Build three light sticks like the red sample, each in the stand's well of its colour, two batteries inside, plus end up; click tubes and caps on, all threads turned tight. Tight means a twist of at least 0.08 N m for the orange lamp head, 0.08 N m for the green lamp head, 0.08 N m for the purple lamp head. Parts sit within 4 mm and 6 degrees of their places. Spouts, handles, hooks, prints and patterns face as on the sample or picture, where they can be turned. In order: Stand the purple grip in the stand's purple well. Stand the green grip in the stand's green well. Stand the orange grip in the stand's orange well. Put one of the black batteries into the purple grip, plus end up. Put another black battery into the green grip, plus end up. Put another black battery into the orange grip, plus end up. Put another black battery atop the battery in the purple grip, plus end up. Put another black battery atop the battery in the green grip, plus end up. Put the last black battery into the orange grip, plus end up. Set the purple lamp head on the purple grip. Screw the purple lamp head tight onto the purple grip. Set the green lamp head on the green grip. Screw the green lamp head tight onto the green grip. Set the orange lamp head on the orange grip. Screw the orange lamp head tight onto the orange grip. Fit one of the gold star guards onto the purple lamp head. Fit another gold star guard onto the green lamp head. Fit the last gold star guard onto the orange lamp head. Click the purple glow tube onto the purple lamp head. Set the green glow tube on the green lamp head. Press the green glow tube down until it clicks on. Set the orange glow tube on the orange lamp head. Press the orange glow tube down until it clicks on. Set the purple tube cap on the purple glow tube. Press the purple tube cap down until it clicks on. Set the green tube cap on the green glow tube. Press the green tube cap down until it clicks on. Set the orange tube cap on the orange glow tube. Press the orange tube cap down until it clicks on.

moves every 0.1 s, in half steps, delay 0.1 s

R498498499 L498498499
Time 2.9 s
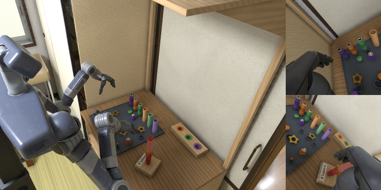C539 R486728443500600500568500573096t515488623i521606624m504606625r487607622l472604602e488718359 L452729545500600500432500427096t515512623i521394624m504394625r487393622l472396602e390730489

L492494493500502497500
L483488486501508493500
L470480471502514486500
R496500499 L457468458501520477500
L450462451502524473500
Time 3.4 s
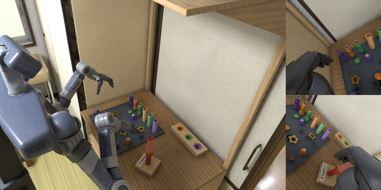C539 R486728443500600500568500573096t515488623i521606624m504606625r487607622l472604602e489718359 L448726540508600501427506432096t515512623i521394624m504394625r487393622l472396602e388732487

L447462448501526472500
L447462448500526473500
L448462450502526473500
L448462450502528473500
L447462448500528473500
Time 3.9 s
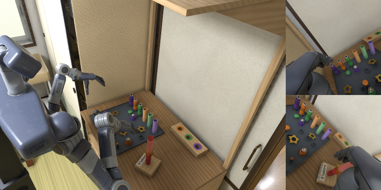C539 R486728443500600500568500573096t515488623i521606624m504606625r487607622l472604602e488718359 L435715526534594498417529452096t515512623i521394624m504394625r487393622l472396602e378738479

L447462448500528473500
L448464450501526472500
L448464450501526472500
L450464451500526473500
L459470459498524477500
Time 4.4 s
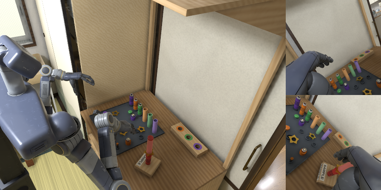C539 R486728443500600500568500573096t515488623i521606624m504606625r487607622l472604602e488718359 L423705512555583489418551473096t515512623i521394624m504394625r487393622l472396602e372741474

L470478471500518484500
L482488481499510492500
L491496492498504496500
hold
L500498500
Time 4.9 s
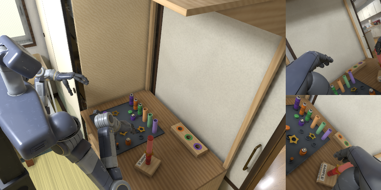C539 R486728443500600500568500573096t515488623i521606624m504606625r487607622l472604602e489718359 L417701507562576482422560482096t515512623i521394624m504394625r487393622l472396602e370741473

R498498499
R498494499 L498494499
R498480499e502482501 L498482499e502482501
R498464499e500464500 L498464499e500464500
R498452499e503454503 L497452497e502454504
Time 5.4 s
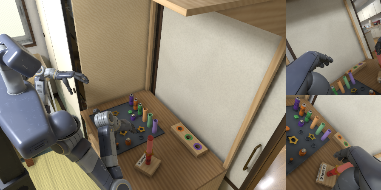C539 R486725443500600500568500573096t515488623i521606624m504606625r487607622l472604602e489717360 L418698507562576482422559482096t515512623i521394624m504394625r487393622l472396602e370740474

R497448497e508454507 L497448497e505456510
R497454500e503458505 L498454499e502458507
R499460502e499460502 L497460500e500460500
R498462499e498460499 L497462500e500460497
R497468497e492464493 L498468499e496462489
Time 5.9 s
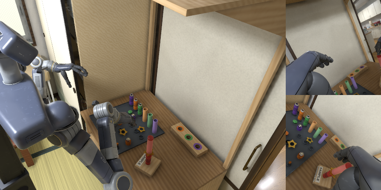C539 R486712443500600500568500573096t515488623i521606624m504606625r487607622l472604602e490702360 L417684507562576482422559482096t515512623i521394624m504394625r487393622l472396602e371726475

R497482497e491476492 L497482497e495476485
hold
L498500499
hold
R500498500
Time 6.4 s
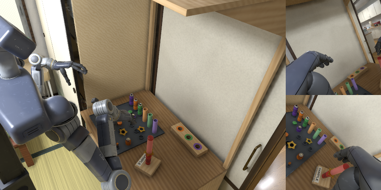C539 R486710443500600500568500573096t515488623i521606624m504606625r487607622l472604602e488699359 L417682507562576482422559482096t515512623i521394624m504394625r487393622l472396602e370723473

hold
B501499507
B504495520
B508492536
B511489550
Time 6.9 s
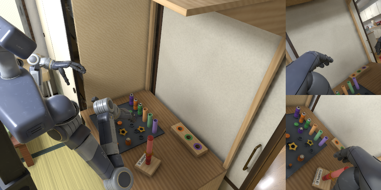C539 R486709446500600500565500576096t515488623i521606624m504606625r487607622l472604602e491699362 L414682508563576485423560479096t515512623i521394624m504394625r487393622l472396602e369723472

B513487561
B514485566
B514485567
B513486564
B512488557
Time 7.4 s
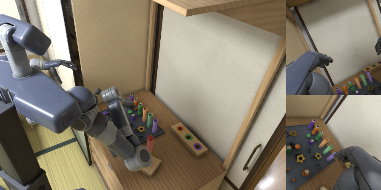C539 R484710472500600500543500590096t515488623i521606624m504606625r487607622l472604602e511699393 L399682513564576501431559459096t515512623i521394624m504394625r487393622l472396602e364723466

B509491545
B506494530
B503497514
hold
B500500501
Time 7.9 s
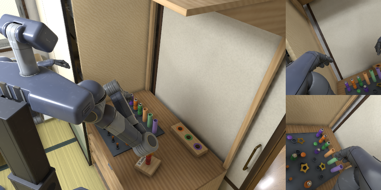C539 R481710482500600500534500594096t515488623i521606624m504606625r487607622l472604602e516699406 L393682514564576508435559453096t515512623i521394624m504394625r487393622l472396602e362723464

B500499503
B501499505
B501498506
B502498508
B502498509
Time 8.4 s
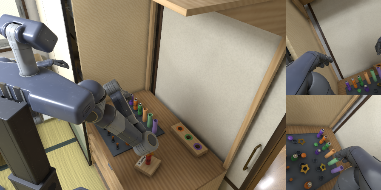C539 R480710484500600500532500595096t515488623i521606624m504606625r487607622l472604602e516699409 L391682514564576509436559451096t515512623i521394624m504394625r487393622l472396602e362723464

B502498510
B502497512
B503497513
B503497514
B503497514
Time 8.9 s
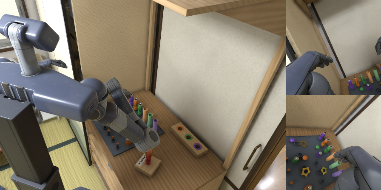C539 R479710488500600500528500596096t515488623i521606624m504606625r487607622l472604602e518699415 L388682514563576512438559449096t515512623i521394624m504394625r487393622l472396602e361723462

B503496515
B503496516
B503496517
B504496517
B504496517
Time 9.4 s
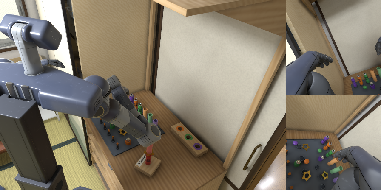C539 R476710493500600500522500598096t515488623i521606624m504606625r487607622l472604602e520699423 L384682514563576516442559445096t515512623i521394624m504394625r487393622l472396602e361723461

B503496517
B503496518
B504496518
B504497517
B503497516
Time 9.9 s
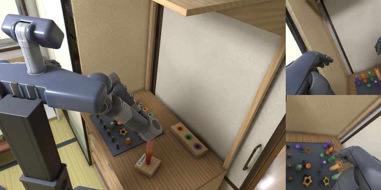C539 R473710499500600500516500599096t515488623i521606624m504606625r487607622l472604602e521699430 L380682514561576520445559441096t515512623i521394624m504394625r487393622l472396602e360723459

B503496516
B503496516
B503497515
B503497514
B503497513
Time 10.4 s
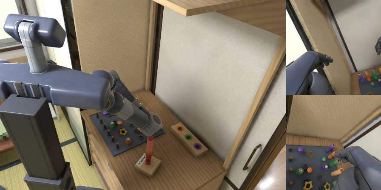C539 R470710504500600500510500600096t515488623i521606624m504606625r487607622l472604602e522699438 L377682513560576523449559438096t515512623i521394624m504394625r487393622l472396602e359723458

B502497511
B502498510
B502498509
B502498508
B501498507
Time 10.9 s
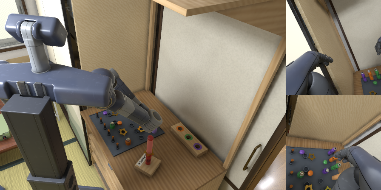C539 R468710507500600500506500600096t515488623i521606624m504606625r487607622l472604602e523699444 L374682513559576526451559436096t515512623i521394624m504394625r487393622l472396602e359723457

B501499505
B501499504
hold
hold
hold
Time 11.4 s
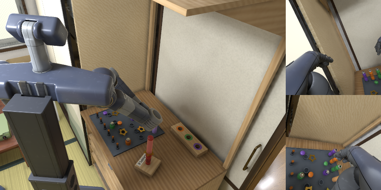C539 R467710509500600500504500600096t515488623i521606624m504606625r487607622l472604602e523699447 L373682513559576527452559435096t515512623i521394624m504394625r487393622l472396602e359723456

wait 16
Rr500497501
Ri501500500m501500500r500476499l501488505
Ri502500500m502500500r501442481l505457504
Ri502500500r502441455l507438480
Rr503465451l505452456
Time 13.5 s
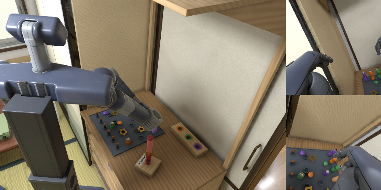C539 R467710508500600500504500600096t515488623i523605624m506606625r489549601l476558604e523699446 L373682513559576527452559435096t515512623i521394624m504394625r487393622l472396602e359723456

Rl502481460
Rl501499477
Rl501500495
R500498500t500505501i500491501m500494500r500501496l500500496
R502492507t500512501i500485501m500488500
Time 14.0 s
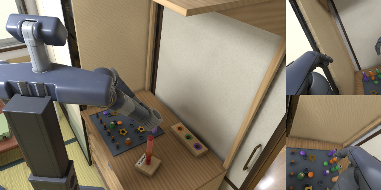C539 R467710509500600500504500600096t515489623i523603625m506605625r490540569l479538562e523699447 L373682513559576527452559435096t515512623i521394624m504394625r487393622l472396602e359723456

R507490519500502500500t500512501i501487500m500488500l500501498
R516502546500504500500t500513500i501489500m500488500r500500499
R523516571500506500500t500512500i500488500m500488500
R527530585500506500500t500513500i500488500m500488500
R529538589501506498500t500512500i500495500m501488500e497496521
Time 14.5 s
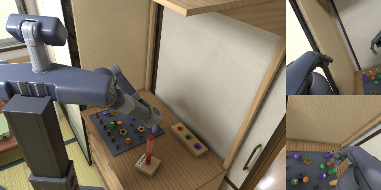C539 R472712523500600499508501600057t515510624i524580625m506584625r490540566l479539560e522698452 L373682513559576527452559435096t515512623i521394624m504394625r487393622l472396602e359723456

R530544590503508500500t500504500i500496500m501495500e496494523
R530546590503508500500t500503500m500496500e492496527
R532546589503510500500t500499500i500499500e487498534
R530548587503510500500t500510499i499495500m500494499r500500498l500500499e486496538
R529550589503508500500t500501500i500499500m500499500r500500499l501500500e485492542
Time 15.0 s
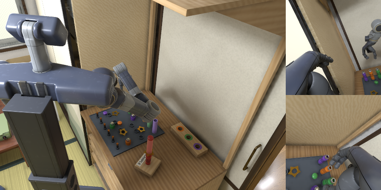C539 R480724546500600499515501599046t515516624i524577625m506576625r490540566l479539560e521697459 L373682513559576527452559435096t515512623i521394624m504394625r487393622l472396602e359723456

R529550589501508498500t500501500r500499500l501500500
R529550586501508498500r500500501
R527554585503508500500t500499500
R527560582503508500500
R525564575503508500500e465486552
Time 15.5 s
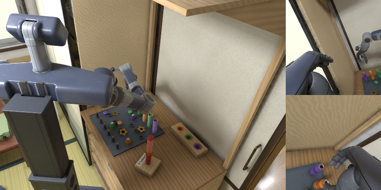C539 R488738570500600499522501597043t515518624i524576625m506576625r490540566l479539560e515694471 L373682513559576527452559435096t515512623i521394624m504394625r487393622l472396602e359723456

R520566562503508500500
R516562546503506500500
R509548526
R503530508
hold
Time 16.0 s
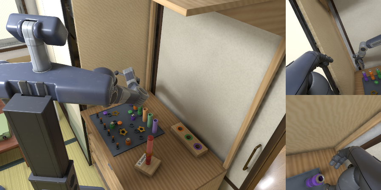C539 R492755584500600500527501596043t515518624i524576625m506576625r490540566l479539560e505693482 L373682513559576527452559435096t515512623i521394624m504394625r487393622l472396602e359723456

R500502497
hold
hold
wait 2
R498496496
hold
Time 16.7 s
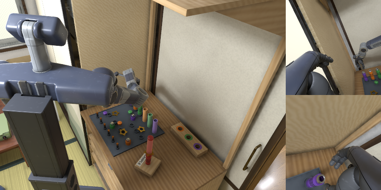C539 R492755584500600500527500596043t515518624i524576625m506576625r490540566l479539560e505693482 L373682513559576527452559435096t515512623i521394624m504394625r487393622l472396602e359723456

hold
hold
R500510497
R498526496
R497544497
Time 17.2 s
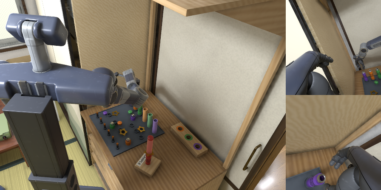C539 R492757583500600500527500596043t515518624i524576625m506576625r490540566l479539560e505693482 L373682513559576527452559435096t515512623i521394624m504394625r487393622l472396602e359723456

R497558497
R500560497
R500558497t500504500i500496500m500496500
R500546497t500505500i500495500m500495500
R500530497t500505500i500495500m500495500
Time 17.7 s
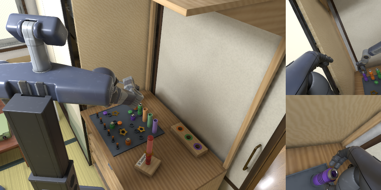C539 R492773583500600500527500596039t515520624i524573625m506574625r490540566l479539560e498696484 L373682513559576527452559435096t515512623i521394624m504394625r487393622l472396602e359723456

R500512497t500504500i500495500m500495500
R500502497t500504500i500495500m500495500
Rt500504500i500495500m500495500
Rt500504500i500495500m500495500
Rt500503499i500498499m500498499
Rt501511497i499495498m500496498r500500498l500500498
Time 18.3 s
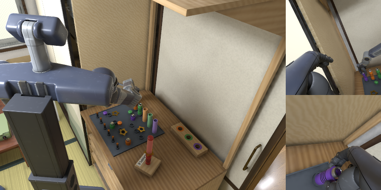C539 R492775583500600500527500596026t515524625i524566626m506566626r490540566l479539560e496697485 L373682513559576527452559435096t515512623i521394624m504394625r487393622l472396602e359723456

R500496497t502519495i499492498m500493497r500500497l500500497
R500484497t502520494i499491497m500491496r500500497
R501470496500502500500i498490497m499490496r500500497l501500497e517490499
R512456495500504500500t501519494i498489497r500500497e528488495
R529448494500504500500r500500497l500500498
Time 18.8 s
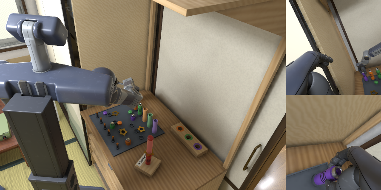C539 R492771583500600500528500596024t516527624i524566625m506565625r490540562l479539556e500695483 L373682513559576527452559435096t515512623i521394624m504394625r487393622l472396602e359723456

R561452487500508500500t501519495r500500497l500500498
R588462478500510500500
R601474469500512500500r500501497l500501498
R601482463500512500500e540496466
R598488455500512500500e538498462
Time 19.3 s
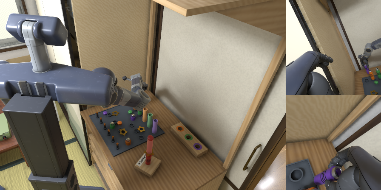C539 R513761578500600500536500593024t515527624i524565625m505565625r491541558l479540553e511695475 L373682513559576527452559435096t515512623i521394624m504394625r487393622l472396602e359723456

R596490448500514500500r499501499l500501499e535502456
R591494441500514500500
R586496434500512500500
R583496429500514500500r500502499l500501499
R580496424500514500500
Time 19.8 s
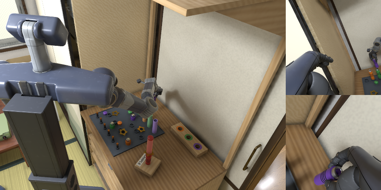C539 R539760563500600500548500588024t515527624i524565625m505565625r490542557l478541551e520697460 L373682513559576527452559435096t515512623i521394624m504394625r487393622l472396602e359723456

R575496420498514499500e518508439
R571496419498514499500e517506438
R568496416500514500500e510508437
R565498413500514500500e504510437
R562496411500514500500e500508439
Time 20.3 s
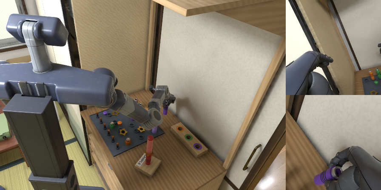C539 R557759543500600500558500581024t515527624i524565625m505565625r490543556l478542551e523700445 L373682513559576527452559435096t515512623i521394624m504394625r487393622l472396602e359723456

R560496409500514500500e499508441
R560496409500514500500
R559496408500512500500
R560494409500512500500
R562496408498514499500
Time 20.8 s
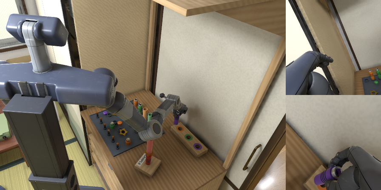C539 R575759519500600501568500573024t515527624i524565625m505565625r490543556l478542551e522702429 L373682513559576527452559435096t515512623i521394624m504394625r487393622l472396602e359723456

R560498409498514499500e500492460
R562498411500512500500t500520494m501491497
R566498412500512500500
R566500415500512500500
R564504423500512500500
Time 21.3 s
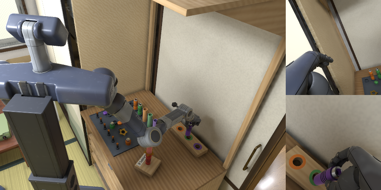C539 R592759494500600500577500564024t514527624i524565625m507566625r490543556l478542551e521701418 L373682512559576527452559435096t515512623i521394624m504394625r487393622l472396602e359723456

R559506435500510500500
R541508456498506499500
R522510474498504499500
R508506488t503519494
hold
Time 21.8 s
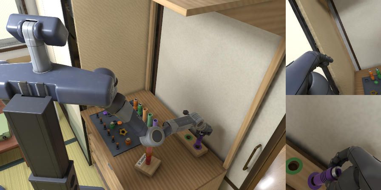C539 R606762479500600500581500558024t514527624i524565625m507566625r490543556l478542551e523698418 L373682513559576527452559435096t515512623i521394624m504394625r487393622l472396602e359723456

hold
hold
hold
R497506500501500498500
R497516503503500497500
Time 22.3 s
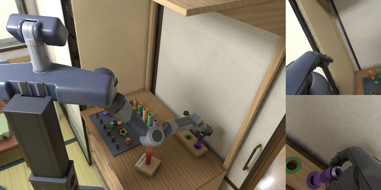C539 R606762479500600500581500558024t515527624i524565625m507566625r490543556l478542551e523698418 L373682513559576527452559435096t515512623i521394624m504394625r487393622l472396602e359723456

R496522502
R498522499e500500506
R498524499e502500507
R498522499e501502511
R498524499e499504513
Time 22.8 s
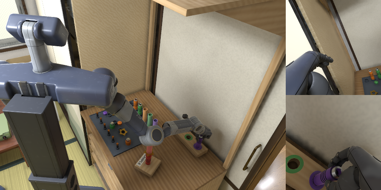C539 R606769479501600501581499558024t515527624i524565625m507566625r490543556l478542551e523699419 L373682513559576527452559435096t515512623i521394624m504394625r487393622l472396602e359723456

R497524497e499502513
R497522500
R498516499
hold
hold
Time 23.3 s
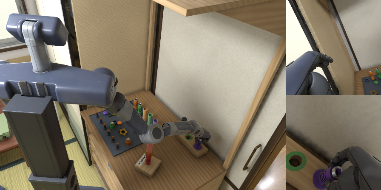C539 R606775479501600500581499558024t515527624i524565625m507566625r490543556l478542551e523700423 L373682513559576527452559435096t515512623i521394624m504394625r487393622l472396602e359722456

hold
R498498499t503519495m499490496
hold
Rt502515496i498492498m499492497
Rt500505499i499497499m500498499
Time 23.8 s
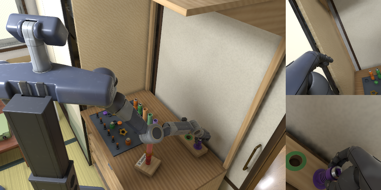C539 R606775480501600501581499558024t516526624i524565625m506565625r490543556l478542551e523700423 L373682513559576527452559435096t515512623i521394624m504394625r487393622l472396602e359722456

Rt499499500i500501500m501501500
Rt499498500i501502500m501503500
Rt499497500i500503500m501504500
Rt500496500i500504500m500504500
Ri500506500m500505500r500498504l500498504
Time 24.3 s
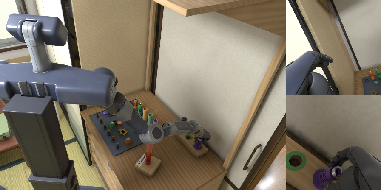C539 R606775480501600501581499558032t515522624i524569625m507570625r490543556l478542551e523700423 L373682513559576527452559435096t515512623i521394624m504394625r487393622l472396602e359722456

Ri500504500r500499503l500499503
Rr500498506l501498506
Rr500499504l501500503
R497496497m499500500r500500504l500500503
R498484499r500500502l500500502
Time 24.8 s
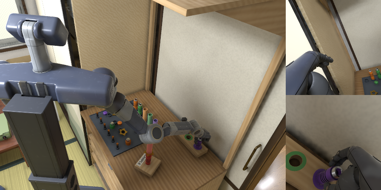C539 R606775479501600501581498558038t515521624i524573625m507573625r490541563l478540557e523700423 L373682513559576527452559435096t515512623i521394624m504394625r487393622l472396602e359722456

R498470499r500500502
R498454499r500500502
R496444499t500497500i500503500m500502500r500500502l500500501
R485438508r500499501
R470442519500498500500t500498500r500499501e497496473
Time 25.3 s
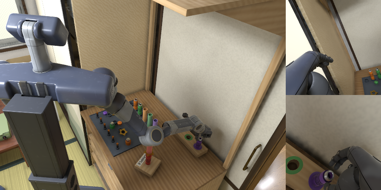C539 R605763480502600501581498558042t515519624i524575626m506575625r490541566l478540559e522699417 L373682512559576527452559435096t515512623i521394624m504394625r487393622l472396602e359722456

R446454538500496500500l501499501
R426468555502494501500
R415480564
R414488566499496502500
R414494566499494502500e486518517
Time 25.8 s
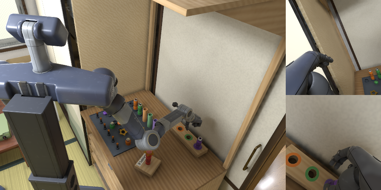C539 R588755493501600501579498561043t515518624i524576626m506575625r490540566l479539560e519702415 L373682513559576527452559435096t515512623i521394624m504394625r487393622l472396602e359723456

R414498566500494500500e487516518
R414500566500494500500e487518524
R414502566500494500500e488518529
R414502566e490516533
R414500566499496502500
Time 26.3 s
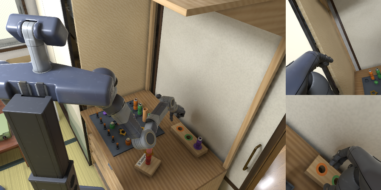C539 R563755514501600501576499565043t515518624i524576626m506575625r490540566l479539560e514708423 L373682513559576527452559435096t515512623i521394624m504394625r487393622l472396602e359723456

R414500566499494502500
R414502566502494501500
R414502566500494500500e497504546
R412500564500494500500e501498551
R415500564e500498555
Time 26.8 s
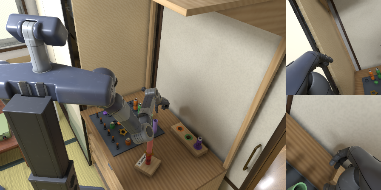C539 R541756531501600500573500569043t515518624i524576626m506575625r490540566l479539560e513710432 L373682513559576527452559435096t515512623i521394624m504394625r487393622l472396602e359723456

R415502564500496500500e497496561
R414504566500494500500e496494565
R415506564502494501500e493490569
R422508559
R431510552500496500500
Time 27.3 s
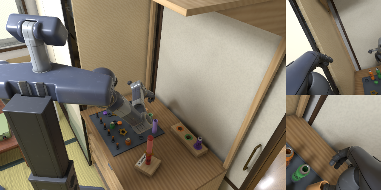C539 R518757549500600500570500572043t515518624i524576626m506575625r490540566l479539560e512709449 L373682513559576527452559435096t515512623i521394624m504394625r487393622l472396602e359723456

R451514535
R474512517
R490506505
hold
R500500497
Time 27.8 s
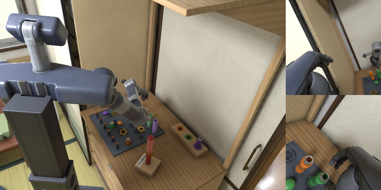C539 R509760556500600500569500573043t515518624i524576626m506575625r490540566l479539560e509707459 L373682513559576527452559435096t515512623i521394624m504394625r487393622l472396602e359723456

hold
hold
R500506500
R500516500
R498530499
R498542499
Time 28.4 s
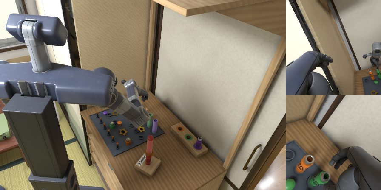C539 R509762556500600500569500573043t515518624i524576626m506575625r490540566l479539560e508708459 L373682513559576527452559435096t515512623i521394624m504394625r487393622l472396602e359723456

R498546499e493502505
R498544499t500504500i500495500m500496500
R501534498t500505500m500495500
R500522497t500505500i500494500m500495500
R498508499t500504500i500494500m500495500
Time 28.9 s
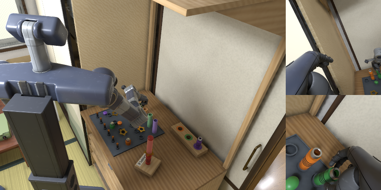C539 R509775556500600500569500573035t515522624i524572626m506571625r490540566l479539560e505709460 L373682513559576527452559435096t515512623i521394624m504394625r487393622l472396602e359723456

Rt500504500i500494500m500495500
Rt500504500i500494500m500495500
R500498497t500499500i500494500m500498500
Rt500504499i499498499m500498499
Rt501512497i499496498m500495498r500501498l500501498
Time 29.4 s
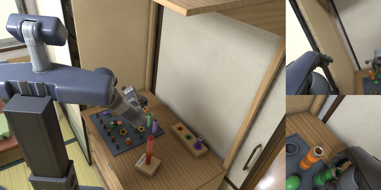C539 R509775556500600500569500573027t515523625i524564626m506566626r490540566l479539560e505709460 L373682513559576527452559435096t515512623i521394624m504394625r487393622l472396602e359723456

R500496497t501517496i499495498m500494497r500500497l501500497
R501486498i499494498r500500497l501500497
R501474498i499493498m500493497r500500497l501500497
R510458498i499492498r500500497
R524448494t501515496r500500497l500500498
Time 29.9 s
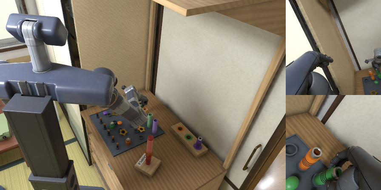C539 R509773556500600500569500573024t515526624i524565625m506566625r490540563l479539556e506709459 L373682513559576527452559435096t515512623i521394624m504394625r487393622l472396602e359723456

R552450486m500492498r500500497l500500498e529488482
R578460478500502500500t502518495i498492497m500491497l500500498e534486476
R591470468t502519494i498490497r500501497l500501498e530490468
R594480459t502520494m499490496l500501498e526492461
R592486453e521494457
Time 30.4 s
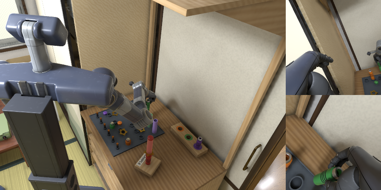C539 R525762552500600500569500572024t515526624i524564625m506566625r491540559l479540553e513707453 L373682513559576527452559435096t515512623i521394624m504394625r487393622l472396602e359723456

R588490447r499501499l500501499e518496455
R585494442500502500500e517498453
R582496436e514498454
R578496432r500502499e509496453
R576494431e508494454
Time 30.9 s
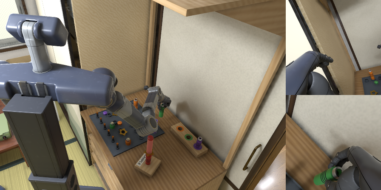C539 R550760537500600500570500572024t515527624i524564625m505566625r490541557l478541551e518706440 L373682513559576527452559435096t515512623i521394624m504394625r487393622l472396602e359723456

R574494430500502500500e508494454
R574496427e508492457
R573496425e509490460
R574496427e509488465
R574498430500502500500e511484469
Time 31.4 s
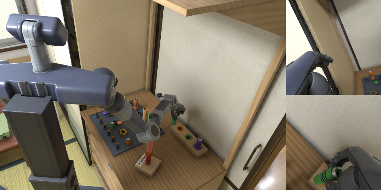C539 R571759518500600500570500571024t515527624i524564625m505566625r490543556l478541551e520704428 L373682513559576527452559435096t515512623i521394624m504394625r487393622l472396602e359723456

R573500431e513482476
R569504438e513482485
R563506446e514484493
R541508465e508490499
R523510480e505494504
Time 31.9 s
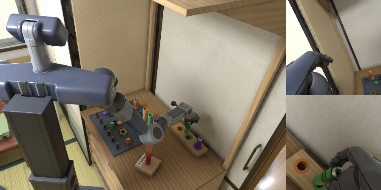C539 R592761499500600500571500570024t515527624i524564625m505566625r490543556l478541551e524699422 L373682513559576527452559435096t515512623i521394624m504394625r487393622l472396602e359723456

R507506492
R500500497
R498498499501502498500
hold
R498496499
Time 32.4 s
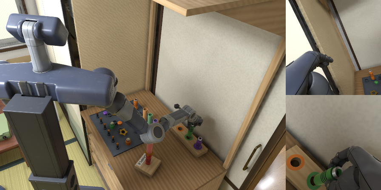C539 R594762498500600500572500570024t515527624i524564625m505566625r490543556l478541551e524699423 L373682513559576527452559435096t515512623i521394624m504394625r487393622l472396602e359722456

R497498500
R496506502
R494514500500498497500
R494520500
R496524499498500499500
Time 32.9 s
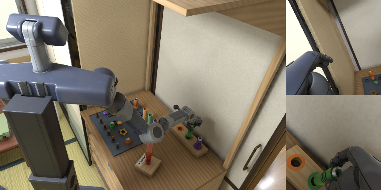C539 R594764499501600500571499570024t515527624i524564625m505566625r490543556l478541551e523700423 L373682513559576527452559435096t515512623i521394624m504394625r487393622l472396602e359722456

R498524499
R498522499
R498522499
R497524497
R498520499
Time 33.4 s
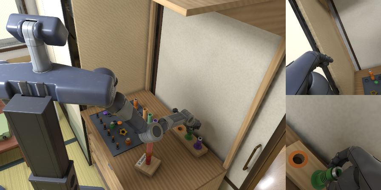C539 R594772499501600499571499570024t515527624i524564625m505566625r490543556l478541551e522701426 L373682513559576527452559435096t515512623i521394624m504394625r487393622l472396602e359722456

R498516499
R498508499
hold
hold
Rt501514497i499492498m501493498
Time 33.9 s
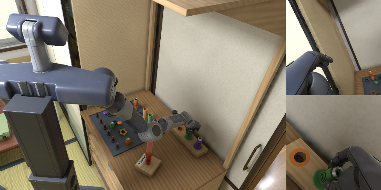C539 R594775499501600499571499570024t515527624i524564625m505566625r490543556l478541551e522702428 L373682513559576527452559435096t515512623i521394624m504394625r487393622l472396602e359722456

Rt500505499i500497499m500498499
Rt500499500i500501500m500501500
Rt500498500i500503500m499502500
Rt500497500i500503500m500503500
Rt500496500i500504500m500504500
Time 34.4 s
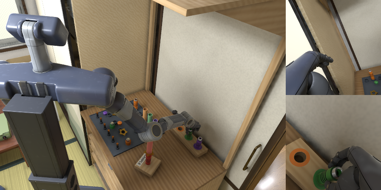C539 R594775499501600499571499570029t515524624i524567625m505568625r490543556l478541551e522702428 L373682513559576527452559435096t515512623i521394624m504394625r487393622l472396602e359722456

Ri500506500m500505500r500498503l500500503
Ri499505500m500504500r500498506l500499503
Rm501502500r500498506l500498506
Rr500500502
R498496496r500500502l500500503
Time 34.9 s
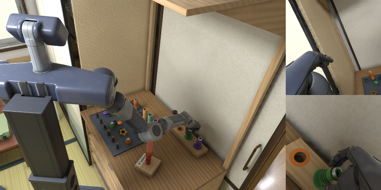C539 R594775499501600499571499570038t515521624i524573625m506573625r490541562l478540556e522702428 L373682513559576527452559435096t515512623i521394624m504394625r487393622l472396602e359722456

R497486497r500499503l501500502
R498474499
R498456499r500500502e507490482
R497444500t500497500i500503500m500503500l500500501e508488478
R489446504r500500501e504492483
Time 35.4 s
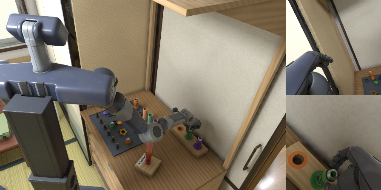C539 R594768499502600499571499570038t515520624i523573625m506573625r490540565l479539559e522701425 L373682513559576527452559435096t515512623i521394624m504394625r487393622l472396602e359723456

R477456514i500502500m500502500r500500501e499498489
R454466532e495504496
R433476550
R420482558
R415488561
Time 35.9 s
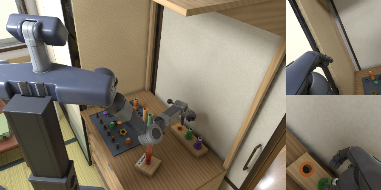C539 R580758509502600499571499570043t515518624i524576625m506576625r490540566l479539560e521702423 L373682513559576527452559435096t515512623i521394624m504394625r487393622l472396602e359722456

R415492561502498501500
R416496563e491512529
R415498561e492510533
R415498561e493510539
R415498561
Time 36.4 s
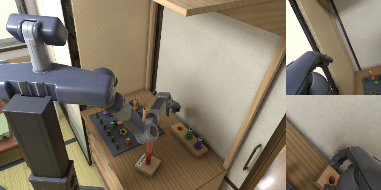C539 R559757525501600500571499571043t515518624i524576625m506576625r490540566l479539560e518706429 L373682513559576527452559435096t515512623i521394624m504394625r487393622l472396602e359722456

R415496561
R415496561
R415498561e495496554
R418498561
R418498561500498500500
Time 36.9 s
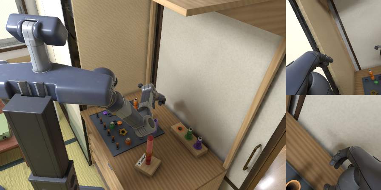C539 R534757544501600500571499571043t515518624i524576625m506576625r490540566l479539560e515707446 L373682513559576527452559435096t515512623i521394624m504394625r487393622l472396602e359722456

R415498561
R415498561
R418500561502500501500e482484572
R419502559e480480572
R423504555e472482569
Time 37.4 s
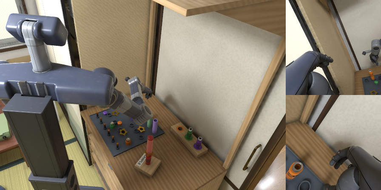C539 R511758561501600500570500571043t515518624i524576625m506576625r490540566l479539560e510704465 L373682513559576527452559435096t515512623i521394624m504394625r487393622l472396602e359723456

R432508547e469484560
R454512532
R476510516
R490506505
hold
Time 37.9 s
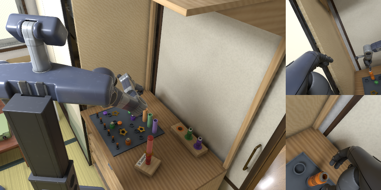C539 R500760570500600500570500571043t515518624i524576625m506576625r490540566l479539560e504701474 L373682513559576527452559435096t515512623i521394624m504394625r487393622l472396602e359723456

R500498497500498500500
hold
hold
R500508500
R500518500
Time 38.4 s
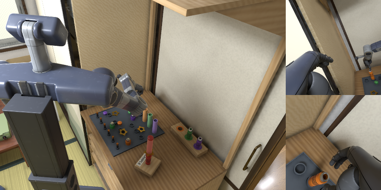C539 R500761570500600500570500572043t515518624i524576625m506576625r490540566l479539560e504701474 L373682513559576527452559435096t515512623i521394624m504394625r487393622l472396602e359723456

R500532497
R500540497
R501546498
R498544499t500505500i500496500m500496500
R498534499i500495500m500495500
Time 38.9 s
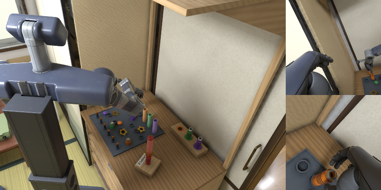C539 R501772570500600500570500572042t515519624i524575625m506575625r490540566l479539560e500703475 L373682513559576527452559435096t515512623i521394624m504394625r487393622l472396602e359723456

R500522497t500505500i500495500m500495500
R500510497t500504500i500495500m500495500
Rt500504500i500495500m500495500
Rt500504500i500495500m500495500
Rt500504500i500495500m500495500
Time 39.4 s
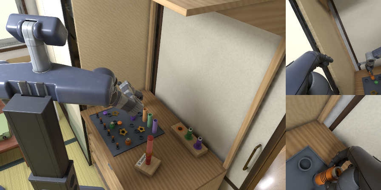C539 R500776570500600500570500572027t515525624i524567625m506567626r490540566l479539560e499703476 L373682513559576527452559435096t515512623i521394624m504394625r487393622l472396602e359723456

Rt501500500i500499500m500499500
Rt501508498i500497499m500496498r500500499l500500499
R500496497t501516496i499494498m500493497r500500497l500500497
R500486497t501521494i499491497m499491496l501500497
R503472497r500500497
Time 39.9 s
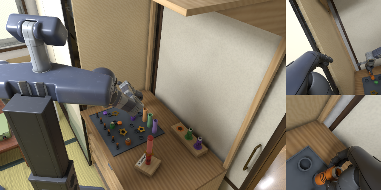C539 R500775570500600500570500572024t515526624i524565625m506566625r490540564l479539557e499703475 L373682513559576527452559435096t515512623i521394624m504394625r487393622l472396602e359723456

R509462492t502520494i499490497m499490496r500500497l501501498e521494491
R523458483r500500497l501500498e529496482
R547462467500498500500r500500497l500500498e534504461
R572470451499496502500r500500497l500500498e540510442
R584478443500496500500e539510433
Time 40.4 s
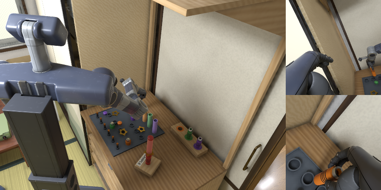C539 R508766565500600500569500572024t515527624i524565625m506566625r491540560l479540554e505704470 L373682513559576527452559435096t515512623i521394624m504394625r487393622l472396602e359723456

R588484441500496500500r500501498l500501498
R589488440500496500500
R589490440500496500500
R587490440500496500500r499501499l500501499e524498442
R589490440500496500500
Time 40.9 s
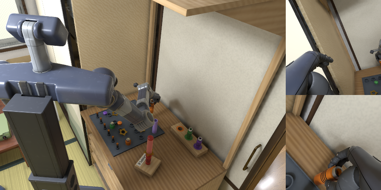C539 R535762547500600500566500575024t515527624i524565625m506566625r490541557l479541552e515706448 L373682513559576527452559435096t515512623i521394624m504394625r487393622l472396602e359723456

R589490440500494500500
R589492440t501519494i498490497r500501499
R589492440500496500500e521484460
R588492441500496500500e526480464
R589492440500496500500e523480470
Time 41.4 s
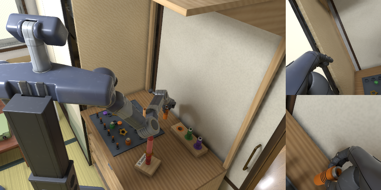C539 R560760531500600500562500578024t515527624i524565625m505566625r490542556l478542551e521703435 L373682513559576527452559435096t515512623i521394624m504394625r487393622l472396602e359723456

R587496440500496500500e519480475
R581498446500496500500
R572502451
R549508465500498497500
R526510480
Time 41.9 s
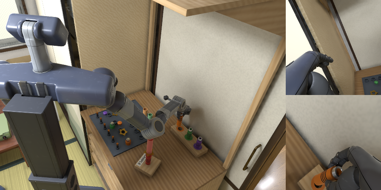C539 R581761518500600500560500580024t515527624i524565625m505566625r490542556l478542551e525699431 L373682512559576527452559435096t515512623i521394624m504394625r487393622l472396602e359723456

R508506491
hold
hold
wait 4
R496496499
hold
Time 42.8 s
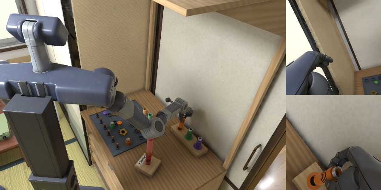C539 R582762517501600500560500580024t515527624i524565625m505566625r490542556l478542551e525699431 L373682513559576527452559435096t515512623i521394624m504394625r487393622l472396602e359723456

hold
R498498499
R498502499502498501500
R498510499
R497518497501500498500
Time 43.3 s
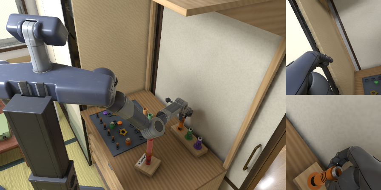C539 R582763517500600500559500581024t515527624i524565625m505566625r490542556l478542551e524699431 L373682513559576527452559435096t515512623i521394624m504394625r487393622l472396602e359723456

R496522499
R498522499
R500524497
R498524499
R497524497
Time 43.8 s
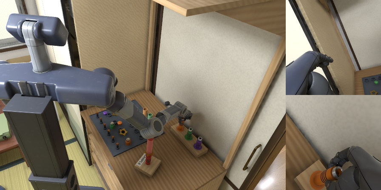C539 R582770517501600501559499581024t515527624i524565625m505566625r490542556l478542551e523701434 L373682513559576527452559435096t515512623i521394624m504394625r487393622l472396602e359723456

R497522497
R498518499
R498510499
hold
R498498499
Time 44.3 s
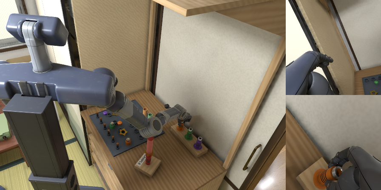C539 R582775517501600501559499581024t515527624i524565625m505566625r490542556l478542551e522702435 L373682513559576527452559435096t515512623i521394624m504394625r487393622l472396602e359723456

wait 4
R500496497
hold
hold
hold
Rt501510498i499495499m501495499
Rt499500500i500499500m500499500
Rt500499500i500501500m500501500
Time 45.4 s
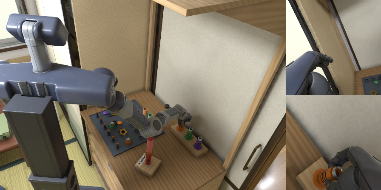C539 R582775517501600501559499581025t514526624i524566625m506566626r490542556l478542551e522702435 L373682513559576527452559435096t515512623i521394624m504394625r487393622l472396602e359723456

Rt500498500i500503500m499503500
Rt500497500i500504500m500504500
Rt500496500i500506500m500505500r500499502l500499501
Rr500497503l500498504
Rt501498500r500499506l500499503
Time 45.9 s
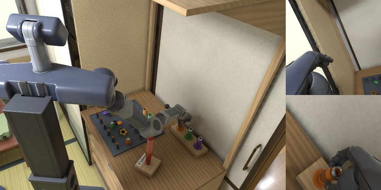C539 R582775517501600501559499581036t514521624i524572625m506572626r490540558l478540553e522702435 L373682513559576527452559435096t515512623i521394624m504394625r487393622l472396602e359723456

Rm501501500r500500504l501499506
Rr500499503l501499504
R498492499r500500502l501499504e507494498
R498480499r500500502
R498464499r500500502l500500501
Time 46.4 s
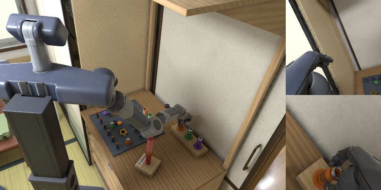C539 R582773517501600501559499581038t515520624i524573625m507573626r490540564l479539559e523701434 L373682513559576527452559435096t515512623i521394624m504394625r487393622l472396602e359723456

R497450497r500500502
R491442495502502501500t500505500i500495500m500494500
R482442493500506500500
R461454484500512500500i500495500m500494499
R431470472499518502500t500504500i500497500e467528453
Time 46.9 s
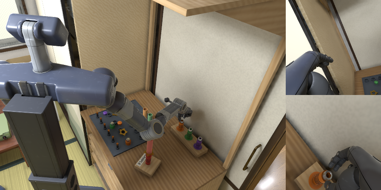C539 R578760516501600501563499578028t515525624i524568625m507567625r490540566l479539560e522701427 L373682513559576527452559435096t515512623i521394624m504394625r487393622l472396602e359723456

R411486462499522502500t500503499i499498499m500497499e447542451
R404496461500524500500t500502500i500499500m500499500e426552460
R410502464500524500500t500504500i499497500m500498500e420552473
R424506471499520502500t501510498i499494499m500496499r500501498l500500498e422544486
R434508475499516502500t500499500i500501500m500501500r500500501l501500500e399554510
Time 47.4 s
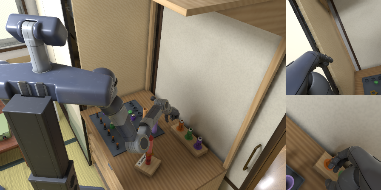C539 R557758507501600501577498564020t515529624i523564625m507564625r490540566l479539559e507712418 L373682512559576527452559435096t515512623i521394624m504394625r487393622l472396602e359723456

R436508476500516500500i501503501r500500501l500500501e355564541
R433510473500518500500t499495501m500503501l500500501e330554559
R428512470499520502500i500501500e331526563
R420514467499522502500e333502558
R411516462499524502500e340480541
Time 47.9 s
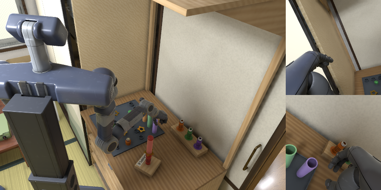C539 R536761500500600502588499547023t515528624i524566625m507566625r490540566l479539560e459724431 L373682513559576527452559435096t515512623i521394624m504394625r487393622l472396602e359723456

R404518459497526500500e362466510
R402518460497526500500e388460479
R402518460500526500500e400454472
R405516460500526500500
R405516463499526502500
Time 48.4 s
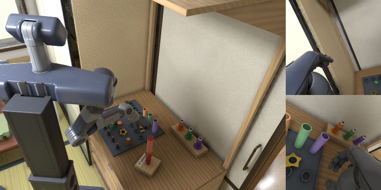C539 R510766488500600501597499523023t515528624i524566625m507566625r490540566l479539560e425712429 L373682512559576527452559435096t515512623i521394624m504394625r487393622l472396602e359723456

R405518463499526502500
R407520461498526499500
R407520461498524499500
R412522464500522500500
R423524467500520500500
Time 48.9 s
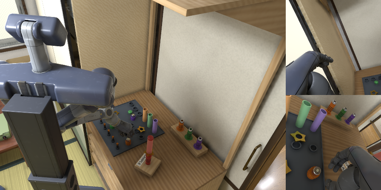C539 R486770479501600500600499502023t515528624i524566625m507566625r490540566l479539560e408695425 L373682513559576527452559435096t515512623i521394624m504394625r487393622l472396602e359723456

R442522476499516502500e492480472
R466520484499510502500e507502474
R488514492e507508485
R498506496500502500500
hold
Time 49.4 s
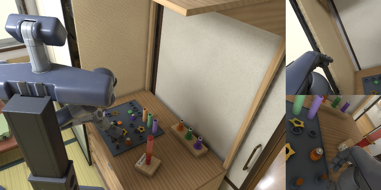C539 R475775475501600500600499492023t515528624i524566625m507566625r490540566l479539560e406690419 L373682513559576527452559435096t515512623i521394624m504394625r487393622l472396602e359723456

hold
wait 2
R503500500
R504502498
R504502498
hold
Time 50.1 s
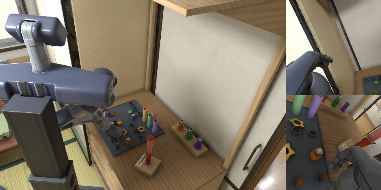C539 R475776475501600500600499492023t515528624i524566625m507566625r490540566l479539560e406691419 L373682513559576527452559435096t515512623i521394624m504394625r487393622l472396602e359723456

hold
hold
R501508498
R501518498502502501500
R501532498
R501542498500502500500t500504500i500496500m500496500
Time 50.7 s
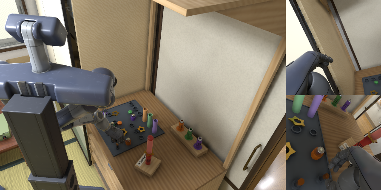C539 R475778475500600500600500491023t515528624i524566625m507566625r490540566l479539560e407692420 L373682513559576527452559435096t515512623i521394624m504394625r487393622l472396602e359723456

R501536498m500495500
R501524498t500504500i500495500m500495500
R501512498t500503500i500495500m500495500
Rt500503500i500495500m500495500
Rt500503500i500495500m500495500
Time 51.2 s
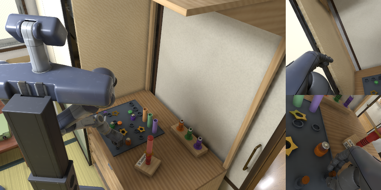C539 R475786475500600500600500490011t515533624i524559625m507559625r490540566l479539560e409696421 L373682513559576527452559435096t515512623i521394624m504394625r487393622l472396602e359723456

Rt500501500i500495500m500494500
Rt500499500i500495500m500500499
Ri500494500
R500498497t500506498i500499499m499497498
R500488497t501511497i499499498m499494498r500500497l501500498
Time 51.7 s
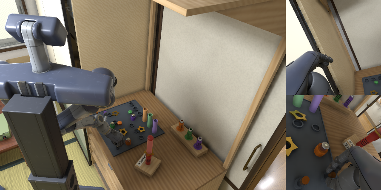C539 R475785475500600500600500490007t515532624i524553626m506557625r490540566l479539560e409696421 L373682513559576527452559435096t515512623i521394624m504394625r487393622l472396602e359723456

R504474498t501509498m500495499l501500497
R516462500500496500500t501509498i499498499m500495499r500500497e490486502
R534458500500494500500t500507498i499496499m500494498r500500497l501500497
R564460500500490500500r500500497
R589462501500486500500r500500497l500500498
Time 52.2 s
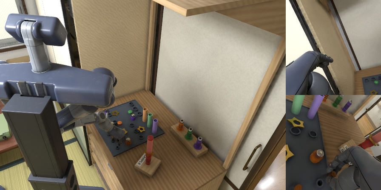C539 R482776475500600500600500495006t516534624i524554625m506556626r490540561l480539555e408694421 L373682513559576527452560435096t515512623i521394624m504394625r487393622l472396602e359722456

R602466501500484500500t500508498i499497499r500500497l500500498
R605472501500484500500
R605476501500484500500r500501498l500501498
R605478501500484500500
R605478501500482500500
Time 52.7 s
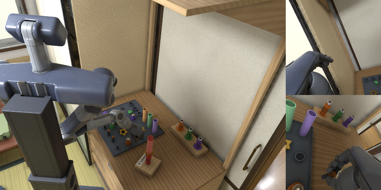C539 R508769476500600500600500508006t516534624i523554625m506556626r491540558l479540553e419707423 L373682513559576527452559435096t515512623i521394624m504394625r487393622l472396602e359722456

R606478503500482500500r499501499l500501499
R605480504502482501500
R604480503502482501500
R605478501501482498500m499494497r500502499l500501499
R605478501501482498500t499508498i500498499
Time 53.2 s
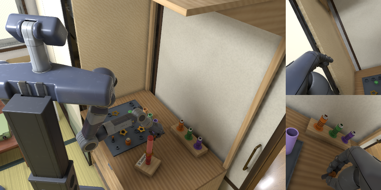C539 R540763477500600500596500527006t516534624i523554625m506556626r490542557l478541551e450723428 L373682513559576527452559435096t515512623i521394624m504394625r487393622l472396602e359722456

R602480501500484500500
R602480501500484500500t499509497i499497499m500493497
R605478501501482498500t500511497i499496499
R605478501501484498500m500492496e607492508
R605478501501484498500
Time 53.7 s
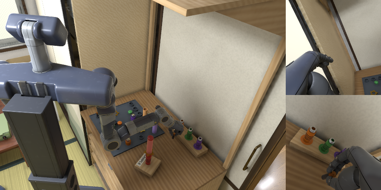C539 R569757478500600500591500542005t515535624i524554625m506556626r490543556l478542551e478724433 L373682513559576527452559435096t515512623i521394624m504394625r487393622l472396602e359723456

R603480500501484498500
R604480503501484498500
R602482501498486499500
R595486500498486499500
R584492501501488498500
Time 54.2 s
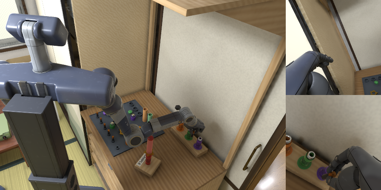C539 R595753479499600499584501554005t515535624i524554625m506556626r490543556l478542551e501717434 L373682513559576527452559435096t515512623i521394624m504394625r487393622l472396602e359723456

R557500502501492498500
R530506499
R510506498
R500500500t499507498i499498499m500493497
R497498500501500498500
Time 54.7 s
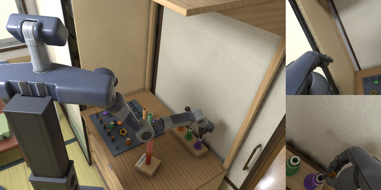C539 R606754479500600500581500558005t515535624i524554625m506556626r490543556l478542551e514709436 L373682513559576527452559435096t515512623i521394624m504394625r487393622l472396602e359723456

hold
hold
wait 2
R497496497
R494496498
hold
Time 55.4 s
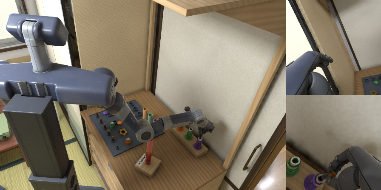C539 R606754479500600500581500558006t515534625i523554625m507556626r490543556l478542551e514709436 L373682513559576527452559435096t515512623i521394624m504394625r487393622l472396602e359723456

hold
R498498499
hold
R499500502496500499500
R497508503487500494500i500499499
R497514503488500492500
R499520502494500495500
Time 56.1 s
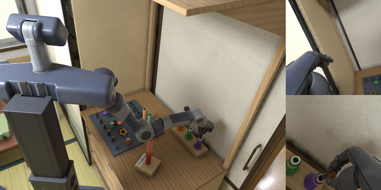C539 R606755480503600494581501558006t515534625i524554625m507556626r490543556l478542551e513710437 L373682513559576527452559435096t515512623i521394624m504394625r487393622l472396602e359723456

R498526499
R497526497
R497524497
R498520499
R498512499t499508497m499493496
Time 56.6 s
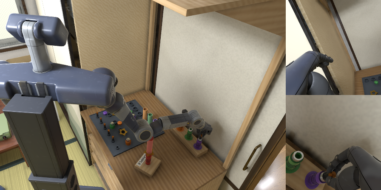C539 R606763480504600493581501558006t515534625i524555625m507556626r490543556l478542551e512710438 L373682513559576527452559435096t515512623i521394624m504394625r487393622l472396602e359723456

R498504499t499509497
Rm499492496
hold
hold
Rt499505499i500499500m500496498
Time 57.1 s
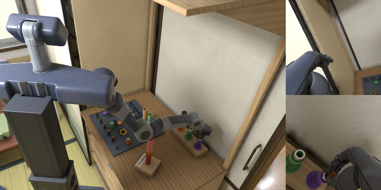C539 R606764480504600493581501558006t515534624i524555625m506555625r490543556l478542551e512710438 L373682513559576527452559435096t515512623i521394624m504394625r487393622l472396602e359723456

Rt501500500i500499500m501500500
Rt500499500i500502500m500502500
Rt500497500i500503500m500503500
Rt500496500i500505500m499504500
Rt500496500i500506500m500506500r500499502l500499501
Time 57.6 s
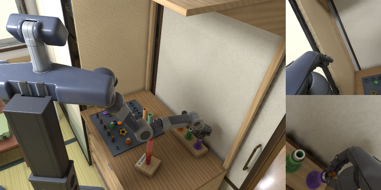C539 R606764480504600493581501558011t515532625i524557625m506558626r490543556l478542551e512710438 L373682513559576527452559435096t515512623i521394624m504394625r487393622l472396602e359723456

Rt500499500i500505500r500500504l501497503
Ri500504501r500499504l501498505
Rr500497504
Ri500501500r500498504l500500502
R497490497t500498500i500502500m500502500r500498503l500500502
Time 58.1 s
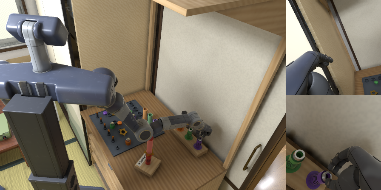C539 R606764480504600493581501558019t515530625i524564626m506564626r490540562l479539556e512710438 L373682513559576527452559435096t515512623i521394624m504394625r487393622l472396602e359723456

R496478499r500500502e502498491
R480464499502502501500r500500502l500500502e489508488
R455452500502504501500
R424458502502504501500r500500502l500500502
R403472505502506501500
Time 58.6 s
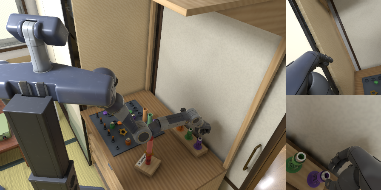C539 R602757480504600494582501557023t515528625i524565626m506566626r490540565l478539558e509712436 L374682512559576527452559435096t515512623i521394624m504394625r487393622l472396602e359723456

R390490505502506501500l501500501
R387502505502506501500
R390510505502506501500
R390514505502506501500
R388518506502506501500
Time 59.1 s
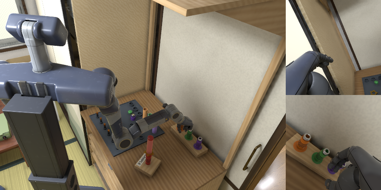C539 R573754482503600495585500552023t515528625i524565626m506566626r490540566l479539560e485723433 L373682513559576527452559435096t515512623i521394624m504394625r487393622l472396602e359722456

R388518506502506501500
R390516505502506501500
R391516506502508501500
R391518506502508501500e405484481
R393518505502506501500e405478481
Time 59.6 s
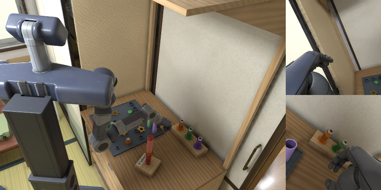C539 R540760484503600497589499546023t515528625i524565626m506566626r490540566l479539560e451723428 L373682513559576527452559435096t515512623i521394624m504394625r487393622l472396602e359723456

R393518505502506501500e408470478
R391518506502506501500e413462475
R391518506502506501500e417456473
R393518505502506501500e420450476
R393518505502506501500e425444480
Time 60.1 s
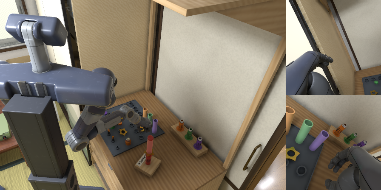C539 R510765486502600498592499540023t515528625i524565626m506566626r490540566l479539560e427712421 L373682513559576527452559435096t515512623i521394624m504394625r487393622l472396602e359723456

R393518505502508501500e429440484
R393520505500508503500e435438489
R394522503502506501500e441438491
R398522504502504501500e453444493
R407524504502504501500
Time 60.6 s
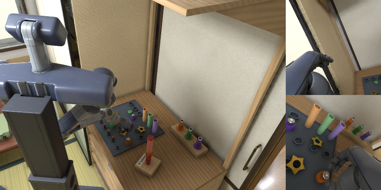C539 R480770488501600499594500534023t515528625i524565626m506566626r490540566l479539560e410695418 L373682513559576527452559435096t515512623i521394624m504394625r487393622l472396602e359723456

R428524504502504501500
R456522502
R482516500500502500500
hold
hold
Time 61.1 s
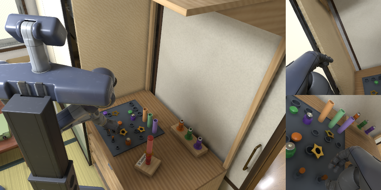C539 R466775489500600500595500532023t515528625i524565626m506566626r490540566l479539560e408692416 L373682513559576527452559435096t515512623i521394624m504394625r487393622l472396602e359723456

hold
hold
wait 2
R504500498
R505500497
hold
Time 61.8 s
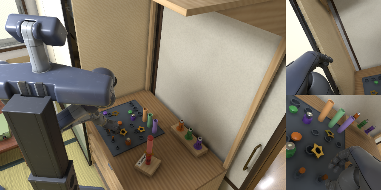C539 R466775489500600500595500532023t515528625i524565626m506566626r490540566l479539560e408692416 L373682513559576527452559435096t515512623i521394624m504394625r487393622l472396602e359723456

R501500498
hold
R501502498
R501508498
R500518497
R500532497500502500500
R500542497t500505500i500495500m500495500
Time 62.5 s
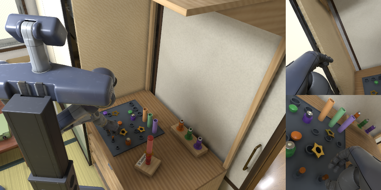C539 R466778489500600500595500532023t515528625i524565626m506566626r490540566l479539560e409694417 L373682513559576527452559435096t515512623i521394624m504394625r487393622l472396602e359723456

R501536498i500494500e508514509
R500524497t500505500i500493500m500494500
R501512498t500505500i500493500m500494500
Rt500505500i500493500m500494500
Rt500503500i500493500m500494500
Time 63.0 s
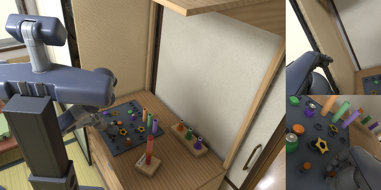C539 R466786489501600500595500531008t515534625i524557626m506558626r490540566l479539560e411697418 L373682513559576527452559435096t515512623i521394624m504394625r487393622l472396602e359723456

Rt500504499i499498499m500498499
Rt500509497i498497498m500497497r500501498l500500498
Rt501514495i498496497m500495496r500500497
Rt501512496i499498498m500496498r500500497l501500497
Rt501508497m500496498r500500497
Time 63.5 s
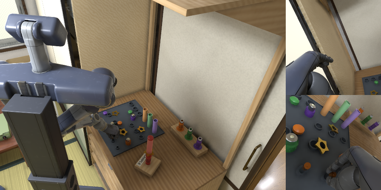C539 R466786489500600500595500531005t515536624i524554626m506557625r490540564l479539558e411697418 L373682513559576527452559435096t515512623i521394624m504394625r487393622l472396602e359723456

R501492498t501507498r500500497l501500498
R501480498r500500497l500500498
R508466499502498501500r500500497l500500498
R524450500502496501500
R547444501500494500500t500508497r500501497l500501498
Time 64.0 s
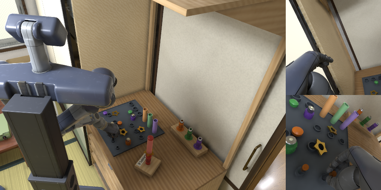C539 R468780489500600500595500532005t516536624i523555626m506557625r491540560l479539554e409694417 L373682513559576527452559435096t515512623i521394624m504394625r487393622l472396602e359723456

R574448503500492500500
R594458505500490500500t500509497m500495498l500501498
R601466506500490500500r499501499
R603472507500490500500i499495498l500501499
R603476507500490500500r499501499
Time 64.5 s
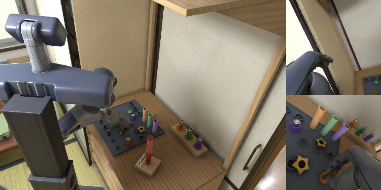C539 R487769490500600500592500539005t515536624i524555626m506557625r490541557l479541552e415702419 L373682513559576527452559435096t515512623i521394624m504394625r487393622l472396602e359723456

R602480504500488500500r500501499l500501499
R604482506500488500500r500502499e581554523
R603482507501490498500t501510497m499494497e585548527
R604482506501490498500e590544525
R601482506500488500500e597538523
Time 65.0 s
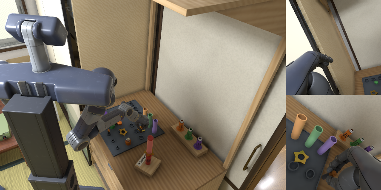C539 R518763493501600500587500549005t515536624i524555626m506557625r490543556l478542551e442720426 L373682513559576527452559435096t515512623i521394624m504394625r487393622l472396602e359723456

R601482506502488501500e601528521
R602482504502490501500
R604482506500490500500
R604480506501490498500
R601480506501490498500
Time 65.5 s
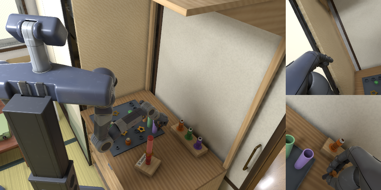C539 R544759495500600500582501557005t516536624i524555626m505557625r490543556l478542551e465725430 L373682513559576527452559435096t515512623i521394624m504394625r487393622l472396602e359723456

R601482506500490500500
R602482504500490500500e603478507
R601482506501490498500e601472506
R602484504501490498500
R597488505501490498500
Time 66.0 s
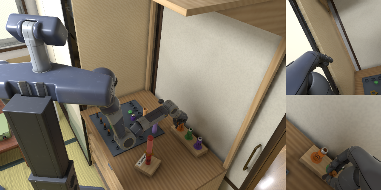C539 R572754497500600500576501565005t516536624i524555626m505557625r490543556l478542551e493720433 L373682513559576527452559435096t515512623i521394624m504394625r487393622l472396602e359723456

R588492505501492498500
R567498505501494498500
R540504503
R518506500t499510497
hold
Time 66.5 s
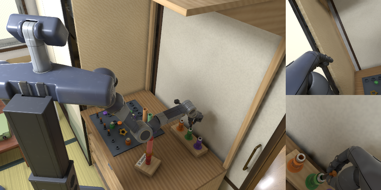C539 R593753498499600500571500570005t516536624i524555626m505557625r490543556l478542551e512711437 L374682513559576527452559435096t515512623i521394624m504394625r487393622l472396602e359723456

hold
R497498497
hold
R496504499500500497500
R492510501499500492500
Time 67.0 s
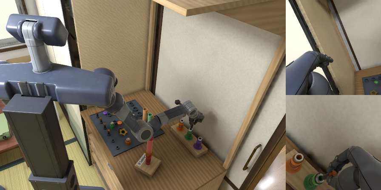C539 R594754498500600500572500570005t515536624i524555626m505557625r490543556l478542551e511711437 L373682513559576527452559435096t515512623i521394624m504394625r487393622l472396602e359723456

R489516501499500489500
R493520499
R497524497
R498526499
R498524499
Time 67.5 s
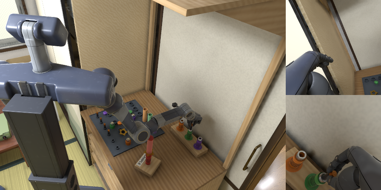C539 R593760498506600500571496570005t515536624i524555626m505557625r490543556l478542551e508713437 L373682513559576527452559435096t515512623i521394624m504394625r487393622l472396602e359723456

R498520499
R497514497
hold
hold
hold
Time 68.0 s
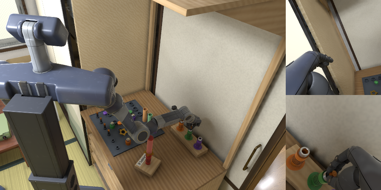C539 R593764499506600500571496570005t515536624i524555626m505557625r490543556l478542551e508713437 L373682513559576527452559435096t515512623i521394624m504394625r487393622l472396602e359723456

hold
hold
R496496499
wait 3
Rt500505499i500497499m500497499
Rt500501500i500499500m500499500
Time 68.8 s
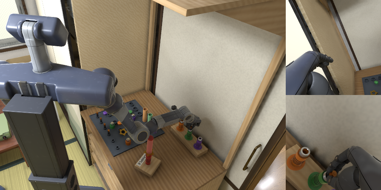C539 R593764499506600500571496570005t515536624i524554626m505557625r490543556l478542551e507714437 L373682513559576527452559435096t515512623i521394624m504394625r487393622l472396602e359723456

Rt500499500i500502500m500501500
Rt500498500i500503500m500503500
Rt500497500i500504500m500504500
Rt500495500i500508500m500505500r500499502l500499501
Rt500497500r500498504l500498504
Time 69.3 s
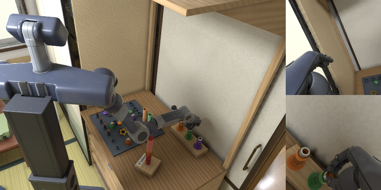C539 R593764499506600500571496570014t515532624i524560626m505562626r490543556l478542551e508714437 L373682513559576527452559435096t515512623i521394624m504394625r487393622l472396602e359723456

Rm501502500r500497505l501498506
Ri500501500r500499506
hold
R497492497t500498500i500502500m500502500r500500504l500500502
R494480498r500500502
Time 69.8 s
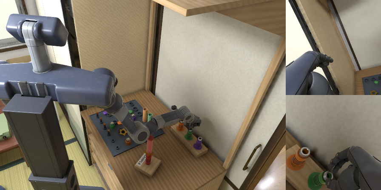C539 R593764499506600500571496570019t515530624i524564626m506564626r490541563l479539557e508714437 L373682513559576527452559435096t515512623i521394624m504394625r487393622l472396602e359723456

R480470499t500498500r500500502l500500502
R452466501
R425470501500502500500
R404482501e434530482
R394494500500502503500
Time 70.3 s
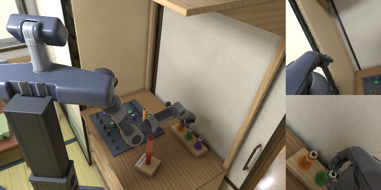C539 R578757499506600500572496569023t515528624i524566626m506566626r490541566l478539559e496719434 L373682513559576527452559435096t515512623i521394624m504394625r487393622l472396602e359723456

R394504500500502503500
R395510502500502503500
R394512503500502503500
R394512503
R395514502499502502500
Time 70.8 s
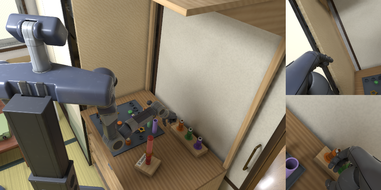C539 R549759500504600500574497568023t515528624i524566626m506566626r490541566l478539559e471725431 L373682513559576527452559435096t515512623i521394624m504394625r487393622l472396602e359722456

R395514502500504503500
R395514502
R395514502500502503500
R397514500e414480480
R397514500499502502500
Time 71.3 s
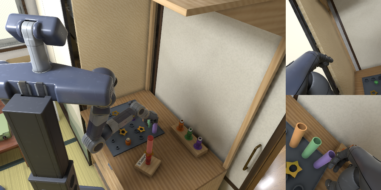C539 R523762501503600500575498566023t515528624i524566626m506566626r490541566l478539559e452723427 L373682513559576527452559435096t515512623i521394624m504394625r487393622l472396602e359722456

R397514503500504500500
R395514502502504501500
R397514500500502503500e428460480
R397514500499502502500
R397516503499502502500
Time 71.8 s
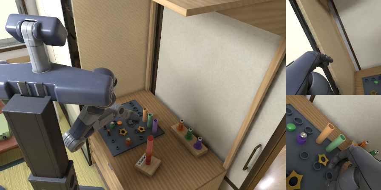C539 R491767501502600500577499563023t515528624i524566626m506566626r490541566l478539559e426711420 L373682513559576527452559435096t515512623i521394624m504394625r487393622l472396602e359723456

R395518502500502503500
R397518500
R402520500500502500500e449448495
R412522500500502500500e459456501
R431522501
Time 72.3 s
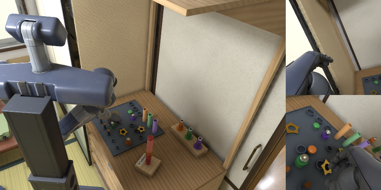C539 R463772502501600500579499562023t515528624i524566626m506566626r490541566l478539559e412698417 L373682513559576527452559435096t515512623i521394624m504394625r487393622l472396602e359723456

R457520500500502503500
R480514499
R496506499500500500500
hold
hold
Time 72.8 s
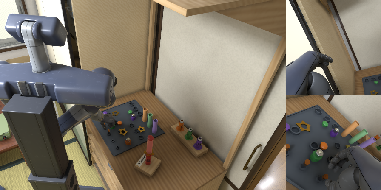C539 R457775502500600500579500561023t515528624i524566626m506566626r490541566l478539559e411696417 L373682513559576527452559435096t515512623i521394624m504394625r487393622l472396602e359723456

R503500497
hold
R504500498
R507502498
R505502497
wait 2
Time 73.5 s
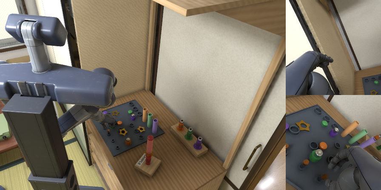C539 R457776502500600500579500561023t515528624i524566626m506566626r490541566l478539559e411697417 L373682513559576527452559435096t515512623i521394624m504394625r487393622l472396602e359723456

R501500498
R501508498
R501518498500502500500
R501532498
R500542500t500505500i500495500m500495500
R501536498i500494500m500494500
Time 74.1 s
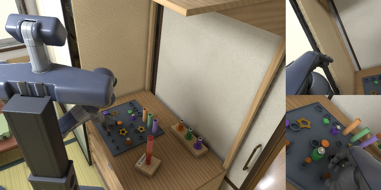C539 R457782502500600500579500561021t515529624i524565626m506565626r490541566l478539559e413699418 L373682513559576527452559435096t515512623i521394624m504394625r487393622l472396602e359723456

R501524498t500505500i500494500m500494500
Rt500504500i500494500m500494500
R500502497t500504500i500494500m500494500
Rt500504500i500493500m500494500
Rt500501500m500498499
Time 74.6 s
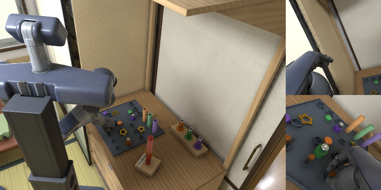C539 R457785502500600500579500561007t515534625i525556626m506556627r490541566l478539559e414701418 L373682513559576527452559435096t515512623i521394624m504394625r487393622l472396602e359723456

Rt501506498i499497498m500497498
Rt501511496i498497497m500496497r500500497l501500498
Ri498498498
Rt501509497i499496498r500500497l501500497
Rr500500497
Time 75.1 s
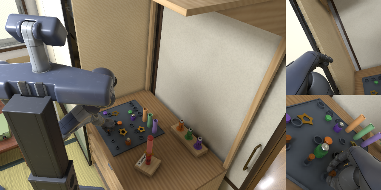C539 R457786502500600500579500561006t515535624i524556625m507556625r490540563l479539557e414701418 L373682513559576527452559435096t515512623i521394624m504394625r487393622l472396602e359723456

R500498500r500500497l500500498
Rt501508498r500500497l500500498
hold
Rr500501497l500501498
hold
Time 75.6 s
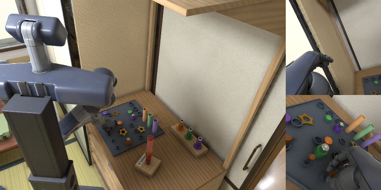C539 R457785502500600500579500561006t515535624i524556625m507556625r490540560l479540554e414701418 L373682513559576527452559435096t515512623i521394624m504394625r487393622l472396602e359723456

R501492498
R501482498t501509497r500501498l500501498e490488502
R508470499
R523460501500498500500
R546458503i498495499r499501499
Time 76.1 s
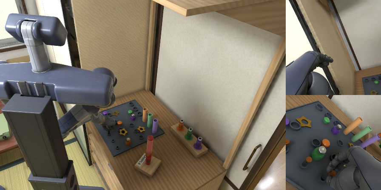C539 R459779503500600500579500561006t515535624i524556625m507556625r490542556l478541551e413699418 L373682513559576527452559435096t515512623i521394624m504394625r487393622l472396602e359722456

R571460504500496500500
R594464502500494500500t501508498
R602470501502494501500
R603474500502494501500
R602474499500492500500
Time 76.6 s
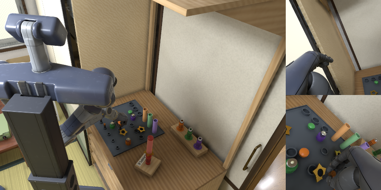C539 R480771504500600500577500564006t515535624i524556626m507556625r490543556l478541551e420706419 L373682513559576527452559435096t515512623i521394624m504394625r487393622l472396602e359722456

R600476497500492500500
R600478497500494500500e568544522
R600478497500494500500e570538526
R603478497500494500500
R603480497500492500500
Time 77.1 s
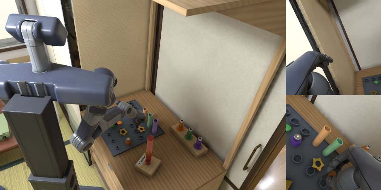C539 R508765504500600500572500569006t515535624i524556626m507556625r490543556l478541551e439719424 L373682513559576527452559435096t515512623i521394624m504394625r487393622l472396602e359723456

R603480497500492500500
R603478500503494500500
R601478503503494500500
R601478506500494500500
R600478510500494500500
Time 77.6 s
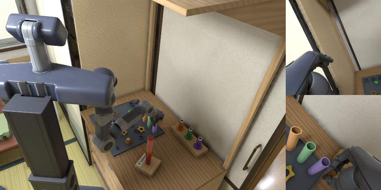C539 R537759504500600500567500574006t515535624i524556626m507556625r490543556l478541551e464725430 L373682513559576527452559435096t515512623i521394624m504394625r487393622l472396602e359723456

R599480514500494500500
R599480517501494498500t500510497e606480512
R598480522501494498500t500511497i499494498m499495498
R597482526501494498500
R590484533501494498500
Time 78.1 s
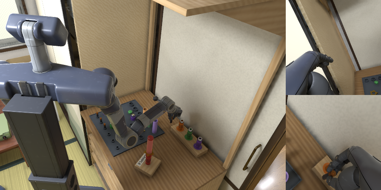C539 R567754510500600500562500579005t514536624i524556626m506556626r490543556l478541551e498718436 L373682512559576527452559435096t515512623i521394624m504394625r487393622l472396602e359723456

R582488534501496498500
R561496527501496498500
R537504516
R515506507
R504502501t501509497
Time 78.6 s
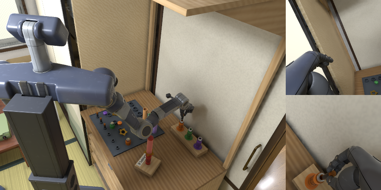C539 R582754517500600500559500580005t514536624i524556626m506556626r490543556l478541551e511711442 L373682513559576527452559435096t515512623i521394624m504394625r487393622l472396602e359723456

Rt501507498i499495498m500496499
hold
hold
Rm500496498
hold
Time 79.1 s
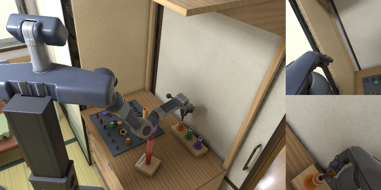C539 R582754517500600500559500580006t514535624i524556626m506556626r490543556l478541551e511710442 L373682513559576527452559435096t515512623i521394624m504394625r487393622l472396602e359723456

R494498498
hold
hold
hold
R497504500498500499500
R499514502498500496500
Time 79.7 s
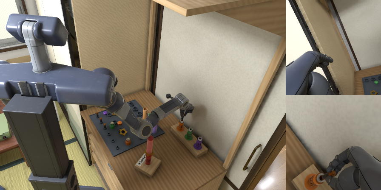C539 R582754517500600500560500580006t515535624i524556626m506556626r490543556l478541551e511711442 L373682513559576527452559435096t515512623i521394624m504394625r487393622l472396602e359723456

R498520499
R497524497
R498524499
R498524499
R498520499
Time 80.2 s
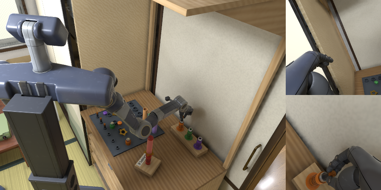C539 R582760517502600499559499580006t515535624i524556626m506556626r490543556l478541551e510711442 L373682513559576527452559435096t515512623i521394624m504394625r487393622l472396602e359723456

R498516499
R498508499
hold
hold
hold
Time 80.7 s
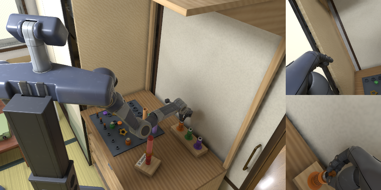C539 R582764517502600499559499580006t515535624i524556626m506556626r490543556l478541551e510711443 L373682513559576527452559435096t515512623i521394624m504394625r487393622l472396602e359723456

hold
Rt500506498i499497499m500497499
Rt500502500i500499500m500499500
Rt500499500i500501500m500501500
Rt500498500i500502500m500502500
Rt500497500i500503500m500503500
Rt500496500i500504500m500504500
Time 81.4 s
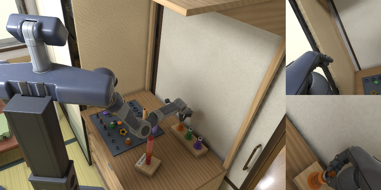C539 R582764517502600499559499580011t514533625i524558626m506558626r490543556l478541551e510712443 L373682513559576527452559435096t515512623i521394624m504394625r487393622l472396602e359723456

Ri500506500m500506500r500500503l500500503
Rm500505499r500499504l500499503
Rt501500500r500498507l501498506
Rr500499504
R497496497t501498500i499502500m500502500r500501503l500500503
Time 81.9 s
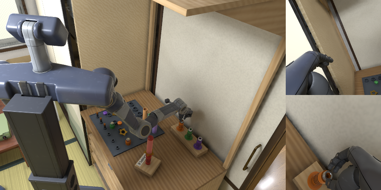C539 R582764517502600499559499580019t515530625i524564626m506564625r490541562l479539557e510712443 L373682513559576527452559435096t515512623i521394624m504394625r487393622l472396602e359723456

R494488498r500500502l500500502
R486478498500498500500r500500502
R459476499500496500500
R430480498500494500500r500499501l501500501
R409486498500492500500r500499501e449532474
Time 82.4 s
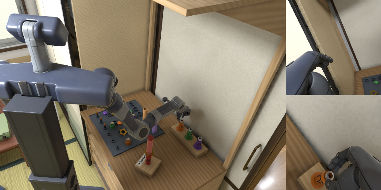C539 R576760517502600500558499582023t515528625i523566626m506566625r490541565l478539559e507713441 L373682513559576527452559435096t515512623i521394624m504394625r487393622l472396602e359723456

R399494497500490500500e440530474
R395500496500490500500r500500501e432530478
R395504499499490502500
R395506499500492503500
R396506497502490501500
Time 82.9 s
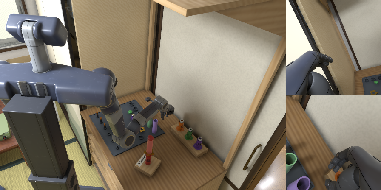C539 R548760517502600500551499586023t515528625i523566626m506566625r490540566l479539560e489722435 L373682513559576527452559435096t515512623i521394624m504394625r487393622l472396602e359723456

R396508497499490502500
R396508497499490502500
R396508497500490500500
R396508497500490500500
R396508497499490502500
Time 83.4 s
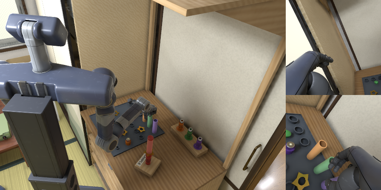C539 R517762517502600500542499591023t515528625i523566626m506566625r490540566l479539560e464725429 L373682513559576527452559435096t515512623i521394624m504394625r487393622l472396602e359723456

R396508497499490502500
R398508499502490501500e435488478
R398508499502490501500e436484476
R396508497499490502500e444482476
R396510497499490502500
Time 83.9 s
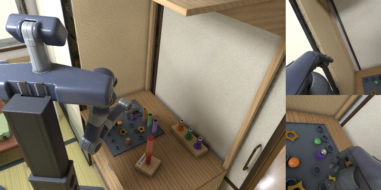C539 R491764517501600500534500594023t515528625i523566626m506566625r490540566l479539560e450722424 L373682513559576527452559435096t515512623i521394624m504394625r487393622l472396602e359723456

R398512499500490500500
R399512497500490500500
R398516496500490503500e462478477
R399520497500490503500e460478481
R412526498500492500500
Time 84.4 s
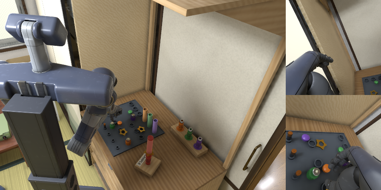C539 R460769516500600500524500597023t515528625i523566626m506566625r490540566l479539560e436715415 L373682513559576527452559435096t515512623i521394624m504394625r487393622l472396602e359722456

R428530498500494500500
R453528499502496501500
R479524497
R494514498
R501504498
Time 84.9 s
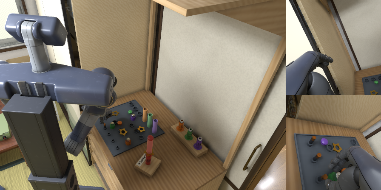C539 R448775516500600500521500598023t515528625i523566626m506566625r490540566l479539560e433713414 L373682513559576527452559435096t515512623i521394624m504394625r487393622l472396602e359723456

hold
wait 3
R504498498
hold
R504500498
hold
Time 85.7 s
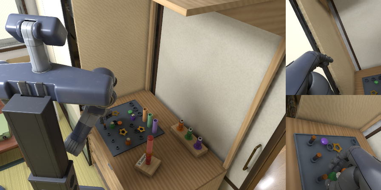C539 R449775516500600500521500598023t515528625i523566626m506566625r490540566l479539560e433714414 L373682513559576527452559435096t515512623i521394624m504394625r487393622l472396602e359723456

hold
hold
R501508498
R500518497
R500532497
R501540498t500505500i500494500m500496500
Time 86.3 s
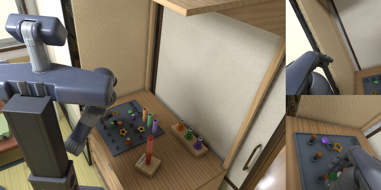C539 R449778516500600500521500598023t515528625i523566626m506566625r490540566l479539560e434714414 L373682513559576527452559435096t515512623i521394624m504394625r487393622l472396602e359723456

R501536498t500506500m500495500
R501524498t500506500i500493500m500495500
R501510498t500505500i500493500m500495500
Rt500505500i500493500m500495500
Rt500500499i500497499m500495500
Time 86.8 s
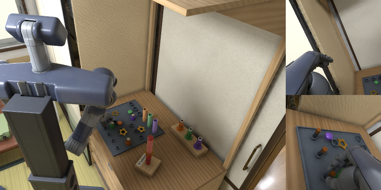C539 R449785516500600500521500598010t515534625i524558626m506560626r490540566l479539560e435715415 L373682513559576527452559435096t515512623i521394624m504394625r487393622l472396602e359723456

Rm500494500
Rt500507498i499495498m500499499
Rt501513497i499493498m500499498r500500498l500500498
Rr500500497e492498503
Rm500496498r500500497l501500497e475490510
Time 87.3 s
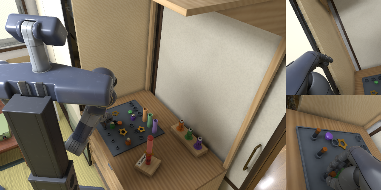C539 R449785516500600500521500598005t515536624i524555626m506558625r490540565l479539558e434715416 L373682513559576527452559435096t515512623i521394624m504394625r487393622l472396602e359723456

Rt501509498r500500497e460482516
Rr500500497l501501498e455476519
Rt501509497m500495498r500500497l500500498e458476521
R501492498e468480515
R501482498r500501497l500500498
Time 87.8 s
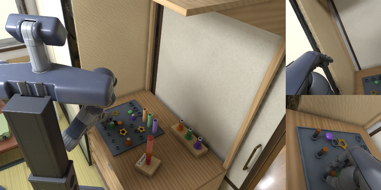C539 R448785516500600500521500598005t515536625i524555626m506558625r490540560l479540555e424709420 L373682513559576527452559435096t515512623i521394624m504394625r487393622l472396602e359723456

R508470494500502500500
R520460486500504500500r500501497l500501498
R544458474500506500500
R567464463500510500500
R585470457500512500500t502510497r500501499l500501499
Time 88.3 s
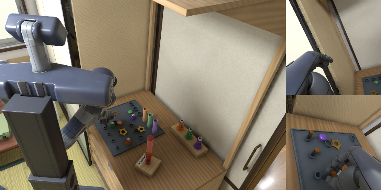C539 R453777513500600500524500597005t515536624i524555626m506557625r490541557l478541552e423708417 L373682513559576527452559435096t515512623i521394624m504394625r487393622l472396602e359722456

R593474457500512500500i498494498m500495497e509506492
R596476459500512500500t502511497i498493498m500494497r499501499l500501499e507508504
R597480462500514500500r499501499e521516503
R597482465500514500500e536522502
R600484468500514500500e538524512
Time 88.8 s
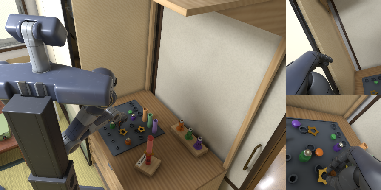C539 R481770502500600501536500593005t515536625i524554626m507557625r490543556l478542551e429712414 L373682513559576527452559435096t515512623i521394624m504394625r487393622l472396602e359723456

R601484469500514500500t501512496e536526523
R602484472498514499500e538528530
R602482474498514499500e545528534
R602484477500514500500t502513496e552528535
R603484479500514500500e558526534
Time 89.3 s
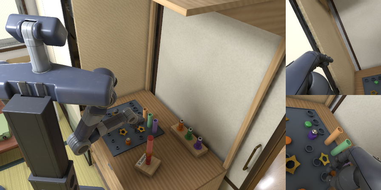C539 R509765494500600500548500588005t515536625i524554626m507557625r490543556l478542551e441719422 L373682513559576527452559435096t515512623i521394624m504394625r487393622l472396602e359723456

R602484480500514500500e563524534
R604482481498514499500
R602484483498514499500
R601482484500514500500
R602482486500516500500
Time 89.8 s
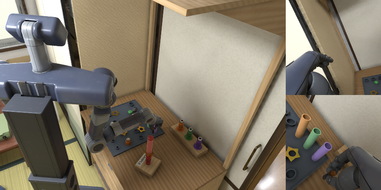C539 R537761490500600500559500581005t516536625i524555626m507557625r490543556l478542551e461725430 L373682513559576527452559435096t515512623i521394624m504394625r487393622l472396602e359723456

R602482486501516498500
R601484484501514498500
R601482484500514500500
R604482484500514500500
R602482483500514497500
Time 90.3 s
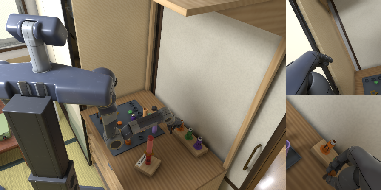C539 R565756486499600500570500571005t516536625i524555626m507557625r490543556l478542551e483723436 L373682513559576527452559435096t515512623i521394624m504394625r487393622l472396602e359723456

R601484484500512497500e581476510
R599484483501512498500
R599484480500514500500
R595488479500512500500
R588494481500510497500
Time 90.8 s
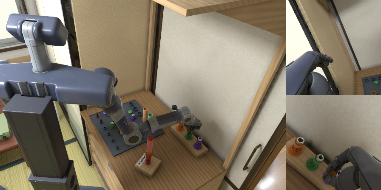C539 R594753482499600500578501562005t516536625i524555626m507557625r490543556l478542551e505714440 L373682513559576527452559435096t515512623i521394624m504394625r487393622l472396602e359723456

R566500486500508497500
R538504490
R515506495500502497500
hold
hold
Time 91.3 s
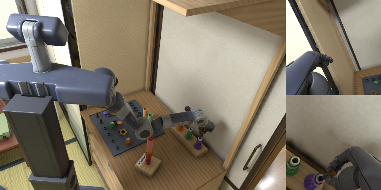C539 R607754479500600500581500559005t516536625i524555626m507557625r490543556l478542551e513709441 L373682513559576527452559435096t515512623i521394624m504394625r487393622l472396602e359723456

hold
hold
hold
R497498497
R494496498502500501500
hold
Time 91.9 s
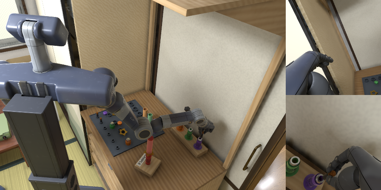C539 R606754479500600500581500558005t516536625i524555626m507557625r490543556l478542551e513710441 L373682513559576527452559435096t515512623i521394624m504394625r487393622l472396602e359723456

hold
R498500499
R498506499504500501500
R498512496509500502500
R498520496509500502500
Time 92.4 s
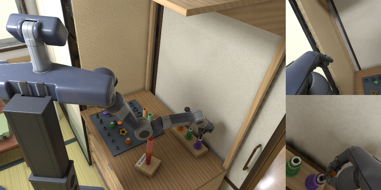C539 R606755479499600502581499558005t516536625i524555626m507557625r490543556l478542551e513710441 L373682513559576527452559435096t515512623i521394624m504394625r487393622l472396602e359723456

R497524497
R497524497
R497524497
R498520499
R498516499
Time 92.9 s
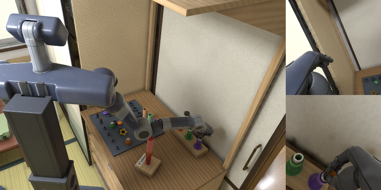C539 R606762479498600505581499558005t516536625i524555626m507557625r490543556l478542551e512710440 L373682513559576527452559435096t515512623i521394624m504394625r487393622l472396602e359723456

R498508499
hold
hold
Rt501510497i499494498m499495498
Rt500503499i500498499m500498499
Rt500499500i500501500m500501500
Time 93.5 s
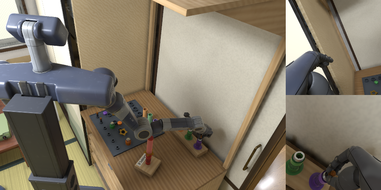C539 R606764479498600505581498558005t515536625i525555626m506557625r490543556l478542551e512710441 L373682513559576527452559435096t515512623i521394624m504394625r487393622l472396602e359723456

Rt500498500i499502500m500502500
Rt500497500i500503500m500503500
Rt500496500i500504500m500504500
Rt500495500i499509500m500506500r500499504l501498503
Rt500497500i499507499m500503500l500499503
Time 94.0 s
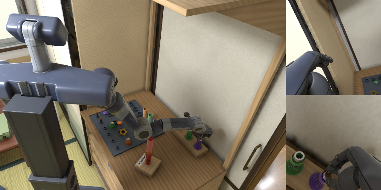C539 R606764479498600505581498558014t515531625i524559626m506562625r490543556l478542551e512710441 L373682513559576527452559435096t515512623i521394624m504394625r487393622l472396602e359723456

Rt500499500i500504499r500498507l501498505
Rr500500504l500499503
R498496499t500498500i500501500m500502500r500500504
R498484499l500500502
R492470501r500500502
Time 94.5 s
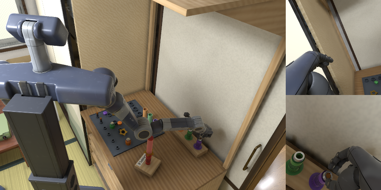C539 R606763479498600505581498558022t515529625i524565625m506565625r490541564l478540556e512710441 L373682513559576527452559435096t515512623i521394624m504394625r487393622l472396602e359723456

R468458506l501500502
R443452514r500499501
R419462523498500499500r500499501l501500501
R401478528
R394492530499502502500
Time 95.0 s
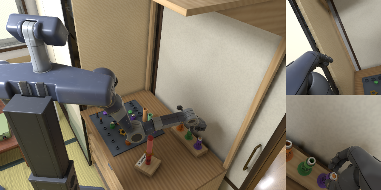C539 R592753483500600504581498558023t515528625i524565625m506566625r490540566l479539559e503716440 L373682513559576527452559435096t515512623i521394624m504394625r487393622l472396602e359723456

R394502530
R394508530
R394512530
R396514531
R396514531497500500500
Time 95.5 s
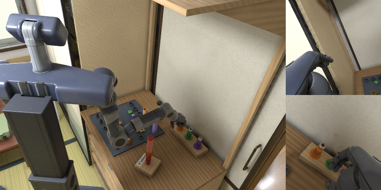C539 R561755493499600504582498557023t515528625i524565625m506566625r490540566l479539559e477724436 L373682513559576527452559435096t515512623i521394624m504394625r487393622l472396602e359723456

R396514531
R397512530
R397512530
R397514530500502500500
R397514530
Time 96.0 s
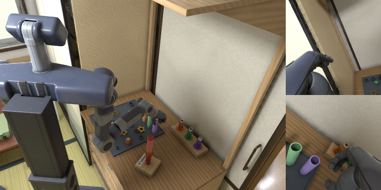C539 R532759502500600503582499557023t515528625i524565625m506566625r490540566l479539559e461724427 L373682513559576527452559435096t515512623i521394624m504394625r487393622l472396602e359723456

R397514530
R397514530499500502500e477494477
R397514530
R397514530
R396514531500500500500
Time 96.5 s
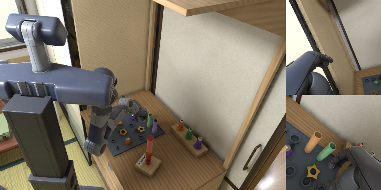C539 R506762510500600502583499556023t515528625i524565625m506566625r490540566l479539559e456723422 L373682513559576527452559435096t515512623i521394624m504394625r487393622l472396602e359722456

R397514530
R400512530499502502500
R399514531
R399514531
R397514530
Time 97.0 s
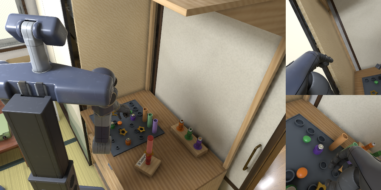C539 R478767518500600501583500556023t515528625i524565625m506566625r490540566l479539559e463724423 L373682513559576527452559435096t515512623i521394624m504394625r487393622l472396602e359722456

R397514530499500502500
R398516528
R400516530499502502500
R407518528
R418520524
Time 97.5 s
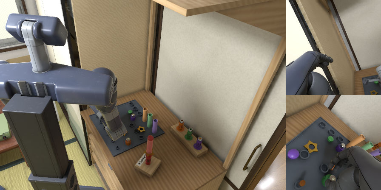C539 R450771527500600500583499555023t515528625i524565625m506566625r490540566l479539559e478723448 L373682513559576527452559435096t515512623i521394624m504394625r487393622l472396602e359722456

R443520514499500502500
R468516506
R489508501
R500502500
hold
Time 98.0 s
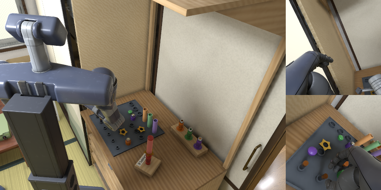C539 R439775530500600500584500555023t515528625i524565625m506566625r490540566l479539559e474719462 L373682513559576527452559435096t515512623i521394624m504394625r487393622l472396602e359723456

hold
hold
R500498497
R500502497
R501512498
R501526498e501498508
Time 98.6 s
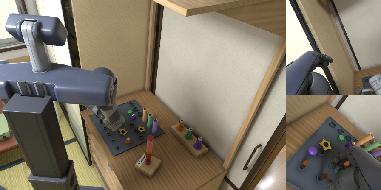C539 R439777530500600500583500555023t515528625i524565625m506566625r490540566l479539559e474719461 L373682513559576527452559435096t515512623i521394624m504394625r487393622l472396602e359722456

R501538498
R503538500t500506500i500495500m500495500
R501530498
R501516498t500506500i500495500m500495500
Rt500505500i500495500m500495500
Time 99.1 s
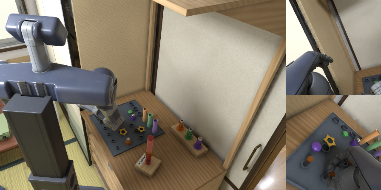C539 R439785530500600500584500555014t515533625i524561625m506562625r490540566l479539559e473719462 L373682513559576527452559435096t515512623i521394624m504394625r487393622l472396602e359723456

R500500497t500505500i500495500m500495500
Ri500495500m500495500
Rt500500499i500494500m500500499
Rt500505498i499498499m500498498
Rt501511497i499498498m500496498r500500498l500500499
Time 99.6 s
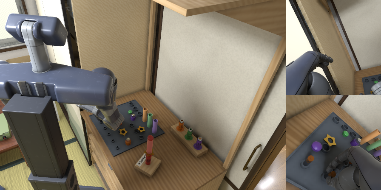C539 R439785530500600500583500555008t515534625i524555626m507559626r490540566l479539559e473719462 L373682513559576527452559435096t515512623i521394624m504394625r487393622l472396602e359723456

Rt501512497m499495499r500500497l500500497
Rt501510497i499497498
R504500498i499496499m500494498r500500497l501501498
Rt501508498r500500497l501501498
Rl501501498
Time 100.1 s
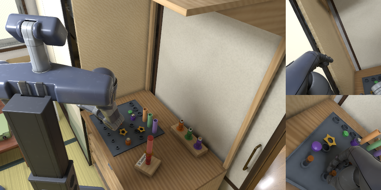C539 R440785530500600500583500555005t515537624i524556625m506558626r490540562l479540556e473719462 L373682513559576527452559435096t515512623i521394624m504394625r487393622l472396602e359723456

Rr500500497l500500498
hold
R501498498t501511496i499495498m499494497r500501497l500500498
R501486498t501512496m499493497l500501498
R504472498t501510496m499494497
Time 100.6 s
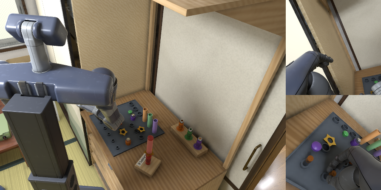C539 R440784530500600500583500555005t515537624i524556625m506558626r490541558l478541552e474719462 L373682513559576527452559435096t515512623i521394624m504394625r487393622l472396602e359723456

R518454494t500508498i499496499r500501499l500501499
R538442490
R565446483501498498500r500502499
R588456475501496498500t501511496
R600466470500496500500t501512496i499495498
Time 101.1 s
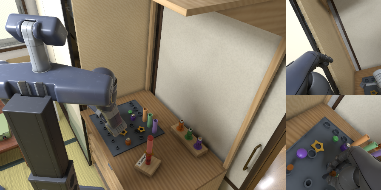C539 R453771527500600500583500556005t515537625i524556625m506558625r490543556l478542551e478723448 L373682513559576527452559435096t515512623i521394624m504394625r487393622l472396602e359723456

R603472470500496500500t501512496m500494497
R601478469m500493497
R603482467501496498500
R604486466
R604486466500496497500
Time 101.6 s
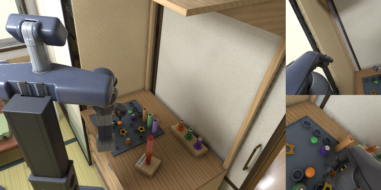C539 R481765519499600500581500559005t515537624i524555625m506558625r490543556l478542551e464724424 L373682512559576527452559435096t515512623i521394624m504394625r487393622l472396602e359723456

R602486465500496497500
R604486463500496500500e463494494
R602484465500496500500
R603484467498496499500
R603484467500494497500
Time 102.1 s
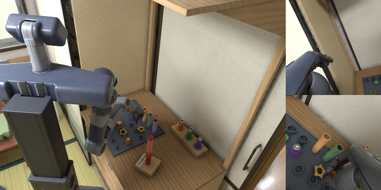C539 R509762510500600500579501562005t515537624i524555625m506558625r490543556l478542551e456723423 L373682513559576527452559435096t515512623i521394624m504394625r487393622l472396602e359723456

R604484469
R604484469500496500500
R604486471500496500500
R605484474501496498500
R603484476500496500500
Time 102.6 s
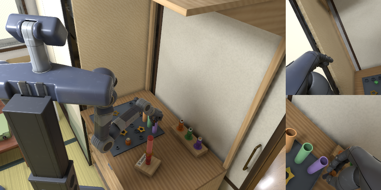C539 R535758503500600500576500565005t515537624i524555625m506558625r490543556l478542551e463725429 L373682513559576527452559435096t515512623i521394624m504394625r487393622l472396602e359723456

R603484479500496500500
R606484481500496500500
R607484484501496498500e585486518
R606484488501496498500
R606486491
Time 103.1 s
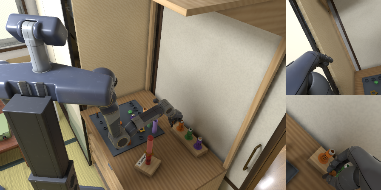C539 R568754498500600500573500568005t515537624i524555625m506558625r490543556l478542551e488722437 L373682513559576527452559435096t515512623i521394624m504394625r487393622l472396602e359723456

R603488497500498500500
R599492499498496499500
R587496501
R558502503
R530508502501500498500
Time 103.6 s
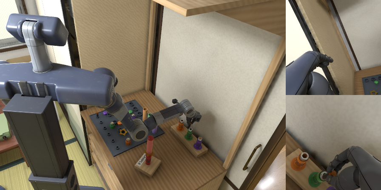C539 R591752498500600499572501570005t515537624i524555625m506558625r490543556l478542551e506714442 L373682513559576527452559435096t515512623i521394624m504394625r487393622l472396602e359723456

R510506501
R501500498t500508498i499496499m500495498
hold
hold
Rt501509497
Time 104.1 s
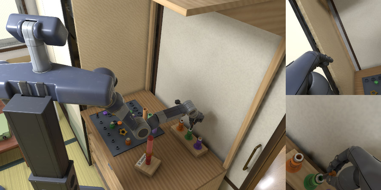C539 R594754498500600500572500570005t515536625i524555626m506558626r490543556l478542551e509712443 L373682513559576527452559435096t515512623i521394624m504394625r487393622l472396602e359723456

hold
R496498499
hold
hold
hold
R494506498501500498500
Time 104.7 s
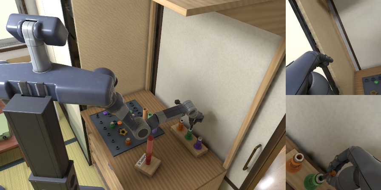C539 R594754498500600500572500570005t515536625i524555626m506558626r490543556l478542551e509712443 L373682513559576527452559435096t515512623i521394624m504394625r487393622l472396602e359723456

R493514499503500497500
R494520498
R497522497
R498524499
R498524499
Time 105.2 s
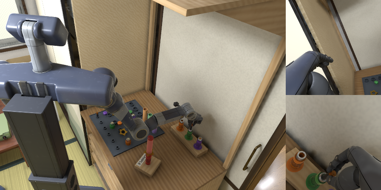C539 R593759498501600501572498570005t515536625i524555626m506558626r490543556l478542551e507713443 L373682513559576527452559435096t515512623i521394624m504394625r487393622l472396602e359723456

R498520499
R496516499
R498508499
R498502499
hold
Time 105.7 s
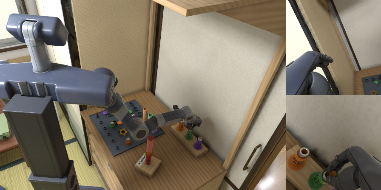C539 R593764498501600501572498570005t515536625i524555626m506558626r490543556l478542551e507713443 L373682513559576527452559435096t515512623i521394624m504394625r487393622l472396602e359723456

hold
Rt500504499i499498499m500497499
Rt500501500i500499500m500499500
Rt500499500i500502500m500502500
Rt500498500i500503500m500503500
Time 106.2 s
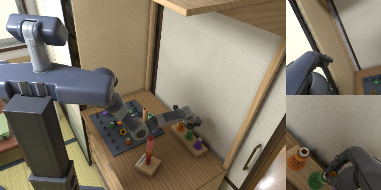C539 R593764498501600501572498570007t515535625i524556626m506559626r490543556l478542551e507713443 L373682513559576527452559435096t515512623i521394624m504394625r487393622l472396602e359723456

Rt500496500i500504500m500504500
Rt500494500i500507500m500506500r500499502l500499501
Rt500496500m500503500r500498504l500500503
Rr500499503l500499504
Ri500501500r500499506
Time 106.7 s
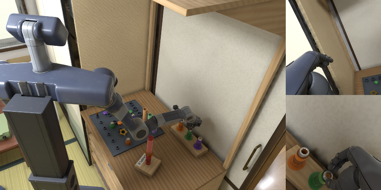C539 R593764498501600501572498570020t515530625i524564626m506565626r490541559l478541554e507713443 L373682513559576527452559435096t515512623i521394624m504394625r487393622l472396602e359723456

Rl501498504
R497492497t500498500i500502500m500501500r500499505
R494480498r500500502l501499503
R478470504r500500502
R453462512
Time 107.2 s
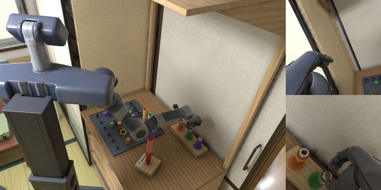C539 R591760499501600501572498570023t514528625i524566626m506565626r490540566l479539559e505714442 L373682513559576527452559435096t515512623i521394624m504394625r487393622l472396602e359723456

R425466519l500500501
R407478525
R400490527
R397498527
R397504527
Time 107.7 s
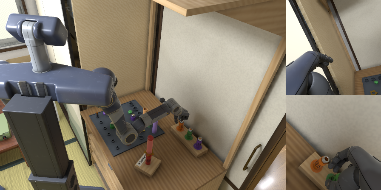C539 R567756506502600501572498570023t514528625i524566626m506566626r490540566l479539560e489722440 L373682513559576527452559435096t515512623i521394624m504394625r487393622l472396602e359723456

R398506526500502503500
R398508526
R400508527
R398508528500500500500
R397508527
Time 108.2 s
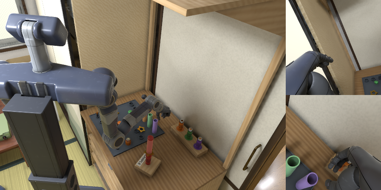C539 R542758513501600501572499569023t514528625i524566626m506566626r490540566l479539560e476724436 L373682513559576527452559435096t515512623i521394624m504394625r487393622l472396602e359723456

R398510526
R400510527
R400508527499502502500
R400508527
R400510527
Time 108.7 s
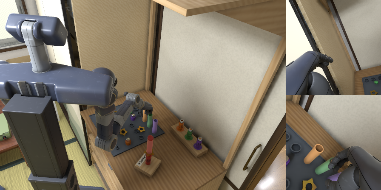C539 R511760521501600500573499568023t514528625i524566626m506566626r490540566l479539560e467725430 L373682513559576527452559435096t515512623i521394624m504394625r487393622l472396602e359723456

R398510528
R400508527
R400508527
R400508527500502500500
R400508527e537498546
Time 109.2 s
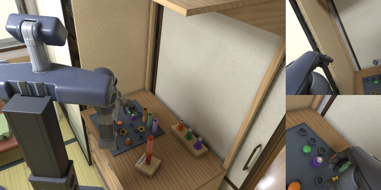C539 R483763529501600500574499568023t514528625i524566626m506566626r490540566l479539560e471725433 L373682513559576527452559435096t515512623i521394624m504394625r487393622l472396602e359723456

R400508527
R403510527500502503500
R397510527
R397510527
R398512526
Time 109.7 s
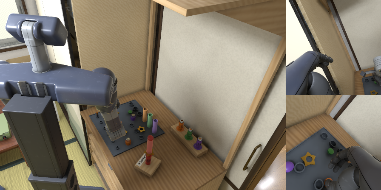C539 R458766536501600500574499567023t515528625i524566626m506566626r490540566l479539560e477723447 L373682513559576527452559435096t515512623i521394624m504394625r487393622l472396602e359723456

R401516525
R407522525
R418528521499502502500
R440530514
R468526506
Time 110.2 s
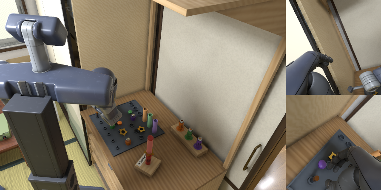C539 R433772543501600500575500566023t515528625i524566626m506566626r490540566l479539560e470716468 L373682513559576527452559435096t515512623i521394624m504394625r487393622l472396602e359723456

R489518501
hold
R501500498
hold
hold
hold
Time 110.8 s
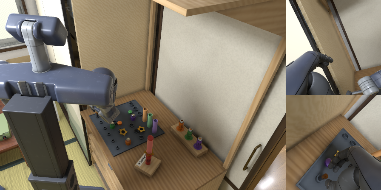C539 R430775544500600500575500566023t515528625i524566626m506566626r490540566l479539560e466715471 L373682513559576527452559435096t515512623i521394624m504394625r487393622l472396602e359723456

hold
R504500498
hold
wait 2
R501506498
R501518498
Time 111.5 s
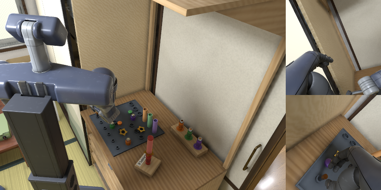C539 R431776544500600500575500566023t515528625i524566626m506566626r490540566l479539560e466715471 L373682513559576527452559435096t515512623i521394624m504394625r487393622l472396602e359723456

R501532498
R501540498t500506500i500495500m500494500
R501534498t500507500i500494500
R501522498t500507499i500494499m500493499
R501510498t500506499i500494499m500493499
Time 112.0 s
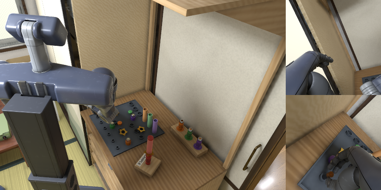C539 R431784544500600500575500566015t515532625i524562626m506561626r490540566l479539560e464715471 L373682513559576527452559435096t515512623i521394624m504394625r487393622l472396602e359723456

Rt500505500i500495500m500494500
Rt501500500i499500500m500499500
Rt501505498i499500499m500499498r500500499l500500499
Rt501509496i499498498m500497497r500500497l500500498
Rt501512496i499495498m500495497l501500497
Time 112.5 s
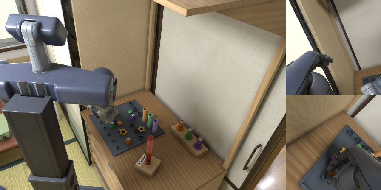C539 R431785544500600500575500566007t515536624i524559625m506557625r490540566l479539559e464715471 L373682513559576527452559435096t515512623i521394624m504394625r487393622l472396602e359723456

R501496498t500510497r500500497
R501484498t500509497m499495498r500500497l501501497e508496507
R501470498r500500497
R508446497r500500497l500500498
R522428493500498500500r500500497l500500498
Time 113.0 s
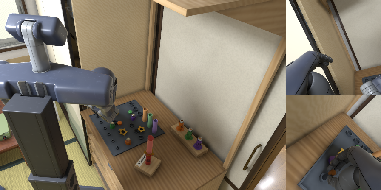C539 R431781544500600500575500566005t515537624i523559625m506556625r490540561l479540555e467715471 L373682513559576527452559435096t515512623i521394624m504394625r487393622l472396602e359723456

R549422490500496500500t501507498m500497499l500500498
R574430485500496500500t501509497r500501497l500501498
R591444481500496500500m500496498
R599458480l500501499
R604470481500496500500t500508497r499501499l500501499
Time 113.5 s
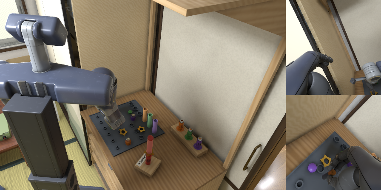C539 R448763541500600500573500569005t515537624i523559625m506556625r491541557l479541552e477720458 L373682513559576527452559435096t515512623i521394624m504394625r487393622l472396602e359723456

R605478480
R606484478501496498500e507514437
R606486478501496498500r500502499
R606488478498496499500
R608488480498496499500
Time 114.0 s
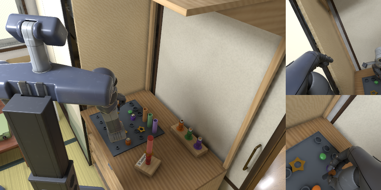C539 R474758536500600500570500571005t515537623i523559625m506556625r490542556l478541551e479724443 L373682513559576527452559435096t515512623i521394624m504394625r487393622l472396602e359723456

R608488480501496498500
R606488478501496498500
R606488478500496500500
R606488478500496500500
R608488480501496498500
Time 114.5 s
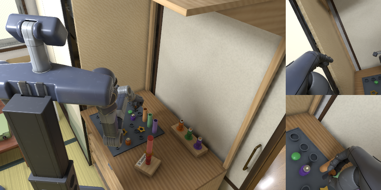C539 R507754531500600500567500574005t515537623i523559625m506556625r490543556l478541551e476725436 L373682513559576527452559435096t515512623i521394624m504394625r487393622l472396602e359723456

R608486480501496498500
R606486478500496500500e539492510
R606486478498496499500
R606488478498496499500
R605488480500496500500
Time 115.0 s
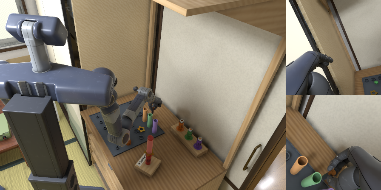C539 R537751525500600500564500577005t515537623i523559625m506556625r490543556l478541551e487722439 L373682513559576527452559435096t515512623i521394624m504394625r487393622l472396602e359723456

R606488478501496498500
R606488478501496498500
R606492478500496500500
R603498479500496500500e566468510
R596506481
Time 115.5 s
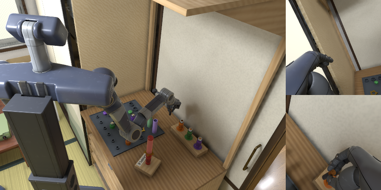C539 R563749520500600499561501579005t515537623i523559625m506556625r490543556l478541551e499717443 L373682513559576527452559435096t515512623i521394624m504394625r487393622l472396602e359723456

R582512482501498498500
R552518489
R524520494
R505512497
R500500497
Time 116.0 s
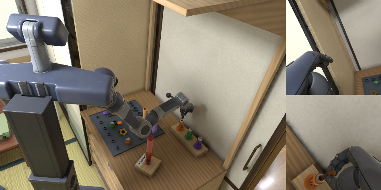C539 R582754517500600500560500580005t515537623i523559625m506556625r490543556l478541551e510711445 L373682513559576527452559435096t515512623i521394624m504394625r487393622l472396602e359723456

hold
hold
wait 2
R496498499t499508498i499494498m500497499
R496496499500498500500
R496496499
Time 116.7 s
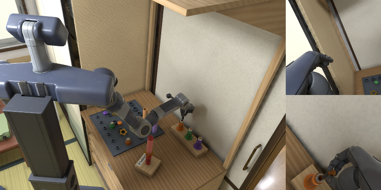C539 R582754517500600500560500580005t514537623i523558625m506556625r490543556l478541551e510711445 L373682513559576527452559435096t515512623i521394624m504394625r487393622l472396602e359723456

hold
hold
R497506497504500498500
R497514495507502498500
R497520495506502500500
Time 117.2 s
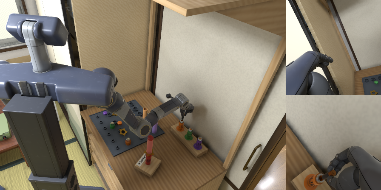C539 R582755517501600502559498580005t513537624i523558625m506556625r490543556l478541551e508712444 L373682513559576527452559435096t515512623i521394624m504394625r487393622l472396602e359723456

R497524497503500500500
R497526500
R498524499t502509497
R498520499
R497516497
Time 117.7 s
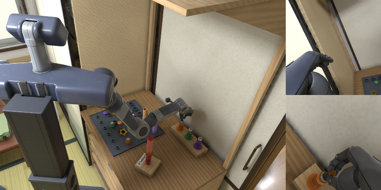C539 R582761517501600504560497580005t513537624i523558625m506556625r490543556l478541551e507713444 L373682513559576527452559435096t515512623i521394624m504394625r487393622l472396602e359723456

R497508497t501507498i499496499m500497499
Rt501505499i499497499m500498499
hold
hold
Rt500503499i500498500m500499500
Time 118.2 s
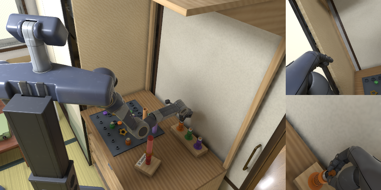C539 R581764517501600504560497580006t514536624i523558625m506556625r490543556l478541551e507713444 L373682513559576527452559435096t515512623i521394624m504394625r487393622l472396602e359723456

Rt500501500i501500500m500500501
Rt500499500i500501500m500502500
Rt500497500i500503500m500503500
Rt500496500i499504500m500504500
Rt500496500i500504500m500504500
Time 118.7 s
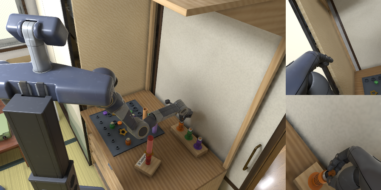C539 R581764517501600504560497580011t514534624i524561625m506559626r490543556l478541551e507713444 L373682513559576527452559435096t515512623i521394624m504394625r487393622l472396602e359723456

Rt501497500i500501500m500504500r500498504l500500503
Rt501498500i500501500r500499503l500499503
Rr500498506l501498506
Rr500499504l500499503
R497492497t501492500i500508500m500508500r500500504l500500503
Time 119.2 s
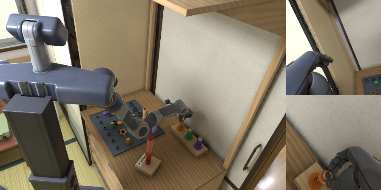C539 R581764517501600504560497580018t514530624i523564625m506564626r490541561l479540556e507713444 L373682513559576527452559435096t515512623i521394624m504394625r487393622l472396602e359723456

R493484499500498500500t501485500i500514500m500514499r500500502l500500502
R476476506500496500500t500487500m500512500r500500502
R450472515500494500500r500500502
R426474521498492499500m500502500r500500502l501500501
R411480526498490499500r500499501
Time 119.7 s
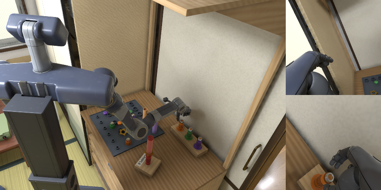C539 R576760519501600504558497582046t515516624i523577625m506577626r490541565l478540558e504715443 L373682513559576527452559435096t515512623i521394624m504394625r487393622l472396602e359723456

R403486529500490500500r500499501e461520490
R400492530499490502500l500499501
R401494528499488502500
R403496529499488502500
R403496529499490502500
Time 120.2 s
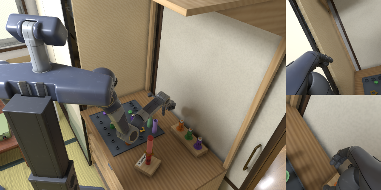C539 R550756527501600502549497587047t515515624i523578625m506578625r490540566l479539560e493720441 L373682513559576527452559435096t515512623i521394624m504394625r487393622l472396602e359723456

R400498530499488502500
R403500529500488500500
R403502529500488500500
R403508529499488502500
R404516528497488500500
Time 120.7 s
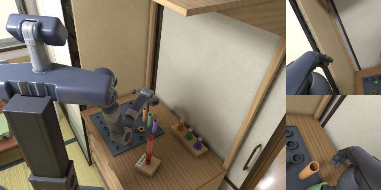C539 R524756535501600502540498592047t515515624i523578625m506578625r490540566l479539560e484723440 L373682513559576527452559435096t515512623i521394624m504394625r487393622l472396602e359723456

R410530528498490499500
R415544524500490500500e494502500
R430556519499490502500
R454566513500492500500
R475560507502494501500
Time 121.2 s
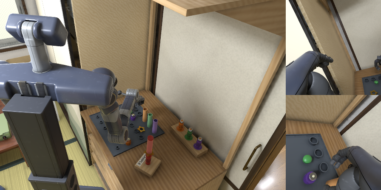C539 R500766542500600500530500595047t515515624i523578625m506578625r490540566l479539560e482723441 L373682513559576527452559435096t515512623i521394624m504394625r487393622l472396602e359723456

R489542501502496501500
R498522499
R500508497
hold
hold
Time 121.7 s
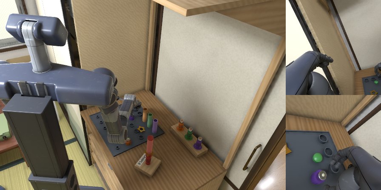C539 R497777544500600500527500596047t515515624i523578625m506578625r490540566l479539560e481724441 L373682513559576527452559435096t515512623i521394624m504394625r487393622l472396602e359723456

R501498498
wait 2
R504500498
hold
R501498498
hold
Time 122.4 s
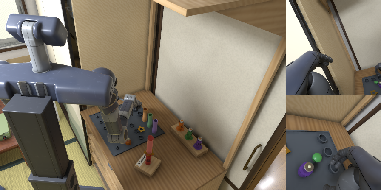C539 R497777544500600500527500596047t515515624i523578625m506578625r490540566l479539560e481724441 L373682513559576527452559435096t515512623i521394624m504394625r487393622l472396602e359723456

hold
R496490499500488500500
R493482499500476500500
R487482502500468500500
R480488504500464500500
R478494504500464500500
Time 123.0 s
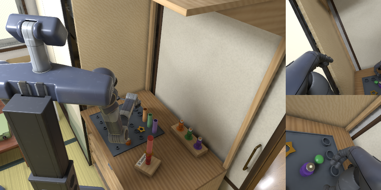C539 R495774544500600500509500600047t515515624i523578625m506578625r490540566l479539560e483723442 L373682513559576527452559435096t515512623i521394624m504394625r487393622l472396602e359723456

R475498505500464500500
R475500505500462500500
R475502505500462500500
R476504506500464500500
R478506504500466503500
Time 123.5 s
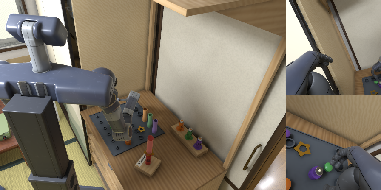C539 R489774546501600500477500597047t515515624i523578625m506578625r490540566l479539560e487722444 L373682513559576527452559435096t515512623i521394624m504394625r487393622l472396602e359723456

R482510503500472503500
R486514501500478500500e521490516
hold
R500502500
hold
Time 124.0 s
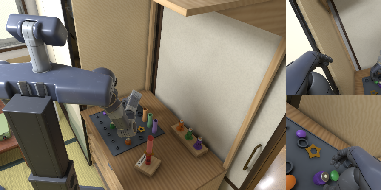C539 R485777547500600500455500589047t515515624i523578625m506578625r490540566l479539560e492719449 L373682513559576527452559435096t515512623i521394624m504394625r487393622l472396602e359723456

hold
R500506497
R498516496
R497530497500498500500
R498540499
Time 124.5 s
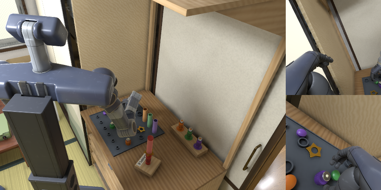C539 R484780547500600500455500589047t515515624i523578625m506578625r490540566l479539560e492719449 L373682513559576527452559435096t515512623i521394624m504394625r487393622l472396602e359723456

R501544498
R500544497t500504500i500496500m500496500
R498534499t500505500m500495500
R498520499t500505500i500495500m500495500
R501508498t500504500i500496500m500495500
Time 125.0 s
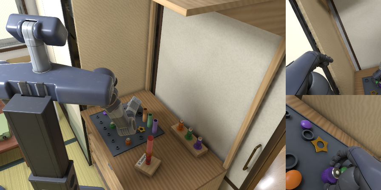C539 R484791547500600500455500589039t515520624i523573625m506573625r490540566l479539560e492719451 L373682513559576527452559435096t515512623i521394624m504394625r487393622l472396602e359723456

Rt500504500i500496500m500495500
Rt500504500i500496500m500495500
Rt500504500i500496500m500495500
Rt500499500i500498500m500501500
Rt501511498i500496499m500496498r500500499l500501499
Rt502522494i499492498m500491496r500500497l501500497
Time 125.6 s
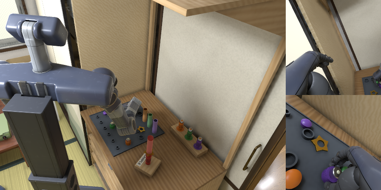C539 R485791547500600500455500589032t515522625i524569625m506569626r490540566l479539560e492719451 L373682513559576527452559435096t515512623i521394624m504394625r487393622l472396602e359723456

Rt503530490i498488496m500486494l501500497
R497498497t502527491i498487496r500500497l501500497
Rt502527491i498486496m499485495r500500497l501500497
Rr500500497
Rr500500497l500500498
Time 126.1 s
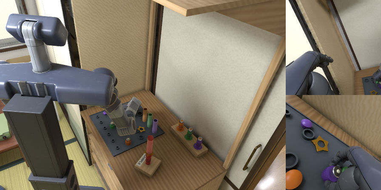C539 R484791547500600500455500589028t515525624i523568625m506568625r490540561l479539555e491719451 L373682513559576527452559435096t515512623i521394624m504394625r487393622l472396602e359723456

hold
Rr500501497l500501498
R500492497
R500480497500502500500
R503456497500506500500r499501499l500501499
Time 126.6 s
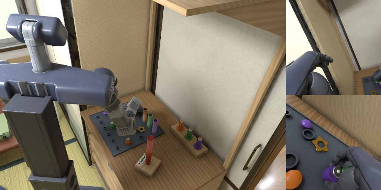C539 R484789547500600500455500589028t516525624i523568625m505567625r491541558l479540552e491719451 L373682513559576527452559435096t515512623i521394624m504394625r487393622l472396602e359723456

R509430492500510500500
R522414484500514500500
R539408476500516500500t501528491r500501499l500501499
R559416466500516500500
R574432458500518500500
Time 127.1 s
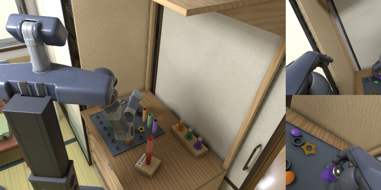C539 R493767542500600500467500594028t515525624i523568625m505567625r490542556l478542551e489721443 L373682512559576527452559435096t515512623i521394624m504394625r487393622l472396602e359723456

R583450453500518500500e503500476
R590464448499518502500
R593476445499518502500
R593484445498518499500
R595490445498518499500
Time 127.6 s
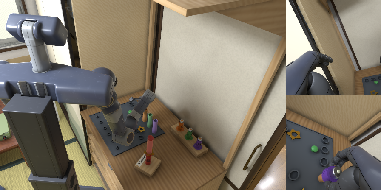C539 R517758529500600500484500599028t515525624i523568625m505567625r490542556l478542551e488722437 L373682513559576527452559435096t515512623i521394624m504394625r487393622l472396602e359722456

R595492445500518500500
R595492445500520500500
R595492445500520500500
R595492445498518499500
R595490445498518499500e536488489
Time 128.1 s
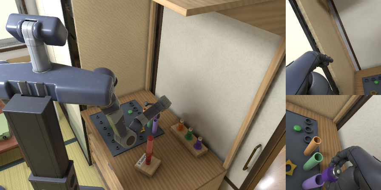C539 R544757514500600500502500600028t515525624i523568625m505567625r490542556l478542551e493721435 L373682513559576527452559435096t515512623i521394624m504394625r487393622l472396602e359722456

R594490447500520500500
R595492445500520500500
R593492445500518500500
R594490444500518497500
R595490445500520497500
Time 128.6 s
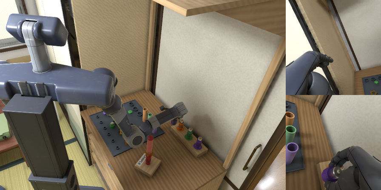C539 R568755500499600500518500598028t515525624i523568625m505567625r490542556l478542551e502717433 L373682513559576527452559435096t515512623i521394624m504394625r487393622l472396602e359723456

R595492445500520500500
R593496445500518500500
R593498445500516497500t500527491r500501499e553460493
R590504448500516497500
R582514452500516500500
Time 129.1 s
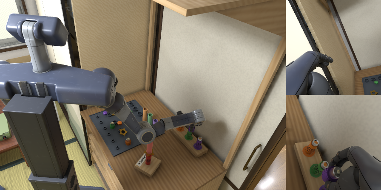C539 R597755484500600500536500593028t514525624i523568625m505568625r490543556l478542551e518705432 L373682513559576527452559435096t515512623i521394624m504394625r487393622l472396602e359723456

R560520465500512500500
R532522478
R511516491500504497500
R501506496
hold
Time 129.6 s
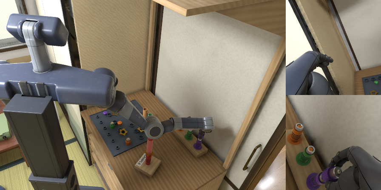C539 R606759479500600500542500591028t514525624i523568625m505568625r490543556l478542551e524699434 L373682513559576527452559435096t515512623i521394624m504394625r487393622l472396602e359723456

hold
hold
R498504499
R499510502
R499514502
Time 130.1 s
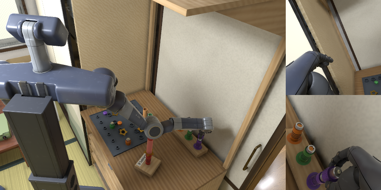C539 R606761479500600500543500590028t514525624i523568625m505568625r490543556l478542551e524699434 L373682513559576527452559435096t515512623i521394624m504394625r487393622l472396602e359723456

R498514499t503527491
R498512499
R498510499
hold
R497502497
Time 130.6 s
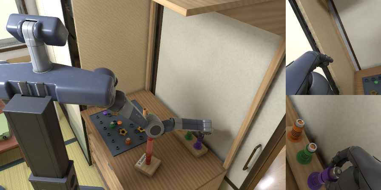C539 R606764480500600500543500590028t514525624i523568625m505567625r490543556l478542551e525698435 L373682512559576527452559435096t515512623i521394624m504394625r487393622l472396602e359723456

hold
hold
R497504497499528502500
R497504497499558502500
R496502499500578500500e435560507
R496502499501588498500e433554537
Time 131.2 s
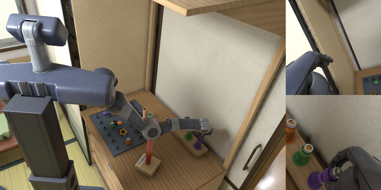C539 R606764479500600499560501580028t514525624i523568625m505567625r490543556l478542551e520704434 L373682513559576527452559435096t515512623i521394624m504394625r487393622l472396602e359723456

R498502499501590498500e440540559
R498504499500588500500e455522570
R498504496500588500500
R497504495500588500500
R498504496500590500500
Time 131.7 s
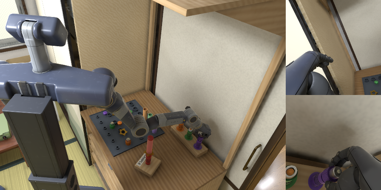C539 R606764480500600501600500503028t514525624i523568625m505568625r490543556l478542551e507712450 L373682513559576527452559435096t515512623i521394624m504394625r487393622l472396602e359723456

R497504497497584500500
R497504497497574500500t502524493i499488497m500488496
R497504497498548499500t501510498i499495499m500495498
Rt500499500i500501500m500501500
R498504496500504500500t500498500i500502500m500502500
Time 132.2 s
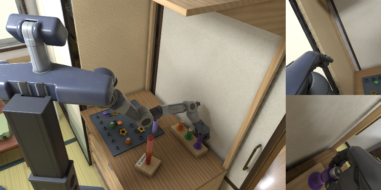C539 R606764480501600500584500446029t514525624i524568625m505568625r490543556l478542551e513705458 L373682513559576527452559435096t515512623i521394624m504394625r487393622l472396602e359723456

Rt500497500i500503500m500503500
Rt500497500i500504500m500504500
Rt501494500i500506500m500506500r500499504l500499503
Rt501496500i500504500m501505500r500499503
Rr500498506l501498506
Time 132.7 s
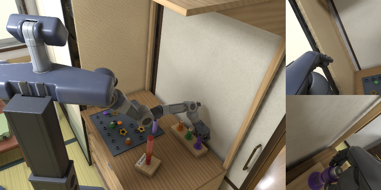C539 R606765479500600500583500445042t515518624i524575625m505575625r490542558l478541552e513704458 L373682513559576527452559435096t515512623i521394624m504394625r487393622l472396602e359723456

R497496497r500499504
R497496497500498500500l500500503
R498498499500478500500r500500502l500500502
R498498499500450500500r500500502l500500502
R497498497500428500500r500500502
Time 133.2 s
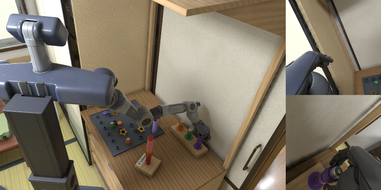C539 R606765479500600500589500455044t515517624i524576625m506576625r490541563l478540558e510708455 L373682513559576527452559435096t515512623i521394624m504394625r487393622l472396602e359723456

R497496497500418500500r500500502
R497496497500414500500
R498496499500414500500
R500496497500414500500
R500496497500414500500
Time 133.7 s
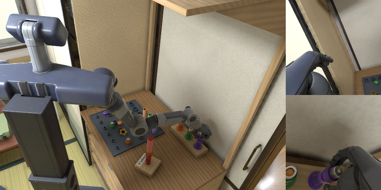C539 R606764479500600499595500531044t515517624i524576625m506576625r490541565l478540559e508712446 L373682512559576527452559435096t515512623i521394624m504394625r487393622l472396602e359723456

R500496500503414500500e551468460
R497496500503418500500t500505500i500495500m500495500
R497496495500424500500e567444478
R497496497500442500500t500505500i500496500m500495500
R498496496500472500500t500504500i500496500m500495500
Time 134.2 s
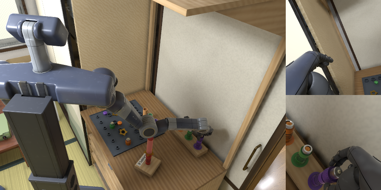C539 R606764479501600500549500587036t515521624i524571625m506572625r490541565l479540559e523700439 L373682512559576527452559435096t515512623i521394624m504394625r487393622l472396602e359722456

Rt500504500i500496500m500495500
Rt500501500i500496500m500495500
Rt500505499i500499500m500498499
Rt501516496i499494498m500494497r500500498l500500498
Rt502527492i499490497m500490496r500500497
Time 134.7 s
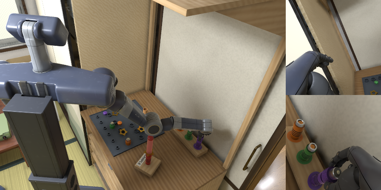C539 R606764479500600500543500590031t515522625i524568625m506568626r490541565l479540559e524699439 L373682513559576527452559435096t515512623i521394624m504394625r487393622l472396602e359722456

R498500499t503528491i498487496m499487495l501500497
R498504499500502500500t503528491i498486496m499486495r500500497
R498504499500524500500r500500497l501501498
R497504497500554500500l500500498
R494504500500572500500r500500497l500500498e435558517
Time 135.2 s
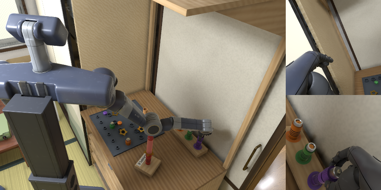C539 R606764479500600500549500587028t515525624i523568625m506568625r490541561l479540556e522701439 L373682512559576527452559435096t515512623i521394624m504394625r487393622l472396602e359722456

R496504502500580500500e435548541
R497504497500586500500r499501497l500501498
R498506496500588500500
R497506497500586500500
R497504497500586500500r500501499l500501498
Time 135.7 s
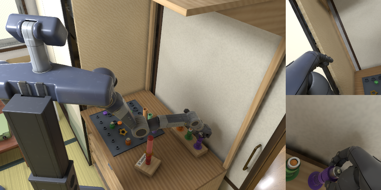C539 R606764479500600500597500523028t515525624i523568625m506568625r490541557l478541552e507712448 L373682513559576527452559435096t515512623i521394624m504394625r487393622l472396602e359723456

R497504497500586500500
R498504499500582500500
R498504499497576500500
R497504497497560500500t501515496i499492498m500492497
R497504497498532499500t500501500i500499500m500499500
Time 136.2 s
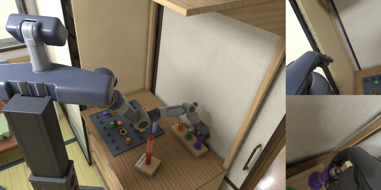C539 R606764480500600500588500452028t515525624i523568625m506568625r490542556l478542551e512705459 L373682513559576527452559435096t515512623i521394624m504394625r487393622l472396602e359723456

Rt500499500i500501500m500501500
Rt500498500i500503500m500503500
Rt500497500i500504500m500504500
Rt500494500i500506500m500507500r500499502l500499501
Rm500505500r500500504l501497503
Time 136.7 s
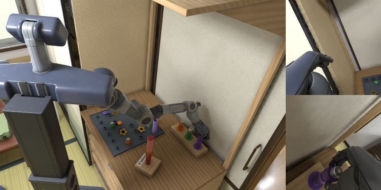C539 R606765479500600500583500444036t515521624i524572625m506572625r490542556l478542551e513704459 L373682512559576527452559435096t515512623i521394624m504394625r487393622l472396602e359723456

Rt501497500r500499503l501498505
Rr500499506
Rl500500502
R498498499502486501500r500499504l500500503
R498498499502460501500m501500500r500500502
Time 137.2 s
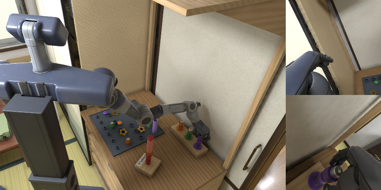C539 R606765479500600500584500446044t515517624i524576625m506576625r490540564l478539556e512705459 L373682513559576527452559435096t515512623i521394624m504394625r487393622l472396602e359723456

R498496496500434500500r500500502l500500503e470538458
R500494494500414500500e481536430
R498494499501404498500e498524416
R497498500501408498500
R498498499500412500500
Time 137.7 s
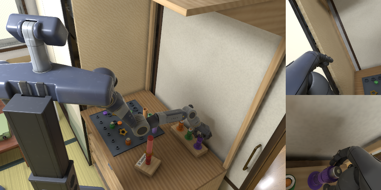C539 R606765479500600500599500514044t515517624i524576625m507576625r490540566l478539559e509712443 L373682512559576527452559435096t515512623i521394624m504394625r487393622l472396602e359723456

R498498499502414501500l501500500
R498496499503416500500
R498494499501418498500t500505500i500496500m500495500
R500494497500424500500
R498496496502440501500i500496500m500495500
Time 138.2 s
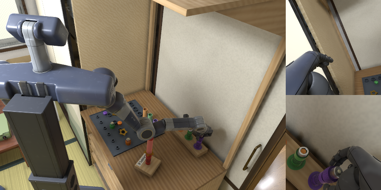C539 R606764480500600499560500580039t515519624i524574625m507573625r490540566l479539559e520703438 L373682513559576527452559435096t515512623i521394624m504394625r487393622l472396602e359723456

R497496497502468501500t500504500i500496500m500495500
R496496499500490500500i500496500m500495500
Rt499500500i500496500m499500500
Rt499499500i500498500m500501500
R498498499t500510498i500497499m500495498r500500499
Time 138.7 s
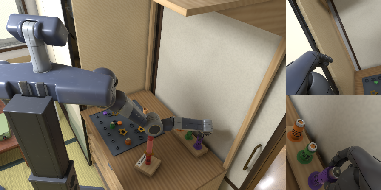C539 R606764479500600500542500591032t515522625i524569625m506568626r490540566l479539559e524699439 L373682513559576527452559435096t515512623i521394624m504394625r487393622l472396602e359723456

Rt502520495i499493498m500490497r500500497l500500497
R498500499
R498502499t502519495i499491498m499490497r500500497
R497504497500512500500r500500497l501501498
R497506497500540500500t502520495r500500497l501501498
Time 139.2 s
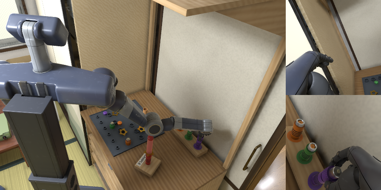C539 R606764479500600500543500590029t515524624i524568625m506568625r490540563l479539556e524700439 L373682513559576527452559435096t515512623i521394624m504394625r487393622l472396602e359723456

R496504499500566500500t502523493i498489497m500488495r500500497l501501498
R494504500500584500500t503526492i498488497m500487495r500500497l500500498e431558525
R497504500500592500500t503527492i498487497l500500498e434544554
R498504496500590500500r500501498l500500498
R497506497500586500500l500501498
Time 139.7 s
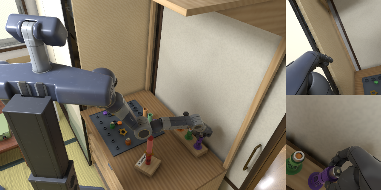C539 R606764480500600500591500542028t515525624i524568625m506567625r490540558l479540553e508712446 L373682513559576527452559435096t515512623i521394624m504394625r487393622l472396602e359723456

R497506497500584500500
R498504496497584500500t504527491r499501499e498486551
R498506496497584500500
R497506500500580500500
R497504497500568500500t502519495i499491498m500490497r500501499
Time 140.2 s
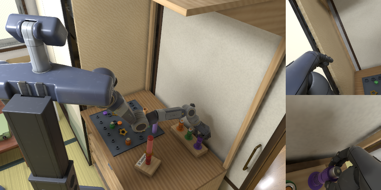C539 R606764479500600500596500473028t515525624i524568625m506567625r490541557l479541551e508709455 L373682512559576527452559435096t515512623i521394624m504394625r487393622l472396602e359723456

R498504496497538500500t501505499i500497499m500497499r501500500
Rt500499500i500501500m500501500
R495504496500504500500t500498500i500502500m500502500r500499500
Rt500497500i500504500m500503500
Rt500496500i500505500m500505500r499500501l500500501
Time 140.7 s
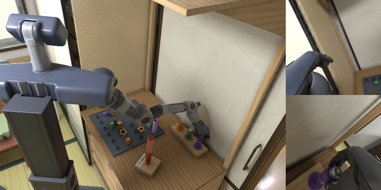C539 R606765479501600500583499444033t515522624i524570625m506569625r490541557l479541551e512704460 L373682512559576527452559435096t515512623i521394624m504394625r487393622l472396602e359723456

Rt500495500i500505500m500506500r500500503l501498502
Rt500497500r500499503l500498505
R498496499r500499506l500499504
Rl500500503
R498498499500492500500r500500504
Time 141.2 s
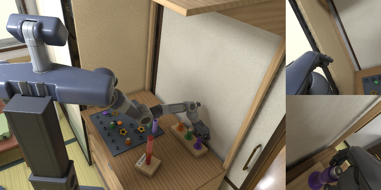C539 R606765479501600500583499444043t514517624i524576625m506576625r490540562l478539556e512704460 L373682513559576527452559435096t515512623i521394624m504394625r487393622l472396602e359723456

R498498499500468500500l500500502
R498498496500440500500r500500502
R498496496500418500500l500500502e476538445
R498494496500406500500e495528421
R497496497500406500500l501500501e508514427
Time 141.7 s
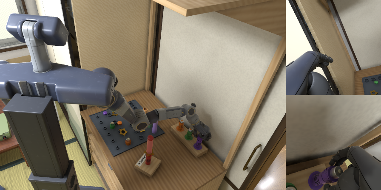C539 R606765479500600500600500491044t514517624i524576625m506576625r490540566l478539559e507712448 L373682513559576527452559435096t515512623i521394624m504394625r487393622l472396602e359722456

R497498500502412501500
R497498500502414501500
R500496500501414498500e540474469
R498494499501416498500t501504500i500496500m500496500
R498496496502422501500t501505500i500495500m500495500
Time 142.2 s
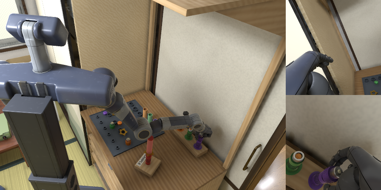C539 R606765480500600499579500561044t514517624i524576625m506576625r490540566l479539559e513709440 L373682513559576527452559435096t515512623i521394624m504394625r487393622l472396602e359723456

R498496496502432501500i500495500m500495500
R500496497500460500500t500504500i500495500m500495500
R498496499500486500500t500503500i500495500m500495500
Rt500499500i500499500m500495500
Rt500505499i499498499m500498499
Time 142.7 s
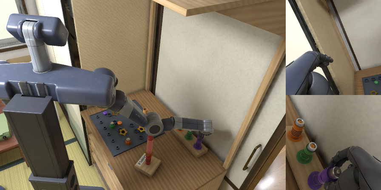C539 R606764479500600500542500591032t515522624i524569626m506568626r490540566l479539559e525698439 L373682513559576527452559435096t515512623i521394624m504394625r487393622l472396602e359723456

R497498497t501517496i499493498m500494497r500501498l500500498
Rt502526493i498488497m499491496r500500497
Rt501519495i499491498m499492497r500500497l501500497
Rt501519495i499489497m500491497r500500497
R497500497t502519495r500500497l501500498
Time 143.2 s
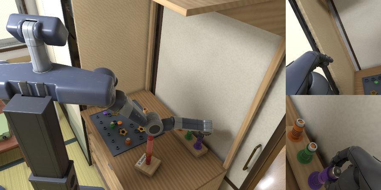C539 R606764479500600500542500591029t515524624i524569625m506567625r490540563l479539556e525699439 L373682513559576527452559435096t515512623i521394624m504394625r487393622l472396602e359723456

R497504497500504500500t502520495i498488497m500490497r500500497l500500498
R497506497500528500500r500500497l500500498e474530490
R496504499500556500500t502522494i498488497m499489496r500500497l500500498
R494504500500578500500t503525492i498486496m500488495l500501498e432562515
R497504500500592500500t503527491i498485496m500487495r499501498e430550547
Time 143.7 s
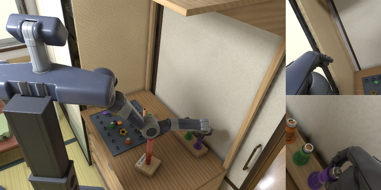C539 R606765479500600500560500580028t515524624i524568625m506567625r491540559l479540553e519704437 L373682512559576527452559435096t515512623i521394624m504394625r487393622l472396602e359723456

R497504497500592500500l500501499e442534558
R497506497500586500500l500501499
R497506497500584500500r500501499
R497504497500586500500
R497504497497586500500e508478552
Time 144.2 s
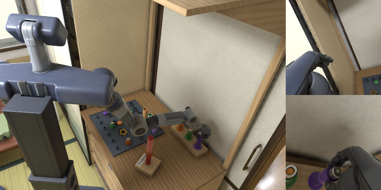C539 R606765479500600501600500503028t515525624i524568625m506567625r490541557l478541551e507712451 L373682513559576527452559435096t515512623i521394624m504394625r487393622l472396602e359723456

R498504499497582500500r500502499
R497504500500574500500t503524493i498487497m499489496r500501499
R497504497500550500500t501511498i499494499m500495499
R497504497498522499500t500499500i500501500m501500500r500499501
Rt500498500i500502500m500502500
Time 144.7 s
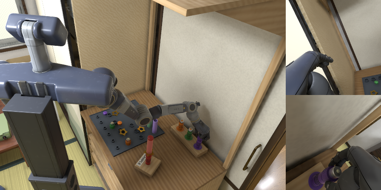C539 R606765480501600501584500445029t514524624i524568626m506567625r490542556l478541551e512704460 L373682513559576527452559435096t515512623i521394624m504394625r487393622l472396602e359723456

R497504497499500502500t500498500i500503500m500503500
Rt500497500i500504500m500504500
Rt501494500i500506500m500507500r500499502l500499502
Rt501496500i500504500m500505500r500497503l500498505
Rm500503500r500499506
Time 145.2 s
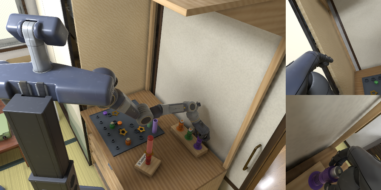C539 R606766479500600500583500445039t514519624i524574626m506573625r490541557l478541552e512704460 L373682513559576527452559435096t515512623i521394624m504394625r487393622l472396602e359723456

Rr500500504
Rr500500503l501500502
R498498499500480500500r500500502
R498498499500452500500r500500502l500500502
R498498496500426500500r500500502l500500502e470542452
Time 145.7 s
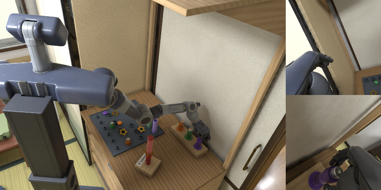C539 R606765480500600500587500450044t515517624i524576626m506576625r490539564l479539557e511705459 L373682513559576527452559435096t515512623i521394624m504394625r487393622l472396602e359723456

R498494496500410500500e485536426
R497494497503406500500r500501501e500520421
R497498497503410500500
R498498499501416498500
R499496502500418500500
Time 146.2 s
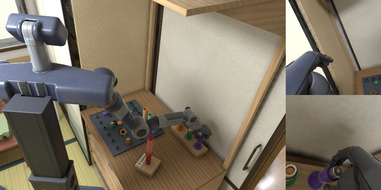C539 R606765479500600500597500526044t515517624i524576626m506576625r490540566l479539559e508712444 L373682512559576527452559435096t515512623i521394624m504394625r487393622l472396602e359722456

R499494502500416500500e550466467
R500496497502418501500t500505500i500494500m500495500
R499498492502424501500
R498496496503444500500i500494500m500495500
R498496499501474498500t500504500i500494500m500495500
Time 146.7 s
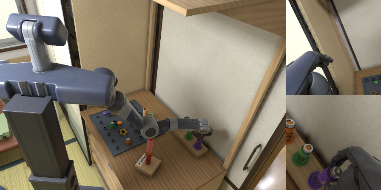C539 R606765479500600500548500588035t515521624i524570626m506571625r490540566l479539559e524699438 L373682512559576527452559435096t515512623i521394624m504394625r487393622l472396602e359722456

Ri500494500m500495500
R496496499t500499500i500499500m500495500
Rm500494500
Rt500507499i499494499m500498499
Rt501519496i499489497m500495497r500500497l500500498
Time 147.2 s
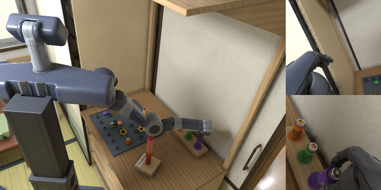C539 R606764480500600500542500591032t515520624i524568626m506566626r490540566l479539559e524699438 L373682513559576527452559435096t515512623i521394624m504394625r487393622l472396602e359722456

Ri499491497l501500497
R498502499m499494497r500500497
R498504499500504500500t502520495i498490497m499492497r500500497l501501498
R497504497499528502500t503521495i498488497l500500498
R496504499500556500500t503523494i498487497m500490497r500500497l500500498
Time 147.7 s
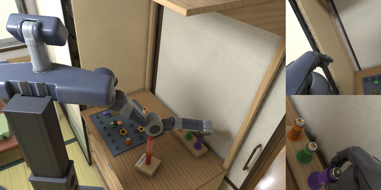C539 R606765479500600500543500590028t514523624i524566625m506566625r491540562l479540556e525699438 L373682513559576527452559435096t515512623i521394624m504394625r487393622l472396602e359722456

R494504500500578500500t504526493i498485496m500489496l500500498e430564513
R494504500500590500500t504528491i497484495m500487495r499500497l500501498e429554545
R497504497500592500500l500501498e441536555
R497506497500588500500m499488495r500501498l500501498
R497506497500584500500
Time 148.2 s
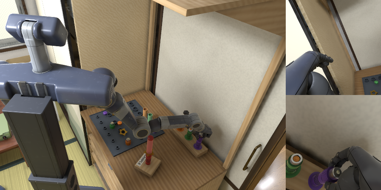C539 R606765480500600500591500541028t514523624i524566626m506566625r490540558l478541553e509711445 L373682513559576527452559435096t515512623i521394624m504394625r487393622l472396602e359723456

R497504495500584500500
R498504496499586502500r499501499l500501499e507478553
R498504499497582500500
R496504502498574499500t504525493i498485496m500489496
R496504499498550499500t502512497i499493498m500495498
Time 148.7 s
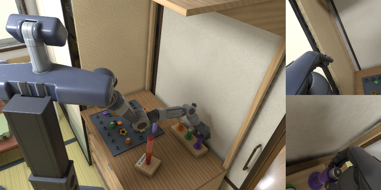C539 R606765479500600500591500459028t514523624i524566626m506566625r490542556l478542551e511706459 L373682513559576527452559435096t515512623i521394624m504394625r487393622l472396602e359723456

R495504496500522500500t500499500i500501500m500501500r501500501l500499500
Rt500498500i500502500m500502500
Rt500498500i500503500m500503500
Rt500497500i500503500m500504500
Rt500494500i500508500m500508500r500499502l500500502
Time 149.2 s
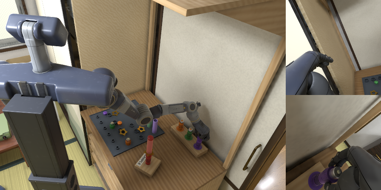C539 R606765479500600500583500445033t514521624i524569626m506568625r491542557l478541551e512704460 L373682512559576527452559435096t515512623i521394624m504394625r487393622l472396602e359723456

Rt500497500l501499503
R498496499t501499500i500504499r499499506l501498506
Rm501501500l500500504
Rr500500503l500500502
R498498499500480500500r500500502l500500502
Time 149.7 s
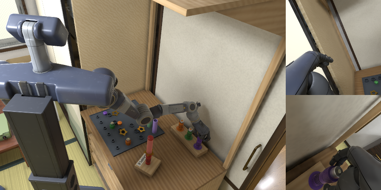C539 R606766479500600500583500445044t515517624i524576625m506576625r490540562l478540556e512704460 L373682513559576527452559435096t515512623i521394624m504394625r487393622l472396602e359723456

R498498499500452500500r500500502
R498498496500426500500r500500502e471538451
R498494496500408500500r500500502l501500501e486534424
R497494497500406500500l501500501e500520421
R497498500501412498500
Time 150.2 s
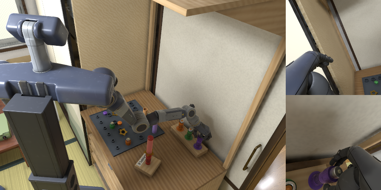C539 R606765479500600500600500493044t515517624i524576625m507576625r490540565l478539558e508711450 L373682513559576527452559435096t515512623i521394624m504394625r487393622l472396602e359723456

R498498499501416498500
R498496499502416501500
R499494502502416501500e550466467
R498494499503420500500t500505500i500496500m500495500
R498498493500426500500
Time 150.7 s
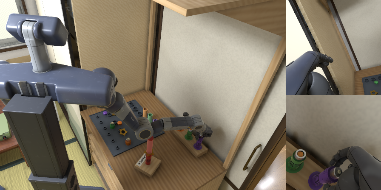C539 R606765480500600499574500567044t515517624i524576625m507576625r490540566l479539559e515708439 L373682513559576527452559435096t515512623i521394624m504394625r487393622l472396602e359723456

R500496497500444500500i500496500m500495500
R498496499502474501500t500503500i500496500m500495500
Rt500503500i500496500m500495500
R497498497501498498500t500503500i500496500m500495500
Rt500499500i500496500m500501500
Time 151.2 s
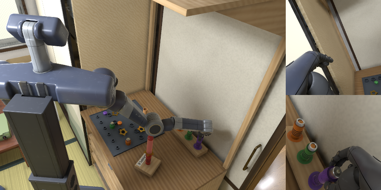C539 R606765480500600500542500591032t515522624i524570625m507568625r490540566l479539559e525699438 L373682513559576527452559435096t515512623i521394624m504394625r487393622l472396602e359723456

R497498497500500500500t500501500i500501500m500499500
Rt501513498i499496499m500494498r500500498l500500499
R498498499t502523494i499492498m499489496r500500497l500500497
Rt502525493i499489497m499488495r500500497
R498502499t502524493i498488497m499486495r500500497l501500498
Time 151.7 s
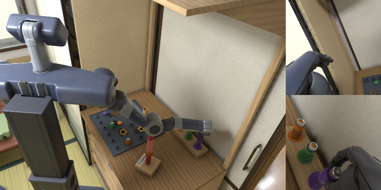C539 R606765479500600500542500591029t515524624i524569625m506568625r490540564l479540558e525699438 L373682513559576527452559435096t515512623i521394624m504394625r487393622l472396602e359723456

R498504499500512500500i498487497r500500497l501501498
R497506497500538500500t502525492r500500497l501501498
R496506499500564500500t502528491i499487497m500486495r500500497l500500498
R494504500500582500500i499487496r500500497l500500498e431558522
R497504500500592500500l500500498e433546553
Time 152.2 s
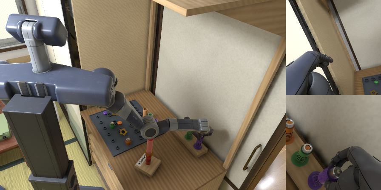C539 R606765479500600500570500572028t515525624i524568625m506567625r490540560l479540554e514708440 L373682512559576527452559435096t515512623i521394624m504394625r487393622l472396602e359723456

R497506497500592500500i498487496r500501498l500501498
R495506496500586500500
R497506497500584500500
R498506496499584502500t504528490r499501499l500501499e498488551
R498506496499584502500
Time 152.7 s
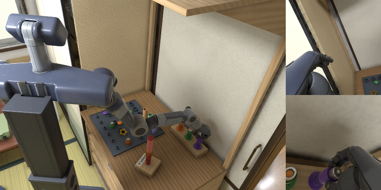C539 R606765480500600501600500506028t514524624i524567625m506567625r490541557l479541552e507712449 L373682513559576527452559435096t515512623i521394624m504394625r487393622l472396602e359723456

R497506500498580499500
R496504499498570499500t503521494i498490497m499489496r500501499
R497504497499542502500t501507499i499497499m500496499r501500500
Rt500499500i500501500m500501500r500500501
Rt500498500i500502500m500502500
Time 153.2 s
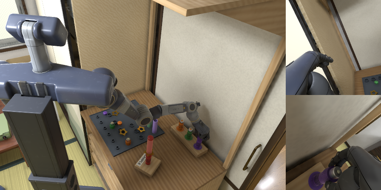C539 R606765480500600500584500445029t514523624i524568625m506567625r490542556l478542551e513704460 L373682513559576527452559435096t515512623i521394624m504394625r487393622l472396602e359723456

Rt500498500i500503500m500503500
Rt500497500i500504500m500504500
Rt501494500i500506500m500507500r500498503l500500503
Rt501496500r500497504l501498505
Rt501498500r500499506l501497504
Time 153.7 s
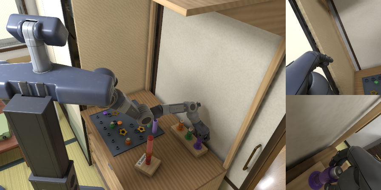C539 R606766479500600500583500445042t514518624i524574625m506574625r490540559l478542553e513704460 L373682513559576527452559435096t515512623i521394624m504394625r487393622l472396602e359723456

Rl500498504
R497498497501496498500r500500502l500499504
R498498499501472498500r500500502l500500503
R498498499500444500500r500500502
R498496496500420500500e474536448
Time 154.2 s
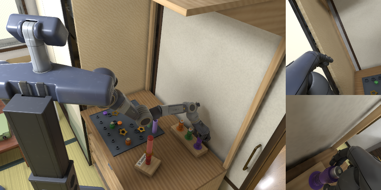C539 R606766480500600500588500453044t515517624i524576625m506576625r490539564l478539559e511706458 L373682513559576527452559435096t515512623i521394624m504394625r487393622l472396602e359723456

R498494496500406500500e490530423
R497496497500408500500e505516425
R498498499500414500500
R498496499501416498500
R498496499503416500500
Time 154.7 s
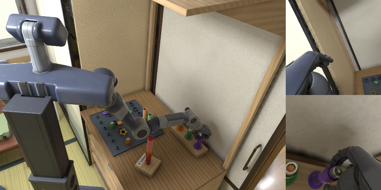C539 R606765479500600499593500538044t515517624i524576625m506576625r490540566l478539559e510711441 L373682512559576527452559435096t515512623i521394624m504394625r487393622l472396602e359723456

R498496499502416501500t500502500i500498500m500497500e555460471
R498496499500420500500t500505500i500496500m500495500
R500496494500428500500i500496500m500495500
R498496499502454501500t500504500i500496500m500495500
R498496499503482500500t500504500i500496500m500495500
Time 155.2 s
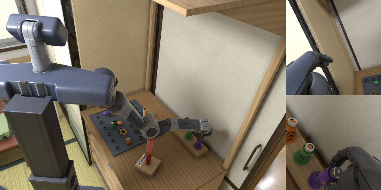C539 R606765479500600500545500589035t515521624i524572625m506571625r490540566l478539559e524699438 L373682512559576527452559435096t515512623i521394624m504394625r487393622l472396602e359723456

Ri500496500m500495500
R497496497500500500500t500499500i500496500m500499500
Rt501508498i499498499m500496498
Rt502519495i499493498m500492496r500501498l501500498
Rt503529491i498489497m500487495r500500497
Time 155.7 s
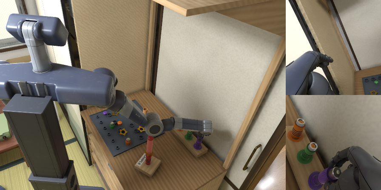C539 R606765479500600500542500591030t515523624i524569625m506567625r490540565l478539559e525698438 L373682513559576527452559435096t515512623i521394624m504394625r487393622l472396602e359723456

Ri498488497r500500497l501501497
R497498497i498486496m499487495r500500497
R497502497t502526492m499486495r500500497l500500498
R497504497500520500500r500500497l500500498
R496504499500550500500
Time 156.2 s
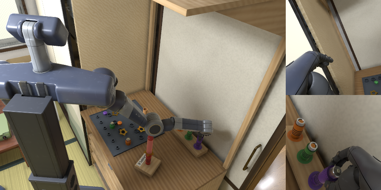C539 R606765479500600500544500590028t515525624i523569625m506567625r490540561l479540555e523700438 L373682513559576527452559435096t515512623i521394624m504394625r487393622l472396602e359723456

R496504502500574500500m500487495r500501497l500501498e435560507
R496504502500588500500e432554536
R497504500500592500500e439540555
R498504496500588500500r500501498l500501498
R498506496500584500500
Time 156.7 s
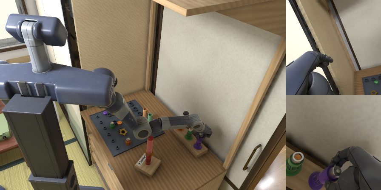C539 R606765480500600500593500538028t515525624i523568625m506567625r490541558l478541553e508712446 L373682513559576527452559435096t515512623i521394624m504394625r487393622l472396602e359723456

R498504496500584500500
R497504497497586500500r499502499e502482552
R498504499497582500500
R497504500500576500500
R497504497500560500500t501515496i499493498m500493497
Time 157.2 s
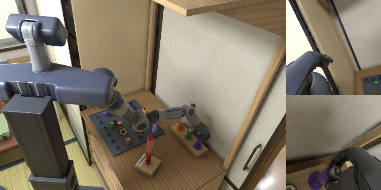C539 R606765479500600500595500469028t515525624i523568625m506567625r490543556l478542551e509709456 L373682512559576527452559435096t515512623i521394624m504394625r487393622l472396602e359723456

R497504497498530499500t500501500i500499500m500499500r500499500
Rt500499500i500501500m500501500
Rt500498500i500503500m500502500
Rt500497500i500504500m500504500
Rt500495500i500506500m500508500r500499502l500499501
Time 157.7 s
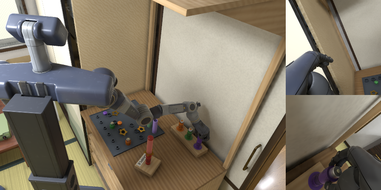C539 R606766479501600500583499445032t515522624i524570625m506568625r490542556l478542551e512704460 L373682512559576527452559435096t515512623i521394624m504394625r487393622l472396602e359723456

Ri500504500r500499506l500498504
R498496499r500499505l501497504
Rl501499505
Rr500500502
R498498499500488500500r500500502l500501503
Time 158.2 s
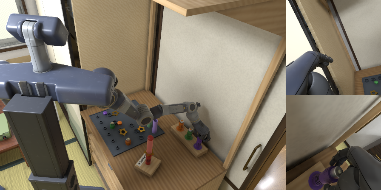C539 R606766479501600500583499445044t514517624i524576625m506576625r490541561l478539556e512704460 L373682513559576527452559435096t515512623i521394624m504394625r487393622l472396602e359723456

R498498499500460500500r500500502l500500502
R498498496502434501500r500500502
R498494496500414500500r500500502l501500501e481536436
R498494499500406500500r500500502l501500501e498524416
R496498499500410500500m501500500
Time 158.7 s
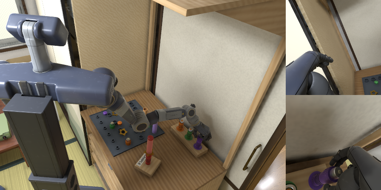C539 R606766479500600500600500496044t515517624i524576625m506576625r490541565l479539559e508712447 L373682513559576527452559435096t515512623i521394624m504394625r487393622l472396602e359723456

R498498499501414498500
R498498499500416500500
R498496499500416500500e546470466
R498494499502416501500t500505500i500496500m500495500
R500496494502424501500
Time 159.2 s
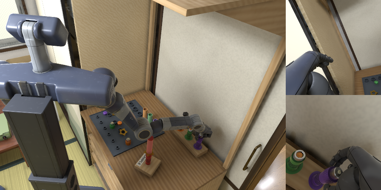C539 R606765480500600499572500569044t515517624i524575625m507576625r490541566l479539560e517706438 L373682513559576527452559435096t515512623i521394624m504394625r487393622l472396602e359723456

R498496496503438500500i500496500m500495500
R497496497501464498500t500503500i500496500m500495500
Rt500503500m500495500
Rt500503500i500496500m500495500
Rt500501500i500501500m500499500
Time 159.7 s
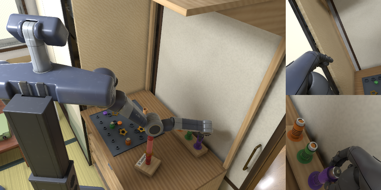C539 R606765479500600500542500591032t515522624i524570625m507568625r490541566l479539560e524699438 L373682513559576527452559435096t515512623i521394624m504394625r487393622l472396602e359723456

Rt501512498i499496499m499495498r500500499l500500499
Rt502523494i499491498m499491496r500500497l500500497
R498502499t502524493i499489497m499489495l501500497
R498504499t502524493i499488497m500487495r500500497
R498506499500520500500t502524493i499487497r500500497l501501498
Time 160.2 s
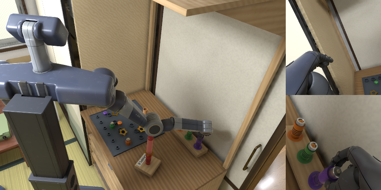C539 R606765479500600500542500591028t515525624i524569625m506567625r490540563l479539557e525698438 L373682512559576527452559435096t515512623i521394624m504394625r487393622l472396602e359723456

R496506499499550502500t502527491i498486496m500486495l500500498
R494504500500574500500t503527491i498487497r500500497l500500498
R496504502500588500500l500500498e430556532
R497504500500592500500r500501497l500501498e439540558
R497506497500588500500
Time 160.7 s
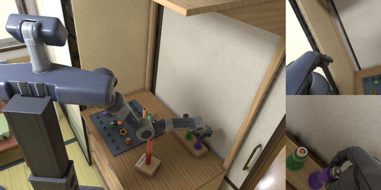C539 R606765480500600500580500560028t515525624i524568625m507567625r490540559l479540554e513709440 L373682512559576527452559435096t515512623i521394624m504394625r487393622l472396602e359723456

R497506497500584500500l500501498
R497506497500584500500
R498506496500586500500r500501499e502482552
R497506497499584502500
R497506500497576500500
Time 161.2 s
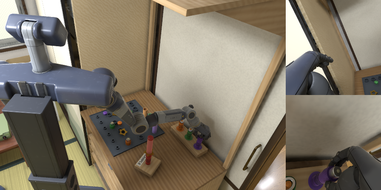C539 R606765479500600501599500483028t515525624i524568625m507567625r490541557l478541552e507711453 L373682512559576527452559435096t515512623i521394624m504394625r487393622l472396602e359723456

R497504497498558499500t502515496i499492498m499492497
R497504497500530500500t500501500i500499500m500499500
Rt500499500i500501500m500501500
Rt500498500i500503500m500503500
Rt500498500i500504500m500504500
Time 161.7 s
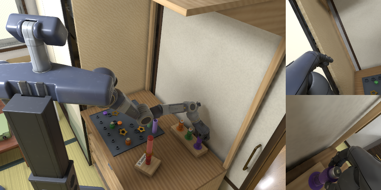C539 R606766479500600500583500445032t514522624i524569625m506569625r490542556l478541551e513704460 L373682512559576527452559435096t515512623i521394624m504394625r487393622l472396602e359723456

Rt501495500i500506500m500507500r500499502l500500502
Rr500499504l500499503
hold
Rr500499506l501498503
Rl501498503
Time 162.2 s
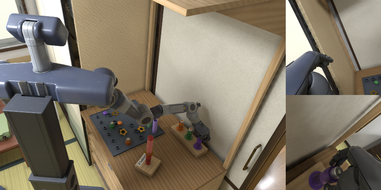C539 R606766479500600500583500445043t515518624i524576625m506576625r490541560l478540554e513704460 L373682513559576527452559435096t515512623i521394624m504394625r487393622l472396602e359723456

R498498499500488500500r500500504l501499503
R498498499500460500500r500500502
R498498496500434500500l500500502
R498496496500414500500e478538433
R498494499501406498500e498526414
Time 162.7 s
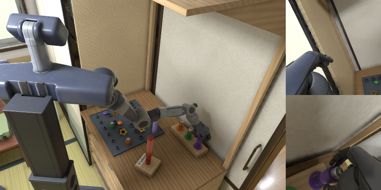C539 R606766479500600500595500470044t515517624i524576625m506576625r490540565l479538558e508709456 L373682513559576527452559435096t515512623i521394624m504394625r487393622l472396602e359723456

R497498497500410500500l500501501
R497498497500414500500
R497496500501416498500
R499496502501416498500e546470466
R498496499502418501500t500505500i500495500m500495500
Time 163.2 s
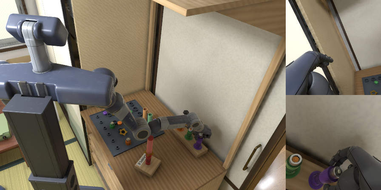C539 R606766480500600500582500557044t515517624i524576625m506576625r490540566l479539560e514709439 L373682513559576527452559435096t515512623i521394624m504394625r487393622l472396602e359722456

R499496492502424501500
R498496496500436500500i500495500m500495500
R498496499500464500500t500504500i500495500m500495500
Ri500495500m500495500
Rt500499500i500498500m500495500
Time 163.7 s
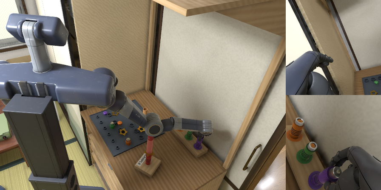C539 R606765479500600500542500591032t515522624i524569626m506569625r490540566l479539560e525698438 L374682513559576527452559435096t515512623i521394624m504394625r487393622l472396602e359722456

Rt500503500m500499500
Rt501515497i499494498m500496498r500500499l500500498
Rt502526493i498489497m500491496r500500497
R497500497t503528491i498486496m499488495l501500497
R497504497r500500497
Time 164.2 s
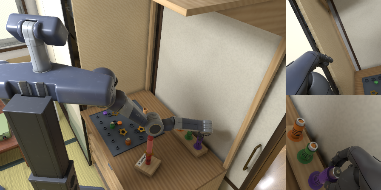C539 R606765479500600500542500591028t515524624i524568625m506568625r491540564l478539558e525698438 L373682513559576527452559435096t515512623i521394624m504394625r487393622l472396602e359722456

R497506497500520500500t503527491i498484496m499486495r500500497l501501498
R498506499500548500500l500500498
R497504500500572500500r500500497l500500498e436562503
R496504502500588500500e429558533
R496506499500594500500t503528491m500487495r499501497l500501498e436542553
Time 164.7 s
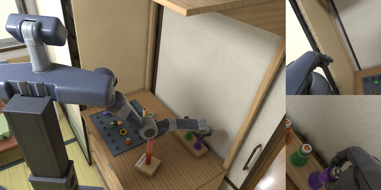C539 R606765480500600500574500567028t515524624i524567626m505567625r491540559l479540554e513709441 L373682512559576527452559435096t515512623i521394624m504394625r487393622l472396602e359723456

R498506496500590500500
R498506496500584500500
R498506496499584502500r500501499l500501498
R498506496497586500500e504484554
R498506499498584499500
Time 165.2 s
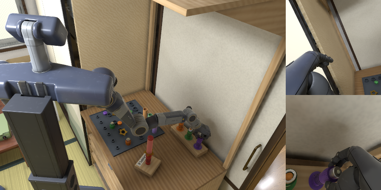C539 R606766479500600501600500500027t514524624i524567626m506567625r490541557l478541552e507711449 L373682513559576527452559435096t515512623i521394624m504394625r487393622l472396602e359722456

R497506500500576500500r500501499
R497504497499558502500t502516496i499492498m500493498
R497504497497530500500t500501500i500499500m500499500r500499500
Rt500499500i500501500m500501500r500499501
Rt500498500i500503500m500503500
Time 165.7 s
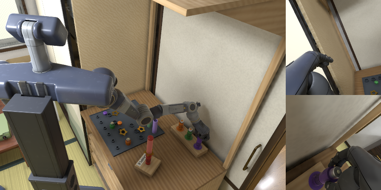C539 R606766479501600500584500445029t514523624i525567626m506567625r490542556l478542551e513704460 L373682513559576527452559435096t515512623i521394624m504394625r487393622l472396602e359723456

Rt501497500i500504500m500504500
Rt501494500i500508500m500507500r500500502l500499501
Rt501496500i499507500r500500504l501497503
Ri499504500r500499503l501498505
Rr500499506l500499503
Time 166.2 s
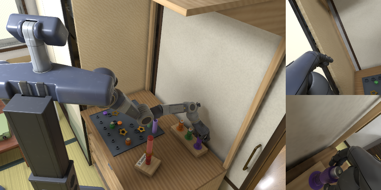C539 R606767479500600500583500445043t515517624i524575626m506575625r490541559l478540552e513704460 L373682513559576527452559435096t515512623i521394624m504394625r487393622l472396602e359723456

Rl500500502
R498498499500488500500r500501503l500500502
R498498499502460501500r500500502
R498496496502434501500l500500502
R500496494501414498500e478538433
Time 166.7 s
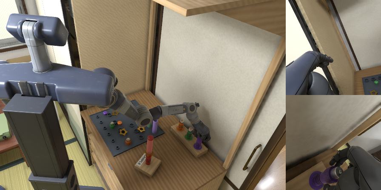C539 R606767480499600500593501463044t515517624i524576626m506576625r490540565l478539557e509709456 L373682513559576527452559435096t515512623i521394624m504394625r487393622l472396602e359723456

R500496497501406498500l501500502e497526415
R496498499500410500500
R496496499500414500500
R497496500501416498500e527484465
R500496500501416498500e547468464
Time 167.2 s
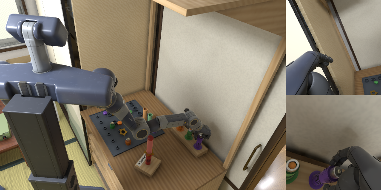C539 R606766479500600500590500543044t515517624i524576626m506576625r490540566l479539559e511711440 L373682512559576527452559435096t515512623i521394624m504394625r487393622l472396602e359723456

R500496497500418500500t500505500i500494500m501495500
R500496494502422501500
R498496496502436501500t500505500i500494500m500495500
R497496497500466500500t500504500i500494500m500495500
R496498499500488500500t500504500i500494500m500495500
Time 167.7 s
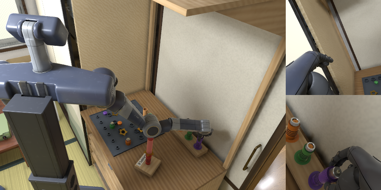C539 R606766479500600500547500588034t515521624i524570626m507571625r490540566l479539559e524700438 L373682512559576527452559435096t515512623i521394624m504394625r487393622l472396602e359722456

Rt500499500i500499499m500495500
Rt501508499i499495499m500498499
Rt502519495i499490497m499494497r500501498l500500498
Rt503530491i498486496m499490495r500500497
R498500499i498485495m499488495l501500497
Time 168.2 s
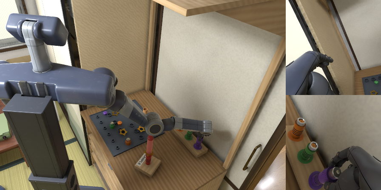C539 R606766479500600500542500591029t515523624i524568626m506567625r490540565l479539558e525698438 L373682513559576527452559435096t515512623i521394624m504394625r487393622l472396602e359722456

R498504499500502500500t503528491i498483495m500488496r500500497
R497504497500524500500r500500497l501500497
R497504497500552500500r500500497
R494504500500574500500i497484495r500500497l500500498e434564506
R496504502500590500500e430556535
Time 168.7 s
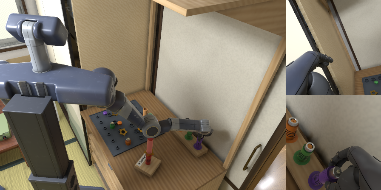C539 R606766479500600500558500581028t514524624i525567625m506567625r491540561l480539555e520703437 L373682512559576527452559435096t515512623i521394624m504394625r487393622l472396602e359722456

R498504499500592500500r499501498l500501498e438540552
R498504496500588500500
R497506497500584500500
R497504497498584499500r500501498l500501499
R498504496497586500500e504480554
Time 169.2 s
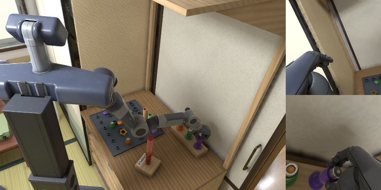C539 R606766479500600501600500506028t514524624i524567625m506567625r490540558l479540552e507712450 L373682513559576527452559435096t515512623i521394624m504394625r487393622l472396602e359723456

R498504499499584502500
R497504500500576500500t505528490r500502499l500501499
R497504497498556499500t503515497i499492498m500493498r500501500
R497504497498528499500t500499500i500499500m500499500r500499500l500500501
Rt500499500i500502500m500501500l500499501
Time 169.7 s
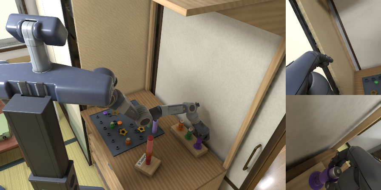C539 R606766479501600500584499446029t514524624i524567626m506567625r490542556l478542551e513704460 L373682513559576527452559435096t515512623i521394624m504394625r487393622l472396602e359723456

Rt500498500i500503500m500503500
R498502499t500498500i500504500m500504500
Rt501494500i500507500m500508500r500500502l501500502
Rt501496500r500499504l501498503
Rt501498500m500504500r500500507l501499505
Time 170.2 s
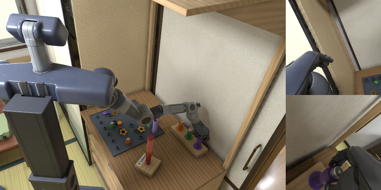C539 R606767479500600500583499444041t514518624i524574626m506574625r490540558l478541553e513704460 L373682513559576527452559435096t515512623i521394624m504394625r487393622l472396602e359723456

Rr500500505l500500503
Rl500500503
R498498499502484501500i499500500r500500502
R498498499502456501500r500500502l500500502
R498496496500432500500e469540457
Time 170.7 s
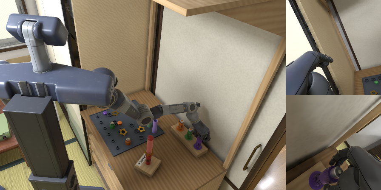C539 R606767480500600500586500449044t514517624i524576626m506576625r490540564l479539558e512705459 L373682513559576527452559435096t515512623i521394624m504394625r487393622l472396602e359723456

R498496496500412500500r500500501l500500501e481538430
R498496499501406498500e497524418
R497496497501410498500
R498496499500416500500
R497498500500418500500
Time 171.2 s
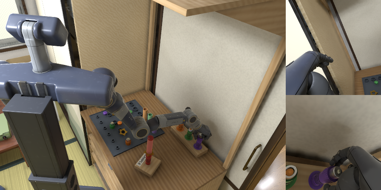C539 R606766479500600500595500530044t514517624i523576626m506576625r490540566l478539559e510712442 L373682512559576527452559435096t515512623i521394624m504394625r487393622l472396602e359723456

R498496499502418501500
R500496497503420500500t501505500i500495500m500496500
R500494497501424498500
R497496497500436500500t500505500i500495500m500496500
R497496497500464500500t500504500i500494500m500496500
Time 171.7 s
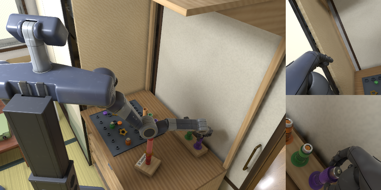C539 R606766479500600500556500583037t515521624i523572626m506573625r490540566l478539559e520703439 L373682513559576527452559435096t515512623i521394624m504394625r487393622l472396602e359723456

Rt500504500i500494500m500496500
Rt500499500i500499500m500496500
Rm500495500
Rt500504499i500496499m500499500
Rt501516497i499491498m500496498r500500499l501500499
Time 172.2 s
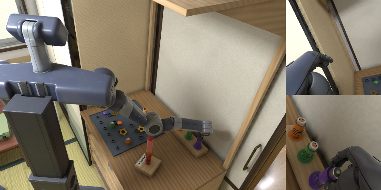C539 R606766479500600500542500591033t515521625i523569626m506568625r490540566l478539559e525699439 L373682513559576527452559435096t515512623i521394624m504394625r487393622l472396602e359723456

Rt502524494i499488497m500493497r500500497l501500497
R498502499t502522494m500492497
R498504499500512500500i499488497m500491497r500500497l501500497
R497504497500538500500t502522494i498486497r500500497
R496504499500562500500t503525493i498485496m499489496l500500498
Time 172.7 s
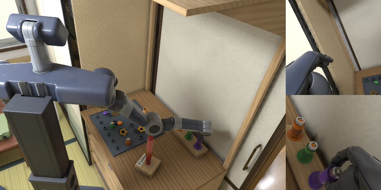C539 R606766479500600500549500587029t514524624i524568626m507568625r491540562l479539556e521702439 L373682513559576527452559435096t515512623i521394624m504394625r487393622l472396602e359723456

R496504502502582501500t504528491i497484495m499488495r499500497l500500498e432556523
R497504500500592500500l500500498e433544553
R498504496500590500500r500501497l500501498
R498504496500586500500
R498504496498584499500
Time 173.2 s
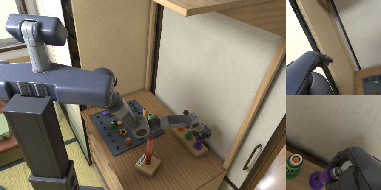C539 R606766480500600501596500529028t514524624i524567626m506567624r490540558l479540552e507712448 L373682513559576527452559435096t515512623i521394624m504394625r487393622l472396602e359722456

R498504496498586499500t505529491r499501499l500501499e496488550
R497504497500586500500
R497504500500580500500
R498504499497568500500t504522494i498488497m500491497r500501499
R498504496497542500500t501508499i499496499m500497499r501500500
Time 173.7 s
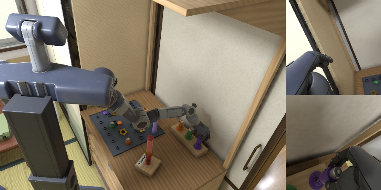C539 R606766480500600501589500455028t514524624i524567626m506567624r490541557l478541551e511705459 L373682513559576527452559435096t515512623i521394624m504394625r487393622l472396602e359722456

Rt500499500i500501500m500501500
Rt500498500i500502500m500502500r500499500
Rt500497500i500503500m500503500
Rt500497500i500504500m500504500
R498498499t501495500i500507500m500506501r500499502l500499504
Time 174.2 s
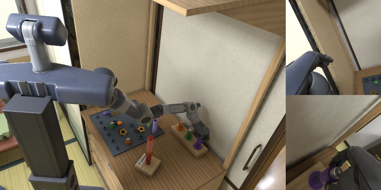C539 R606767479500600500583500445035t513521624i524570626m506571625r490541556l478541551e513703460 L373682512559576527452559435096t515512623i521394624m504394625r487393622l472396602e359722456

Rt501497500r500499506l500499503
Rm500503500r500500505l500498506
Rt501500500r500500503
R498498499501496498500r500500502l501499504
R498498499500472500500r500500502
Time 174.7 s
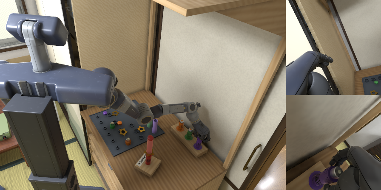C539 R606767479500600500584500445044t515517624i524576626m506576625r490540562l478539558e512704460 L373682513559576527452559435096t515512623i521394624m504394625r487393622l472396602e359722456

R497498497502444501500r500500502
R498496496502420501500r500500502e470544450
R498494496500406500500r500500502e488534426
R498496499501406498500e503518426
R498498499501414498500
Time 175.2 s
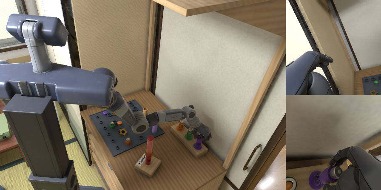C539 R606766479500600499600501507044t515517624i524576626m506576625r490540565l479539559e508712446 L373682513559576527452559435096t515512623i521394624m504394625r487393622l472396602e359723456

R498498499500418500500
R497496500500416500500
R497494500503414500500t500503500i500496499m500498500e554460465
R500496497502420501500t500505500i500494499m500496500
R499496492500430500500t500505500i500495500m500496500
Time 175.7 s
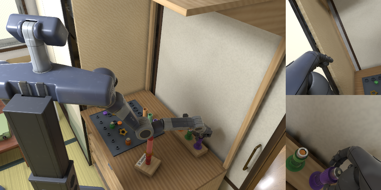C539 R606766480500600500571500571043t515518624i524575626m506576625r490540566l479539559e515708439 L373682513559576527452559435096t515512623i521394624m504394625r487393622l472396602e359723456

R497496497501454498500t500505500i500496500m500496500
R498496499500482500500t500504500i500496500m500496500
R496498499500496500500t500501500i500498500m500496500
Rt500499500i500501500m500496500
R497498497t500502500i500499500m500501500
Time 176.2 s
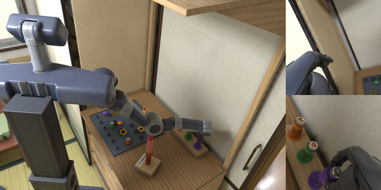C539 R606766480501600500542500591032t515522625i524570625m506569625r490540566l479539559e524699439 L373682513559576527452559435096t515512623i521394624m504394625r487393622l472396602e359722456

Rt501512498i499495499m500497499r500501499
Rt502523494i499490498m500492497r500500497l500500498
Rt503529490i498485496m499486495l501500497
Rt503530489i498483495m499485494r500500497
R496502502t503531489i498482495m499485494r500500497l501501497
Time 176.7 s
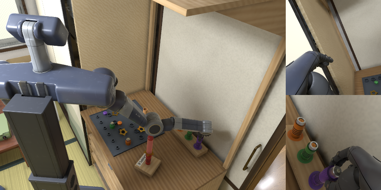C539 R606766479500600500542500591028t515526624i524570625m506569625r490540563l479539557e525699439 L373682513559576527452559435096t515512623i521394624m504394625r487393622l472396602e359722456

R493506505t503531488m500485494r500500497
R491506508r500500497l500500498
R491506508500504503500r500500497l500500498
R492508506500528503500
R493508505500556500500
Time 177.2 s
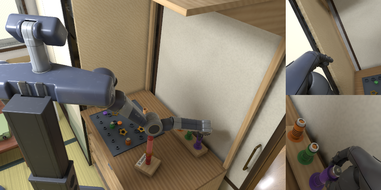C539 R605766481500600500544500590028t513526624i524569625m506568625r491540559l479539554e524699439 L373682512559576527452559435096t515512623i521394624m504394625r487393622l472396602e359722456

R492506503500578500500t506532488r499501499l500501499e430562511
R495506503502590501500e431550540
R496506502502592501500e441534555
R494508500500588500500t511533488r500501499l500501499
R496508499500586500500
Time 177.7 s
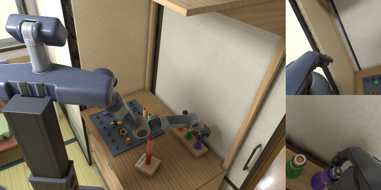C539 R605766481500600500594500533027t509526623i524567625m506568625r490541557l479541552e507713448 L373682512559576527452559435096t515512623i521394624m504394625r487393622l472396602e359723456

R496506499500586500500
R496506499499588502500t514532488m499484494r500502499e508476555
R494506500499584502500
R493506502500576503500
R496506499502554501500
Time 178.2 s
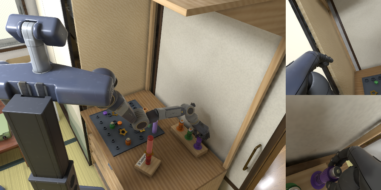C539 R606766481501600500591499458027t512526624i525568625m506568624r490543556l478541551e511706460 L373682513559576527452559435096t515512623i521394624m504394625r487393622l472396602e359723456

R498504493500526500500
R499504489500508503500
R501502490
R499500492i497482494m499487495
hold
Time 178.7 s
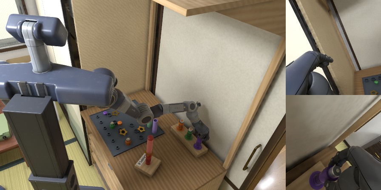C539 R606766480500600500582500443027t517525624i524569625m506566624r490543556l478541551e513703461 L373682512559576527452559435096t515512623i521394624m504394625r487393622l472396602e359723456

hold
Rm501489496
Rt503531488i497482494
Rt501515496i499491498m500495498
Rt499500500i501500500m499500500
Rt500498500i500501500m499501500
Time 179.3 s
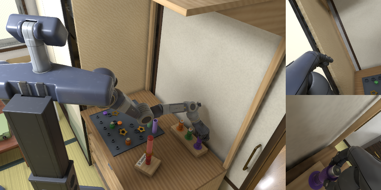C539 R606766479500600500582500442028t519525624i523569625m506566624r490543556l478541551e513703461 L373682513559576527452559435096t515512623i521394624m504394625r487393622l472396602e359723456

Rt500498500i500503500m499503500
Rt500497500i500504500m500504500
Rt499494500i500506500m500507500r500499502l500499501
Rt498495500i500503500m501506501r500499504l501497503
Rt498498500m501503501r500497505l500498505
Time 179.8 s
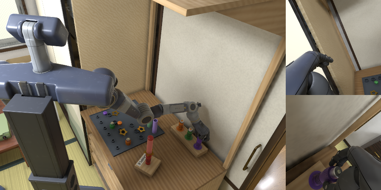C539 R606767479500600500582500442038t518520624i524575626m505572624r490543556l478541552e513703461 L373682513559576527452559435096t515512623i521394624m504394625r487393622l472396602e359723456

R498488499t498500500i500499500r500499506
R498476499m501500500l500500502
R498460499r500500504l501500502
R497446497t499500500i500501500m500501500
R486446501500498500500t499498500i500502500m500503500l500500502
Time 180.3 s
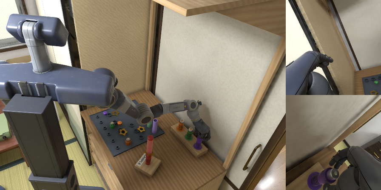C539 R606762479500600500582500442042t516518624i524575626m506575625r490541564l478539557e512704461 L373682513559576527452559435096t515512623i521394624m504394625r487393622l472396602e359723456

R468458506500496500500l500500502
R442474515500494500500
R414488523500492500500i500501500
R397500527500490500500
R393508529500488500500
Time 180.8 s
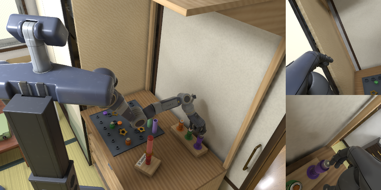C539 R594753483500600500584500446047t515516624i524577626m506578625r490540566l479539559e502711460 L373682513559576527452559435096t515512623i521394624m504394625r487393622l472396602e359723456

R393512529500488500500
R393514529499488502500
R393516529499488502500
R393518529502488501500
R393518529502488501500
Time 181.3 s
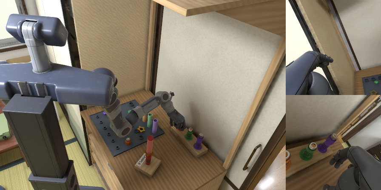C539 R562756492501600500590499457047t515516624i524578626m506578625r490540566l479539559e479723449 L373682513559576527452559435096t515512623i521394624m504394625r487393622l472396602e359723456

R393518529500488500500
R393516529499486502500
R393516529500486503500
R396518529502488501500
R396518529500488500500
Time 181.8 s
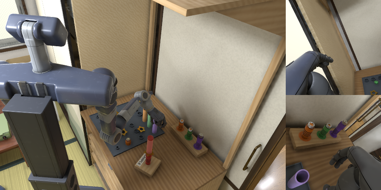C539 R532761500500600500595500468047t515516624i524578626m506578625r490540566l479539559e470725439 L373682513559576527452559435096t515512623i521394624m504394625r487393622l472396602e359723456

R396516529499488502500
R394516530500488503500
R393518529502488501500
R394516527500486500500
R396516529499486502500
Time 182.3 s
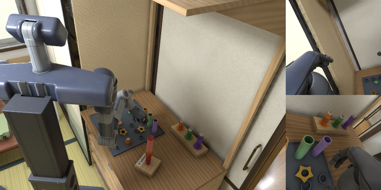C539 R503766508501600500598499479047t515516624i524578626m506578625r490540566l479539559e469725436 L373682513559576527452559435096t515512623i521394624m504394625r487393622l472396602e359723456

R396516529500488503500
R396518529502490501500
R396520529500488500500
R401522528499488502500
R410524525500490503500
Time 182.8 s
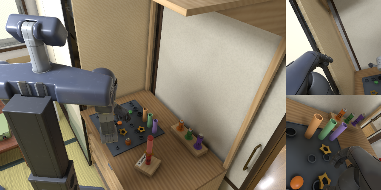C539 R474771517501600500600499491047t515516624i524578626m506578625r490540566l479539559e468724445 L373682513559576527452559435096t515512623i521394624m504394625r487393622l472396602e359723456

R432522518502494501500
R460520510502496501500
R480514504
hold
hold
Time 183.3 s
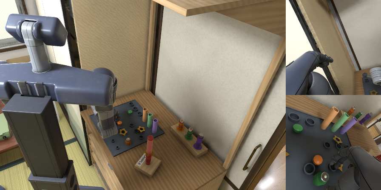C539 R461777521501600500600499495047t515516624i524578626m506578625r490540566l479539559e466723451 L373682513559576527452559435096t515512623i521394624m504394625r487393622l472396602e359723456

hold
hold
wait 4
R503508500
R503518500
R501530498
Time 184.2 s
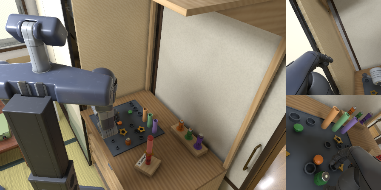C539 R461777521500600500600500496047t515516624i524578626m506578625r490540566l479539559e466723451 L373682513559576527452559435096t515512623i521394624m504394625r487393622l472396602e359723456

R501540498
R503544497
R501542498t500504500i500495500m500496500
R500534497t500505500m500495500
R500522497500500500500t500505500i500494500m500495500
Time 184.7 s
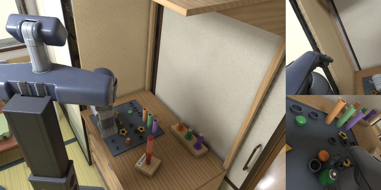C539 R461789521500600500600500495043t515518624i524575626m506576625r490540566l479539559e466723452 L373682513559576527452559435096t515512623i521394624m504394625r487393622l472396602e359723456

Rt500504500i500494500m500495500
R501502498t500504500i500494500m500495500
Rt500504500i500494500m500495500
Rt500499500i500499500m500495500
Rt500506499i499496499m500498499
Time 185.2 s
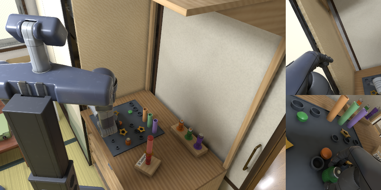C539 R461791521500600500600500495031t515522625i524568626m506568625r490540566l479539559e466723452 L373682513559576527452559435096t515512623i521394624m504394625r487393622l472396602e359723456

Rt501518496i498492498m500494498r500500498l500501498
R501496498t503528492i498487496m500490496r500500497l501500497
R501486498500498500500t503529490i498486495m500488495l501501497
R503470497500496500500t503529491i498484495m499486495r500500497l501501498
R516446490500488500500t503528491r500500497l500500498
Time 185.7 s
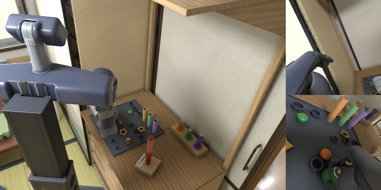C539 R462789521500600500600500496028t515525624i524567625m506568625r490540563l479540556e466723452 L373682513559576527452559435096t515512623i521394624m504394625r487393622l472396602e359723456

R533428484500480500500l500500498
R556428475500474500500m500487495r500500497l500500498
R577438466500470500500
R592452461500468500500r500501497l500501498
R598464461500468500500
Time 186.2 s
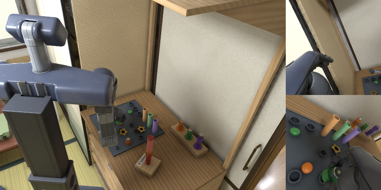C539 R475772515499600500598501519028t515524624i524567625m506567625r491540559l479540553e469725436 L373682512559576527452559435096t515512623i521394624m504394625r487393622l472396602e359723456

R601474463501468498500
R605480464501466498500r499501499l500501499
R605484467498466499500
R606486470500466497500
R607488471501466498500r500501499l500500499
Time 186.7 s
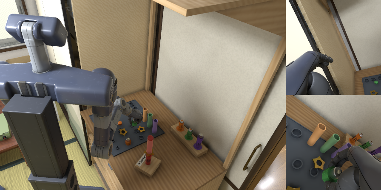C539 R507766505500600499586501551028t515524624i524567625m506567625r490542557l478542551e463723416 L373682513559576527452559435096t515512623i521394624m504394625r487393622l472396602e359723456

R609486473501464498500
R608486477501464498500
R608486480500464497500
R608486483498464499500
R608488485500466500500
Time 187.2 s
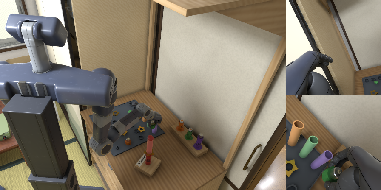C539 R534762499500600500568500574028t515524624i524567625m506567625r490542556l478542551e462724424 L373682513559576527452559435096t515512623i521394624m504394625r487393622l472396602e359723456

R607488490500466500500
R609488491500464497500
R609486494500464497500e599472584
R609486494498466499500
R609488497498468499500
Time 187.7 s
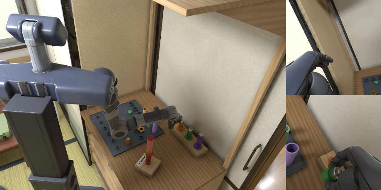C539 R567759497499600500538501593028t515524624i524567625m506567625r490542556l478542551e487719454 L373682513559576527452559435096t515512623i521394624m504394625r487393622l472396602e359723456

R608490501501470498500
R598494503501474498500
R584498504500476497500
R558502503500484497500
R534506500500490500500
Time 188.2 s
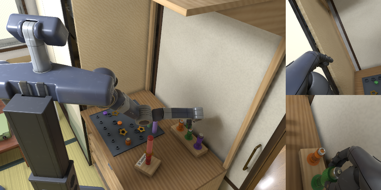C539 R592758498500600500515500599028t515524624i524567625m506567625r490542556l478542551e517701458 L374682513559576527452559435096t515512623i521394624m504394625r487393622l472396602e359723456

R513506501
hold
R497500500
hold
hold
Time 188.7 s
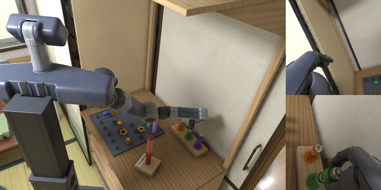C539 R594760498500600500513500599028t515524624i524567625m506567625r490542556l478542551e520698458 L373682513559576527452559435096t515512623i521394624m504394625r487393622l472396602e359723456

hold
hold
R496498499
Rt502529490i498485496r500501500
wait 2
R496504499
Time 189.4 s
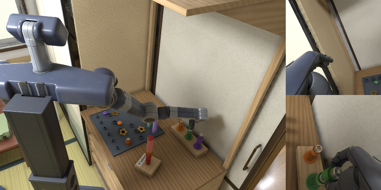C539 R594760499500600500513500599028t515525624i524567626m506567625r490543556l478542551e520698458 L373682513559576527452559435096t515512623i521394624m504394625r487393622l472396602e359723456

R496510499
R496514499
R497512497
R497512497
R498510499
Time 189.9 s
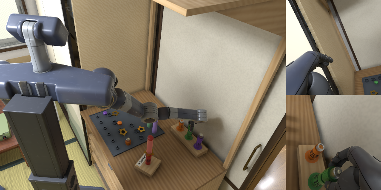C539 R593764499500600500513500599028t515525624i524567626m506567625r490543556l478542551e520698457 L373682513559576527452559435096t515512623i521394624m504394625r487393622l472396602e359723456

R498504499
R497502497
hold
hold
R498502499500528500500
R498502499500558500500
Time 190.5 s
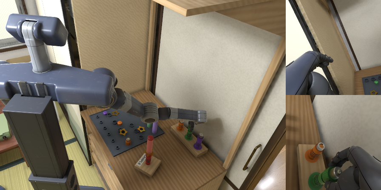C539 R594764499500600500516500599028t514525624i524567626m506567625r490543556l478542551e518700458 L373682513559576527452559435096t515512623i521394624m504394625r487393622l472396602e359723456

R494504498500582500500
R496504499498596499500
R497504497500596500500e423534528
R497504497500590500500
R497504497500586500500
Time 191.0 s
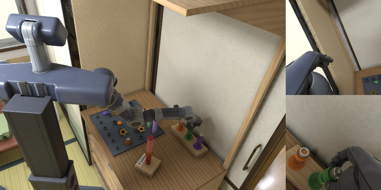C539 R594764499500600501582500558028t514525624i524567626m506568625r490543556l478542551e498711464 L373682513559576527452559435096t515512623i521394624m504394625r487393622l472396602e359723456

R497504497500584500500
R497504497499584502500
R498504499499586502500
R498504499499586502500
R497504497499582502500
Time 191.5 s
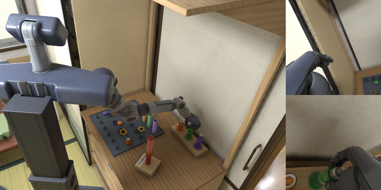C539 R594764499500600501600500490028t514525624i524567626m506568625r490543556l478542551e495709471 L373682512559576527452559435096t515512623i521394624m504394625r487393622l472396602e359723456

R497504497497574500500t504525492i498486496m500487495
R497504497498550499500t501512497i499494498m500494498
Rt500499500i500501500m500501500
Rt500499500i500502500m500502500
Rt500498500i500503500m500503500
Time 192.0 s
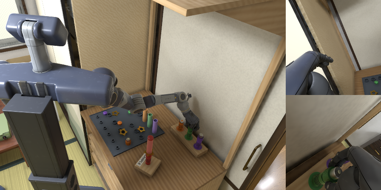C539 R594764499501600500581499442031t514523624i524568626m506569625r490543556l478542551e503700477 L373682513559576527452559435096t515512623i521394624m504394625r487393622l472396602e359723456

Rt500497500i500504500m500504500
Rt500494500i500508500m500507500r500499502l500499501
Rt501495500r500500504l501498506
Rt501498500i499503500m500502500r500499504l500499504
Rr500497504l500499503
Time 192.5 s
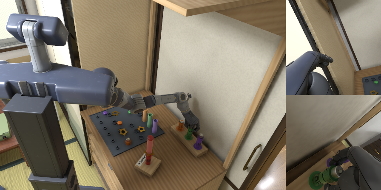C539 R594765499500600500581500442045t514517624i524577626m506577625r490543559l478540554e503700476 L373682513559576527452559435096t515512623i521394624m504394625r487393622l472396602e359723456

Rr500497504l501498503
R498498499500480500500r500499505l501499503
R498498499502452501500
R500496494500428500500r500500502l500500501e462550462
R500494494498410499500r500500501l500500502e477558429
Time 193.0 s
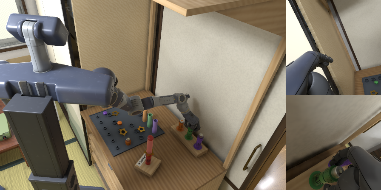C539 R594765499499600500593501463044t515517624i523576626m506576625r490540565l479539558e497707472 L373682513559576527452559435096t515512623i521394624m504394625r487393622l472396602e359723456

R498494496500400500500e500550412
R497496500502400501500e519532411
R499498502503402500500e535514417
R497500500503406500500e549498426
R498498496500408500500
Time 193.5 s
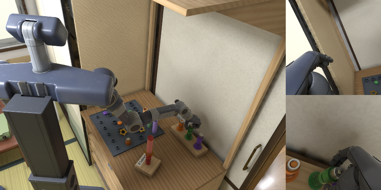C539 R594764499500600500590500543044t515517624i523576626m506576625r490540566l479539560e500714454 L373682512559576527452559435096t515512623i521394624m504394625r487393622l472396602e359723456

R500498494500408500500e565466471
R498496496502410501500t500505500i500494500m500495500
R500496494502420501500
R500496497502434501500i500494500m500495500
R497496497500462500500t500504500i500494500m500495500
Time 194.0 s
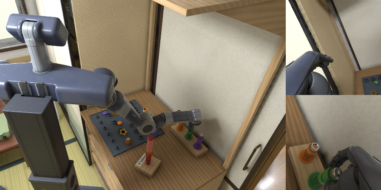C539 R594764499500600500530500596036t515521624i523572626m506572625r490540566l479539560e518704447 L373682513559576527452559435096t515512623i521394624m504394625r487393622l472396602e359723456

R497496497t500504500i500494500m500495500
Rt500499500i500498499m500495500
Rt501507499i500496499m500498499l500500499
Rt502519495i499491497m500494497r500500497l501500498
Rt502526493i499489497m500491496l501500497
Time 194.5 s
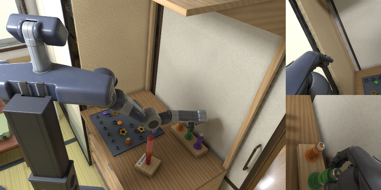C539 R594764499500600500513500599031t515521625i524567625m506567625r490540566l478539560e522699448 L373682513559576527452559435096t515512623i521394624m504394625r487393622l472396602e359723456

Rt502521494i499490497m500492497r500500497
Rt502521495i498488497m500491497r500500497l501500497
R497502497t502521494m499490497r500500497
R497504497500506500500t502522494r500500497l501501498
R497504497500530500500t502524493i498487496m500489496r500500497l500500498
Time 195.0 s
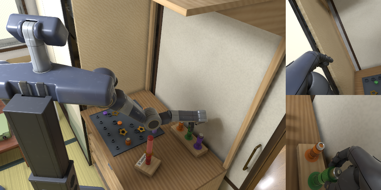C539 R594764499500600500514500599028t515524624i524566625m506567625r491540561l480539555e522700448 L373682513559576527452559435096t515512623i521394624m504394625r487393622l472396602e359723456

R498506499500558500500t503527492i498486496m500488496l500500498
R496506499500578500500t503528491i498485496m500487495r499501498l500501498
R496506499500588500500
R497506497500590500500r500501499l500501499e437538514
R497506497500590500500i498485495r500501499l500501499
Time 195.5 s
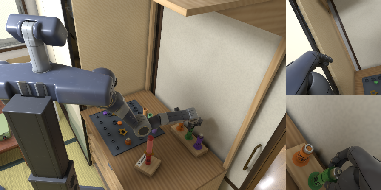C539 R594764499500600500569500572028t515524624i524566626m506567625r490541558l479540552e506713448 L373682512559576527452559435096t515512623i521394624m504394625r487393622l472396602e359723456

R497506497500588500500
R497504497500588500500
R497506497500588500500r500501499l500501499e488490550
R497506497499592502500
R496506499499596502500
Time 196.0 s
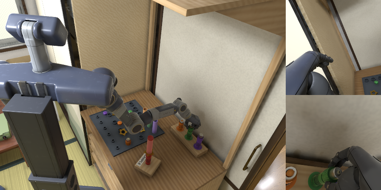C539 R594764499500600501600500498028t514524624i524566625m506567625r490542556l478542551e501712459 L373682512559576527452559435096t515512623i521394624m504394625r487393622l472396602e359722456

R497506497498588499500
R497504497498570499500t503522494i498489497m499491497r500501500
R497504497499540502500t501508499i499496499m500497499
R495504496499516502500t500499500i500501500m500501500r500499500
Rt500498500i500502500m500502500r500499500
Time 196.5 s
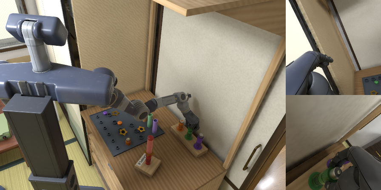C539 R594764499501600500581499442029t514523624i524566626m506568625r490543556l478542551e508703468 L373682513559576527452559435096t515512623i521394624m504394625r487393622l472396602e359722456

Rt500497500i500503500m500503500
Rt500496500i500504500m500504500
Rt501495500i500509500m500507500r500500503l500498504
Rt501497500i499507500m500505500r500499503l500499503
Rt501499500i499504500r500499507l501498505
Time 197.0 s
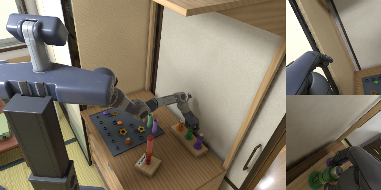C539 R594765499500600500581500441042t514518624i524575626m506575625r491542558l478541553e508703468 L373682513559576527452559435096t515512623i521394624m504394625r487393622l472396602e359722456

Rl500499503
R498498499500494500500i500499500
R498498499500472500500r499500502l500500502
R498498499502446501500r499500502
R498496499502422501500r500500502
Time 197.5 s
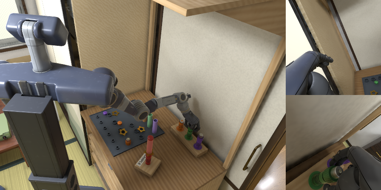C539 R594765499500600499586500449044t515517624i524576626m506576625r490541564l478539557e506705467 L373682513559576527452559435096t515512623i521394624m504394625r487393622l472396602e359722456

R498494496501408498500l501500502e472546438
R498496496501408498500e494532428
R498498499501412498500e512516431
R498498499500414500500
R498498499500414500500
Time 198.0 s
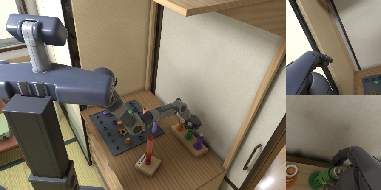C539 R594765499500600500594500533044t515517624i524576626m506576625r490541566l479539559e503715448 L373682512559576527452559435096t515512623i521394624m504394625r487393622l472396602e359723456

R498496499502412501500
R500496497502410501500
R500496497500408500500t500503500i500496500m500497500
R500496497500416500500t500505500i500494500m500495500
R500496497502430501500t500505500i500494500
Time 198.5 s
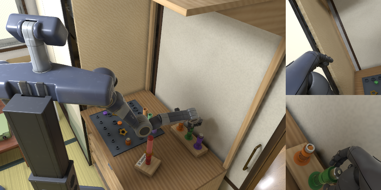C539 R594765499500600499546501589042t515518624i524575626m506575625r490541566l479539559e514708445 L373682513559576527452559435096t515512623i521394624m504394625r487393622l472396602e359723456

R497496497503456500500t500504500i500494500m500495500
Rt500504500i500494500m500495500
R497498497500498500500t500499500i500498500m500495500
Rm500495500
Rt500507499i500495499m500499500
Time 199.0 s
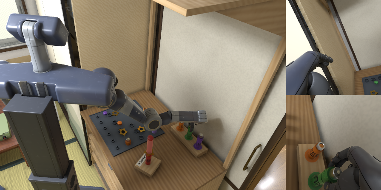C539 R594764499500600500513500599032t515521625i524568626m506567625r490541566l479539559e523699447 L373682513559576527452559435096t515512623i521394624m504394625r487393622l472396602e359723456

Rt501519496i499490498m500495498r500500498l500500498
Rt502524494i499488497m500493497r500500497
Ri498488496m500491496l500500497
R497500497t502523494i498486496m500490496r500500497
R497504497r500500497l501501498
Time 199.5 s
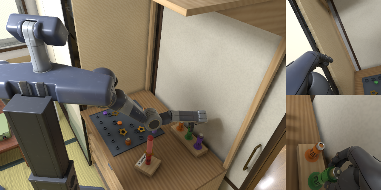C539 R594764499500600500513500599028t515523624i524566626m506567625r490540563l479540557e523699447 L373682513559576527452559435096t515512623i521394624m504394625r487393622l472396602e359723456

R497506497500520500500t502524493m499490496r500500497l501501498
R497504497500548500500t503526492i497485496m499489496r500500497l500501498
R496504499500572500500t504529491i497484495m499487495l500500498
R496504502500588500500t504530491r500501497l500500498e421560511
R497506500500594500500l500500498e422546535
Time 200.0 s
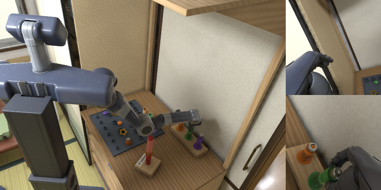C539 R594764499500600500551500586027t514524624i524566626m506567625r490540559l479541553e514708445 L373682512559576527452559435096t515512623i521394624m504394625r487393622l472396602e359723456

R497506497500592500500t505530490l500501498
R495506496499588502500r499501499
R497506497499586502500
R497506497498588499500
R497506497498592499500t504529490i497483494r500501499
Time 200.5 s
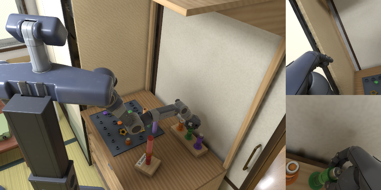C539 R594765499500600501599500511027t515524624i525566626m506567625r490542557l478542551e500714455 L373682513559576527452559435096t515512623i521394624m504394625r487393622l472396602e359723456

R497506497499596502500
R497506497499590502500
R497504497498578499500t504526492i497485495m500488495
R496504499498550499500t502512497i499493498m500494498
R497504497499520502500t500499500i500501500m500501500
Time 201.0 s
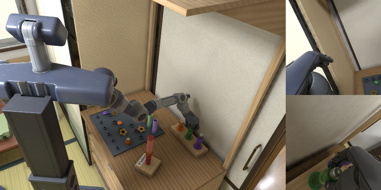C539 R594765499501600500584499445028t515524624i524566626m506567625r490543556l478542551e506705466 L373682513559576527452559435096t515512623i521394624m504394625r487393622l472396602e359723456

Rt500499500i500502500m500502500
Rt500498500i500503500m500503500
Rt500497500i500503500m500504500
Rt500493500i500509500m500508500r500499502l500499502
Rt500496500i499507500m500506500r500498506l500498505
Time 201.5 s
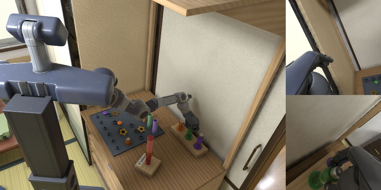C539 R594766498500600500581500441036t514520624i525571626m506571625r490543556l478541551e508703468 L373682513559576527452559435096t515512623i521394624m504394625r487393622l472396602e359723456

Rr500500505l500499504
Rm501500500r500499503
Rt501501500r500500502l500500502
R498498499500480500500i500499499r500500502
R498498499500452500500r500500502
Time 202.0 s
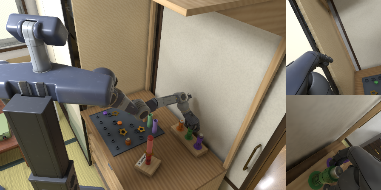C539 R594765499500600500584500446044t515517624i524576626m506576625r490541563l478540557e507704467 L373682513559576527452559435096t515512623i521394624m504394625r487393622l472396602e359723456

R497498497500428500500r500500502l501500502
R497496497501412498500r500500502
R498494496501408498500r500500502e488534431
R500494497500410500500l500499501e512520425
R498498499500412500500r500499501
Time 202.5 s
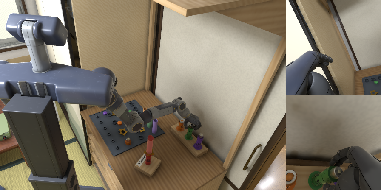C539 R594765498500600499599500513043t515518624i524576625m507576625r490541565l479540559e500714455 L373682512559576527452559435096t515512623i521394624m504394625r487393622l472396602e359722456

R498500499502414501500
R498498499502414501500
R498496499502412501500
R498496499502412501500
R500496497503416500500t500505500i500496500m500495500
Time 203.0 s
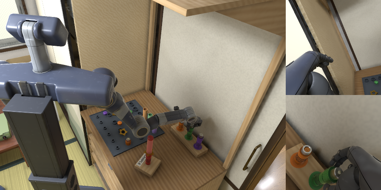C539 R594765499500600499558501581043t515518624i524576625m507576625r490540566l478539559e508712446 L373682513559576527452559435096t515512623i521394624m504394625r487393622l472396602e359723456

R500496497501424498500
R498496499500446500500m500495500
R497496497500474500500t500504500i500497500m500495500
Rt500504500i500497500m500495500
Rt500499500i500497501m499500500
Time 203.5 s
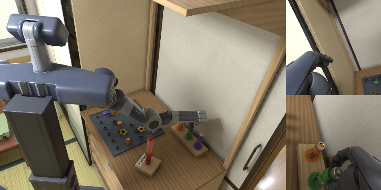C539 R594765499500600500513500599032t515522625i524570625m507569626r490540566l478539559e523699447 L373682513559576527452559435096t515512623i521394624m504394625r487393622l472396602e359723456

Ri500497501m500501500
Ri500496500
Ri500494500
R498502499t500506499i500496499m500497499
R498504499500504500500t501514497i499494498m500494498r500500497l501501498
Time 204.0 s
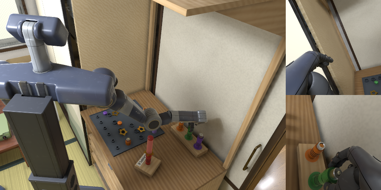C539 R594765499500600500513500599032t515521624i524566626m506569625r490540566l478539559e523699447 L373682513559576527452559435096t515512623i521394624m504394625r487393622l472396602e359723456

R497504497500528500500t501519496i499493498m500492498
R497504497500556500500t501520495i498491497m499492497r500500497l501501497
R496502499500578500500t502522495i498489497m499491497r500500497
R496502502500592500500t504525493i498487496m499488496r500500497l500500498e422554517
R497504500500594500500t504528491i498486495m500488495r500500497l500500498e427540535
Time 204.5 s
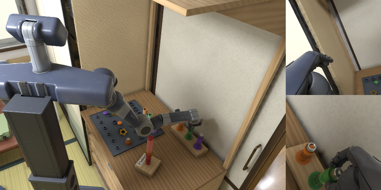C539 R594765499500600500556500583028t514524624i524566625m506568625r490540562l479540556e513709445 L373682512559576527452559435096t515512623i521394624m504394625r487393622l472396602e359723456

R498504496500590500500r500500497l500500498
R498504496500588500500l500501498
R497504497500588500500i498486496r500501497l500501498
R497504497500588500500
R497504497500592500500t505527492l500501498
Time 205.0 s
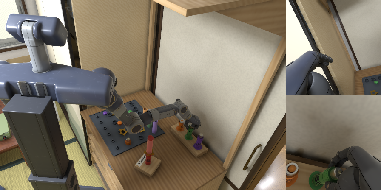C539 R594765499500600501600500506028t514525624i524566625m506568625r490541557l478541552e500714456 L373682512559576527452559435096t515512623i521394624m504394625r487393622l472396602e359723456

R498504499498596499500m499487495r499501499
R498502499498586499500
R497502497498570499500t503520494i498489497m500490497
R495502496499542502500t501507499i499496499m501497499r501500500
R495502496499516502500t500499500i500501500m501501500
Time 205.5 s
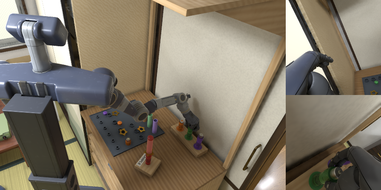C539 R594765499501600500583500444028t515524624i524567625m506568625r490542556l478542551e506705467 L373682513559576527452559435096t515512623i521394624m504394625r487393622l472396602e359723456

Rt500498500i500502500m500502500
Rt500497500i500503500m500503500
Rt500496500i500504500m500504500
Rt500495500i500507500m500506500r499500503l500499501
Rm500504500r499499503l500498505
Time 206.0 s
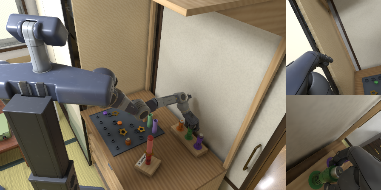C539 R594766499500600500581500441040t514519624i524573625m506574625r491541557l478541551e508703468 L373682513559576527452559435096t515512623i521394624m504394625r487393622l472396602e359723456

Rt501499500r499499507l500499504
Rl501498504
R498498499500496500500r500500504l501499504
R498498499500472500500r500500502l501499504
R498498499500444500500r500500502l500500502
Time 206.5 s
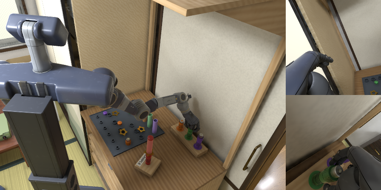C539 R594766499500600499586500449043t515518624i524576625m506576625r490540565l479539558e506705467 L373682513559576527452559435096t515512623i521394624m504394625r487393622l472396602e359723456

R498498496502422501500l500500501
R498494496501410498500e472542438
R500494497501408498500e494530428
R498496499501410498500e512516431
R498498499500412500500
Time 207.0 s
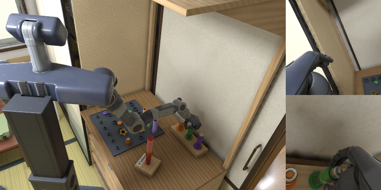C539 R594765498500600500598500518043t515518624i524576625m506576625r490540566l478539559e501714454 L373682512559576527452559435096t515512623i521394624m504394625r487393622l472396602e359722456

R498498499502414501500
R498498499502414501500
R500496497500412500500
R500496497500412500500t500502500i499497500m500498500
R500496497502418501500t500505500i499495500m500496500
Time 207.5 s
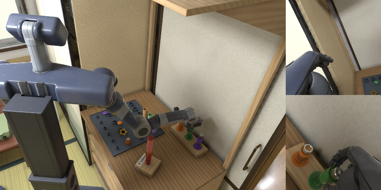C539 R594765499500600499547501588042t515518624i524575625m506575625r490540566l478539559e513708445 L373682513559576527452559435096t515512623i521394624m504394625r487393622l472396602e359722456

R500496497502428501500i500495500
R498496499503454500500t500504500i500495500m500496500
R497496497501482498500t500504500i500495500m500496500
Rt500504500i500495500m500496500
R497496497500500500500t500499500i500499500m500499501
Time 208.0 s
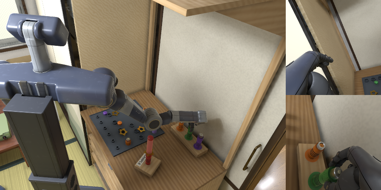C539 R594765498500600500513500599032t515522625i524568626m506570625r490540566l478539559e523699447 L373682513559576527452559435096t515512623i521394624m504394625r487393622l472396602e359722456

Rt500509498i499496499m500497499r500500499
Rt501520494i499491497m500493497r500500497l501501498
R498500499t503530491i498486496m499488495
R498502499t503527491r500500497l501501497
R498504499500510500500t503527491i498486496m499487495r500500497
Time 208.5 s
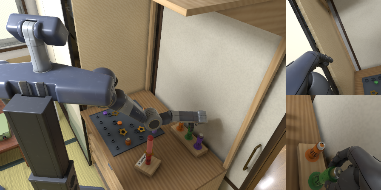C539 R594765499500600500513500599028t515525624i523567625m506569625r490540563l479540557e523698447 L373682513559576527452559435096t515512623i521394624m504394625r487393622l472396602e359722456

R498504499500536500500l500500498
R497504497500564500500r500500497l500500498
R494504500500584500500e422568498
R494504500500592500500r500501497l500501498e418554527
R497504497500592500500
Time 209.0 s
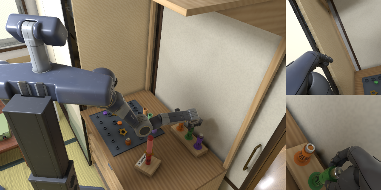C539 R594765499500600500567500575028t515526624i524567625m505569625r490540559l478540554e507712448 L373682512559576527452559435096t515512623i521394624m504394625r487393622l472396602e359723456

R498504496500590500500r500501498l500501498
R498504496500588500500
R498504496500588500500
R497504497497590500500i498485496r500501499l500501499
R497504497497594500500
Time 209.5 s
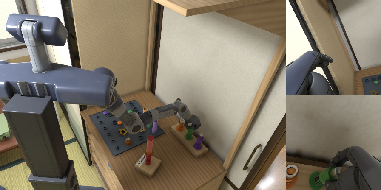C539 R594765499500600500600500501028t515526624i524567625m505569625r490542557l478542552e500713456 L373682512559576527452559435096t515512623i521394624m504394625r487393622l472396602e359722456

R498504499500594500500
R497504497500584500500
R495504496497562500500t501516496i499491498m500492498
R497502495497532500500t500503500i500498500m500499500
Rt500499500i500501500m500501500
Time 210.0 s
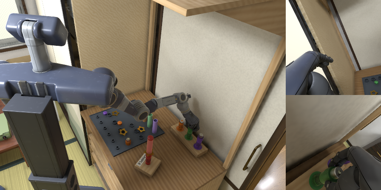C539 R594765499501600500582500443028t515525624i524568626m505569625r490542556l478542551e507704467 L373682513559576527452559435096t515512623i521394624m504394625r487393622l472396602e359722456

Rt500498500i500503500m500502500
Rt500497500i500504500m500503500
R497502497t500494500i500507500m500506500r500499502l500499501
Rt500495500r500497503l500500503
Rm501502500r500499506l500499504
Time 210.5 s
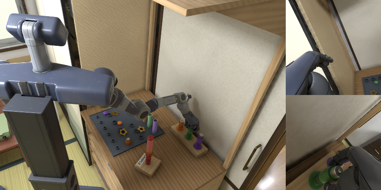C539 R594766498500600500581500442042t515518624i524575626m505576625r490541558l478542552e508703468 L373682513559576527452559435096t515512623i521394624m504394625r487393622l472396602e359723456

Rt500499500m501500500r500500504l501498506
Rr500499503l501498504
R498498499500490500500r500500502l501499503
R498498499500464500500r500500502
R497498497502438501500r500500502l500500501
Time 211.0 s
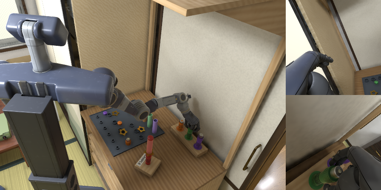C539 R594766499500600500585500447044t515517624i524576626m506576625r490540563l479540558e508703468 L373682513559576527452559435096t515512623i521394624m504394625r487393622l472396602e359722456

R497496497502418501500r500500502
R498494496501408498500e477540438
R500496497500408497500e501528426
R498498499501412498500
R498498499502414501500e521500455
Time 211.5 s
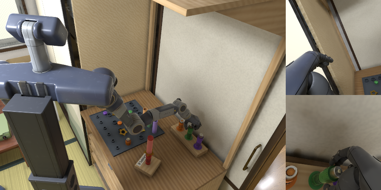C539 R594765498500600500595500530044t515517624i524576626m506576625r490540565l478540559e502715450 L373682512559576527452559435096t515512623i521394624m504394625r487393622l472396602e359723456

R498498499500414500500
R500498497500412500500
R498496499502410501500
R498496499502412501500t500505500i499494499m500496500
R500496497502422501500
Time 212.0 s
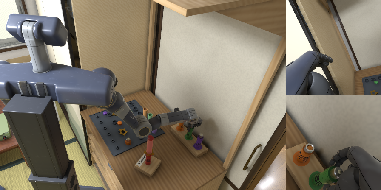C539 R594765499500600500542500591041t515518624i524575625m506575625r490540565l478540559e515707445 L373682513559576527452559435096t515512623i521394624m504394625r487393622l472396602e359723456

R498496496500436500500i500495500m500496500
R497496497501462498500t500504500i500496500m500496500
Ri500496500m500496500
Rt500499500i500498500m500496500
Rt500502500i500499500m500501500
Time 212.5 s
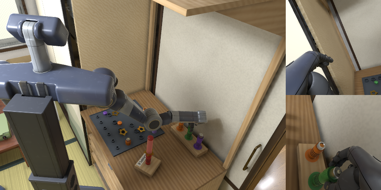C539 R594765499500600500513500599032t515522625i524569625m506569625r490540565l478540559e523699447 L373682513559576527452559435096t515512623i521394624m504394625r487393622l472396602e359723456

Rt501514497i499495499m500496499r500500499l501500499
Rt502525493i499490497m500491496r500500497l500500497
Rt503528491i498486496m499487495l501500497
Rr500500497
R498500499t503527491i498485496m499486495r500500497l501501498
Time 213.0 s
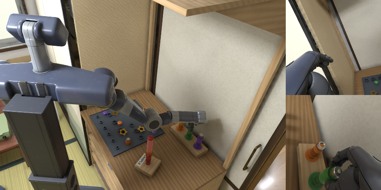C539 R594765499500600500513500599029t515525624i524568625m506569625r490540562l479540556e523699447 L373682513559576527452559435096t515512623i521394624m504394625r487393622l472396602e359723456

R498504499500504500500l500500498
R497504497500528500500r500500497l500500498
R497504497499556502500
R496504499500578500500t502527491r500501497l500501498
R496504502500592500500e418558521
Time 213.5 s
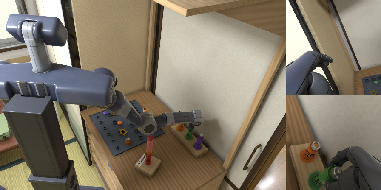C539 R594765499500600500548500588028t515525624i524568625m505568625r491540558l479540553e513708445 L373682512559576527452559435096t515512623i521394624m504394625r487393622l472396602e359723456

R496504499500592500500e421542548
R498504496500588500500t503527491i498486496r499501499l500501499
R498504496500584500500e459512535
R497504497500584500500
R497504497500584500500r500502499l500500499
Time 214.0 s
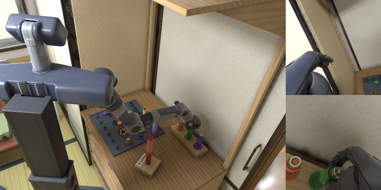C539 R594765499500600501597500525028t514525624i524568625m505568625r490541557l478542552e499714455 L373682513559576527452559435096t515512623i521394624m504394625r487393622l472396602e359723456

R498504496497588500500
R497504497499592502500
R497504497500588500500
R497504497497576500500t503524492i498487496m500488496
R497504497497550500500t501511498i499494499m500494499
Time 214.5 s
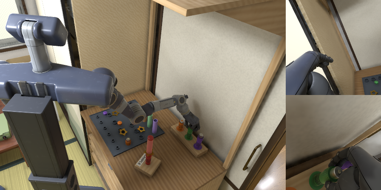C539 R594765499500600501589500455028t514525624i524568625m505568625r490543556l478542551e503708465 L373682513559576527452559435096t515512623i521394624m504394625r487393622l472396602e359723456

R497502495500522500500t500499500i500501500m500501500
Rt500498500i500502500m500502500
R495504496t500498500i500503500m500503500
Rt500497500i500504500m500504500
Rt501495500i500506500m500505500r500499502l500499501
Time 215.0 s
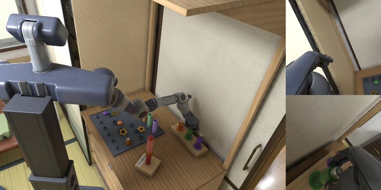C539 R594766498500600500581500441034t514522624i524571625m505571625r490543556l478542551e507703469 L373682512559576527452559435096t515512623i521394624m504394625r487393622l472396602e359723456

Rr500498506l501498505
Rm501502500r500499505l500499504
Rr500499503l501498504
Rr500500502l500499504
R498498499500480500500r500500502l501500504
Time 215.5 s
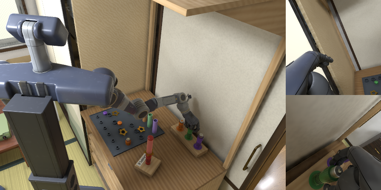C539 R594766498500600500581500441044t515517624i524576625m506576625r490541561l479539556e507703469 L373682513559576527452559435096t515512623i521394624m504394625r487393622l472396602e359723456

R498498499500452500500r500500502
R497498497500428500500r500500502
R498494496500412500500r500500502l500500501e472546441
R500494497500408500500e493534425
R500496500501410498500r500499501e513520421
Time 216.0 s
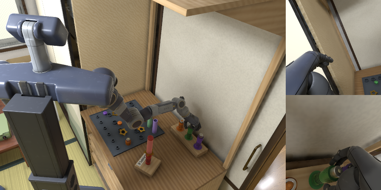C539 R594766498500600500600500504044t515517624i524576625m506576625r490541565l479539560e500714456 L373682513559576527452559435096t515512623i521394624m504394625r487393622l472396602e359723456

R498498499500412500500r500499501e522508435
R497500497500412500500
R498498499502414501500
R498496499502414501500
R498496499502410501500
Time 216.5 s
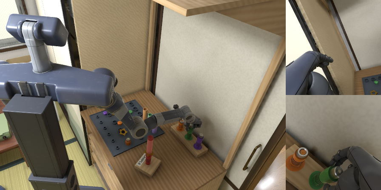C539 R594766499500600499565501576044t515517624i524576625m506576625r490540566l479539560e509712445 L373682513559576527452559435096t515512623i521394624m504394625r487393622l472396602e359723456

R500496497502414501500t500505500i500495500m500496500
R500496497501424498500
R497496497501446498500i500495500m500496500
R497496497500474500500t500504500i500495500m500496500
Ri500495500m500496500
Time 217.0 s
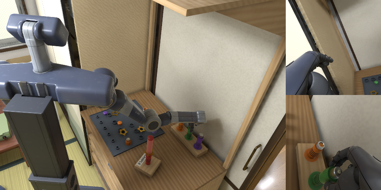C539 R594765499500600500513500599033t515522624i524570625m506571625r490540566l479539560e523699447 L374682513559576527452559435096t515512623i521394624m504394625r487393622l472396602e359723456

Rt500500501i500495500m500496500
Rt500501500i500499500m499500500
Rt501513497i499495498m500496498r500500499l500500498
R498504499t502525493i498491497m500492497r500500497
R498506499500516500500t503529491i498487496m500487495l501500497
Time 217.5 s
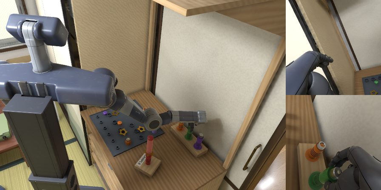C539 R594765499500600500513500599030t515524624i524568625m506569625r490540565l479539559e523699447 L373682513559576527452559435096t515512623i521394624m504394625r487393622l472396602e359723456

R497504497500542500500t503527491i498486496r500500497
R495504496500568500500i498485496m499487495r500500497l501501498
R496504499502586501500r500500497l500500498e421562505
R496504502502592501500r500500497l500500498e420548534
R497504497500590500500e430532547
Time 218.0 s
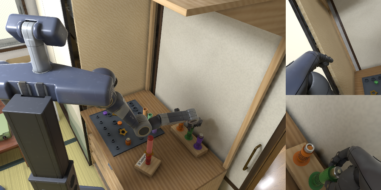C539 R594766499500600500563500578028t515525624i524568625m505568624r490540560l479540555e511710446 L373682512559576527452559435096t515512623i521394624m504394625r487393622l472396602e359723456

R498504496498586499500r500501497l500501498
R497504497498584499500
R497504497500584500500
R497504497500588500500r499501499l500501498
R497504497499592502500
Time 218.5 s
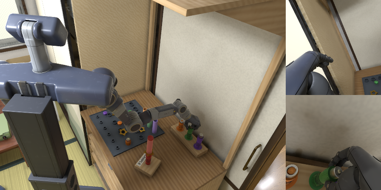C539 R594766499500600501600500510028t515525624i524568625m505568624r490541557l479541553e499714456 L373682513559576527452559435096t515512623i521394624m504394625r487393622l472396602e359723456

R497504497499590502500
R497504497500582500500r500501499
R497504497498564499500t501518495i499490497m500491497
R497502497497536500500t500504499i500498499m500498499r500500501
Rt500499500i500501500m500501500r500499501
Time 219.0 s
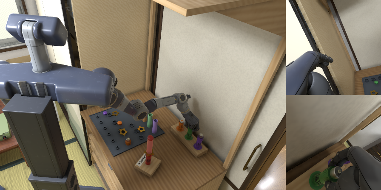C539 R594766499501600500582499443028t515525624i524568625m505568624r490542556l478541551e506704468 L373682513559576527452559435096t515512623i521394624m504394625r487393622l472396602e359723456

Rt500498500i500503500m500502500
Rt501497500i500503500m500503500
Rt501495500i500506500m500505500r500500501l500500501
Rt500495500m500506500r500500502l500499504
Rm501503501r500499506l500499503
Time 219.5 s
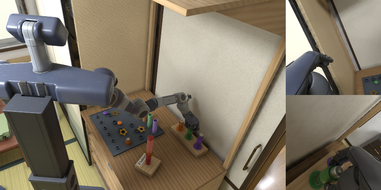C539 R594766499500600499581500441041t515519624i524575625m505575624r490541558l478541553e507702470 L373682513559576527452559435096t515512623i521394624m504394625r487393622l472396602e359723456

R498498496501492498500m501501501l501498505
R500498497503466500500r500500503l500500503
R497498497502440501500r500500502l500500503
R497496497500420500500r500500502
R500496497498408499500r500500502e480540435
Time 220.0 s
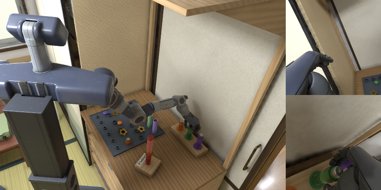C539 R594766499499600500595501470043t515517624i524576625m506576625r490540564l478540558e503708465 L373682513559576527452559435096t515512623i521394624m504394625r487393622l472396602e359723456

R500494497498408499500r500500502l501500501e503528420
R497496497500412500500e517514425
R496500499502414501500
R498500499502414501500l500499501
R498498499502412501500
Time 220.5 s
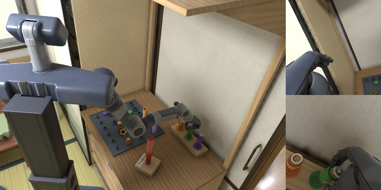C539 R594766499500600499582500558044t515517624i524576625m506576625r490540566l479540559e504714447 L373682512559576527452559435096t515512623i521394624m504394625r487393622l472396602e359723456

R500496497502410501500
R500496497502412501500t500504500i499496500m500496500
R500496497502420501500t500505500i499495500m500495500
R498496499501432498500i500495500m500495500
R497494497501460498500t500504500i500496500m500495500
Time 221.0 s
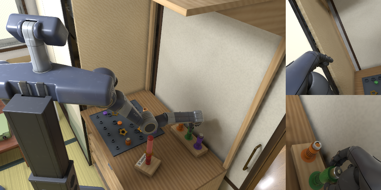C539 R594766499500600500525500597036t515521624i523571625m506572625r490540566l479539560e518704446 L373682512559576527452559435096t515512623i521394624m504394625r487393622l472396602e359723456

Ri500496500m500495500
Rt500500501i500495500m500495500
R498498499500500500500i500499500m500499500
R498498499t501512498i499497499m500496498r500500499l500500499
Rt502524493i499493497m500492496r500500497l501500497
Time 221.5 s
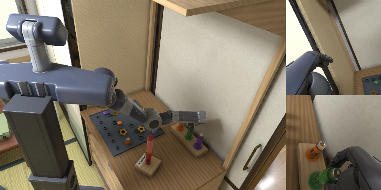C539 R594765499500600500513500599032t515521625i524568625m506567626r490540566l479539560e523699447 L373682513559576527452559435096t515512623i521394624m504394625r487393622l472396602e359723456

Rt503529490i498488496m499487494
Ri498487496r500500497l501501497
Rt502526491i498485496m500485494r500500497
R497500497r500500497l500500498
R497504497500502500500m500485495r500500497l500500498
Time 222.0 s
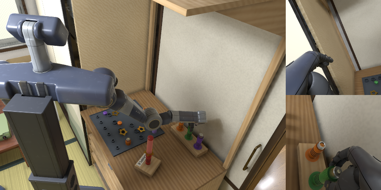C539 R594766499500600500513500599028t516525624i523568625m506567625r490540561l479540555e523699447 L373682513559576527452559435096t515512623i521394624m504394625r487393622l472396602e359723456

R497506497500526500500
R497504497500554500500t501527491m499486495r500501497l500501498
R496504499499576502500
R496504502500590500500e420556515
R497504500500592500500r499501499l500501498e421544542
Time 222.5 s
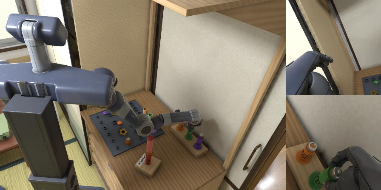C539 R594766499500600500554500584028t515524624i523567625m506567625r490541558l479541553e514708445 L373682512559576527452559435096t515512623i521394624m504394625r487393622l472396602e359723456

R497506495500588500500e437528546
R495506496500584500500
R497504497499584502500t503528491r500501499
R497506497499584502500
R497506497497588500500
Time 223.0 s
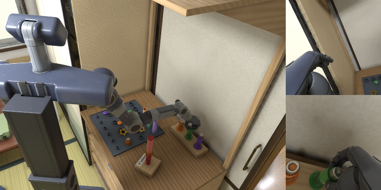C539 R594766499500600501598500518028t514524624i523567625m506567625r490542556l478541551e499714455 L373682513559576527452559435096t515512623i521394624m504394625r487393622l472396602e359723456

R497506497497592500500
R497504497500588500500
R497504497500576500500t503526492i499487497r500501499
R497504497497552500500t501513497i499494499m500493498
R497504497499524502500t500499500i499500500m500500501r500499500
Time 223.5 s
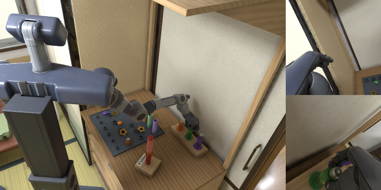C539 R594766499501600500583499444028t514524624i524567625m506567625r490543556l478541551e507703469 L373682513559576527452559435096t515512623i521394624m504394625r487393622l472396602e359723456

Rt500499500i500502500m500502500r500499500
Rt500498500i500503500m500503500
Rt500497500i500504500m500504500
Rt500494500i500507500m500507500r500499502l500499502
Rt501496500r500499506l501498505
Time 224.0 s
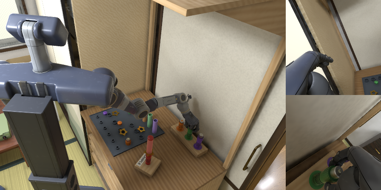C539 R594767499500600500581500441036t514520624i523572625m506571626r490542556l478541551e507702470 L373682513559576527452559435096t515512623i521394624m504394625r487393622l472396602e359723456

Ri500503500r500499505l500499504
hold
Rr500500502l500500502
R498498499500482500500r500500502
R498498499500456500500r500500502
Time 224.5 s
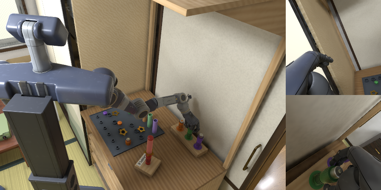C539 R594767499500600500584500446044t515517624i524576625m506576625r490541563l478540556e506704469 L373682513559576527452559435096t515512623i521394624m504394625r487393622l472396602e359723456

R497498497500430500500r500500502l500500502
R498496496501412498500r500500502e466548441
R498494496501408498500r500500502e488538426
R498494499501410498500l501500501e510524421
R497498500500412500500e521510433
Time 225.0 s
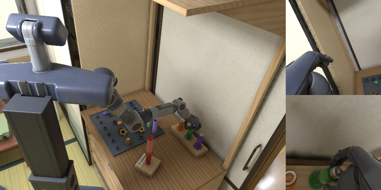C539 R594766498500600500598500519044t515517624i524576625m506576625r490541565l478540558e501715452 L373682512559576527452559435096t515512623i521394624m504394625r487393622l472396602e359723456

R497500500500414500500
R498498499502416501500l500499501
R498496499502416501500
R500496497502414501500
R500496497500414500500t500505500i500495500m501495500
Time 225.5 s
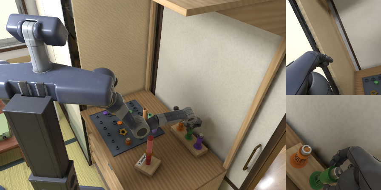C539 R594766499500600499561501579044t515517624i524576625m506576625r490541566l478539560e508712445 L373682513559576527452559435096t515512623i521394624m504394625r487393622l472396602e359723456

R500496497501422498500
R497496497502440501500i500495500m500495500
R497496497502468501500t500504500i500495500m500495500
Ri500495500m500495500
Rt500499500i500495500m500495500
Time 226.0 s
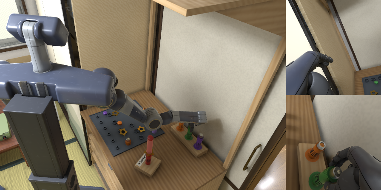C539 R594766499500600500513500599032t515522624i524569626m506569626r490541566l478539560e523698447 L373682513559576527452559435096t515512623i521394624m504394625r487393622l472396602e359723456

Rt500503499i500498499m500498499
Rt501516496i499495498m500495497r500500498l501501498
Rt502527493i499491497m499491496r500500497
R500498497t503529491i498488496m499488495l501500497
Rt503527492i498486496m499486495r500500497l501500497
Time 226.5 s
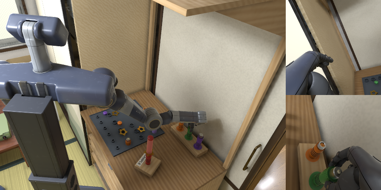C539 R594766499500600500513500599028t515525624i524568625m506568625r490541563l479539558e523698447 L373682513559576527452559435096t515512623i521394624m504394625r487393622l472396602e359723456

Rr500500497
R497498497r500500497l500500498
Rr500500497l500500498
hold
R497500497r500501497l500501498
R498504499500502500500
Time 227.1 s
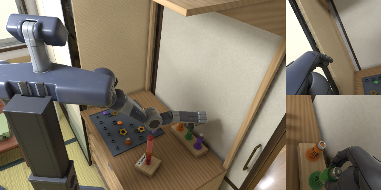C539 R594766498500600500513500599028t515524624i523567625m505567625r491540559l479539553e523698447 L373682513559576527452559435096t515512623i521394624m504394625r487393622l472396602e359723456

R498506499498522499500
R497506497500550500500t502527491r499501499l500501499
R496506499500574500500
R496506499500590500500e417562513
R496506499500592500500r500501499l500501499e420546534
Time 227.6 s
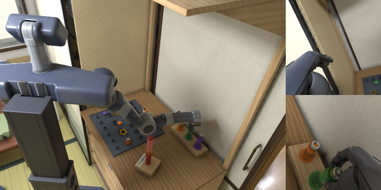C539 R594766499500600500552500585028t515525624i523567625m505567625r490542557l478541552e510711447 L373682512559576527452559435096t515512623i521394624m504394625r487393622l472396602e359723456

R498506496500590500500
R498506496500586500500
R497506497500584500500
R497506497498584499500
R497506497497586500500
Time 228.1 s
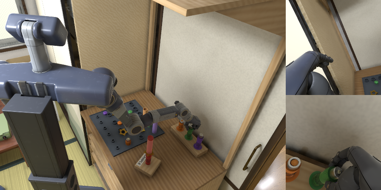C539 R594766498500600501598500520028t514525624i523567625m505567625r490543556l478542551e500714455 L373682513559576527452559435096t515512623i521394624m504394625r487393622l472396602e359723456

R497506497499592502500
R498506499500588500500
R497506497500578500500
R495504496499556502500t501514497i499493499m500493498
R495504496497526500500t501500500i500499500m500499500
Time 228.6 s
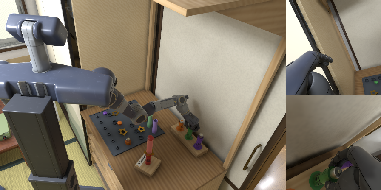C539 R594766499500600501585500447028t514525624i523567625m505567625r490543556l478542551e507704467 L373682513559576527452559435096t515512623i521394624m504394625r487393622l472396602e359723456

Rt500498500i500501500m500501500
Rt500498500i500503500m500503500
R497504497t500497500i500504500m500504500
Rt500495500i500507500m500507500r500499502l500499501
Rr500498506l501497503
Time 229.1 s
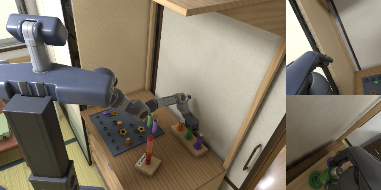C539 R594767498500600499581499442036t514521624i524571625m506572625r490543556l478542551e508703468 L373682513559576527452559435096t515512623i521394624m504394625r487393622l472396602e359723456

Ri500503500r500499505l500499504
Rt501500500m501501500r500499503l500499503
Rr500500502l501499505
R498498499502486501500r500500502
R498498499502460501500r500500502l501500504
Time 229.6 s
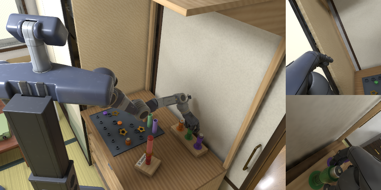C539 R594767498500600500582500443043t515518624i524576625m506576625r490541562l479539557e507704467 L373682513559576527452559435096t515512623i521394624m504394625r487393622l472396602e359723456

R497498497500434500500r500500502
R497496497500414500500r500500502l500500501
R500494497501406498500r500500502e481538433
R500494497501408498500e505524425
R497498497500412500500
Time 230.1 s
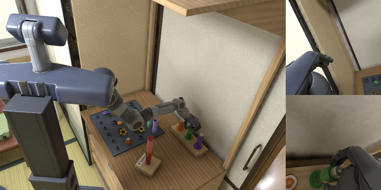C539 R594767498500600500600500501043t515518624i524576625m506576625r490541565l479539560e501713456 L373682513559576527452559435096t515512623i521394624m504394625r487393622l472396602e359723456

R498498499500416500500e523498459
R500498500500418500500
R500498497502416501500
R498496499502412501500
R500496497502412501500t500504500i500495500m500495500
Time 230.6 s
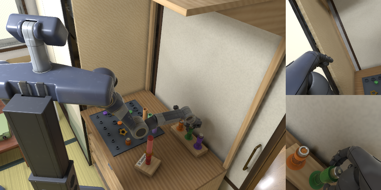C539 R594767498500600499569501573043t515518624i524576625m507576625r490541566l479539560e508712445 L373682513559576527452559435096t515512623i521394624m504394625r487393622l472396602e359723456

R498496496502422501500
R497496497501438498500t500504500i500495500m500495500
R497496497501466498500t500504500i500495500m500495500
Ri500495500m500495500
R497496497500498500500t500499500i500498500m500498500
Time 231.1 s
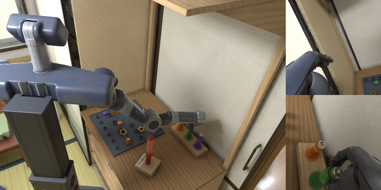C539 R594766498500600500514500599033t515522624i524570625m506570625r490541566l479539560e523699447 L374682513559576527452559435096t515512623i521394624m504394625r487393622l472396602e359723456

Rt500508499i500497499m500497499l500500499
Rt501519495i499493498m499493497r500500497l500500498
R498500499t503530491i498488496m499488495l501500497
R496504502t503532488i498485495m499485493r500500497
R492506506t503532489i498483495m500483494r500500497l501501497
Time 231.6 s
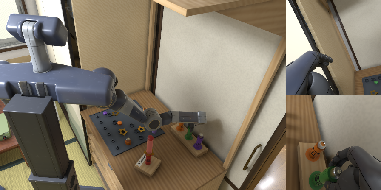C539 R594766498500600500513500599028t515525624i524568625m506568625r490540563l479539557e523699447 L373682513559576527452559435096t515512623i521394624m504394625r487393622l472396602e359723456

R491506508
R492506506499508502500m500484494r500500497l500500498
R493508505499534502500t503532488r500500497l500500498
R493508502500560500500
R492506503502580501500t505533488r500501498l500501498e420566497
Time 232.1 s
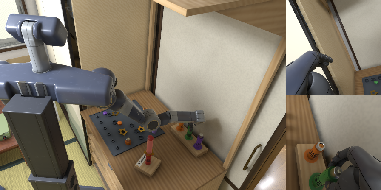C539 R593766500500600499530501595027t513525624i524567625m506568625r490540559l479540553e516706446 L373682512559576527452559435096t515512623i521394624m504394625r487393622l472396602e359723456

R492506503502592501500e417554526
R494508500502592501500e427538535
R496508499500586500500t508533488r499501499l500501499
R496508499500584500500
R494506498500584500500
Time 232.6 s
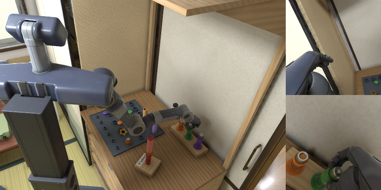C539 R593766500500600500586500551027t511525624i524566625m506568625r490541557l479541552e502714451 L373682513559576527452559435096t515512623i521394624m504394625r487393622l472396602e359723456

R494506498500586500500t511533488m499482493r500501499
R494508500499590502500
R494506500499592502500
R493506499500586500500
R493506499500572500500t511533487m499483493
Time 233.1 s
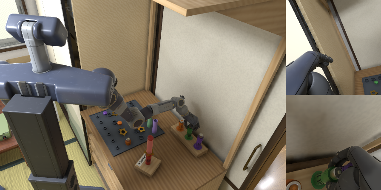C539 R593766500501600500594499465027t512525624i524566625m506568625r490543556l478541551e504708465 L373682512559576527452559435096t515512623i521394624m504394625r487393622l472396602e359723456

R497504495499544502500
R499504492500518503500
R499502489
R498500490i497482494m501485494
Rt502532488
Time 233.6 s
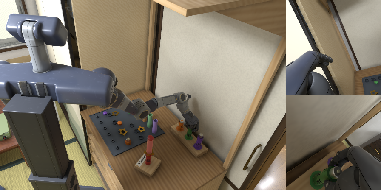C539 R594766499501600500581499441027t519525624i524568625m505566624r490543556l478541551e508703469 L373682513559576527452559435096t515512623i521394624m504394625r487393622l472396602e359723456

R500500497
hold
hold
Rt499527491i498485496m499489496
Rt500510498i499494499m500496499
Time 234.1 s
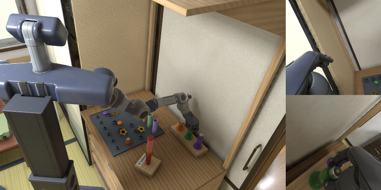C539 R594766498500600500581500441027t520525624i524568625m506566625r490543556l478541551e508703468 L373682513559576527452559435096t515512623i521394624m504394625r487393622l472396602e359723456

Rt500499500i500501500m500501500
Rt501498500i500502500m501502500
Rt501498500i500503500m500503500
Rt501497500i500504500m500504500
Rt498494500i500506500m500507500r500498503l500499503
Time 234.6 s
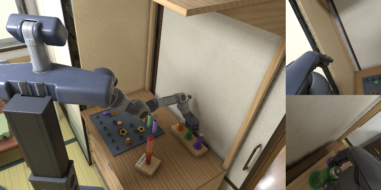C539 R594767498500600500581500441033t520522624i524571626m506569625r490543556l478541551e508703468 L373682513559576527452559435096t515512623i521394624m504394625r487393622l472396602e359723456

Rt496496500i500504500m500505500r500498506
Rt496498500r500498506l501498504
Rt497500500r500500502l501499504
R497496497r500500502l501499504
R497486497t499501500r500500502l500500503
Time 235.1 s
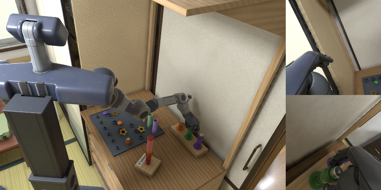C539 R594767498500600500581500441043t516517624i524576626m506575625r490540562l479539557e508703468 L373682513559576527452559435096t515512623i521394624m504394625r487393622l472396602e359723456

R497474497
R498458499r500500502l500500501
R496446499t500498500i500502500m500502500r500500502
R487450497500498500500
R473462495500496500500m500502500
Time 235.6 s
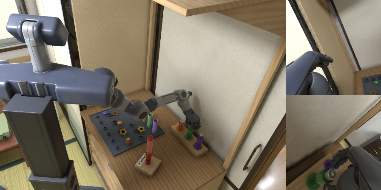C539 R593757498500600500581500441044t515517624i524577626m506577625r490540565l479539559e505705468 L373682513559576527452559435096t515512623i521394624m504394625r487393622l472396602e359723456

R447478491500492500500
R421492490500488500500
R404506485500484500500
R397512484500484500500
R397516484499484502500
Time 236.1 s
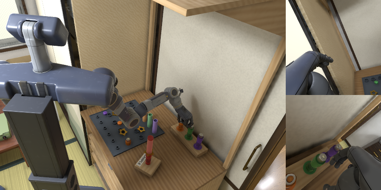C539 R575754496501600500587500450046t515516624i524577626m506578625r490540566l479539559e488718458 L373682513559576527452559435096t515512623i521394624m504394625r487393622l472396602e359723456

R397520487499482502500
R397524487500482500500
R398524486502482501500
R400522484502482501500
R398522486500482500500
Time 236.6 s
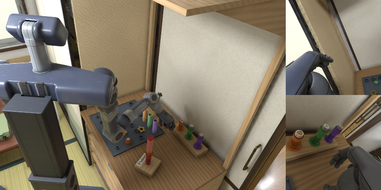C539 R549760493500600500593500464047t515516624i524577626m506578625r490540566l479539559e473724443 L373682513559576527452559435096t515512623i521394624m504394625r487393622l472396602e359723456

R398524486499482502500
R400524487499482502500
R400524487499482502500
R398524486502482501500
R400526484502484501500
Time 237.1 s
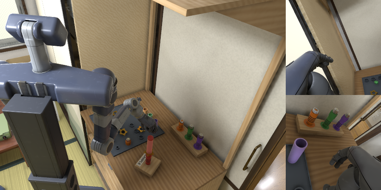C539 R518767489501600500598499483047t515516624i524577626m506578625r490540566l479539559e462723418 L373682513559576527452559435096t515512623i521394624m504394625r487393622l472396602e359723456

R403528487500484500500
R410528488499486502500
R423530488499488502500e497490470
R446526492499490502500
R470520495
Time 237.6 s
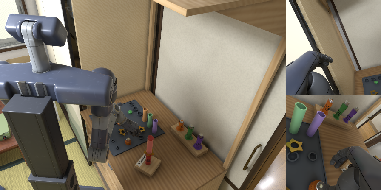C539 R494775486501600500600499496047t515516624i524577626m506578625r490540566l479539559e461720408 L373682513559576527452559435096t515512623i521394624m504394625r487393622l472396602e359723456

R487512497502498501500
hold
hold
hold
hold
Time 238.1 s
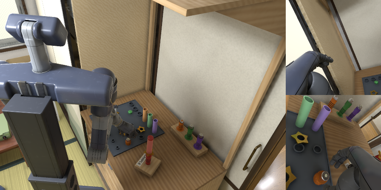C539 R492777486500600500600500497047t515516624i524577626m506578625r490540566l479539559e461720407 L373682513559576527452559435096t515512623i521394624m504394625r487393622l472396602e359723456

hold
R503500500
hold
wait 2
R501506498
R501516498
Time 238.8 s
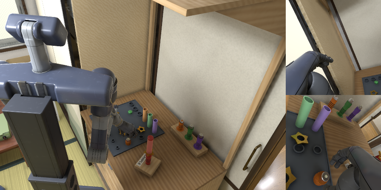C539 R492777486500600500600500497047t515516624i524577626m506578625r490540566l479539559e461720408 L373682513559576527452559435096t515512623i521394624m504394625r487393622l472396602e359723456

R501530498
R501540498
R501546498
R501544498t500505500i500495500m500496500
R501534498m500495500
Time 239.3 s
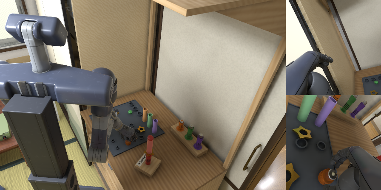C539 R492788486500600500600500497045t515517624i524576626m506577625r490540566l479539559e462721409 L373682513559576527452559435096t515512623i521394624m504394625r487393622l472396602e359723456

R498522499t500505500i500494500
Rt500504500i500494500m500495500
Rt500504500i500494500m500496500
Rt500504500i500494500m500495500
R501500498t500499500i500499500m500495500
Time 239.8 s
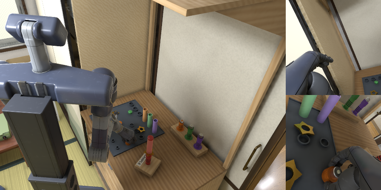C539 R492791486500600500600500497032t515522625i524569626m506570625r490540566l479539559e462721410 L373682513559576527452559435096t515512623i521394624m504394625r487393622l472396602e359723456

Rm500495500
Rt501512498i499493498m500497499r500500499
R501498498t502523494i498488497m500494497r500500497l501500497
R501488498500498500500t501521495i499490497m500495497
R508476497500494500500t501521494i499489497m500493497r500500497
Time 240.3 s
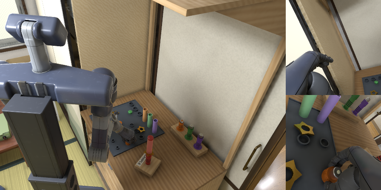C539 R492790486500600500600500498029t515524624i524567626m506568625r490540563l479539557e462721409 L373682513559576527452559435096t515512623i521394624m504394625r487393622l472396602e359723456

R531466495500484500500i498488497m500492497r500500497l501500498
R555458495500474500500l500500498
R571460495500468500500t502520495r500500497l500500498
R578464499500464500500t502521494i498487496m500491497l500500498
R580468506500464500500t502524493i498486496m500490497r500501497l500501498
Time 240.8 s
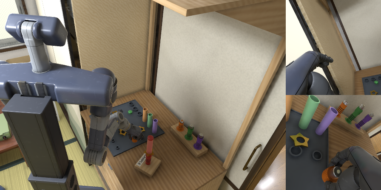C539 R505781485500600500598500519029t515524624i524567626m506568625r490540560l479539554e459719405 L373682512559576527452559435096t515512623i521394624m504394625r487393622l472396602e359723456

R579472510500464500500t503527492i498485496m499489496l500501498
R576474516501462498500t503528491i498484495m499488495
R574474519501462498500r500501499l500501499
R572476520500464497500
R570476524500464497500
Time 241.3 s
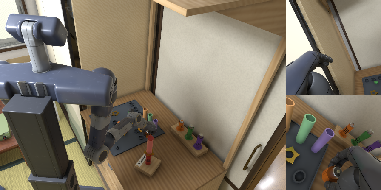C539 R526774490500600500586500551028t515524624i524567626m506567625r490541557l478541552e459721410 L373682513559576527452559435096t515512623i521394624m504394625r487393622l472396602e359723456

R567478529500462500500r499501499l500501499
R566478531500462500500
R566478534500462500500
R566478534498462499500
R566476534500462497500
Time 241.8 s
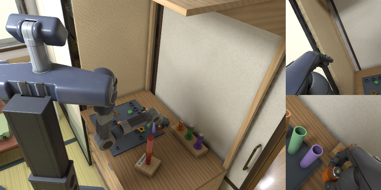C539 R547767500499600500561501580028t515524624i524567626m506567625r490542556l478542551e467725440 L373682513559576527452559435096t515512623i521394624m504394625r487393622l472396602e359723456

R566476534501464498500
R568478535500464500500
R569478536498462499500
R571476538500462497500
R573476537501464498500
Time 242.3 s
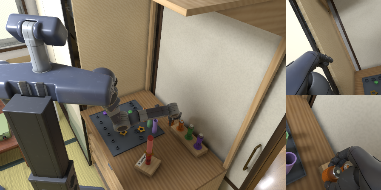C539 R564762509499600500533500594028t515524624i524567626m506567625r490542556l478542551e483719460 L373682513559576527452559435096t515512623i521394624m504394625r487393622l472396602e359723456

R575480533501466498500
R569486528501470498500
R550494519500478500500
R528502511498488499500
R510504504
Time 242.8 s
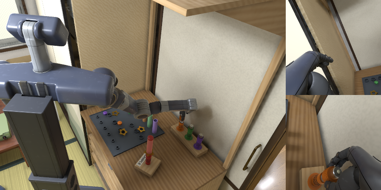C539 R582759517500600499506501600028t515524624i524567626m506567625r490542556l478542551e512700468 L374682513559576527452559435096t515512623i521394624m504394625r487393622l472396602e359723456

R500500500501500498500
hold
R496498499
hold
hold
R496496499
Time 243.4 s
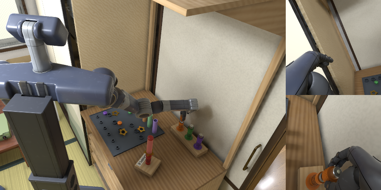C539 R582760517500600500506500600028t515524624i524567626m506567625r490542556l478542551e512700468 L373682513559576527452559435096t515512623i521394624m504394625r487393622l472396602e359723456

R494496498
hold
hold
hold
R498504499
R497510500
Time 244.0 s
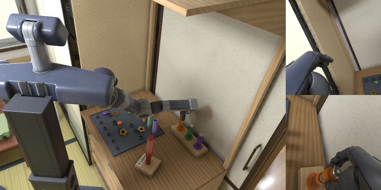C539 R582760517500600500506500600028t515524624i524567626m506567625r490542556l478542551e512700468 L373682513559576527452559435096t515512623i521394624m504394625r487393622l472396602e359723456

R496514499
R497514497
R497512497
R498510499
hold
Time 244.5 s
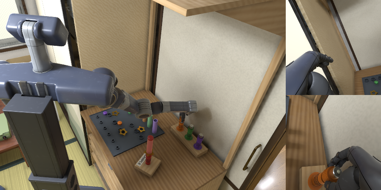C539 R581764518500600500506500600028t515524624i524567626m506567625r490542556l478542551e512700467 L373682513559576527452559435096t515512623i521394624m504394625r487393622l472396602e359723456

Rm500489497r500501500
hold
hold
R497502497500528500500
R497504497500558500500
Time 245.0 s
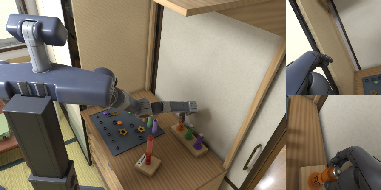C539 R582764518500600500514500599028t515524624i524567626m506568625r490543556l478542551e510702467 L373682513559576527452559435096t515512623i521394624m504394625r487393622l472396602e359723456

R494504498500578500500
R497504497500590500500e417540513
R497504497500592500500
R497504497500588500500
R497504497499584502500e456498526
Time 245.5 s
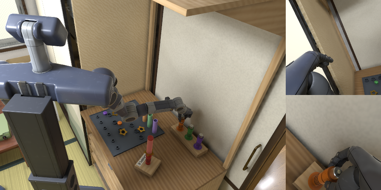C539 R582764518500600501580500560028t515524624i524567626m506568625r490543556l478542551e491711470 L373682513559576527452559435096t515512623i521394624m504394625r487393622l472396602e359723456

R497504497499584502500
R498504499498584499500
R497506497499584502500
R497506497499586502500
R497506497499584502500
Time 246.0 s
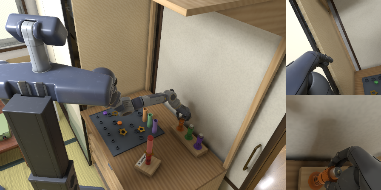C539 R582764518500600501600501494028t515524624i524567626m506568625r490543556l478542551e487707478 L373682512559576527452559435096t515512623i521394624m504394625r487393622l472396602e359722456

R497506497499576502500
R498504496498556499500t502514497i499492498m500494498
R498504496498526499500t501500500i500500501m500499500
Rt500499500i500502500m500501500
Rt500498500i500503500m500503500
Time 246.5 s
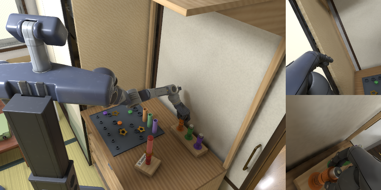C539 R582764518501600500585499448031t515522625i524568626m506568625r490543556l478542551e496697484 L373682513559576527452559435096t515512623i521394624m504394625r487393622l472396602e359723456

Rt500497500i500504499m500504500
Rt500494500i500508500m500507500r500499502l500499501
Rt500496500r500500504l501497503
Ri499504500r500499504l500499504
Ri499500500r500497504l500499503
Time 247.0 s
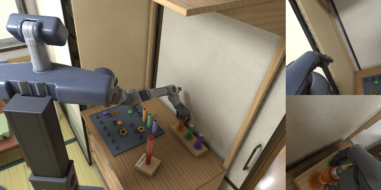C539 R582765517500600500585500448044t514517624i524577626m506576625r490542560l478540554e497697484 L373682513559576527452559435096t515512623i521394624m504394625r487393622l472396602e359722456

Rr500498504l501499505
R498498499500486500500r500498503
R497498500502458501500r500500502l501500504
R497498497502432501500r500500502l500500502e454552468
R500494494500416500500e470564440
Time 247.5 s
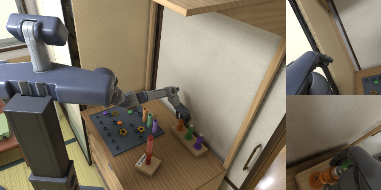C539 R581765518499600500594501467044t515517624i523576626m506577625r490540564l479539559e493701482 L373682513559576527452559435096t515512623i521394624m504394625r487393622l472396602e359722456

R501492496500406497500r500501502e496560419
R500496497501400498500e518546415
R498498499500400500500e540528418
R497498500500402500500e557512425
R498498499502402501500e569494436
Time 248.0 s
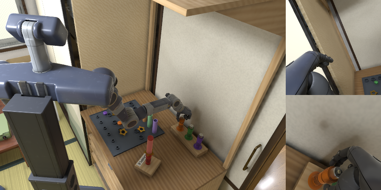C539 R582764518500600499585500553044t515517624i523576626m506577625r490541566l479539560e493714463 L373682512559576527452559435096t515512623i521394624m504394625r487393622l472396602e359723456

R498498496502404501500
R501498493502408501500t500505500i500495500m500496500
R501496496502416501500i500494500m500495500
R501496496500432500500t500505500i500494500m500495500
R498496496500460500500t500505500i500493500m501495500
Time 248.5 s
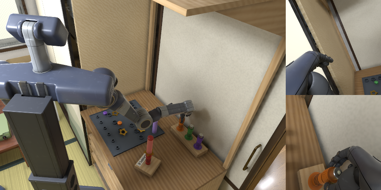C539 R582764518500600500512500599035t515521625i523570626m506572625r490541566l479539560e515704456 L373682513559576527452559435096t515512623i521394624m504394625r487393622l472396602e359723456

Ri500493500m501495500
Rt500499500i500498500m500495500
Rt500503500i500496499m500499500
Rt501514497i499492498m500496498r500500498l500501499
Rt503525493i499488496m500491496r500500497l501500497
R500498497t503531490i498484495m499487495r500500497l501500497
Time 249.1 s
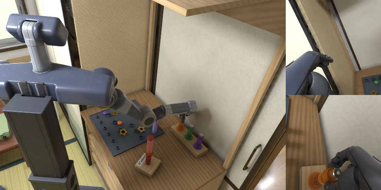C539 R581764517500600500506500600029t515523625i524566626m507568625r490541565l478539559e516703456 L373682513559576527452559435096t515512623i521394624m504394625r487393622l472396602e359723456

R500498497r500500497l501501497
Ri497483495m499487495r500500497l501501497
R498498499r500500497
Rr500500497l500500498
hold
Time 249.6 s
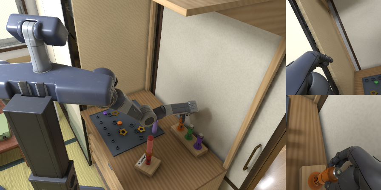C539 R582764517500600500506500600028t514524624i524566626m506567625r490540560l479540554e516702456 L373682513559576527452559435096t515512623i521394624m504394625r487393622l472396602e359723456

R498500499t504530490r500501497l500500498
R500504497
R497506497500514500500
R497506497500542500500r500501498l500501499
R497506497500566500500
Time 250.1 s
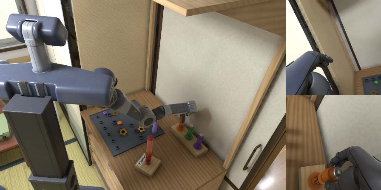C539 R582764517500600500514500599028t514524624i524566626m506567625r490541557l479540552e515703456 L373682512559576527452559435096t515512623i521394624m504394625r487393622l472396602e359723456

R497506497500580500500
R497506497500588500500
R497506497500590500500
R497506497500588500500
R498506499498586499500
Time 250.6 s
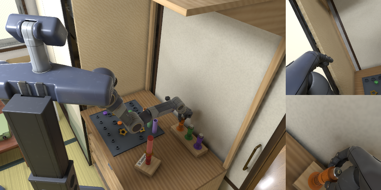C539 R582764517500600501579500561028t514524624i524566626m506567625r490542556l478541551e500714455 L373682513559576527452559435096t515512623i521394624m504394625r487393622l472396602e359723456

R498506499497586500500
R498506496499590502500
R498506496500598500500
R497506497498596499500
R497506497497584500500
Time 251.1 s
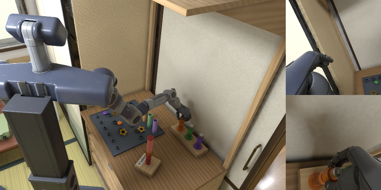C539 R582764518500600501596500473027t514524624i524566626m506567625r490542556l478541551e499708469 L373682513559576527452559435096t515512623i521394624m504394625r487393622l472396602e359723456

R497506497499560502500t502517496i498490498m500493498r500501500
R497506495500530500500t500502500i500499500m500499500r500500499
Rt500499500i500501500m500501500r500499500
R495506496t500498500i500503500m500502500r500499500
Rt501497500i500504500m500504500
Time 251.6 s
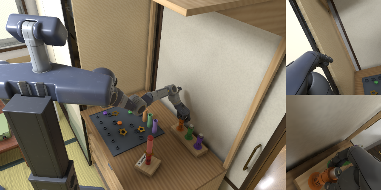C539 R582764517501600500585500448031t514522625i524568626m506569625r491542556l478541551e503701475 L373682512559576527452559435096t515512623i521394624m504394625r487393622l472396602e359723456

Rt501494500i500509499m500507500r500500502l500499502
Rt501495500r500499505l500499503
Rt500498500
Ri499501500l501499505
Rr500500502
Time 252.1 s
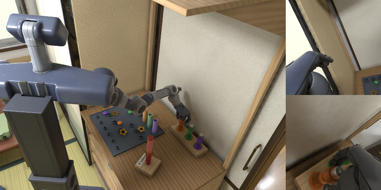C539 R582765517500600500585500448045t515517625i524577625m506576625r491540561l479539555e503701475 L373682513559576527452559435096t515512623i521394624m504394625r487393622l472396602e359723456

R498498499500488500500l500500504
R498498499500462500500r500500502l500500502
R498498496500434500500r499500502
R498496496500416500500
R498494496500406500500r500500502l500500501
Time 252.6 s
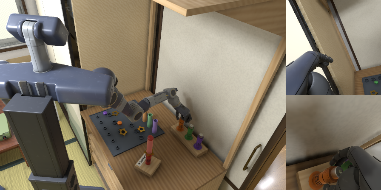C539 R582765517500600500599500489044t515517625i523576625m506576625r490540564l479539559e497711466 L373682513559576527452559435096t515512623i521394624m504394625r487393622l472396602e359723456

R500496497500402500500r500500502e505530427
R498498499501402498500e529514424
R497500497500408500500
R500498497500412500500
R500496497502412501500
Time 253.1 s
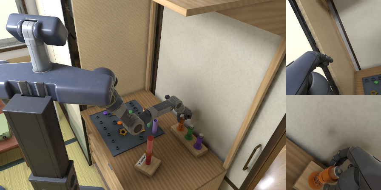C539 R582765517500600499571500570044t515517625i523576625m506576625r490540566l478539560e502714451 L373682512559576527452559435096t515512623i521394624m504394625r487393622l472396602e359722456

R498496499502412501500
R498496499502416501500t500506500i500495500m500495500
R500496497500424500500
R500496497500444500500t500505500i500495500m500495500
R497496497502474501500t500505500i500495500m500495500
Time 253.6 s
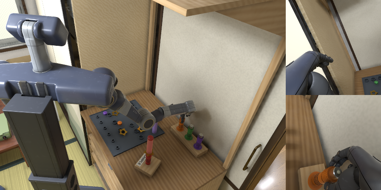C539 R582764517500600500512500599035t515522625i523572626m506572625r490540566l478539560e515705452 L373682513559576527452559435096t515512623i521394624m504394625r487393622l472396602e359722456

Rt500505500i500495500m500495500
R497498497t500500499i500494500m500498500
Rt501511497i500495498m500496498r500500499l501500499
Rt502523493i499492497m500492496r500500497l501500497
Rt503531490i498488496m500488495
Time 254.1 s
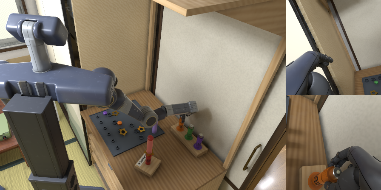C539 R582764517500600500505500600030t515524624i524568625m506568625r490540565l479539559e518702454 L373682513559576527452559435096t515512623i521394624m504394625r487393622l472396602e359722456

Rr500500497l501500497
R497498497t503527491i498486496r500500497l501500497
R497502497m499487495
R498506499498512499500t503527491r500500497l500500498
R498504499498538499500
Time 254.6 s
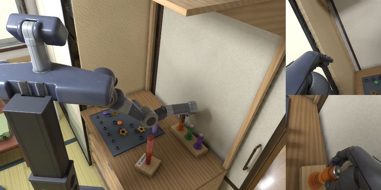C539 R582764517500600500509500600028t515526624i524568625m505568625r490540560l479539555e517702454 L373682512559576527452559435096t515512623i521394624m504394625r487393622l472396602e359722456

R497504497500566500500r500501497l500500498
R496504499500586500500e423556500
R497504500500592500500e416544530
R498506499500592500500r500501499l500501499e427528538
R498506496498590499500
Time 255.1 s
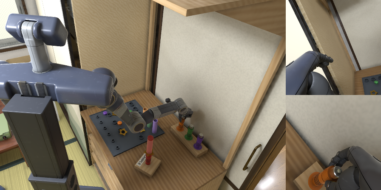C539 R582764518499600500568500573028t515526624i524568625m505568625r490541557l479539553e503713454 L373682512559576527452559435096t515512623i521394624m504394625r487393622l472396602e359723456

R498506496498588499500
R500506497500588500500r499501499l500501499
R500506497500590500500
R498506499497594500500
R497506497497592500500
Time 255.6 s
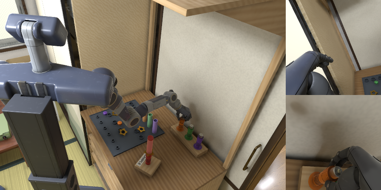C539 R582765518500600501599501489028t515526624i524568625m505568624r490542556l478541551e497710467 L373682512559576527452559435096t515512623i521394624m504394625r487393622l472396602e359723456

R498506496498582499500
R498504496498560499500t501515496i499492498m500493498
R498504496499530502500t500501500i500499500m500499500
Rt500499500i500501500m500501500
Rt501498500i500503500m500503500
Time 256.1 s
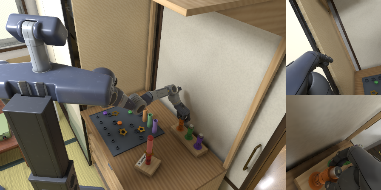C539 R582765518500600500585500448031t514523624i524569625m505569625r490542556l478541551e503700477 L373682513559576527452559435096t515512623i521394624m504394625r487393622l472396602e359723456

R497504497500500500500t501498500i500504500m500504500
Rt501494500i500506500m500506500r500499502l500500502
Rr500499504l500499503
Rm501503500
Rt500499500r500499506l501499505
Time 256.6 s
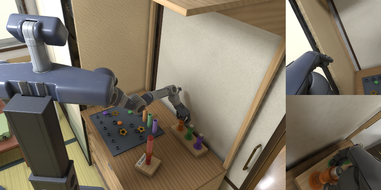C539 R582766518500600500585500448043t515518624i524576625m506576625r490541559l478540554e503700477 L373682513559576527452559435096t515512623i521394624m504394625r487393622l472396602e359723456

Rl501499504
R498498496500488500500r500500504l501499504
R500498497500460500500r500500502
R498498499500434500500r500500502
R497496497500416500500l500500501
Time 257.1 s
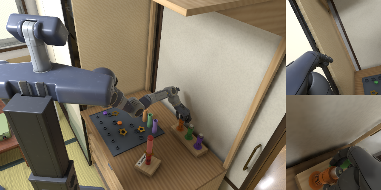C539 R582766518500600500594500466044t515517624i524576625m506576625r490540565l479539559e500704473 L373682513559576527452559435096t515512623i521394624m504394625r487393622l472396602e359723456

R498494496501406498500e481546433
R501494496501400498500e510532421
R498496499500400500500e534516421
R498500499500406500500
R500500497502410501500
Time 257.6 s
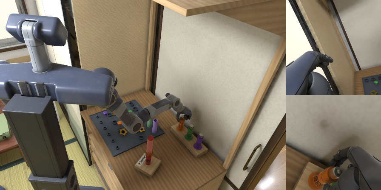C539 R582765517500600499586500552044t515517624i524576625m506576625r490540566l478539560e499715455 L373682512559576527452559435096t515512623i521394624m504394625r487393622l472396602e359723456

R498496499502412501500
R498496499502412501500t500501500
R500496497500416500500t500505500i500496500m500496500
R501496496501424498500
R498496496502448501500t500504500i500496500m500496500
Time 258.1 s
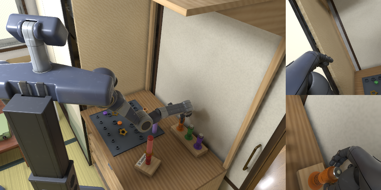C539 R582765517501600500515500599037t515521624i524573625m506573625r490540566l478539560e515705453 L373682513559576527452559435096t515512623i521394624m504394625r487393622l472396602e359723456

R497496497502478501500t500504500i500496500m500496500
Ri500496500m500496500
Rt500504500i500496500m500496500
Rt500501500i499500500m500501500
R500500497t501513497i499495499m500496499r500500499l501500499
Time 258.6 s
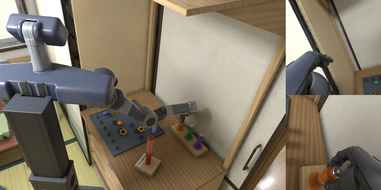C539 R582764517500600500505500600032t515523625i524569625m506569625r490540566l478539560e518702454 L373682513559576527452559435096t515512623i521394624m504394625r487393622l472396602e359723456

R500504497t502523493i499490497m500491496r500500497l501500497
R498506499500518500500t503528491i499486496m499487495
R497504497500544500500t502526491r500500497l501500497
R496504499498570499500t503526491i498486496m499487496r500500497l501501497
R496504502500588500500m500487496e423552507
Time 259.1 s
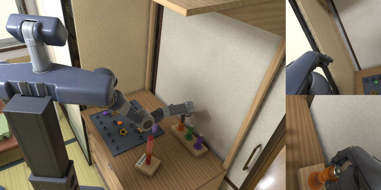C539 R582765517500600500535500594028t515526624i524569625m506569624r490540562l479539556e510709451 L373682512559576527452559435096t515512623i521394624m504394625r487393622l472396602e359723456

R496504499500594500500r500500497l500500498e422540525
R498506496500592500500l500500498
R500506497500588500500r500501497l500500498
R498504499500586500500
R498506499498588499500r500501498l500501499
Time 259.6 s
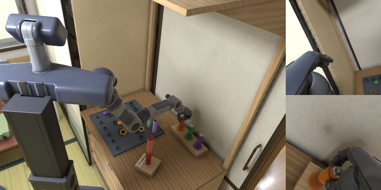C539 R582765517500600501593500537028t515526624i524569625m506569625r490541558l479540552e497715458 L373682513559576527452559435096t515512623i521394624m504394625r487393622l472396602e359723456

R498506499498592499500
R497504497500596500500
R498504496500590500500r500501499l500501499
R500504497497578500500t503525492m500488496
R500504497497554500500t501512497i499494499m500494498
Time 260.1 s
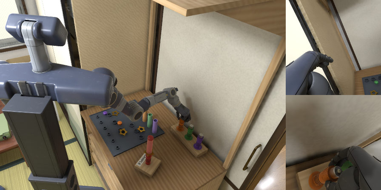C539 R582765517500600501593500463028t515526624i524569625m506568625r490542556l478541551e499707470 L373682513559576527452559435096t515512623i521394624m504394625r487393622l472396602e359723456

R498504496500524500500t500499500i500501500m499500500r500499501l500499501
Rt500499500i500502500m500502500
Rt501498500i500503500m500503500
Rt501497500i500504500m500504500
Rt500494500i500505500m500505500r500500502l501500502
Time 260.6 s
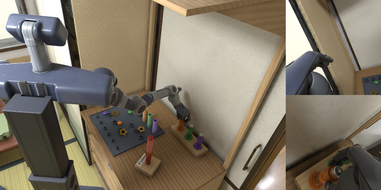C539 R582766517500600500585500448035t515522624i524572625m506572625r490541557l478540552e503701475 L373682512559576527452559435096t515512623i521394624m504394625r487393622l472396602e359723456

Rt500495500i500503500r500498503l500500503
Ri500502500r500499505l500499503
Rr500500504l501498503
Rr500500503l501499503
R498498499500484500500r500500502l501499502
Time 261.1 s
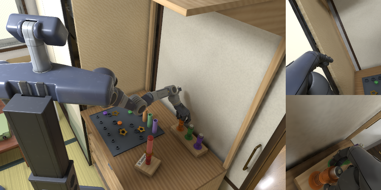C539 R582766517500600500585500448043t515518624i524576625m506576625r491540563l479539557e503701475 L373682513559576527452559435096t515512623i521394624m504394625r487393622l472396602e359723456

R498498499500456500500r500500502l500500502
R497498497500430500500
R498496496500412500500r500500502
R500494497501408498500l500501501e485542432
R500494497501410498500e511526427
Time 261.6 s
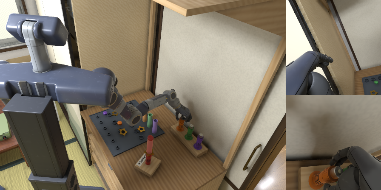C539 R582765517499600500600501502043t515517624i524576625m506576625r491540566l479539559e497711465 L373682513559576527452559435096t515512623i521394624m504394625r487393622l472396602e359723456

R498498499500412500500e524512436
R498500499500414500500
R498500499500414500500
R498498499502412501500
R500496497502410501500
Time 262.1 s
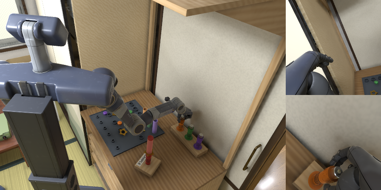C539 R582765517500600499560500580043t515517624i524576625m506576625r491540566l479539559e505713451 L373682513559576527452559435096t515512623i521394624m504394625r487393622l472396602e359723456

R500496497502414501500t500505500i500496500m500496500
R500496497502424501500
R498496499502444501500i500496500
R497496497500472500500t500503500i500496500m500496500
Rt500503500i500496500
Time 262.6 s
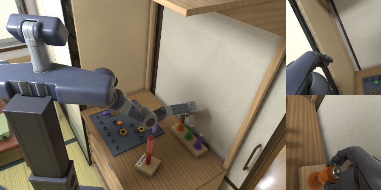C539 R582765517500600500506500600034t515522624i524571625m506571625r491540566l479539559e518702454 L374682513559576527452559435096t515512623i521394624m504394625r487393622l472396602e359723456

R497496497t500503500i500496500m500496500
Rt500498500i500501500m500496500
Rt501508498i499497499m500497499r500501499
Rt502520495i499491498m500494497r500500497l500500498
Rt502525493i499489497m500491496l501500497
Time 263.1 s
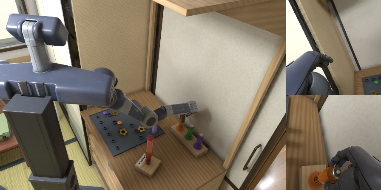C539 R582765517500600500506500600031t515523624i524569625m506568625r491540565l479539559e518702454 L373682513559576527452559435096t515512623i521394624m504394625r487393622l472396602e359723456

Ri499488497r500500497
R497500497t502523493i498487496m500489496r500500497l501501498
R498504499500502500500t502524493i498487497m500488496r500500497l500500498
R498506499500524500500r500500497l500500498
R497506497500552500500t503526492i498486497m499488496r499500497l500500498
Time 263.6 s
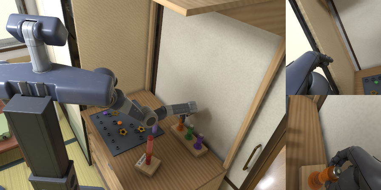C539 R582765517500600500509500600028t514525624i524568625m506568624r491540561l479540555e518702454 L373682512559576527452559435096t515512623i521394624m504394625r487393622l472396602e359723456

R494506498500576500500l500501498e430558489
R494506500500592500500r500501498l500501498e417552516
R497506497500594500500m500488496l500501498
R498506496500590500500
R498506496500588500500t505527492i498487496r499501499l500501499
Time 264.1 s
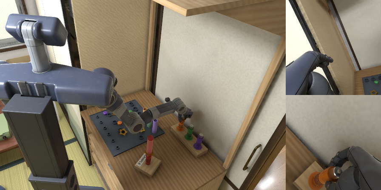C539 R582765517500600501580500561028t514525624i524568625m506568625r491541557l478541552e499715455 L373682513559576527452559435096t515512623i521394624m504394625r487393622l472396602e359723456

R497506497499588502500
R498506499497588500500
R498506499497592500500i498486496r500502499
R497506497500596500500
R497506497498588499500
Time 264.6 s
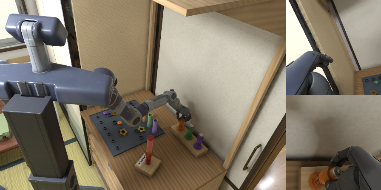C539 R582765517500600501598500480028t514525624i524568625m506568625r490543556l478542551e499709467 L373682513559576527452559435096t515512623i521394624m504394625r487393622l472396602e359723456

R497506497497572500500t503522494i499489497m500490497
R498506496499544502500t501508498i499496499m500496499
R498506496500518500500t500499500i500501500m500501500
Rt500498500i500502500m500502500
Rt501498500i500503500m500503500
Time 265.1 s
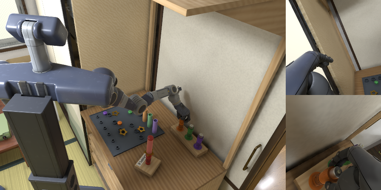C539 R582765518501600500585500448031t514523624i524569625m506569625r490543556l478542551e504700475 L373682513559576527452559435096t515512623i521394624m504394625r487393622l472396602e359723456

Rt501497500i500504500m500504500
Rt501495500i500505500m500506500r500498504l500500502
Ri500504500m500504500r500499504l501498505
Rr500497504l500499503
Rr500499505l501498504
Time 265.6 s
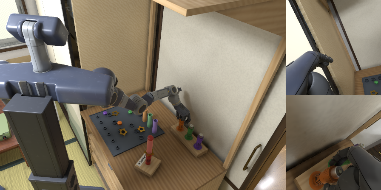C539 R582766518500600500585500448043t515518624i524575625m506576625r490541560l478541555e504700475 L373682513559576527452559435096t515512623i521394624m504394625r487393622l472396602e359723456

R497496497500496500500r500499505l500499504
R497498497500474500500r500501503l501499503
R498498499500448500500r500500502l500500502
R498498496500424500500
R498496496500410500500r500500501
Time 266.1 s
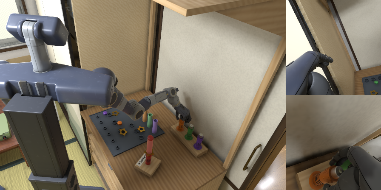C539 R582766518500600500596500473043t515517624i524576625m506576625r490540565l479539559e500706471 L373682513559576527452559435096t515512623i521394624m504394625r487393622l472396602e359723456

R500494497500408500500e491536434
R501494498501410498500e516520429
R498498499500412500500
R497500497500414500500
R498498499502414501500
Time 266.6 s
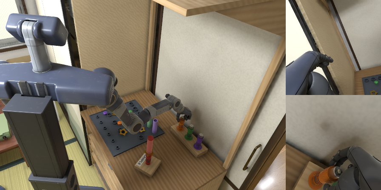C539 R582765517500600499580500561043t515517624i524576625m506576625r490540566l478539559e500715453 L373682512559576527452559435096t515512623i521394624m504394625r487393622l472396602e359722456

R498496499502412501500
R500496497502412501500t500502500i500498500m501499500
R500498497500418500500t500505500i500495500m501496500
R500496497500426500500i500495500
R498496499502450501500t500504500i500495500m500496500
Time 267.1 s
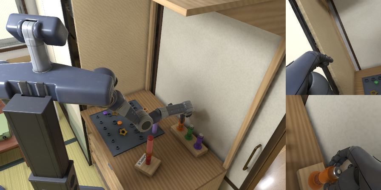C539 R582765517500600499514501599036t515521624i524571625m507572625r490540566l478539559e515704453 L373682513559576527452559435096t515512623i521394624m504394625r487393622l472396602e359722456

Rt500503500i500495500m500496500
R497496497500496500500t500503500i500495500m500496500
Rt500499500i499500500m500496501
R497498497t500501500i500498500m499500500
Rt501513497i499493498m499496498r500500499l501500499
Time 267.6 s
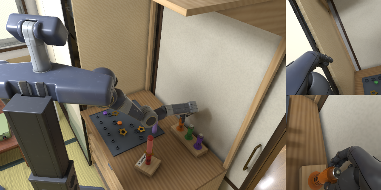C539 R582765517500600500505500600033t515521624i524569626m506568626r490540566l478539559e518702454 L373682513559576527452559435096t515512623i521394624m504394625r487393622l472396602e359722456

Rt502524494i499488497m500492497r500500497l501500497
R498502499t503529491i498485496m500488496
R497504497500502500500m500488496r500500497l501500497
R497504497500522500500t503528491i498484495m499487495r500500497
R497506497500550500500l500500498
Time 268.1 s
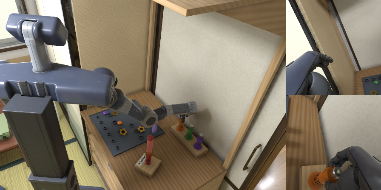C539 R582765517500600500512500599028t515524624i524567626m506567625r490540562l479539556e516703454 L373682512559576527452559435096t515512623i521394624m504394625r487393622l472396602e359722456

R496506499500574500500r500500497l500500498
R496504499500590500500e421552508
R498506499500594500500r500501497l500501498
R498506496500592500500e444522525
R497506497500588500500
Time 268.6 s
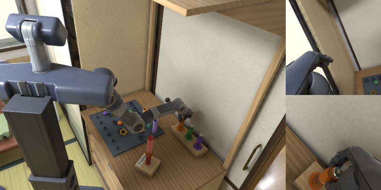C539 R582765517500600501579500562028t514524624i525567625m505567625r490541558l479540553e499714455 L373682513559576527452559435096t515512623i521394624m504394625r487393622l472396602e359722456

R497506497498588499500t505528491r499501499l500501499
R498506496497588500500
R500506497499592502500
R498506499500596500500r500501499l500501499
R497506497498588499500
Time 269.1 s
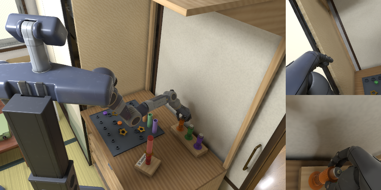C539 R582765517499600501600501491028t514524624i525567625m505567624r490542557l478541552e497712464 L373682512559576527452559435096t515512623i521394624m504394625r487393622l472396602e359722456

R497504497498574499500t504524493i497487496m500490496
R498504496500548500500t502510498i499494499m500496499
R498504496499520502500t500499500i501500500m500501500r500499501l500499501
Rt500498500i501502500m500502500
R497504497t500498500i500503500m500503500
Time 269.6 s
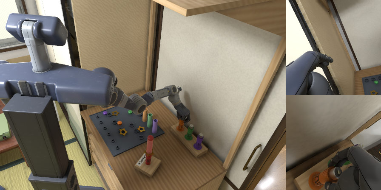C539 R582765517500600500585500448031t514522624i525568626m505568625r490541557l478542551e504700476 L373682513559576527452559435096t515512623i521394624m504394625r487393622l472396602e359722456

Rt500497500i500504500m500504500
Rt501495500i499507500m500506500r500500502l501500501
Rt501496500r500501504l501497503
Rm501503501r500499505l501498504
Rr500499503l500499502
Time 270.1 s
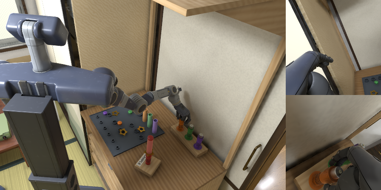C539 R582766517500600500585500448044t515517624i524576626m506576625r490541561l479539555e504700476 L373682513559576527452559435096t515512623i521394624m504394625r487393622l472396602e359722456

R497498497501498498500t501500500r500500502l500500502
R497498497501478498500r500500502
R498498499500450500500r500500502l501500502
R497496497500426500500r500500502
R498496496500410500500r500500502l501500502
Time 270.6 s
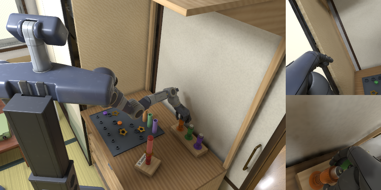C539 R582766518500600500598500479044t515517624i524576626m507576626r490541564l479539558e498709468 L373682513559576527452559435096t515512623i521394624m504394625r487393622l472396602e359722456

R501496496500408500500l500500502e492540430
R501496498501410498500e519524426
R498498499500412500500
R497498497500414500500e527500460
R498498499502414501500
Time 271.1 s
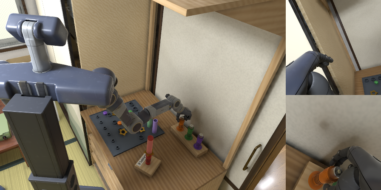C539 R582766517500600499585500553044t515517624i524576626m507576626r490541566l479539559e499715454 L373682512559576527452559435096t515512623i521394624m504394625r487393622l472396602e359722456

R500498497502412501500
R500496497500412500500i500498500m500499500
R500496497500416500500t500505501i500494500m500494500
R500496497502424501500
R500496497502448501500t500505500i500494500m500494500
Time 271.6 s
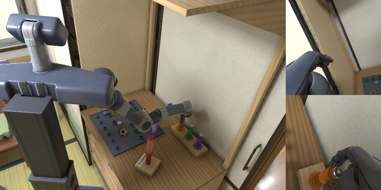C539 R582765517500600500515500599036t515520625i524571626m506571626r490541566l479539559e515705453 L373682513559576527452559435096t515512623i521394624m504394625r487393622l472396602e359723456

R497496497t500505500i500494500m500494500
R496496499500496500500t499506500i500494500m500494500
Rt500502499i499498499m500499499
Rt501514496i499494498m500495497r500500499l500500499
Rt502525492i498489496m499490495r500500497l501500497
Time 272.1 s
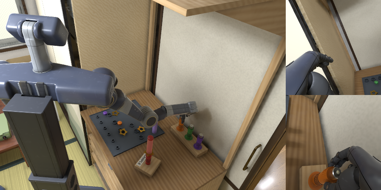C539 R582765517500600500506500600030t515522624i524568625m507568625r490541565l478539559e518702454 L373682513559576527452559435096t515512623i521394624m504394625r487393622l472396602e359723456

Rt503530491i498486496m499487495
R498498499t503528491r500500497l501501497
R497502497i498485496m500487495r500500497
R497504497500514500500l500500498
R497504497500542500500r500500497l500500498
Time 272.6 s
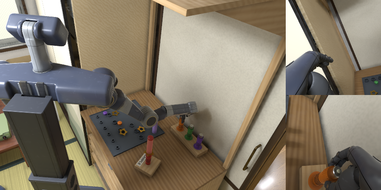C539 R582765517500600500510500600028t515524624i524568625m506567625r490540561l479540555e517703453 L373682512559576527452559435096t515512623i521394624m504394625r487393622l472396602e359723456

R497504497500568500500
R496504499500586500500r500501497l500501498e423554507
R496504499500592500500e418542527
R497506497498590499500
R498506496497586500500r499501499l500501499
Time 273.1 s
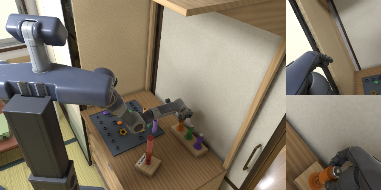C539 R582766518500600500575500566028t515524624i524568625m506567625r490541557l479541552e500714455 L373682513559576527452559435096t515512623i521394624m504394625r487393622l472396602e359722456

R498506496499586502500
R498506496500586500500
R497506497498590499500r500501499l500501499
R497506497497594500500
R497504497497592500500
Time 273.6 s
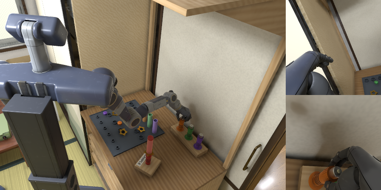C539 R582766517500600501599500489028t515524624i524568625m506567625r490543556l478542551e498710466 L373682512559576527452559435096t515512623i521394624m504394625r487393622l472396602e359723456

R497504497500582500500
R497504497500560500500t502516496i499491498m500493498
R498504496499530502500t500501500i500499500m500499500
Rt500499500i500501500m500501500
Rt500498500i500503500m500503500
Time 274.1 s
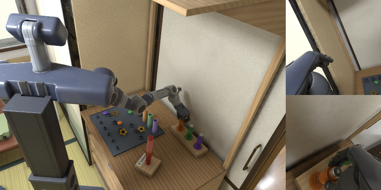C539 R582766518500600500585500448031t514522624i524568626m506568625r490543556l478542551e504700476 L373682513559576527452559435096t515512623i521394624m504394625r487393622l472396602e359723456

Rt500497500i500504500m500504500
Rt501494500i500507500m500507500r500499502l500499501
Rt501496500r500499504l501498505
Rt500498500l500499503
Rr500499506l501498505
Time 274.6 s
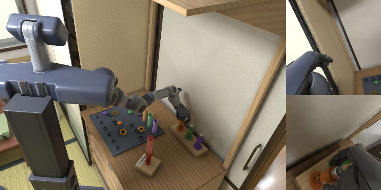C539 R582767517500600500585500448044t515517624i524576626m506576625r490542559l478541554e504700476 L373682513559576527452559435096t515512623i521394624m504394625r487393622l472396602e359723456

Ri499500500
R497498497500488500500r500499505l501499504
R498498499500460500500r500500502
R498498499500434500500r500500502
R498496496501416498500l500500501
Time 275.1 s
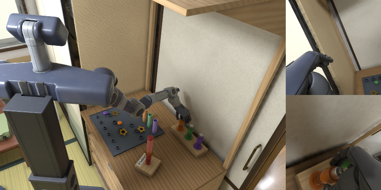C539 R582767518499600500596501473044t515517624i523576626m506576625r490541565l479539559e499707470 L373682513559576527452559435096t515512623i521394624m504394625r487393622l472396602e359723456

R498494496501408498500e480546432
R500496497501410498500e506530429
R498498499500412500500e522516435
R498498499500414500500
R498498499500414500500
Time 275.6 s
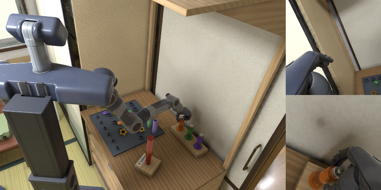C539 R582766517500600500584500554044t515517624i523576626m506576625r490540566l478539560e500715453 L373682512559576527452559435096t515512623i521394624m504394625r487393622l472396602e359723456

R498498499500412500500
R500496497502410501500
R500496497502414501500t500505500i500494500m500495500
R500496497502422501500
R498496499502436501500t500505500i500494500m500495500
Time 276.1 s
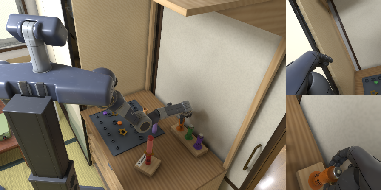C539 R582766517500600500521500598037t515521624i523572626m506572625r490540566l478539560e514706452 L373682513559576527452559435096t515512623i521394624m504394625r487393622l472396602e359723456

R497494497500466500500t500504500i500494500m500495500
R497496497500490500500t500504500i500494500m500495500
R497498497t500499500i500499500m500495500
Rt501508498i500496498m500498499r500500499
Rt502520495i499491497m500494497r500500497l501500498
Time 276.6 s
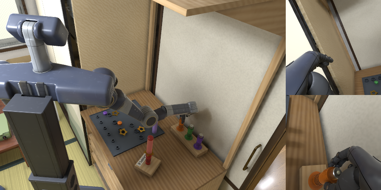C539 R582765517500600500505500600032t515521625i524568626m506568625r490540566l478539560e518702454 L373682513559576527452559435096t515512623i521394624m504394625r487393622l472396602e359723456

R498502499t503530491i498486496m499489495
R498506499500508500500i498486496m499488495r500500497l501500497
R497504497500534500500t502528491i498485496m500487495r500500497
R497504497500560500500r500500497l501500497
R496504499500580500500r500500497e427554495
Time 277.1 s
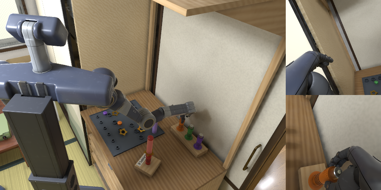C539 R582766517500600500529500596028t515524624i524567625m507568625r490540561l479539556e512708452 L373682512559576527452559435096t515512623i521394624m504394625r487393622l472396602e359723456

R496504499500592500500t503528491r500500497l500500498e419546520
R497506497498592499500t504528491l500500498
R498506496498588499500r500501497l500501498
R498506496500586500500
R497506497500586500500
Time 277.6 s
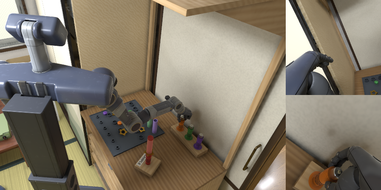C539 R582766517500600500590500544028t514524624i524567625m507568625r490541557l479540552e497715457 L373682513559576527452559435096t515512623i521394624m504394625r487393622l472396602e359723456

R497506497499588502500r499501499l500501499
R498506499499594502500
R498506499498596499500
R497504497498586499500t505528491r500502499l500501499
R495504496497568500500t503520494i498490497m499491497r500501499
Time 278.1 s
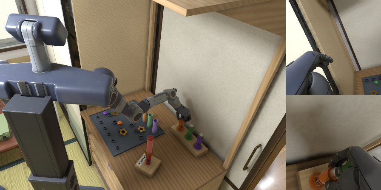C539 R582766518500600501595500469028t514524624i524567625m507568625r490542556l478541551e499708468 L373682513559576527452559435096t515512623i521394624m504394625r487393622l472396602e359723456

R498504496499538502500t501506499i499497499m500497499r500499500l500500501
Rt500499500i500501500m500501500l500499501
R497504495500502500500t500498500i500502500m500502500
Rt500497500i500503500m500503500
Rt500496500i500505500m500504500r500500501
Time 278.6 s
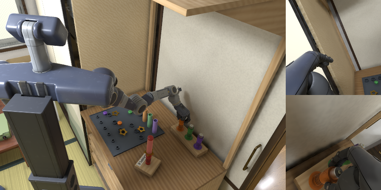C539 R582767517500600500585500448034t514521624i524570625m506570625r490541556l478541552e504700476 L373682512559576527452559435096t515512623i521394624m504394625r487393622l472396602e359723456

Rt500495500i500507500m500506500r500500503l501498502
Rt501497500i500505500m500504500r500499503l501499505
R498496499t501499500r500499506l501499505
hold
R498498499500494500500r500500504l501499502
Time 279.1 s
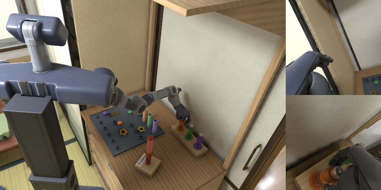C539 R582767517500600500585500448044t515517624i524576625m507576625r490540563l479539557e504700476 L373682513559576527452559435096t515512623i521394624m504394625r487393622l472396602e359723456

R498498499500470500500l500500502
R497498497500442500500r500500502l500500502
R497498495500420500500r500500502
R498496496500410500500
R500494497501408498500e498534432
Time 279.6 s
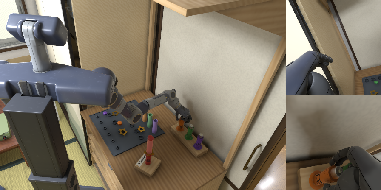C539 R582767517500600500600500502044t515517624i524576625m507576625r490540566l478539559e496712464 L373682512559576527452559435096t515512623i521394624m504394625r487393622l472396602e359723456

R501496498501412498500e520520428
R498500499500414500500
R497498497500414500500
R498496499502412501500
R498498499502410501500
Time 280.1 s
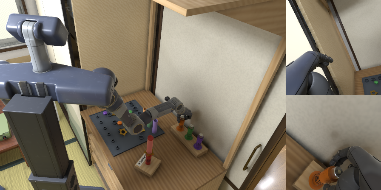C539 R582766517500600500566500575044t515517624i524576625m507576625r490540566l478539559e503714451 L373682513559576527452559435096t515512623i521394624m504394625r487393622l472396602e359723456

R500496497500412500500t500503500i500497500m500498500
R500496497500420500500t500505500i500495500m500496500
R500496497502430501500i500495500
R497496497502456501500t500504500i500495500m500496500
Rt500504500i500495500m500496500
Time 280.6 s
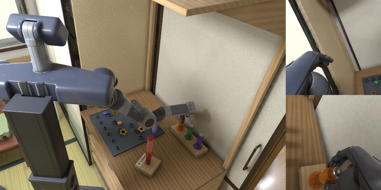C539 R582766517500600500508500600035t515521624i524571625m506572625r490540566l478539559e516704453 L373682513559576527452559435096t515512623i521394624m504394625r487393622l472396602e359723456

Rt500504500i500495500m500496501
Rt500499500i499500500m500496501
Rt500505499i499497499m500499499
Rt501517496i499492498m500495497r500501498l501501498
Rt502527492i499487497m499490496r500500497
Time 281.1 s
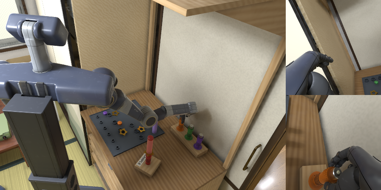C539 R582766517500600500506500600030t515523624i524568625m507569625r490540566l479539559e518702454 L373682513559576527452559435096t515512623i521394624m504394625r487393622l472396602e359723456

R498500499t503529491i498485496m499488496r500500497l501500497
R498504499i498484495m499487495r500500497l500500498
R497506497498522499500r500500497l500500498
R497506497498550499500r500500497l500500498
R496506499500574500500r500500497l501501498
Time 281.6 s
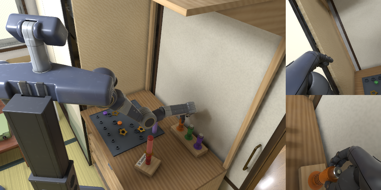C539 R582766517501600500523500597028t515524624i524567625m506568624r490540561l479540555e513706452 L373682512559576527452559435096t515512623i521394624m504394625r487393622l472396602e359723456

R497506500502590501500e421550511
R497506497500594500500i497486496m500488496r500501497l500501498
R498506496499588502500
R497506497500584500500
R497506497500586500500r499501499l500501498
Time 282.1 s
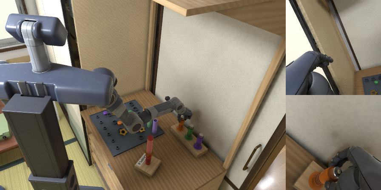C539 R582766517500600501587500550028t515524624i523567625m506568625r490541557l479541552e498715456 L373682513559576527452559435096t515512623i521394624m504394625r487393622l472396602e359723456

R497506497499588502500
R497506497497592500500
R497506497497596500500r500501499
R497506497500590500500
R497506497500578500500t503526492i499487496m500489496
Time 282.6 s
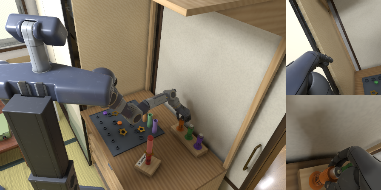C539 R582766517500600501595500468028t515524624i523567625m506568625r490542556l478542551e500707470 L373682513559576527452559435096t515512623i521394624m504394625r487393622l472396602e359723456

R497506497499550502500t501512498i499494499m500495499
R497506497499520502500t500499500i500501500m500501500
R497506495499506502500t500498500i499502500m500502500
Rt501498500i500503500m500503500
Rt501497500i500504500m500503500
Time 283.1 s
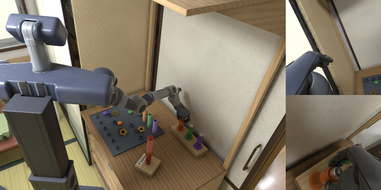C539 R582767517500600500585500448033t514522624i523569625m506570625r490542556l478542551e504700476 L373682512559576527452559435096t515512623i521394624m504394625r487393622l472396602e359723456

Rt500495500i500506500m500506500r500499504l500499501
Rt500496500m500504500l501498505
R497496497m500503500r500499507l500498504
Rr500499505l500500504
Rr500499505l500499504
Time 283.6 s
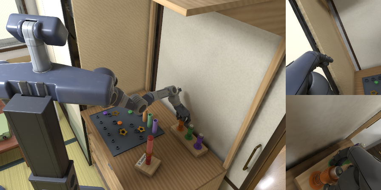C539 R582767517500600500585500448043t515517624i523576625m506576625r490541563l478540555e504700476 L373682513559576527452559435096t515512623i521394624m504394625r487393622l472396602e359723456

R498498499500480500500r500500502l501499504
R498498499500452500500r500500502
R498496496501428498500
R498496496501412498500
R500496497500406500500e484540436
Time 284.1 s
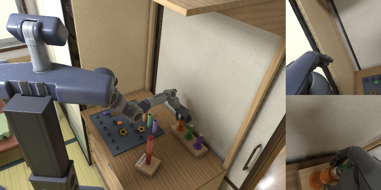C539 R582767517500600500599500486044t515517624i523576625m506576625r490540566l479539559e499709468 L373682513559576527452559435096t515512623i521394624m504394625r487393622l472396602e359723456

R501494498500410500500e511524433
R498496499500414500500e523512440
R497500497500416500500
R498498499502416501500
R498496499502414501500
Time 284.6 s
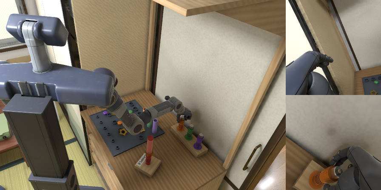C539 R582767517500600499577500563044t515517624i523576625m506576625r490540566l479539559e500715453 L373682512559576527452559435096t515512623i521394624m504394625r487393622l472396602e359723456

R498496499502412501500
R500498497502414501500t500505500i500495500m500496500
R500496497500424500500
R498496499500444500500t500505500i500495500m500496500
R497496497502472501500t500504500i500495500m500496500
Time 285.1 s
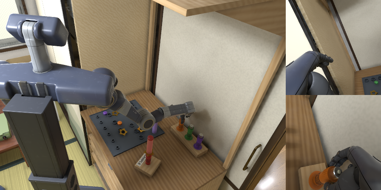C539 R582766517500600499509501600035t515522624i523571625m506572625r490540566l479539559e517703454 L373682513559576527452559435096t515512623i521394624m504394625r487393622l472396602e359723456

R497496497t500504500i500495500m500496500
Rt500499500i500497500m500496501
Ri500500499m500496501
R497500500t501507499i500497499m500499499
R495504503t502521495i499491498m500495497r500500498l500501498
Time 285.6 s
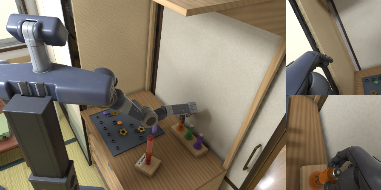C539 R582766517500600500506500600032t515521625i524568625m506568626r490540566l479539559e518702454 L373682513559576527452559435096t515512623i521394624m504394625r487393622l472396602e359723456

R493506505t502528492i499487497m500491496r500500497l501500497
R492506506i498486496m500489496r500500497l501500497
R492506506500512500500t503528490i498485495m500487495r500500497l501500498
R492506503500538500500t504532489i497484495m499486495r500500497l500500498
R492506503500562500500t505533488i498484495m499485494r500500497l500500498
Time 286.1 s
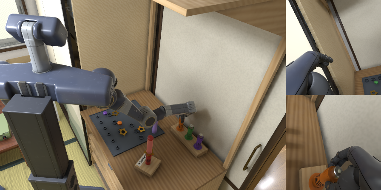C539 R581766519500600500513500599028t514524624i524566625m507568625r490540562l479539556e517703454 L373682512559576527452559435096t515512623i521394624m504394625r487393622l472396602e359723456

R493506505500578500500r500500497l500500498e425550507
R494506500500586500500i498484495r500501497l500501498e422540522
R496506499500588500500
R496506499500586500500t508533488r500501498l500501498
R496506499500586500500
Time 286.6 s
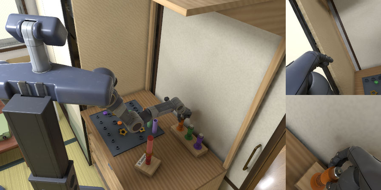C539 R581766519500600500577500564027t510525624i524565625m506568625r490541558l479540553e500714456 L373682513559576527452559435096t515512623i521394624m504394625r487393622l472396602e359722456

R496506499500586500500t512534488r500501498l500501499
R496506499500588500500
R496506499500594500500
R496506499500596500500r499501499l500501500
R494506500499586502500
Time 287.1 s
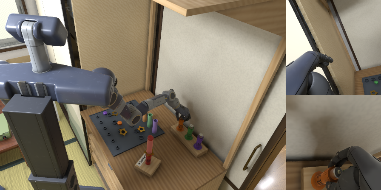C539 R581766519501600501597499478027t513524624i524566625m506568624r490542556l478542551e498708469 L373682512559576527452559435096t515512623i521394624m504394625r487393622l472396602e359722456

R494506498499568502500
R497504492500540503500
R499502489t511534487i497483494
R499502489
R499500492
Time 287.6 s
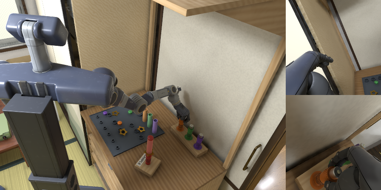C539 R582766518500600500586500448027t518524624i524567625m506567624r490543556l478542551e504700476 L373682513559576527452559435096t515512623i521394624m504394625r487393622l472396602e359723456

Rt504534487m500487495
R498500496
hold
hold
Rt500524492i498487496m499491497
Rt500507498i499496499m500497499
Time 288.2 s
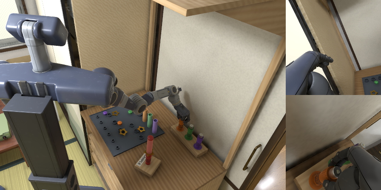C539 R582766517500600500585500448027t519524624i524567625m506566624r490543556l478542551e504700476 L373682513559576527452559435096t515512623i521394624m504394625r487393622l472396602e359722456

Rt500499500i500501500m500501500
Rt501498500i500502500m501502500
Rt501498500i500503500m500503500
Rt500496500i500504500m500504500r500500501
Rt498494500i500507500m500507500r500497503l500500503
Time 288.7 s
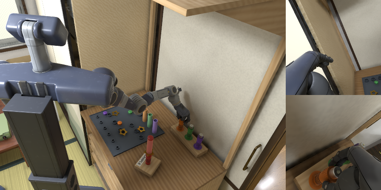C539 R582767517499600500585500448035t520520624i524571625m506570625r490543556l478542551e504700476 L373682513559576527452559435096t515512623i521394624m504394625r487393622l472396602e359723456

Rt497497500i500504500r500498506l501498505
Rt497499500m500503501r500499504l501497506
Rt497501500r500500503l501498504
R498494499r500500502l500500502
R498484499t499501500r500500502l500500502
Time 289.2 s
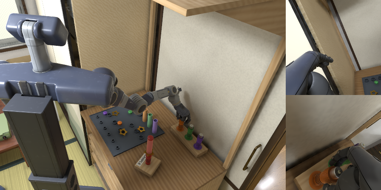C539 R582766517500600500585500448043t516517624i524575625m506576625r490540562l478539557e504700476 L373682513559576527452559435096t515512623i521394624m504394625r487393622l472396602e359722456

R497470497r500500502
R497452497r500500502
R497440497r500500502
R497448497r500500502
R497466497
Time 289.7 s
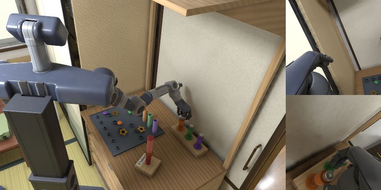C539 R582756517500600500585500448042t515518624i524575625m506575626r490540565l478539559e502701475 L373682513559576527452559435096t515512623i521394624m504394625r487393622l472396602e359722456

R498484499
hold
hold
R500498497
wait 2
Rt500499500i499502501m500499499
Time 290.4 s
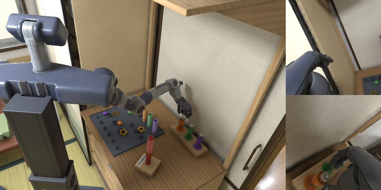C539 R582753517500600500585500448042t515518624i524575625m506575626r490540566l478539559e502701476 L373682513559576527452559435096t515512623i521394624m504394625r487393622l472396602e359722456

Rt500492501i498510502m499487493
Rt500481501i495521501m499474477
Rt500475499i493525498m500472459
Rt500479497i496519496m499483462
Rm501496476
Ri497503499m501498492
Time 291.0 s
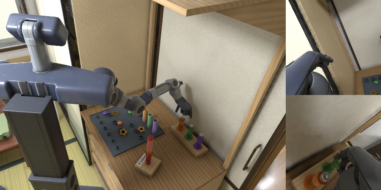C539 R582753517500600500585500448065t515493624i518603625m505544585r490540566l478539559e502701476 L373682513559576527452559435096t515512623i521394624m504394625r487393622l472396602e359723456

Rt500498500m501500496
Rt500499500i498503499
hold
R497496497t500510502i500490502
R489488498t500516501i500488502
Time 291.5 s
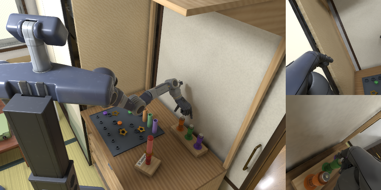C539 R582753517500600500585500448072t515488623i515606624m507544575r490540566l478539559e502701476 L373682513559576527452559435096t515512623i521394624m504394625r487393622l472396602e359723456

R474482496500502500500t500515498i500488501
R446484495499504502500t500511493
R416490496499504504500t500511486i500498497
R398500496499504507500t501509485i500495489
R392508493498506509500t500504491i500490483
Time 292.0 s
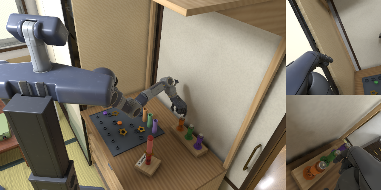C539 R568750517498600500584502446039t515512614i515588625m507544574r490540566l478539559e492709473 L373682513559576527452559435096t515512623i521394624m504394625r487393622l472396602e359723456

R389514494496508507500t500503497i501493495
R390518495496506507500t501510497i501492502m500500497r500500498l501500499
R390524495498506509500t500501499i500499494m499500500r501500500l501500501
R393530495498506509500t500504499i500494494m500500499r500500499l501500500
R399540494498506509500t499495501i499504496m500500501r500500501l500500501
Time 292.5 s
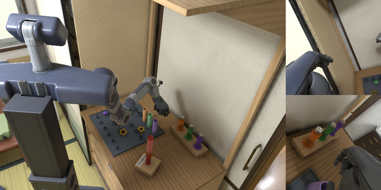C539 R538755516491600498580506441026t516519607i516576612m506544573r490540565l479539559e478717466 L373682513559576527452559435096t515512623i521394624m504394625r487393622l472396602e359722456

R405554494498508509500i500503497m500500501
R416570496499508507500t500496500
R432580496498506506500
R454586497498504506500
R473582498499504507500
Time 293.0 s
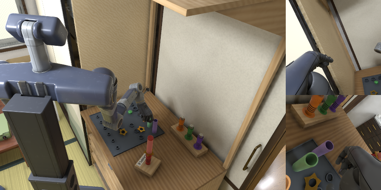C539 R515773515485599496576509436031t516515607i516579607m506544574r490540566l479539560e472719461 L373682513559576527452559435096t515512623i521394624m504394625r487393622l472396602e359722456

R489560498
R496536499500502503500
R500516497
hold
hold
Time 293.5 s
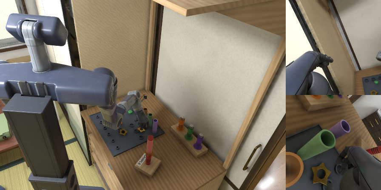C539 R512785515482598496574511434031t516515607i516579607m506544574r490540566l479539560e472719463 L373682513559576527452559435096t515512623i521394624m504394625r487393622l472396602e359722456

hold
hold
R500506500
R497514500
R497520500
R496524499
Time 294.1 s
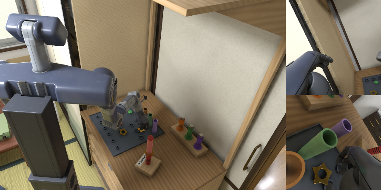C539 R512787515482598496574511434031t516515607i516579607m506544574r490540566l479539560e472719463 L373682513559576527452559435096t515512623i521394624m504394625r487393622l472396602e359723456

R496524499
R496522499
R497518497
R497516497
hold
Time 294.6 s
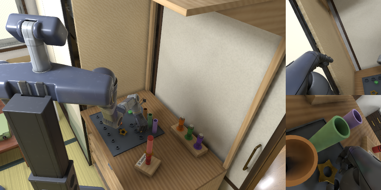C539 R511793515482598496574511434031t516515607i516579607m506544574r490540566l479539560e472718464 L373682513559576527452559435096t515512623i521394624m504394625r487393622l472396602e359722456

hold
Rt500503499i500495500
Rt501505499i501495500
Ri501495500
Rt501504500i501495500
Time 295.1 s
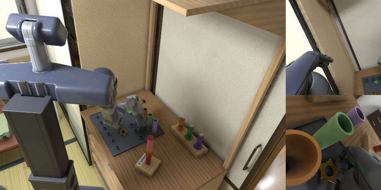C539 R511794515482598496574511434025t516519606i516574607m506544574r490540566l479539560e472718465 L373682513559576527452559435096t515512623i521394624m504394625r487393622l472396602e359723456

Rt500503500i500495500
Ri500495500
Rt500499500i499500500
Rt500501500i501497499m500500499r500500499l500500499
Rt500504499i501495498m500500497r500500497l500500497
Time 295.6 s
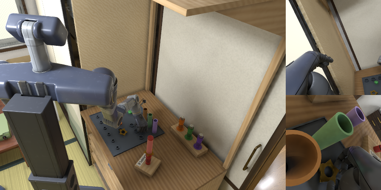C539 R511794515482598496574511434021t517521607i517570608m506544574r490540566l479539560e472718465 L373682513559576527452559435096t515512623i521394624m504394625r487393622l472396602e359722456

Rt500508498i501491497l501500497
Ri501491497m500500497r500500497
Rm500500497r500500497l501501498
Rm500500497l500500498
Rt500508497m500500497r500500497l500500498
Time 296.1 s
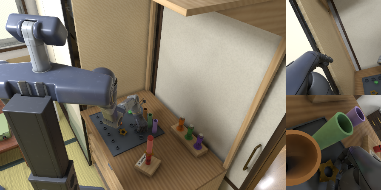C539 R511794515482598496574511434021t517521607i517570608m506544570r490540562l479540556e472718465 L373682513559576527452559435096t515512623i521394624m504394625r487393622l472396602e359722456

Rm500500497l500500498
Rm500500497r500501497l500501498
R500494497
R500488497m500500497r500501498l500501498
R498484499
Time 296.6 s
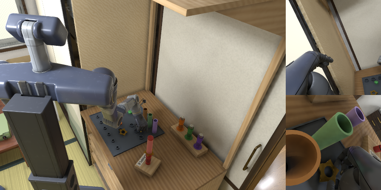C539 R511794515482598496574511434021t517521607i517570608m506544565r490541558l479541553e472718464 L373682513559576527452559435096t515512623i521394624m504394625r487393622l472396602e359723456

R498482499
R500478500500498500500m500501499r499501499l500501499
R501470498500494500500
R503446497501490498500
R505424494503486497500r500502499
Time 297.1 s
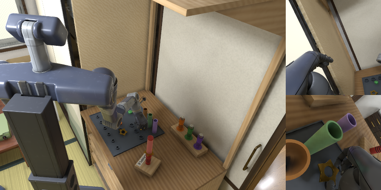C539 R511788515482598496576511436021t517521607i517570608m506545563r490542556l478542551e471719463 L373682513559576527452559435096t515512623i521394624m504394625r487393622l472396602e359722456

R512410492505482497500
R525406487505478497500
R544416480503478497500
R562436474503478497500
R579462468503478497500
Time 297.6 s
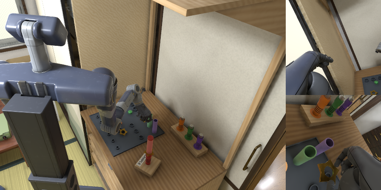C539 R519764512486599497587511452021t517521607i517570608m506545563r490543556l478542551e471722454 L373682512559576527452559435096t515512623i521394624m504394625r487393622l472396602e359722456

R589480461504478495500
R595488458504478495500
R596488459504476495500
R596490459504476495500
R596490459505476494500
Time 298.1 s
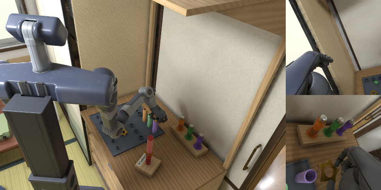C539 R544759501489599497596510473021t517521607i517570608m506545563r490543556l478542551e475723450 L373682513559576527452559435096t515512623i521394624m504394625r487393622l472396602e359722456

R596488459505474494500
R596488459502476494500
R596488459502476494500
R595490461502476494500
R595490461504476495500
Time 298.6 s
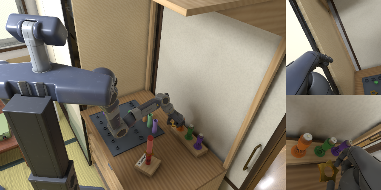C539 R571756491494600498600506496021t517521607i517570608m506545563r490543556l478542551e483721453 L373682513559576527452559435096t515512623i521394624m504394625r487393622l472396602e359722456

R595488461504476495500
R596488459502478494500e563480504
R595490461502478494500
R587494464502480494500
R574498469502484494500
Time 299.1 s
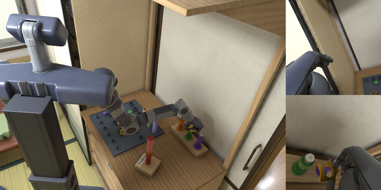C539 R595754481498600499599502515021t517521607i517570608m506545563r490543556l478542551e497716454 L373682513559576527452559435096t515512623i521394624m504394625r487393622l472396602e359723456

R547508480503490497500
R522514490501494498500
R507510495
hold
hold
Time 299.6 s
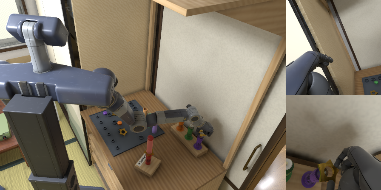C539 R607756476500600500597500524021t517521607i517570608m506545563r490543556l478542551e506711454 L373682513559576527452559435096t515512623i521394624m504394625r487393622l472396602e359723456

hold
hold
hold
R497498500
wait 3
R500504500501496498500
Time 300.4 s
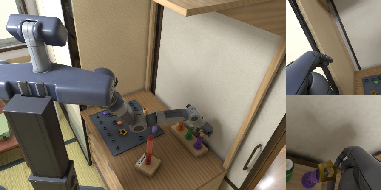C539 R607756476500600500597500524021t517521607i517570608m506545563r490543556l478542551e506711454 L373682513559576527452559435096t515512623i521394624m504394625r487393622l472396602e359723456

R500510500500492497500
R500516500
R498516499
R498516499
R497516497
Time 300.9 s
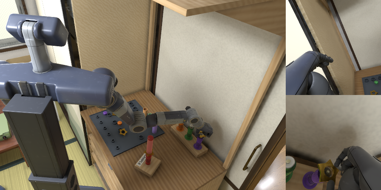C539 R607760477501600500596499528021t517521607i517570608m506545563r490543556l478542551e506712453 L373682513559576527452559435096t515512623i521394624m504394625r487393622l472396602e359723456

R497516497
R498512499
R498506499
hold
hold
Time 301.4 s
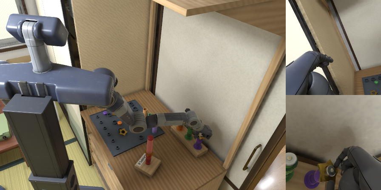C539 R607764477501600500596499528021t517521607i517570608m506545563r490543556l478542551e506712453 L373682513559576527452559435096t515512623i521394624m504394625r487393622l472396602e359723456

Rt500506498i501492497
Rt500502499i500497499
Rt500499500i500501500
Rt500498500i500502500
Rt499496500i499504500
Rt499496500i499506500m500499504r500499502l500499501
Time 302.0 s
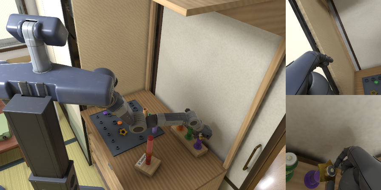C539 R607764477501600500596499528024t517519607i516573608m506545563r490543556l478542551e506712453 L373682513559576527452559435096t515512623i521394624m504394625r487393622l472396602e359723456

Rm500499506r500498506l501498505
Rm500500506r500499504l500499503
R500496497m500500506r500497504l501499505
R500486497m500500505r500498504l501499504
R496474499t500499500i500501499m500500504
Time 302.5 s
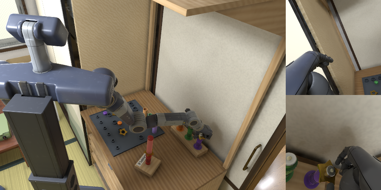C539 R607763477501600500596499528029t516517607i516577608m506544571r490540562l478540556e506712453 L373682513559576527452559435096t515512623i521394624m504394625r487393622l472396602e359723456

R489464501r500500502l500500502
R476464503502502501500r500500502
R448476508503506503500l500500501
R422492514505506504500
R405504518503508505500r500501501
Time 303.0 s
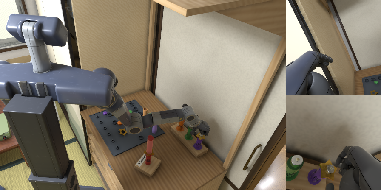C539 R599756478500600501597499525030t516516607i516578607m506544574r490540565l478539559e501714453 L373682513559576527452559435096t515512623i521394624m504394625r487393622l472396602e359723456

R398512520503510505500
R396518519505510507500
R396522519505510507500
R398522520505510507500
R398524520505510507500
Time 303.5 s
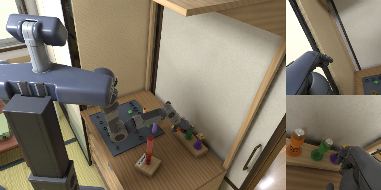C539 R568761485495600506599504515030t516516607i516578607m506544574r490540566l478539559e476724444 L373682513559576527452559435096t515512623i521394624m504394625r487393622l472396602e359723456

R398524520505510507500
R399524518503510508500
R399524518505510510500
R399524518505510510500
R398524520503510508500
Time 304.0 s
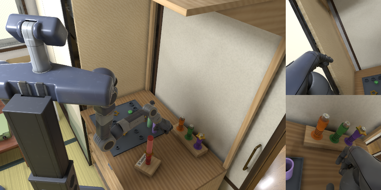C539 R543767490490599510599509507030t516516607i516578607m506544574r490540566l478539559e465725432 L373682513559576527452559435096t515512623i521394624m504394625r487393622l472396602e359723456

R398524520505510507500
R399524518503512508500
R401522520503512508500
R399524521503510508500
R399526518503510508500
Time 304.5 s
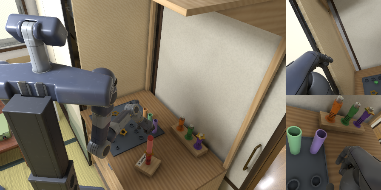C539 R515774496485598514599516497030t516516607i516578607m506544574r490540566l478539559e461723419 L373682513559576527452559435096t515512623i521394624m504394625r487393622l472396602e359723456

R399528518503510508500
R402528518503508508500
R410528518502508507500
R422528517503508505500
R448526511502504504500
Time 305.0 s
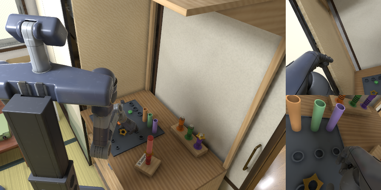C539 R486782502480596519597522488030t516516607i516578607m506544574r490540566l478539559e464723417 L373682513559576527452559435096t515512623i521394624m504394625r487393622l472396602e359723456

R472520505500502503500
R489510501
hold
hold
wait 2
R501500498
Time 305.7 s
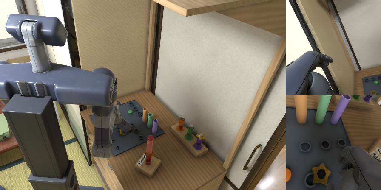C539 R483785503479596519596523487030t516516607i516578607m506544574r490540566l478539559e465723418 L373682513559576527452559435096t515512623i521394624m504394625r487393622l472396602e359723456

hold
R501500498
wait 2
R500506500
R499516502
R496522505502500501500
R495524506
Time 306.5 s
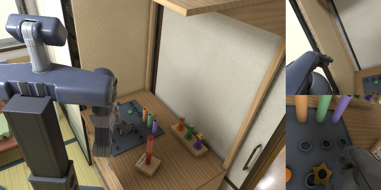C539 R482788503479596519596523487030t516516607i516578607m506544574r490540566l478539559e465724418 L373682513559576527452559435096t515512623i521394624m504394625r487393622l472396602e359723456

R496526505
R496524502
R496518502
R496514502
R497508500
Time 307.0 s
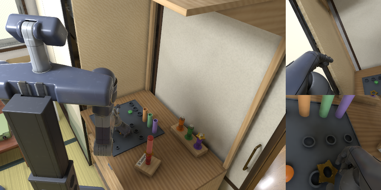C539 R481794505479596520596524487030t516516607i516578607m506544574r490540566l478539559e466724421 L373682513559576527452559435096t515512623i521394624m504394625r487393622l472396602e359723456

hold
hold
Rt501505499i501495500
hold
Ri500495501
Rt500503500i500495500
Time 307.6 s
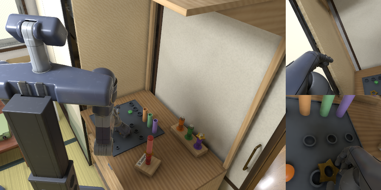C539 R481795505479596520596524488024t517520606i517574607m506544574r490540566l478539559e466724421 L373682513559576527452559435096t515512623i521394624m504394625r487393622l472396602e359723456

Ri500495500
Rt500502500i501495500
Rt500499500i500498500
Rt500503499i501496498m500500498r500500498l501500499
R500500500t500506498i501494497m500500497r500500497l501500497
Rt500507498i501493497m500500497r500500497
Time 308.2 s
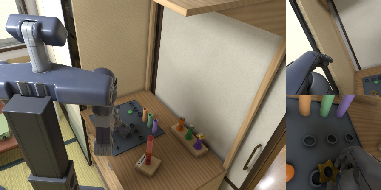C539 R481795505479596520596524488021t517521607i517570608m506544573r490540565l479539559e466724421 L373682513559576527452559435096t515512623i521394624m504394625r487393622l472396602e359723456

Rt500508498i501491497m500500497r500500497l501500497
Rm500500497r500500497
Rm500500497r500500497l500500498
Rm500500497r500500497l500500498
hold
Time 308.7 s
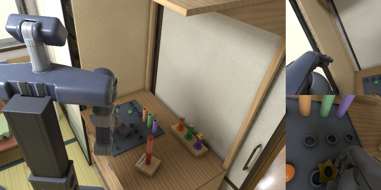C539 R481795505479596520596524488021t517521607i517570608m506544568r490540561l479540555e466724421 L373682513559576527452559435096t515512623i521394624m504394625r487393622l472396602e359723456

R501498498m500500497r500501497l500501498
R500492497
R500486497m500500497l500501498
R500484500t500508497m500501498r499501499
R501480498500498500500
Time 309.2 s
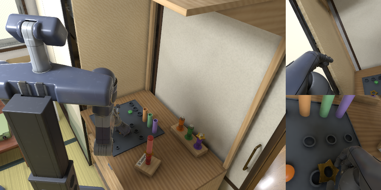C539 R481793505479596520596524488021t517521607i517570608m506544564r490541557l479541552e466724420 L373682513559576527452559435096t515512623i521394624m504394625r487393622l472396602e359723456

R501476498
R510462498500498497500r500501499l500501499
R524442497498494496500
R542432494497492495500
R563434494497492495500
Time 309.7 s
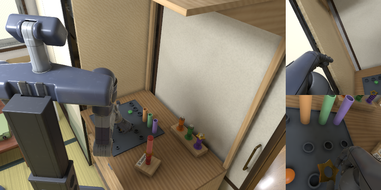C539 R485782505480596518597522491021t517521607i517570608m506545563r490542556l478542551e465724419 L373682513559576527452559435096t515512623i521394624m504394625r487393622l472396602e359723456

R582442491498492493500
R592452492498490493500
R596462491498490493500
R599470490497490492500
R600476492497490492500
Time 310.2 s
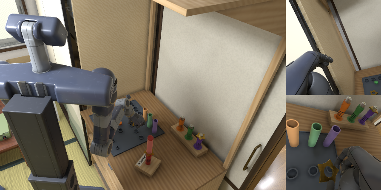C539 R508768503485598514599516499021t517521607i517570608m506545563r490542556l478542551e463724422 L373682513559576527452559435096t515512623i521394624m504394625r487393622l472396602e359723456

R601480490495490493500
R601480490495490493500
R601480490497490492500
R600480492497488492500
R599480490497488492500
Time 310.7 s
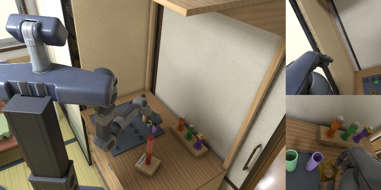C539 R534763501489599509599510507021t517521607i517570608m506545563r490542556l478542551e466725432 L373682513559576527452559435096t515512623i521394624m504394625r487393622l472396602e359723456

R600480489498490493500
R601480490497490495500
R601482490495490493500e555488543
R600482489497490492500
R600482489497490492500
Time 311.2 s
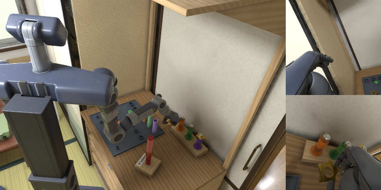C539 R565758498494600504598505518021t517521607i517570608m506545563r490542556l478542551e481722447 L373682513559576527452559435096t515512623i521394624m504394625r487393622l472396602e359723456

R600482492495490493500
R596486491495492493500
R587492491497492495500
R566498494498494496500
R539504494
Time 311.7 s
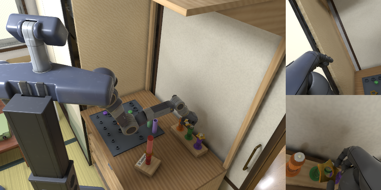C539 R589755496499600500597501526021t517521607i517570608m506545563r490542556l478542551e495716455 L373682513559576527452559435096t515512623i521394624m504394625r487393622l472396602e359723456

R517506496
R504502498500500497500
hold
hold
hold
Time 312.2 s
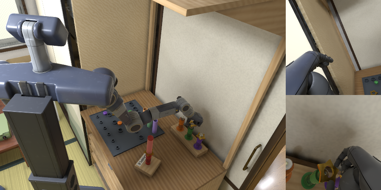C539 R595756495500600500596500527021t517521607i517570608m506545563r490542556l478542551e499714456 L373682513559576527452559435096t515512623i521394624m504394625r487393622l472396602e359723456

hold
hold
R497498497
hold
hold
R497498497
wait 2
R498504499499502502500
R498512499
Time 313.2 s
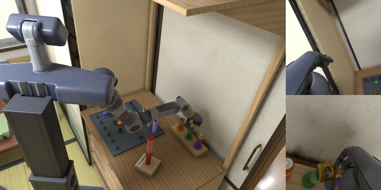C539 R595756495500600500596500527021t517521607i517570608m506545563r490542556l478542551e499714456 L373682513559576527452559435096t515512623i521394624m504394625r487393622l472396602e359723456

R498514499500502500500
R500516497
R498518499
R497516497
R497514497
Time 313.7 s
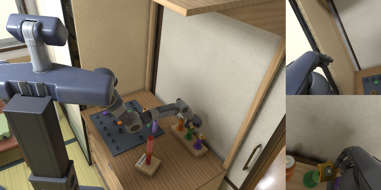C539 R595761495500600499597501526021t517521607i517570608m506545563r490542556l478542551e499714456 L373682513559576527452559435096t515512623i521394624m504394625r487393622l472396602e359723456

R500512497
R500508497
hold
hold
Rt500506497i501493498r500501500
Rt500502499i500498499r500501500
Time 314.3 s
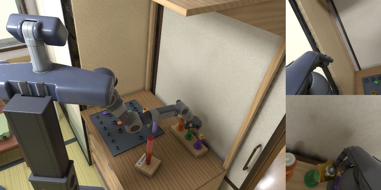C539 R595764495500600499597500526021t517521607i517570608m506545563r490542556l478542551e499714455 L373682513559576527452559435096t515512623i521394624m504394625r487393622l472396602e359723456

Rt500499500i500501500r500499500
Rt500497500i500502499r500499500
Rt499496501i500504500
Rt499496500i499506500m500499504r500499504l501498502
Rm500499506r500499503l501498505
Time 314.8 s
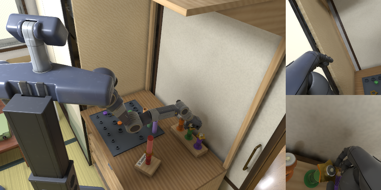C539 R595764495500600499597500526026t516518607i517574608m506545563r490542556l478542551e499714455 L373682513559576527452559435096t515512623i521394624m504394625r487393622l472396602e359723456

Rm500500506r500499507l500499504
R498496499m500500506l500499502
R498486499m500500505r500500504l500499504
R496474499t500499500i500501499m500499504r500500502
R490464502500498500500r500500502l500500504
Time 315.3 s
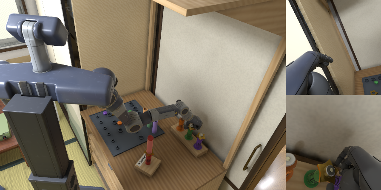C539 R595762495500600499597500526029t516516607i516577608m506544573r490541564l478539557e499714456 L373682513559576527452559435096t515512623i521394624m504394625r487393622l472396602e359723456

R479460506500496500500i500501500m500500501
R455468519500492500500
R428482530499488502500
R412494537500484500500
R405500542500482500500
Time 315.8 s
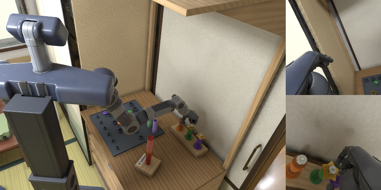C539 R583755501500600499594501533030t516516607i516578608m506544574r490540566l478539560e490719453 L373682513559576527452559435096t515512623i521394624m504394625r487393622l472396602e359723456

R405504542500482500500
R405508542502482501500
R404510541502482501500
R404512541500482503500
R405512542499482502500
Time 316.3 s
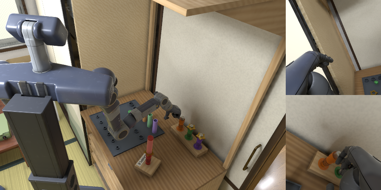C539 R557757513500600499587500549030t516516607i516578608m506544574r490540566l478539560e478723447 L373682513559576527452559435096t515512623i521394624m504394625r487393622l472396602e359723456

R405510542500482500500
R405512542502480501500
R405512542502480501500
R405510542500480500500
R405510542500480500500
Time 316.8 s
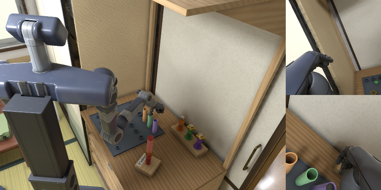C539 R531760525500600499577500564030t516516607i516578608m506544574r490540566l478539560e472724441 L373682513559576527452559435096t515512623i521394624m504394625r487393622l472396602e359723456

R405512542502482501500
R405512542502482501500
R405512542502480501500
R405512542500480500500
R405512542500482500500
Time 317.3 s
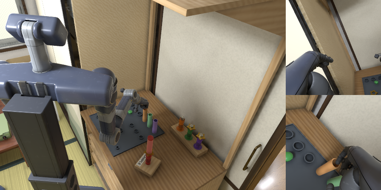C539 R507764536500600500566500575030t516516607i516578608m506544574r490540566l478539560e471725440 L373682513559576527452559435096t515512623i521394624m504394625r487393622l472396602e359723456

R406514541502482501500
R408518542502482501500
R409524540500482500500
R411534539500482500500
R418544537502482501500
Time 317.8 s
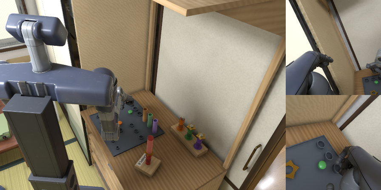C539 R479770549501600499550500587030t516516607i516578608m506544574r490540566l478539560e471723448 L373682513559576527452559435096t515512623i521394624m504394625r487393622l472396602e359723456

R435556529502484501500
R455562519502488501500
R477550509502492501500e507496517
R492530501
R500514497500498500500
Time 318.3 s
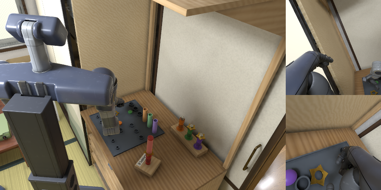C539 R465784555500600500540500592030t516516607i516578608m506544574r490540566l478539560e471722454 L373682513559576527452559435096t515512623i521394624m504394625r487393622l472396602e359723456

R500504497
hold
hold
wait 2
R504498498
hold
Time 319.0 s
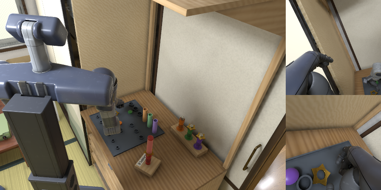C539 R465785555500600500539500592030t516516607i516578608m506544574r490540566l478539560e471722454 L373682513559576527452559435096t515512623i521394624m504394625r487393622l472396602e359723456

R501500498
hold
hold
R498512499
R498526499
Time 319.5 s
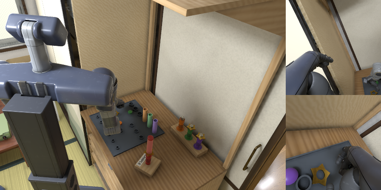C539 R466785555500600500539500592030t516516607i516578608m506544574r490540566l478539560e471722454 L373682513559576527452559435096t515512623i521394624m504394625r487393622l472396602e359723456

R500536500
R500540500
R501536498
R500526497
R500514497
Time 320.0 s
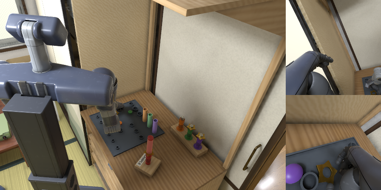C539 R465795555500600499539500592030t516516607i516578608m506544574r490540566l478539560e471721456 L373682513559576527452559435096t515512623i521394624m504394625r487393622l472396602e359723456

hold
hold
Rt500503500i500496500
Rt501505500i501495500
Ri501495500
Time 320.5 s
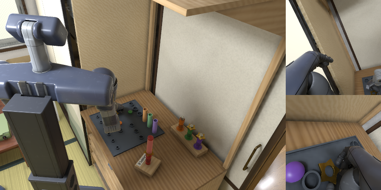C539 R465797555500600500539500592028t516517607i516576608m506544574r490540566l478539560e471721457 L373682513559576527452559435096t515512623i521394624m504394625r487393622l472396602e359723456

Rt501504500i501495500
Ri500495500
Rt500502499i500495500
Rt499499499i500498499
Rt500502499i501497498m500500498r500500498l501500498
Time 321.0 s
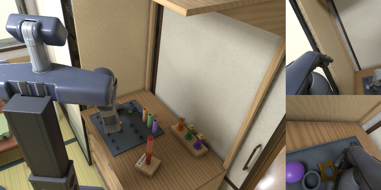C539 R465797555500600500539500592021t517521607i517570608m506544574r490540566l478539560e471721457 L373682513559576527452559435096t515512623i521394624m504394625r487393622l472396602e359723456

Rm500500497r500500497
Rt501505499i501496499m500500497l501500497
Rt500505499i500494499m500500497r500500497
Rt500506498m500500497r500500497l500500498
Ri501493498m500500497r500500497l500500498
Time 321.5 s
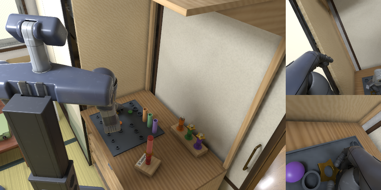C539 R465796555500600500539500592021t517521607i517570608m506544569r490540561l479539556e471721457 L373682513559576527452559435096t515512623i521394624m504394625r487393622l472396602e359723456

hold
R501494498t500508497i501492497m500500497r500501498l501501498
R501488498
R500484500i501491497m500500497r500501498l500501498
R500482497
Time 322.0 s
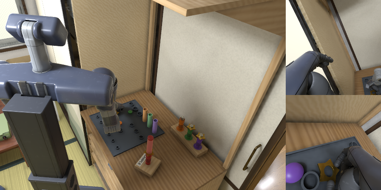C539 R465795555500600500539500592021t517521607i517570608m506544565r491541558l479540553e471721456 L373682513559576527452559435096t515512623i521394624m504394625r487393622l472396602e359723456

R501476498m500501498r499501498l500501498
R504470498500498500500
R512448495502496501500
R523428491500496500500m500501499r500501499l500501499
R543422484500494500500
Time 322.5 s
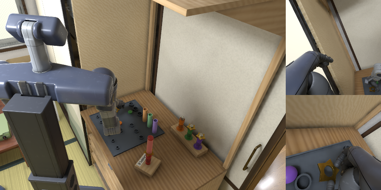C539 R468783554500600500537500593021t517522607i517571608m506545563r490542556l478542551e472723452 L373682513559576527452559435096t515512623i521394624m504394625r487393622l472396602e359723456

R564426479500492500500
R579438473500492500500
R586450471500494500500
R593462469500494500500
R597472468500492500500
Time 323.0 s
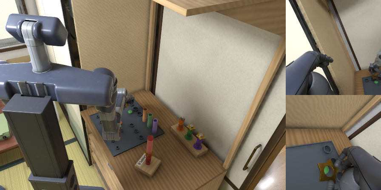C539 R489767547500600500531500595022t517522607i517571608m506546563r490543556l478542551e473724445 L373682513559576527452559435096t515512623i521394624m504394625r487393622l472396602e359723456

R600478468500490500500
R600482468498492499500
R600484468498492499500
R600484468500492500500
R600486465500492500500
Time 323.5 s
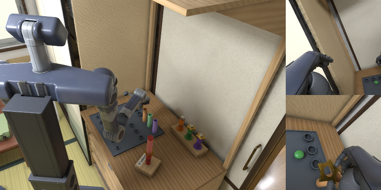C539 R514763540500600500524500597022t517522607i517571608m506546563r490543556l478542551e476724445 L373682513559576527452559435096t515512623i521394624m504394625r487393622l472396602e359723456

R600484465498492499500
R600484468498492499500
R600484468501492498500
R598486466501492498500
R598486466500492500500
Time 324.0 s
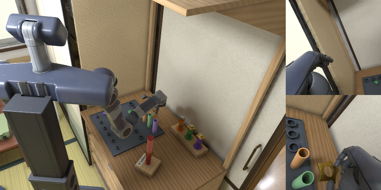C539 R542759531500600500517500599022t517522607i517571608m506546563r490543556l478542551e485721450 L373682513559576527452559435096t515512623i521394624m504394625r487393622l472396602e359723456

R598484466500492500500
R598484466500492500500
R598486466500492500500
R597488468500494500500
R590492470501494498500
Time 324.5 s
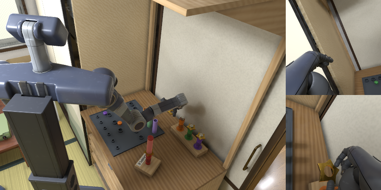C539 R572755521499600500508500600022t517522607i517571608m506546563r490543556l478542551e507709457 L373682513559576527452559435096t515512623i521394624m504394625r487393622l472396602e359723456

R579498473500496497500
R554504481498498499500
R529506488500498500500
R508504494
R500500497
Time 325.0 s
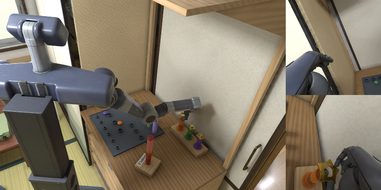C539 R585756517499600500506500600022t517522607i517571608m506546563r490543556l478542551e518699458 L373682513559576527452559435096t515512623i521394624m504394625r487393622l472396602e359723456

hold
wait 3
R496498499
R494498498
hold
hold
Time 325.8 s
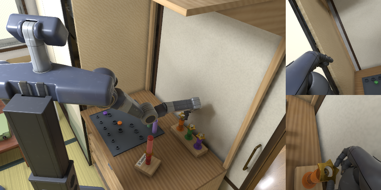C539 R585757517500600500506500600022t517522607i517571608m506546563r490543556l478542551e518700458 L373682513559576527452559435096t515512623i521394624m504394625r487393622l472396602e359723456

hold
R498504499501498498500
R499510502503494500500
R499514502
R498514499
R498516496
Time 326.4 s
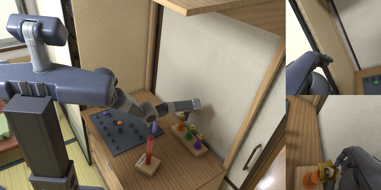C539 R585759518499600501503499600022t517522607i517571608m506546563r490543556l478542551e519698459 L373682513559576527452559435096t515512623i521394624m504394625r487393622l472396602e359723456

R498516496
R498514499
R498512499t499507498i502490496
hold
hold
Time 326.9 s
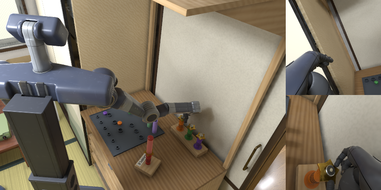C539 R585764517499600501503499600022t517522607i517570608m506546563r490543556l478542551e520697459 L373682513559576527452559435096t515512623i521394624m504394625r487393622l472396602e359723456

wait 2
Rt500506498i501493497
Rt500502499i500497499
Rt500499500i500501500
Rt500497500i500502500
Rt499496500i500504500
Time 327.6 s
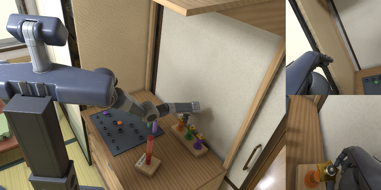C539 R585764517500600501503499600022t517521607i517571608m506546563r490543556l478542551e520697459 L373682513559576527452559435096t515512623i521394624m504394625r487393622l472396602e359723456

Rt499496500i499506500m500499504r500498502l500499501
Rt500498500m500499506r500498506l501498505
Rm500500506r500500505l500499504
Rm500500506r500500503l501498504
R498490499m500499505r500500502l501498503
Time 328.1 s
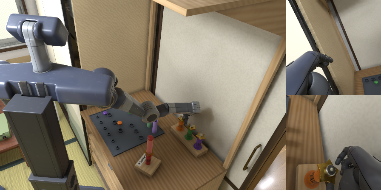C539 R585764517500600501503499600029t516517607i516577608m506545568r490541561l478540555e520697459 L373682513559576527452559435096t515512623i521394624m504394625r487393622l472396602e359723456

R498482499m500499504r500500502l501499504
R497470497r500500502l500500503
R497462497r500500502
R497466497r500500502
R497476497
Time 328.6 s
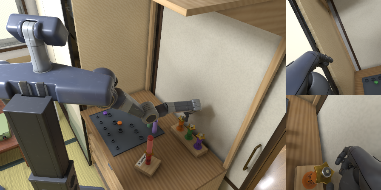C539 R585757517500600501503499600029t516517607i516577608m506544574r490541564l479539559e519699458 L373682513559576527452559435096t515512623i521394624m504394625r487393622l472396602e359723456

Rr500499501
Rr500499501
R498498499
hold
hold
Rt500498503i500503505m500500504
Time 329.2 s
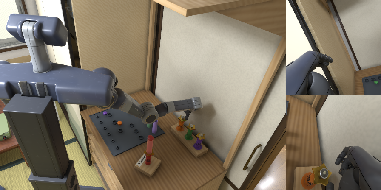C539 R585756517500600501503499600029t516517607i516577608m506544574r490540566l479539559e519699458 L373682513559576527452559435096t515512623i521394624m504394625r487393622l472396602e359723456

Rt501491512i501512514m499503522
Rt501481516i502522515m499525542
Rt498476511i504523509m500549543
Rt499482504i506511503m501556526
Rt499490500i505505500m501538508
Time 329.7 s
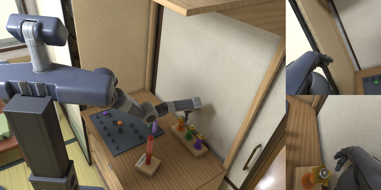C539 R585756517500600501503499600090t516491624i520604624m505589625r490540566l479539559e519699458 L373682513559576527452559435096t515512623i521394624m504394625r487393622l472396602e359723456

Rt499496499m501518500
hold
R497496500t499508501i501496501m500496499
R493488499t500517502i501488501m500488500
R486480498500502500500t500515501i500487501m500488500
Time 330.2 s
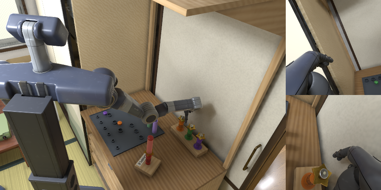C539 R585755517500600501503499600095t515493624i524602625m506603625r490540566l479539559e519699458 L373682513559576527452559435096t515512623i521394624m504394625r487393622l472396602e359723456

R464480495500506500500t500512500i500489500m500488500e468536485
R439482494500510500500t500510500i500490500m500488500
R417490492500512500500t500513500i500490500m500488500
R407498491499514502500t500505500i500490500m500488500
R404506491499514502500t500503500i500496500m500495500
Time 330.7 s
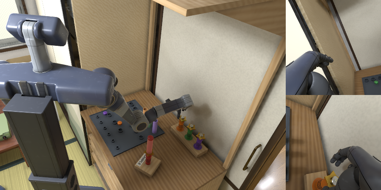C539 R570752516500600501511499599053t515514625i524583626m506582625r490540566l479539559e507711454 L373682513559576527452559435096t515512623i521394624m504394625r487393622l472396602e359722456

R403510493500514500500t500502500i500495500m500495500
R404512491500516500500
R407514491500514500500t500501500i500498500m500499500
R416518493500512500500t501506499i500496499m500496499r500500499l500500499
R430520495499510502500t500501500i500499500m501500500r499500500l501500500
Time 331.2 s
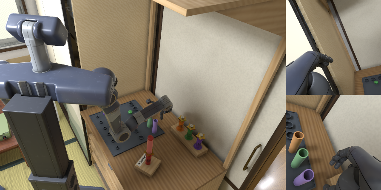C539 R542756514500600501526499597043t515518625i524576626m506575625r490540566l479539559e480723442 L373682513559576527452559435096t515512623i521394624m504394625r487393622l472396602e359722456

R456518496499506502500m500501500r500500501l500500501
R479516497500504500500i500501500r500500501l500500501
R491510498
hold
hold
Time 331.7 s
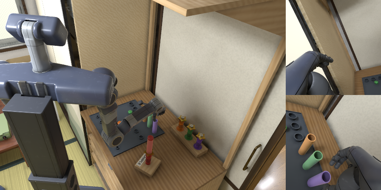C539 R536759514500600500530500596043t515518625i524576625m506576625r490540566l479539560e474724439 L373682513559576527452559435096t515512623i521394624m504394625r487393622l472396602e359722456

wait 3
R501500498
hold
R501498498
hold
hold
R500508497
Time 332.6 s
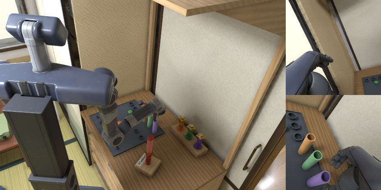C539 R536759514500600500529500596043t515518625i524576625m506576625r490540566l479539560e475724439 L373682513559576527452559435096t515512623i521394624m504394625r487393622l472396602e359722456

R500518497
R498532499
R498542499
R498546499
R500544497t500505500i500496500m500496500
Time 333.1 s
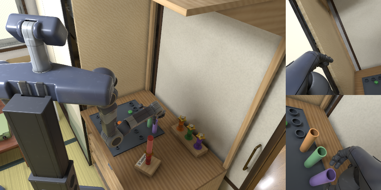C539 R536769514500600500529500596043t515518625i524576625m506576625r490540566l479539560e473725438 L373682513559576527452559435096t515512623i521394624m504394625r487393622l472396602e359722456

R500534497t500506500i500495500
R500522497t500506500i500495500m500495500
R498510499t500505500i500495500m500496500
Rt500505500i500495500m500496500
Rt500505500i500495500m500496500
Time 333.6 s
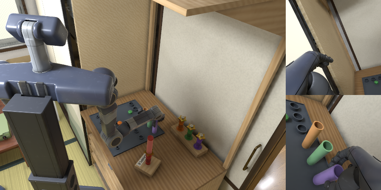C539 R536774514500600500529500596028t515525625i524568625m506569625r490540566l479539560e473725438 L373682513559576527452559435096t515512623i521394624m504394625r487393622l472396602e359722456

Rt500501500i500499500m500496500
Rm500495500
R501500498t501510498i499495499m500498499r500500499l500500499
Rt502524493i499489497m500493497r500500497l501500498
R500498497t503528490i498487496m500490495l501500497
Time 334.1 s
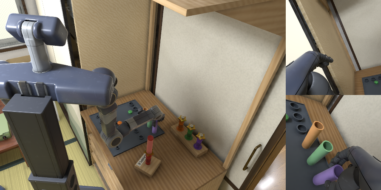C539 R536774514500600500529500596025t515527625i524567626m506567625r490540566l478539559e473725438 L373682513559576527452559435096t515512623i521394624m504394625r487393622l472396602e359722456

R498486499i498486496r500500497
R501470498t503526491i498485496m499488496r500500497l501500497
R505446497500506500500m499487495r500500497
R512428492500512500500t503527490i498484495r500500497l500500498
R531418482500516500500t503528490r500500497l500500498
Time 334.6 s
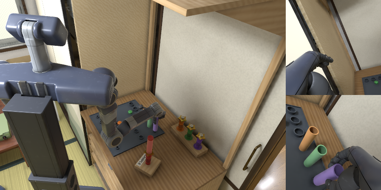C539 R538764513500600500534500594023t515528624i524566626m506567625r490540561l479539555e474724438 L373682513559576527452559435096t515512623i521394624m504394625r487393622l472396602e359722456

R552416471500518500500t503529489m500487495l500501498
R568426464500520500500i497484495r500501498l500501498
R581440459500522500500t504530489r500501498l500501498
R586450456500524500500t505531488i497483494m500486494
R589456453499524502500r500501499l500501499
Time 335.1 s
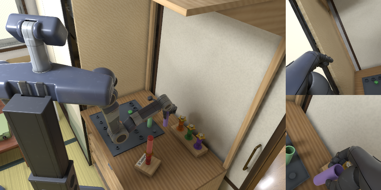C539 R554747505500600501550499587023t514529624i524566626m506567625r490541557l479540552e481723443 L373682513559576527452559435096t515512623i521394624m504394625r487393622l472396602e359722456

R592462453500524500500t505532487m499485494e558482516
R592466453498524499500
R590468451498524499500t505533486i497482494r499501499l500501499
R592468453500522500500t505534486
R592470453501522498500i497481493r499502499
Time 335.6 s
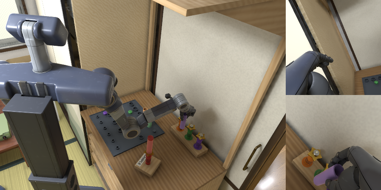C539 R582736491499600500569501572023t515529624i524566626m505566625r490542556l478542551e500716449 L373682513559576527452559435096t515512623i521394624m504394625r487393622l472396602e359723456

R592472453500522497500t505534485m500484493
R585478454498520499500
R575484459500516500500
R552494471501512498500
R530502481
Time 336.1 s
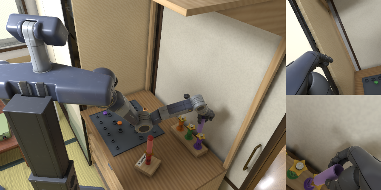C539 R604732480499600500580500559023t515529624i524566625m505566625r490543556l478542550e514707450 L373682513559576527452559435096t515512623i521394624m504394625r487393622l472396602e359723456

R511502491
hold
R497498500498502499500
hold
hold
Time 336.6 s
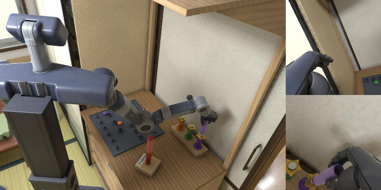C539 R606733479500600500581500558023t515529624i524566625m505566625r490543556l478542550e515706450 L373682513559576527452559435096t515512623i521394624m504394625r487393622l472396602e359723456

hold
hold
R497496497
hold
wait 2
R494506498506500500500
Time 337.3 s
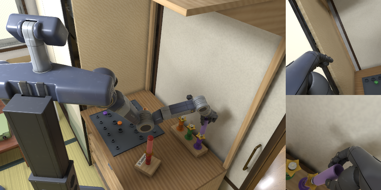C539 R606732479500600500581500558023t515529624i524566625m505566625r490543556l478542550e515706450 L373682513559576527452559435096t515512623i521394624m504394625r487393622l472396602e359723456

R493514496508500499500t504534486i497480493
R495518496506500500500
R498518499
R498520499
R498518499
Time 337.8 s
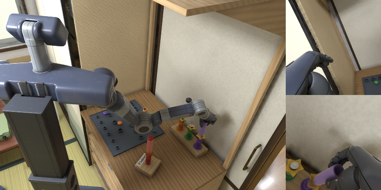C539 R605737479500600503581498558023t515529624i524566625m505566625r490543556l478542550e513708449 L373682512559576527452559435096t515512623i521394624m504394625r487393622l472396602e359723456

R497516497
R497512497
R497506497
hold
hold
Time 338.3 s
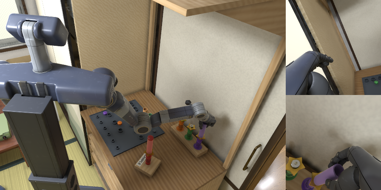C539 R605741479500600504581498558023t515529624i524566625m505566625r490543556l478542550e512709449 L373682513559576527452559435096t515512623i521394624m504394625r487393622l472396602e359723456

R498500499
hold
R498504499
R498510499
R497516497
R497522497
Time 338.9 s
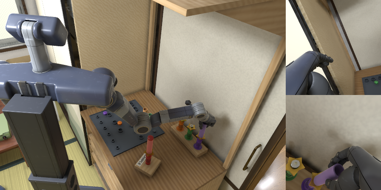C539 R605741479501600504581497558022t515529624i524566625m505566624r490543556l478542550e512709449 L373682512559576527452559435096t515512623i521394624m504394625r487393622l472396602e359722456

R497528497
R497530497
R497530497
Rt504534485i497482494
R497522497
R497514497
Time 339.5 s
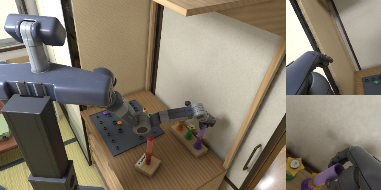C539 R605741479502600504581496558022t515529624i524566625m505566624r490543556l478542550e512709449 L372682512559576527452560435096t515512623i521394624m504394625r487393622l472396602e359723456

R497506497
R497496497
R497490497
R497484497
hold
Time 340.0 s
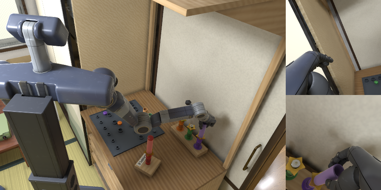C539 R605740479500600503581498558023t515529624i524566625m505566624r490543556l478542550e512709449 L374682513559576527452559435096t515512623i521394624m504394625r487393622l472396602e359723456

hold
hold
R498496499
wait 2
R498502499
R498508499t503527490i498486496m501488496
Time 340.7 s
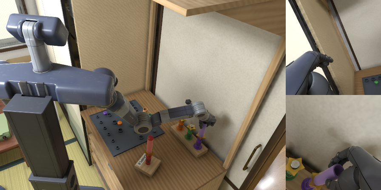C539 R605739479500600503581498558023t515529624i524566625m505566624r490543556l478542550e512709449 L373682513559576527452559435096t515512623i521394624m504394625r487393622l472396602e359723456

R497506497t501509498i499495499m500496499
Rt500499500i500501500m499500500
Rt500498500i500502500m499502500
Rt500498500i500503500m500503500
Rt500497500i500504500m500504500
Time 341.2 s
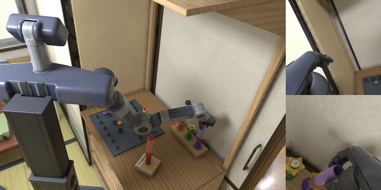C539 R605741479500600503581498558027t514526625i524568626m505568625r490543556l478542550e512709449 L373682513559576527452559435096t515512623i521394624m504394625r487393622l472396602e359723456

Rt500493500i500506500m501507500r500498504l500498504
Ri500503500l500499503
Rt501497500m501502500r500498507l501498505
Rm501499500r500500504l501499503
R498496499r500500504
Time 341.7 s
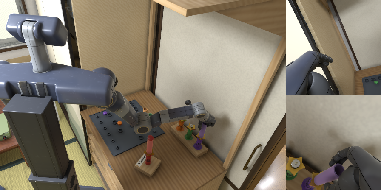C539 R605741479500600503581498558040t515520625i524574626m506575625r490541562l478540555e512709449 L373682513559576527452559435096t515512623i521394624m504394625r487393622l472396602e359723456

R498486499l500500502
R498472499r500500502
R498454499r500500502l500500502
R496444499t500498500i500502500m500502500
R486450504r500499501l501500501
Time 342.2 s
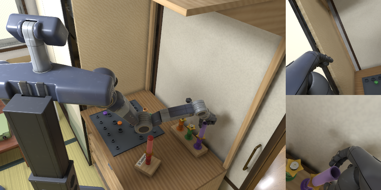C539 R605734479500600503581498558039t515520625i524574626m506574625r490541565l478539558e514707450 L373682513559576527452559435096t515512623i521394624m504394625r487393622l472396602e359723456

R474464512l501500501
R452486527
R429504542
R414518550499502502500
R412526553
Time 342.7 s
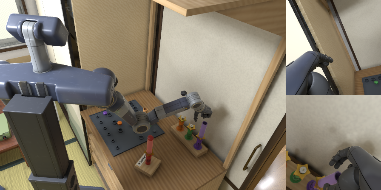C539 R593729487500600503581498558043t515518625i524576626m506576625r490540566l479539559e504713451 L373682513559576527452559435096t515512623i521394624m504394625r487393622l472396602e359723456

R412532553
R411532550500502500500
R411534550
R413534551499502502500
R413534551
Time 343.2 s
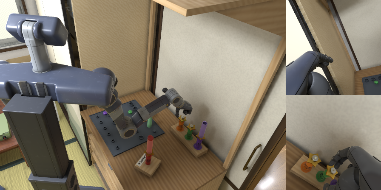C539 R569738502500600502583498556043t515518625i524576626m506576625r490540566l479539559e486721449 L373682513559576527452559435096t515512623i521394624m504394625r487393622l472396602e359723456

R412536553497500500500
R413536551
R413536551500502500500
R416538551
R416540551499502502500
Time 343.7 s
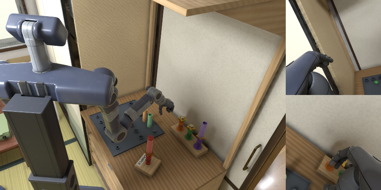C539 R547747515501600501583499555043t515518625i524576626m506576625r490540566l479539559e477723445 L373682513559576527452559435096t515512623i521394624m504394625r487393622l472396602e359723456

R422540547
R432538539
R454530526
R475522513500500500500
R492512503
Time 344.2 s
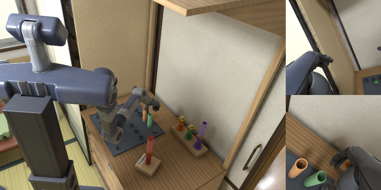C539 R528758527500600500584500555043t515518625i524576626m506576625r490540566l479539559e473724442 L373682513559576527452559435096t515512623i521394624m504394625r487393622l472396602e359723456

hold
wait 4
R501498498
hold
hold
hold
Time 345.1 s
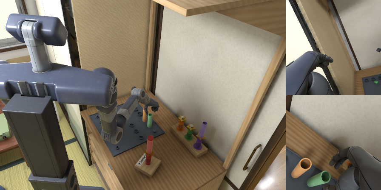C539 R527759528500600500584500555043t515518625i524576626m506576625r490540566l479539559e473724443 L373682513559576527452559435096t515512623i521394624m504394625r487393622l472396602e359723456

R500506497
R500518497
R500532500
R500542500500502500500
R500546497
R500546497t500505500i500494500m500496500
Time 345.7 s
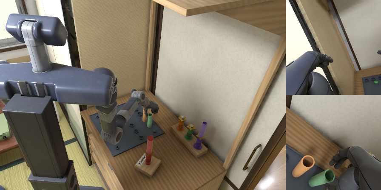C539 R528767528500600500584500554043t515518625i524576626m506576625r490540566l479539559e473724442 L373682513559576527452559435096t515512623i521394624m504394625r487393622l472396602e359723456

R498536499t500506500i500493500m500495500
R498522499i500493500m500495500
R500510497t500505500i500493500m500495500
R500502497t500504500i500493500m500495500
Rt500501500m500495500
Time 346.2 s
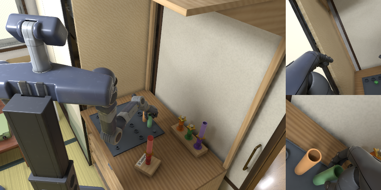C539 R528774528500600500584500554028t515525625i524566626m506569625r490540566l479539559e472724441 L373682513559576527452559435096t515512623i521394624m504394625r487393622l472396602e359723456

Rt500499500i500499499m500495500
Rt500507498i499494498m500498499
Rt502522494i498488497m500493497r500501498l500500498
Rt503529491i498485496m499490496r500500497
Rm499490496r500500497l501500497
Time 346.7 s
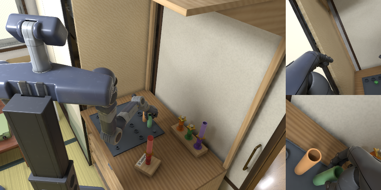C539 R528774528500600500584500554024t515526624i524563626m507566625r490540565l479539558e472724441 L373682513559576527452559435096t515512623i521394624m504394625r487393622l472396602e359723456

R500492497t503526492m499489496r500500497
R500480497t503525492i497485495r500500497l501501498
R503462497500498500500r500500497l500500498
R505440497
R519424490500496500500r500501497l500500498
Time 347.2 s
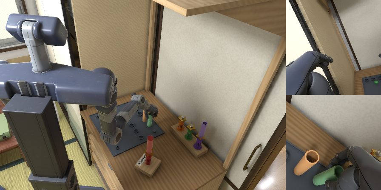C539 R528769527500600500584500555023t514526624i525563626m505566625r490540561l479540555e473724441 L373682513559576527452559435096t515512623i521394624m504394625r487393622l472396602e359723456

R537418482500494500500
R556420475500494500500r500501497l500501498e525496517
R570430468500492500500
R580442463500492500500
R585452460500492500500r500501499l500501499
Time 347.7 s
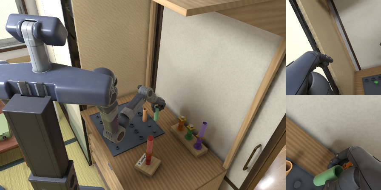C539 R542748521500600500580500560023t514526624i525563626m505566625r490541557l478541552e479723446 L373682513559576527452559435096t515512623i521394624m504394625r487393622l472396602e359723456

R586458459500492500500
R589462458500494500500t504527491i497484494m500488495r500501499
R591466457500494500500t504530488i496483493m500487494r500501499
R591468457500492500500t505533487i496481493m500485494
R591470457500492500500t505535485m500485493
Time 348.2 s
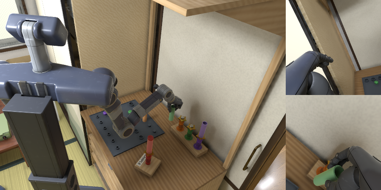C539 R566738510500600500576500565023t515527624i524563626m505565625r490542556l478541551e492718452 L373682513559576527452559435096t515512623i521394624m504394625r487393622l472396602e359723456

R591472457500494497500t505535486i497480492
R586476459500494497500
R580480463500494500500
R563488470500496500500
R538498480
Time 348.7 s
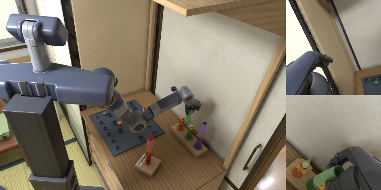C539 R590732500500600500572500570022t515527624i526562626m506566625r490543556l478541551e508709455 L373682513559576527452559435096t515512623i521394624m504394625r487393622l472396602e359723456

R518502489
Rt504527490i495484494m500488495
Rt504525492i495486495m500489496
hold
hold
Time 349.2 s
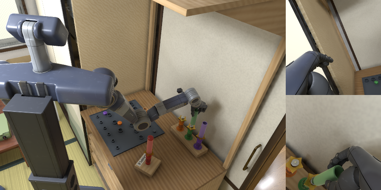C539 R594732498500600500572500570023t515526624i524563626m506566625r490543556l478541551e510709454 L373682513559576527452559435096t515512623i521394624m504394625r487393622l472396602e359723456

hold
hold
R496498499
hold
R497498497
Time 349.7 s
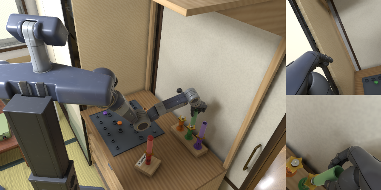C539 R594732498500600500572500570023t515526625i523563626m506565625r490543556l478541551e509709454 L373682513559576527452559435096t515512623i521394624m504394625r487393622l472396602e359723456

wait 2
R497506500502498501500
R497514503502498504500
R499518502502500504500t502526491i499486495m500490496
R498516499
R497518497
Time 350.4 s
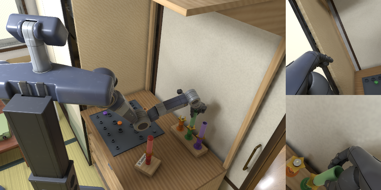C539 R594736499498600501571501570023t515526624i524563626m506565625r490543556l478541551e509709454 L373682513559576527452559435096t515512623i521394624m504394625r487393622l472396602e359723456

R497518497
R498516499
R498514499
R497508497
hold
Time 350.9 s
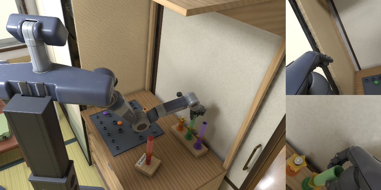C539 R594741499498600501571501570023t514526624i525563626m506566625r490543556l478541551e508710454 L373682513559576527452559435096t515512623i521394624m504394625r487393622l472396602e359723456

Rt504527491i496485495m499488495
Rt504526491i497486495m499489495
Rm500489496
R498506499t505529489i497484494m500488495
R498510499t505532488i496482494m500486495
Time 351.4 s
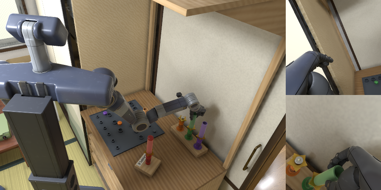C539 R594741499498600501571501570023t514526624i525563626m506566625r490543556l478541551e508710454 L373682513559576527452559435096t515512623i521394624m504394625r487393622l472396602e359723456

R497516497t505535486i496481493m500485494
R497522497
R497528497
R497530497
R497532497
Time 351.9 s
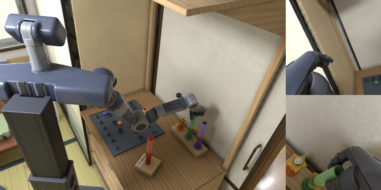C539 R594741499499600502571499570023t514527624i524563626m507566625r490543556l478541551e508710454 L373682512559576527452560435096t515512623i521394624m504394625r487393622l472396602e359723456

R498530496
R498524496
R497516495
R495506496
R497498497
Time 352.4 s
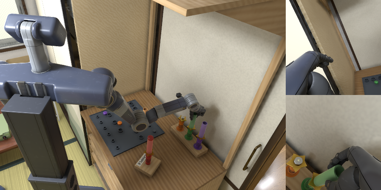C539 R594741499499600501571500570023t515527624i524563626m507566625r490543556l478541551e508710454 L373682512559576527452560435096t515512623i521394624m504394625r487393622l472396602e359723456

R498492496
R498486496
Rt504532488i497483494m499486495
Rt503525492i497486496m499489496
hold
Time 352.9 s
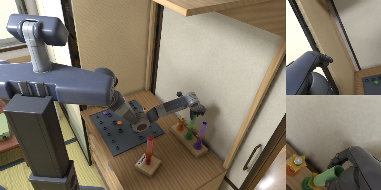C539 R594739499498600501571501570023t514527624i524563626m507566625r490543556l478541551e508710454 L373682513559576527452559435096t515512623i521394624m504394625r487393622l472396602e359723456

Ri497486495
hold
R498492499
R498484499
R497478497
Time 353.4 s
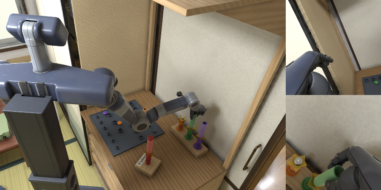C539 R594739499498600501571501570023t514526624i524563626m506566625r490543556l478541551e508709454 L373682513559576527452559435096t515512623i521394624m504394625r487393622l472396602e359723456

R497478497
R498482499
hold
hold
hold
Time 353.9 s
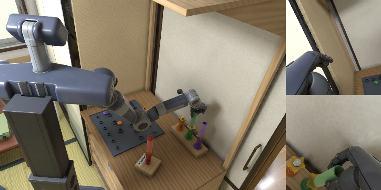C539 R594735499498600501571501570023t514526624i524563626m506566625r490543556l478541551e509709455 L373682513559576527452559435096t515512623i521394624m504394625r487393622l472396602e359723456

R498506499504500498500
R498514499507500495500
R498518496
R497518497
R498518499
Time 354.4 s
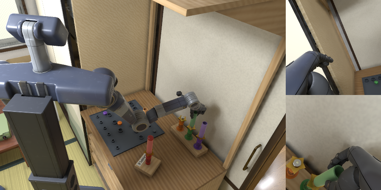C539 R594738499500600504571498570023t514526624i524563626m506566625r490543556l478541551e507710454 L373682513559576527452559435096t515512623i521394624m504394625r487393622l472396602e359723456

R498516499
R498508499
hold
Rt503529490i498484495m499488495
Rt503532488i497483494m499486494
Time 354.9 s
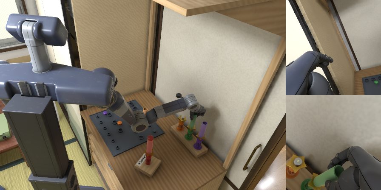C539 R594741499500600504571497570023t514526624i524563626m506566625r490543556l478541551e507711453 L373682512559576527452559435096t515512623i521394624m504394625r487393622l472396602e359723456

Rt503526491i497486495m500489495
Rt501509498i499496499m500496499
R497498497t501499500i500501500m501501500
Rt501498500i500502500m500502500
R498498499t501497500i499503500m500503500
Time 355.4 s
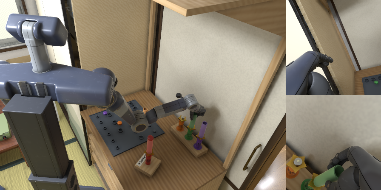C539 R594741499500600504571498570025t514525624i525564626m506567625r490543556l478541551e507711453 L373682513559576527452559435096t515512623i521394624m504394625r487393622l472396602e359723456

R498486499t501496500i499504500m500504500
R498472496498500499500t501494500i500511499m500507500r500500503l500500503
R497456495496500499500t500497500i500508499m500504500r500499504l500499503
R497448495t500499500r500498507l501498506
R498454496497500500500r500499504l501499503
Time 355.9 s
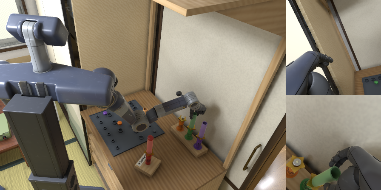C539 R594736498500600502571499570040t515519624i524574625m506574625r490542558l478541553e508710454 L373682513559576527452559435096t515512623i521394624m504394625r487393622l472396602e359723456

R497466497497500500500r500500503l500500503
R498480499i500499500r500500502l500500502
hold
Rr500500502
Rt500504500i500497500m500496500r500499502l501499501
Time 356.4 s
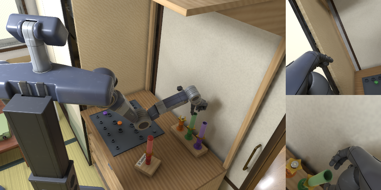C539 R594728498500600500571500570040t515519624i524574625m506574625r490541564l478540558e510708455 L373682513559576527452559435096t515512623i521394624m504394625r487393622l472396602e359723456

Rt500505500i500496500
Rt500505500i500496500m500495500
Rt500504500i500496500m500495500
Rt500504500i500496500m500495500
Rt500504500i500496500m500495500
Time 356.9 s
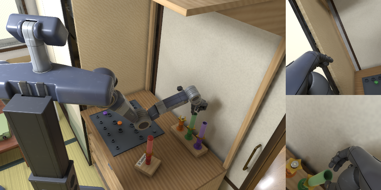C539 R594728498500600500571500570026t515526624i524567625m506566625r490540566l479539559e510708455 L373682513559576527452559435096t515512623i521394624m504394625r487393622l472396602e359723456

Rt500504500i500496500m500495500
Rt500504500i500496500m500495500
Rt500504500i500496500m500495500
Rt500504500i500496500m500495500
Rt500505500i500496500
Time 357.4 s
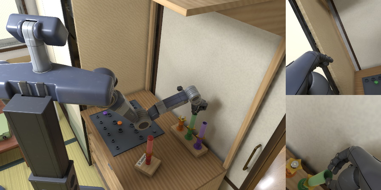C539 R594728498500600500571500570014t515531624i524562625m506559625r490540566l479539559e510708455 L373682513559576527452559435096t515512623i521394624m504394625r487393622l472396602e359723456

Rt500505500i500495500
Rt500501500i500499500
Rt501508498i499496499m500496499r500500499l500500499
Rt500502500i500499500m500499500r499500500l500500501
Rt500506498i500497499m500498499r500500499l500501500
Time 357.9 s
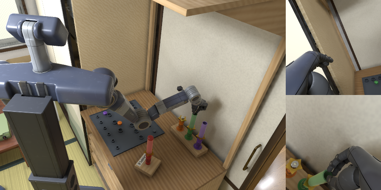C539 R594728498500600500571500570001t516539624i523556625m506554625r490540565l479539559e510708455 L373682513559576527452559435096t515512623i521394624m504394625r487393622l472396602e359723456

Rt501511496i499494498m500495498r500500497l500501498
Rt499498501i500500501m500502501r500500501l501500500
Rl500500501
Rm500503501r500500502
Ri500501500
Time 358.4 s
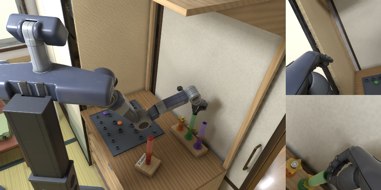C539 R594728498500600500571500570003t515538625i524556626m506556625r490540566l479539560e510708455 L373682513559576527452559435096t515512623i521394624m504394625r487393622l472396602e359723456

Rt500499500
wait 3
R497502497
R497510497
R498516499
R498516499
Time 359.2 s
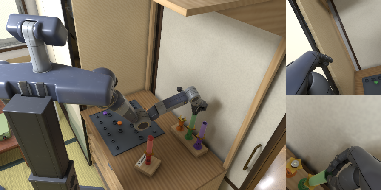C539 R594730498500600500571499570003t515538624i524556626m506556625r490540566l479539560e510708455 L373682513559576527452559435096t515512623i521394624m504394625r487393622l472396602e359723456

R497520497
R497528497
R498534499
R500540497t500498501
R500540497i500499500
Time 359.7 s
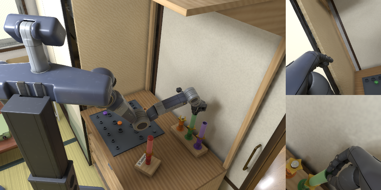C539 R594731498502600501571498570002t515539624i524557626m506556625r490540566l479539560e510708455 L372682512559576527452560435096t515512623i521394624m504394625r487393622l472396602e359722456

Rt500497501
R500532497t500496501i500498499
R500522497i500498499
R500510497t500496501i500498499
R500498497i499500500
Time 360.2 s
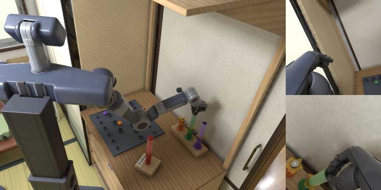C539 R594731498500600501571499570002t515539624i524555625m506556625r490540566l479539560e510708455 L373682512559576527452559435096t515512623i521394624m504394625r487393622l472396602e359723456

R500488497t500496501i500501500
R497482497t500492501i500506500m500505500e505496494
R495484496t500487500i500514500m500514500
Rt500484499i500519500m500519500
Rt500488499
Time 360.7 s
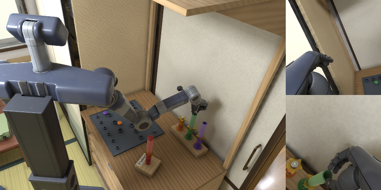C539 R594728498500600500571500570024t515527625i523565625m506565625r490540566l479539560e511708454 L373682513559576527452559435096t515512623i521394624m504394625r487393622l472396602e359722456

hold
Rt500498500
hold
hold
hold
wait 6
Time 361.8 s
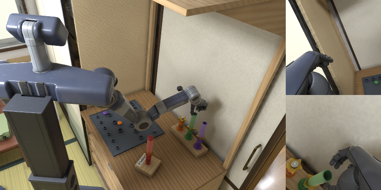C539 R594728498500600500571500570043t515518624i524576625m506576625r490540566l479539560e511708454 L373682513559576527452559435096t515512623i521394624m504394625r487393622l472396602e359722456

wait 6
R498510499
R498524499
R498540499
R500546500
R500540500
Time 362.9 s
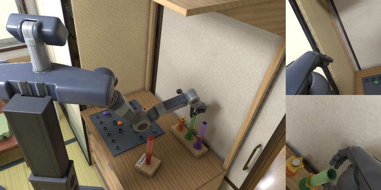C539 R594736498500600500571500570043t515518624i524576625m506576625r490540566l479539560e509709453 L373682513559576527452559435096t515512623i521394624m504394625r487393622l472396602e359722456

R498530499
R498516499
hold
hold
Rt500504500i500497500m500496500
Rt500505500i500496500m500495500
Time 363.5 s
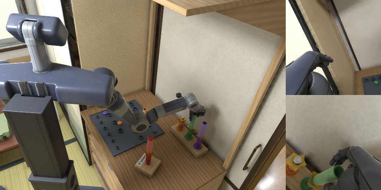C539 R594741499500600500571500570043t515518624i524576625m506576625r490540566l479539560e508710453 L373682513559576527452559435096t515512623i521394624m504394625r487393622l472396602e359722456

Rt500505500i500496500m500495500
Rt500504500i500496500m500495500
Rt500503500i500496500m500495500
Rt500503500i500496500m500495500
Rt500504500i500497500m500495500
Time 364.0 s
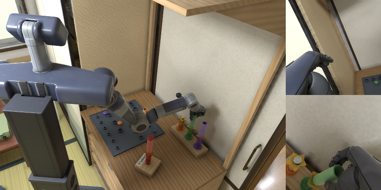C539 R594741499500600500571500570029t515524624i524568625m506567625r490540566l479539560e508710453 L373682513559576527452559435096t515512623i521394624m504394625r487393622l472396602e359722456

Rt500499500i500497500m500501500
Ri500497501m500501500
Ri500496501
Rt500508499i500499500m500496499
Rt501519496i499494498m500491497r500500497l500500498
Ri499494497l501500497
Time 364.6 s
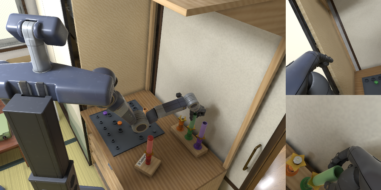C539 R594741499500600500571500570026t515525624i524566626m506566625r490540566l478539560e508710453 L373682513559576527452559435096t515512623i521394624m504394625r487393622l472396602e359722456

Rt502519494i499491496m499490496r500500497
Rt502522493i498490496m499488495r500500497l501501498
Rt502523492i498489497r500500497l501500498
Rt502523492m500487495r500500497l500500498
Rt502524492i498488497r500500497l500500498
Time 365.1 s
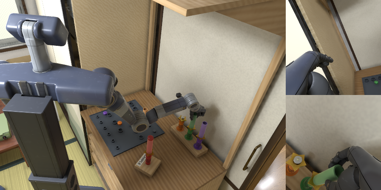C539 R594741499500600500571500570024t515527624i524566625m506566625r490540561l479540556e508710453 L373682513559576527452559435096t515512623i521394624m504394625r487393622l472396602e359722456

Ri498487496l500500498
R497496497t502526491m500486494r500501498l500501498
R497492497r500501498l500501498
R498486499t502527490
R498486499t503528490i498486495m499485494r499501499l500501499
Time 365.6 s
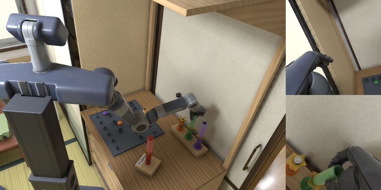C539 R594741499500600500571500570024t515527624i524565625m507566625r490540558l479541552e508710453 L373682513559576527452559435096t515512623i521394624m504394625r487393622l472396602e359722456

Rl500501499
Rt503529489r500501499
Rt503532487i498485495m499483493r500502499
hold
R498500499
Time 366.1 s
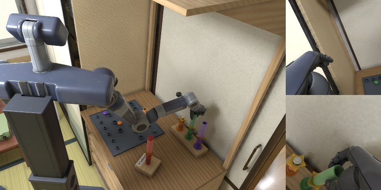C539 R594739499500600500571500570023t515528624i524565625m506566625r490542556l478542551e508710453 L373682513559576527452559435096t515512623i521394624m504394625r487393622l472396602e359722456

R498504499
R497506497
R497506497t502524491i498488496m500487494
Rt501508498i499496499m500495499
R497500497t500499500i500501500m500501500
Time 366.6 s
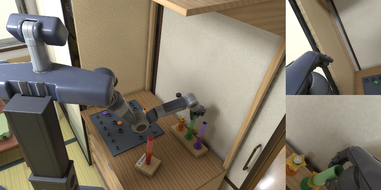C539 R594741499500600500571500570023t515527624i524565625m505566625r490543556l478542551e508710453 L373682513559576527452559435096t515512623i521394624m504394625r487393622l472396602e359722456

Rt500499500i500502500m500502500
Rt500498500i500503500m500503500
Rt500497500i500504500m500504500
Rt500493500i500507500m500507500r500498504l501498502
Rt500495500i500505500m501504500r500499504l500499503
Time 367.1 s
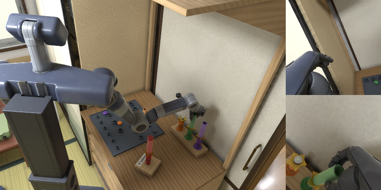C539 R594741499500600500571500570032t515523624i524570625m505570625r490543556l478542551e507710453 L373682513559576527452559435096t515512623i521394624m504394625r487393622l472396602e359722456

Rt500498500r500498507l500498506
Rl500499504
R498496499r500500503l500500502
R498486499r500500502l501500502
R498472499r500500502l501499502
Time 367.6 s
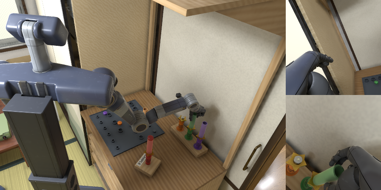C539 R594741499500600500571500570039t515520624i524574625m506574625r490540563l478540557e507710453 L373682513559576527452559435096t515512623i521394624m504394625r487393622l472396602e359722456

R497456497l501499502
R497444497t500498500i500502500m500502500r500500501
R492448501
R482460508
R458480521
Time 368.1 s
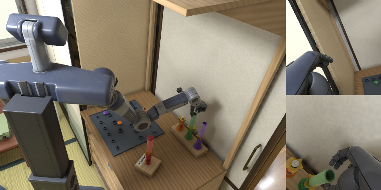C539 R593729499500600500571500570042t515518624i524576625m506575625r490540566l479539559e510708455 L373682513559576527452559435096t515512623i521394624m504394625r487393622l472396602e359722456

R434500536
R419516544
R412524546500498500500
R410530546
R411532547
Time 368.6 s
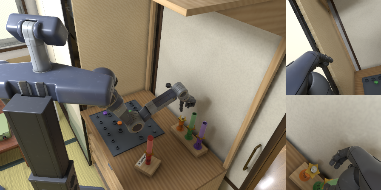C539 R576731509500600500571500570043t515518624i524576625m506575625r490540566l479539559e499714455 L373682513559576527452559435096t515512623i521394624m504394625r487393622l472396602e359722456

R414534547
R414536547
R414536547500498500500
R412536546
R412536546
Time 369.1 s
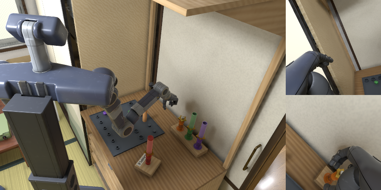C539 R550742523501600500570499571043t515518624i524576625m506575625r490540566l479539559e483721451 L373682513559576527452559435096t515512623i521394624m504394625r487393622l472396602e359722456

R415536546
R415538546
R417540544500498500500
R424540542
R434538536
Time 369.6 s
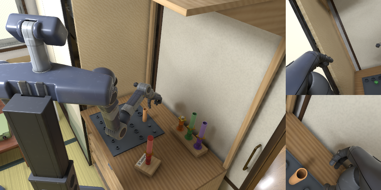C539 R527753536501600500570500572043t515518624i524576625m506575625r490540566l479539559e477723449 L373682513559576527452559435096t515512623i521394624m504394625r487393622l472396602e359722456

R456530523
R475522510
R490510502
R498502499
hold
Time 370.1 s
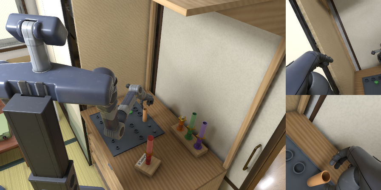C539 R518759541501600500570500572043t515518624i524576625m506575625r490540566l479539559e476723448 L373682513559576527452559435096t515512623i521394624m504394625r487393622l472396602e359722456

hold
hold
hold
R501498498
hold
R501498498
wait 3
R500508497
R500518497
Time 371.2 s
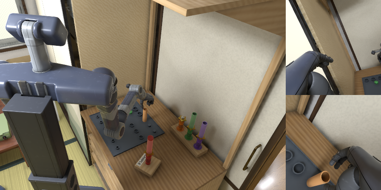C539 R519759541501600500570500572043t515518624i524576625m506575625r490540566l479539559e476723449 L373682513559576527452559435096t515512623i521394624m504394625r487393622l472396602e359722456

R500532497
R500542500
R500546500
R500544497t500504500i500496500m500496500
R500536497t500505500m500495500
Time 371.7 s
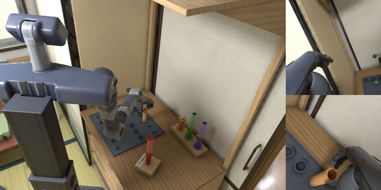C539 R519770541501600500570500572043t515518624i524576625m506575625r490540566l479539559e475723448 L373682513559576527452559435096t515512623i521394624m504394625r487393622l472396602e359722456

R500524497i500496500m500495500
Rt500504500i500496500m500495500
R498502499t500503500i500496500m500495500
Rt500503500i500496500m500495500
Rt500503500i500496500m500495500
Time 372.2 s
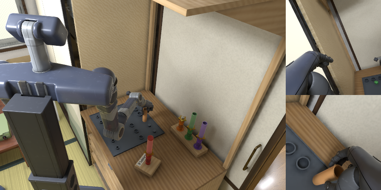C539 R519774541501600500570500572029t515524624i524569625m506567625r490540566l479539559e475723447 L373682513559576527452559435096t515512623i521394624m504394625r487393622l472396602e359722456

Rt500499500i500496500m500500499
R500498497i500496500m500501499
R500496497t500508499i499498500m500495499
R500486497t502522495i498493498m499489497r500500498l500501498
R503472497t502523493i498492497m499489496r500500497l501500497
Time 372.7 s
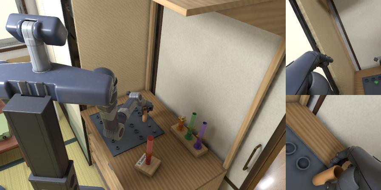C539 R519774541501600500570500572027t515524624i524565625m506566625r490540566l479539559e475723447 L373682513559576527452559435096t515512623i521394624m504394625r487393622l472396602e359722456

R511456494t502523492i499490496m499488495r500500497l501500497
R526444488500498500500t502523492i499488496r500500497l501500498
R550438480500496500500m500487495r500500497l500500498
R573436471499494502500r500500497l500500498
R584438467502494501500i498489497r500500497l500500498e532494512
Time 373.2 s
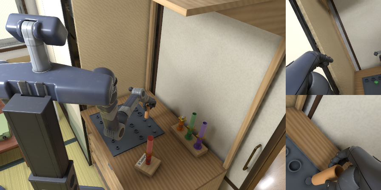C539 R527760538501600500568500573023t515527624i524565625m506565625r490540561l479539555e478723449 L373682513559576527452559435096t515512623i521394624m504394625r487393622l472396602e359722456

R588442466502494501500
R590446464500494500500t502525492i498488496m500486494r500501498l500501498
R590448464
R588450463498496499500t502526491i498487496r499501498
R590448464500494500500l500501499
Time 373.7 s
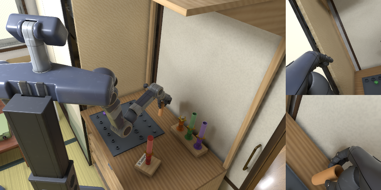C539 R551746529500600500564500576023t515527624i524565625m506565625r490541558l479540552e489719454 L373682513559576527452559435096t515512623i521394624m504394625r487393622l472396602e359723456

R591450462500494500500t502528490m499485493r500501499
R591452462500494500500t502530489i497486495m499484492l500501499
R584458464t503533487i497484495m499482492r500502499
R574466469501496498500l500501500
R551482478m500483492
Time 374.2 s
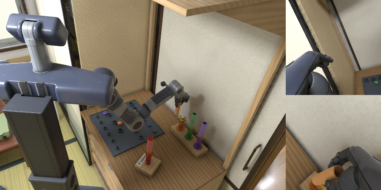C539 R576733519500600500560500580023t515527624i524565625m505564625r490543556l478541551e504711458 L373682513559576527452559435096t515512623i521394624m504394625r487393622l472396602e359723456

R529496485
R511500494
hold
hold
R497498497
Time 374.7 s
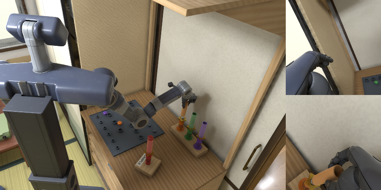C539 R582732517500600500560500580023t515527624i524565625m506564625r490543556l478542551e507709458 L373682513559576527452559435096t515512623i521394624m504394625r487393622l472396602e359723456

hold
hold
hold
R497498497
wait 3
R498506499498500499500
R497514500498500496500
R497518500
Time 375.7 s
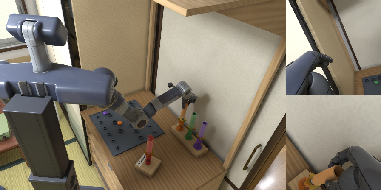C539 R582734517501600500560500580023t515527624i524565625m506564625r490543556l478542551e506710458 L373682513559576527452559435096t515512623i521394624m504394625r487393622l472396602e359723456

R498518499
R498518499
R497518497
R497516497
R498514499
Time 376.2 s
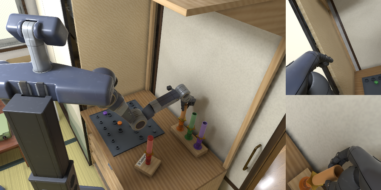C539 R582740517502600499560499580023t515526624i524565625m506564625r490543556l478542551e504711457 L373682513559576527452559435096t515512623i521394624m504394625r487393622l472396602e359723456

R498508499
hold
hold
hold
R500506497
R500512497
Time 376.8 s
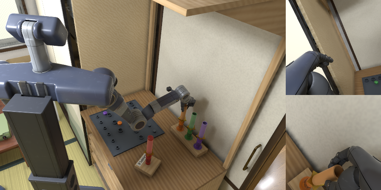C539 R582741517502600500560499580023t515527624i524565625m506564625r490543556l478542551e504711457 L373682513559576527452559435096t515512623i521394624m504394625r487393622l472396602e359723456

R497516497
R497522497
R497528497
R497532497
hold
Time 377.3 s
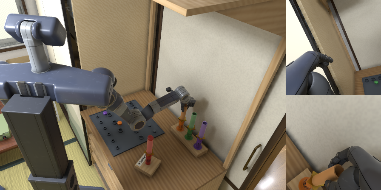C539 R582741518503600501560497580023t515527624i524565625m506564625r490543556l478542551e504711457 L372682512559576527452560435096t515512623i521394624m504394625r487393622l472396602e359722456

hold
R497524495
R497516495
R498506496
R498498496
R498492496
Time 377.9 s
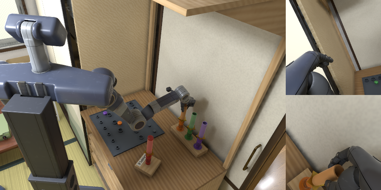C539 R582741518503600500560498580023t515527624i524565625m506564624r490543556l478542551e504711457 L373682513559576527452559435096t515512623i521394624m504394625r487393622l472396602e359723456

R498486496
hold
hold
hold
hold
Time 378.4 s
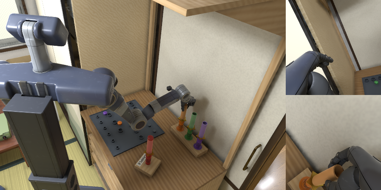C539 R582739517502600499560499580023t515527624i524565625m506564625r490543556l478542551e504711457 L373682513559576527452559435096t515512623i521394624m504394625r487393622l472396602e359723456

R498490499
R498480499
R498476499
R497480497
R497486497
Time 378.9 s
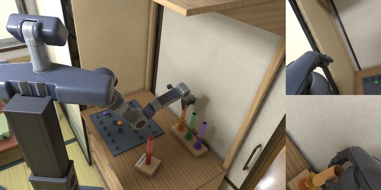C539 R582735517502600499560499580023t515527624i524565625m506564625r490543556l478542551e505710458 L373682513559576527452559435096t515512623i521394624m504394625r487393622l472396602e359723456

hold
hold
hold
R501506498503500500500
R501514498504500501500
R500520497504500501500
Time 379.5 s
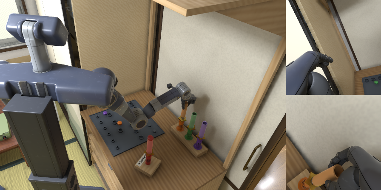C539 R582736517502600501560498580023t515527624i524565625m506564625r490543556l478542551e505710458 L373682513559576527452559435096t515512623i521394624m504394625r487393622l472396602e359723456

R498520499
R498518499
R497514497
R497508497
hold
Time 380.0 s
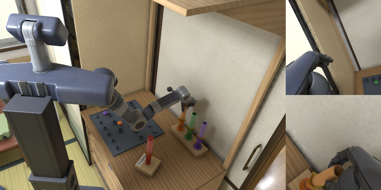C539 R582741517501600502560497580023t515527624i524565625m506564625r490543556l478542551e504711457 L373682513559576527452559435096t515512623i521394624m504394625r487393622l472396602e359723456

hold
hold
Rt503526491i498488496m499487495
R498500499t501509498i499496499m500495499
R498498499t500499500i500501500m500501500
Rt500498500i500502500m500502500
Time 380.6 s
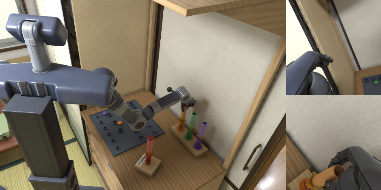C539 R582741517501600502560497580026t515525624i524566625m506565625r490543556l478542551e504711457 L373682513559576527452559435096t515512623i521394624m504394625r487393622l472396602e359723456

R500486497t500498500i500503500m500503500
R498472496t500497500i500504500m500504500
R497456497499500502500t500494500i500507500m500507500r500498503l501498503
R494450498t500496500i500505500l500499503
R496454499497500500500t500498500r500498507l500498505
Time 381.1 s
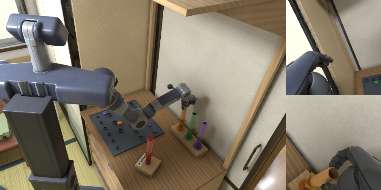C539 R582734517501600501560499580037t515520624i524572625m506572625r490542558l478541553e505710458 L373682513559576527452559435096t515512623i521394624m504394625r487393622l472396602e359723456

R497464497r500500504l500499503
R497480497499500502500t500501500r500500503
Rr500500502l501500502
Rr500500502
Rt500504500i500496500m500496500r500499503l501500503
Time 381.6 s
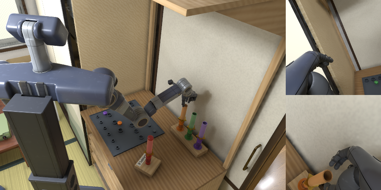C539 R581728517500600500560500580039t515520624i524574625m506574625r490541564l479540557e507708459 L373682513559576527452559435096t515512623i521394624m504394625r487393622l472396602e359723456

Rt500505500m500495500
Ri500495500m500495500
Rt500504500i500495500m500495500
Rt500504500i500495500m500495500
Rt500504500i500495500m500495500
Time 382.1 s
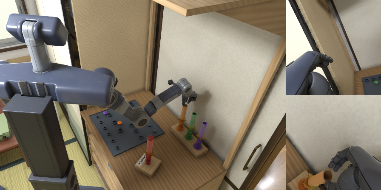C539 R581728517500600500560500580026t515526624i524567625m506567625r490540566l479539559e507708459 L373682513559576527452559435096t515512623i521394624m504394625r487393622l472396602e359723456

Rt500504500i500495500m500495500
Rt500504500i500495500m500495500
Rt500504500i500495500m500495500
Rt500504500i500495500m500495500
Rt500504500
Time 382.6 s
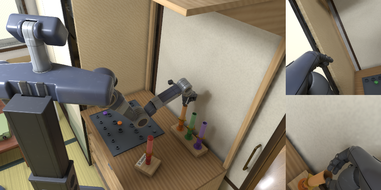C539 R581728517500600500560500580012t515532624i524559625m506559625r490540566l479539559e507708459 L373682513559576527452559435096t515512623i521394624m504394625r487393622l472396602e359723456

Rt500504500
Rt500501500
Rt500506498i499496499m500497499r500500499l500500499
Rt500502500i500499500m500499500r500501500l500499500
Rt500505499i500498499m500498499r500500499
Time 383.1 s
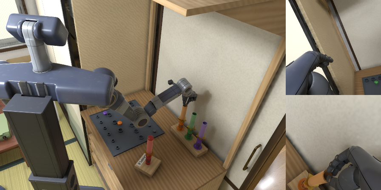C539 R581728517500600500560500580001t515538623i523554625m506555625r490540566l479539559e507708459 L373682513559576527452559435096t515512623i521394624m504394625r487393622l472396602e359723456

Rt501509497i499496498m500496498r500500497l500500498
Rt500499501i500502501m500502501r500500501l500501500
Rm500503501r500500501l500500501
hold
hold
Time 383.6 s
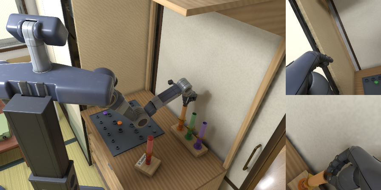C539 R581728517500600500560500580004t515538625i524556626m506556625r490540566l479539560e507708459 L373682513559576527452559435096t515512623i521394624m504394625r487393622l472396602e359723456

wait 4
R498504499
R498510499
R497516497
R498516499
R497522497
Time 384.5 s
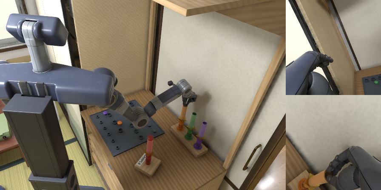C539 R582730517501600500560499580003t515538625i524556626m506556625r490540566l479539560e507709459 L373682512559576527452559435096t515512623i521394624m504394625r487393622l472396602e359722456

R498528496i500500499
R500536497i500499499
R500540497t499499500
R500540497
R500538497t498494501
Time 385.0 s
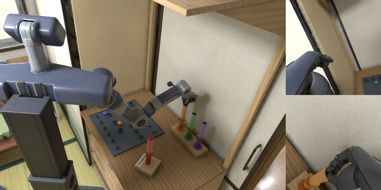C539 R581731517502600501560498580000t516542623i524556625m506556625r490540566l479539560e506709459 L372682512559576527452560435096t515512623i521394624m504394625r487393622l472396602e359722456

R500530497t498493502
R500522497t499494502i500501500
R500508497t500501500i499498499m500499499r500500499l500500499
R500496497t500507498i499496499m500496499r500500497l501500497
R500488497t501510496i499494498m500495497
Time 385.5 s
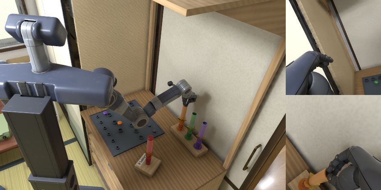C539 R582731517500600500560500580000t516543622i523554624m506554624r490540564l479539558e507709459 L373682513559576527452559435096t515512623i521394624m504394625r487393622l472396602e359723456

R497480497t501508497m500496498
Rt500499500i500502500m500504500
R497492497t499484502i501514501m500515502r500500502l500500501
Rt499475503i501518501m500520502l500500502
Rt500477502i500518501m500517502
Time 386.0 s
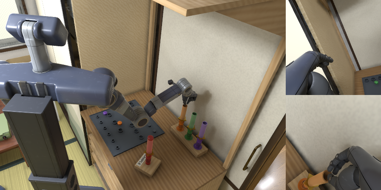C539 R582728517500600500560500580020t515531624i524565625m506566625r490540564l479539558e507708459 L373682512559576527452559435096t515512623i521394624m504394625r487393622l472396602e359723456

Rr500500502l500500502
Rm500504500
Rt500498500
hold
hold
hold
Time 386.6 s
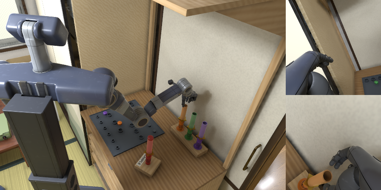C539 R582728517500600500560500580043t515517624i523576626m506576625r490540566l479539560e507708459 L373682513559576527452559435096t515512623i521394624m504394625r487393622l472396602e359723456

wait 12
R497510497
R498526499
R498540499
R498544499
R498540499
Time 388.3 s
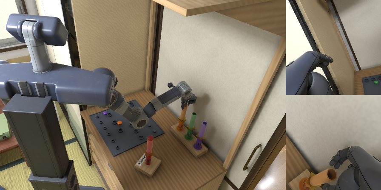C539 R582736517500600500560500580043t515517624i523576626m506576625r490540566l479539560e505710458 L373682513559576527452559435096t515512623i521394624m504394625r487393622l472396602e359723456

R498532499
R498516499
hold
hold
Rt500505500i500495500m500496500
Rt500506500m500495500
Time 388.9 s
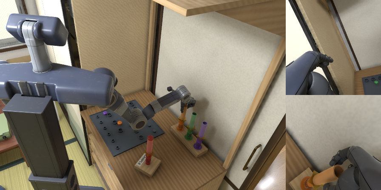C539 R582741517500600500560500580041t515519625i523575626m506575625r490540566l479539560e504711458 L373682513559576527452559435096t515512623i521394624m504394625r487393622l472396602e359723456

Ri500494500m500495500
Rt500505500i500494500m500495500
Rt500504500i500494500m500495500
Rt500504500i500494500m500495500
Rt500499500i500499500m500495500
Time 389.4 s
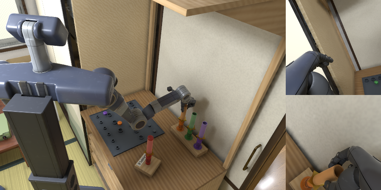C539 R582741517500600500560500580027t515525625i524567626m506567625r490540566l479539560e504711458 L373682513559576527452559435096t515512623i521394624m504394625r487393622l472396602e359723456

R498498499t500502500i500498500m500499500
Rt501515496i499492498m500495498r500501498l500500499
Rt502528491i498486495m499490495r500500497l501500497
Rt502527491m499489495
Ri498486495m499488495r500500497l501500497
Rr500500497l501500497
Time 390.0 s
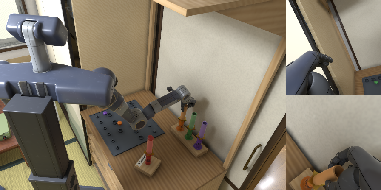C539 R582741517500600500560500580023t515527624i524565625m506565625r491540564l479539557e504711458 L373682513559576527452559435096t515512623i521394624m504394625r487393622l472396602e359723456

hold
Rr499500497l500500498
hold
Rr500501497l500501498
R498496499
R498490499
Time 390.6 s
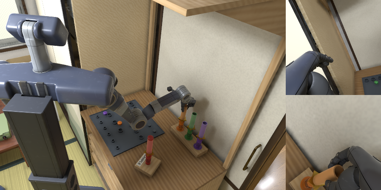C539 R582741517500600500560500580023t515527624i524565625m505565625r490540558l479540553e504711458 L373682513559576527452559435096t515512623i521394624m504394625r487393622l472396602e359723456

R498486499r499501499l500501499
hold
R497494497
R497494497r500501499l500501499
Rt503529490i498484495m500487495
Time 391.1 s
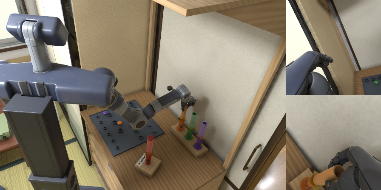C539 R582739517500600500560500580023t515527624i524565625m505565625r490541557l478541552e505710458 L373682513559576527452559435096t515512623i521394624m504394625r487393622l472396602e359723456

Rt504532488i497482494m500486494r500501499
Rt504535485i497481493m500484493r500501499
R498498499
R498500499t504535486
R497502497
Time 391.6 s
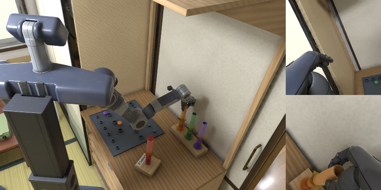C539 R582740518500600500560500580023t515527624i524565626m506565625r490543556l478542551e505710458 L373682513559576527452559435096t515512623i521394624m504394625r487393622l472396602e359723456

R497504497
R497506497t503527490i498485495m500488495
Rt501509498i499495499m500496499
Rt500499500i500501500m500501500
Rt500498500i500502500m500502500
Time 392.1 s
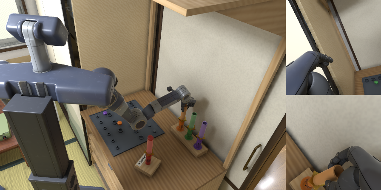C539 R582741517500600500560500580025t515526624i524565626m506566625r490543556l478542551e504711458 L373682513559576527452559435096t515512623i521394624m504394625r487393622l472396602e359723456

R498500499t500498500i500503500m500503500
Rt500497500i500504500m500504500
Rt500494500i500507500m500507500r500500503l500499504
Rt500496500m500505500r500499504l500499503
Rr500498507l501498506
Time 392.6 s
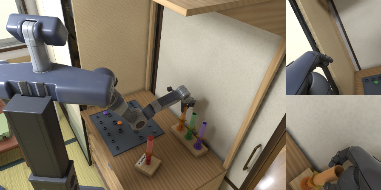C539 R582741518500600500560500580039t515520624i524573626m506573625r490542558l478541554e504711458 L373682513559576527452559435096t515512623i521394624m504394625r487393622l472396602e359723456

Rr500499504l500499503
R498496499r500500503l500500503
R498484499r500500502l500500502
R497472497r500500502l501499502
R498456496r500500502l501500501
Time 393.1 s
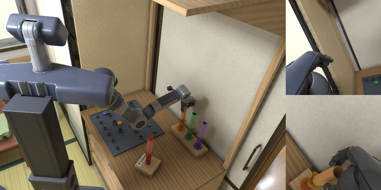C539 R582738518500600500560500580040t515519624i524574626m506574625r490541564l478539558e505710458 L373682513559576527452559435096t515512623i521394624m504394625r487393622l472396602e359723456

R497444497t500498500i499502500m500502500l501500501
R492448501r500499501l500500501e514490502
R478464504500498500500m500502500r500499501
R451484510
R425502517500498500500
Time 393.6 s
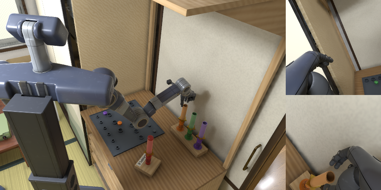C539 R577728519500600500559500581044t514518624i523576626m506576625r490540566l479539560e505710458 L373682512559576527452559435096t515512623i521394624m504394625r487393622l472396602e359723456

R408518521500496500500
R401526522500496500500
R400532524500496500500
R402536524500496500500
R404538522500496503500
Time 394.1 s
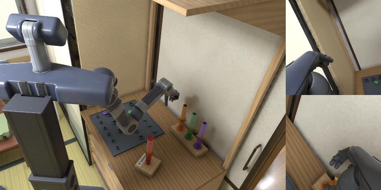C539 R550736526501600500556499583044t514517624i523576626m506576625r490540566l479539560e489719453 L373682513559576527452559435096t515512623i521394624m504394625r487393622l472396602e359723456

R404536522500496503500
R404536522500496500500
R402538524500496500500
R402538524500496500500
R404536522500494500500
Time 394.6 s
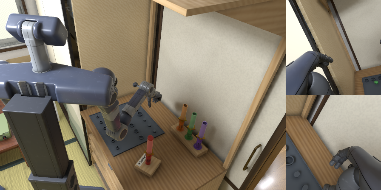C539 R524746532500600500553500585044t514517624i523576626m506576625r490540566l479539560e477723446 L373682513559576527452559435096t515512623i521394624m504394625r487393622l472396602e359723456

R404536522
R404538522502496501500
R404538522500496500500
R404538522500496500500
R405536524500496500500
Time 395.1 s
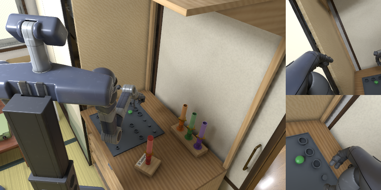C539 R500756538501600500550500587044t514517624i523576626m506576625r490540566l479539560e473724441 L373682513559576527452559435096t515512623i521394624m504394625r487393622l472396602e359723456

R404538522500496500500
R404536525502496501500
R405538524502496501500
R404538522500496500500
R405538524500496500500
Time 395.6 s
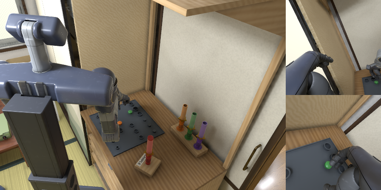C539 R471768546501600500546500589044t514517624i523576626m506576625r490540566l479539560e472724445 L373682513559576527452559435096t515512623i521394624m504394625r487393622l472396602e359723456

R407538522502496501500
R408540521502496501500
R416540520500496500500
R429538518e492486549
R451530510502498501500
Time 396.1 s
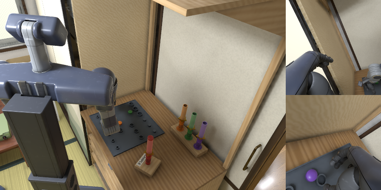C539 R447779552501600500543500590044t514517624i523576626m506576625r490540566l479539560e469721457 L373682513559576527452559435096t515512623i521394624m504394625r487393622l472396602e359723456

R475522505
R490510499
R498502499
hold
hold
hold
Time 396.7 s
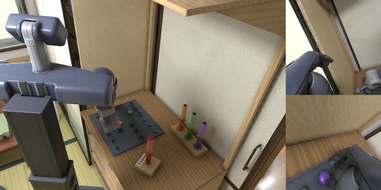C539 R443782553500600500543500590044t514517624i523576626m506576625r490540566l479539560e469720459 L373682513559576527452559435096t515512623i521394624m504394625r487393622l472396602e359723456

hold
hold
R503500497
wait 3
R500506500
R500518500
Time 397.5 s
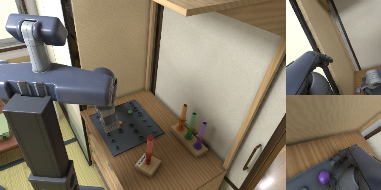C539 R444782553500600500543500590044t514517624i523576626m506576625r490540566l479539560e469721459 L373682513559576527452559435096t515512623i521394624m504394625r487393622l472396602e359723456

R501532498
R501540498t501505500i500495500m500496500
R501534498500500500500t501506500i500494500m500495500
R500522500i500494500m500495500
Rt500505500i500494500m500495500
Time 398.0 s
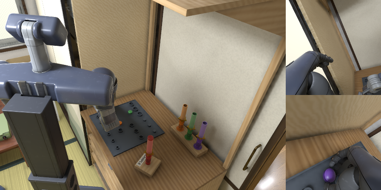C539 R444791553500600500543500590035t515522625i523571626m506572625r490540566l479539560e468720461 L373682513559576527452559435096t515512623i521394624m504394625r487393622l472396602e359723456

R501502498t500504500i500494500m500495500
Rt500504500i500493500m500495500
Rt500499500i500499499m500495500
Rt500505499i500496499m500498499
Rt501513497i499494498m500497498r500500498l500500498
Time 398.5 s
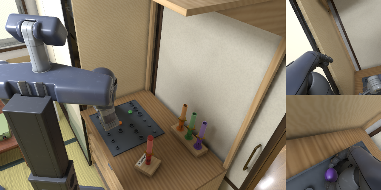C539 R444792554500600500543500590028t515523625i524566626m506567626r490540566l479539560e468720461 L373682513559576527452559435096t515512623i521394624m504394625r487393622l472396602e359723456

R501496496t501515496i499493498m500497498r500500497l501500497
R503486497t501514497m500496498r500500497
R510474495500502500500i499492498m500494498r500500497l501501497
R532458485500504500500r500500497
R555448474500506500500t501514497r500500497l500500498
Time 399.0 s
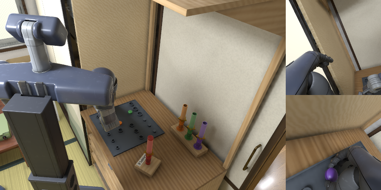C539 R444789553500600500544500590026t515526624i524566626m506567625r490540562l479539556e468720460 L373682513559576527452559435096t515512623i521394624m504394625r487393622l472396602e359723456

R576448465500506500500t502515496i499491498r500500497l500500498
R588452460500506500500t502517496m500493498l500500498
R592456455500508500500t502518495i499490497r500501497l500501498
R593458457500508500500m500492497l500501498
R593460457500508500500
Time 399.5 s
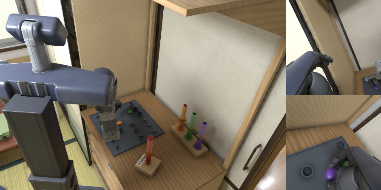C539 R467775543500600500550500587025t515526624i524565626m506567625r491541558l479540553e471725440 L373682512559576527452559435096t515512623i521394624m504394625r487393622l472396602e359723456

R593462457498508499500i498490497r499501499l500501499
R592462455498508499500
R593462457500510500500
R593462457500510500500r500502499
R593462457500508500500
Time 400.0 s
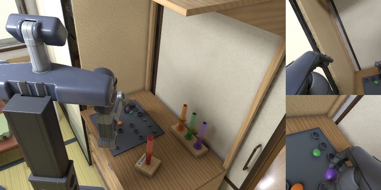C539 R490765532500600500556500583025t515526624i524565626m507567625r490541556l478542551e469725432 L373682513559576527452559435096t515512623i521394624m504394625r487393622l472396602e359723456

R593462457500508500500
R593462457500508500500
R593462457498510499500
R593462457500510497500
R593462457501508498500
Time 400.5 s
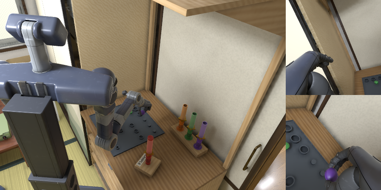C539 R519754519500600500563500577025t515526624i524565626m507567625r490543556l478542551e468725433 L373682513559576527452559435096t515512623i521394624m504394625r487393622l472396602e359723456

R592462455500508500500
R593460457500510500500
R593460457500510500500
R593462457498508499500
R592462455498508499500t503518495
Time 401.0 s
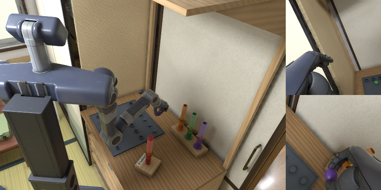C539 R545744508500600500569500572025t515526624i524565626m507567625r490543556l478542551e476724443 L373682513559576527452559435096t515512623i521394624m504394625r487393622l472396602e359723456

R592460455500510500500e556486530
R592460455500510500500
R593462454500508500500
R593462457501508498500
R592462455500508497500
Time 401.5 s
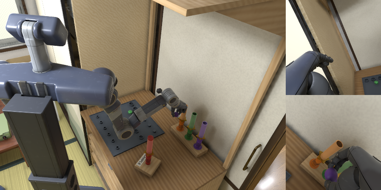C539 R568734497500600500574500567025t516526624i524565626m507567625r490543556l478542551e489720449 L373682513559576527452559435096t515512623i521394624m504394625r487393622l472396602e359723456

R592462455498508499500
R592466455500508500500
R592470455501508498500
R588478457501508498500
R577490463498506499500
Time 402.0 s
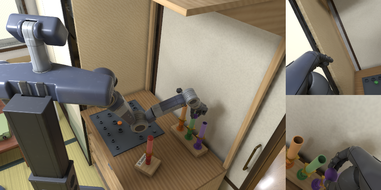C539 R594725485500600500579500561025t516526624i524565626m507567625r490543556l478542551e509709454 L373682513559576527452559435096t515512623i521394624m504394625r487393622l472396602e359723456

R549504474498504499500
R523514486
R507510495
hold
hold
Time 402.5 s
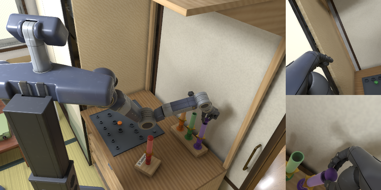C539 R607726479500600500581500558025t516526624i524565626m507567625r490543556l478542551e517704453 L373682513559576527452559435096t515512623i521394624m504394625r487393622l472396602e359723456

hold
hold
hold
R496498499
R494496498
hold
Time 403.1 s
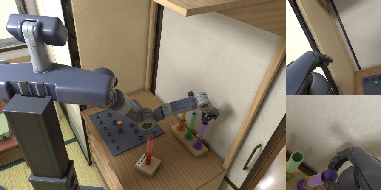C539 R606726480500600500581500558025t516526624i524565626m507566625r490543556l478542551e516704453 L373682513559576527452559435096t515512623i521394624m504394625r487393622l472396602e359723456

hold
R498498499
hold
R498502499t503527491i497485495m499489496r500500501
R497508497t504535486i497481493m499485494
R497514497
R498516499t504535486i497480493m499485494r500500499
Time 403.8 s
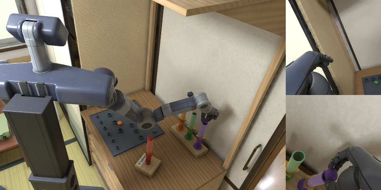C539 R606728480500600500581500558024t516526624i524565626m506566625r490543557l478542551e516704452 L373682513559576527452559435096t515512623i521394624m504394625r487393622l472396602e359723456

R498516499
R497516497
R497510497
hold
hold
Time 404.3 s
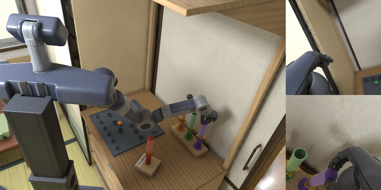C539 R606732480500600500581500558024t516527624i523566626m505566625r490543556l478542551e515705452 L373682513559576527452559435096t515512623i521394624m504394625r487393622l472396602e359722456

hold
R498506499
R498512499
R497518497
R497524497
R497528497
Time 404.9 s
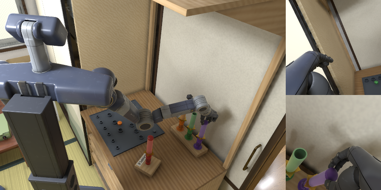C539 R606732480501600500581499558024t516527624i523566626m505566625r490543556l478542551e514705452 L373682512559576527452559435096t515512623i521394624m504394625r487393622l472396602e359722456

R497532497500500503500
R497532497
hold
R497526497
R497518497
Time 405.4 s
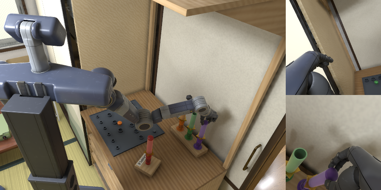C539 R606732480502600501581498558024t516527624i523566626m505566624r490543556l478542551e514706452 L372682512559576527452560435096t515512623i521394624m504394625r487393622l472396602e359722456

R497508497
R498500499
R500494497
R498488496t503534486i498480493m501484493
R497488497
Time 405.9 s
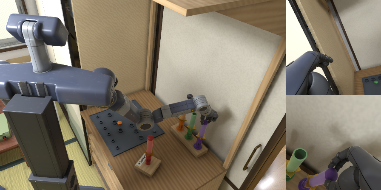C539 R606731480500600500581500558024t516527624i523566626m505566625r490543556l478542551e515705452 L374682513559576527452559435096t515512623i521394624m504394625r487393622l472396602e359723456

hold
hold
hold
R498492499
R498484499
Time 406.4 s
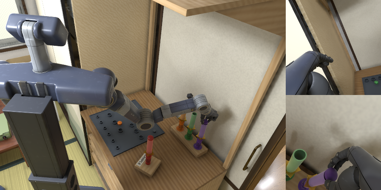C539 R606730480500600500581500558024t516527624i525565626m507566625r490543556l478542551e515705452 L373682513559576527452559435096t515512623i521394624m504394625r487393622l472396602e359723456

R498482499
R497484497
hold
hold
Rt504535485
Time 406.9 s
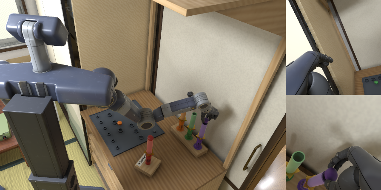C539 R606727480500600500581500558024t516527624i525565626m507566625r490543556l478542551e516704453 L373682513559576527452559435096t515512623i521394624m504394625r487393622l472396602e359723456

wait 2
R500504497
R501510496
R498514496t505535486
R497516497
R497516497
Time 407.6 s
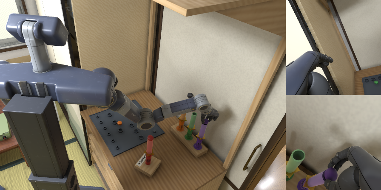C539 R606730479500600500581500558024t517527624i525565626m507566625r490543556l478542551e515705452 L373682513559576527452559435096t515512623i521394624m504394625r487393622l472396602e359723456

R498514499
hold
hold
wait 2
R497500497t502519495i498490497m499492497
R497498497t500500501i500499500m500499500
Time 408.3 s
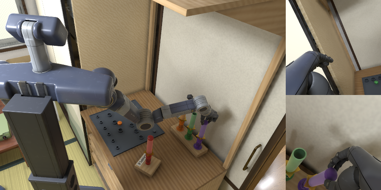C539 R606732479500600500581499558024t517527624i525565626m507566625r490543556l478542551e515705452 L373682513559576527452559435096t515512623i521394624m504394625r487393622l472396602e359723456

Rt500499500i500502500m500501500
R498496499t500498499i500503500m500503500
R497486497t500498499i500504500m500504500
R497474497t500494500i500508500m500508500r500499502l500499501
R497470497t499496500i499506500m500506500r500497503l500499504
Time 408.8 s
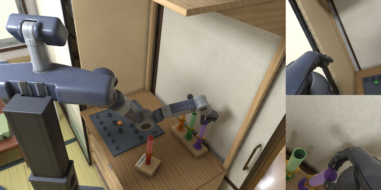C539 R606731479500600500581500558031t517523624i525569626m507569625r490543556l478542551e515705452 L373682513559576527452559435096t515512623i521394624m504394625r487393622l472396602e359723456

R496472499t498498500i499503500m500502500r500498506l500499503
R497482497r500499504l501499505
R497492497l500500503
Rr500500502l500500503
Rt500505500i500494499m500496500r500500504l501499503
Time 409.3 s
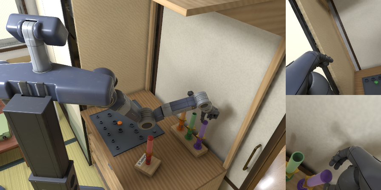C539 R606725479500600500581500558040t515519624i524574626m507574625r490540562l478540557e516704453 L373682513559576527452559435096t515512623i521394624m504394625r487393622l472396602e359723456

Rt500512500i500488499m500488500r500500504
Rt500509500i500492500m500492500
Rt501511497i499494499m499495498r499500500l500500499
Rt500501500i500498500m500497500r500500501l500501500
Rt500507498i499496499m500496499r500500499
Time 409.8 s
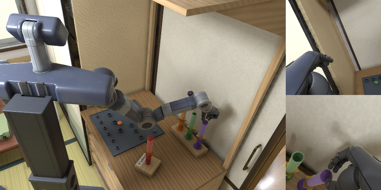C539 R606725479500600500581500558016t516532623i523563625m506564624r490540566l479539559e516704453 L373682513559576527452559435096t515512623i521394624m504394625r487393622l472396602e359723456

Rt502521493i498489497m499489496r500500498l500500498
Rt500499500i500501500m500500501r500500501l500499500
Rt500507498i500496499m500496499r500500499l500500499
Rt498488504i501505502m501505503r500500501l500500501
Rt499492503
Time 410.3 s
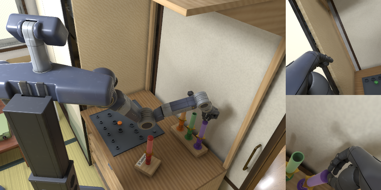C539 R606725479500600500581500558001t516541621i523558624m506557623r490540565l479539558e516704453 L373682513559576527452559435096t515512623i521394624m504394625r487393622l472396602e359723456

hold
hold
hold
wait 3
R498502499
R498510499
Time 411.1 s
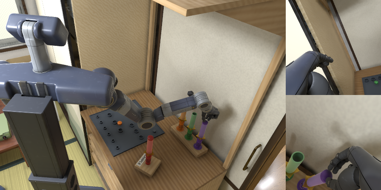C539 R606725479500600500581500558015t515532624i523562625m507561625r490540566l478539559e516704453 L373682513559576527452559435096t515512623i521394624m504394625r487393622l472396602e359723456

R498514499
R497516497
R497518497
R497522497
R497528497
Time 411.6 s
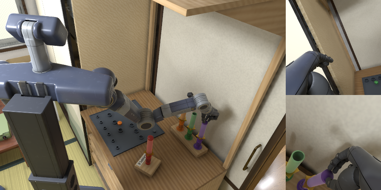C539 R606728479501600501581499558016t515531624i523562625m507562626r490540566l478539559e515705452 L373682512559576527452559435096t515512623i521394624m504394625r487393622l472396602e359722456

R497532497m499499500
R497534497t500501500
R497530497
R497522497m500497498
R497514497t501502500i500498500m500496498
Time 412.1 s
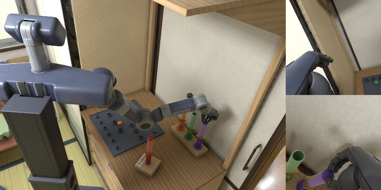C539 R606728479502600501581498558017t515532624i523563625m506564626r490540566l478539559e515705452 L372682512559576527452560435096t515512623i521394624m504394625r487393622l472396602e359722456

R497502497t501506499i500496499m500494498r500500498l501500499
R497492497r500500497l501500497
R498486499r500500497
R497484497r500500498
R497486497t500497500i500504500m500503500r500501500
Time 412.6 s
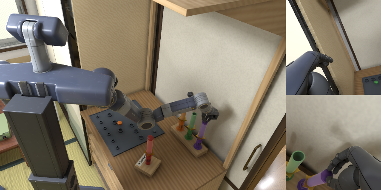C539 R606727479500600500581500558008t516536623i523559625m506560625r490540563l479539557e516704453 L374682513559576527452559435096t515512623i521394624m504394625r487393622l472396602e359723456

Rt499487501i500512501m501512501r500500502l500500502
Rt499482501i500516501m500516501l500500503
Rt500485501m500513501r500500502l500500502
Ri500506500m500507500r500500502l500500502
Rl500500501
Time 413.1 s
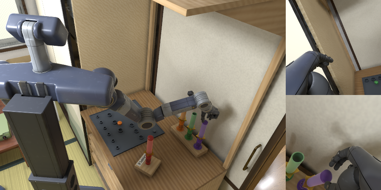C539 R606725479500600500581500558038t515521624i523574625m506574626r490540565l479539559e516704453 L373682513559576527452559435096t515512623i521394624m504394625r487393622l472396602e359723456

hold
hold
hold
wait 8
R497510497
R498520499
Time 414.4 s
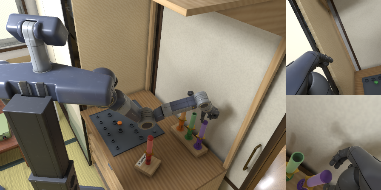C539 R606726479500600500581500558044t515517625i523576625m506577625r490540566l479539560e516704453 L373682513559576527452559435096t515512623i521394624m504394625r487393622l472396602e359723456

R498526499
R498524499
R497514497
hold
R498498499
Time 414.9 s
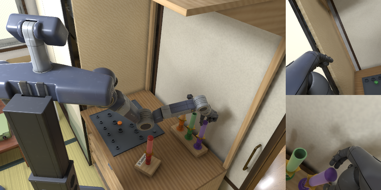C539 R606731479500600500581500558044t515517625i523576625m506577625r490540566l479539560e515705452 L373682513559576527452559435096t515512623i521394624m504394625r487393622l472396602e359723456

Rt500505500i500496500m500496500
Rt500506500i500495500m500495500
Rt500506500i500495500m500495500
Rt500505500i500495500m500495500
Rt500504500i500495500m500495500
Rt500504500i500495500m500495500
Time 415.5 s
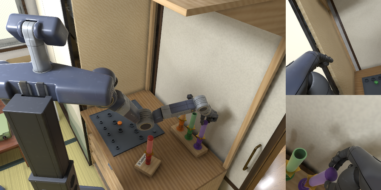C539 R606731480500600500581500558030t515525625i523569625m506570625r490540566l479539560e515705452 L373682513559576527452559435096t515512623i521394624m504394625r487393622l472396602e359723456

Rt499500500i500499500m500495500
Rt500508498i500497499m500497499
Rt502522493i499490497m500492496r500500497l500500498
Rt504534487i498485495m499486493l501500497
Rt504534486i498483494m499484493r500500497
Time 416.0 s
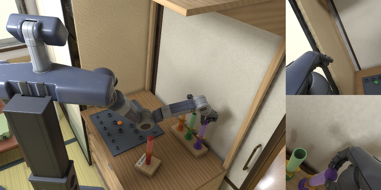C539 R606731480500600500581500558025t515527624i524567625m506567625r490540564l479539558e515705452 L373682513559576527452559435096t515512623i521394624m504394625r487393622l472396602e359723456

Rt503534486i497482494m499483493r500500497l501501497
Rr500500497
Rr500500497l500500498
Ri498482494r500500497l500500498
hold
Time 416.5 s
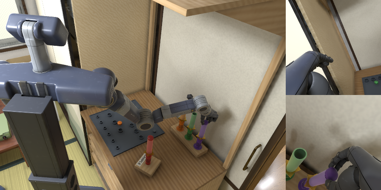C539 R606731480500600500581500558024t515528624i523567625m505567625r491540559l479540554e515705452 L373682513559576527452559435096t515512623i521394624m504394625r487393622l472396602e359723456

Rr500501498l500501498
hold
R497494497
R497490497r499501499l500501499
R498488499
R498490499
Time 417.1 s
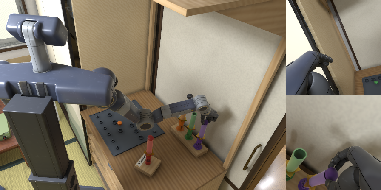C539 R606730480500600500581500558024t515528624i524567625m505567625r490541557l478541552e515705452 L373682513559576527452559435096t515512623i521394624m504394625r487393622l472396602e359723456

Rr500501499l500500499
hold
hold
R497492497
R497486497
R498484499
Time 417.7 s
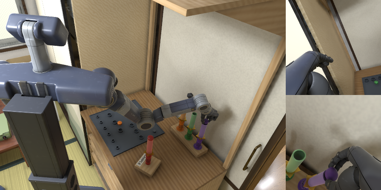C539 R606728479500600500581500558024t515528624i524567625m505567625r490542556l478541551e515705452 L373682513559576527452559435096t515512623i521394624m504394625r487393622l472396602e359723456

R498486499
R498490499
hold
R498496496
hold
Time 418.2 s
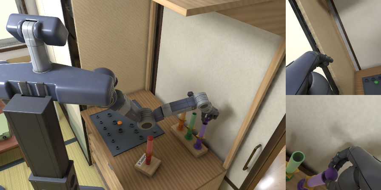C539 R606727479500600500581500558024t515528624i524567625m505567625r490542556l478541551e516704453 L373682513559576527452559435096t515512623i521394624m504394625r487393622l472396602e359723456

hold
hold
R496504499
R493510499
R494514498
R497516497
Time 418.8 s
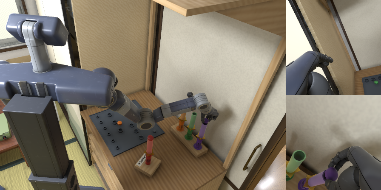C539 R606729479500600500581500558024t515528624i524567625m505567625r490542556l478541551e515705452 L373682513559576527452559435096t515512623i521394624m504394625r487393622l472396602e359723456

R498516499
R498512499
R498506499
hold
hold
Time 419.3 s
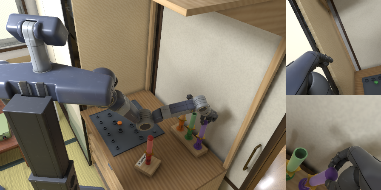C539 R606732479500600500581500558024t515528624i524567625m505567625r490542556l478541551e514706452 L373682513559576527452559435096t515512623i521394624m504394625r487393622l472396602e359723456

hold
Rt502525491i498486496m500487495r500501500
Rt501509498i499495499m500496499
R497498497t500499500i500501500m500501500r500499500
Rt500498500i500502500m500502500r500499500
Rt500498500i500503500m500503500
Rt500497500i500504500m500504500
Rt500494500i500506500m500506500r500500503l500499504
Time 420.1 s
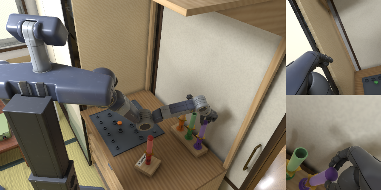C539 R606732479500600500581500558032t515524624i523571625m505571625r490542556l478541551e514706452 L373682513559576527452559435096t515512623i521394624m504394625r487393622l472396602e359723456

Rt500495500i500503500m501503500r500499504l500499503
Rt500497500r500499507l501498506
Rl501500503
Rr500500504l500500503
Rl500500502
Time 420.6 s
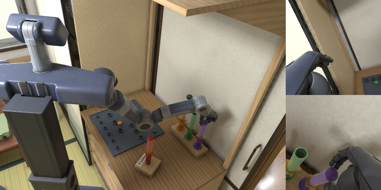C539 R606732479500600500581500558040t515519624i523574625m506574625r490541564l478540557e514706452 L373682513559576527452559435096t515512623i521394624m504394625r487393622l472396602e359723456

R498496499t500501500r500500502l500499503
R498486499l500500501
R498474499l501500501
R498468499
R498472499
R500482497
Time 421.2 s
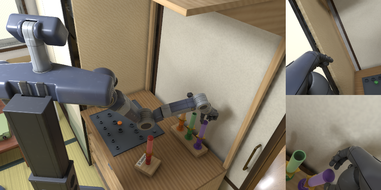C539 R606727480500600500581500558039t515520624i523574625m506574625r490541566l479539559e515705453 L373682513559576527452559435096t515512623i521394624m504394625r487393622l472396602e359723456

hold
hold
Rt500504500i500496500m500496500
Rt500512500i500488500m500488500
Rt500504500i500498500m500498500
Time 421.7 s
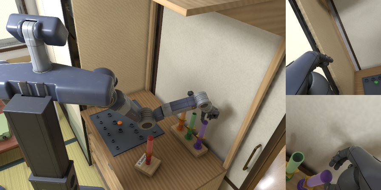C539 R606726479500600500581500558034t515522624i524571625m506571625r490541566l479539560e516704453 L373682513559576527452559435096t515512623i521394624m504394625r487393622l472396602e359723456

Rt502519495i499491498m500491497r500500498l500500498
Rt500503500i500496500m500496500r500499500l500499500
Rl500500501
Rt500501500i500498500m500499500r500500501l500500501
Rt502521492i499489496m499490495r500501498l500501498
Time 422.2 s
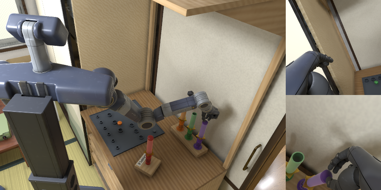C539 R606726479500600500581500558014t515533624i523562625m506562625r490540566l479539560e516704453 L373682513559576527452559435096t515512623i521394624m504394625r487393622l472396602e359723456

Rt500503499i500497499m500497499r500501500l500500499
Rt501507498i499495499m500495499r500500498l500500498
Rt499487504i501506502m501506503r500500501l500500501
hold
hold
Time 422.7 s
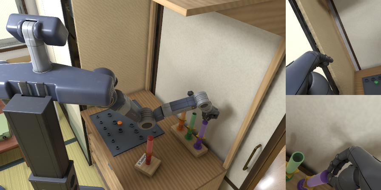C539 R606726479500600500581500558010t515535623i524560625m506560625r490540565l479539559e516704453 L373682513559576527452559435096t515512623i521394624m504394625r487393622l472396602e359723456

hold
hold
R497504497
R497510497
R498514499
R498514499
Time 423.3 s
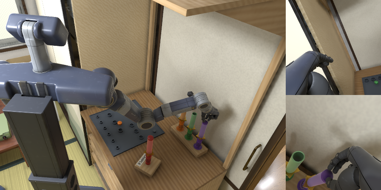C539 R606727479500600500581500558015t515532624i524562625m507562625r490541566l479539559e516704453 L373682513559576527452559435096t515512623i521394624m504394625r487393622l472396602e359723456

R497516497
R496522499t500505499i499498499m500497499r500500499
R496528499t500506499i499497499m499496499r500500498l500500498
R497532497r500500497
R497532497l500500498
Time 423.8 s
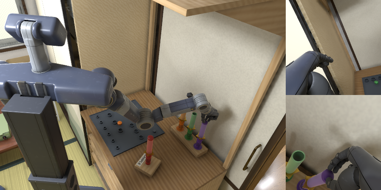C539 R606728480502600501581498558016t515532624i523561625m506563625r490541564l478540558e515705452 L372682512559576527452560435096t515512623i521394624m504394625r487393622l472396602e359722456

Rt501506499r500500498l501500498
R497524497
R497514497
R497504497
R497494497
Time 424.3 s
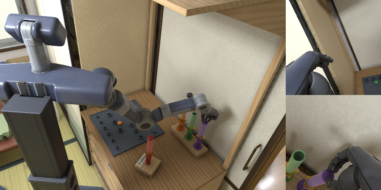C539 R606728480501600501581499558016t515532624i523562625m506564626r490540562l479540556e515705453 L373682512559576527452560435096t515512623i521394624m504394625r487393622l472396602e359723456

R497486497
R497482497
Rt500497500i500504501m501503500r499500501l500500501
R497492497t500487501i501511501m501511501r500500502l500500502
Rt500482502i501516501m500515501r500500502
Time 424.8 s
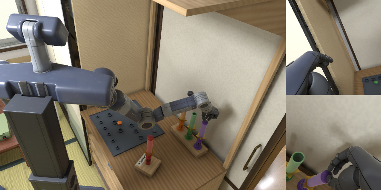C539 R606726479500600500581500558012t515535623i523562625m506562625r490540562l479540556e516704453 L373682513559576527452559435096t515512623i521394624m504394625r487393622l472396602e359723456

Rt500485501m500512500r500500502l500500502
Rr500500502l500500502
Rr500500502
hold
hold
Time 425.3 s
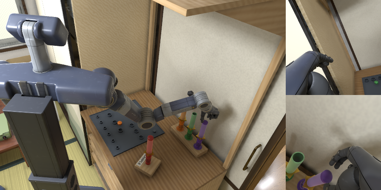C539 R606725480500600500581500558044t515517624i524576626m506576625r490540566l479539559e516704453 L373682513559576527452559435096t515512623i521394624m504394625r487393622l472396602e359723456

hold
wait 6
R498510499
R498522499
R498526499
R498524499
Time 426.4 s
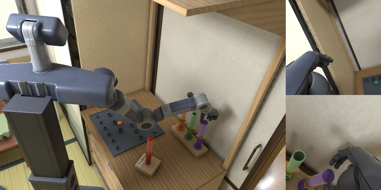C539 R606729480500600500581500558044t515517624i524576626m506576625r490540566l479539559e515704453 L373682513559576527452559435096t515512623i521394624m504394625r487393622l472396602e359723456

R497514497
hold
hold
Rt500505500i500495500m500497500
R498498499t500506500i500494500m500496500
Ri500494500m500496500
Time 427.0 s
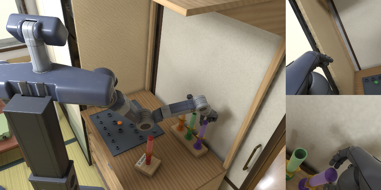C539 R606731480500600500581500558039t515520624i524573626m506575625r490540566l479539559e514705452 L373682513559576527452559435096t515512623i521394624m504394625r487393622l472396602e359723456

Rt500504500i500494500m500496500
Rt500504500i500494500m500496500
Ri500494500m500496501
Rt500499500i500499500m500496501
Rm500495500
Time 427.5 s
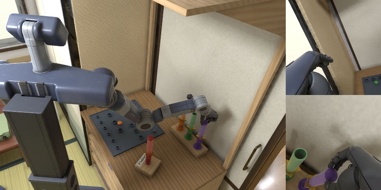C539 R606731480500600500581500558028t515524625i524566626m506568626r490540566l479539559e515705452 L373682513559576527452559435096t515512623i521394624m504394625r487393622l472396602e359723456

Rm500494500
Rt500509499i499494499m500497499
Rt501523494i498488497m500492496r500500498l500500498
Rt503535488i497483494m499487493r500500497
Rt503528491i498486495m499488495l501500497
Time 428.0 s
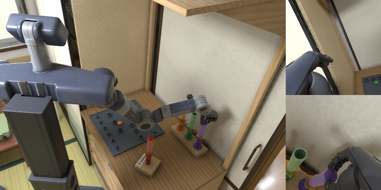C539 R606731480500600500581500558025t515525624i524564626m506565625r490540565l478540558e515705452 L373682513559576527452559435096t515512623i521394624m504394625r487393622l472396602e359723456

Rt503525492m499489495r500500497
Ri498487496r500500497l501501498
Rr500500497l500500498
hold
Rr500500497l500500498
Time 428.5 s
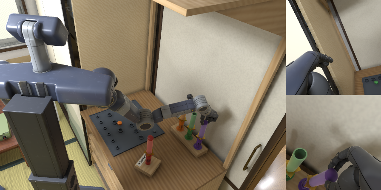C539 R606731480500600500581500558025t515525624i524564626m505565625r490540560l479540555e515705452 L373682513559576527452559435096t515512623i521394624m504394625r487393622l472396602e359723456

hold
Rt502525492m500489496r500501498l500501498
R497494497
R497492497
R498490499r499501499l500501499
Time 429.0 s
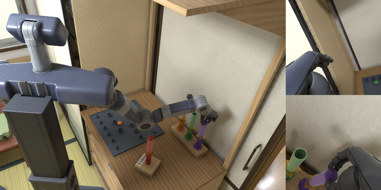C539 R606731480500600500581500558025t515525624i524564626m505565625r491541558l478541552e515705452 L373682513559576527452559435096t515512623i521394624m504394625r487393622l472396602e359723456

R498490499
R498492499
Rr500501499
hold
hold
R497492497
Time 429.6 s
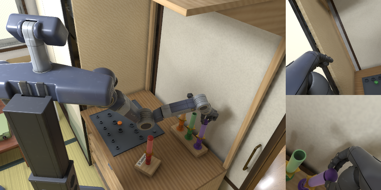C539 R606730480500600500581500558025t515525624i524564626m505565625r490542556l478542551e515705452 L373682513559576527452559435096t515512623i521394624m504394625r487393622l472396602e359723456

R497486497
R497484497
R498486499
R498490499
hold
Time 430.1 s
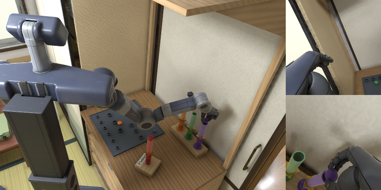C539 R606727480500600500581500558025t515525624i524564626m505565625r490542556l478542551e516704453 L373682513559576527452559435096t515512623i521394624m504394625r487393622l472396602e359723456

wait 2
R498504499
R498510499
R498514499
R497516497
R497514497
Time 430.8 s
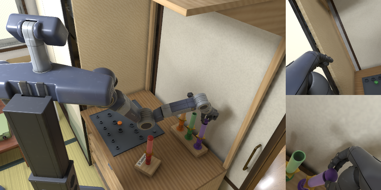C539 R606729480500600500581500558025t515525624i524564626m505565625r490542556l478542551e515705453 L373682513559576527452559435096t515512623i521394624m504394625r487393622l472396602e359723456

R497512497
hold
R498500499
Ri498486495m500490496
Rt502526492i498485495m500489496
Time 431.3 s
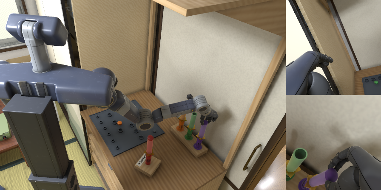C539 R606732480500600500581500558025t515525624i524564626m505565625r490542556l478542551e514705452 L373682513559576527452559435096t515512623i521394624m504394625r487393622l472396602e359722456

Rt502521493i498488496m500491496
Rt501507498i499496499m500497499
R497498497t500499500i500501500m500501500
Rt500498500i500503500m500502500
R498496499t500498500i500504500m500503500
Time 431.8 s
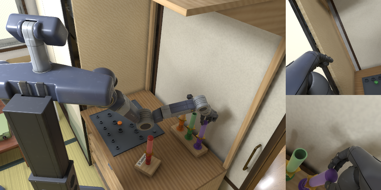C539 R606732480500600500581500558028t514523624i524565626m505567625r490542556l478542551e514705452 L373682513559576527452559435096t515512623i521394624m504394625r487393622l472396602e359723456

R498486496t500497500i500504500m500504500
R498474496t501495500i500507500m500506500r500500503l500499501
R498468496t501498500r500499504l501498505
R497472497m501503500r500500505l500499504
R498482496r500500504l500499502
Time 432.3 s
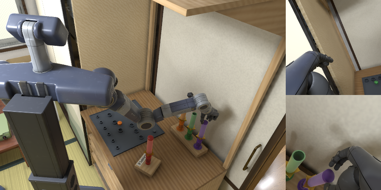C539 R606728479500600500581500558039t515519624i524573626m506573625r490542559l478540553e516704453 L373682513559576527452559435096t515512623i521394624m504394625r487393622l472396602e359723456

Rr500500503l500500502
hold
Rt500504500i500495500m500496500r500498504l501499504
Rt500512500i500488500m500488500
Ri500489500r500499502
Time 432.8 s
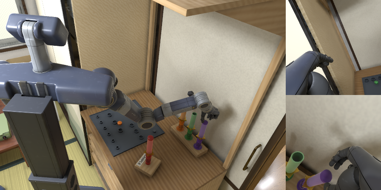C539 R606726479500600500581500558038t515520624i524573626m506573625r490541564l478539558e516704453 L373682513559576527452559435096t515512623i521394624m504394625r487393622l472396602e359723456

Rt501510498i499494498m500495498r500500499l500501500
Rt500501500i500498500m500498500r500501500
Rt500506499i500495499m500496499r500500499
Rt502519493i499488496m499489496r500500498l500500498
Rt500501500i500498500m500499500r500500501l500499500
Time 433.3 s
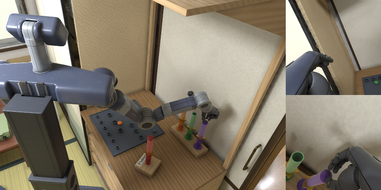C539 R606726479500600500581500558014t515532624i524561625m506562625r490540566l479540559e516704453 L373682513559576527452559435096t515512623i521394624m504394625r487393622l472396602e359723456

Rt499493503i501505502m500504502r500500501
Rt499489504i501507502
hold
hold
hold
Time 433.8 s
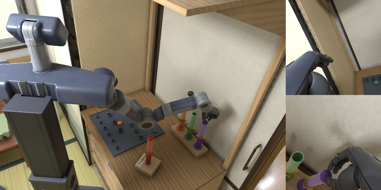C539 R606726479500600500581500558015t515532624i524562625m506562625r490540566l478539559e516704453 L373682513559576527452559435096t515512623i521394624m504394625r487393622l472396602e359723456

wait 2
R497502497
R497508497
R498514499
R498516499
R497518497
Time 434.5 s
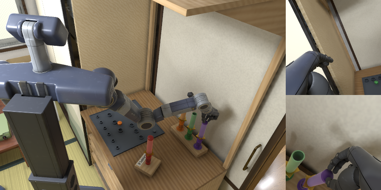C539 R606728479501600500581499558016t515531624i524562625m506562625r490540566l478539559e516704453 L373682513559576527452559435096t515512623i521394624m504394625r487393622l472396602e359722456

R496522499
R496528499
R497532497m500499500
R497532497t499501500
R497530497t500504499i499499500
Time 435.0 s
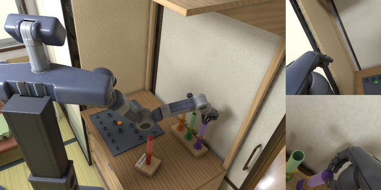C539 R606728479502600501581498558017t515531624i524562625m506564625r490540566l478539559e515705452 L372682512559576527452560435096t515512623i521394624m504394625r487393622l472396602e359722456

R497524497t501507498i499497499m500496499r500500498l501501499
R497514497r500500497l501501498
R497504497
R497494497r500501498l500500498
R497486497t500506499
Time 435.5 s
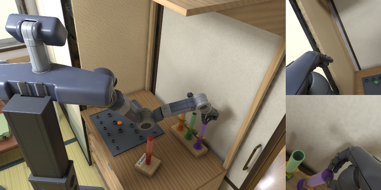C539 R606728479501600500581499558016t515532624i523562625m506564625r490540563l479540557e515705453 L373682513559576527452559435096t515512623i521394624m504394625r487393622l472396602e359723456

R497482497t500504499i500499500m500498499r500500499
R497486497t500497501i500502501m500502501r500499501l500500501
R497492497t500489502i500507501m500508501r500500502l500500502
Rt500481502i500515501m500515501r500500502
Rm500513500r500500502l500500502
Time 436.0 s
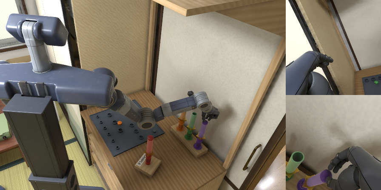C539 R606725479500600500581500558026t515527624i523568625m506569625r490541564l478539558e516704453 L373682513559576527452559435096t515512623i521394624m504394625r487393622l472396602e359723456

Ri500509500
Rr500500501
hold
Rr500500501
hold
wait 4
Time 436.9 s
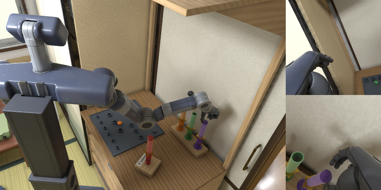C539 R606725479500600500581500558044t515517625i523576626m506577625r490540566l478539559e516704453 L373682513559576527452559435096t515512623i521394624m504394625r487393622l472396602e359723456

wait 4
R498510499
R498522499
R497526497
R498522499
R498514499
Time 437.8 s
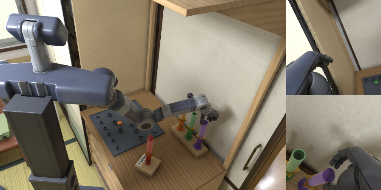C539 R606730479500600500581500558044t515518625i523576626m506577625r490540566l478539559e515705452 L373682513559576527452559435096t515512623i521394624m504394625r487393622l472396602e359723456

hold
R497498497
Rt500505500i500496500m500496500
Rt500506500i500495500m500495500
Rt500506500i500495500m500495500
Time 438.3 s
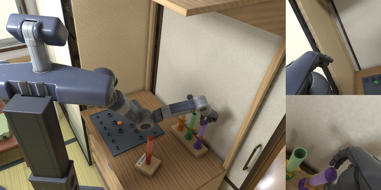C539 R606731479500600500581500558037t515521625i523573626m506573625r490540566l478539559e515705452 L373682513559576527452559435096t515512623i521394624m504394625r487393622l472396602e359723456

Rt500505500i500495500m500495500
Rt499505500i500495500m500495500
Rt499505500i500495500m500495500
Rt500500499i500499500m500498500
Rt501514496i500494498m500495498r500500499l501500499
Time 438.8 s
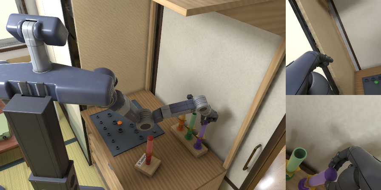C539 R606731479500600500581500558028t515525625i523568626m506568626r490540566l478539559e515705452 L373682513559576527452559435096t515512623i521394624m504394625r487393622l472396602e359723456

Rt503528490i499488496m500489495r500500497l501500497
Rt504536485i498483494m499484493
Rt504534486r500500497l500500497
Ri497483494r500500497
Rl500501498
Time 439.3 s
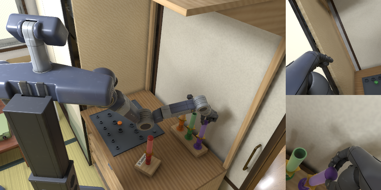C539 R606731479500600500581500558024t515528624i524568625m505567625r491540562l479540556e515705452 L373682513559576527452559435096t515512623i521394624m504394625r487393622l472396602e359723456

Ri498482494r500500497l501501498
hold
Rr500500497l500501498
hold
hold
R498494499m500484493r499501499l500501498
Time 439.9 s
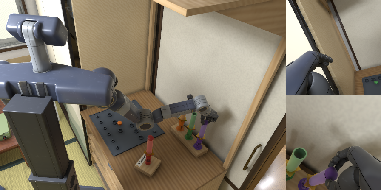C539 R606731479500600500581500558024t515528624i524568625m505567625r491540558l479541552e515705452 L373682513559576527452559435096t515512623i521394624m504394625r487393622l472396602e359723456

R498490499
R498488499
R497490497r500501499
R497494497
hold
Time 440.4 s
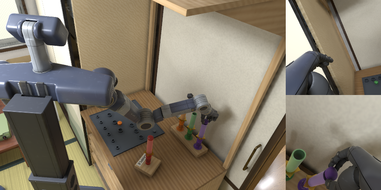C539 R606730479500600500581500558024t515528624i524567625m506567625r490541557l478542551e515705452 L373682513559576527452559435096t515512623i521394624m504394625r487393622l472396602e359723456

Rr500502499
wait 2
R498492499
R498486499
R497484497
R497486497
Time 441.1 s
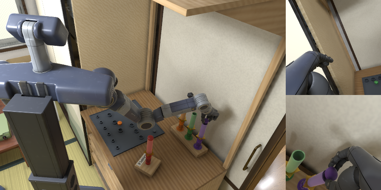C539 R606728479500600500581500558024t515528624i524567625m506567625r490543555l478542550e515704453 L373682513559576527452559435096t515512623i521394624m504394625r487393622l472396602e359723456

R498490499
R498494499
hold
hold
R495504496
R494510495
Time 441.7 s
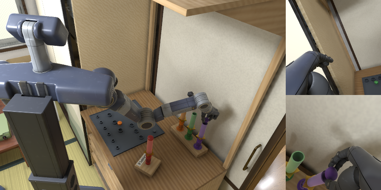C539 R606727479500600500581500558024t515528624i524567625m506567625r490543555l478542550e516704453 L373682513559576527452559435096t515512623i521394624m504394625r487393622l472396602e359723456

R495514496
R497514497
R497514497
R497512497
R498506499
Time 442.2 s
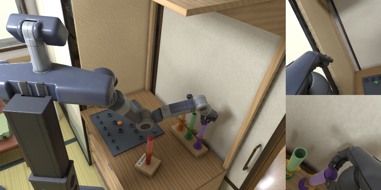C539 R606731479500600500581500558024t515528624i524568625m506567625r490543555l478542550e514706452 L373682513559576527452559435096t515512623i521394624m504394625r487393622l472396602e359723456

R498502499
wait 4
R497500497
hold
hold
Rt502525491i497486496m500488495
Rt501509498i499495499m500496499
Rt500499500i500501500m500501500
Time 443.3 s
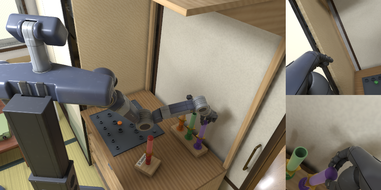C539 R606732479500600500581500558025t515528624i523568625m506567625r490543555l478542550e514706452 L373682513559576527452559435096t515512623i521394624m504394625r487393622l472396602e359723456

Rt500498500i501502500m500502500
Rt500498500i500503500m500503500
R498498499t500497500i500504500m500504500
Rt500494500i500505500m500506500r500498504l500498504
Ri500503500m500504500l500499503
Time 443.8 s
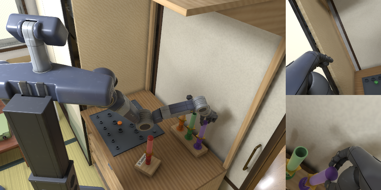C539 R606732479500600500581500558032t515524624i524572625m506571625r490543555l478542550e514706452 L373682513559576527452559435096t515512623i521394624m504394625r487393622l472396602e359723456

Rt500497500i500501500m501501500r500498507l501498505
Ri500499500r500499504l500499502
Rr500500504l500500502
Rr500500502l500500502
R498496499r500500502
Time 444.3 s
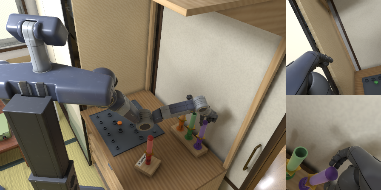C539 R606732479500600500581500558039t515520624i524574625m507574625r490541564l478540556e514706452 L373682513559576527452559435096t515512623i521394624m504394625r487393622l472396602e359723456

R498486499r500500502l500500502
R498474499l500500502
R498468499
R498472499r500499501
R498482499l501499501
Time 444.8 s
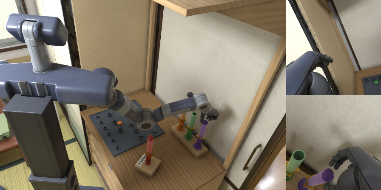C539 R606726479500600500581500558039t515520624i524574625m507574625r490541566l478540559e516704453 L373682513559576527452559435096t515512623i521394624m504394625r487393622l472396602e359723456

hold
hold
Rt500504500i500496500m500496500
Rt500512500i500488500m500489500
Rm500489500
Rt500505499i499497499m500498499r500500499
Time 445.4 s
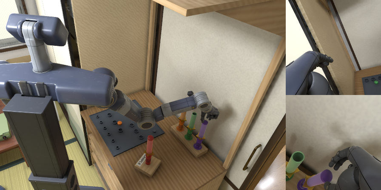C539 R606726479500600500581500558024t515527624i524566626m507567625r490540567l479539560e516704453 L373682513559576527452559435096t515512623i521394624m504394625r487393622l472396602e359723456

Rt502519494i498491497m499491497r500500497l500500498
Rt500500499i500499500m500499500r500500499l500501500
Rt501512496i499493498m500493498r500501499l500501499
Rt502521491i498488496m499488495r500500498l500500498
Rt499496502i500501501m500501501r500500501l500500501
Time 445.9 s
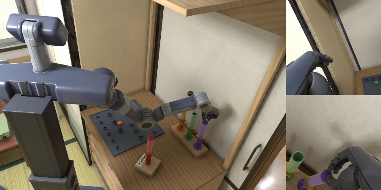C539 R606726479500600500581500558002t516541620i523557623m506558623r490540565l479540559e516704453 L373682513559576527452559435096t515512623i521394624m504394625r487393622l472396602e359723456

Rt500501500i500498500m500499500r500500499l500500499
Rt499486505i502506502m501508504r500500502l500500502
hold
hold
hold
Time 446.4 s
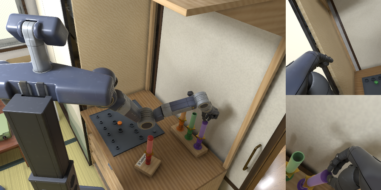C539 R606726479500600500581500558013t515534624i524561625m506561625r490540566l479539560e516704453 L373682513559576527452559435096t515512623i521394624m504394625r487393622l472396602e359723456

hold
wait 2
R498504499
R498510499
R497514497
R497514497
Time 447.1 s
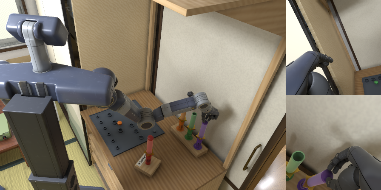C539 R606727479500600500581500558015t515532624i524562625m506562626r490540566l479539560e515704453 L373682513559576527452559435096t515512623i521394624m504394625r487393622l472396602e359723456

R497518497
R497524497
R497530497m500499500
R497534497m500497499
hold
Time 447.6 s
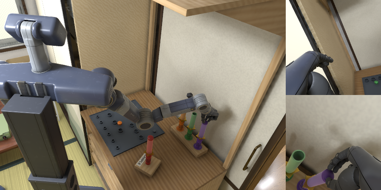C539 R606728479502600501581498558017t515531624i524562625m507565626r490540566l479539560e515705452 L372682512559576527452560435096t515512623i521394624m504394625r487393622l472396602e359722456

Ri499499500
R497524497t501505499i499497499m500495498r500500499l500500499
R497514497t501507499i499496499m500494498r500500498l500500497
R497504497r500500497
R498494499t501506499l501500497
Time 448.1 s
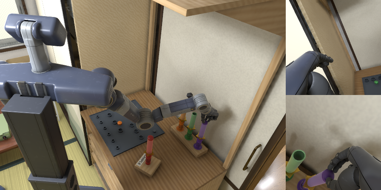C539 R606728479501600500581499558016t515532624i524562625m507565626r491540564l478539558e515705453 L373682513559576527452559435096t515512623i521394624m504394625r487393622l472396602e359723456

R498488499r500501498
R497484497t501504499i500498500m500496499
R495486496t500498500i500502500m500502500r500500501l500500501
Rt499491501i500507500m500508501
Rt499483501i500515501m500515501r500500502l500500502
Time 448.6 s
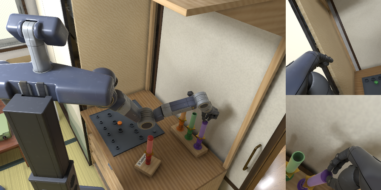C539 R606726479500600500581500558015t515533624i523562625m507563625r491540563l479539557e516704453 L373682513559576527452559435096t515512623i521394624m504394625r487393622l472396602e359723456

Rt500485501i500515501m500513501r499500502l500500502
Rm500508500
Rr500500502l500500502
Rr500500501
hold
hold
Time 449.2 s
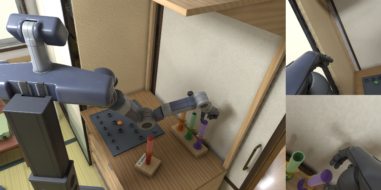C539 R606726479500600500581500558044t515518625i523577626m507576626r490540566l479539560e516704453 L373682513559576527452559435096t515512623i521394624m504394625r487393622l472396602e359723456

R498498499
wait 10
R498496499
hold
hold
hold
R497510497
R497522497
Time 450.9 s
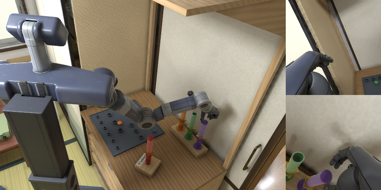C539 R606726479500600500581500558044t515518625i523577626m507576626r490540566l479539560e516704453 L373682513559576527452559435096t515512623i521394624m504394625r487393622l472396602e359723456

R498526499
R500522497
R497514497
hold
R498498499
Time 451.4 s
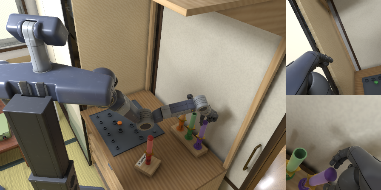C539 R606732479500600500581500558044t515518625i523577626m507576626r490540566l479539560e514705452 L373682513559576527452559435096t515512623i521394624m504394625r487393622l472396602e359723456

Rt500505500i500495500m500495500
Rt500506500i500494500m500494500
Ri500494500m500494500
Rt500505500i500494500m500494500
Rt500505500i500494500m500494500
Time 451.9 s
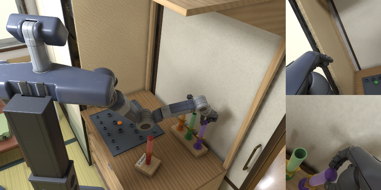C539 R606732479500600500581500558032t515523625i523570626m507570626r490540566l479539560e514705452 L373682513559576527452559435096t515512623i521394624m504394625r487393622l472396602e359723456

Rt500505500i500494500m500494500
Rt500507498i500496499m499497498
Rt502521494i499491497m499491496r500500498l500500498
Rt503533487i498485494m499486493r500500497l501500497
Rt504535486i498483494m499484493r500500497
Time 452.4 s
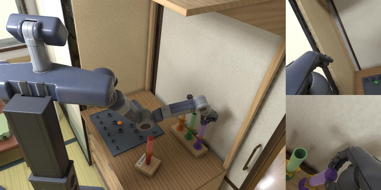C539 R606731479500600500581500558025t515526624i524566626m506566625r490540565l478539559e514705452 L373682513559576527452559435096t515512623i521394624m504394625r487393622l472396602e359723456

Ri498482494m500483493r500500497l501501497
Rr500500497
Rt503534486r500500497l500500498
Rr500500497l500500498
hold
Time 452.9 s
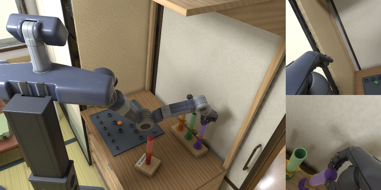C539 R606732479500600500581500558024t515527624i525566625m507566625r490540560l479540554e514705452 L373682513559576527452559435096t515512623i521394624m504394625r487393622l472396602e359723456

Ri496482494r500501497l500501498
hold
R498496499
R498490499t504534486r500501499l500501499
R497486497
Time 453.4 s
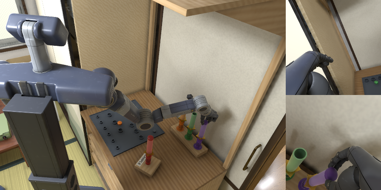C539 R606731479500600500581500558024t515527624i524566625m507566625r490541557l478541552e515705452 L373682513559576527452559435096t515512623i521394624m504394625r487393622l472396602e359723456

R497488497
Rr499501499l500500499
hold
hold
R498492499
R498486499
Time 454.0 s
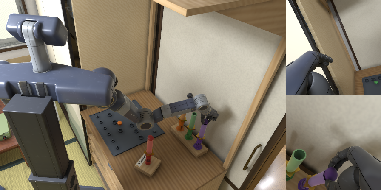C539 R606730479500600500581500558024t515527624i524566625m507566625r490542556l478542551e515705453 L373682513559576527452559435096t515512623i521394624m504394625r487393622l472396602e359723456

R497484497
R497486497
hold
hold
hold
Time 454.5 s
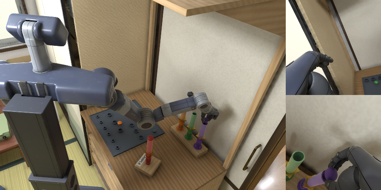C539 R606727479500600500581500558024t515527624i524566625m507566625r490542556l478542551e516704453 L373682513559576527452559435096t515512623i521394624m504394625r487393622l472396602e359723456

R497504497
R497510497
R497514497
R498514499
R498514499
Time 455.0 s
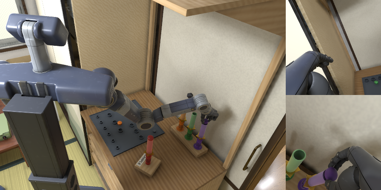C539 R606730479500600500581500558024t515527624i524566625m507566625r490542556l478542551e515705453 L373682513559576527452559435096t515512623i521394624m504394625r487393622l472396602e359723456

R497512497
R497506497
Rt505534486m498482492r500501500
hold
hold
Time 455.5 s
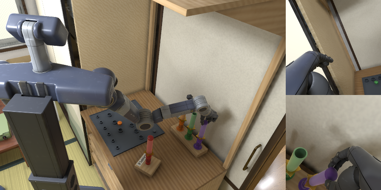C539 R606732479500600500581500558024t516527624i524566625m506566625r490543556l478542551e514706452 L373682513559576527452559435096t515512623i521394624m504394625r487393622l472396602e359723456

Rt502518495i499490498m500491497
R498498499t499500500i501500500m501500500r500499500
Rt499499500i500501500m501502500
R498496499t499498500i500503500m501503500
R497486497t499497500i500504500m500504500
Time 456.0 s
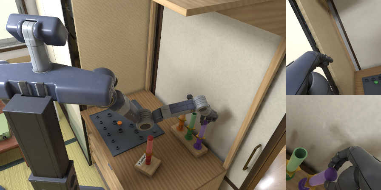C539 R606732479500600500581500558029t516524625i524569626m507568625r490542556l478542551e514705452 L373682513559576527452559435096t515512623i521394624m504394625r487393622l472396602e359723456

R498474499t499493500i500507500m500507500r500499502l500499501
R498468499t499495500i499504500m500505500r500497503l501498505
R497470497t500498500m500502500r500499506l501499504
R497480497l501498504
Rr500499503l501499504
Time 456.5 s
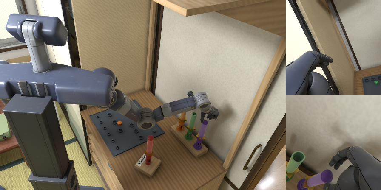C539 R606726479500600500581500558040t515519625i524574626m507574625r490540561l478540555e516704453 L373682513559576527452559435096t515512623i521394624m504394625r487393622l472396602e359723456

Rr500500502l500499504
Rt500505500i500495500m500495500r500500504l500500503
Rt500512500i500488500m500488500
Rt500512497i500493498m499494498r500501501l501501500
Rt500502500i500496500m500498500r500500501
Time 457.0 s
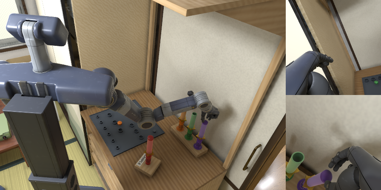C539 R606725479500600500581500558021t515529624i523565625m506565625r490540566l479539559e516704453 L373682513559576527452559435096t515512623i521394624m504394625r487393622l472396602e359723456

Rt500501500i500498500m500499500
Rt501517495i499489498m500490497r500500498l500500499
Rt500501500i500497500m500497500r500501500l500500501
Rt500505499i500496499m500497499r500500499l500499500
Rt502515494i499491497m499492497r500500498l500500498
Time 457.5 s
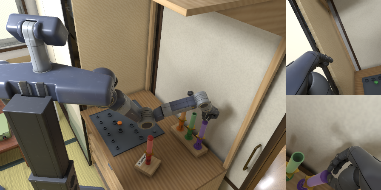C539 R606725479500600500581500558010t515535623i523559625m506561624r490540566l479539559e516704453 L373682513559576527452559435096t515512623i521394624m504394625r487393622l472396602e359723456

Rt500500501i500499500m500499500r500500501l500499500
Rt499491503i501506502m500504502l500500501
hold
hold
Rm500501501
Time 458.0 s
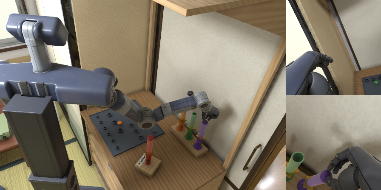C539 R606725479500600500581500558013t515533624i524561625m506561625r490540566l479539559e516704453 L373682513559576527452559435096t515512623i521394624m504394625r487393622l472396602e359723456

R498500499
R498504499
R498510499
R497514497
R497514497
R497516497
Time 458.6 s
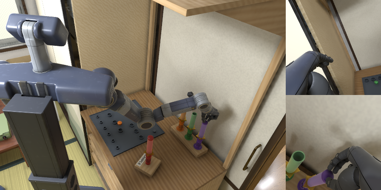C539 R606728479500600500581499558015t515532624i524561626m506562626r490540566l479539559e515704453 L373682513559576527452559435096t515512623i521394624m504394625r487393622l472396602e359722456

R497522497
R497528497
R497532497
R497532497m500498500
hold
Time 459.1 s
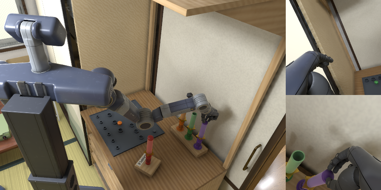C539 R606728479502600501581498558016t515531624i524562626m506563625r490540566l479539559e515705453 L372682512559576527452560435096t515512623i521394624m504394625r487393622l472396602e359722456

R497524497i500499500
R497516497t501505499i499497499m500497499r500500499l500500499
R497506497t501506499i499496499m500496499r500500497l501500498
R497494497l501500497
R497486497r500500497
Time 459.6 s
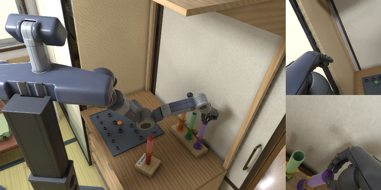C539 R606728480501600500581499558015t515532624i524561625m506563625r490540565l479539559e515705453 L373682513559576527452559435096t515512623i521394624m504394625r487393622l472396602e359723456

R498482496m500498499l500500498
Rt500497500i500504500m500503500l500501500
R497492497t499487501i501512501m500511501r500500502l500500502
Rt499482501i501517501m500515501l500500502
Rt500485501i500513500r500500502l500500502
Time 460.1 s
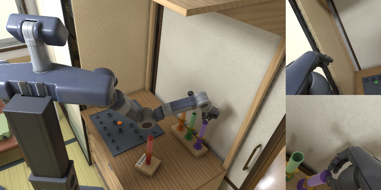C539 R606725479500600500581500558023t515529624i524566625m506567625r490540564l479539557e516704453 L373682512559576527452559435096t515512623i521394624m504394625r487393622l472396602e359723456

Ri500507500m500506500r500500502l500500502
Rt500497500
hold
hold
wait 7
R498510499
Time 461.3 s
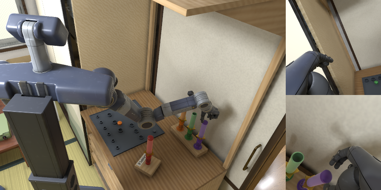C539 R606725479500600500581500558044t515518624i524576626m506576625r490540566l479539560e516704453 L373682513559576527452559435096t515512623i521394624m504394625r487393622l472396602e359723456

R498522499
R497526497
R498522499
R498514499
hold
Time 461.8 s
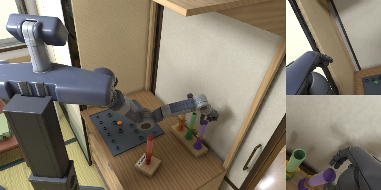C539 R606731480500600500581500558044t515518624i524576626m506576625r490540566l479539560e515705453 L373682513559576527452559435096t515512623i521394624m504394625r487393622l472396602e359723456

R497498497
Rt500505500i500495500m500496500
Rm500495500
Rt500505500i500494500m500495500
Rt500504500i500494500m500495500
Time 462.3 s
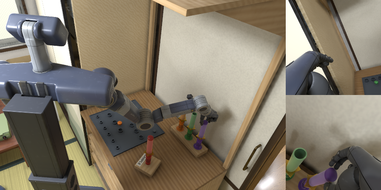C539 R606731479500600500581500558035t515522624i524572626m506572625r490540566l479539560e515705452 L373682513559576527452559435096t515512623i521394624m504394625r487393622l472396602e359723456

Rt500504500i500494500m500495500
Rt500504500i500494500m500495500
Rt500499500i500499500m500495500
Rt500507499i499496499m500497499
Rt502521494i498490497m500492496r500500497l500500498
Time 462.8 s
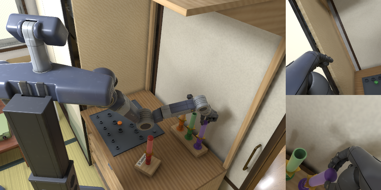C539 R606731479500600500581500558029t515523625i524566626m506566626r490540566l479539560e515705452 L373682513559576527452559435096t515512623i521394624m504394625r487393622l472396602e359723456

Rt503534488i498484495m499487494l501500497
Rt503535486i498482494m499485493r500500497
Ri497481493m499483493r500500497l501501497
Rm500483493r500500497
Rr500500497l500500498
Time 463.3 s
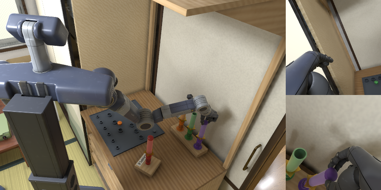C539 R606731479500600500581500558024t515527624i524566626m505566625r490540562l479539556e515705452 L373682513559576527452559435096t515512623i521394624m504394625r487393622l472396602e359723456

Rr500500497l500500498
hold
Rr500501498l500501498
hold
R498494499
R498490499r499501499l500501499
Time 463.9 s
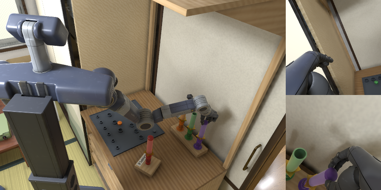C539 R606731479500600500581500558024t515527624i523566626m506566625r490541558l479541552e515705452 L373682513559576527452559435096t515512623i521394624m504394625r487393622l472396602e359723456

R498488499
R497490497
R497494497r500501499
hold
hold
R498492499
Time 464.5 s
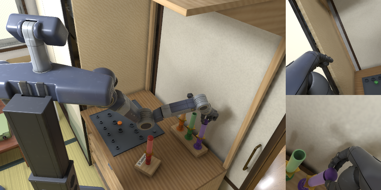C539 R606730479500600500581500558024t515527624i523566626m506566625r490542556l478542551e515705453 L373682513559576527452559435096t515512623i521394624m504394625r487393622l472396602e359723456

R498486499
R497484497
R497486497
R498490499
R498494499
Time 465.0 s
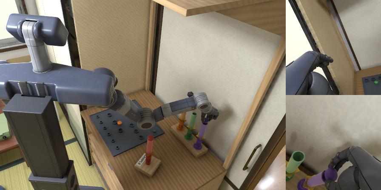C539 R606727480500600500581500558024t515527624i523566626m506566625r490542556l478542551e516704453 L373682513559576527452559435096t515512623i521394624m504394625r487393622l472396602e359723456

hold
hold
R497504497
R497510497
R497514497
R497516497
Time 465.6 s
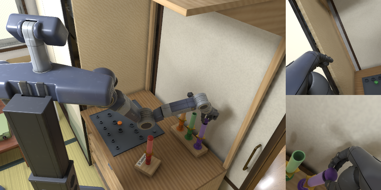C539 R606729479500600500581500558024t515527624i523566626m506566625r490542556l478542551e515705453 L373682513559576527452559435096t515512623i521394624m504394625r487393622l472396602e359723456

R497516497
R497512497
R498506499
hold
hold
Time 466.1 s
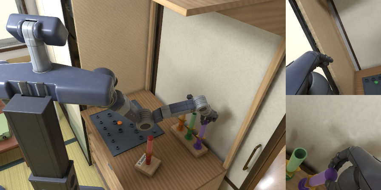C539 R606731479500600500581500558024t515527624i523566626m506566625r490542556l478542551e514705452 L373682513559576527452559435096t515512623i521394624m504394625r487393622l472396602e359722456

hold
R497498497t502526491i498485495m500487495
Rt500509498i500495499m500496499
R498498499t500499500i500501500m500501500
R498496499t500498500i500502500m500502500
R497486497t500498500i499503500m500503500
R497474497t500497500i499504500m500504500
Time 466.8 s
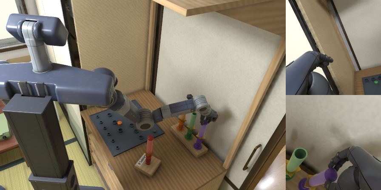C539 R606731479500600500581500558029t515524624i524568626m506568625r490542556l478542551e515705453 L373682513559576527452559435096t515512623i521394624m504394625r487393622l472396602e359723456

R498470499t500495500i500506500m500506500r500500503l500499501
R498472499t500496500m500504500r500499504l501498505
R498482496t500498500r500500505l500499504
R498492496r500500504l500499502
Rr500500503l500500502
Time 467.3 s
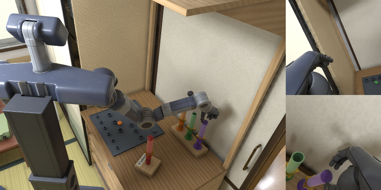C539 R606725479500600500581500558040t515519624i524574626m506574625r490542561l478540555e516704453 L373682513559576527452559435096t515512623i521394624m504394625r487393622l472396602e359723456

Rt500505500i500495500m500495500r500498504l501499504
Rt500512500i500488500m500488500
Rt500512500i500491500r500499502
Rt501511498i499493498m500494498r500501500
Rt500501500i500497500m500498500r500500501
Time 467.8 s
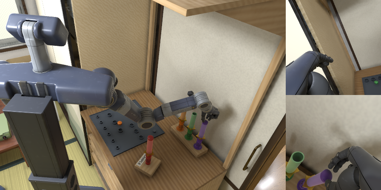C539 R606725479500600500581500558018t515530624i524564626m506563625r490540566l479539559e516704453 L373682513559576527452559435096t515512623i521394624m504394625r487393622l472396602e359723456

Rt501505498i500495499m500496499r500500499
Rt502518494i499489497m500489496r500500497l500500498
Rt500501500i500498500m500499500r499500500l500501500
Rt499493503i501505502m500505502r500500502l500500501
Ri501506502r500500502
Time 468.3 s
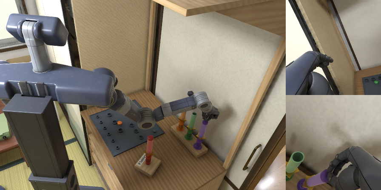C539 R606725479500600500581500558000t517543621i523555624m506555623r490540564l479539558e516704453 L373682513559576527452559435096t515512623i521394624m504394625r487393622l472396602e359723456

Rm500503501
hold
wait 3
R498504499
R498510499
R496514499
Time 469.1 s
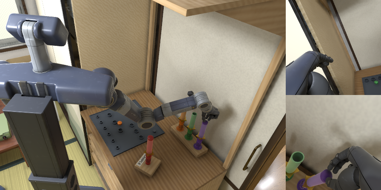C539 R606726479500600500581500558015t515532625i524561626m506562625r490540566l478539560e516704453 L373682513559576527452559435096t515512623i521394624m504394625r487393622l472396602e359723456

R497514497
R497516497
R497524497
R497528497i500501500
R497532497m500499500
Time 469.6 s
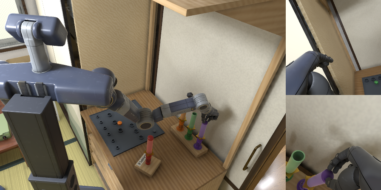C539 R606728479502600501581498558016t515531625i524561626m506563625r490540566l478539560e515705453 L373682512559576527452560435096t515512623i521394624m504394625r487393622l472396602e359722456

R497534497
R497530497t500501500m500497500
R497524497
R497516497m500496500
R497506497
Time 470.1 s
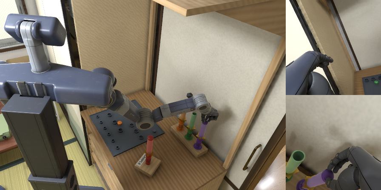C539 R606728479502600501581498558017t515531624i524562625m506564626r490540566l478539560e515705453 L372682512559576527452560435096t515512623i521394624m504394625r487393622l472396602e359723456

R497494497t500502500i499500500m500496499
R497488497
R497482497t499498500i500504500m501501499
Rt499488500i500512500m501512500
R497492497t500486500i500513500m500515500
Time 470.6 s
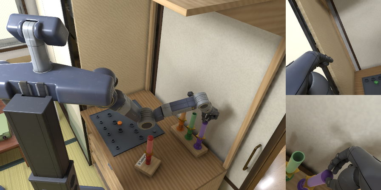C539 R606726479500600500581500558018t515530625i523565626m507562625r490540566l478539560e516704453 L374682513559576527452559435096t515512623i521394624m504394625r487393622l472396602e359723456

Ri500509500
Rm499505500
Rm500502500
hold
hold
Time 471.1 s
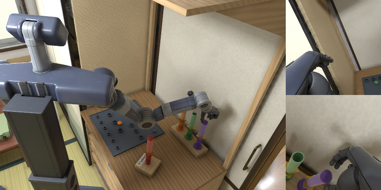C539 R606725479500600500581500558043t515518625i523576626m506576625r490540566l478539560e516704453 L373682513559576527452559435096t515512623i521394624m504394625r487393622l472396602e359723456

hold
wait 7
R497510497
R498520499
R498526499
R498524499
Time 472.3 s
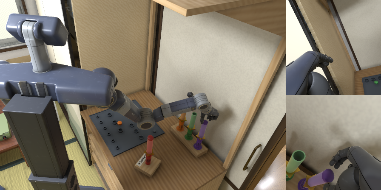C539 R606728479500600500581500558044t515518625i523576626m506576625r490540566l478539560e515704453 L373682513559576527452559435096t515512623i521394624m504394625r487393622l472396602e359723456

R497514497
hold
R498498499
Rt500506500i500495500m500495500
hold
Rt500506500i500494500m500495500
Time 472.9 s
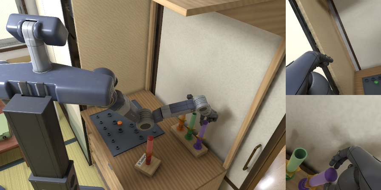C539 R606732480500600500581500558036t515522625i523572626m506573625r490540566l478539560e514705453 L373682513559576527452559435096t515512623i521394624m504394625r487393622l472396602e359723456

Rt500505500i500494500m500495500
Rt500505500i500494500m500495500
Rt500502500i500494500m500495500
Ri500498499m500499500
Rt501516496i499493498m500495498r500500499l500500499
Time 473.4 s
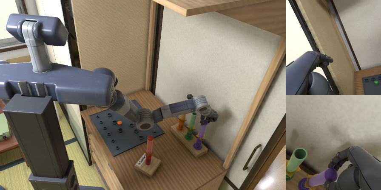C539 R606731480500600500581500558028t515524625i524566626m506567626r490540566l478539560e514705453 L373682513559576527452559435096t515512623i521394624m504394625r487393622l472396602e359723456

Rt503529490i498488496m499489495r500500497l501500497
Rt504537485i498482494m499484493
Rt504535486r500500497l501501497
R497496497i497481493m500484493r500500497l501501497
Rr500500497
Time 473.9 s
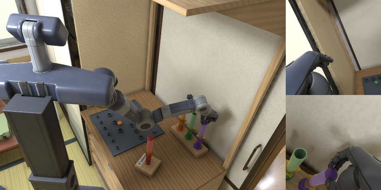C539 R606732480500600500581500558024t515527624i524566625m506567625r490540562l479540556e514705453 L373682513559576527452559435096t515512623i521394624m504394625r487393622l472396602e359723456

Rr500500497l500500498
hold
Rt504535485i498481494r500501497l500500498
hold
hold
Rr500501499l500501499
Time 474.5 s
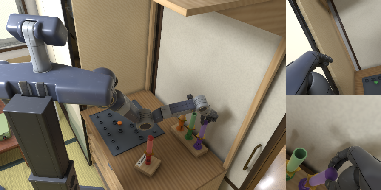C539 R606732480500600500581500558024t515528624i524566626m507567625r490541557l479540552e514705453 L373682513559576527452559435096t515512623i521394624m504394625r487393622l472396602e359723456

hold
R498494499
Rr499501499l500501499
hold
R497498497
Rt503527490i497485495m499487495
R497496497t501509498i499495499m500496499
Rt500499500i500501500m500501500
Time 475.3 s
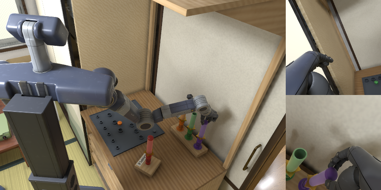C539 R606731480500600500581500558025t515527624i524567626m507567625r490542556l478542551e514705453 L373682513559576527452559435096t515512623i521394624m504394625r487393622l472396602e359723456

Rt500498500i500502500m500502500
R498494499t500498500i500503500m500503500
R498484499t500497500i500504500m500504500
R497476497t500494500i500505500m500506500r500499504l500500503
R497472497t500496500m500503500l501498505
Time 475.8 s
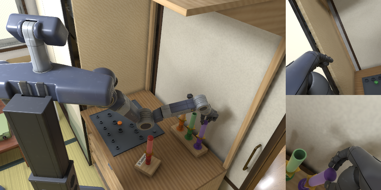C539 R606729480500600500581500558034t515523625i524571626m507572625r490542556l478542551e515705453 L373682513559576527452559435096t515512623i521394624m504394625r487393622l472396602e359722456

R497474497m499501500r500499507l500499503e510494495
R497484497i499500500r500499505l501498504
Rr500499505l501499504
R497498497r500500502l501499503
Rt500505500i500495500m500496500r500500502l500500502
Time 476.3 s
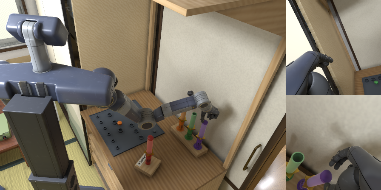C539 R606725479500600500581500558039t515520625i524574626m506574625r490540565l479539558e516704452 L373682513559576527452559435096t515512623i521394624m504394625r487393622l472396602e359723456

Rt500512500i500488500m500488500
Rt501512498i500493499m500495499r500500499
Rt500502500i500496500m500498500r501500500
Rt500503499i500496499m500497499r501500500
Rt502519493i499488496m500488496r500500498l501500498
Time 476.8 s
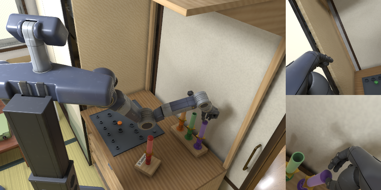C539 R606725479500600500581500558020t515530624i524565625m506567625r490540565l478539559e516704452 L373682513559576527452559435096t515512623i521394624m504394625r487393622l472396602e359723456

Rt500501500i500498500m500498500r499500500l501500500
Rt500505499i500498500m500498500r499500500
Rt501514495i499492498m500493498r500500498l500500498
Rt500499501i500499500m500499500r500500501l500500501
Rt499490504i501506502m500503502l500500501
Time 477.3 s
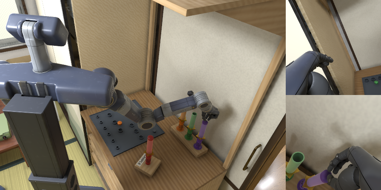C539 R606725479500600500581500558000t516542621i523556624m506558623r490540565l479539558e516704452 L373682513559576527452559435096t515512623i521394624m504394625r487393622l472396602e359723456

hold
Ri500504501
hold
Rt500499500
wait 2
R498504499
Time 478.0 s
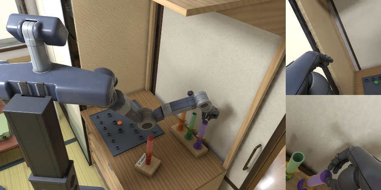C539 R606725479500600500581500558014t515532625i523562626m506561625r490540566l479539559e516704452 L373682513559576527452559435096t515512623i521394624m504394625r487393622l472396602e359723456

R498510499
R497514497
R497514497
R497516497
R497522497
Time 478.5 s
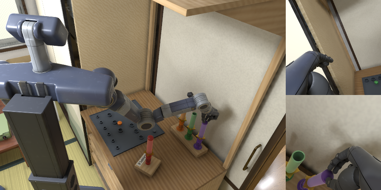C539 R606728479501600500581499558015t515532625i523562626m506562625r490540566l479539559e515705452 L373682512559576527452559435096t515512623i521394624m504394625r487393622l472396602e359722456

R497528497
R497532497
R497532497
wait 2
R497536497
R497538497m500497500
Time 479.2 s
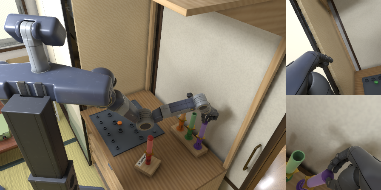C539 R606728479502600501581498558016t515531624i524562626m506564625r490540566l479539559e515705452 L372682512559576527452560435096t515512623i521394624m504394625r487393622l472396602e359723456

R494542498t500501500
R494546498
Rm500496500
R497546497i500499499m500498500
Rt501505499i500497499m500497499r500500499l500500499
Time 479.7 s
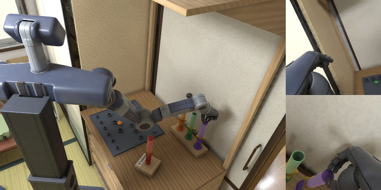C539 R606728480503600501581497558017t515531624i524562625m506564625r490540566l479539559e515705452 L372682512559576527452560435096t515512623i521394624m504394625r487393622l472396602e359723456

Rt501507498i500496499m500496499r500500497l500500498
Rm500496499l501500497
Rr500500497
R494548498i499496499r500501498
R495550496
R495554496
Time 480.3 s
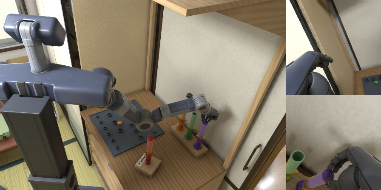C539 R606728480503600501581496558016t515532623i524562625m506564624r490541562l479539556e515705452 L372682512559576527452560435096t515512623i521394624m504394625r487393622l472396602e359723456

R495558496
R494560498
hold
Rr500500501
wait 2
R494554498
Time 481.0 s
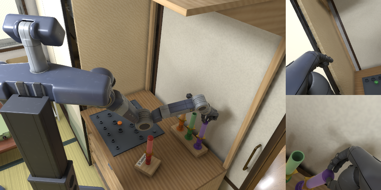C539 R607729480504600502581495558016t515532623i524562625m506565624r490541563l479539556e515705452 L372682512559576527452560436096t515512623i521394624m504394625r487393622l472396602e359723456

R493546496
R494534498
R495522496
R497510497
R497498497
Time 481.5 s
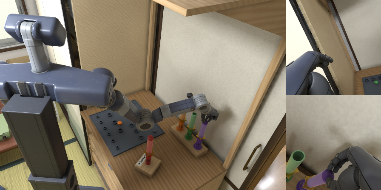C539 R606728479502600501581498558016t515532623i524562625m506564625r490541563l479539556e515705452 L373682512559576527452559435096t515512623i521394624m504394625r487393622l472396602e359723456

R497488497
R495480496
R495482496t500499500i500501500m500501500
R497490497t499493502i501506501m500504501r500500502l500500502
Rt499484502i500514501m500513501
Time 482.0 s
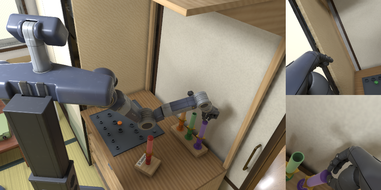C539 R606725479500600500581500558012t515534623i524561625m506562624r490541563l479539557e516704452 L373682513559576527452559435096t515512623i521394624m504394625r487393622l472396602e359723456

Rt500483502i500516501m500514501r500500502
Rt500488500i500511500r500500502l500500501
Rl500500501
Rl500500501
Rt500499500
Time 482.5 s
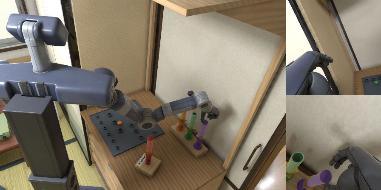C539 R606725479500600500581500558043t515518624i524576625m506576625r490541566l479539559e516704452 L373682513559576527452559435096t515512623i521394624m504394625r487393622l472396602e359723456

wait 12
R497500497
hold
hold
R498500499
R498510499
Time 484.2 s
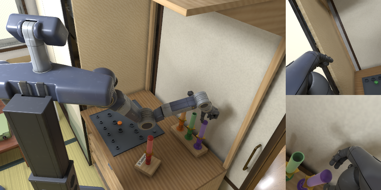C539 R606725479500600500581500558044t515517624i524576625m506576625r490541566l479539559e516704452 L373682513559576527452559435096t515512623i521394624m504394625r487393622l472396602e359723456

R498520499
R498524499
R498524499
R496514499
hold
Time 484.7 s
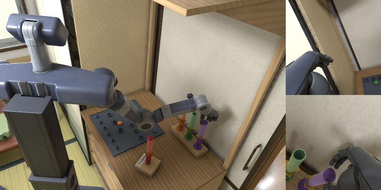C539 R606731479500600500581500558044t515517624i524576625m506576625r490541566l479539559e515705452 L373682513559576527452559435096t515512623i521394624m504394625r487393622l472396602e359723456

R498498499
Rt500504500i500496500m500495500
Rt500505500i500495500
Rt500505500i500495500m500495500
Rt500504500i500495500m500495500
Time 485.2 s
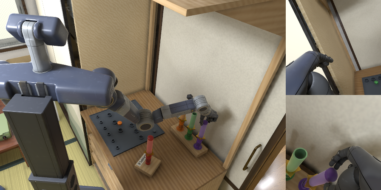C539 R606732480500600500581500558036t515521624i524572625m506572625r490541566l479539559e515706452 L373682513559576527452559435096t515512623i521394624m504394625r487393622l472396602e359723456

Rt500504500i500495500m500495500
Rt500504500i500495500m500495500
Rt500499500i500495500m500494500
Rt500506499i499497499m500497499
Rt502521494i499492497m500492496r500500498l500500498
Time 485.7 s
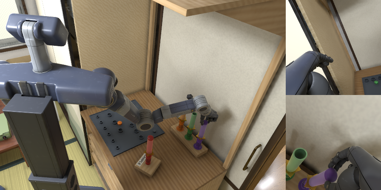C539 R606731480500600500581500558028t515522625i524565626m506565626r490541566l479539559e515706452 L373682513559576527452559435096t515512623i521394624m504394625r487393622l472396602e359723456

Rt503534488i498487495m499488493r500500497l501500497
Rt504535487i498484495m499484493
R497496497i497483495m499483493r500500497l501501497
Rr500500497
Rt503533487i498483494r500500497l500500498
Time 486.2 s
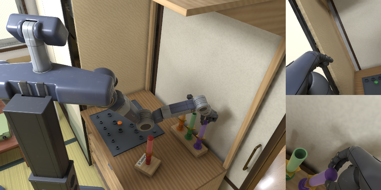C539 R606732480500600500581500558024t515526624i523566625m505565625r490541562l479540556e514706452 L373682513559576527452559435096t515512623i521394624m504394625r487393622l472396602e359723456

Rr500500497l500500498
hold
Rr500501497l500501498
hold
R498490499
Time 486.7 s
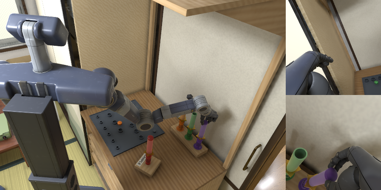C539 R606732479500600500581500558024t515526624i524565625m505565625r490541558l479540552e514706452 L373682513559576527452559435096t515512623i521394624m504394625r487393622l472396602e359723456

R498484499m500484493r499501499l500501499
hold
R497494497
R497496497r500501499
hold
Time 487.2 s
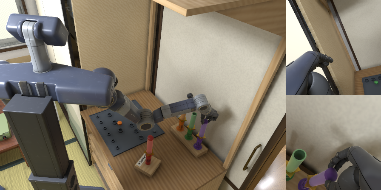C539 R606730480500600500581500558024t515526624i524565625m506565625r490543556l478542551e515705452 L373682513559576527452559435096t515512623i521394624m504394625r487393622l472396602e359723456

hold
R498500499
R498504499
R497504497
R497504497t502526491i497487496m500488495
Rt501509498i499496499m500496499
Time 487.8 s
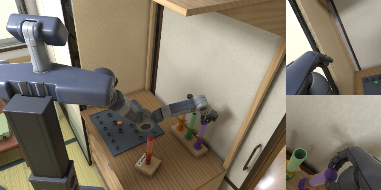C539 R606731480500600500581500558024t515526624i524565625m506565625r490543556l478542551e515705452 L373682513559576527452559435096t515512623i521394624m504394625r487393622l472396602e359723456

Rt500499500i500501500m500501500
Rt500498500i501502500m500502500
Rt500497500i500503500m500503500
Rt500497500i500504500m500504500
Rt500495500i500506500m500506500r500499502l500499501
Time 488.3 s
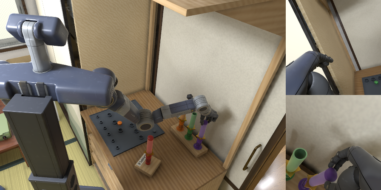C539 R606731480500600500581500558033t515522624i524569625m506570626r490543556l478542551e515706452 L373682513559576527452559435096t515512623i521394624m504394625r487393622l472396602e359723456

Rt500497500i500504500r500498506l501498505
Ri499502500r500499504l500499504
Rr500499503l500499503
Rr500500502l500500502
R497486497t500501500
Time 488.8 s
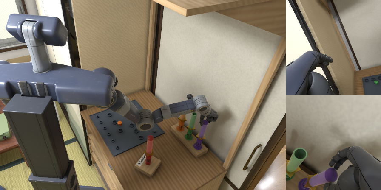C539 R606731480500600500581500558040t515519624i524573625m506574626r490541561l478540556e515706452 L373682513559576527452559435096t515512623i521394624m504394625r487393622l472396602e359723456

R497472497t500498500i500503500m500502500r500500502l500500502
R493462502r500500502
R485460508500496500500r500500502l500500502
R462472522500492500500r500500502l501500501
R439488540500488500500l501500501
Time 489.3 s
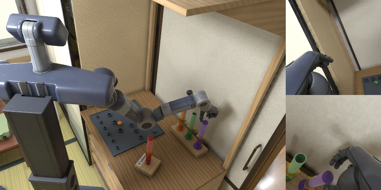C539 R602723482500600500579500561044t515517624i524576625m506576626r490541565l478540559e515705453 L373682512559576527452559435096t515512623i521394624m504394625r487393622l472396602e359723456

R421502551500484500500r500499501
R413508557500482500500
R410516557499480502500
R413520557500480503500
R413520557502480501500
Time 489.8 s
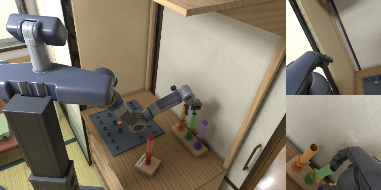C539 R580726498500600500568500573044t515517624i524576625m506576626r490540566l479540559e501713455 L373682513559576527452559435096t515512623i521394624m504394625r487393622l472396602e359723456

R413520557500480500500
R413522557500480500500
R413522557502478501500
R413522557502478501500
R413522557500480500500
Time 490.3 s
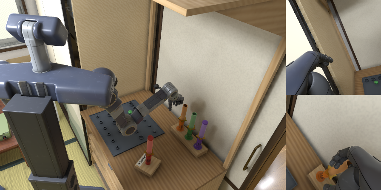C539 R556733514500600500552500585044t515517624i524576625m506576626r490540566l479540559e489719453 L373682513559576527452559435096t515512623i521394624m504394625r487393622l472396602e359723456

R415522556500480500500
R413522557500478500500
R413522557502478501500
R413524557502478501500
R415522558500478500500
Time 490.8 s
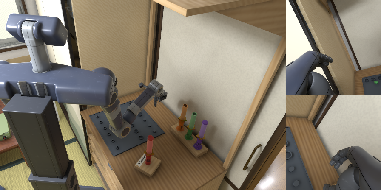C539 R535739529500600500536500593044t515517624i524576625m506576626r490540566l479540559e483721451 L373682513559576527452559435096t515512623i521394624m504394625r487393622l472396602e359723456

R415522556500480500500
R415526556500480500500
R416530557502480501500
R419536554502480501500
R421544551500480500500
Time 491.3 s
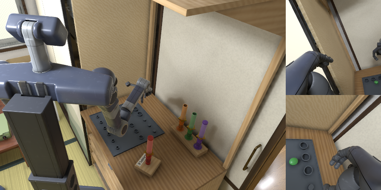C539 R509748546500600500515500599044t515517624i524576625m506576626r490540566l479540559e479721453 L373682513559576527452559435096t515512623i521394624m504394625r487393622l472396602e359723456

R430556547500480500500
R436568543503480500500
R446580535503480500500
R458588527502482501500
R474588517502484501500
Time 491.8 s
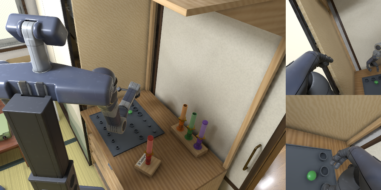C539 R494765557500600500498501600044t515517624i524576625m506576626r490540566l479540559e478721456 L373682513559576527452559435096t515512623i521394624m504394625r487393622l472396602e359723456

R485580508501486498500
R495558503501490498500
R500536500502494501500
R503516497
hold
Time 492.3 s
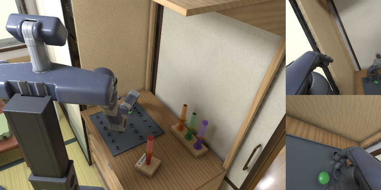C539 R491782559500600500488500599044t515517624i524576625m506576626r490540566l479540559e479719459 L373682513559576527452559435096t515512623i521394624m504394625r487393622l472396602e359723456

R500498497
hold
R498500499
R500506500
R501516498
R501530498
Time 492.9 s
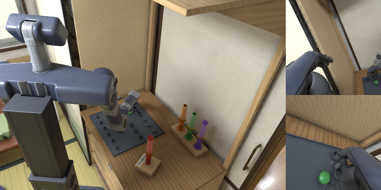C539 R491783559500600500488500599044t515517624i524576625m506576626r490540566l479540559e479719459 L373682513559576527452559435096t515512623i521394624m504394625r487393622l472396602e359723456

R501540498t500504500i500496500m500495500
R501534498t500505500i500495500m500494500
R500522497t500505500i500495500m500494500
R498510499t500504500i500495500m500494500
Rt500504500i500495500m500494500
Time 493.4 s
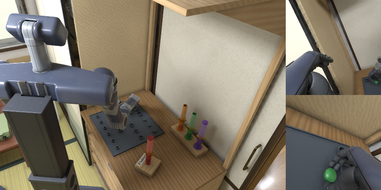C539 R491791559500600500488500599035t515521624i524572625m506570626r490540566l479540559e479719461 L373682513559576527452559435096t515512623i521394624m504394625r487393622l472396602e359723456

Rt500504500i500495500m500494500
Rt500499500i500495500m500499499
Ri500495500m500500499
Rt500506499i500499500m500496499
Rt501514497i499497498m500493498r500501498l500500498
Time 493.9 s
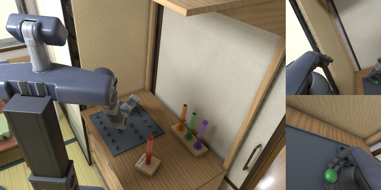C539 R491792559500600500488500599029t515521625i524565626m506566625r490540566l479540559e479718462 L373682513559576527452559435096t515512623i521394624m504394625r487393622l472396602e359723456

Rr500500497
R501500498t501513497i499495498r500500497l501500497
Rt501513497m500493497r500500497
R501498498t500514497r500500497l501501498
Rm499492497r500500497l500500498
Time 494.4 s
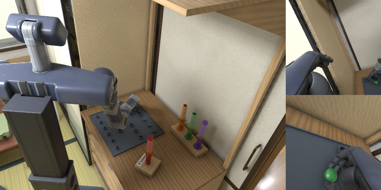C539 R491792559500600500488500599026t516524624i523566625m507565625r490540562l479540556e479718462 L373682513559576527452559435096t515512623i521394624m504394625r487393622l472396602e359723456

Ri499494499r500500497l500500498
Rl500500498
R501492498500502500500t500515497r500501497l500501498
R501478498l500501498
R503456497500504500500t500516496i500493498m500491497
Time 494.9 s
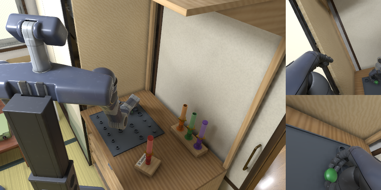C539 R491791560500600500489500599026t515524624i523565625m506565625r490541558l479541552e479719461 L373682513559576527452559435096t515512623i521394624m504394625r487393622l472396602e359723456

R507430492500510500500r499501499l500501499
R519412485500516500500i499493498
R534402476500518500500t501517495m500490496r500502499
R546406468500518500500t501518495i499493498
R557416459500518500500
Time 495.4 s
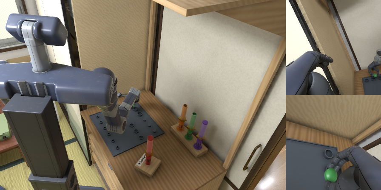C539 R497769556500600501501499600026t515525624i524565625m506565625r490542556l478542551e478721454 L373682513559576527452559435096t515512623i521394624m504394625r487393622l472396602e359723456

R567428450500520500500
R573438444497520500500
R578448441497520500500
R579456436500520500500
R581462435500520500500
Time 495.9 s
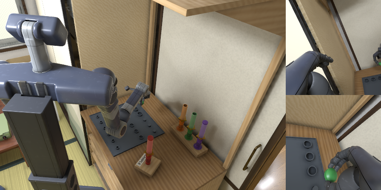C539 R514753543500600500518500598025t515525624i524565625m506565625r490543556l478542551e478722451 L373682513559576527452559435096t515512623i521394624m504394625r487393622l472396602e359723456

R582464433500520500500
R582464433500522500500
R582464433498522499500
R583464435498520499500e527494502
R585466436500520500500
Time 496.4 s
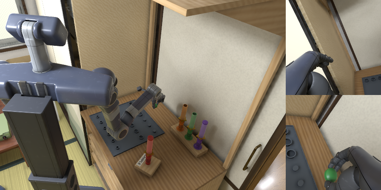C539 R539742524500600500539500592025t515525624i524565625m506565625r490543556l478542551e482722449 L373682513559576527452559435096t515512623i521394624m504394625r487393622l472396602e359723456

R587466440500522500500
R588464441500522500500
R590464446500520500500
R591466450500520500500
R595466455498520499500
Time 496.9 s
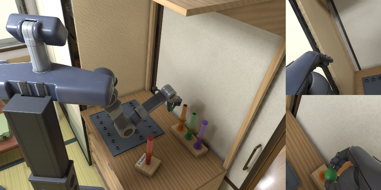C539 R563733508500600501557500582025t515525624i524565625m506565625r490543556l478542551e493718453 L373682513559576527452559435096t515512623i521394624m504394625r487393622l472396602e359723456

R598468461498518499500
R595472466500518500500
R590476472500516500500
R572486481500512497500
R547496488500508497500
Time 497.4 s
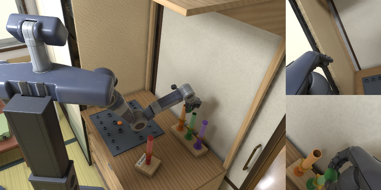C539 R589726499499600500569501572025t515525624i524565625m506565625r490543556l478542551e509708457 L373682513559576527452559435096t515512623i521394624m504394625r487393622l472396602e359723456

R524502494
hold
hold
hold
hold
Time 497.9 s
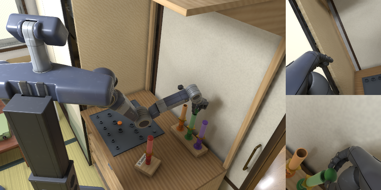C539 R594726498500600500571500570025t515525624i524565625m506565625r490543556l478542551e511706457 L373682513559576527452559435096t515512623i521394624m504394625r487393622l472396602e359723456

hold
R496498499
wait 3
R497504500t502526492i498488497m499485494
R497512500t503534487i497484494m499481491
R497516500
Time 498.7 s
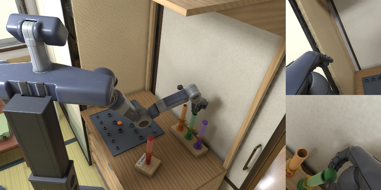C539 R594727498500600500571500570025t515525624i524565625m506565625r490543556l478542551e510707457 L373682513559576527452559435096t515512623i521394624m504394625r487393622l472396602e359723456

R497516500t503535486i498484494m500481491
R498514499
R498512499
R497506497
R497502497
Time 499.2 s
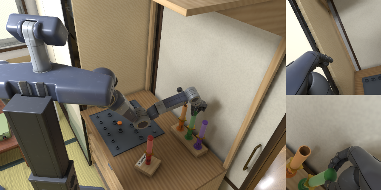C539 R594731499500600500571500570024t515525624i524564625m507565625r490543556l478542551e509708457 L373682513559576527452559435096t515512623i521394624m504394625r487393622l472396602e359722456

hold
hold
R498500499t502527491i498488496m498485494
R498498499t501510498i499496499m499495498
Rt500499500i500501500m500501500
R497496497t500498500i500502500m501502500
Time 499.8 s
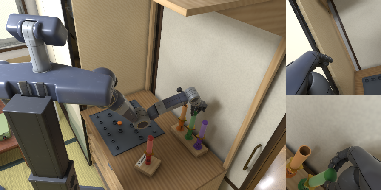C539 R594731499500600500571500570027t515524625i524565625m507565625r490543556l478542551e509708457 L373682513559576527452559435096t515512623i521394624m504394625r487393622l472396602e359723456

R495488496t500497500i500503500m501503500
R495476496t500497500i500504500m501504500
R497470497t500495500i500507500m500507500r500500503l501498502
R497472497t500498500r500499504l501497503
R497482497i499503500m499503500r500498507l500498505
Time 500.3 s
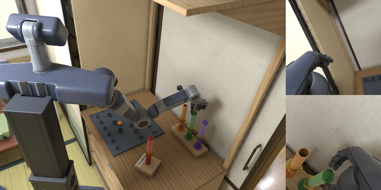C539 R593726499500600500571500570040t515518625i524573625m508573625r490542558l479540553e510707457 L373682513559576527452559435096t515512623i521394624m504394625r487393622l472396602e359723456

Rt500501500r500499504
Rm499500500r499501503l500500502
Rt500505500i500497500m499495500r500499504l501500504
Rt500513500i500489500m500488500
Ri500489500m500489500r500499502l500500502
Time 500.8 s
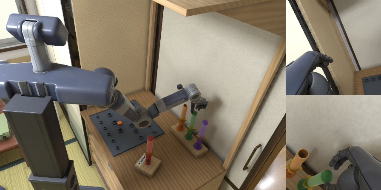C539 R593726498500600500571500570034t515522625i524572625m506571625r490541565l479539559e510707457 L373682513559576527452559435096t515512623i521394624m504394625r487393622l472396602e359723456

Rt501512497i499495499m500495498r500500499l500500499
Rt500501500i500498500m500498500r499500500l500501500
Rt500507498i500496499m500495499r500500499l500500499
Rt502520493i499489497m499488496r500500497l500500498
Rt500502500i500499500m500498500r500500501l500500501
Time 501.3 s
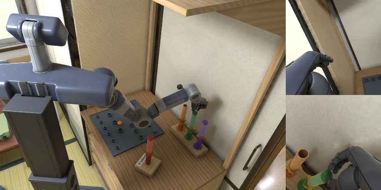C539 R593726498500600500571500570009t516536623i523560624m506559624r490540565l479539559e510707457 L373682513559576527452559435096t515512623i521394624m504394625r487393622l472396602e359723456

Rt499491503i501504502m500505502
Ri501505502r500500502
hold
hold
hold
hold
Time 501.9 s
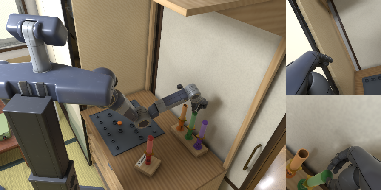C539 R593726498500600500571500570015t515532625i524562625m506562625r490540566l478539560e510707457 L373682513559576527452559435096t515512623i521394624m504394625r487393622l472396602e359723456

hold
R500504497
R500512497
R497518497
R497518497
R497524497
R497532497
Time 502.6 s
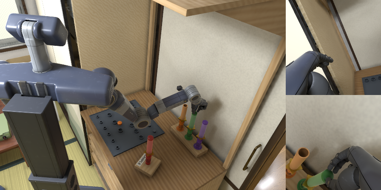C539 R594728498501600500571499570016t515532624i524562625m506563625r490540566l478539560e510707457 L373682512559576527452560435096t515512623i521394624m504394625r487393622l472396602e359722456

R496540499
R497546497
R497552497m500497500
R495558496i500499500m500498500
R495560496t501505499i499497499m500497499r500500499l501500499
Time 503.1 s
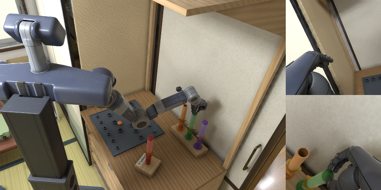C539 R594729499503600501571497570017t515531624i524562625m506564625r490540566l478539560e509708457 L372682512559576527452560435096t515512623i521394624m504394625r487393622l472396602e359722456

Rt501507499i499496499m500496499r500500497l501500498
Rl500500497
Rr500500497
Rr500501498
hold
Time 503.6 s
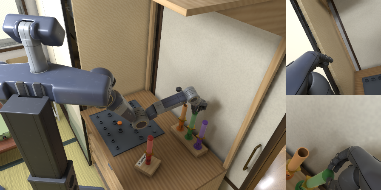C539 R594729499504600502571496570017t514533623i524563626m506566625r490540563l478539557e509708457 L372682512559576527452560436096t515512623i521394624m504394625r487393622l472396602e359723456

R493556496
R493550496
R495540496
R495528496
R497516497
R497504497
R497494497
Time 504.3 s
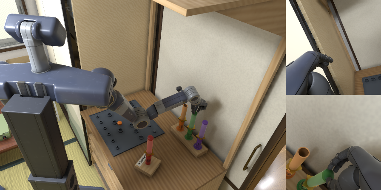C539 R594728499501600500571499570016t515533624i524562626m506565625r490541562l478539557e510708457 L373682513559576527452559435096t515512623i521394624m504394625r487393622l472396602e359723456

R497486497l501500499
R497482497t501504499i500498499m500498499
R497484497t500497500i500502500m500502500r500500501l500500501
Rt499490501i501508501m500507501r500500502
Rt499482501i500516501m500515501l500500502
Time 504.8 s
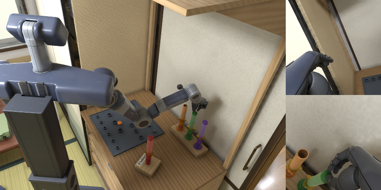C539 R594726499500600500571500570009t515537623i523559624m506562624r490541562l479539556e511707458 L373682513559576527452559435096t515512623i521394624m504394625r487393622l472396602e359723456

Rt500484501i500514501m500512501r500500502l500500502
Ri500509500r500500502
Rm500502500
Rr500499501
hold
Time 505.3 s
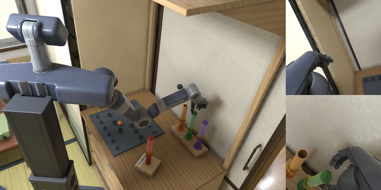C539 R594725499500600500571500570044t515517625i524576625m506576625r490540566l478539559e511707458 L373682513559576527452559435096t515512623i521394624m504394625r487393622l472396602e359722456

hold
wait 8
R497510497
R497522497
R498526499
R500524500
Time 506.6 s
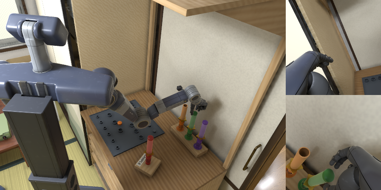C539 R594729499500600500571500570044t515517625i524576625m506576625r490540566l478539559e509708457 L373682513559576527452559435096t515512623i521394624m504394625r487393622l472396602e359723456

R498514499
hold
hold
R497498497t500506500i500495500m500495500
hold
Rt500505500i500495500m500495500
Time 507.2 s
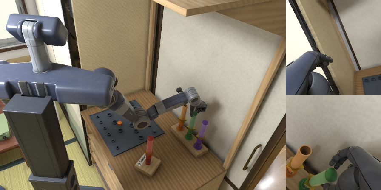C539 R594732499500600500571500570036t515521625i524573625m506573625r490540566l478539559e509708457 L373682513559576527452559435096t515512623i521394624m504394625r487393622l472396602e359723456

Rt500505500i500495500m500495500
Rt500504500i500495500m500495500
Rt500505500i500495500m500495500
Rt500500499i500494500m500500499
Rt500508498i499497499m500496498
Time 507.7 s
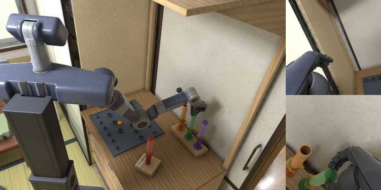C539 R594731499500600500571500570028t515524625i524567626m506568626r490540566l478539559e509708457 L373682513559576527452559435096t515512623i521394624m504394625r487393622l472396602e359723456

Rt502522494i499492497m500490496r500501498l501500498
Rt503528491i498489496m500488496r500500497
Rr500500497l501501497
Rt502525492m499487496r500500497
Rt502524492r500500497l500500498
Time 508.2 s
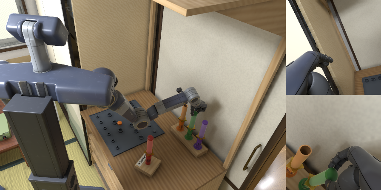C539 R594732499500600500571500570025t515527624i524566625m506568625r490540562l479540556e509708457 L373682513559576527452559435096t515512623i521394624m504394625r487393622l472396602e359723456

Rr500500497l500500498
hold
Rr500501497l500501498
hold
R498494499
R498488499r499501498l500501498
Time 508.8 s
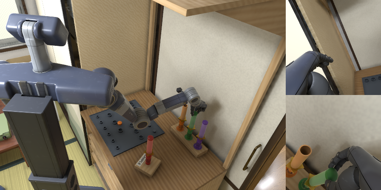C539 R594732499500600500571500570025t515527624i523566625m506567625r490541558l479541553e509708457 L373682513559576527452559435096t515512623i521394624m504394625r487393622l472396602e359723456

R497486497
R497490497
Rr500502499
R498496499t502526491i499487496m500487495
Rt502529489i498486495m500485494
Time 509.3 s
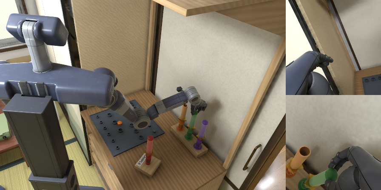C539 R594730499500600500571500570025t515527624i523566625m506567625r490543556l478542551e509708457 L373682513559576527452559435096t515512623i521394624m504394625r487393622l472396602e359723456

Rt503534486i498483494m500483492
R497502497
R497504497
R497506497
R497504497t501518495i498492498m499491497
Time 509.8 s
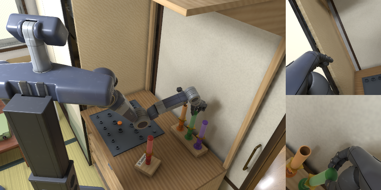C539 R594731499500600500571500570024t515527624i525565625m506567625r490543556l478542551e509708457 L373682513559576527452559435096t515512623i521394624m504394625r487393622l472396602e359723456

Rt500499500i499500500m500499500
Rt500498500i500501500m500501500
Rt500498500i500503500m500503500
Rt500498500i500504500m500504500
Rt500494500i500506500m500506500r500499502l500499501
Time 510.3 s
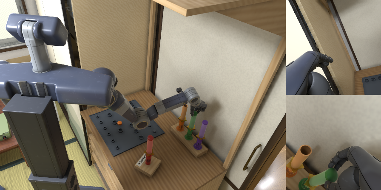C539 R593732499500600500571500570030t515524624i524568625m506570625r490543556l478542551e509708457 L373682513559576527452559435096t515512623i521394624m504394625r487393622l472396602e359723456

R500498497t500495500m500503500r500496504l500500503
Rt500497500r500499505l500499504
Rr500499503l501497504
Rr500501504l501498505
R498492499t500501500i499500500
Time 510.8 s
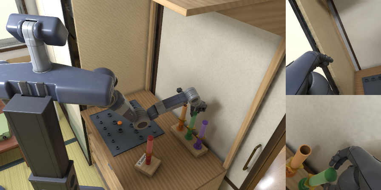C539 R594732498500600500571500570040t515519624i524574625m506574625r490541561l478540555e509708457 L373682513559576527452559435096t515512623i521394624m504394625r487393622l472396602e359723456

R497480500r500501503
R496468499t500498500i500503500m500502500r500500502l500500501
R490460499l500500501
R473468503i500502500m500502500r500499501
R445486511r500499501
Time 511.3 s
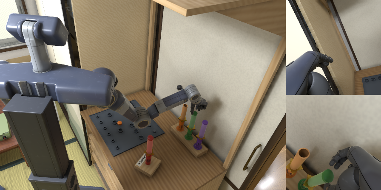C539 R593726499500600500571500570043t515518624i524576625m506575625r490541565l478539559e510707457 L373682513559576527452559435096t515512623i521394624m504394625r487393622l472396602e359723456

R422506517
R407522522500498500500
R401532522
R401536522502498501500
R404536522
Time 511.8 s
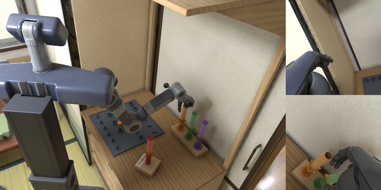C539 R572729504501600500571500571044t515517624i524576625m506576625r490540566l478539559e496716455 L373682513559576527452559435096t515512623i521394624m504394625r487393622l472396602e359723456

R404538522499496502500
R404540522
R404540522500498500500
R404540522
R404540522502498501500
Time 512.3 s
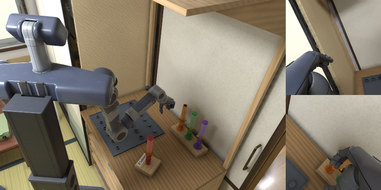C539 R543741511501600500569500572044t515517624i524576625m506576625r490540566l478539559e475724442 L373682513559576527452559435096t515512623i521394624m504394625r487393622l472396602e359723456

R404540522502496501500
R404540522
R405542521500498500500
R405542521
R404540522499498502500
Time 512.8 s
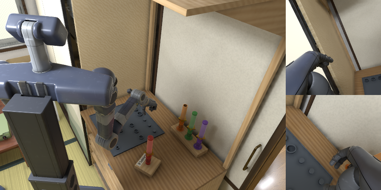C539 R519751517501600500567499574044t515517624i524576625m506576625r490540566l478539559e467725432 L373682513559576527452559435096t515512623i521394624m504394625r487393622l472396602e359723456

R405540524
R407544522500498500500
R407546522500496500500
R409548522
R414554520502498501500
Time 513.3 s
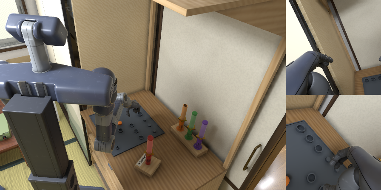C539 R491764524501600500566500576044t515517624i524576625m506576625r490540566l478539559e467725427 L373682513559576527452559435096t515512623i521394624m504394625r487393622l472396602e359723456

R420560518
R436562516
R457554510500498500500
R479540503
R493524499
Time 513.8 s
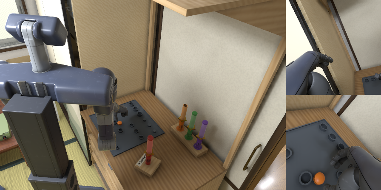C539 R473780529501600500564500577044t515517624i524576625m506576625r490540566l478539559e469725430 L373682513559576527452559435096t515512623i521394624m504394625r487393622l472396602e359723456

hold
R501500498
hold
hold
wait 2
R504500498
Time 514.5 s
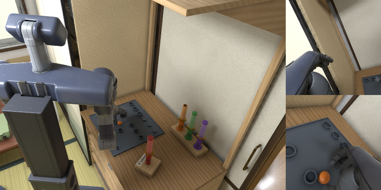C539 R473782529500600500564500577044t515517624i524576625m506576625r490540566l478539559e469725430 L373682513559576527452559435096t515512623i521394624m504394625r487393622l472396602e359723456

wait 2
R500498497
hold
R500500497
R501508498
R501518498
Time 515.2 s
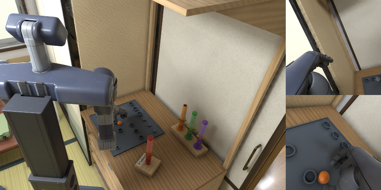C539 R474783529500600500564500577044t515517624i524576625m506576625r490540566l478539559e469725430 L373682513559576527452559435096t515512623i521394624m504394625r487393622l472396602e359723456

R501530498
R498540499t500505500i500496500m500496500
R498534499502502501500i500495500m500495500
R498522499t500505500i500495500m500495500
R501510498500500500500t500504500i500495500m500495500
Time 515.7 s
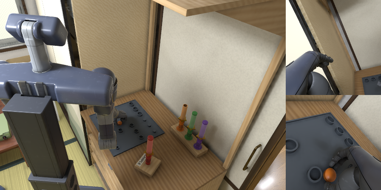C539 R473791529500600500565500576036t515522624i524572625m506572625r490540566l478539559e469725431 L373682513559576527452559435096t515512623i521394624m504394625r487393622l472396602e359723456

Rt500504500i500495500m500495500
Rt500504500i500495500m500495500
Rt500499500i500495500m500495500
Rt501505499i500499500m500498499
Rt501512497i499497499m500496498r500500498l501500498
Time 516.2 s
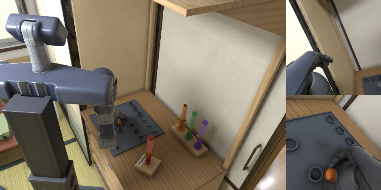C539 R474792529500600500565500576028t515523625i524566626m506566626r490540566l478539559e469725432 L373682513559576527452559435096t515512623i521394624m504394625r487393622l472396602e359723456

R498496499t502520495i499495498m500494497r500500497
R498486499i499492497m500493497r500500497l501500497
R501470498i499491498m500491497r500500497
R508442497i499491498r500500497l501500498
R517418496r500500497l500500498
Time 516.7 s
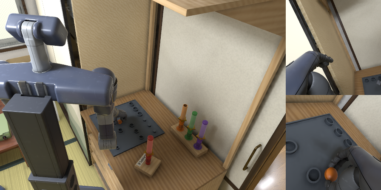C539 R474787529500600500565500576026t515526624i524567625m506567625r490540562l479539556e469725431 L373682513559576527452559435096t515512623i521394624m504394625r487393622l472396602e359723456

R531406495500498500500r500500497l500500498
R546404493
R563410491500498500500r500501497l500501498
R574420491
R586430490500498500500
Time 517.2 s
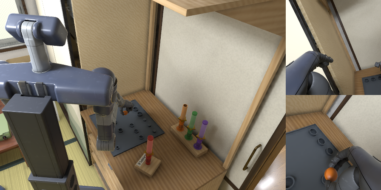C539 R488760527500600500564500577026t515526624i524567625m507567625r490541557l479540553e468725429 L373682513559576527452559435096t515512623i521394624m504394625r487393622l472396602e359723456

R594440489r499501499l500501499
R598450487500498500500
R601456487
R604458487498498499500r500502499l500501499
R604460487e534496543
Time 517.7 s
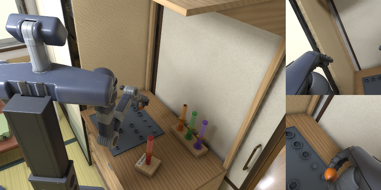C539 R515746524500600500562500578026t515526624i524567625m507567625r490542556l478541551e470725438 L373682513559576527452559435096t515512623i521394624m504394625r487393622l472396602e359723456

R604462487500498500500
R604462487
R604462487501498498500
R602462486
R602460486
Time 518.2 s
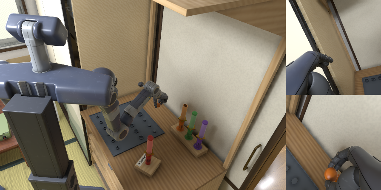C539 R541737522500600500561500579026t515526624i524567625m507567625r490543556l478542551e480723447 L373682513559576527452559435096t515512623i521394624m504394625r487393622l472396602e359723456

R603462489500498500500
R604464487
R602464486
R597468486
R587476488501498498500
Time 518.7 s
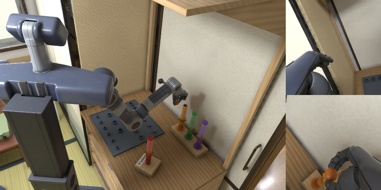C539 R570728518500600500560500580026t515526624i524567625m507567625r490543556l478542551e498714458 L373682513559576527452559435096t515512623i521394624m504394625r487393622l472396602e359723456

R560490492
R535500493
R514502496
hold
hold
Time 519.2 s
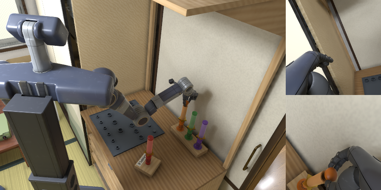C539 R582726517500600500559500580026t515526624i524567625m507567625r490543556l478542551e508707461 L373682513559576527452559435096t515512623i521394624m504394625r487393622l472396602e359723456

hold
hold
R496496499
hold
R496498499
hold
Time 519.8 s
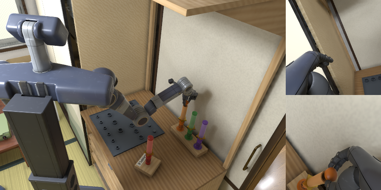C539 R582726517500600500559500580026t515526624i524567625m507567625r490543556l478542551e507707461 L373682513559576527452559435096t515512623i521394624m504394625r487393622l472396602e359723456

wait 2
R498504496t503526492i498487496m499487495r500500501
R500512497t504533487i497483494m499484493
R500516497t504534487m499483493
R500516497t504534486i498482494r500500499
R497516497
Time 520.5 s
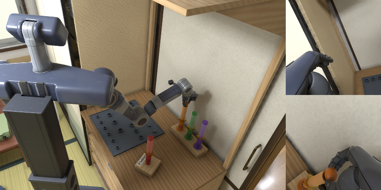C539 R582729517500600500559500580025t515527624i523567625m506566625r490543557l478542551e506708460 L373682513559576527452559435096t515512623i521394624m504394625r487393622l472396602e359723456

R497512497
R498506499
hold
hold
hold
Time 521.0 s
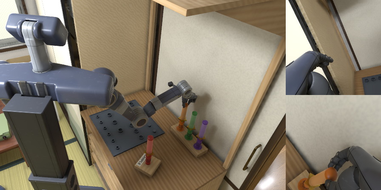C539 R582731517500600501559499580024t515527624i525566625m506566625r490543556l478542551e506709460 L373682513559576527452559435096t515512623i521394624m504394625r487393622l472396602e359723456

R498498499t502526491i497486496m500487495
Rt501509498i499495499m500495499
Rt500499500i500501500m500501500
R497496497t500498500i501502500m500502500
R497486497t500498500i500503500m500503500
R498476499t500497500i500504500m500504500
R498470499t500494500i499506500m500506500r500498504l500498504
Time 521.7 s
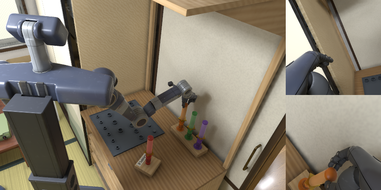C539 R582731517500600500559500580030t515524624i525569625m506569626r490543556l478542551e506709460 L373682513559576527452559435096t515512623i521394624m504394625r487393622l472396602e359723456

R497472497t500496500i499503500m500504500l500499503
R497482497r500498507l501498506
Rr500500504l501500503
Rr500500504l500500503
Rt500505500i500496500m500495500r500499504l500499503
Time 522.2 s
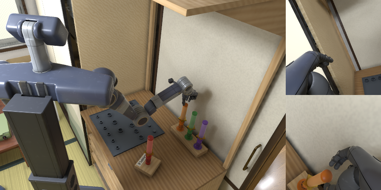C539 R582726517500600500559500580040t515519624i524573625m506574626r490541563l478540557e507707461 L373682513559576527452559435096t515512623i521394624m504394625r487393622l472396602e359723456

Rt500512500i500488500m500488500r500499503
Rt500504500i500497500m500497500
Rt501513497i499493498m500494497r500500499l501500499
Rt500502500i500496500m500496500r499500500l501500500
Rt500502500r499500500
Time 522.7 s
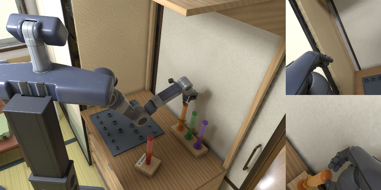C539 R582726517500600500559500580018t515531623i523564625m506565624r490540566l479539559e507707461 L373682513559576527452559435096t515512623i521394624m504394625r487393622l472396602e359723456

Ri500500501m500500501r500500501
Rt501516495i499493497m500493496r500501499l500501499
Rt500501501i500499500m500499500r501500500l500500501
Rt500504499i500496499m500496499r500500499l500500499
Rt501510496i499494498m500493498r500500497l500500498
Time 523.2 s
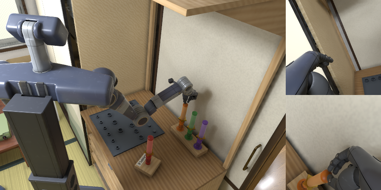C539 R582726517500600500559500580005t516539622i523558624m506559624r490540566l479539559e507707461 L373682513559576527452559435096t515512623i521394624m504394625r487393622l472396602e359723456

Rt500496501i500503501m500502501r500500501l500500501
Rt499492503
Rr500500502
hold
R500504497
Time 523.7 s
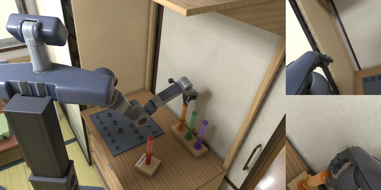C539 R582726517500600500559500580013t515533624i523562626m506561625r490540566l478539560e507707461 L373682513559576527452559435096t515512623i521394624m504394625r487393622l472396602e359723456

R500512497
R498516499
R498518499
R497524497
R495530496
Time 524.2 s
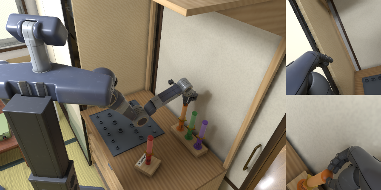C539 R582728517501600501559499580016t515532625i524562626m506563626r490540566l478539560e507708461 L373682512559576527452559435096t515512623i521394624m504394625r487393622l472396602e359722456

R497538497
R497546497i500499500m500498500
R495552496
R495558496i500499499
Rt501501500m500497500
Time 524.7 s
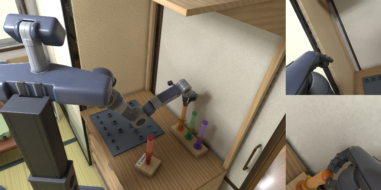C539 R582728517503600503560496580017t515531624i524562626m506563625r490540566l478539560e506708460 L372682512559576527452560436096t515512623i521394624m504394625r487393622l472396602e359722456

R497558495
Rt501503499i500496499m500496498l500500499
Rt501506499i499495499m500495498r500500498l501500498
Rr500500497
Rt501505500l500501498
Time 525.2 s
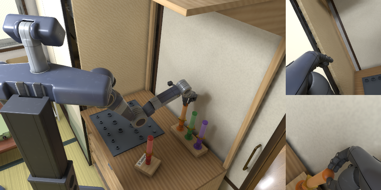C539 R582729517503600503560496580017t514533623i524564625m506566626r490540565l479539559e506708460 L372682512559576527452560436096t515512623i521394624m504394625r487393622l472396602e359723456

Rr500501498
R495546496
R495538496
R497526497
R497514497
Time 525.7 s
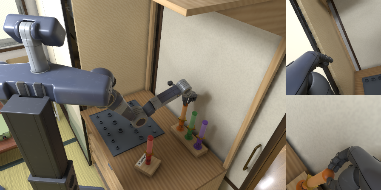C539 R582729517502600502560498580017t514533623i524564625m506566626r490541563l478540557e506708461 L373682512559576527452560436096t515512623i521394624m504394625r487393622l472396602e359723456

R497502497
R498490496
R498484496m500496498
R497480495t501504499i500498500m500498499
R497484497t500497501i500502501m500502501r500500501l500500501
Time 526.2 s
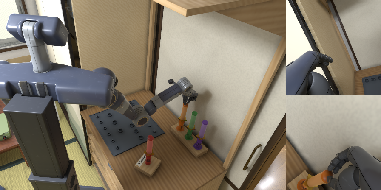C539 R582726517500600500559500580008t515537623i523559624m506561624r490541563l478540557e507707461 L373682513559576527452559435096t515512623i521394624m504394625r487393622l472396602e359723456

R497492497t500490501i501508501m500507501r500500502
Rt500482501i500516500m500514500l500500501
Rt500485501m500512500r500500502l501500501
Rr500499501
Rt500496500r500499501
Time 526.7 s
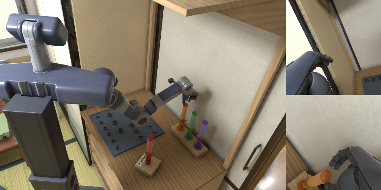C539 R582725517500600500559500580042t515519625i523575625m506575625r490541565l479540559e507707461 L373682513559576527452559435096t515512623i521394624m504394625r487393622l472396602e359723456

Rl500499501
hold
hold
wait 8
R498510499
R498522499
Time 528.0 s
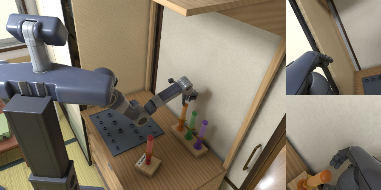C539 R582726517500600500559500580044t515517624i523576625m506576625r490540566l479539560e507707461 L373682513559576527452559435096t515512623i521394624m504394625r487393622l472396602e359723456

R498526499
R498524499
R497514497
hold
R498498499
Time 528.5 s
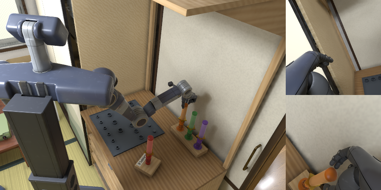C539 R582731517500600500559500580044t515517624i523576625m506576625r490540566l479539560e506709460 L373682513559576527452559435096t515512623i521394624m504394625r487393622l472396602e359723456

R498498499t500505500i500497500m500496500
Ri500496500m500495500
Rt500505500i500496500m500495500
Rt500504500i500496500m500495500
Rt500504500i500496500m500495500
Rt500504500i500496500m500495500
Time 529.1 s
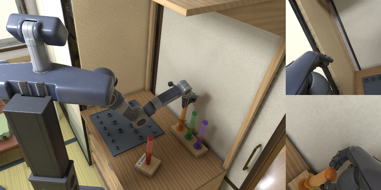C539 R582731517500600500559500580031t515524624i523571625m506569625r490540566l479539560e506709460 L373682513559576527452559435096t515512623i521394624m504394625r487393622l472396602e359723456

Rt500499500i500496500m500499500
Rt500499500
Rt500502499i500501500m500499499
Rt501516496i500496499m500493497r500500499l500500499
Rt502528491i499489497m500487495r500500497l501500497
Rt504535487i498484495m499482493
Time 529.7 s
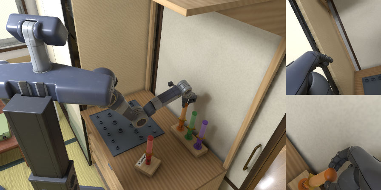C539 R582731517500600500559500580026t515526624i524567625m506567625r490540565l479539559e506709460 L373682513559576527452559435096t515512623i521394624m504394625r487393622l472396602e359723456

Rt503533487i498484495r500500497l501501497
Ri498484495r500500497
Rr500500497l500500498
Rr500500497l500500498
hold
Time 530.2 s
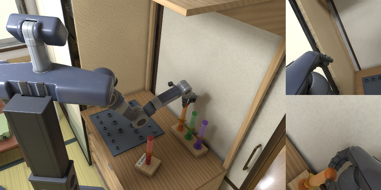C539 R582731517500600500559500580024t515528624i524567625m506567625r490540560l479539555e506709460 L373682513559576527452559435096t515512623i521394624m504394625r487393622l472396602e359723456

Rr500501497l500501498
hold
hold
R498494499r499501499l500501499
R498490499
R498488499
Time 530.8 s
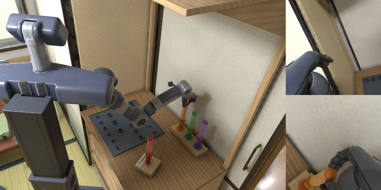C539 R582731517500600500559500580024t515528624i524567625m506567625r490541557l479541552e506709460 L373682513559576527452559435096t515512623i521394624m504394625r487393622l472396602e359723456

R497488497m500482492r500501499l500501499
hold
hold
R498496499
hold
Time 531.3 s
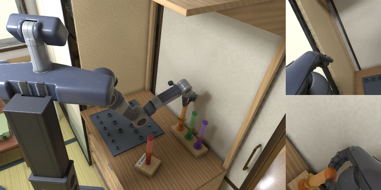C539 R582730517500600500559500580024t515527624i524567625m507567625r490542556l478542551e506708461 L373682513559576527452559435096t515512623i521394624m504394625r487393622l472396602e359723456

hold
R497502497
R497508497t502525491i498487496m499486494r500501500
Rt501509498i499496499m500495499
Rt500499500i500501500m500501500r500499500
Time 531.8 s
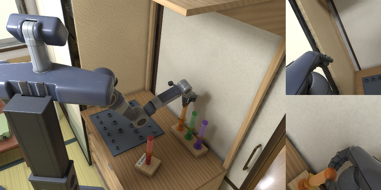C539 R582731517500600500559500580025t515527624i524567625m507567625r490542556l478542551e506708460 L373682513559576527452559435096t515512623i521394624m504394625r487393622l472396602e359723456

Rt500498500i500502500m500502500r500499500
Rt500498500i500503500m500503500
Rt500497500i500504500m500504500
Rt500494500i500506500m500505500r500500503l500498503
Rt500496500i500503500r500499503l500499503
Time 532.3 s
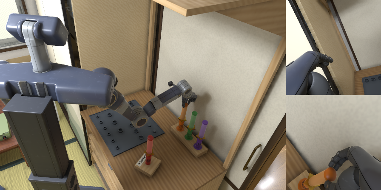C539 R582731517500600500559500580034t515523624i524572625m507571626r490542556l478542551e506709460 L373682513559576527452559435096t515512623i521394624m504394625r487393622l472396602e359723456

Rr500499507l501498505
Rl501499503
Ri499500500l500500502
R497488497r500500502l500500502
R497474497t500496500i500504500m500504500r500500502
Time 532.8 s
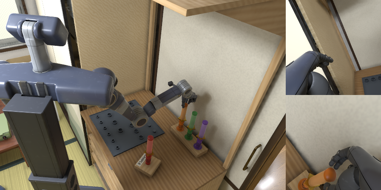C539 R582731517500600500559500580040t515520624i524574625m507574626r490540563l478540556e506709460 L373682513559576527452559435096t515512623i521394624m504394625r487393622l472396602e359723456

R494460498t500495500i500505500m500505500r500500502l500500502
R484452494
R458454490
R431460488l501499501
R411470484
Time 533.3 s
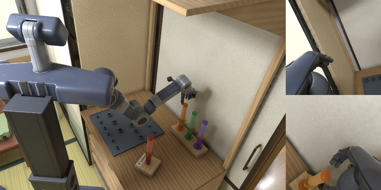C539 R576720516500600501559499580049t515515624i524579625m507579626r490540566l478540559e504710461 L373682513559576527452559435096t515512623i521394624m504394625r487393622l472396602e359723456

R404478483
R401486483
R401490483
R409498482
R422504486
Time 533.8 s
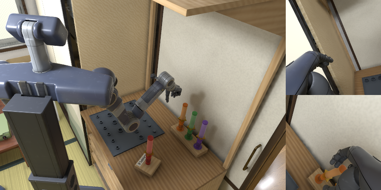C539 R550716512501600501560499580050t515515624i524579625m507579626r490540566l479539559e491718455 L373682513559576527452559435096t515512623i521394624m504394625r487393622l472396602e359723456

R447508491
R473512495
R490510496
hold
hold
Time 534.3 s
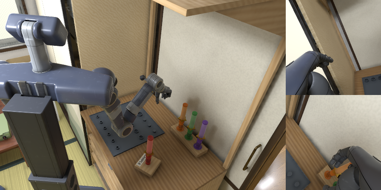C539 R540718510500600500559500580050t515515624i524579625m507579626r490540566l479539559e486720452 L373682513559576527452559435096t515512623i521394624m504394625r487393622l472396602e359723456

hold
hold
hold
hold
hold
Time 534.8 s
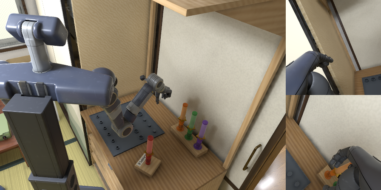C539 R540718510500600500559500580050t515515624i524579625m507579626r490540566l479539559e486720452 L373682513559576527452559435096t515512623i521394624m504394625r487393622l472396602e359723456

hold
R500498497
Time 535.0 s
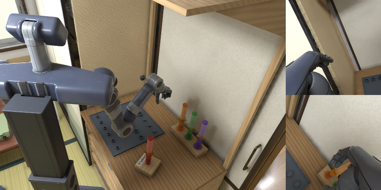C539 R540718510500600500559500580050t515515624i524579625m507579626r490540566l479539559e486720452 L373682513559576527452559435096t515512623i521394624m504394625r487393622l472396602e359723456

done
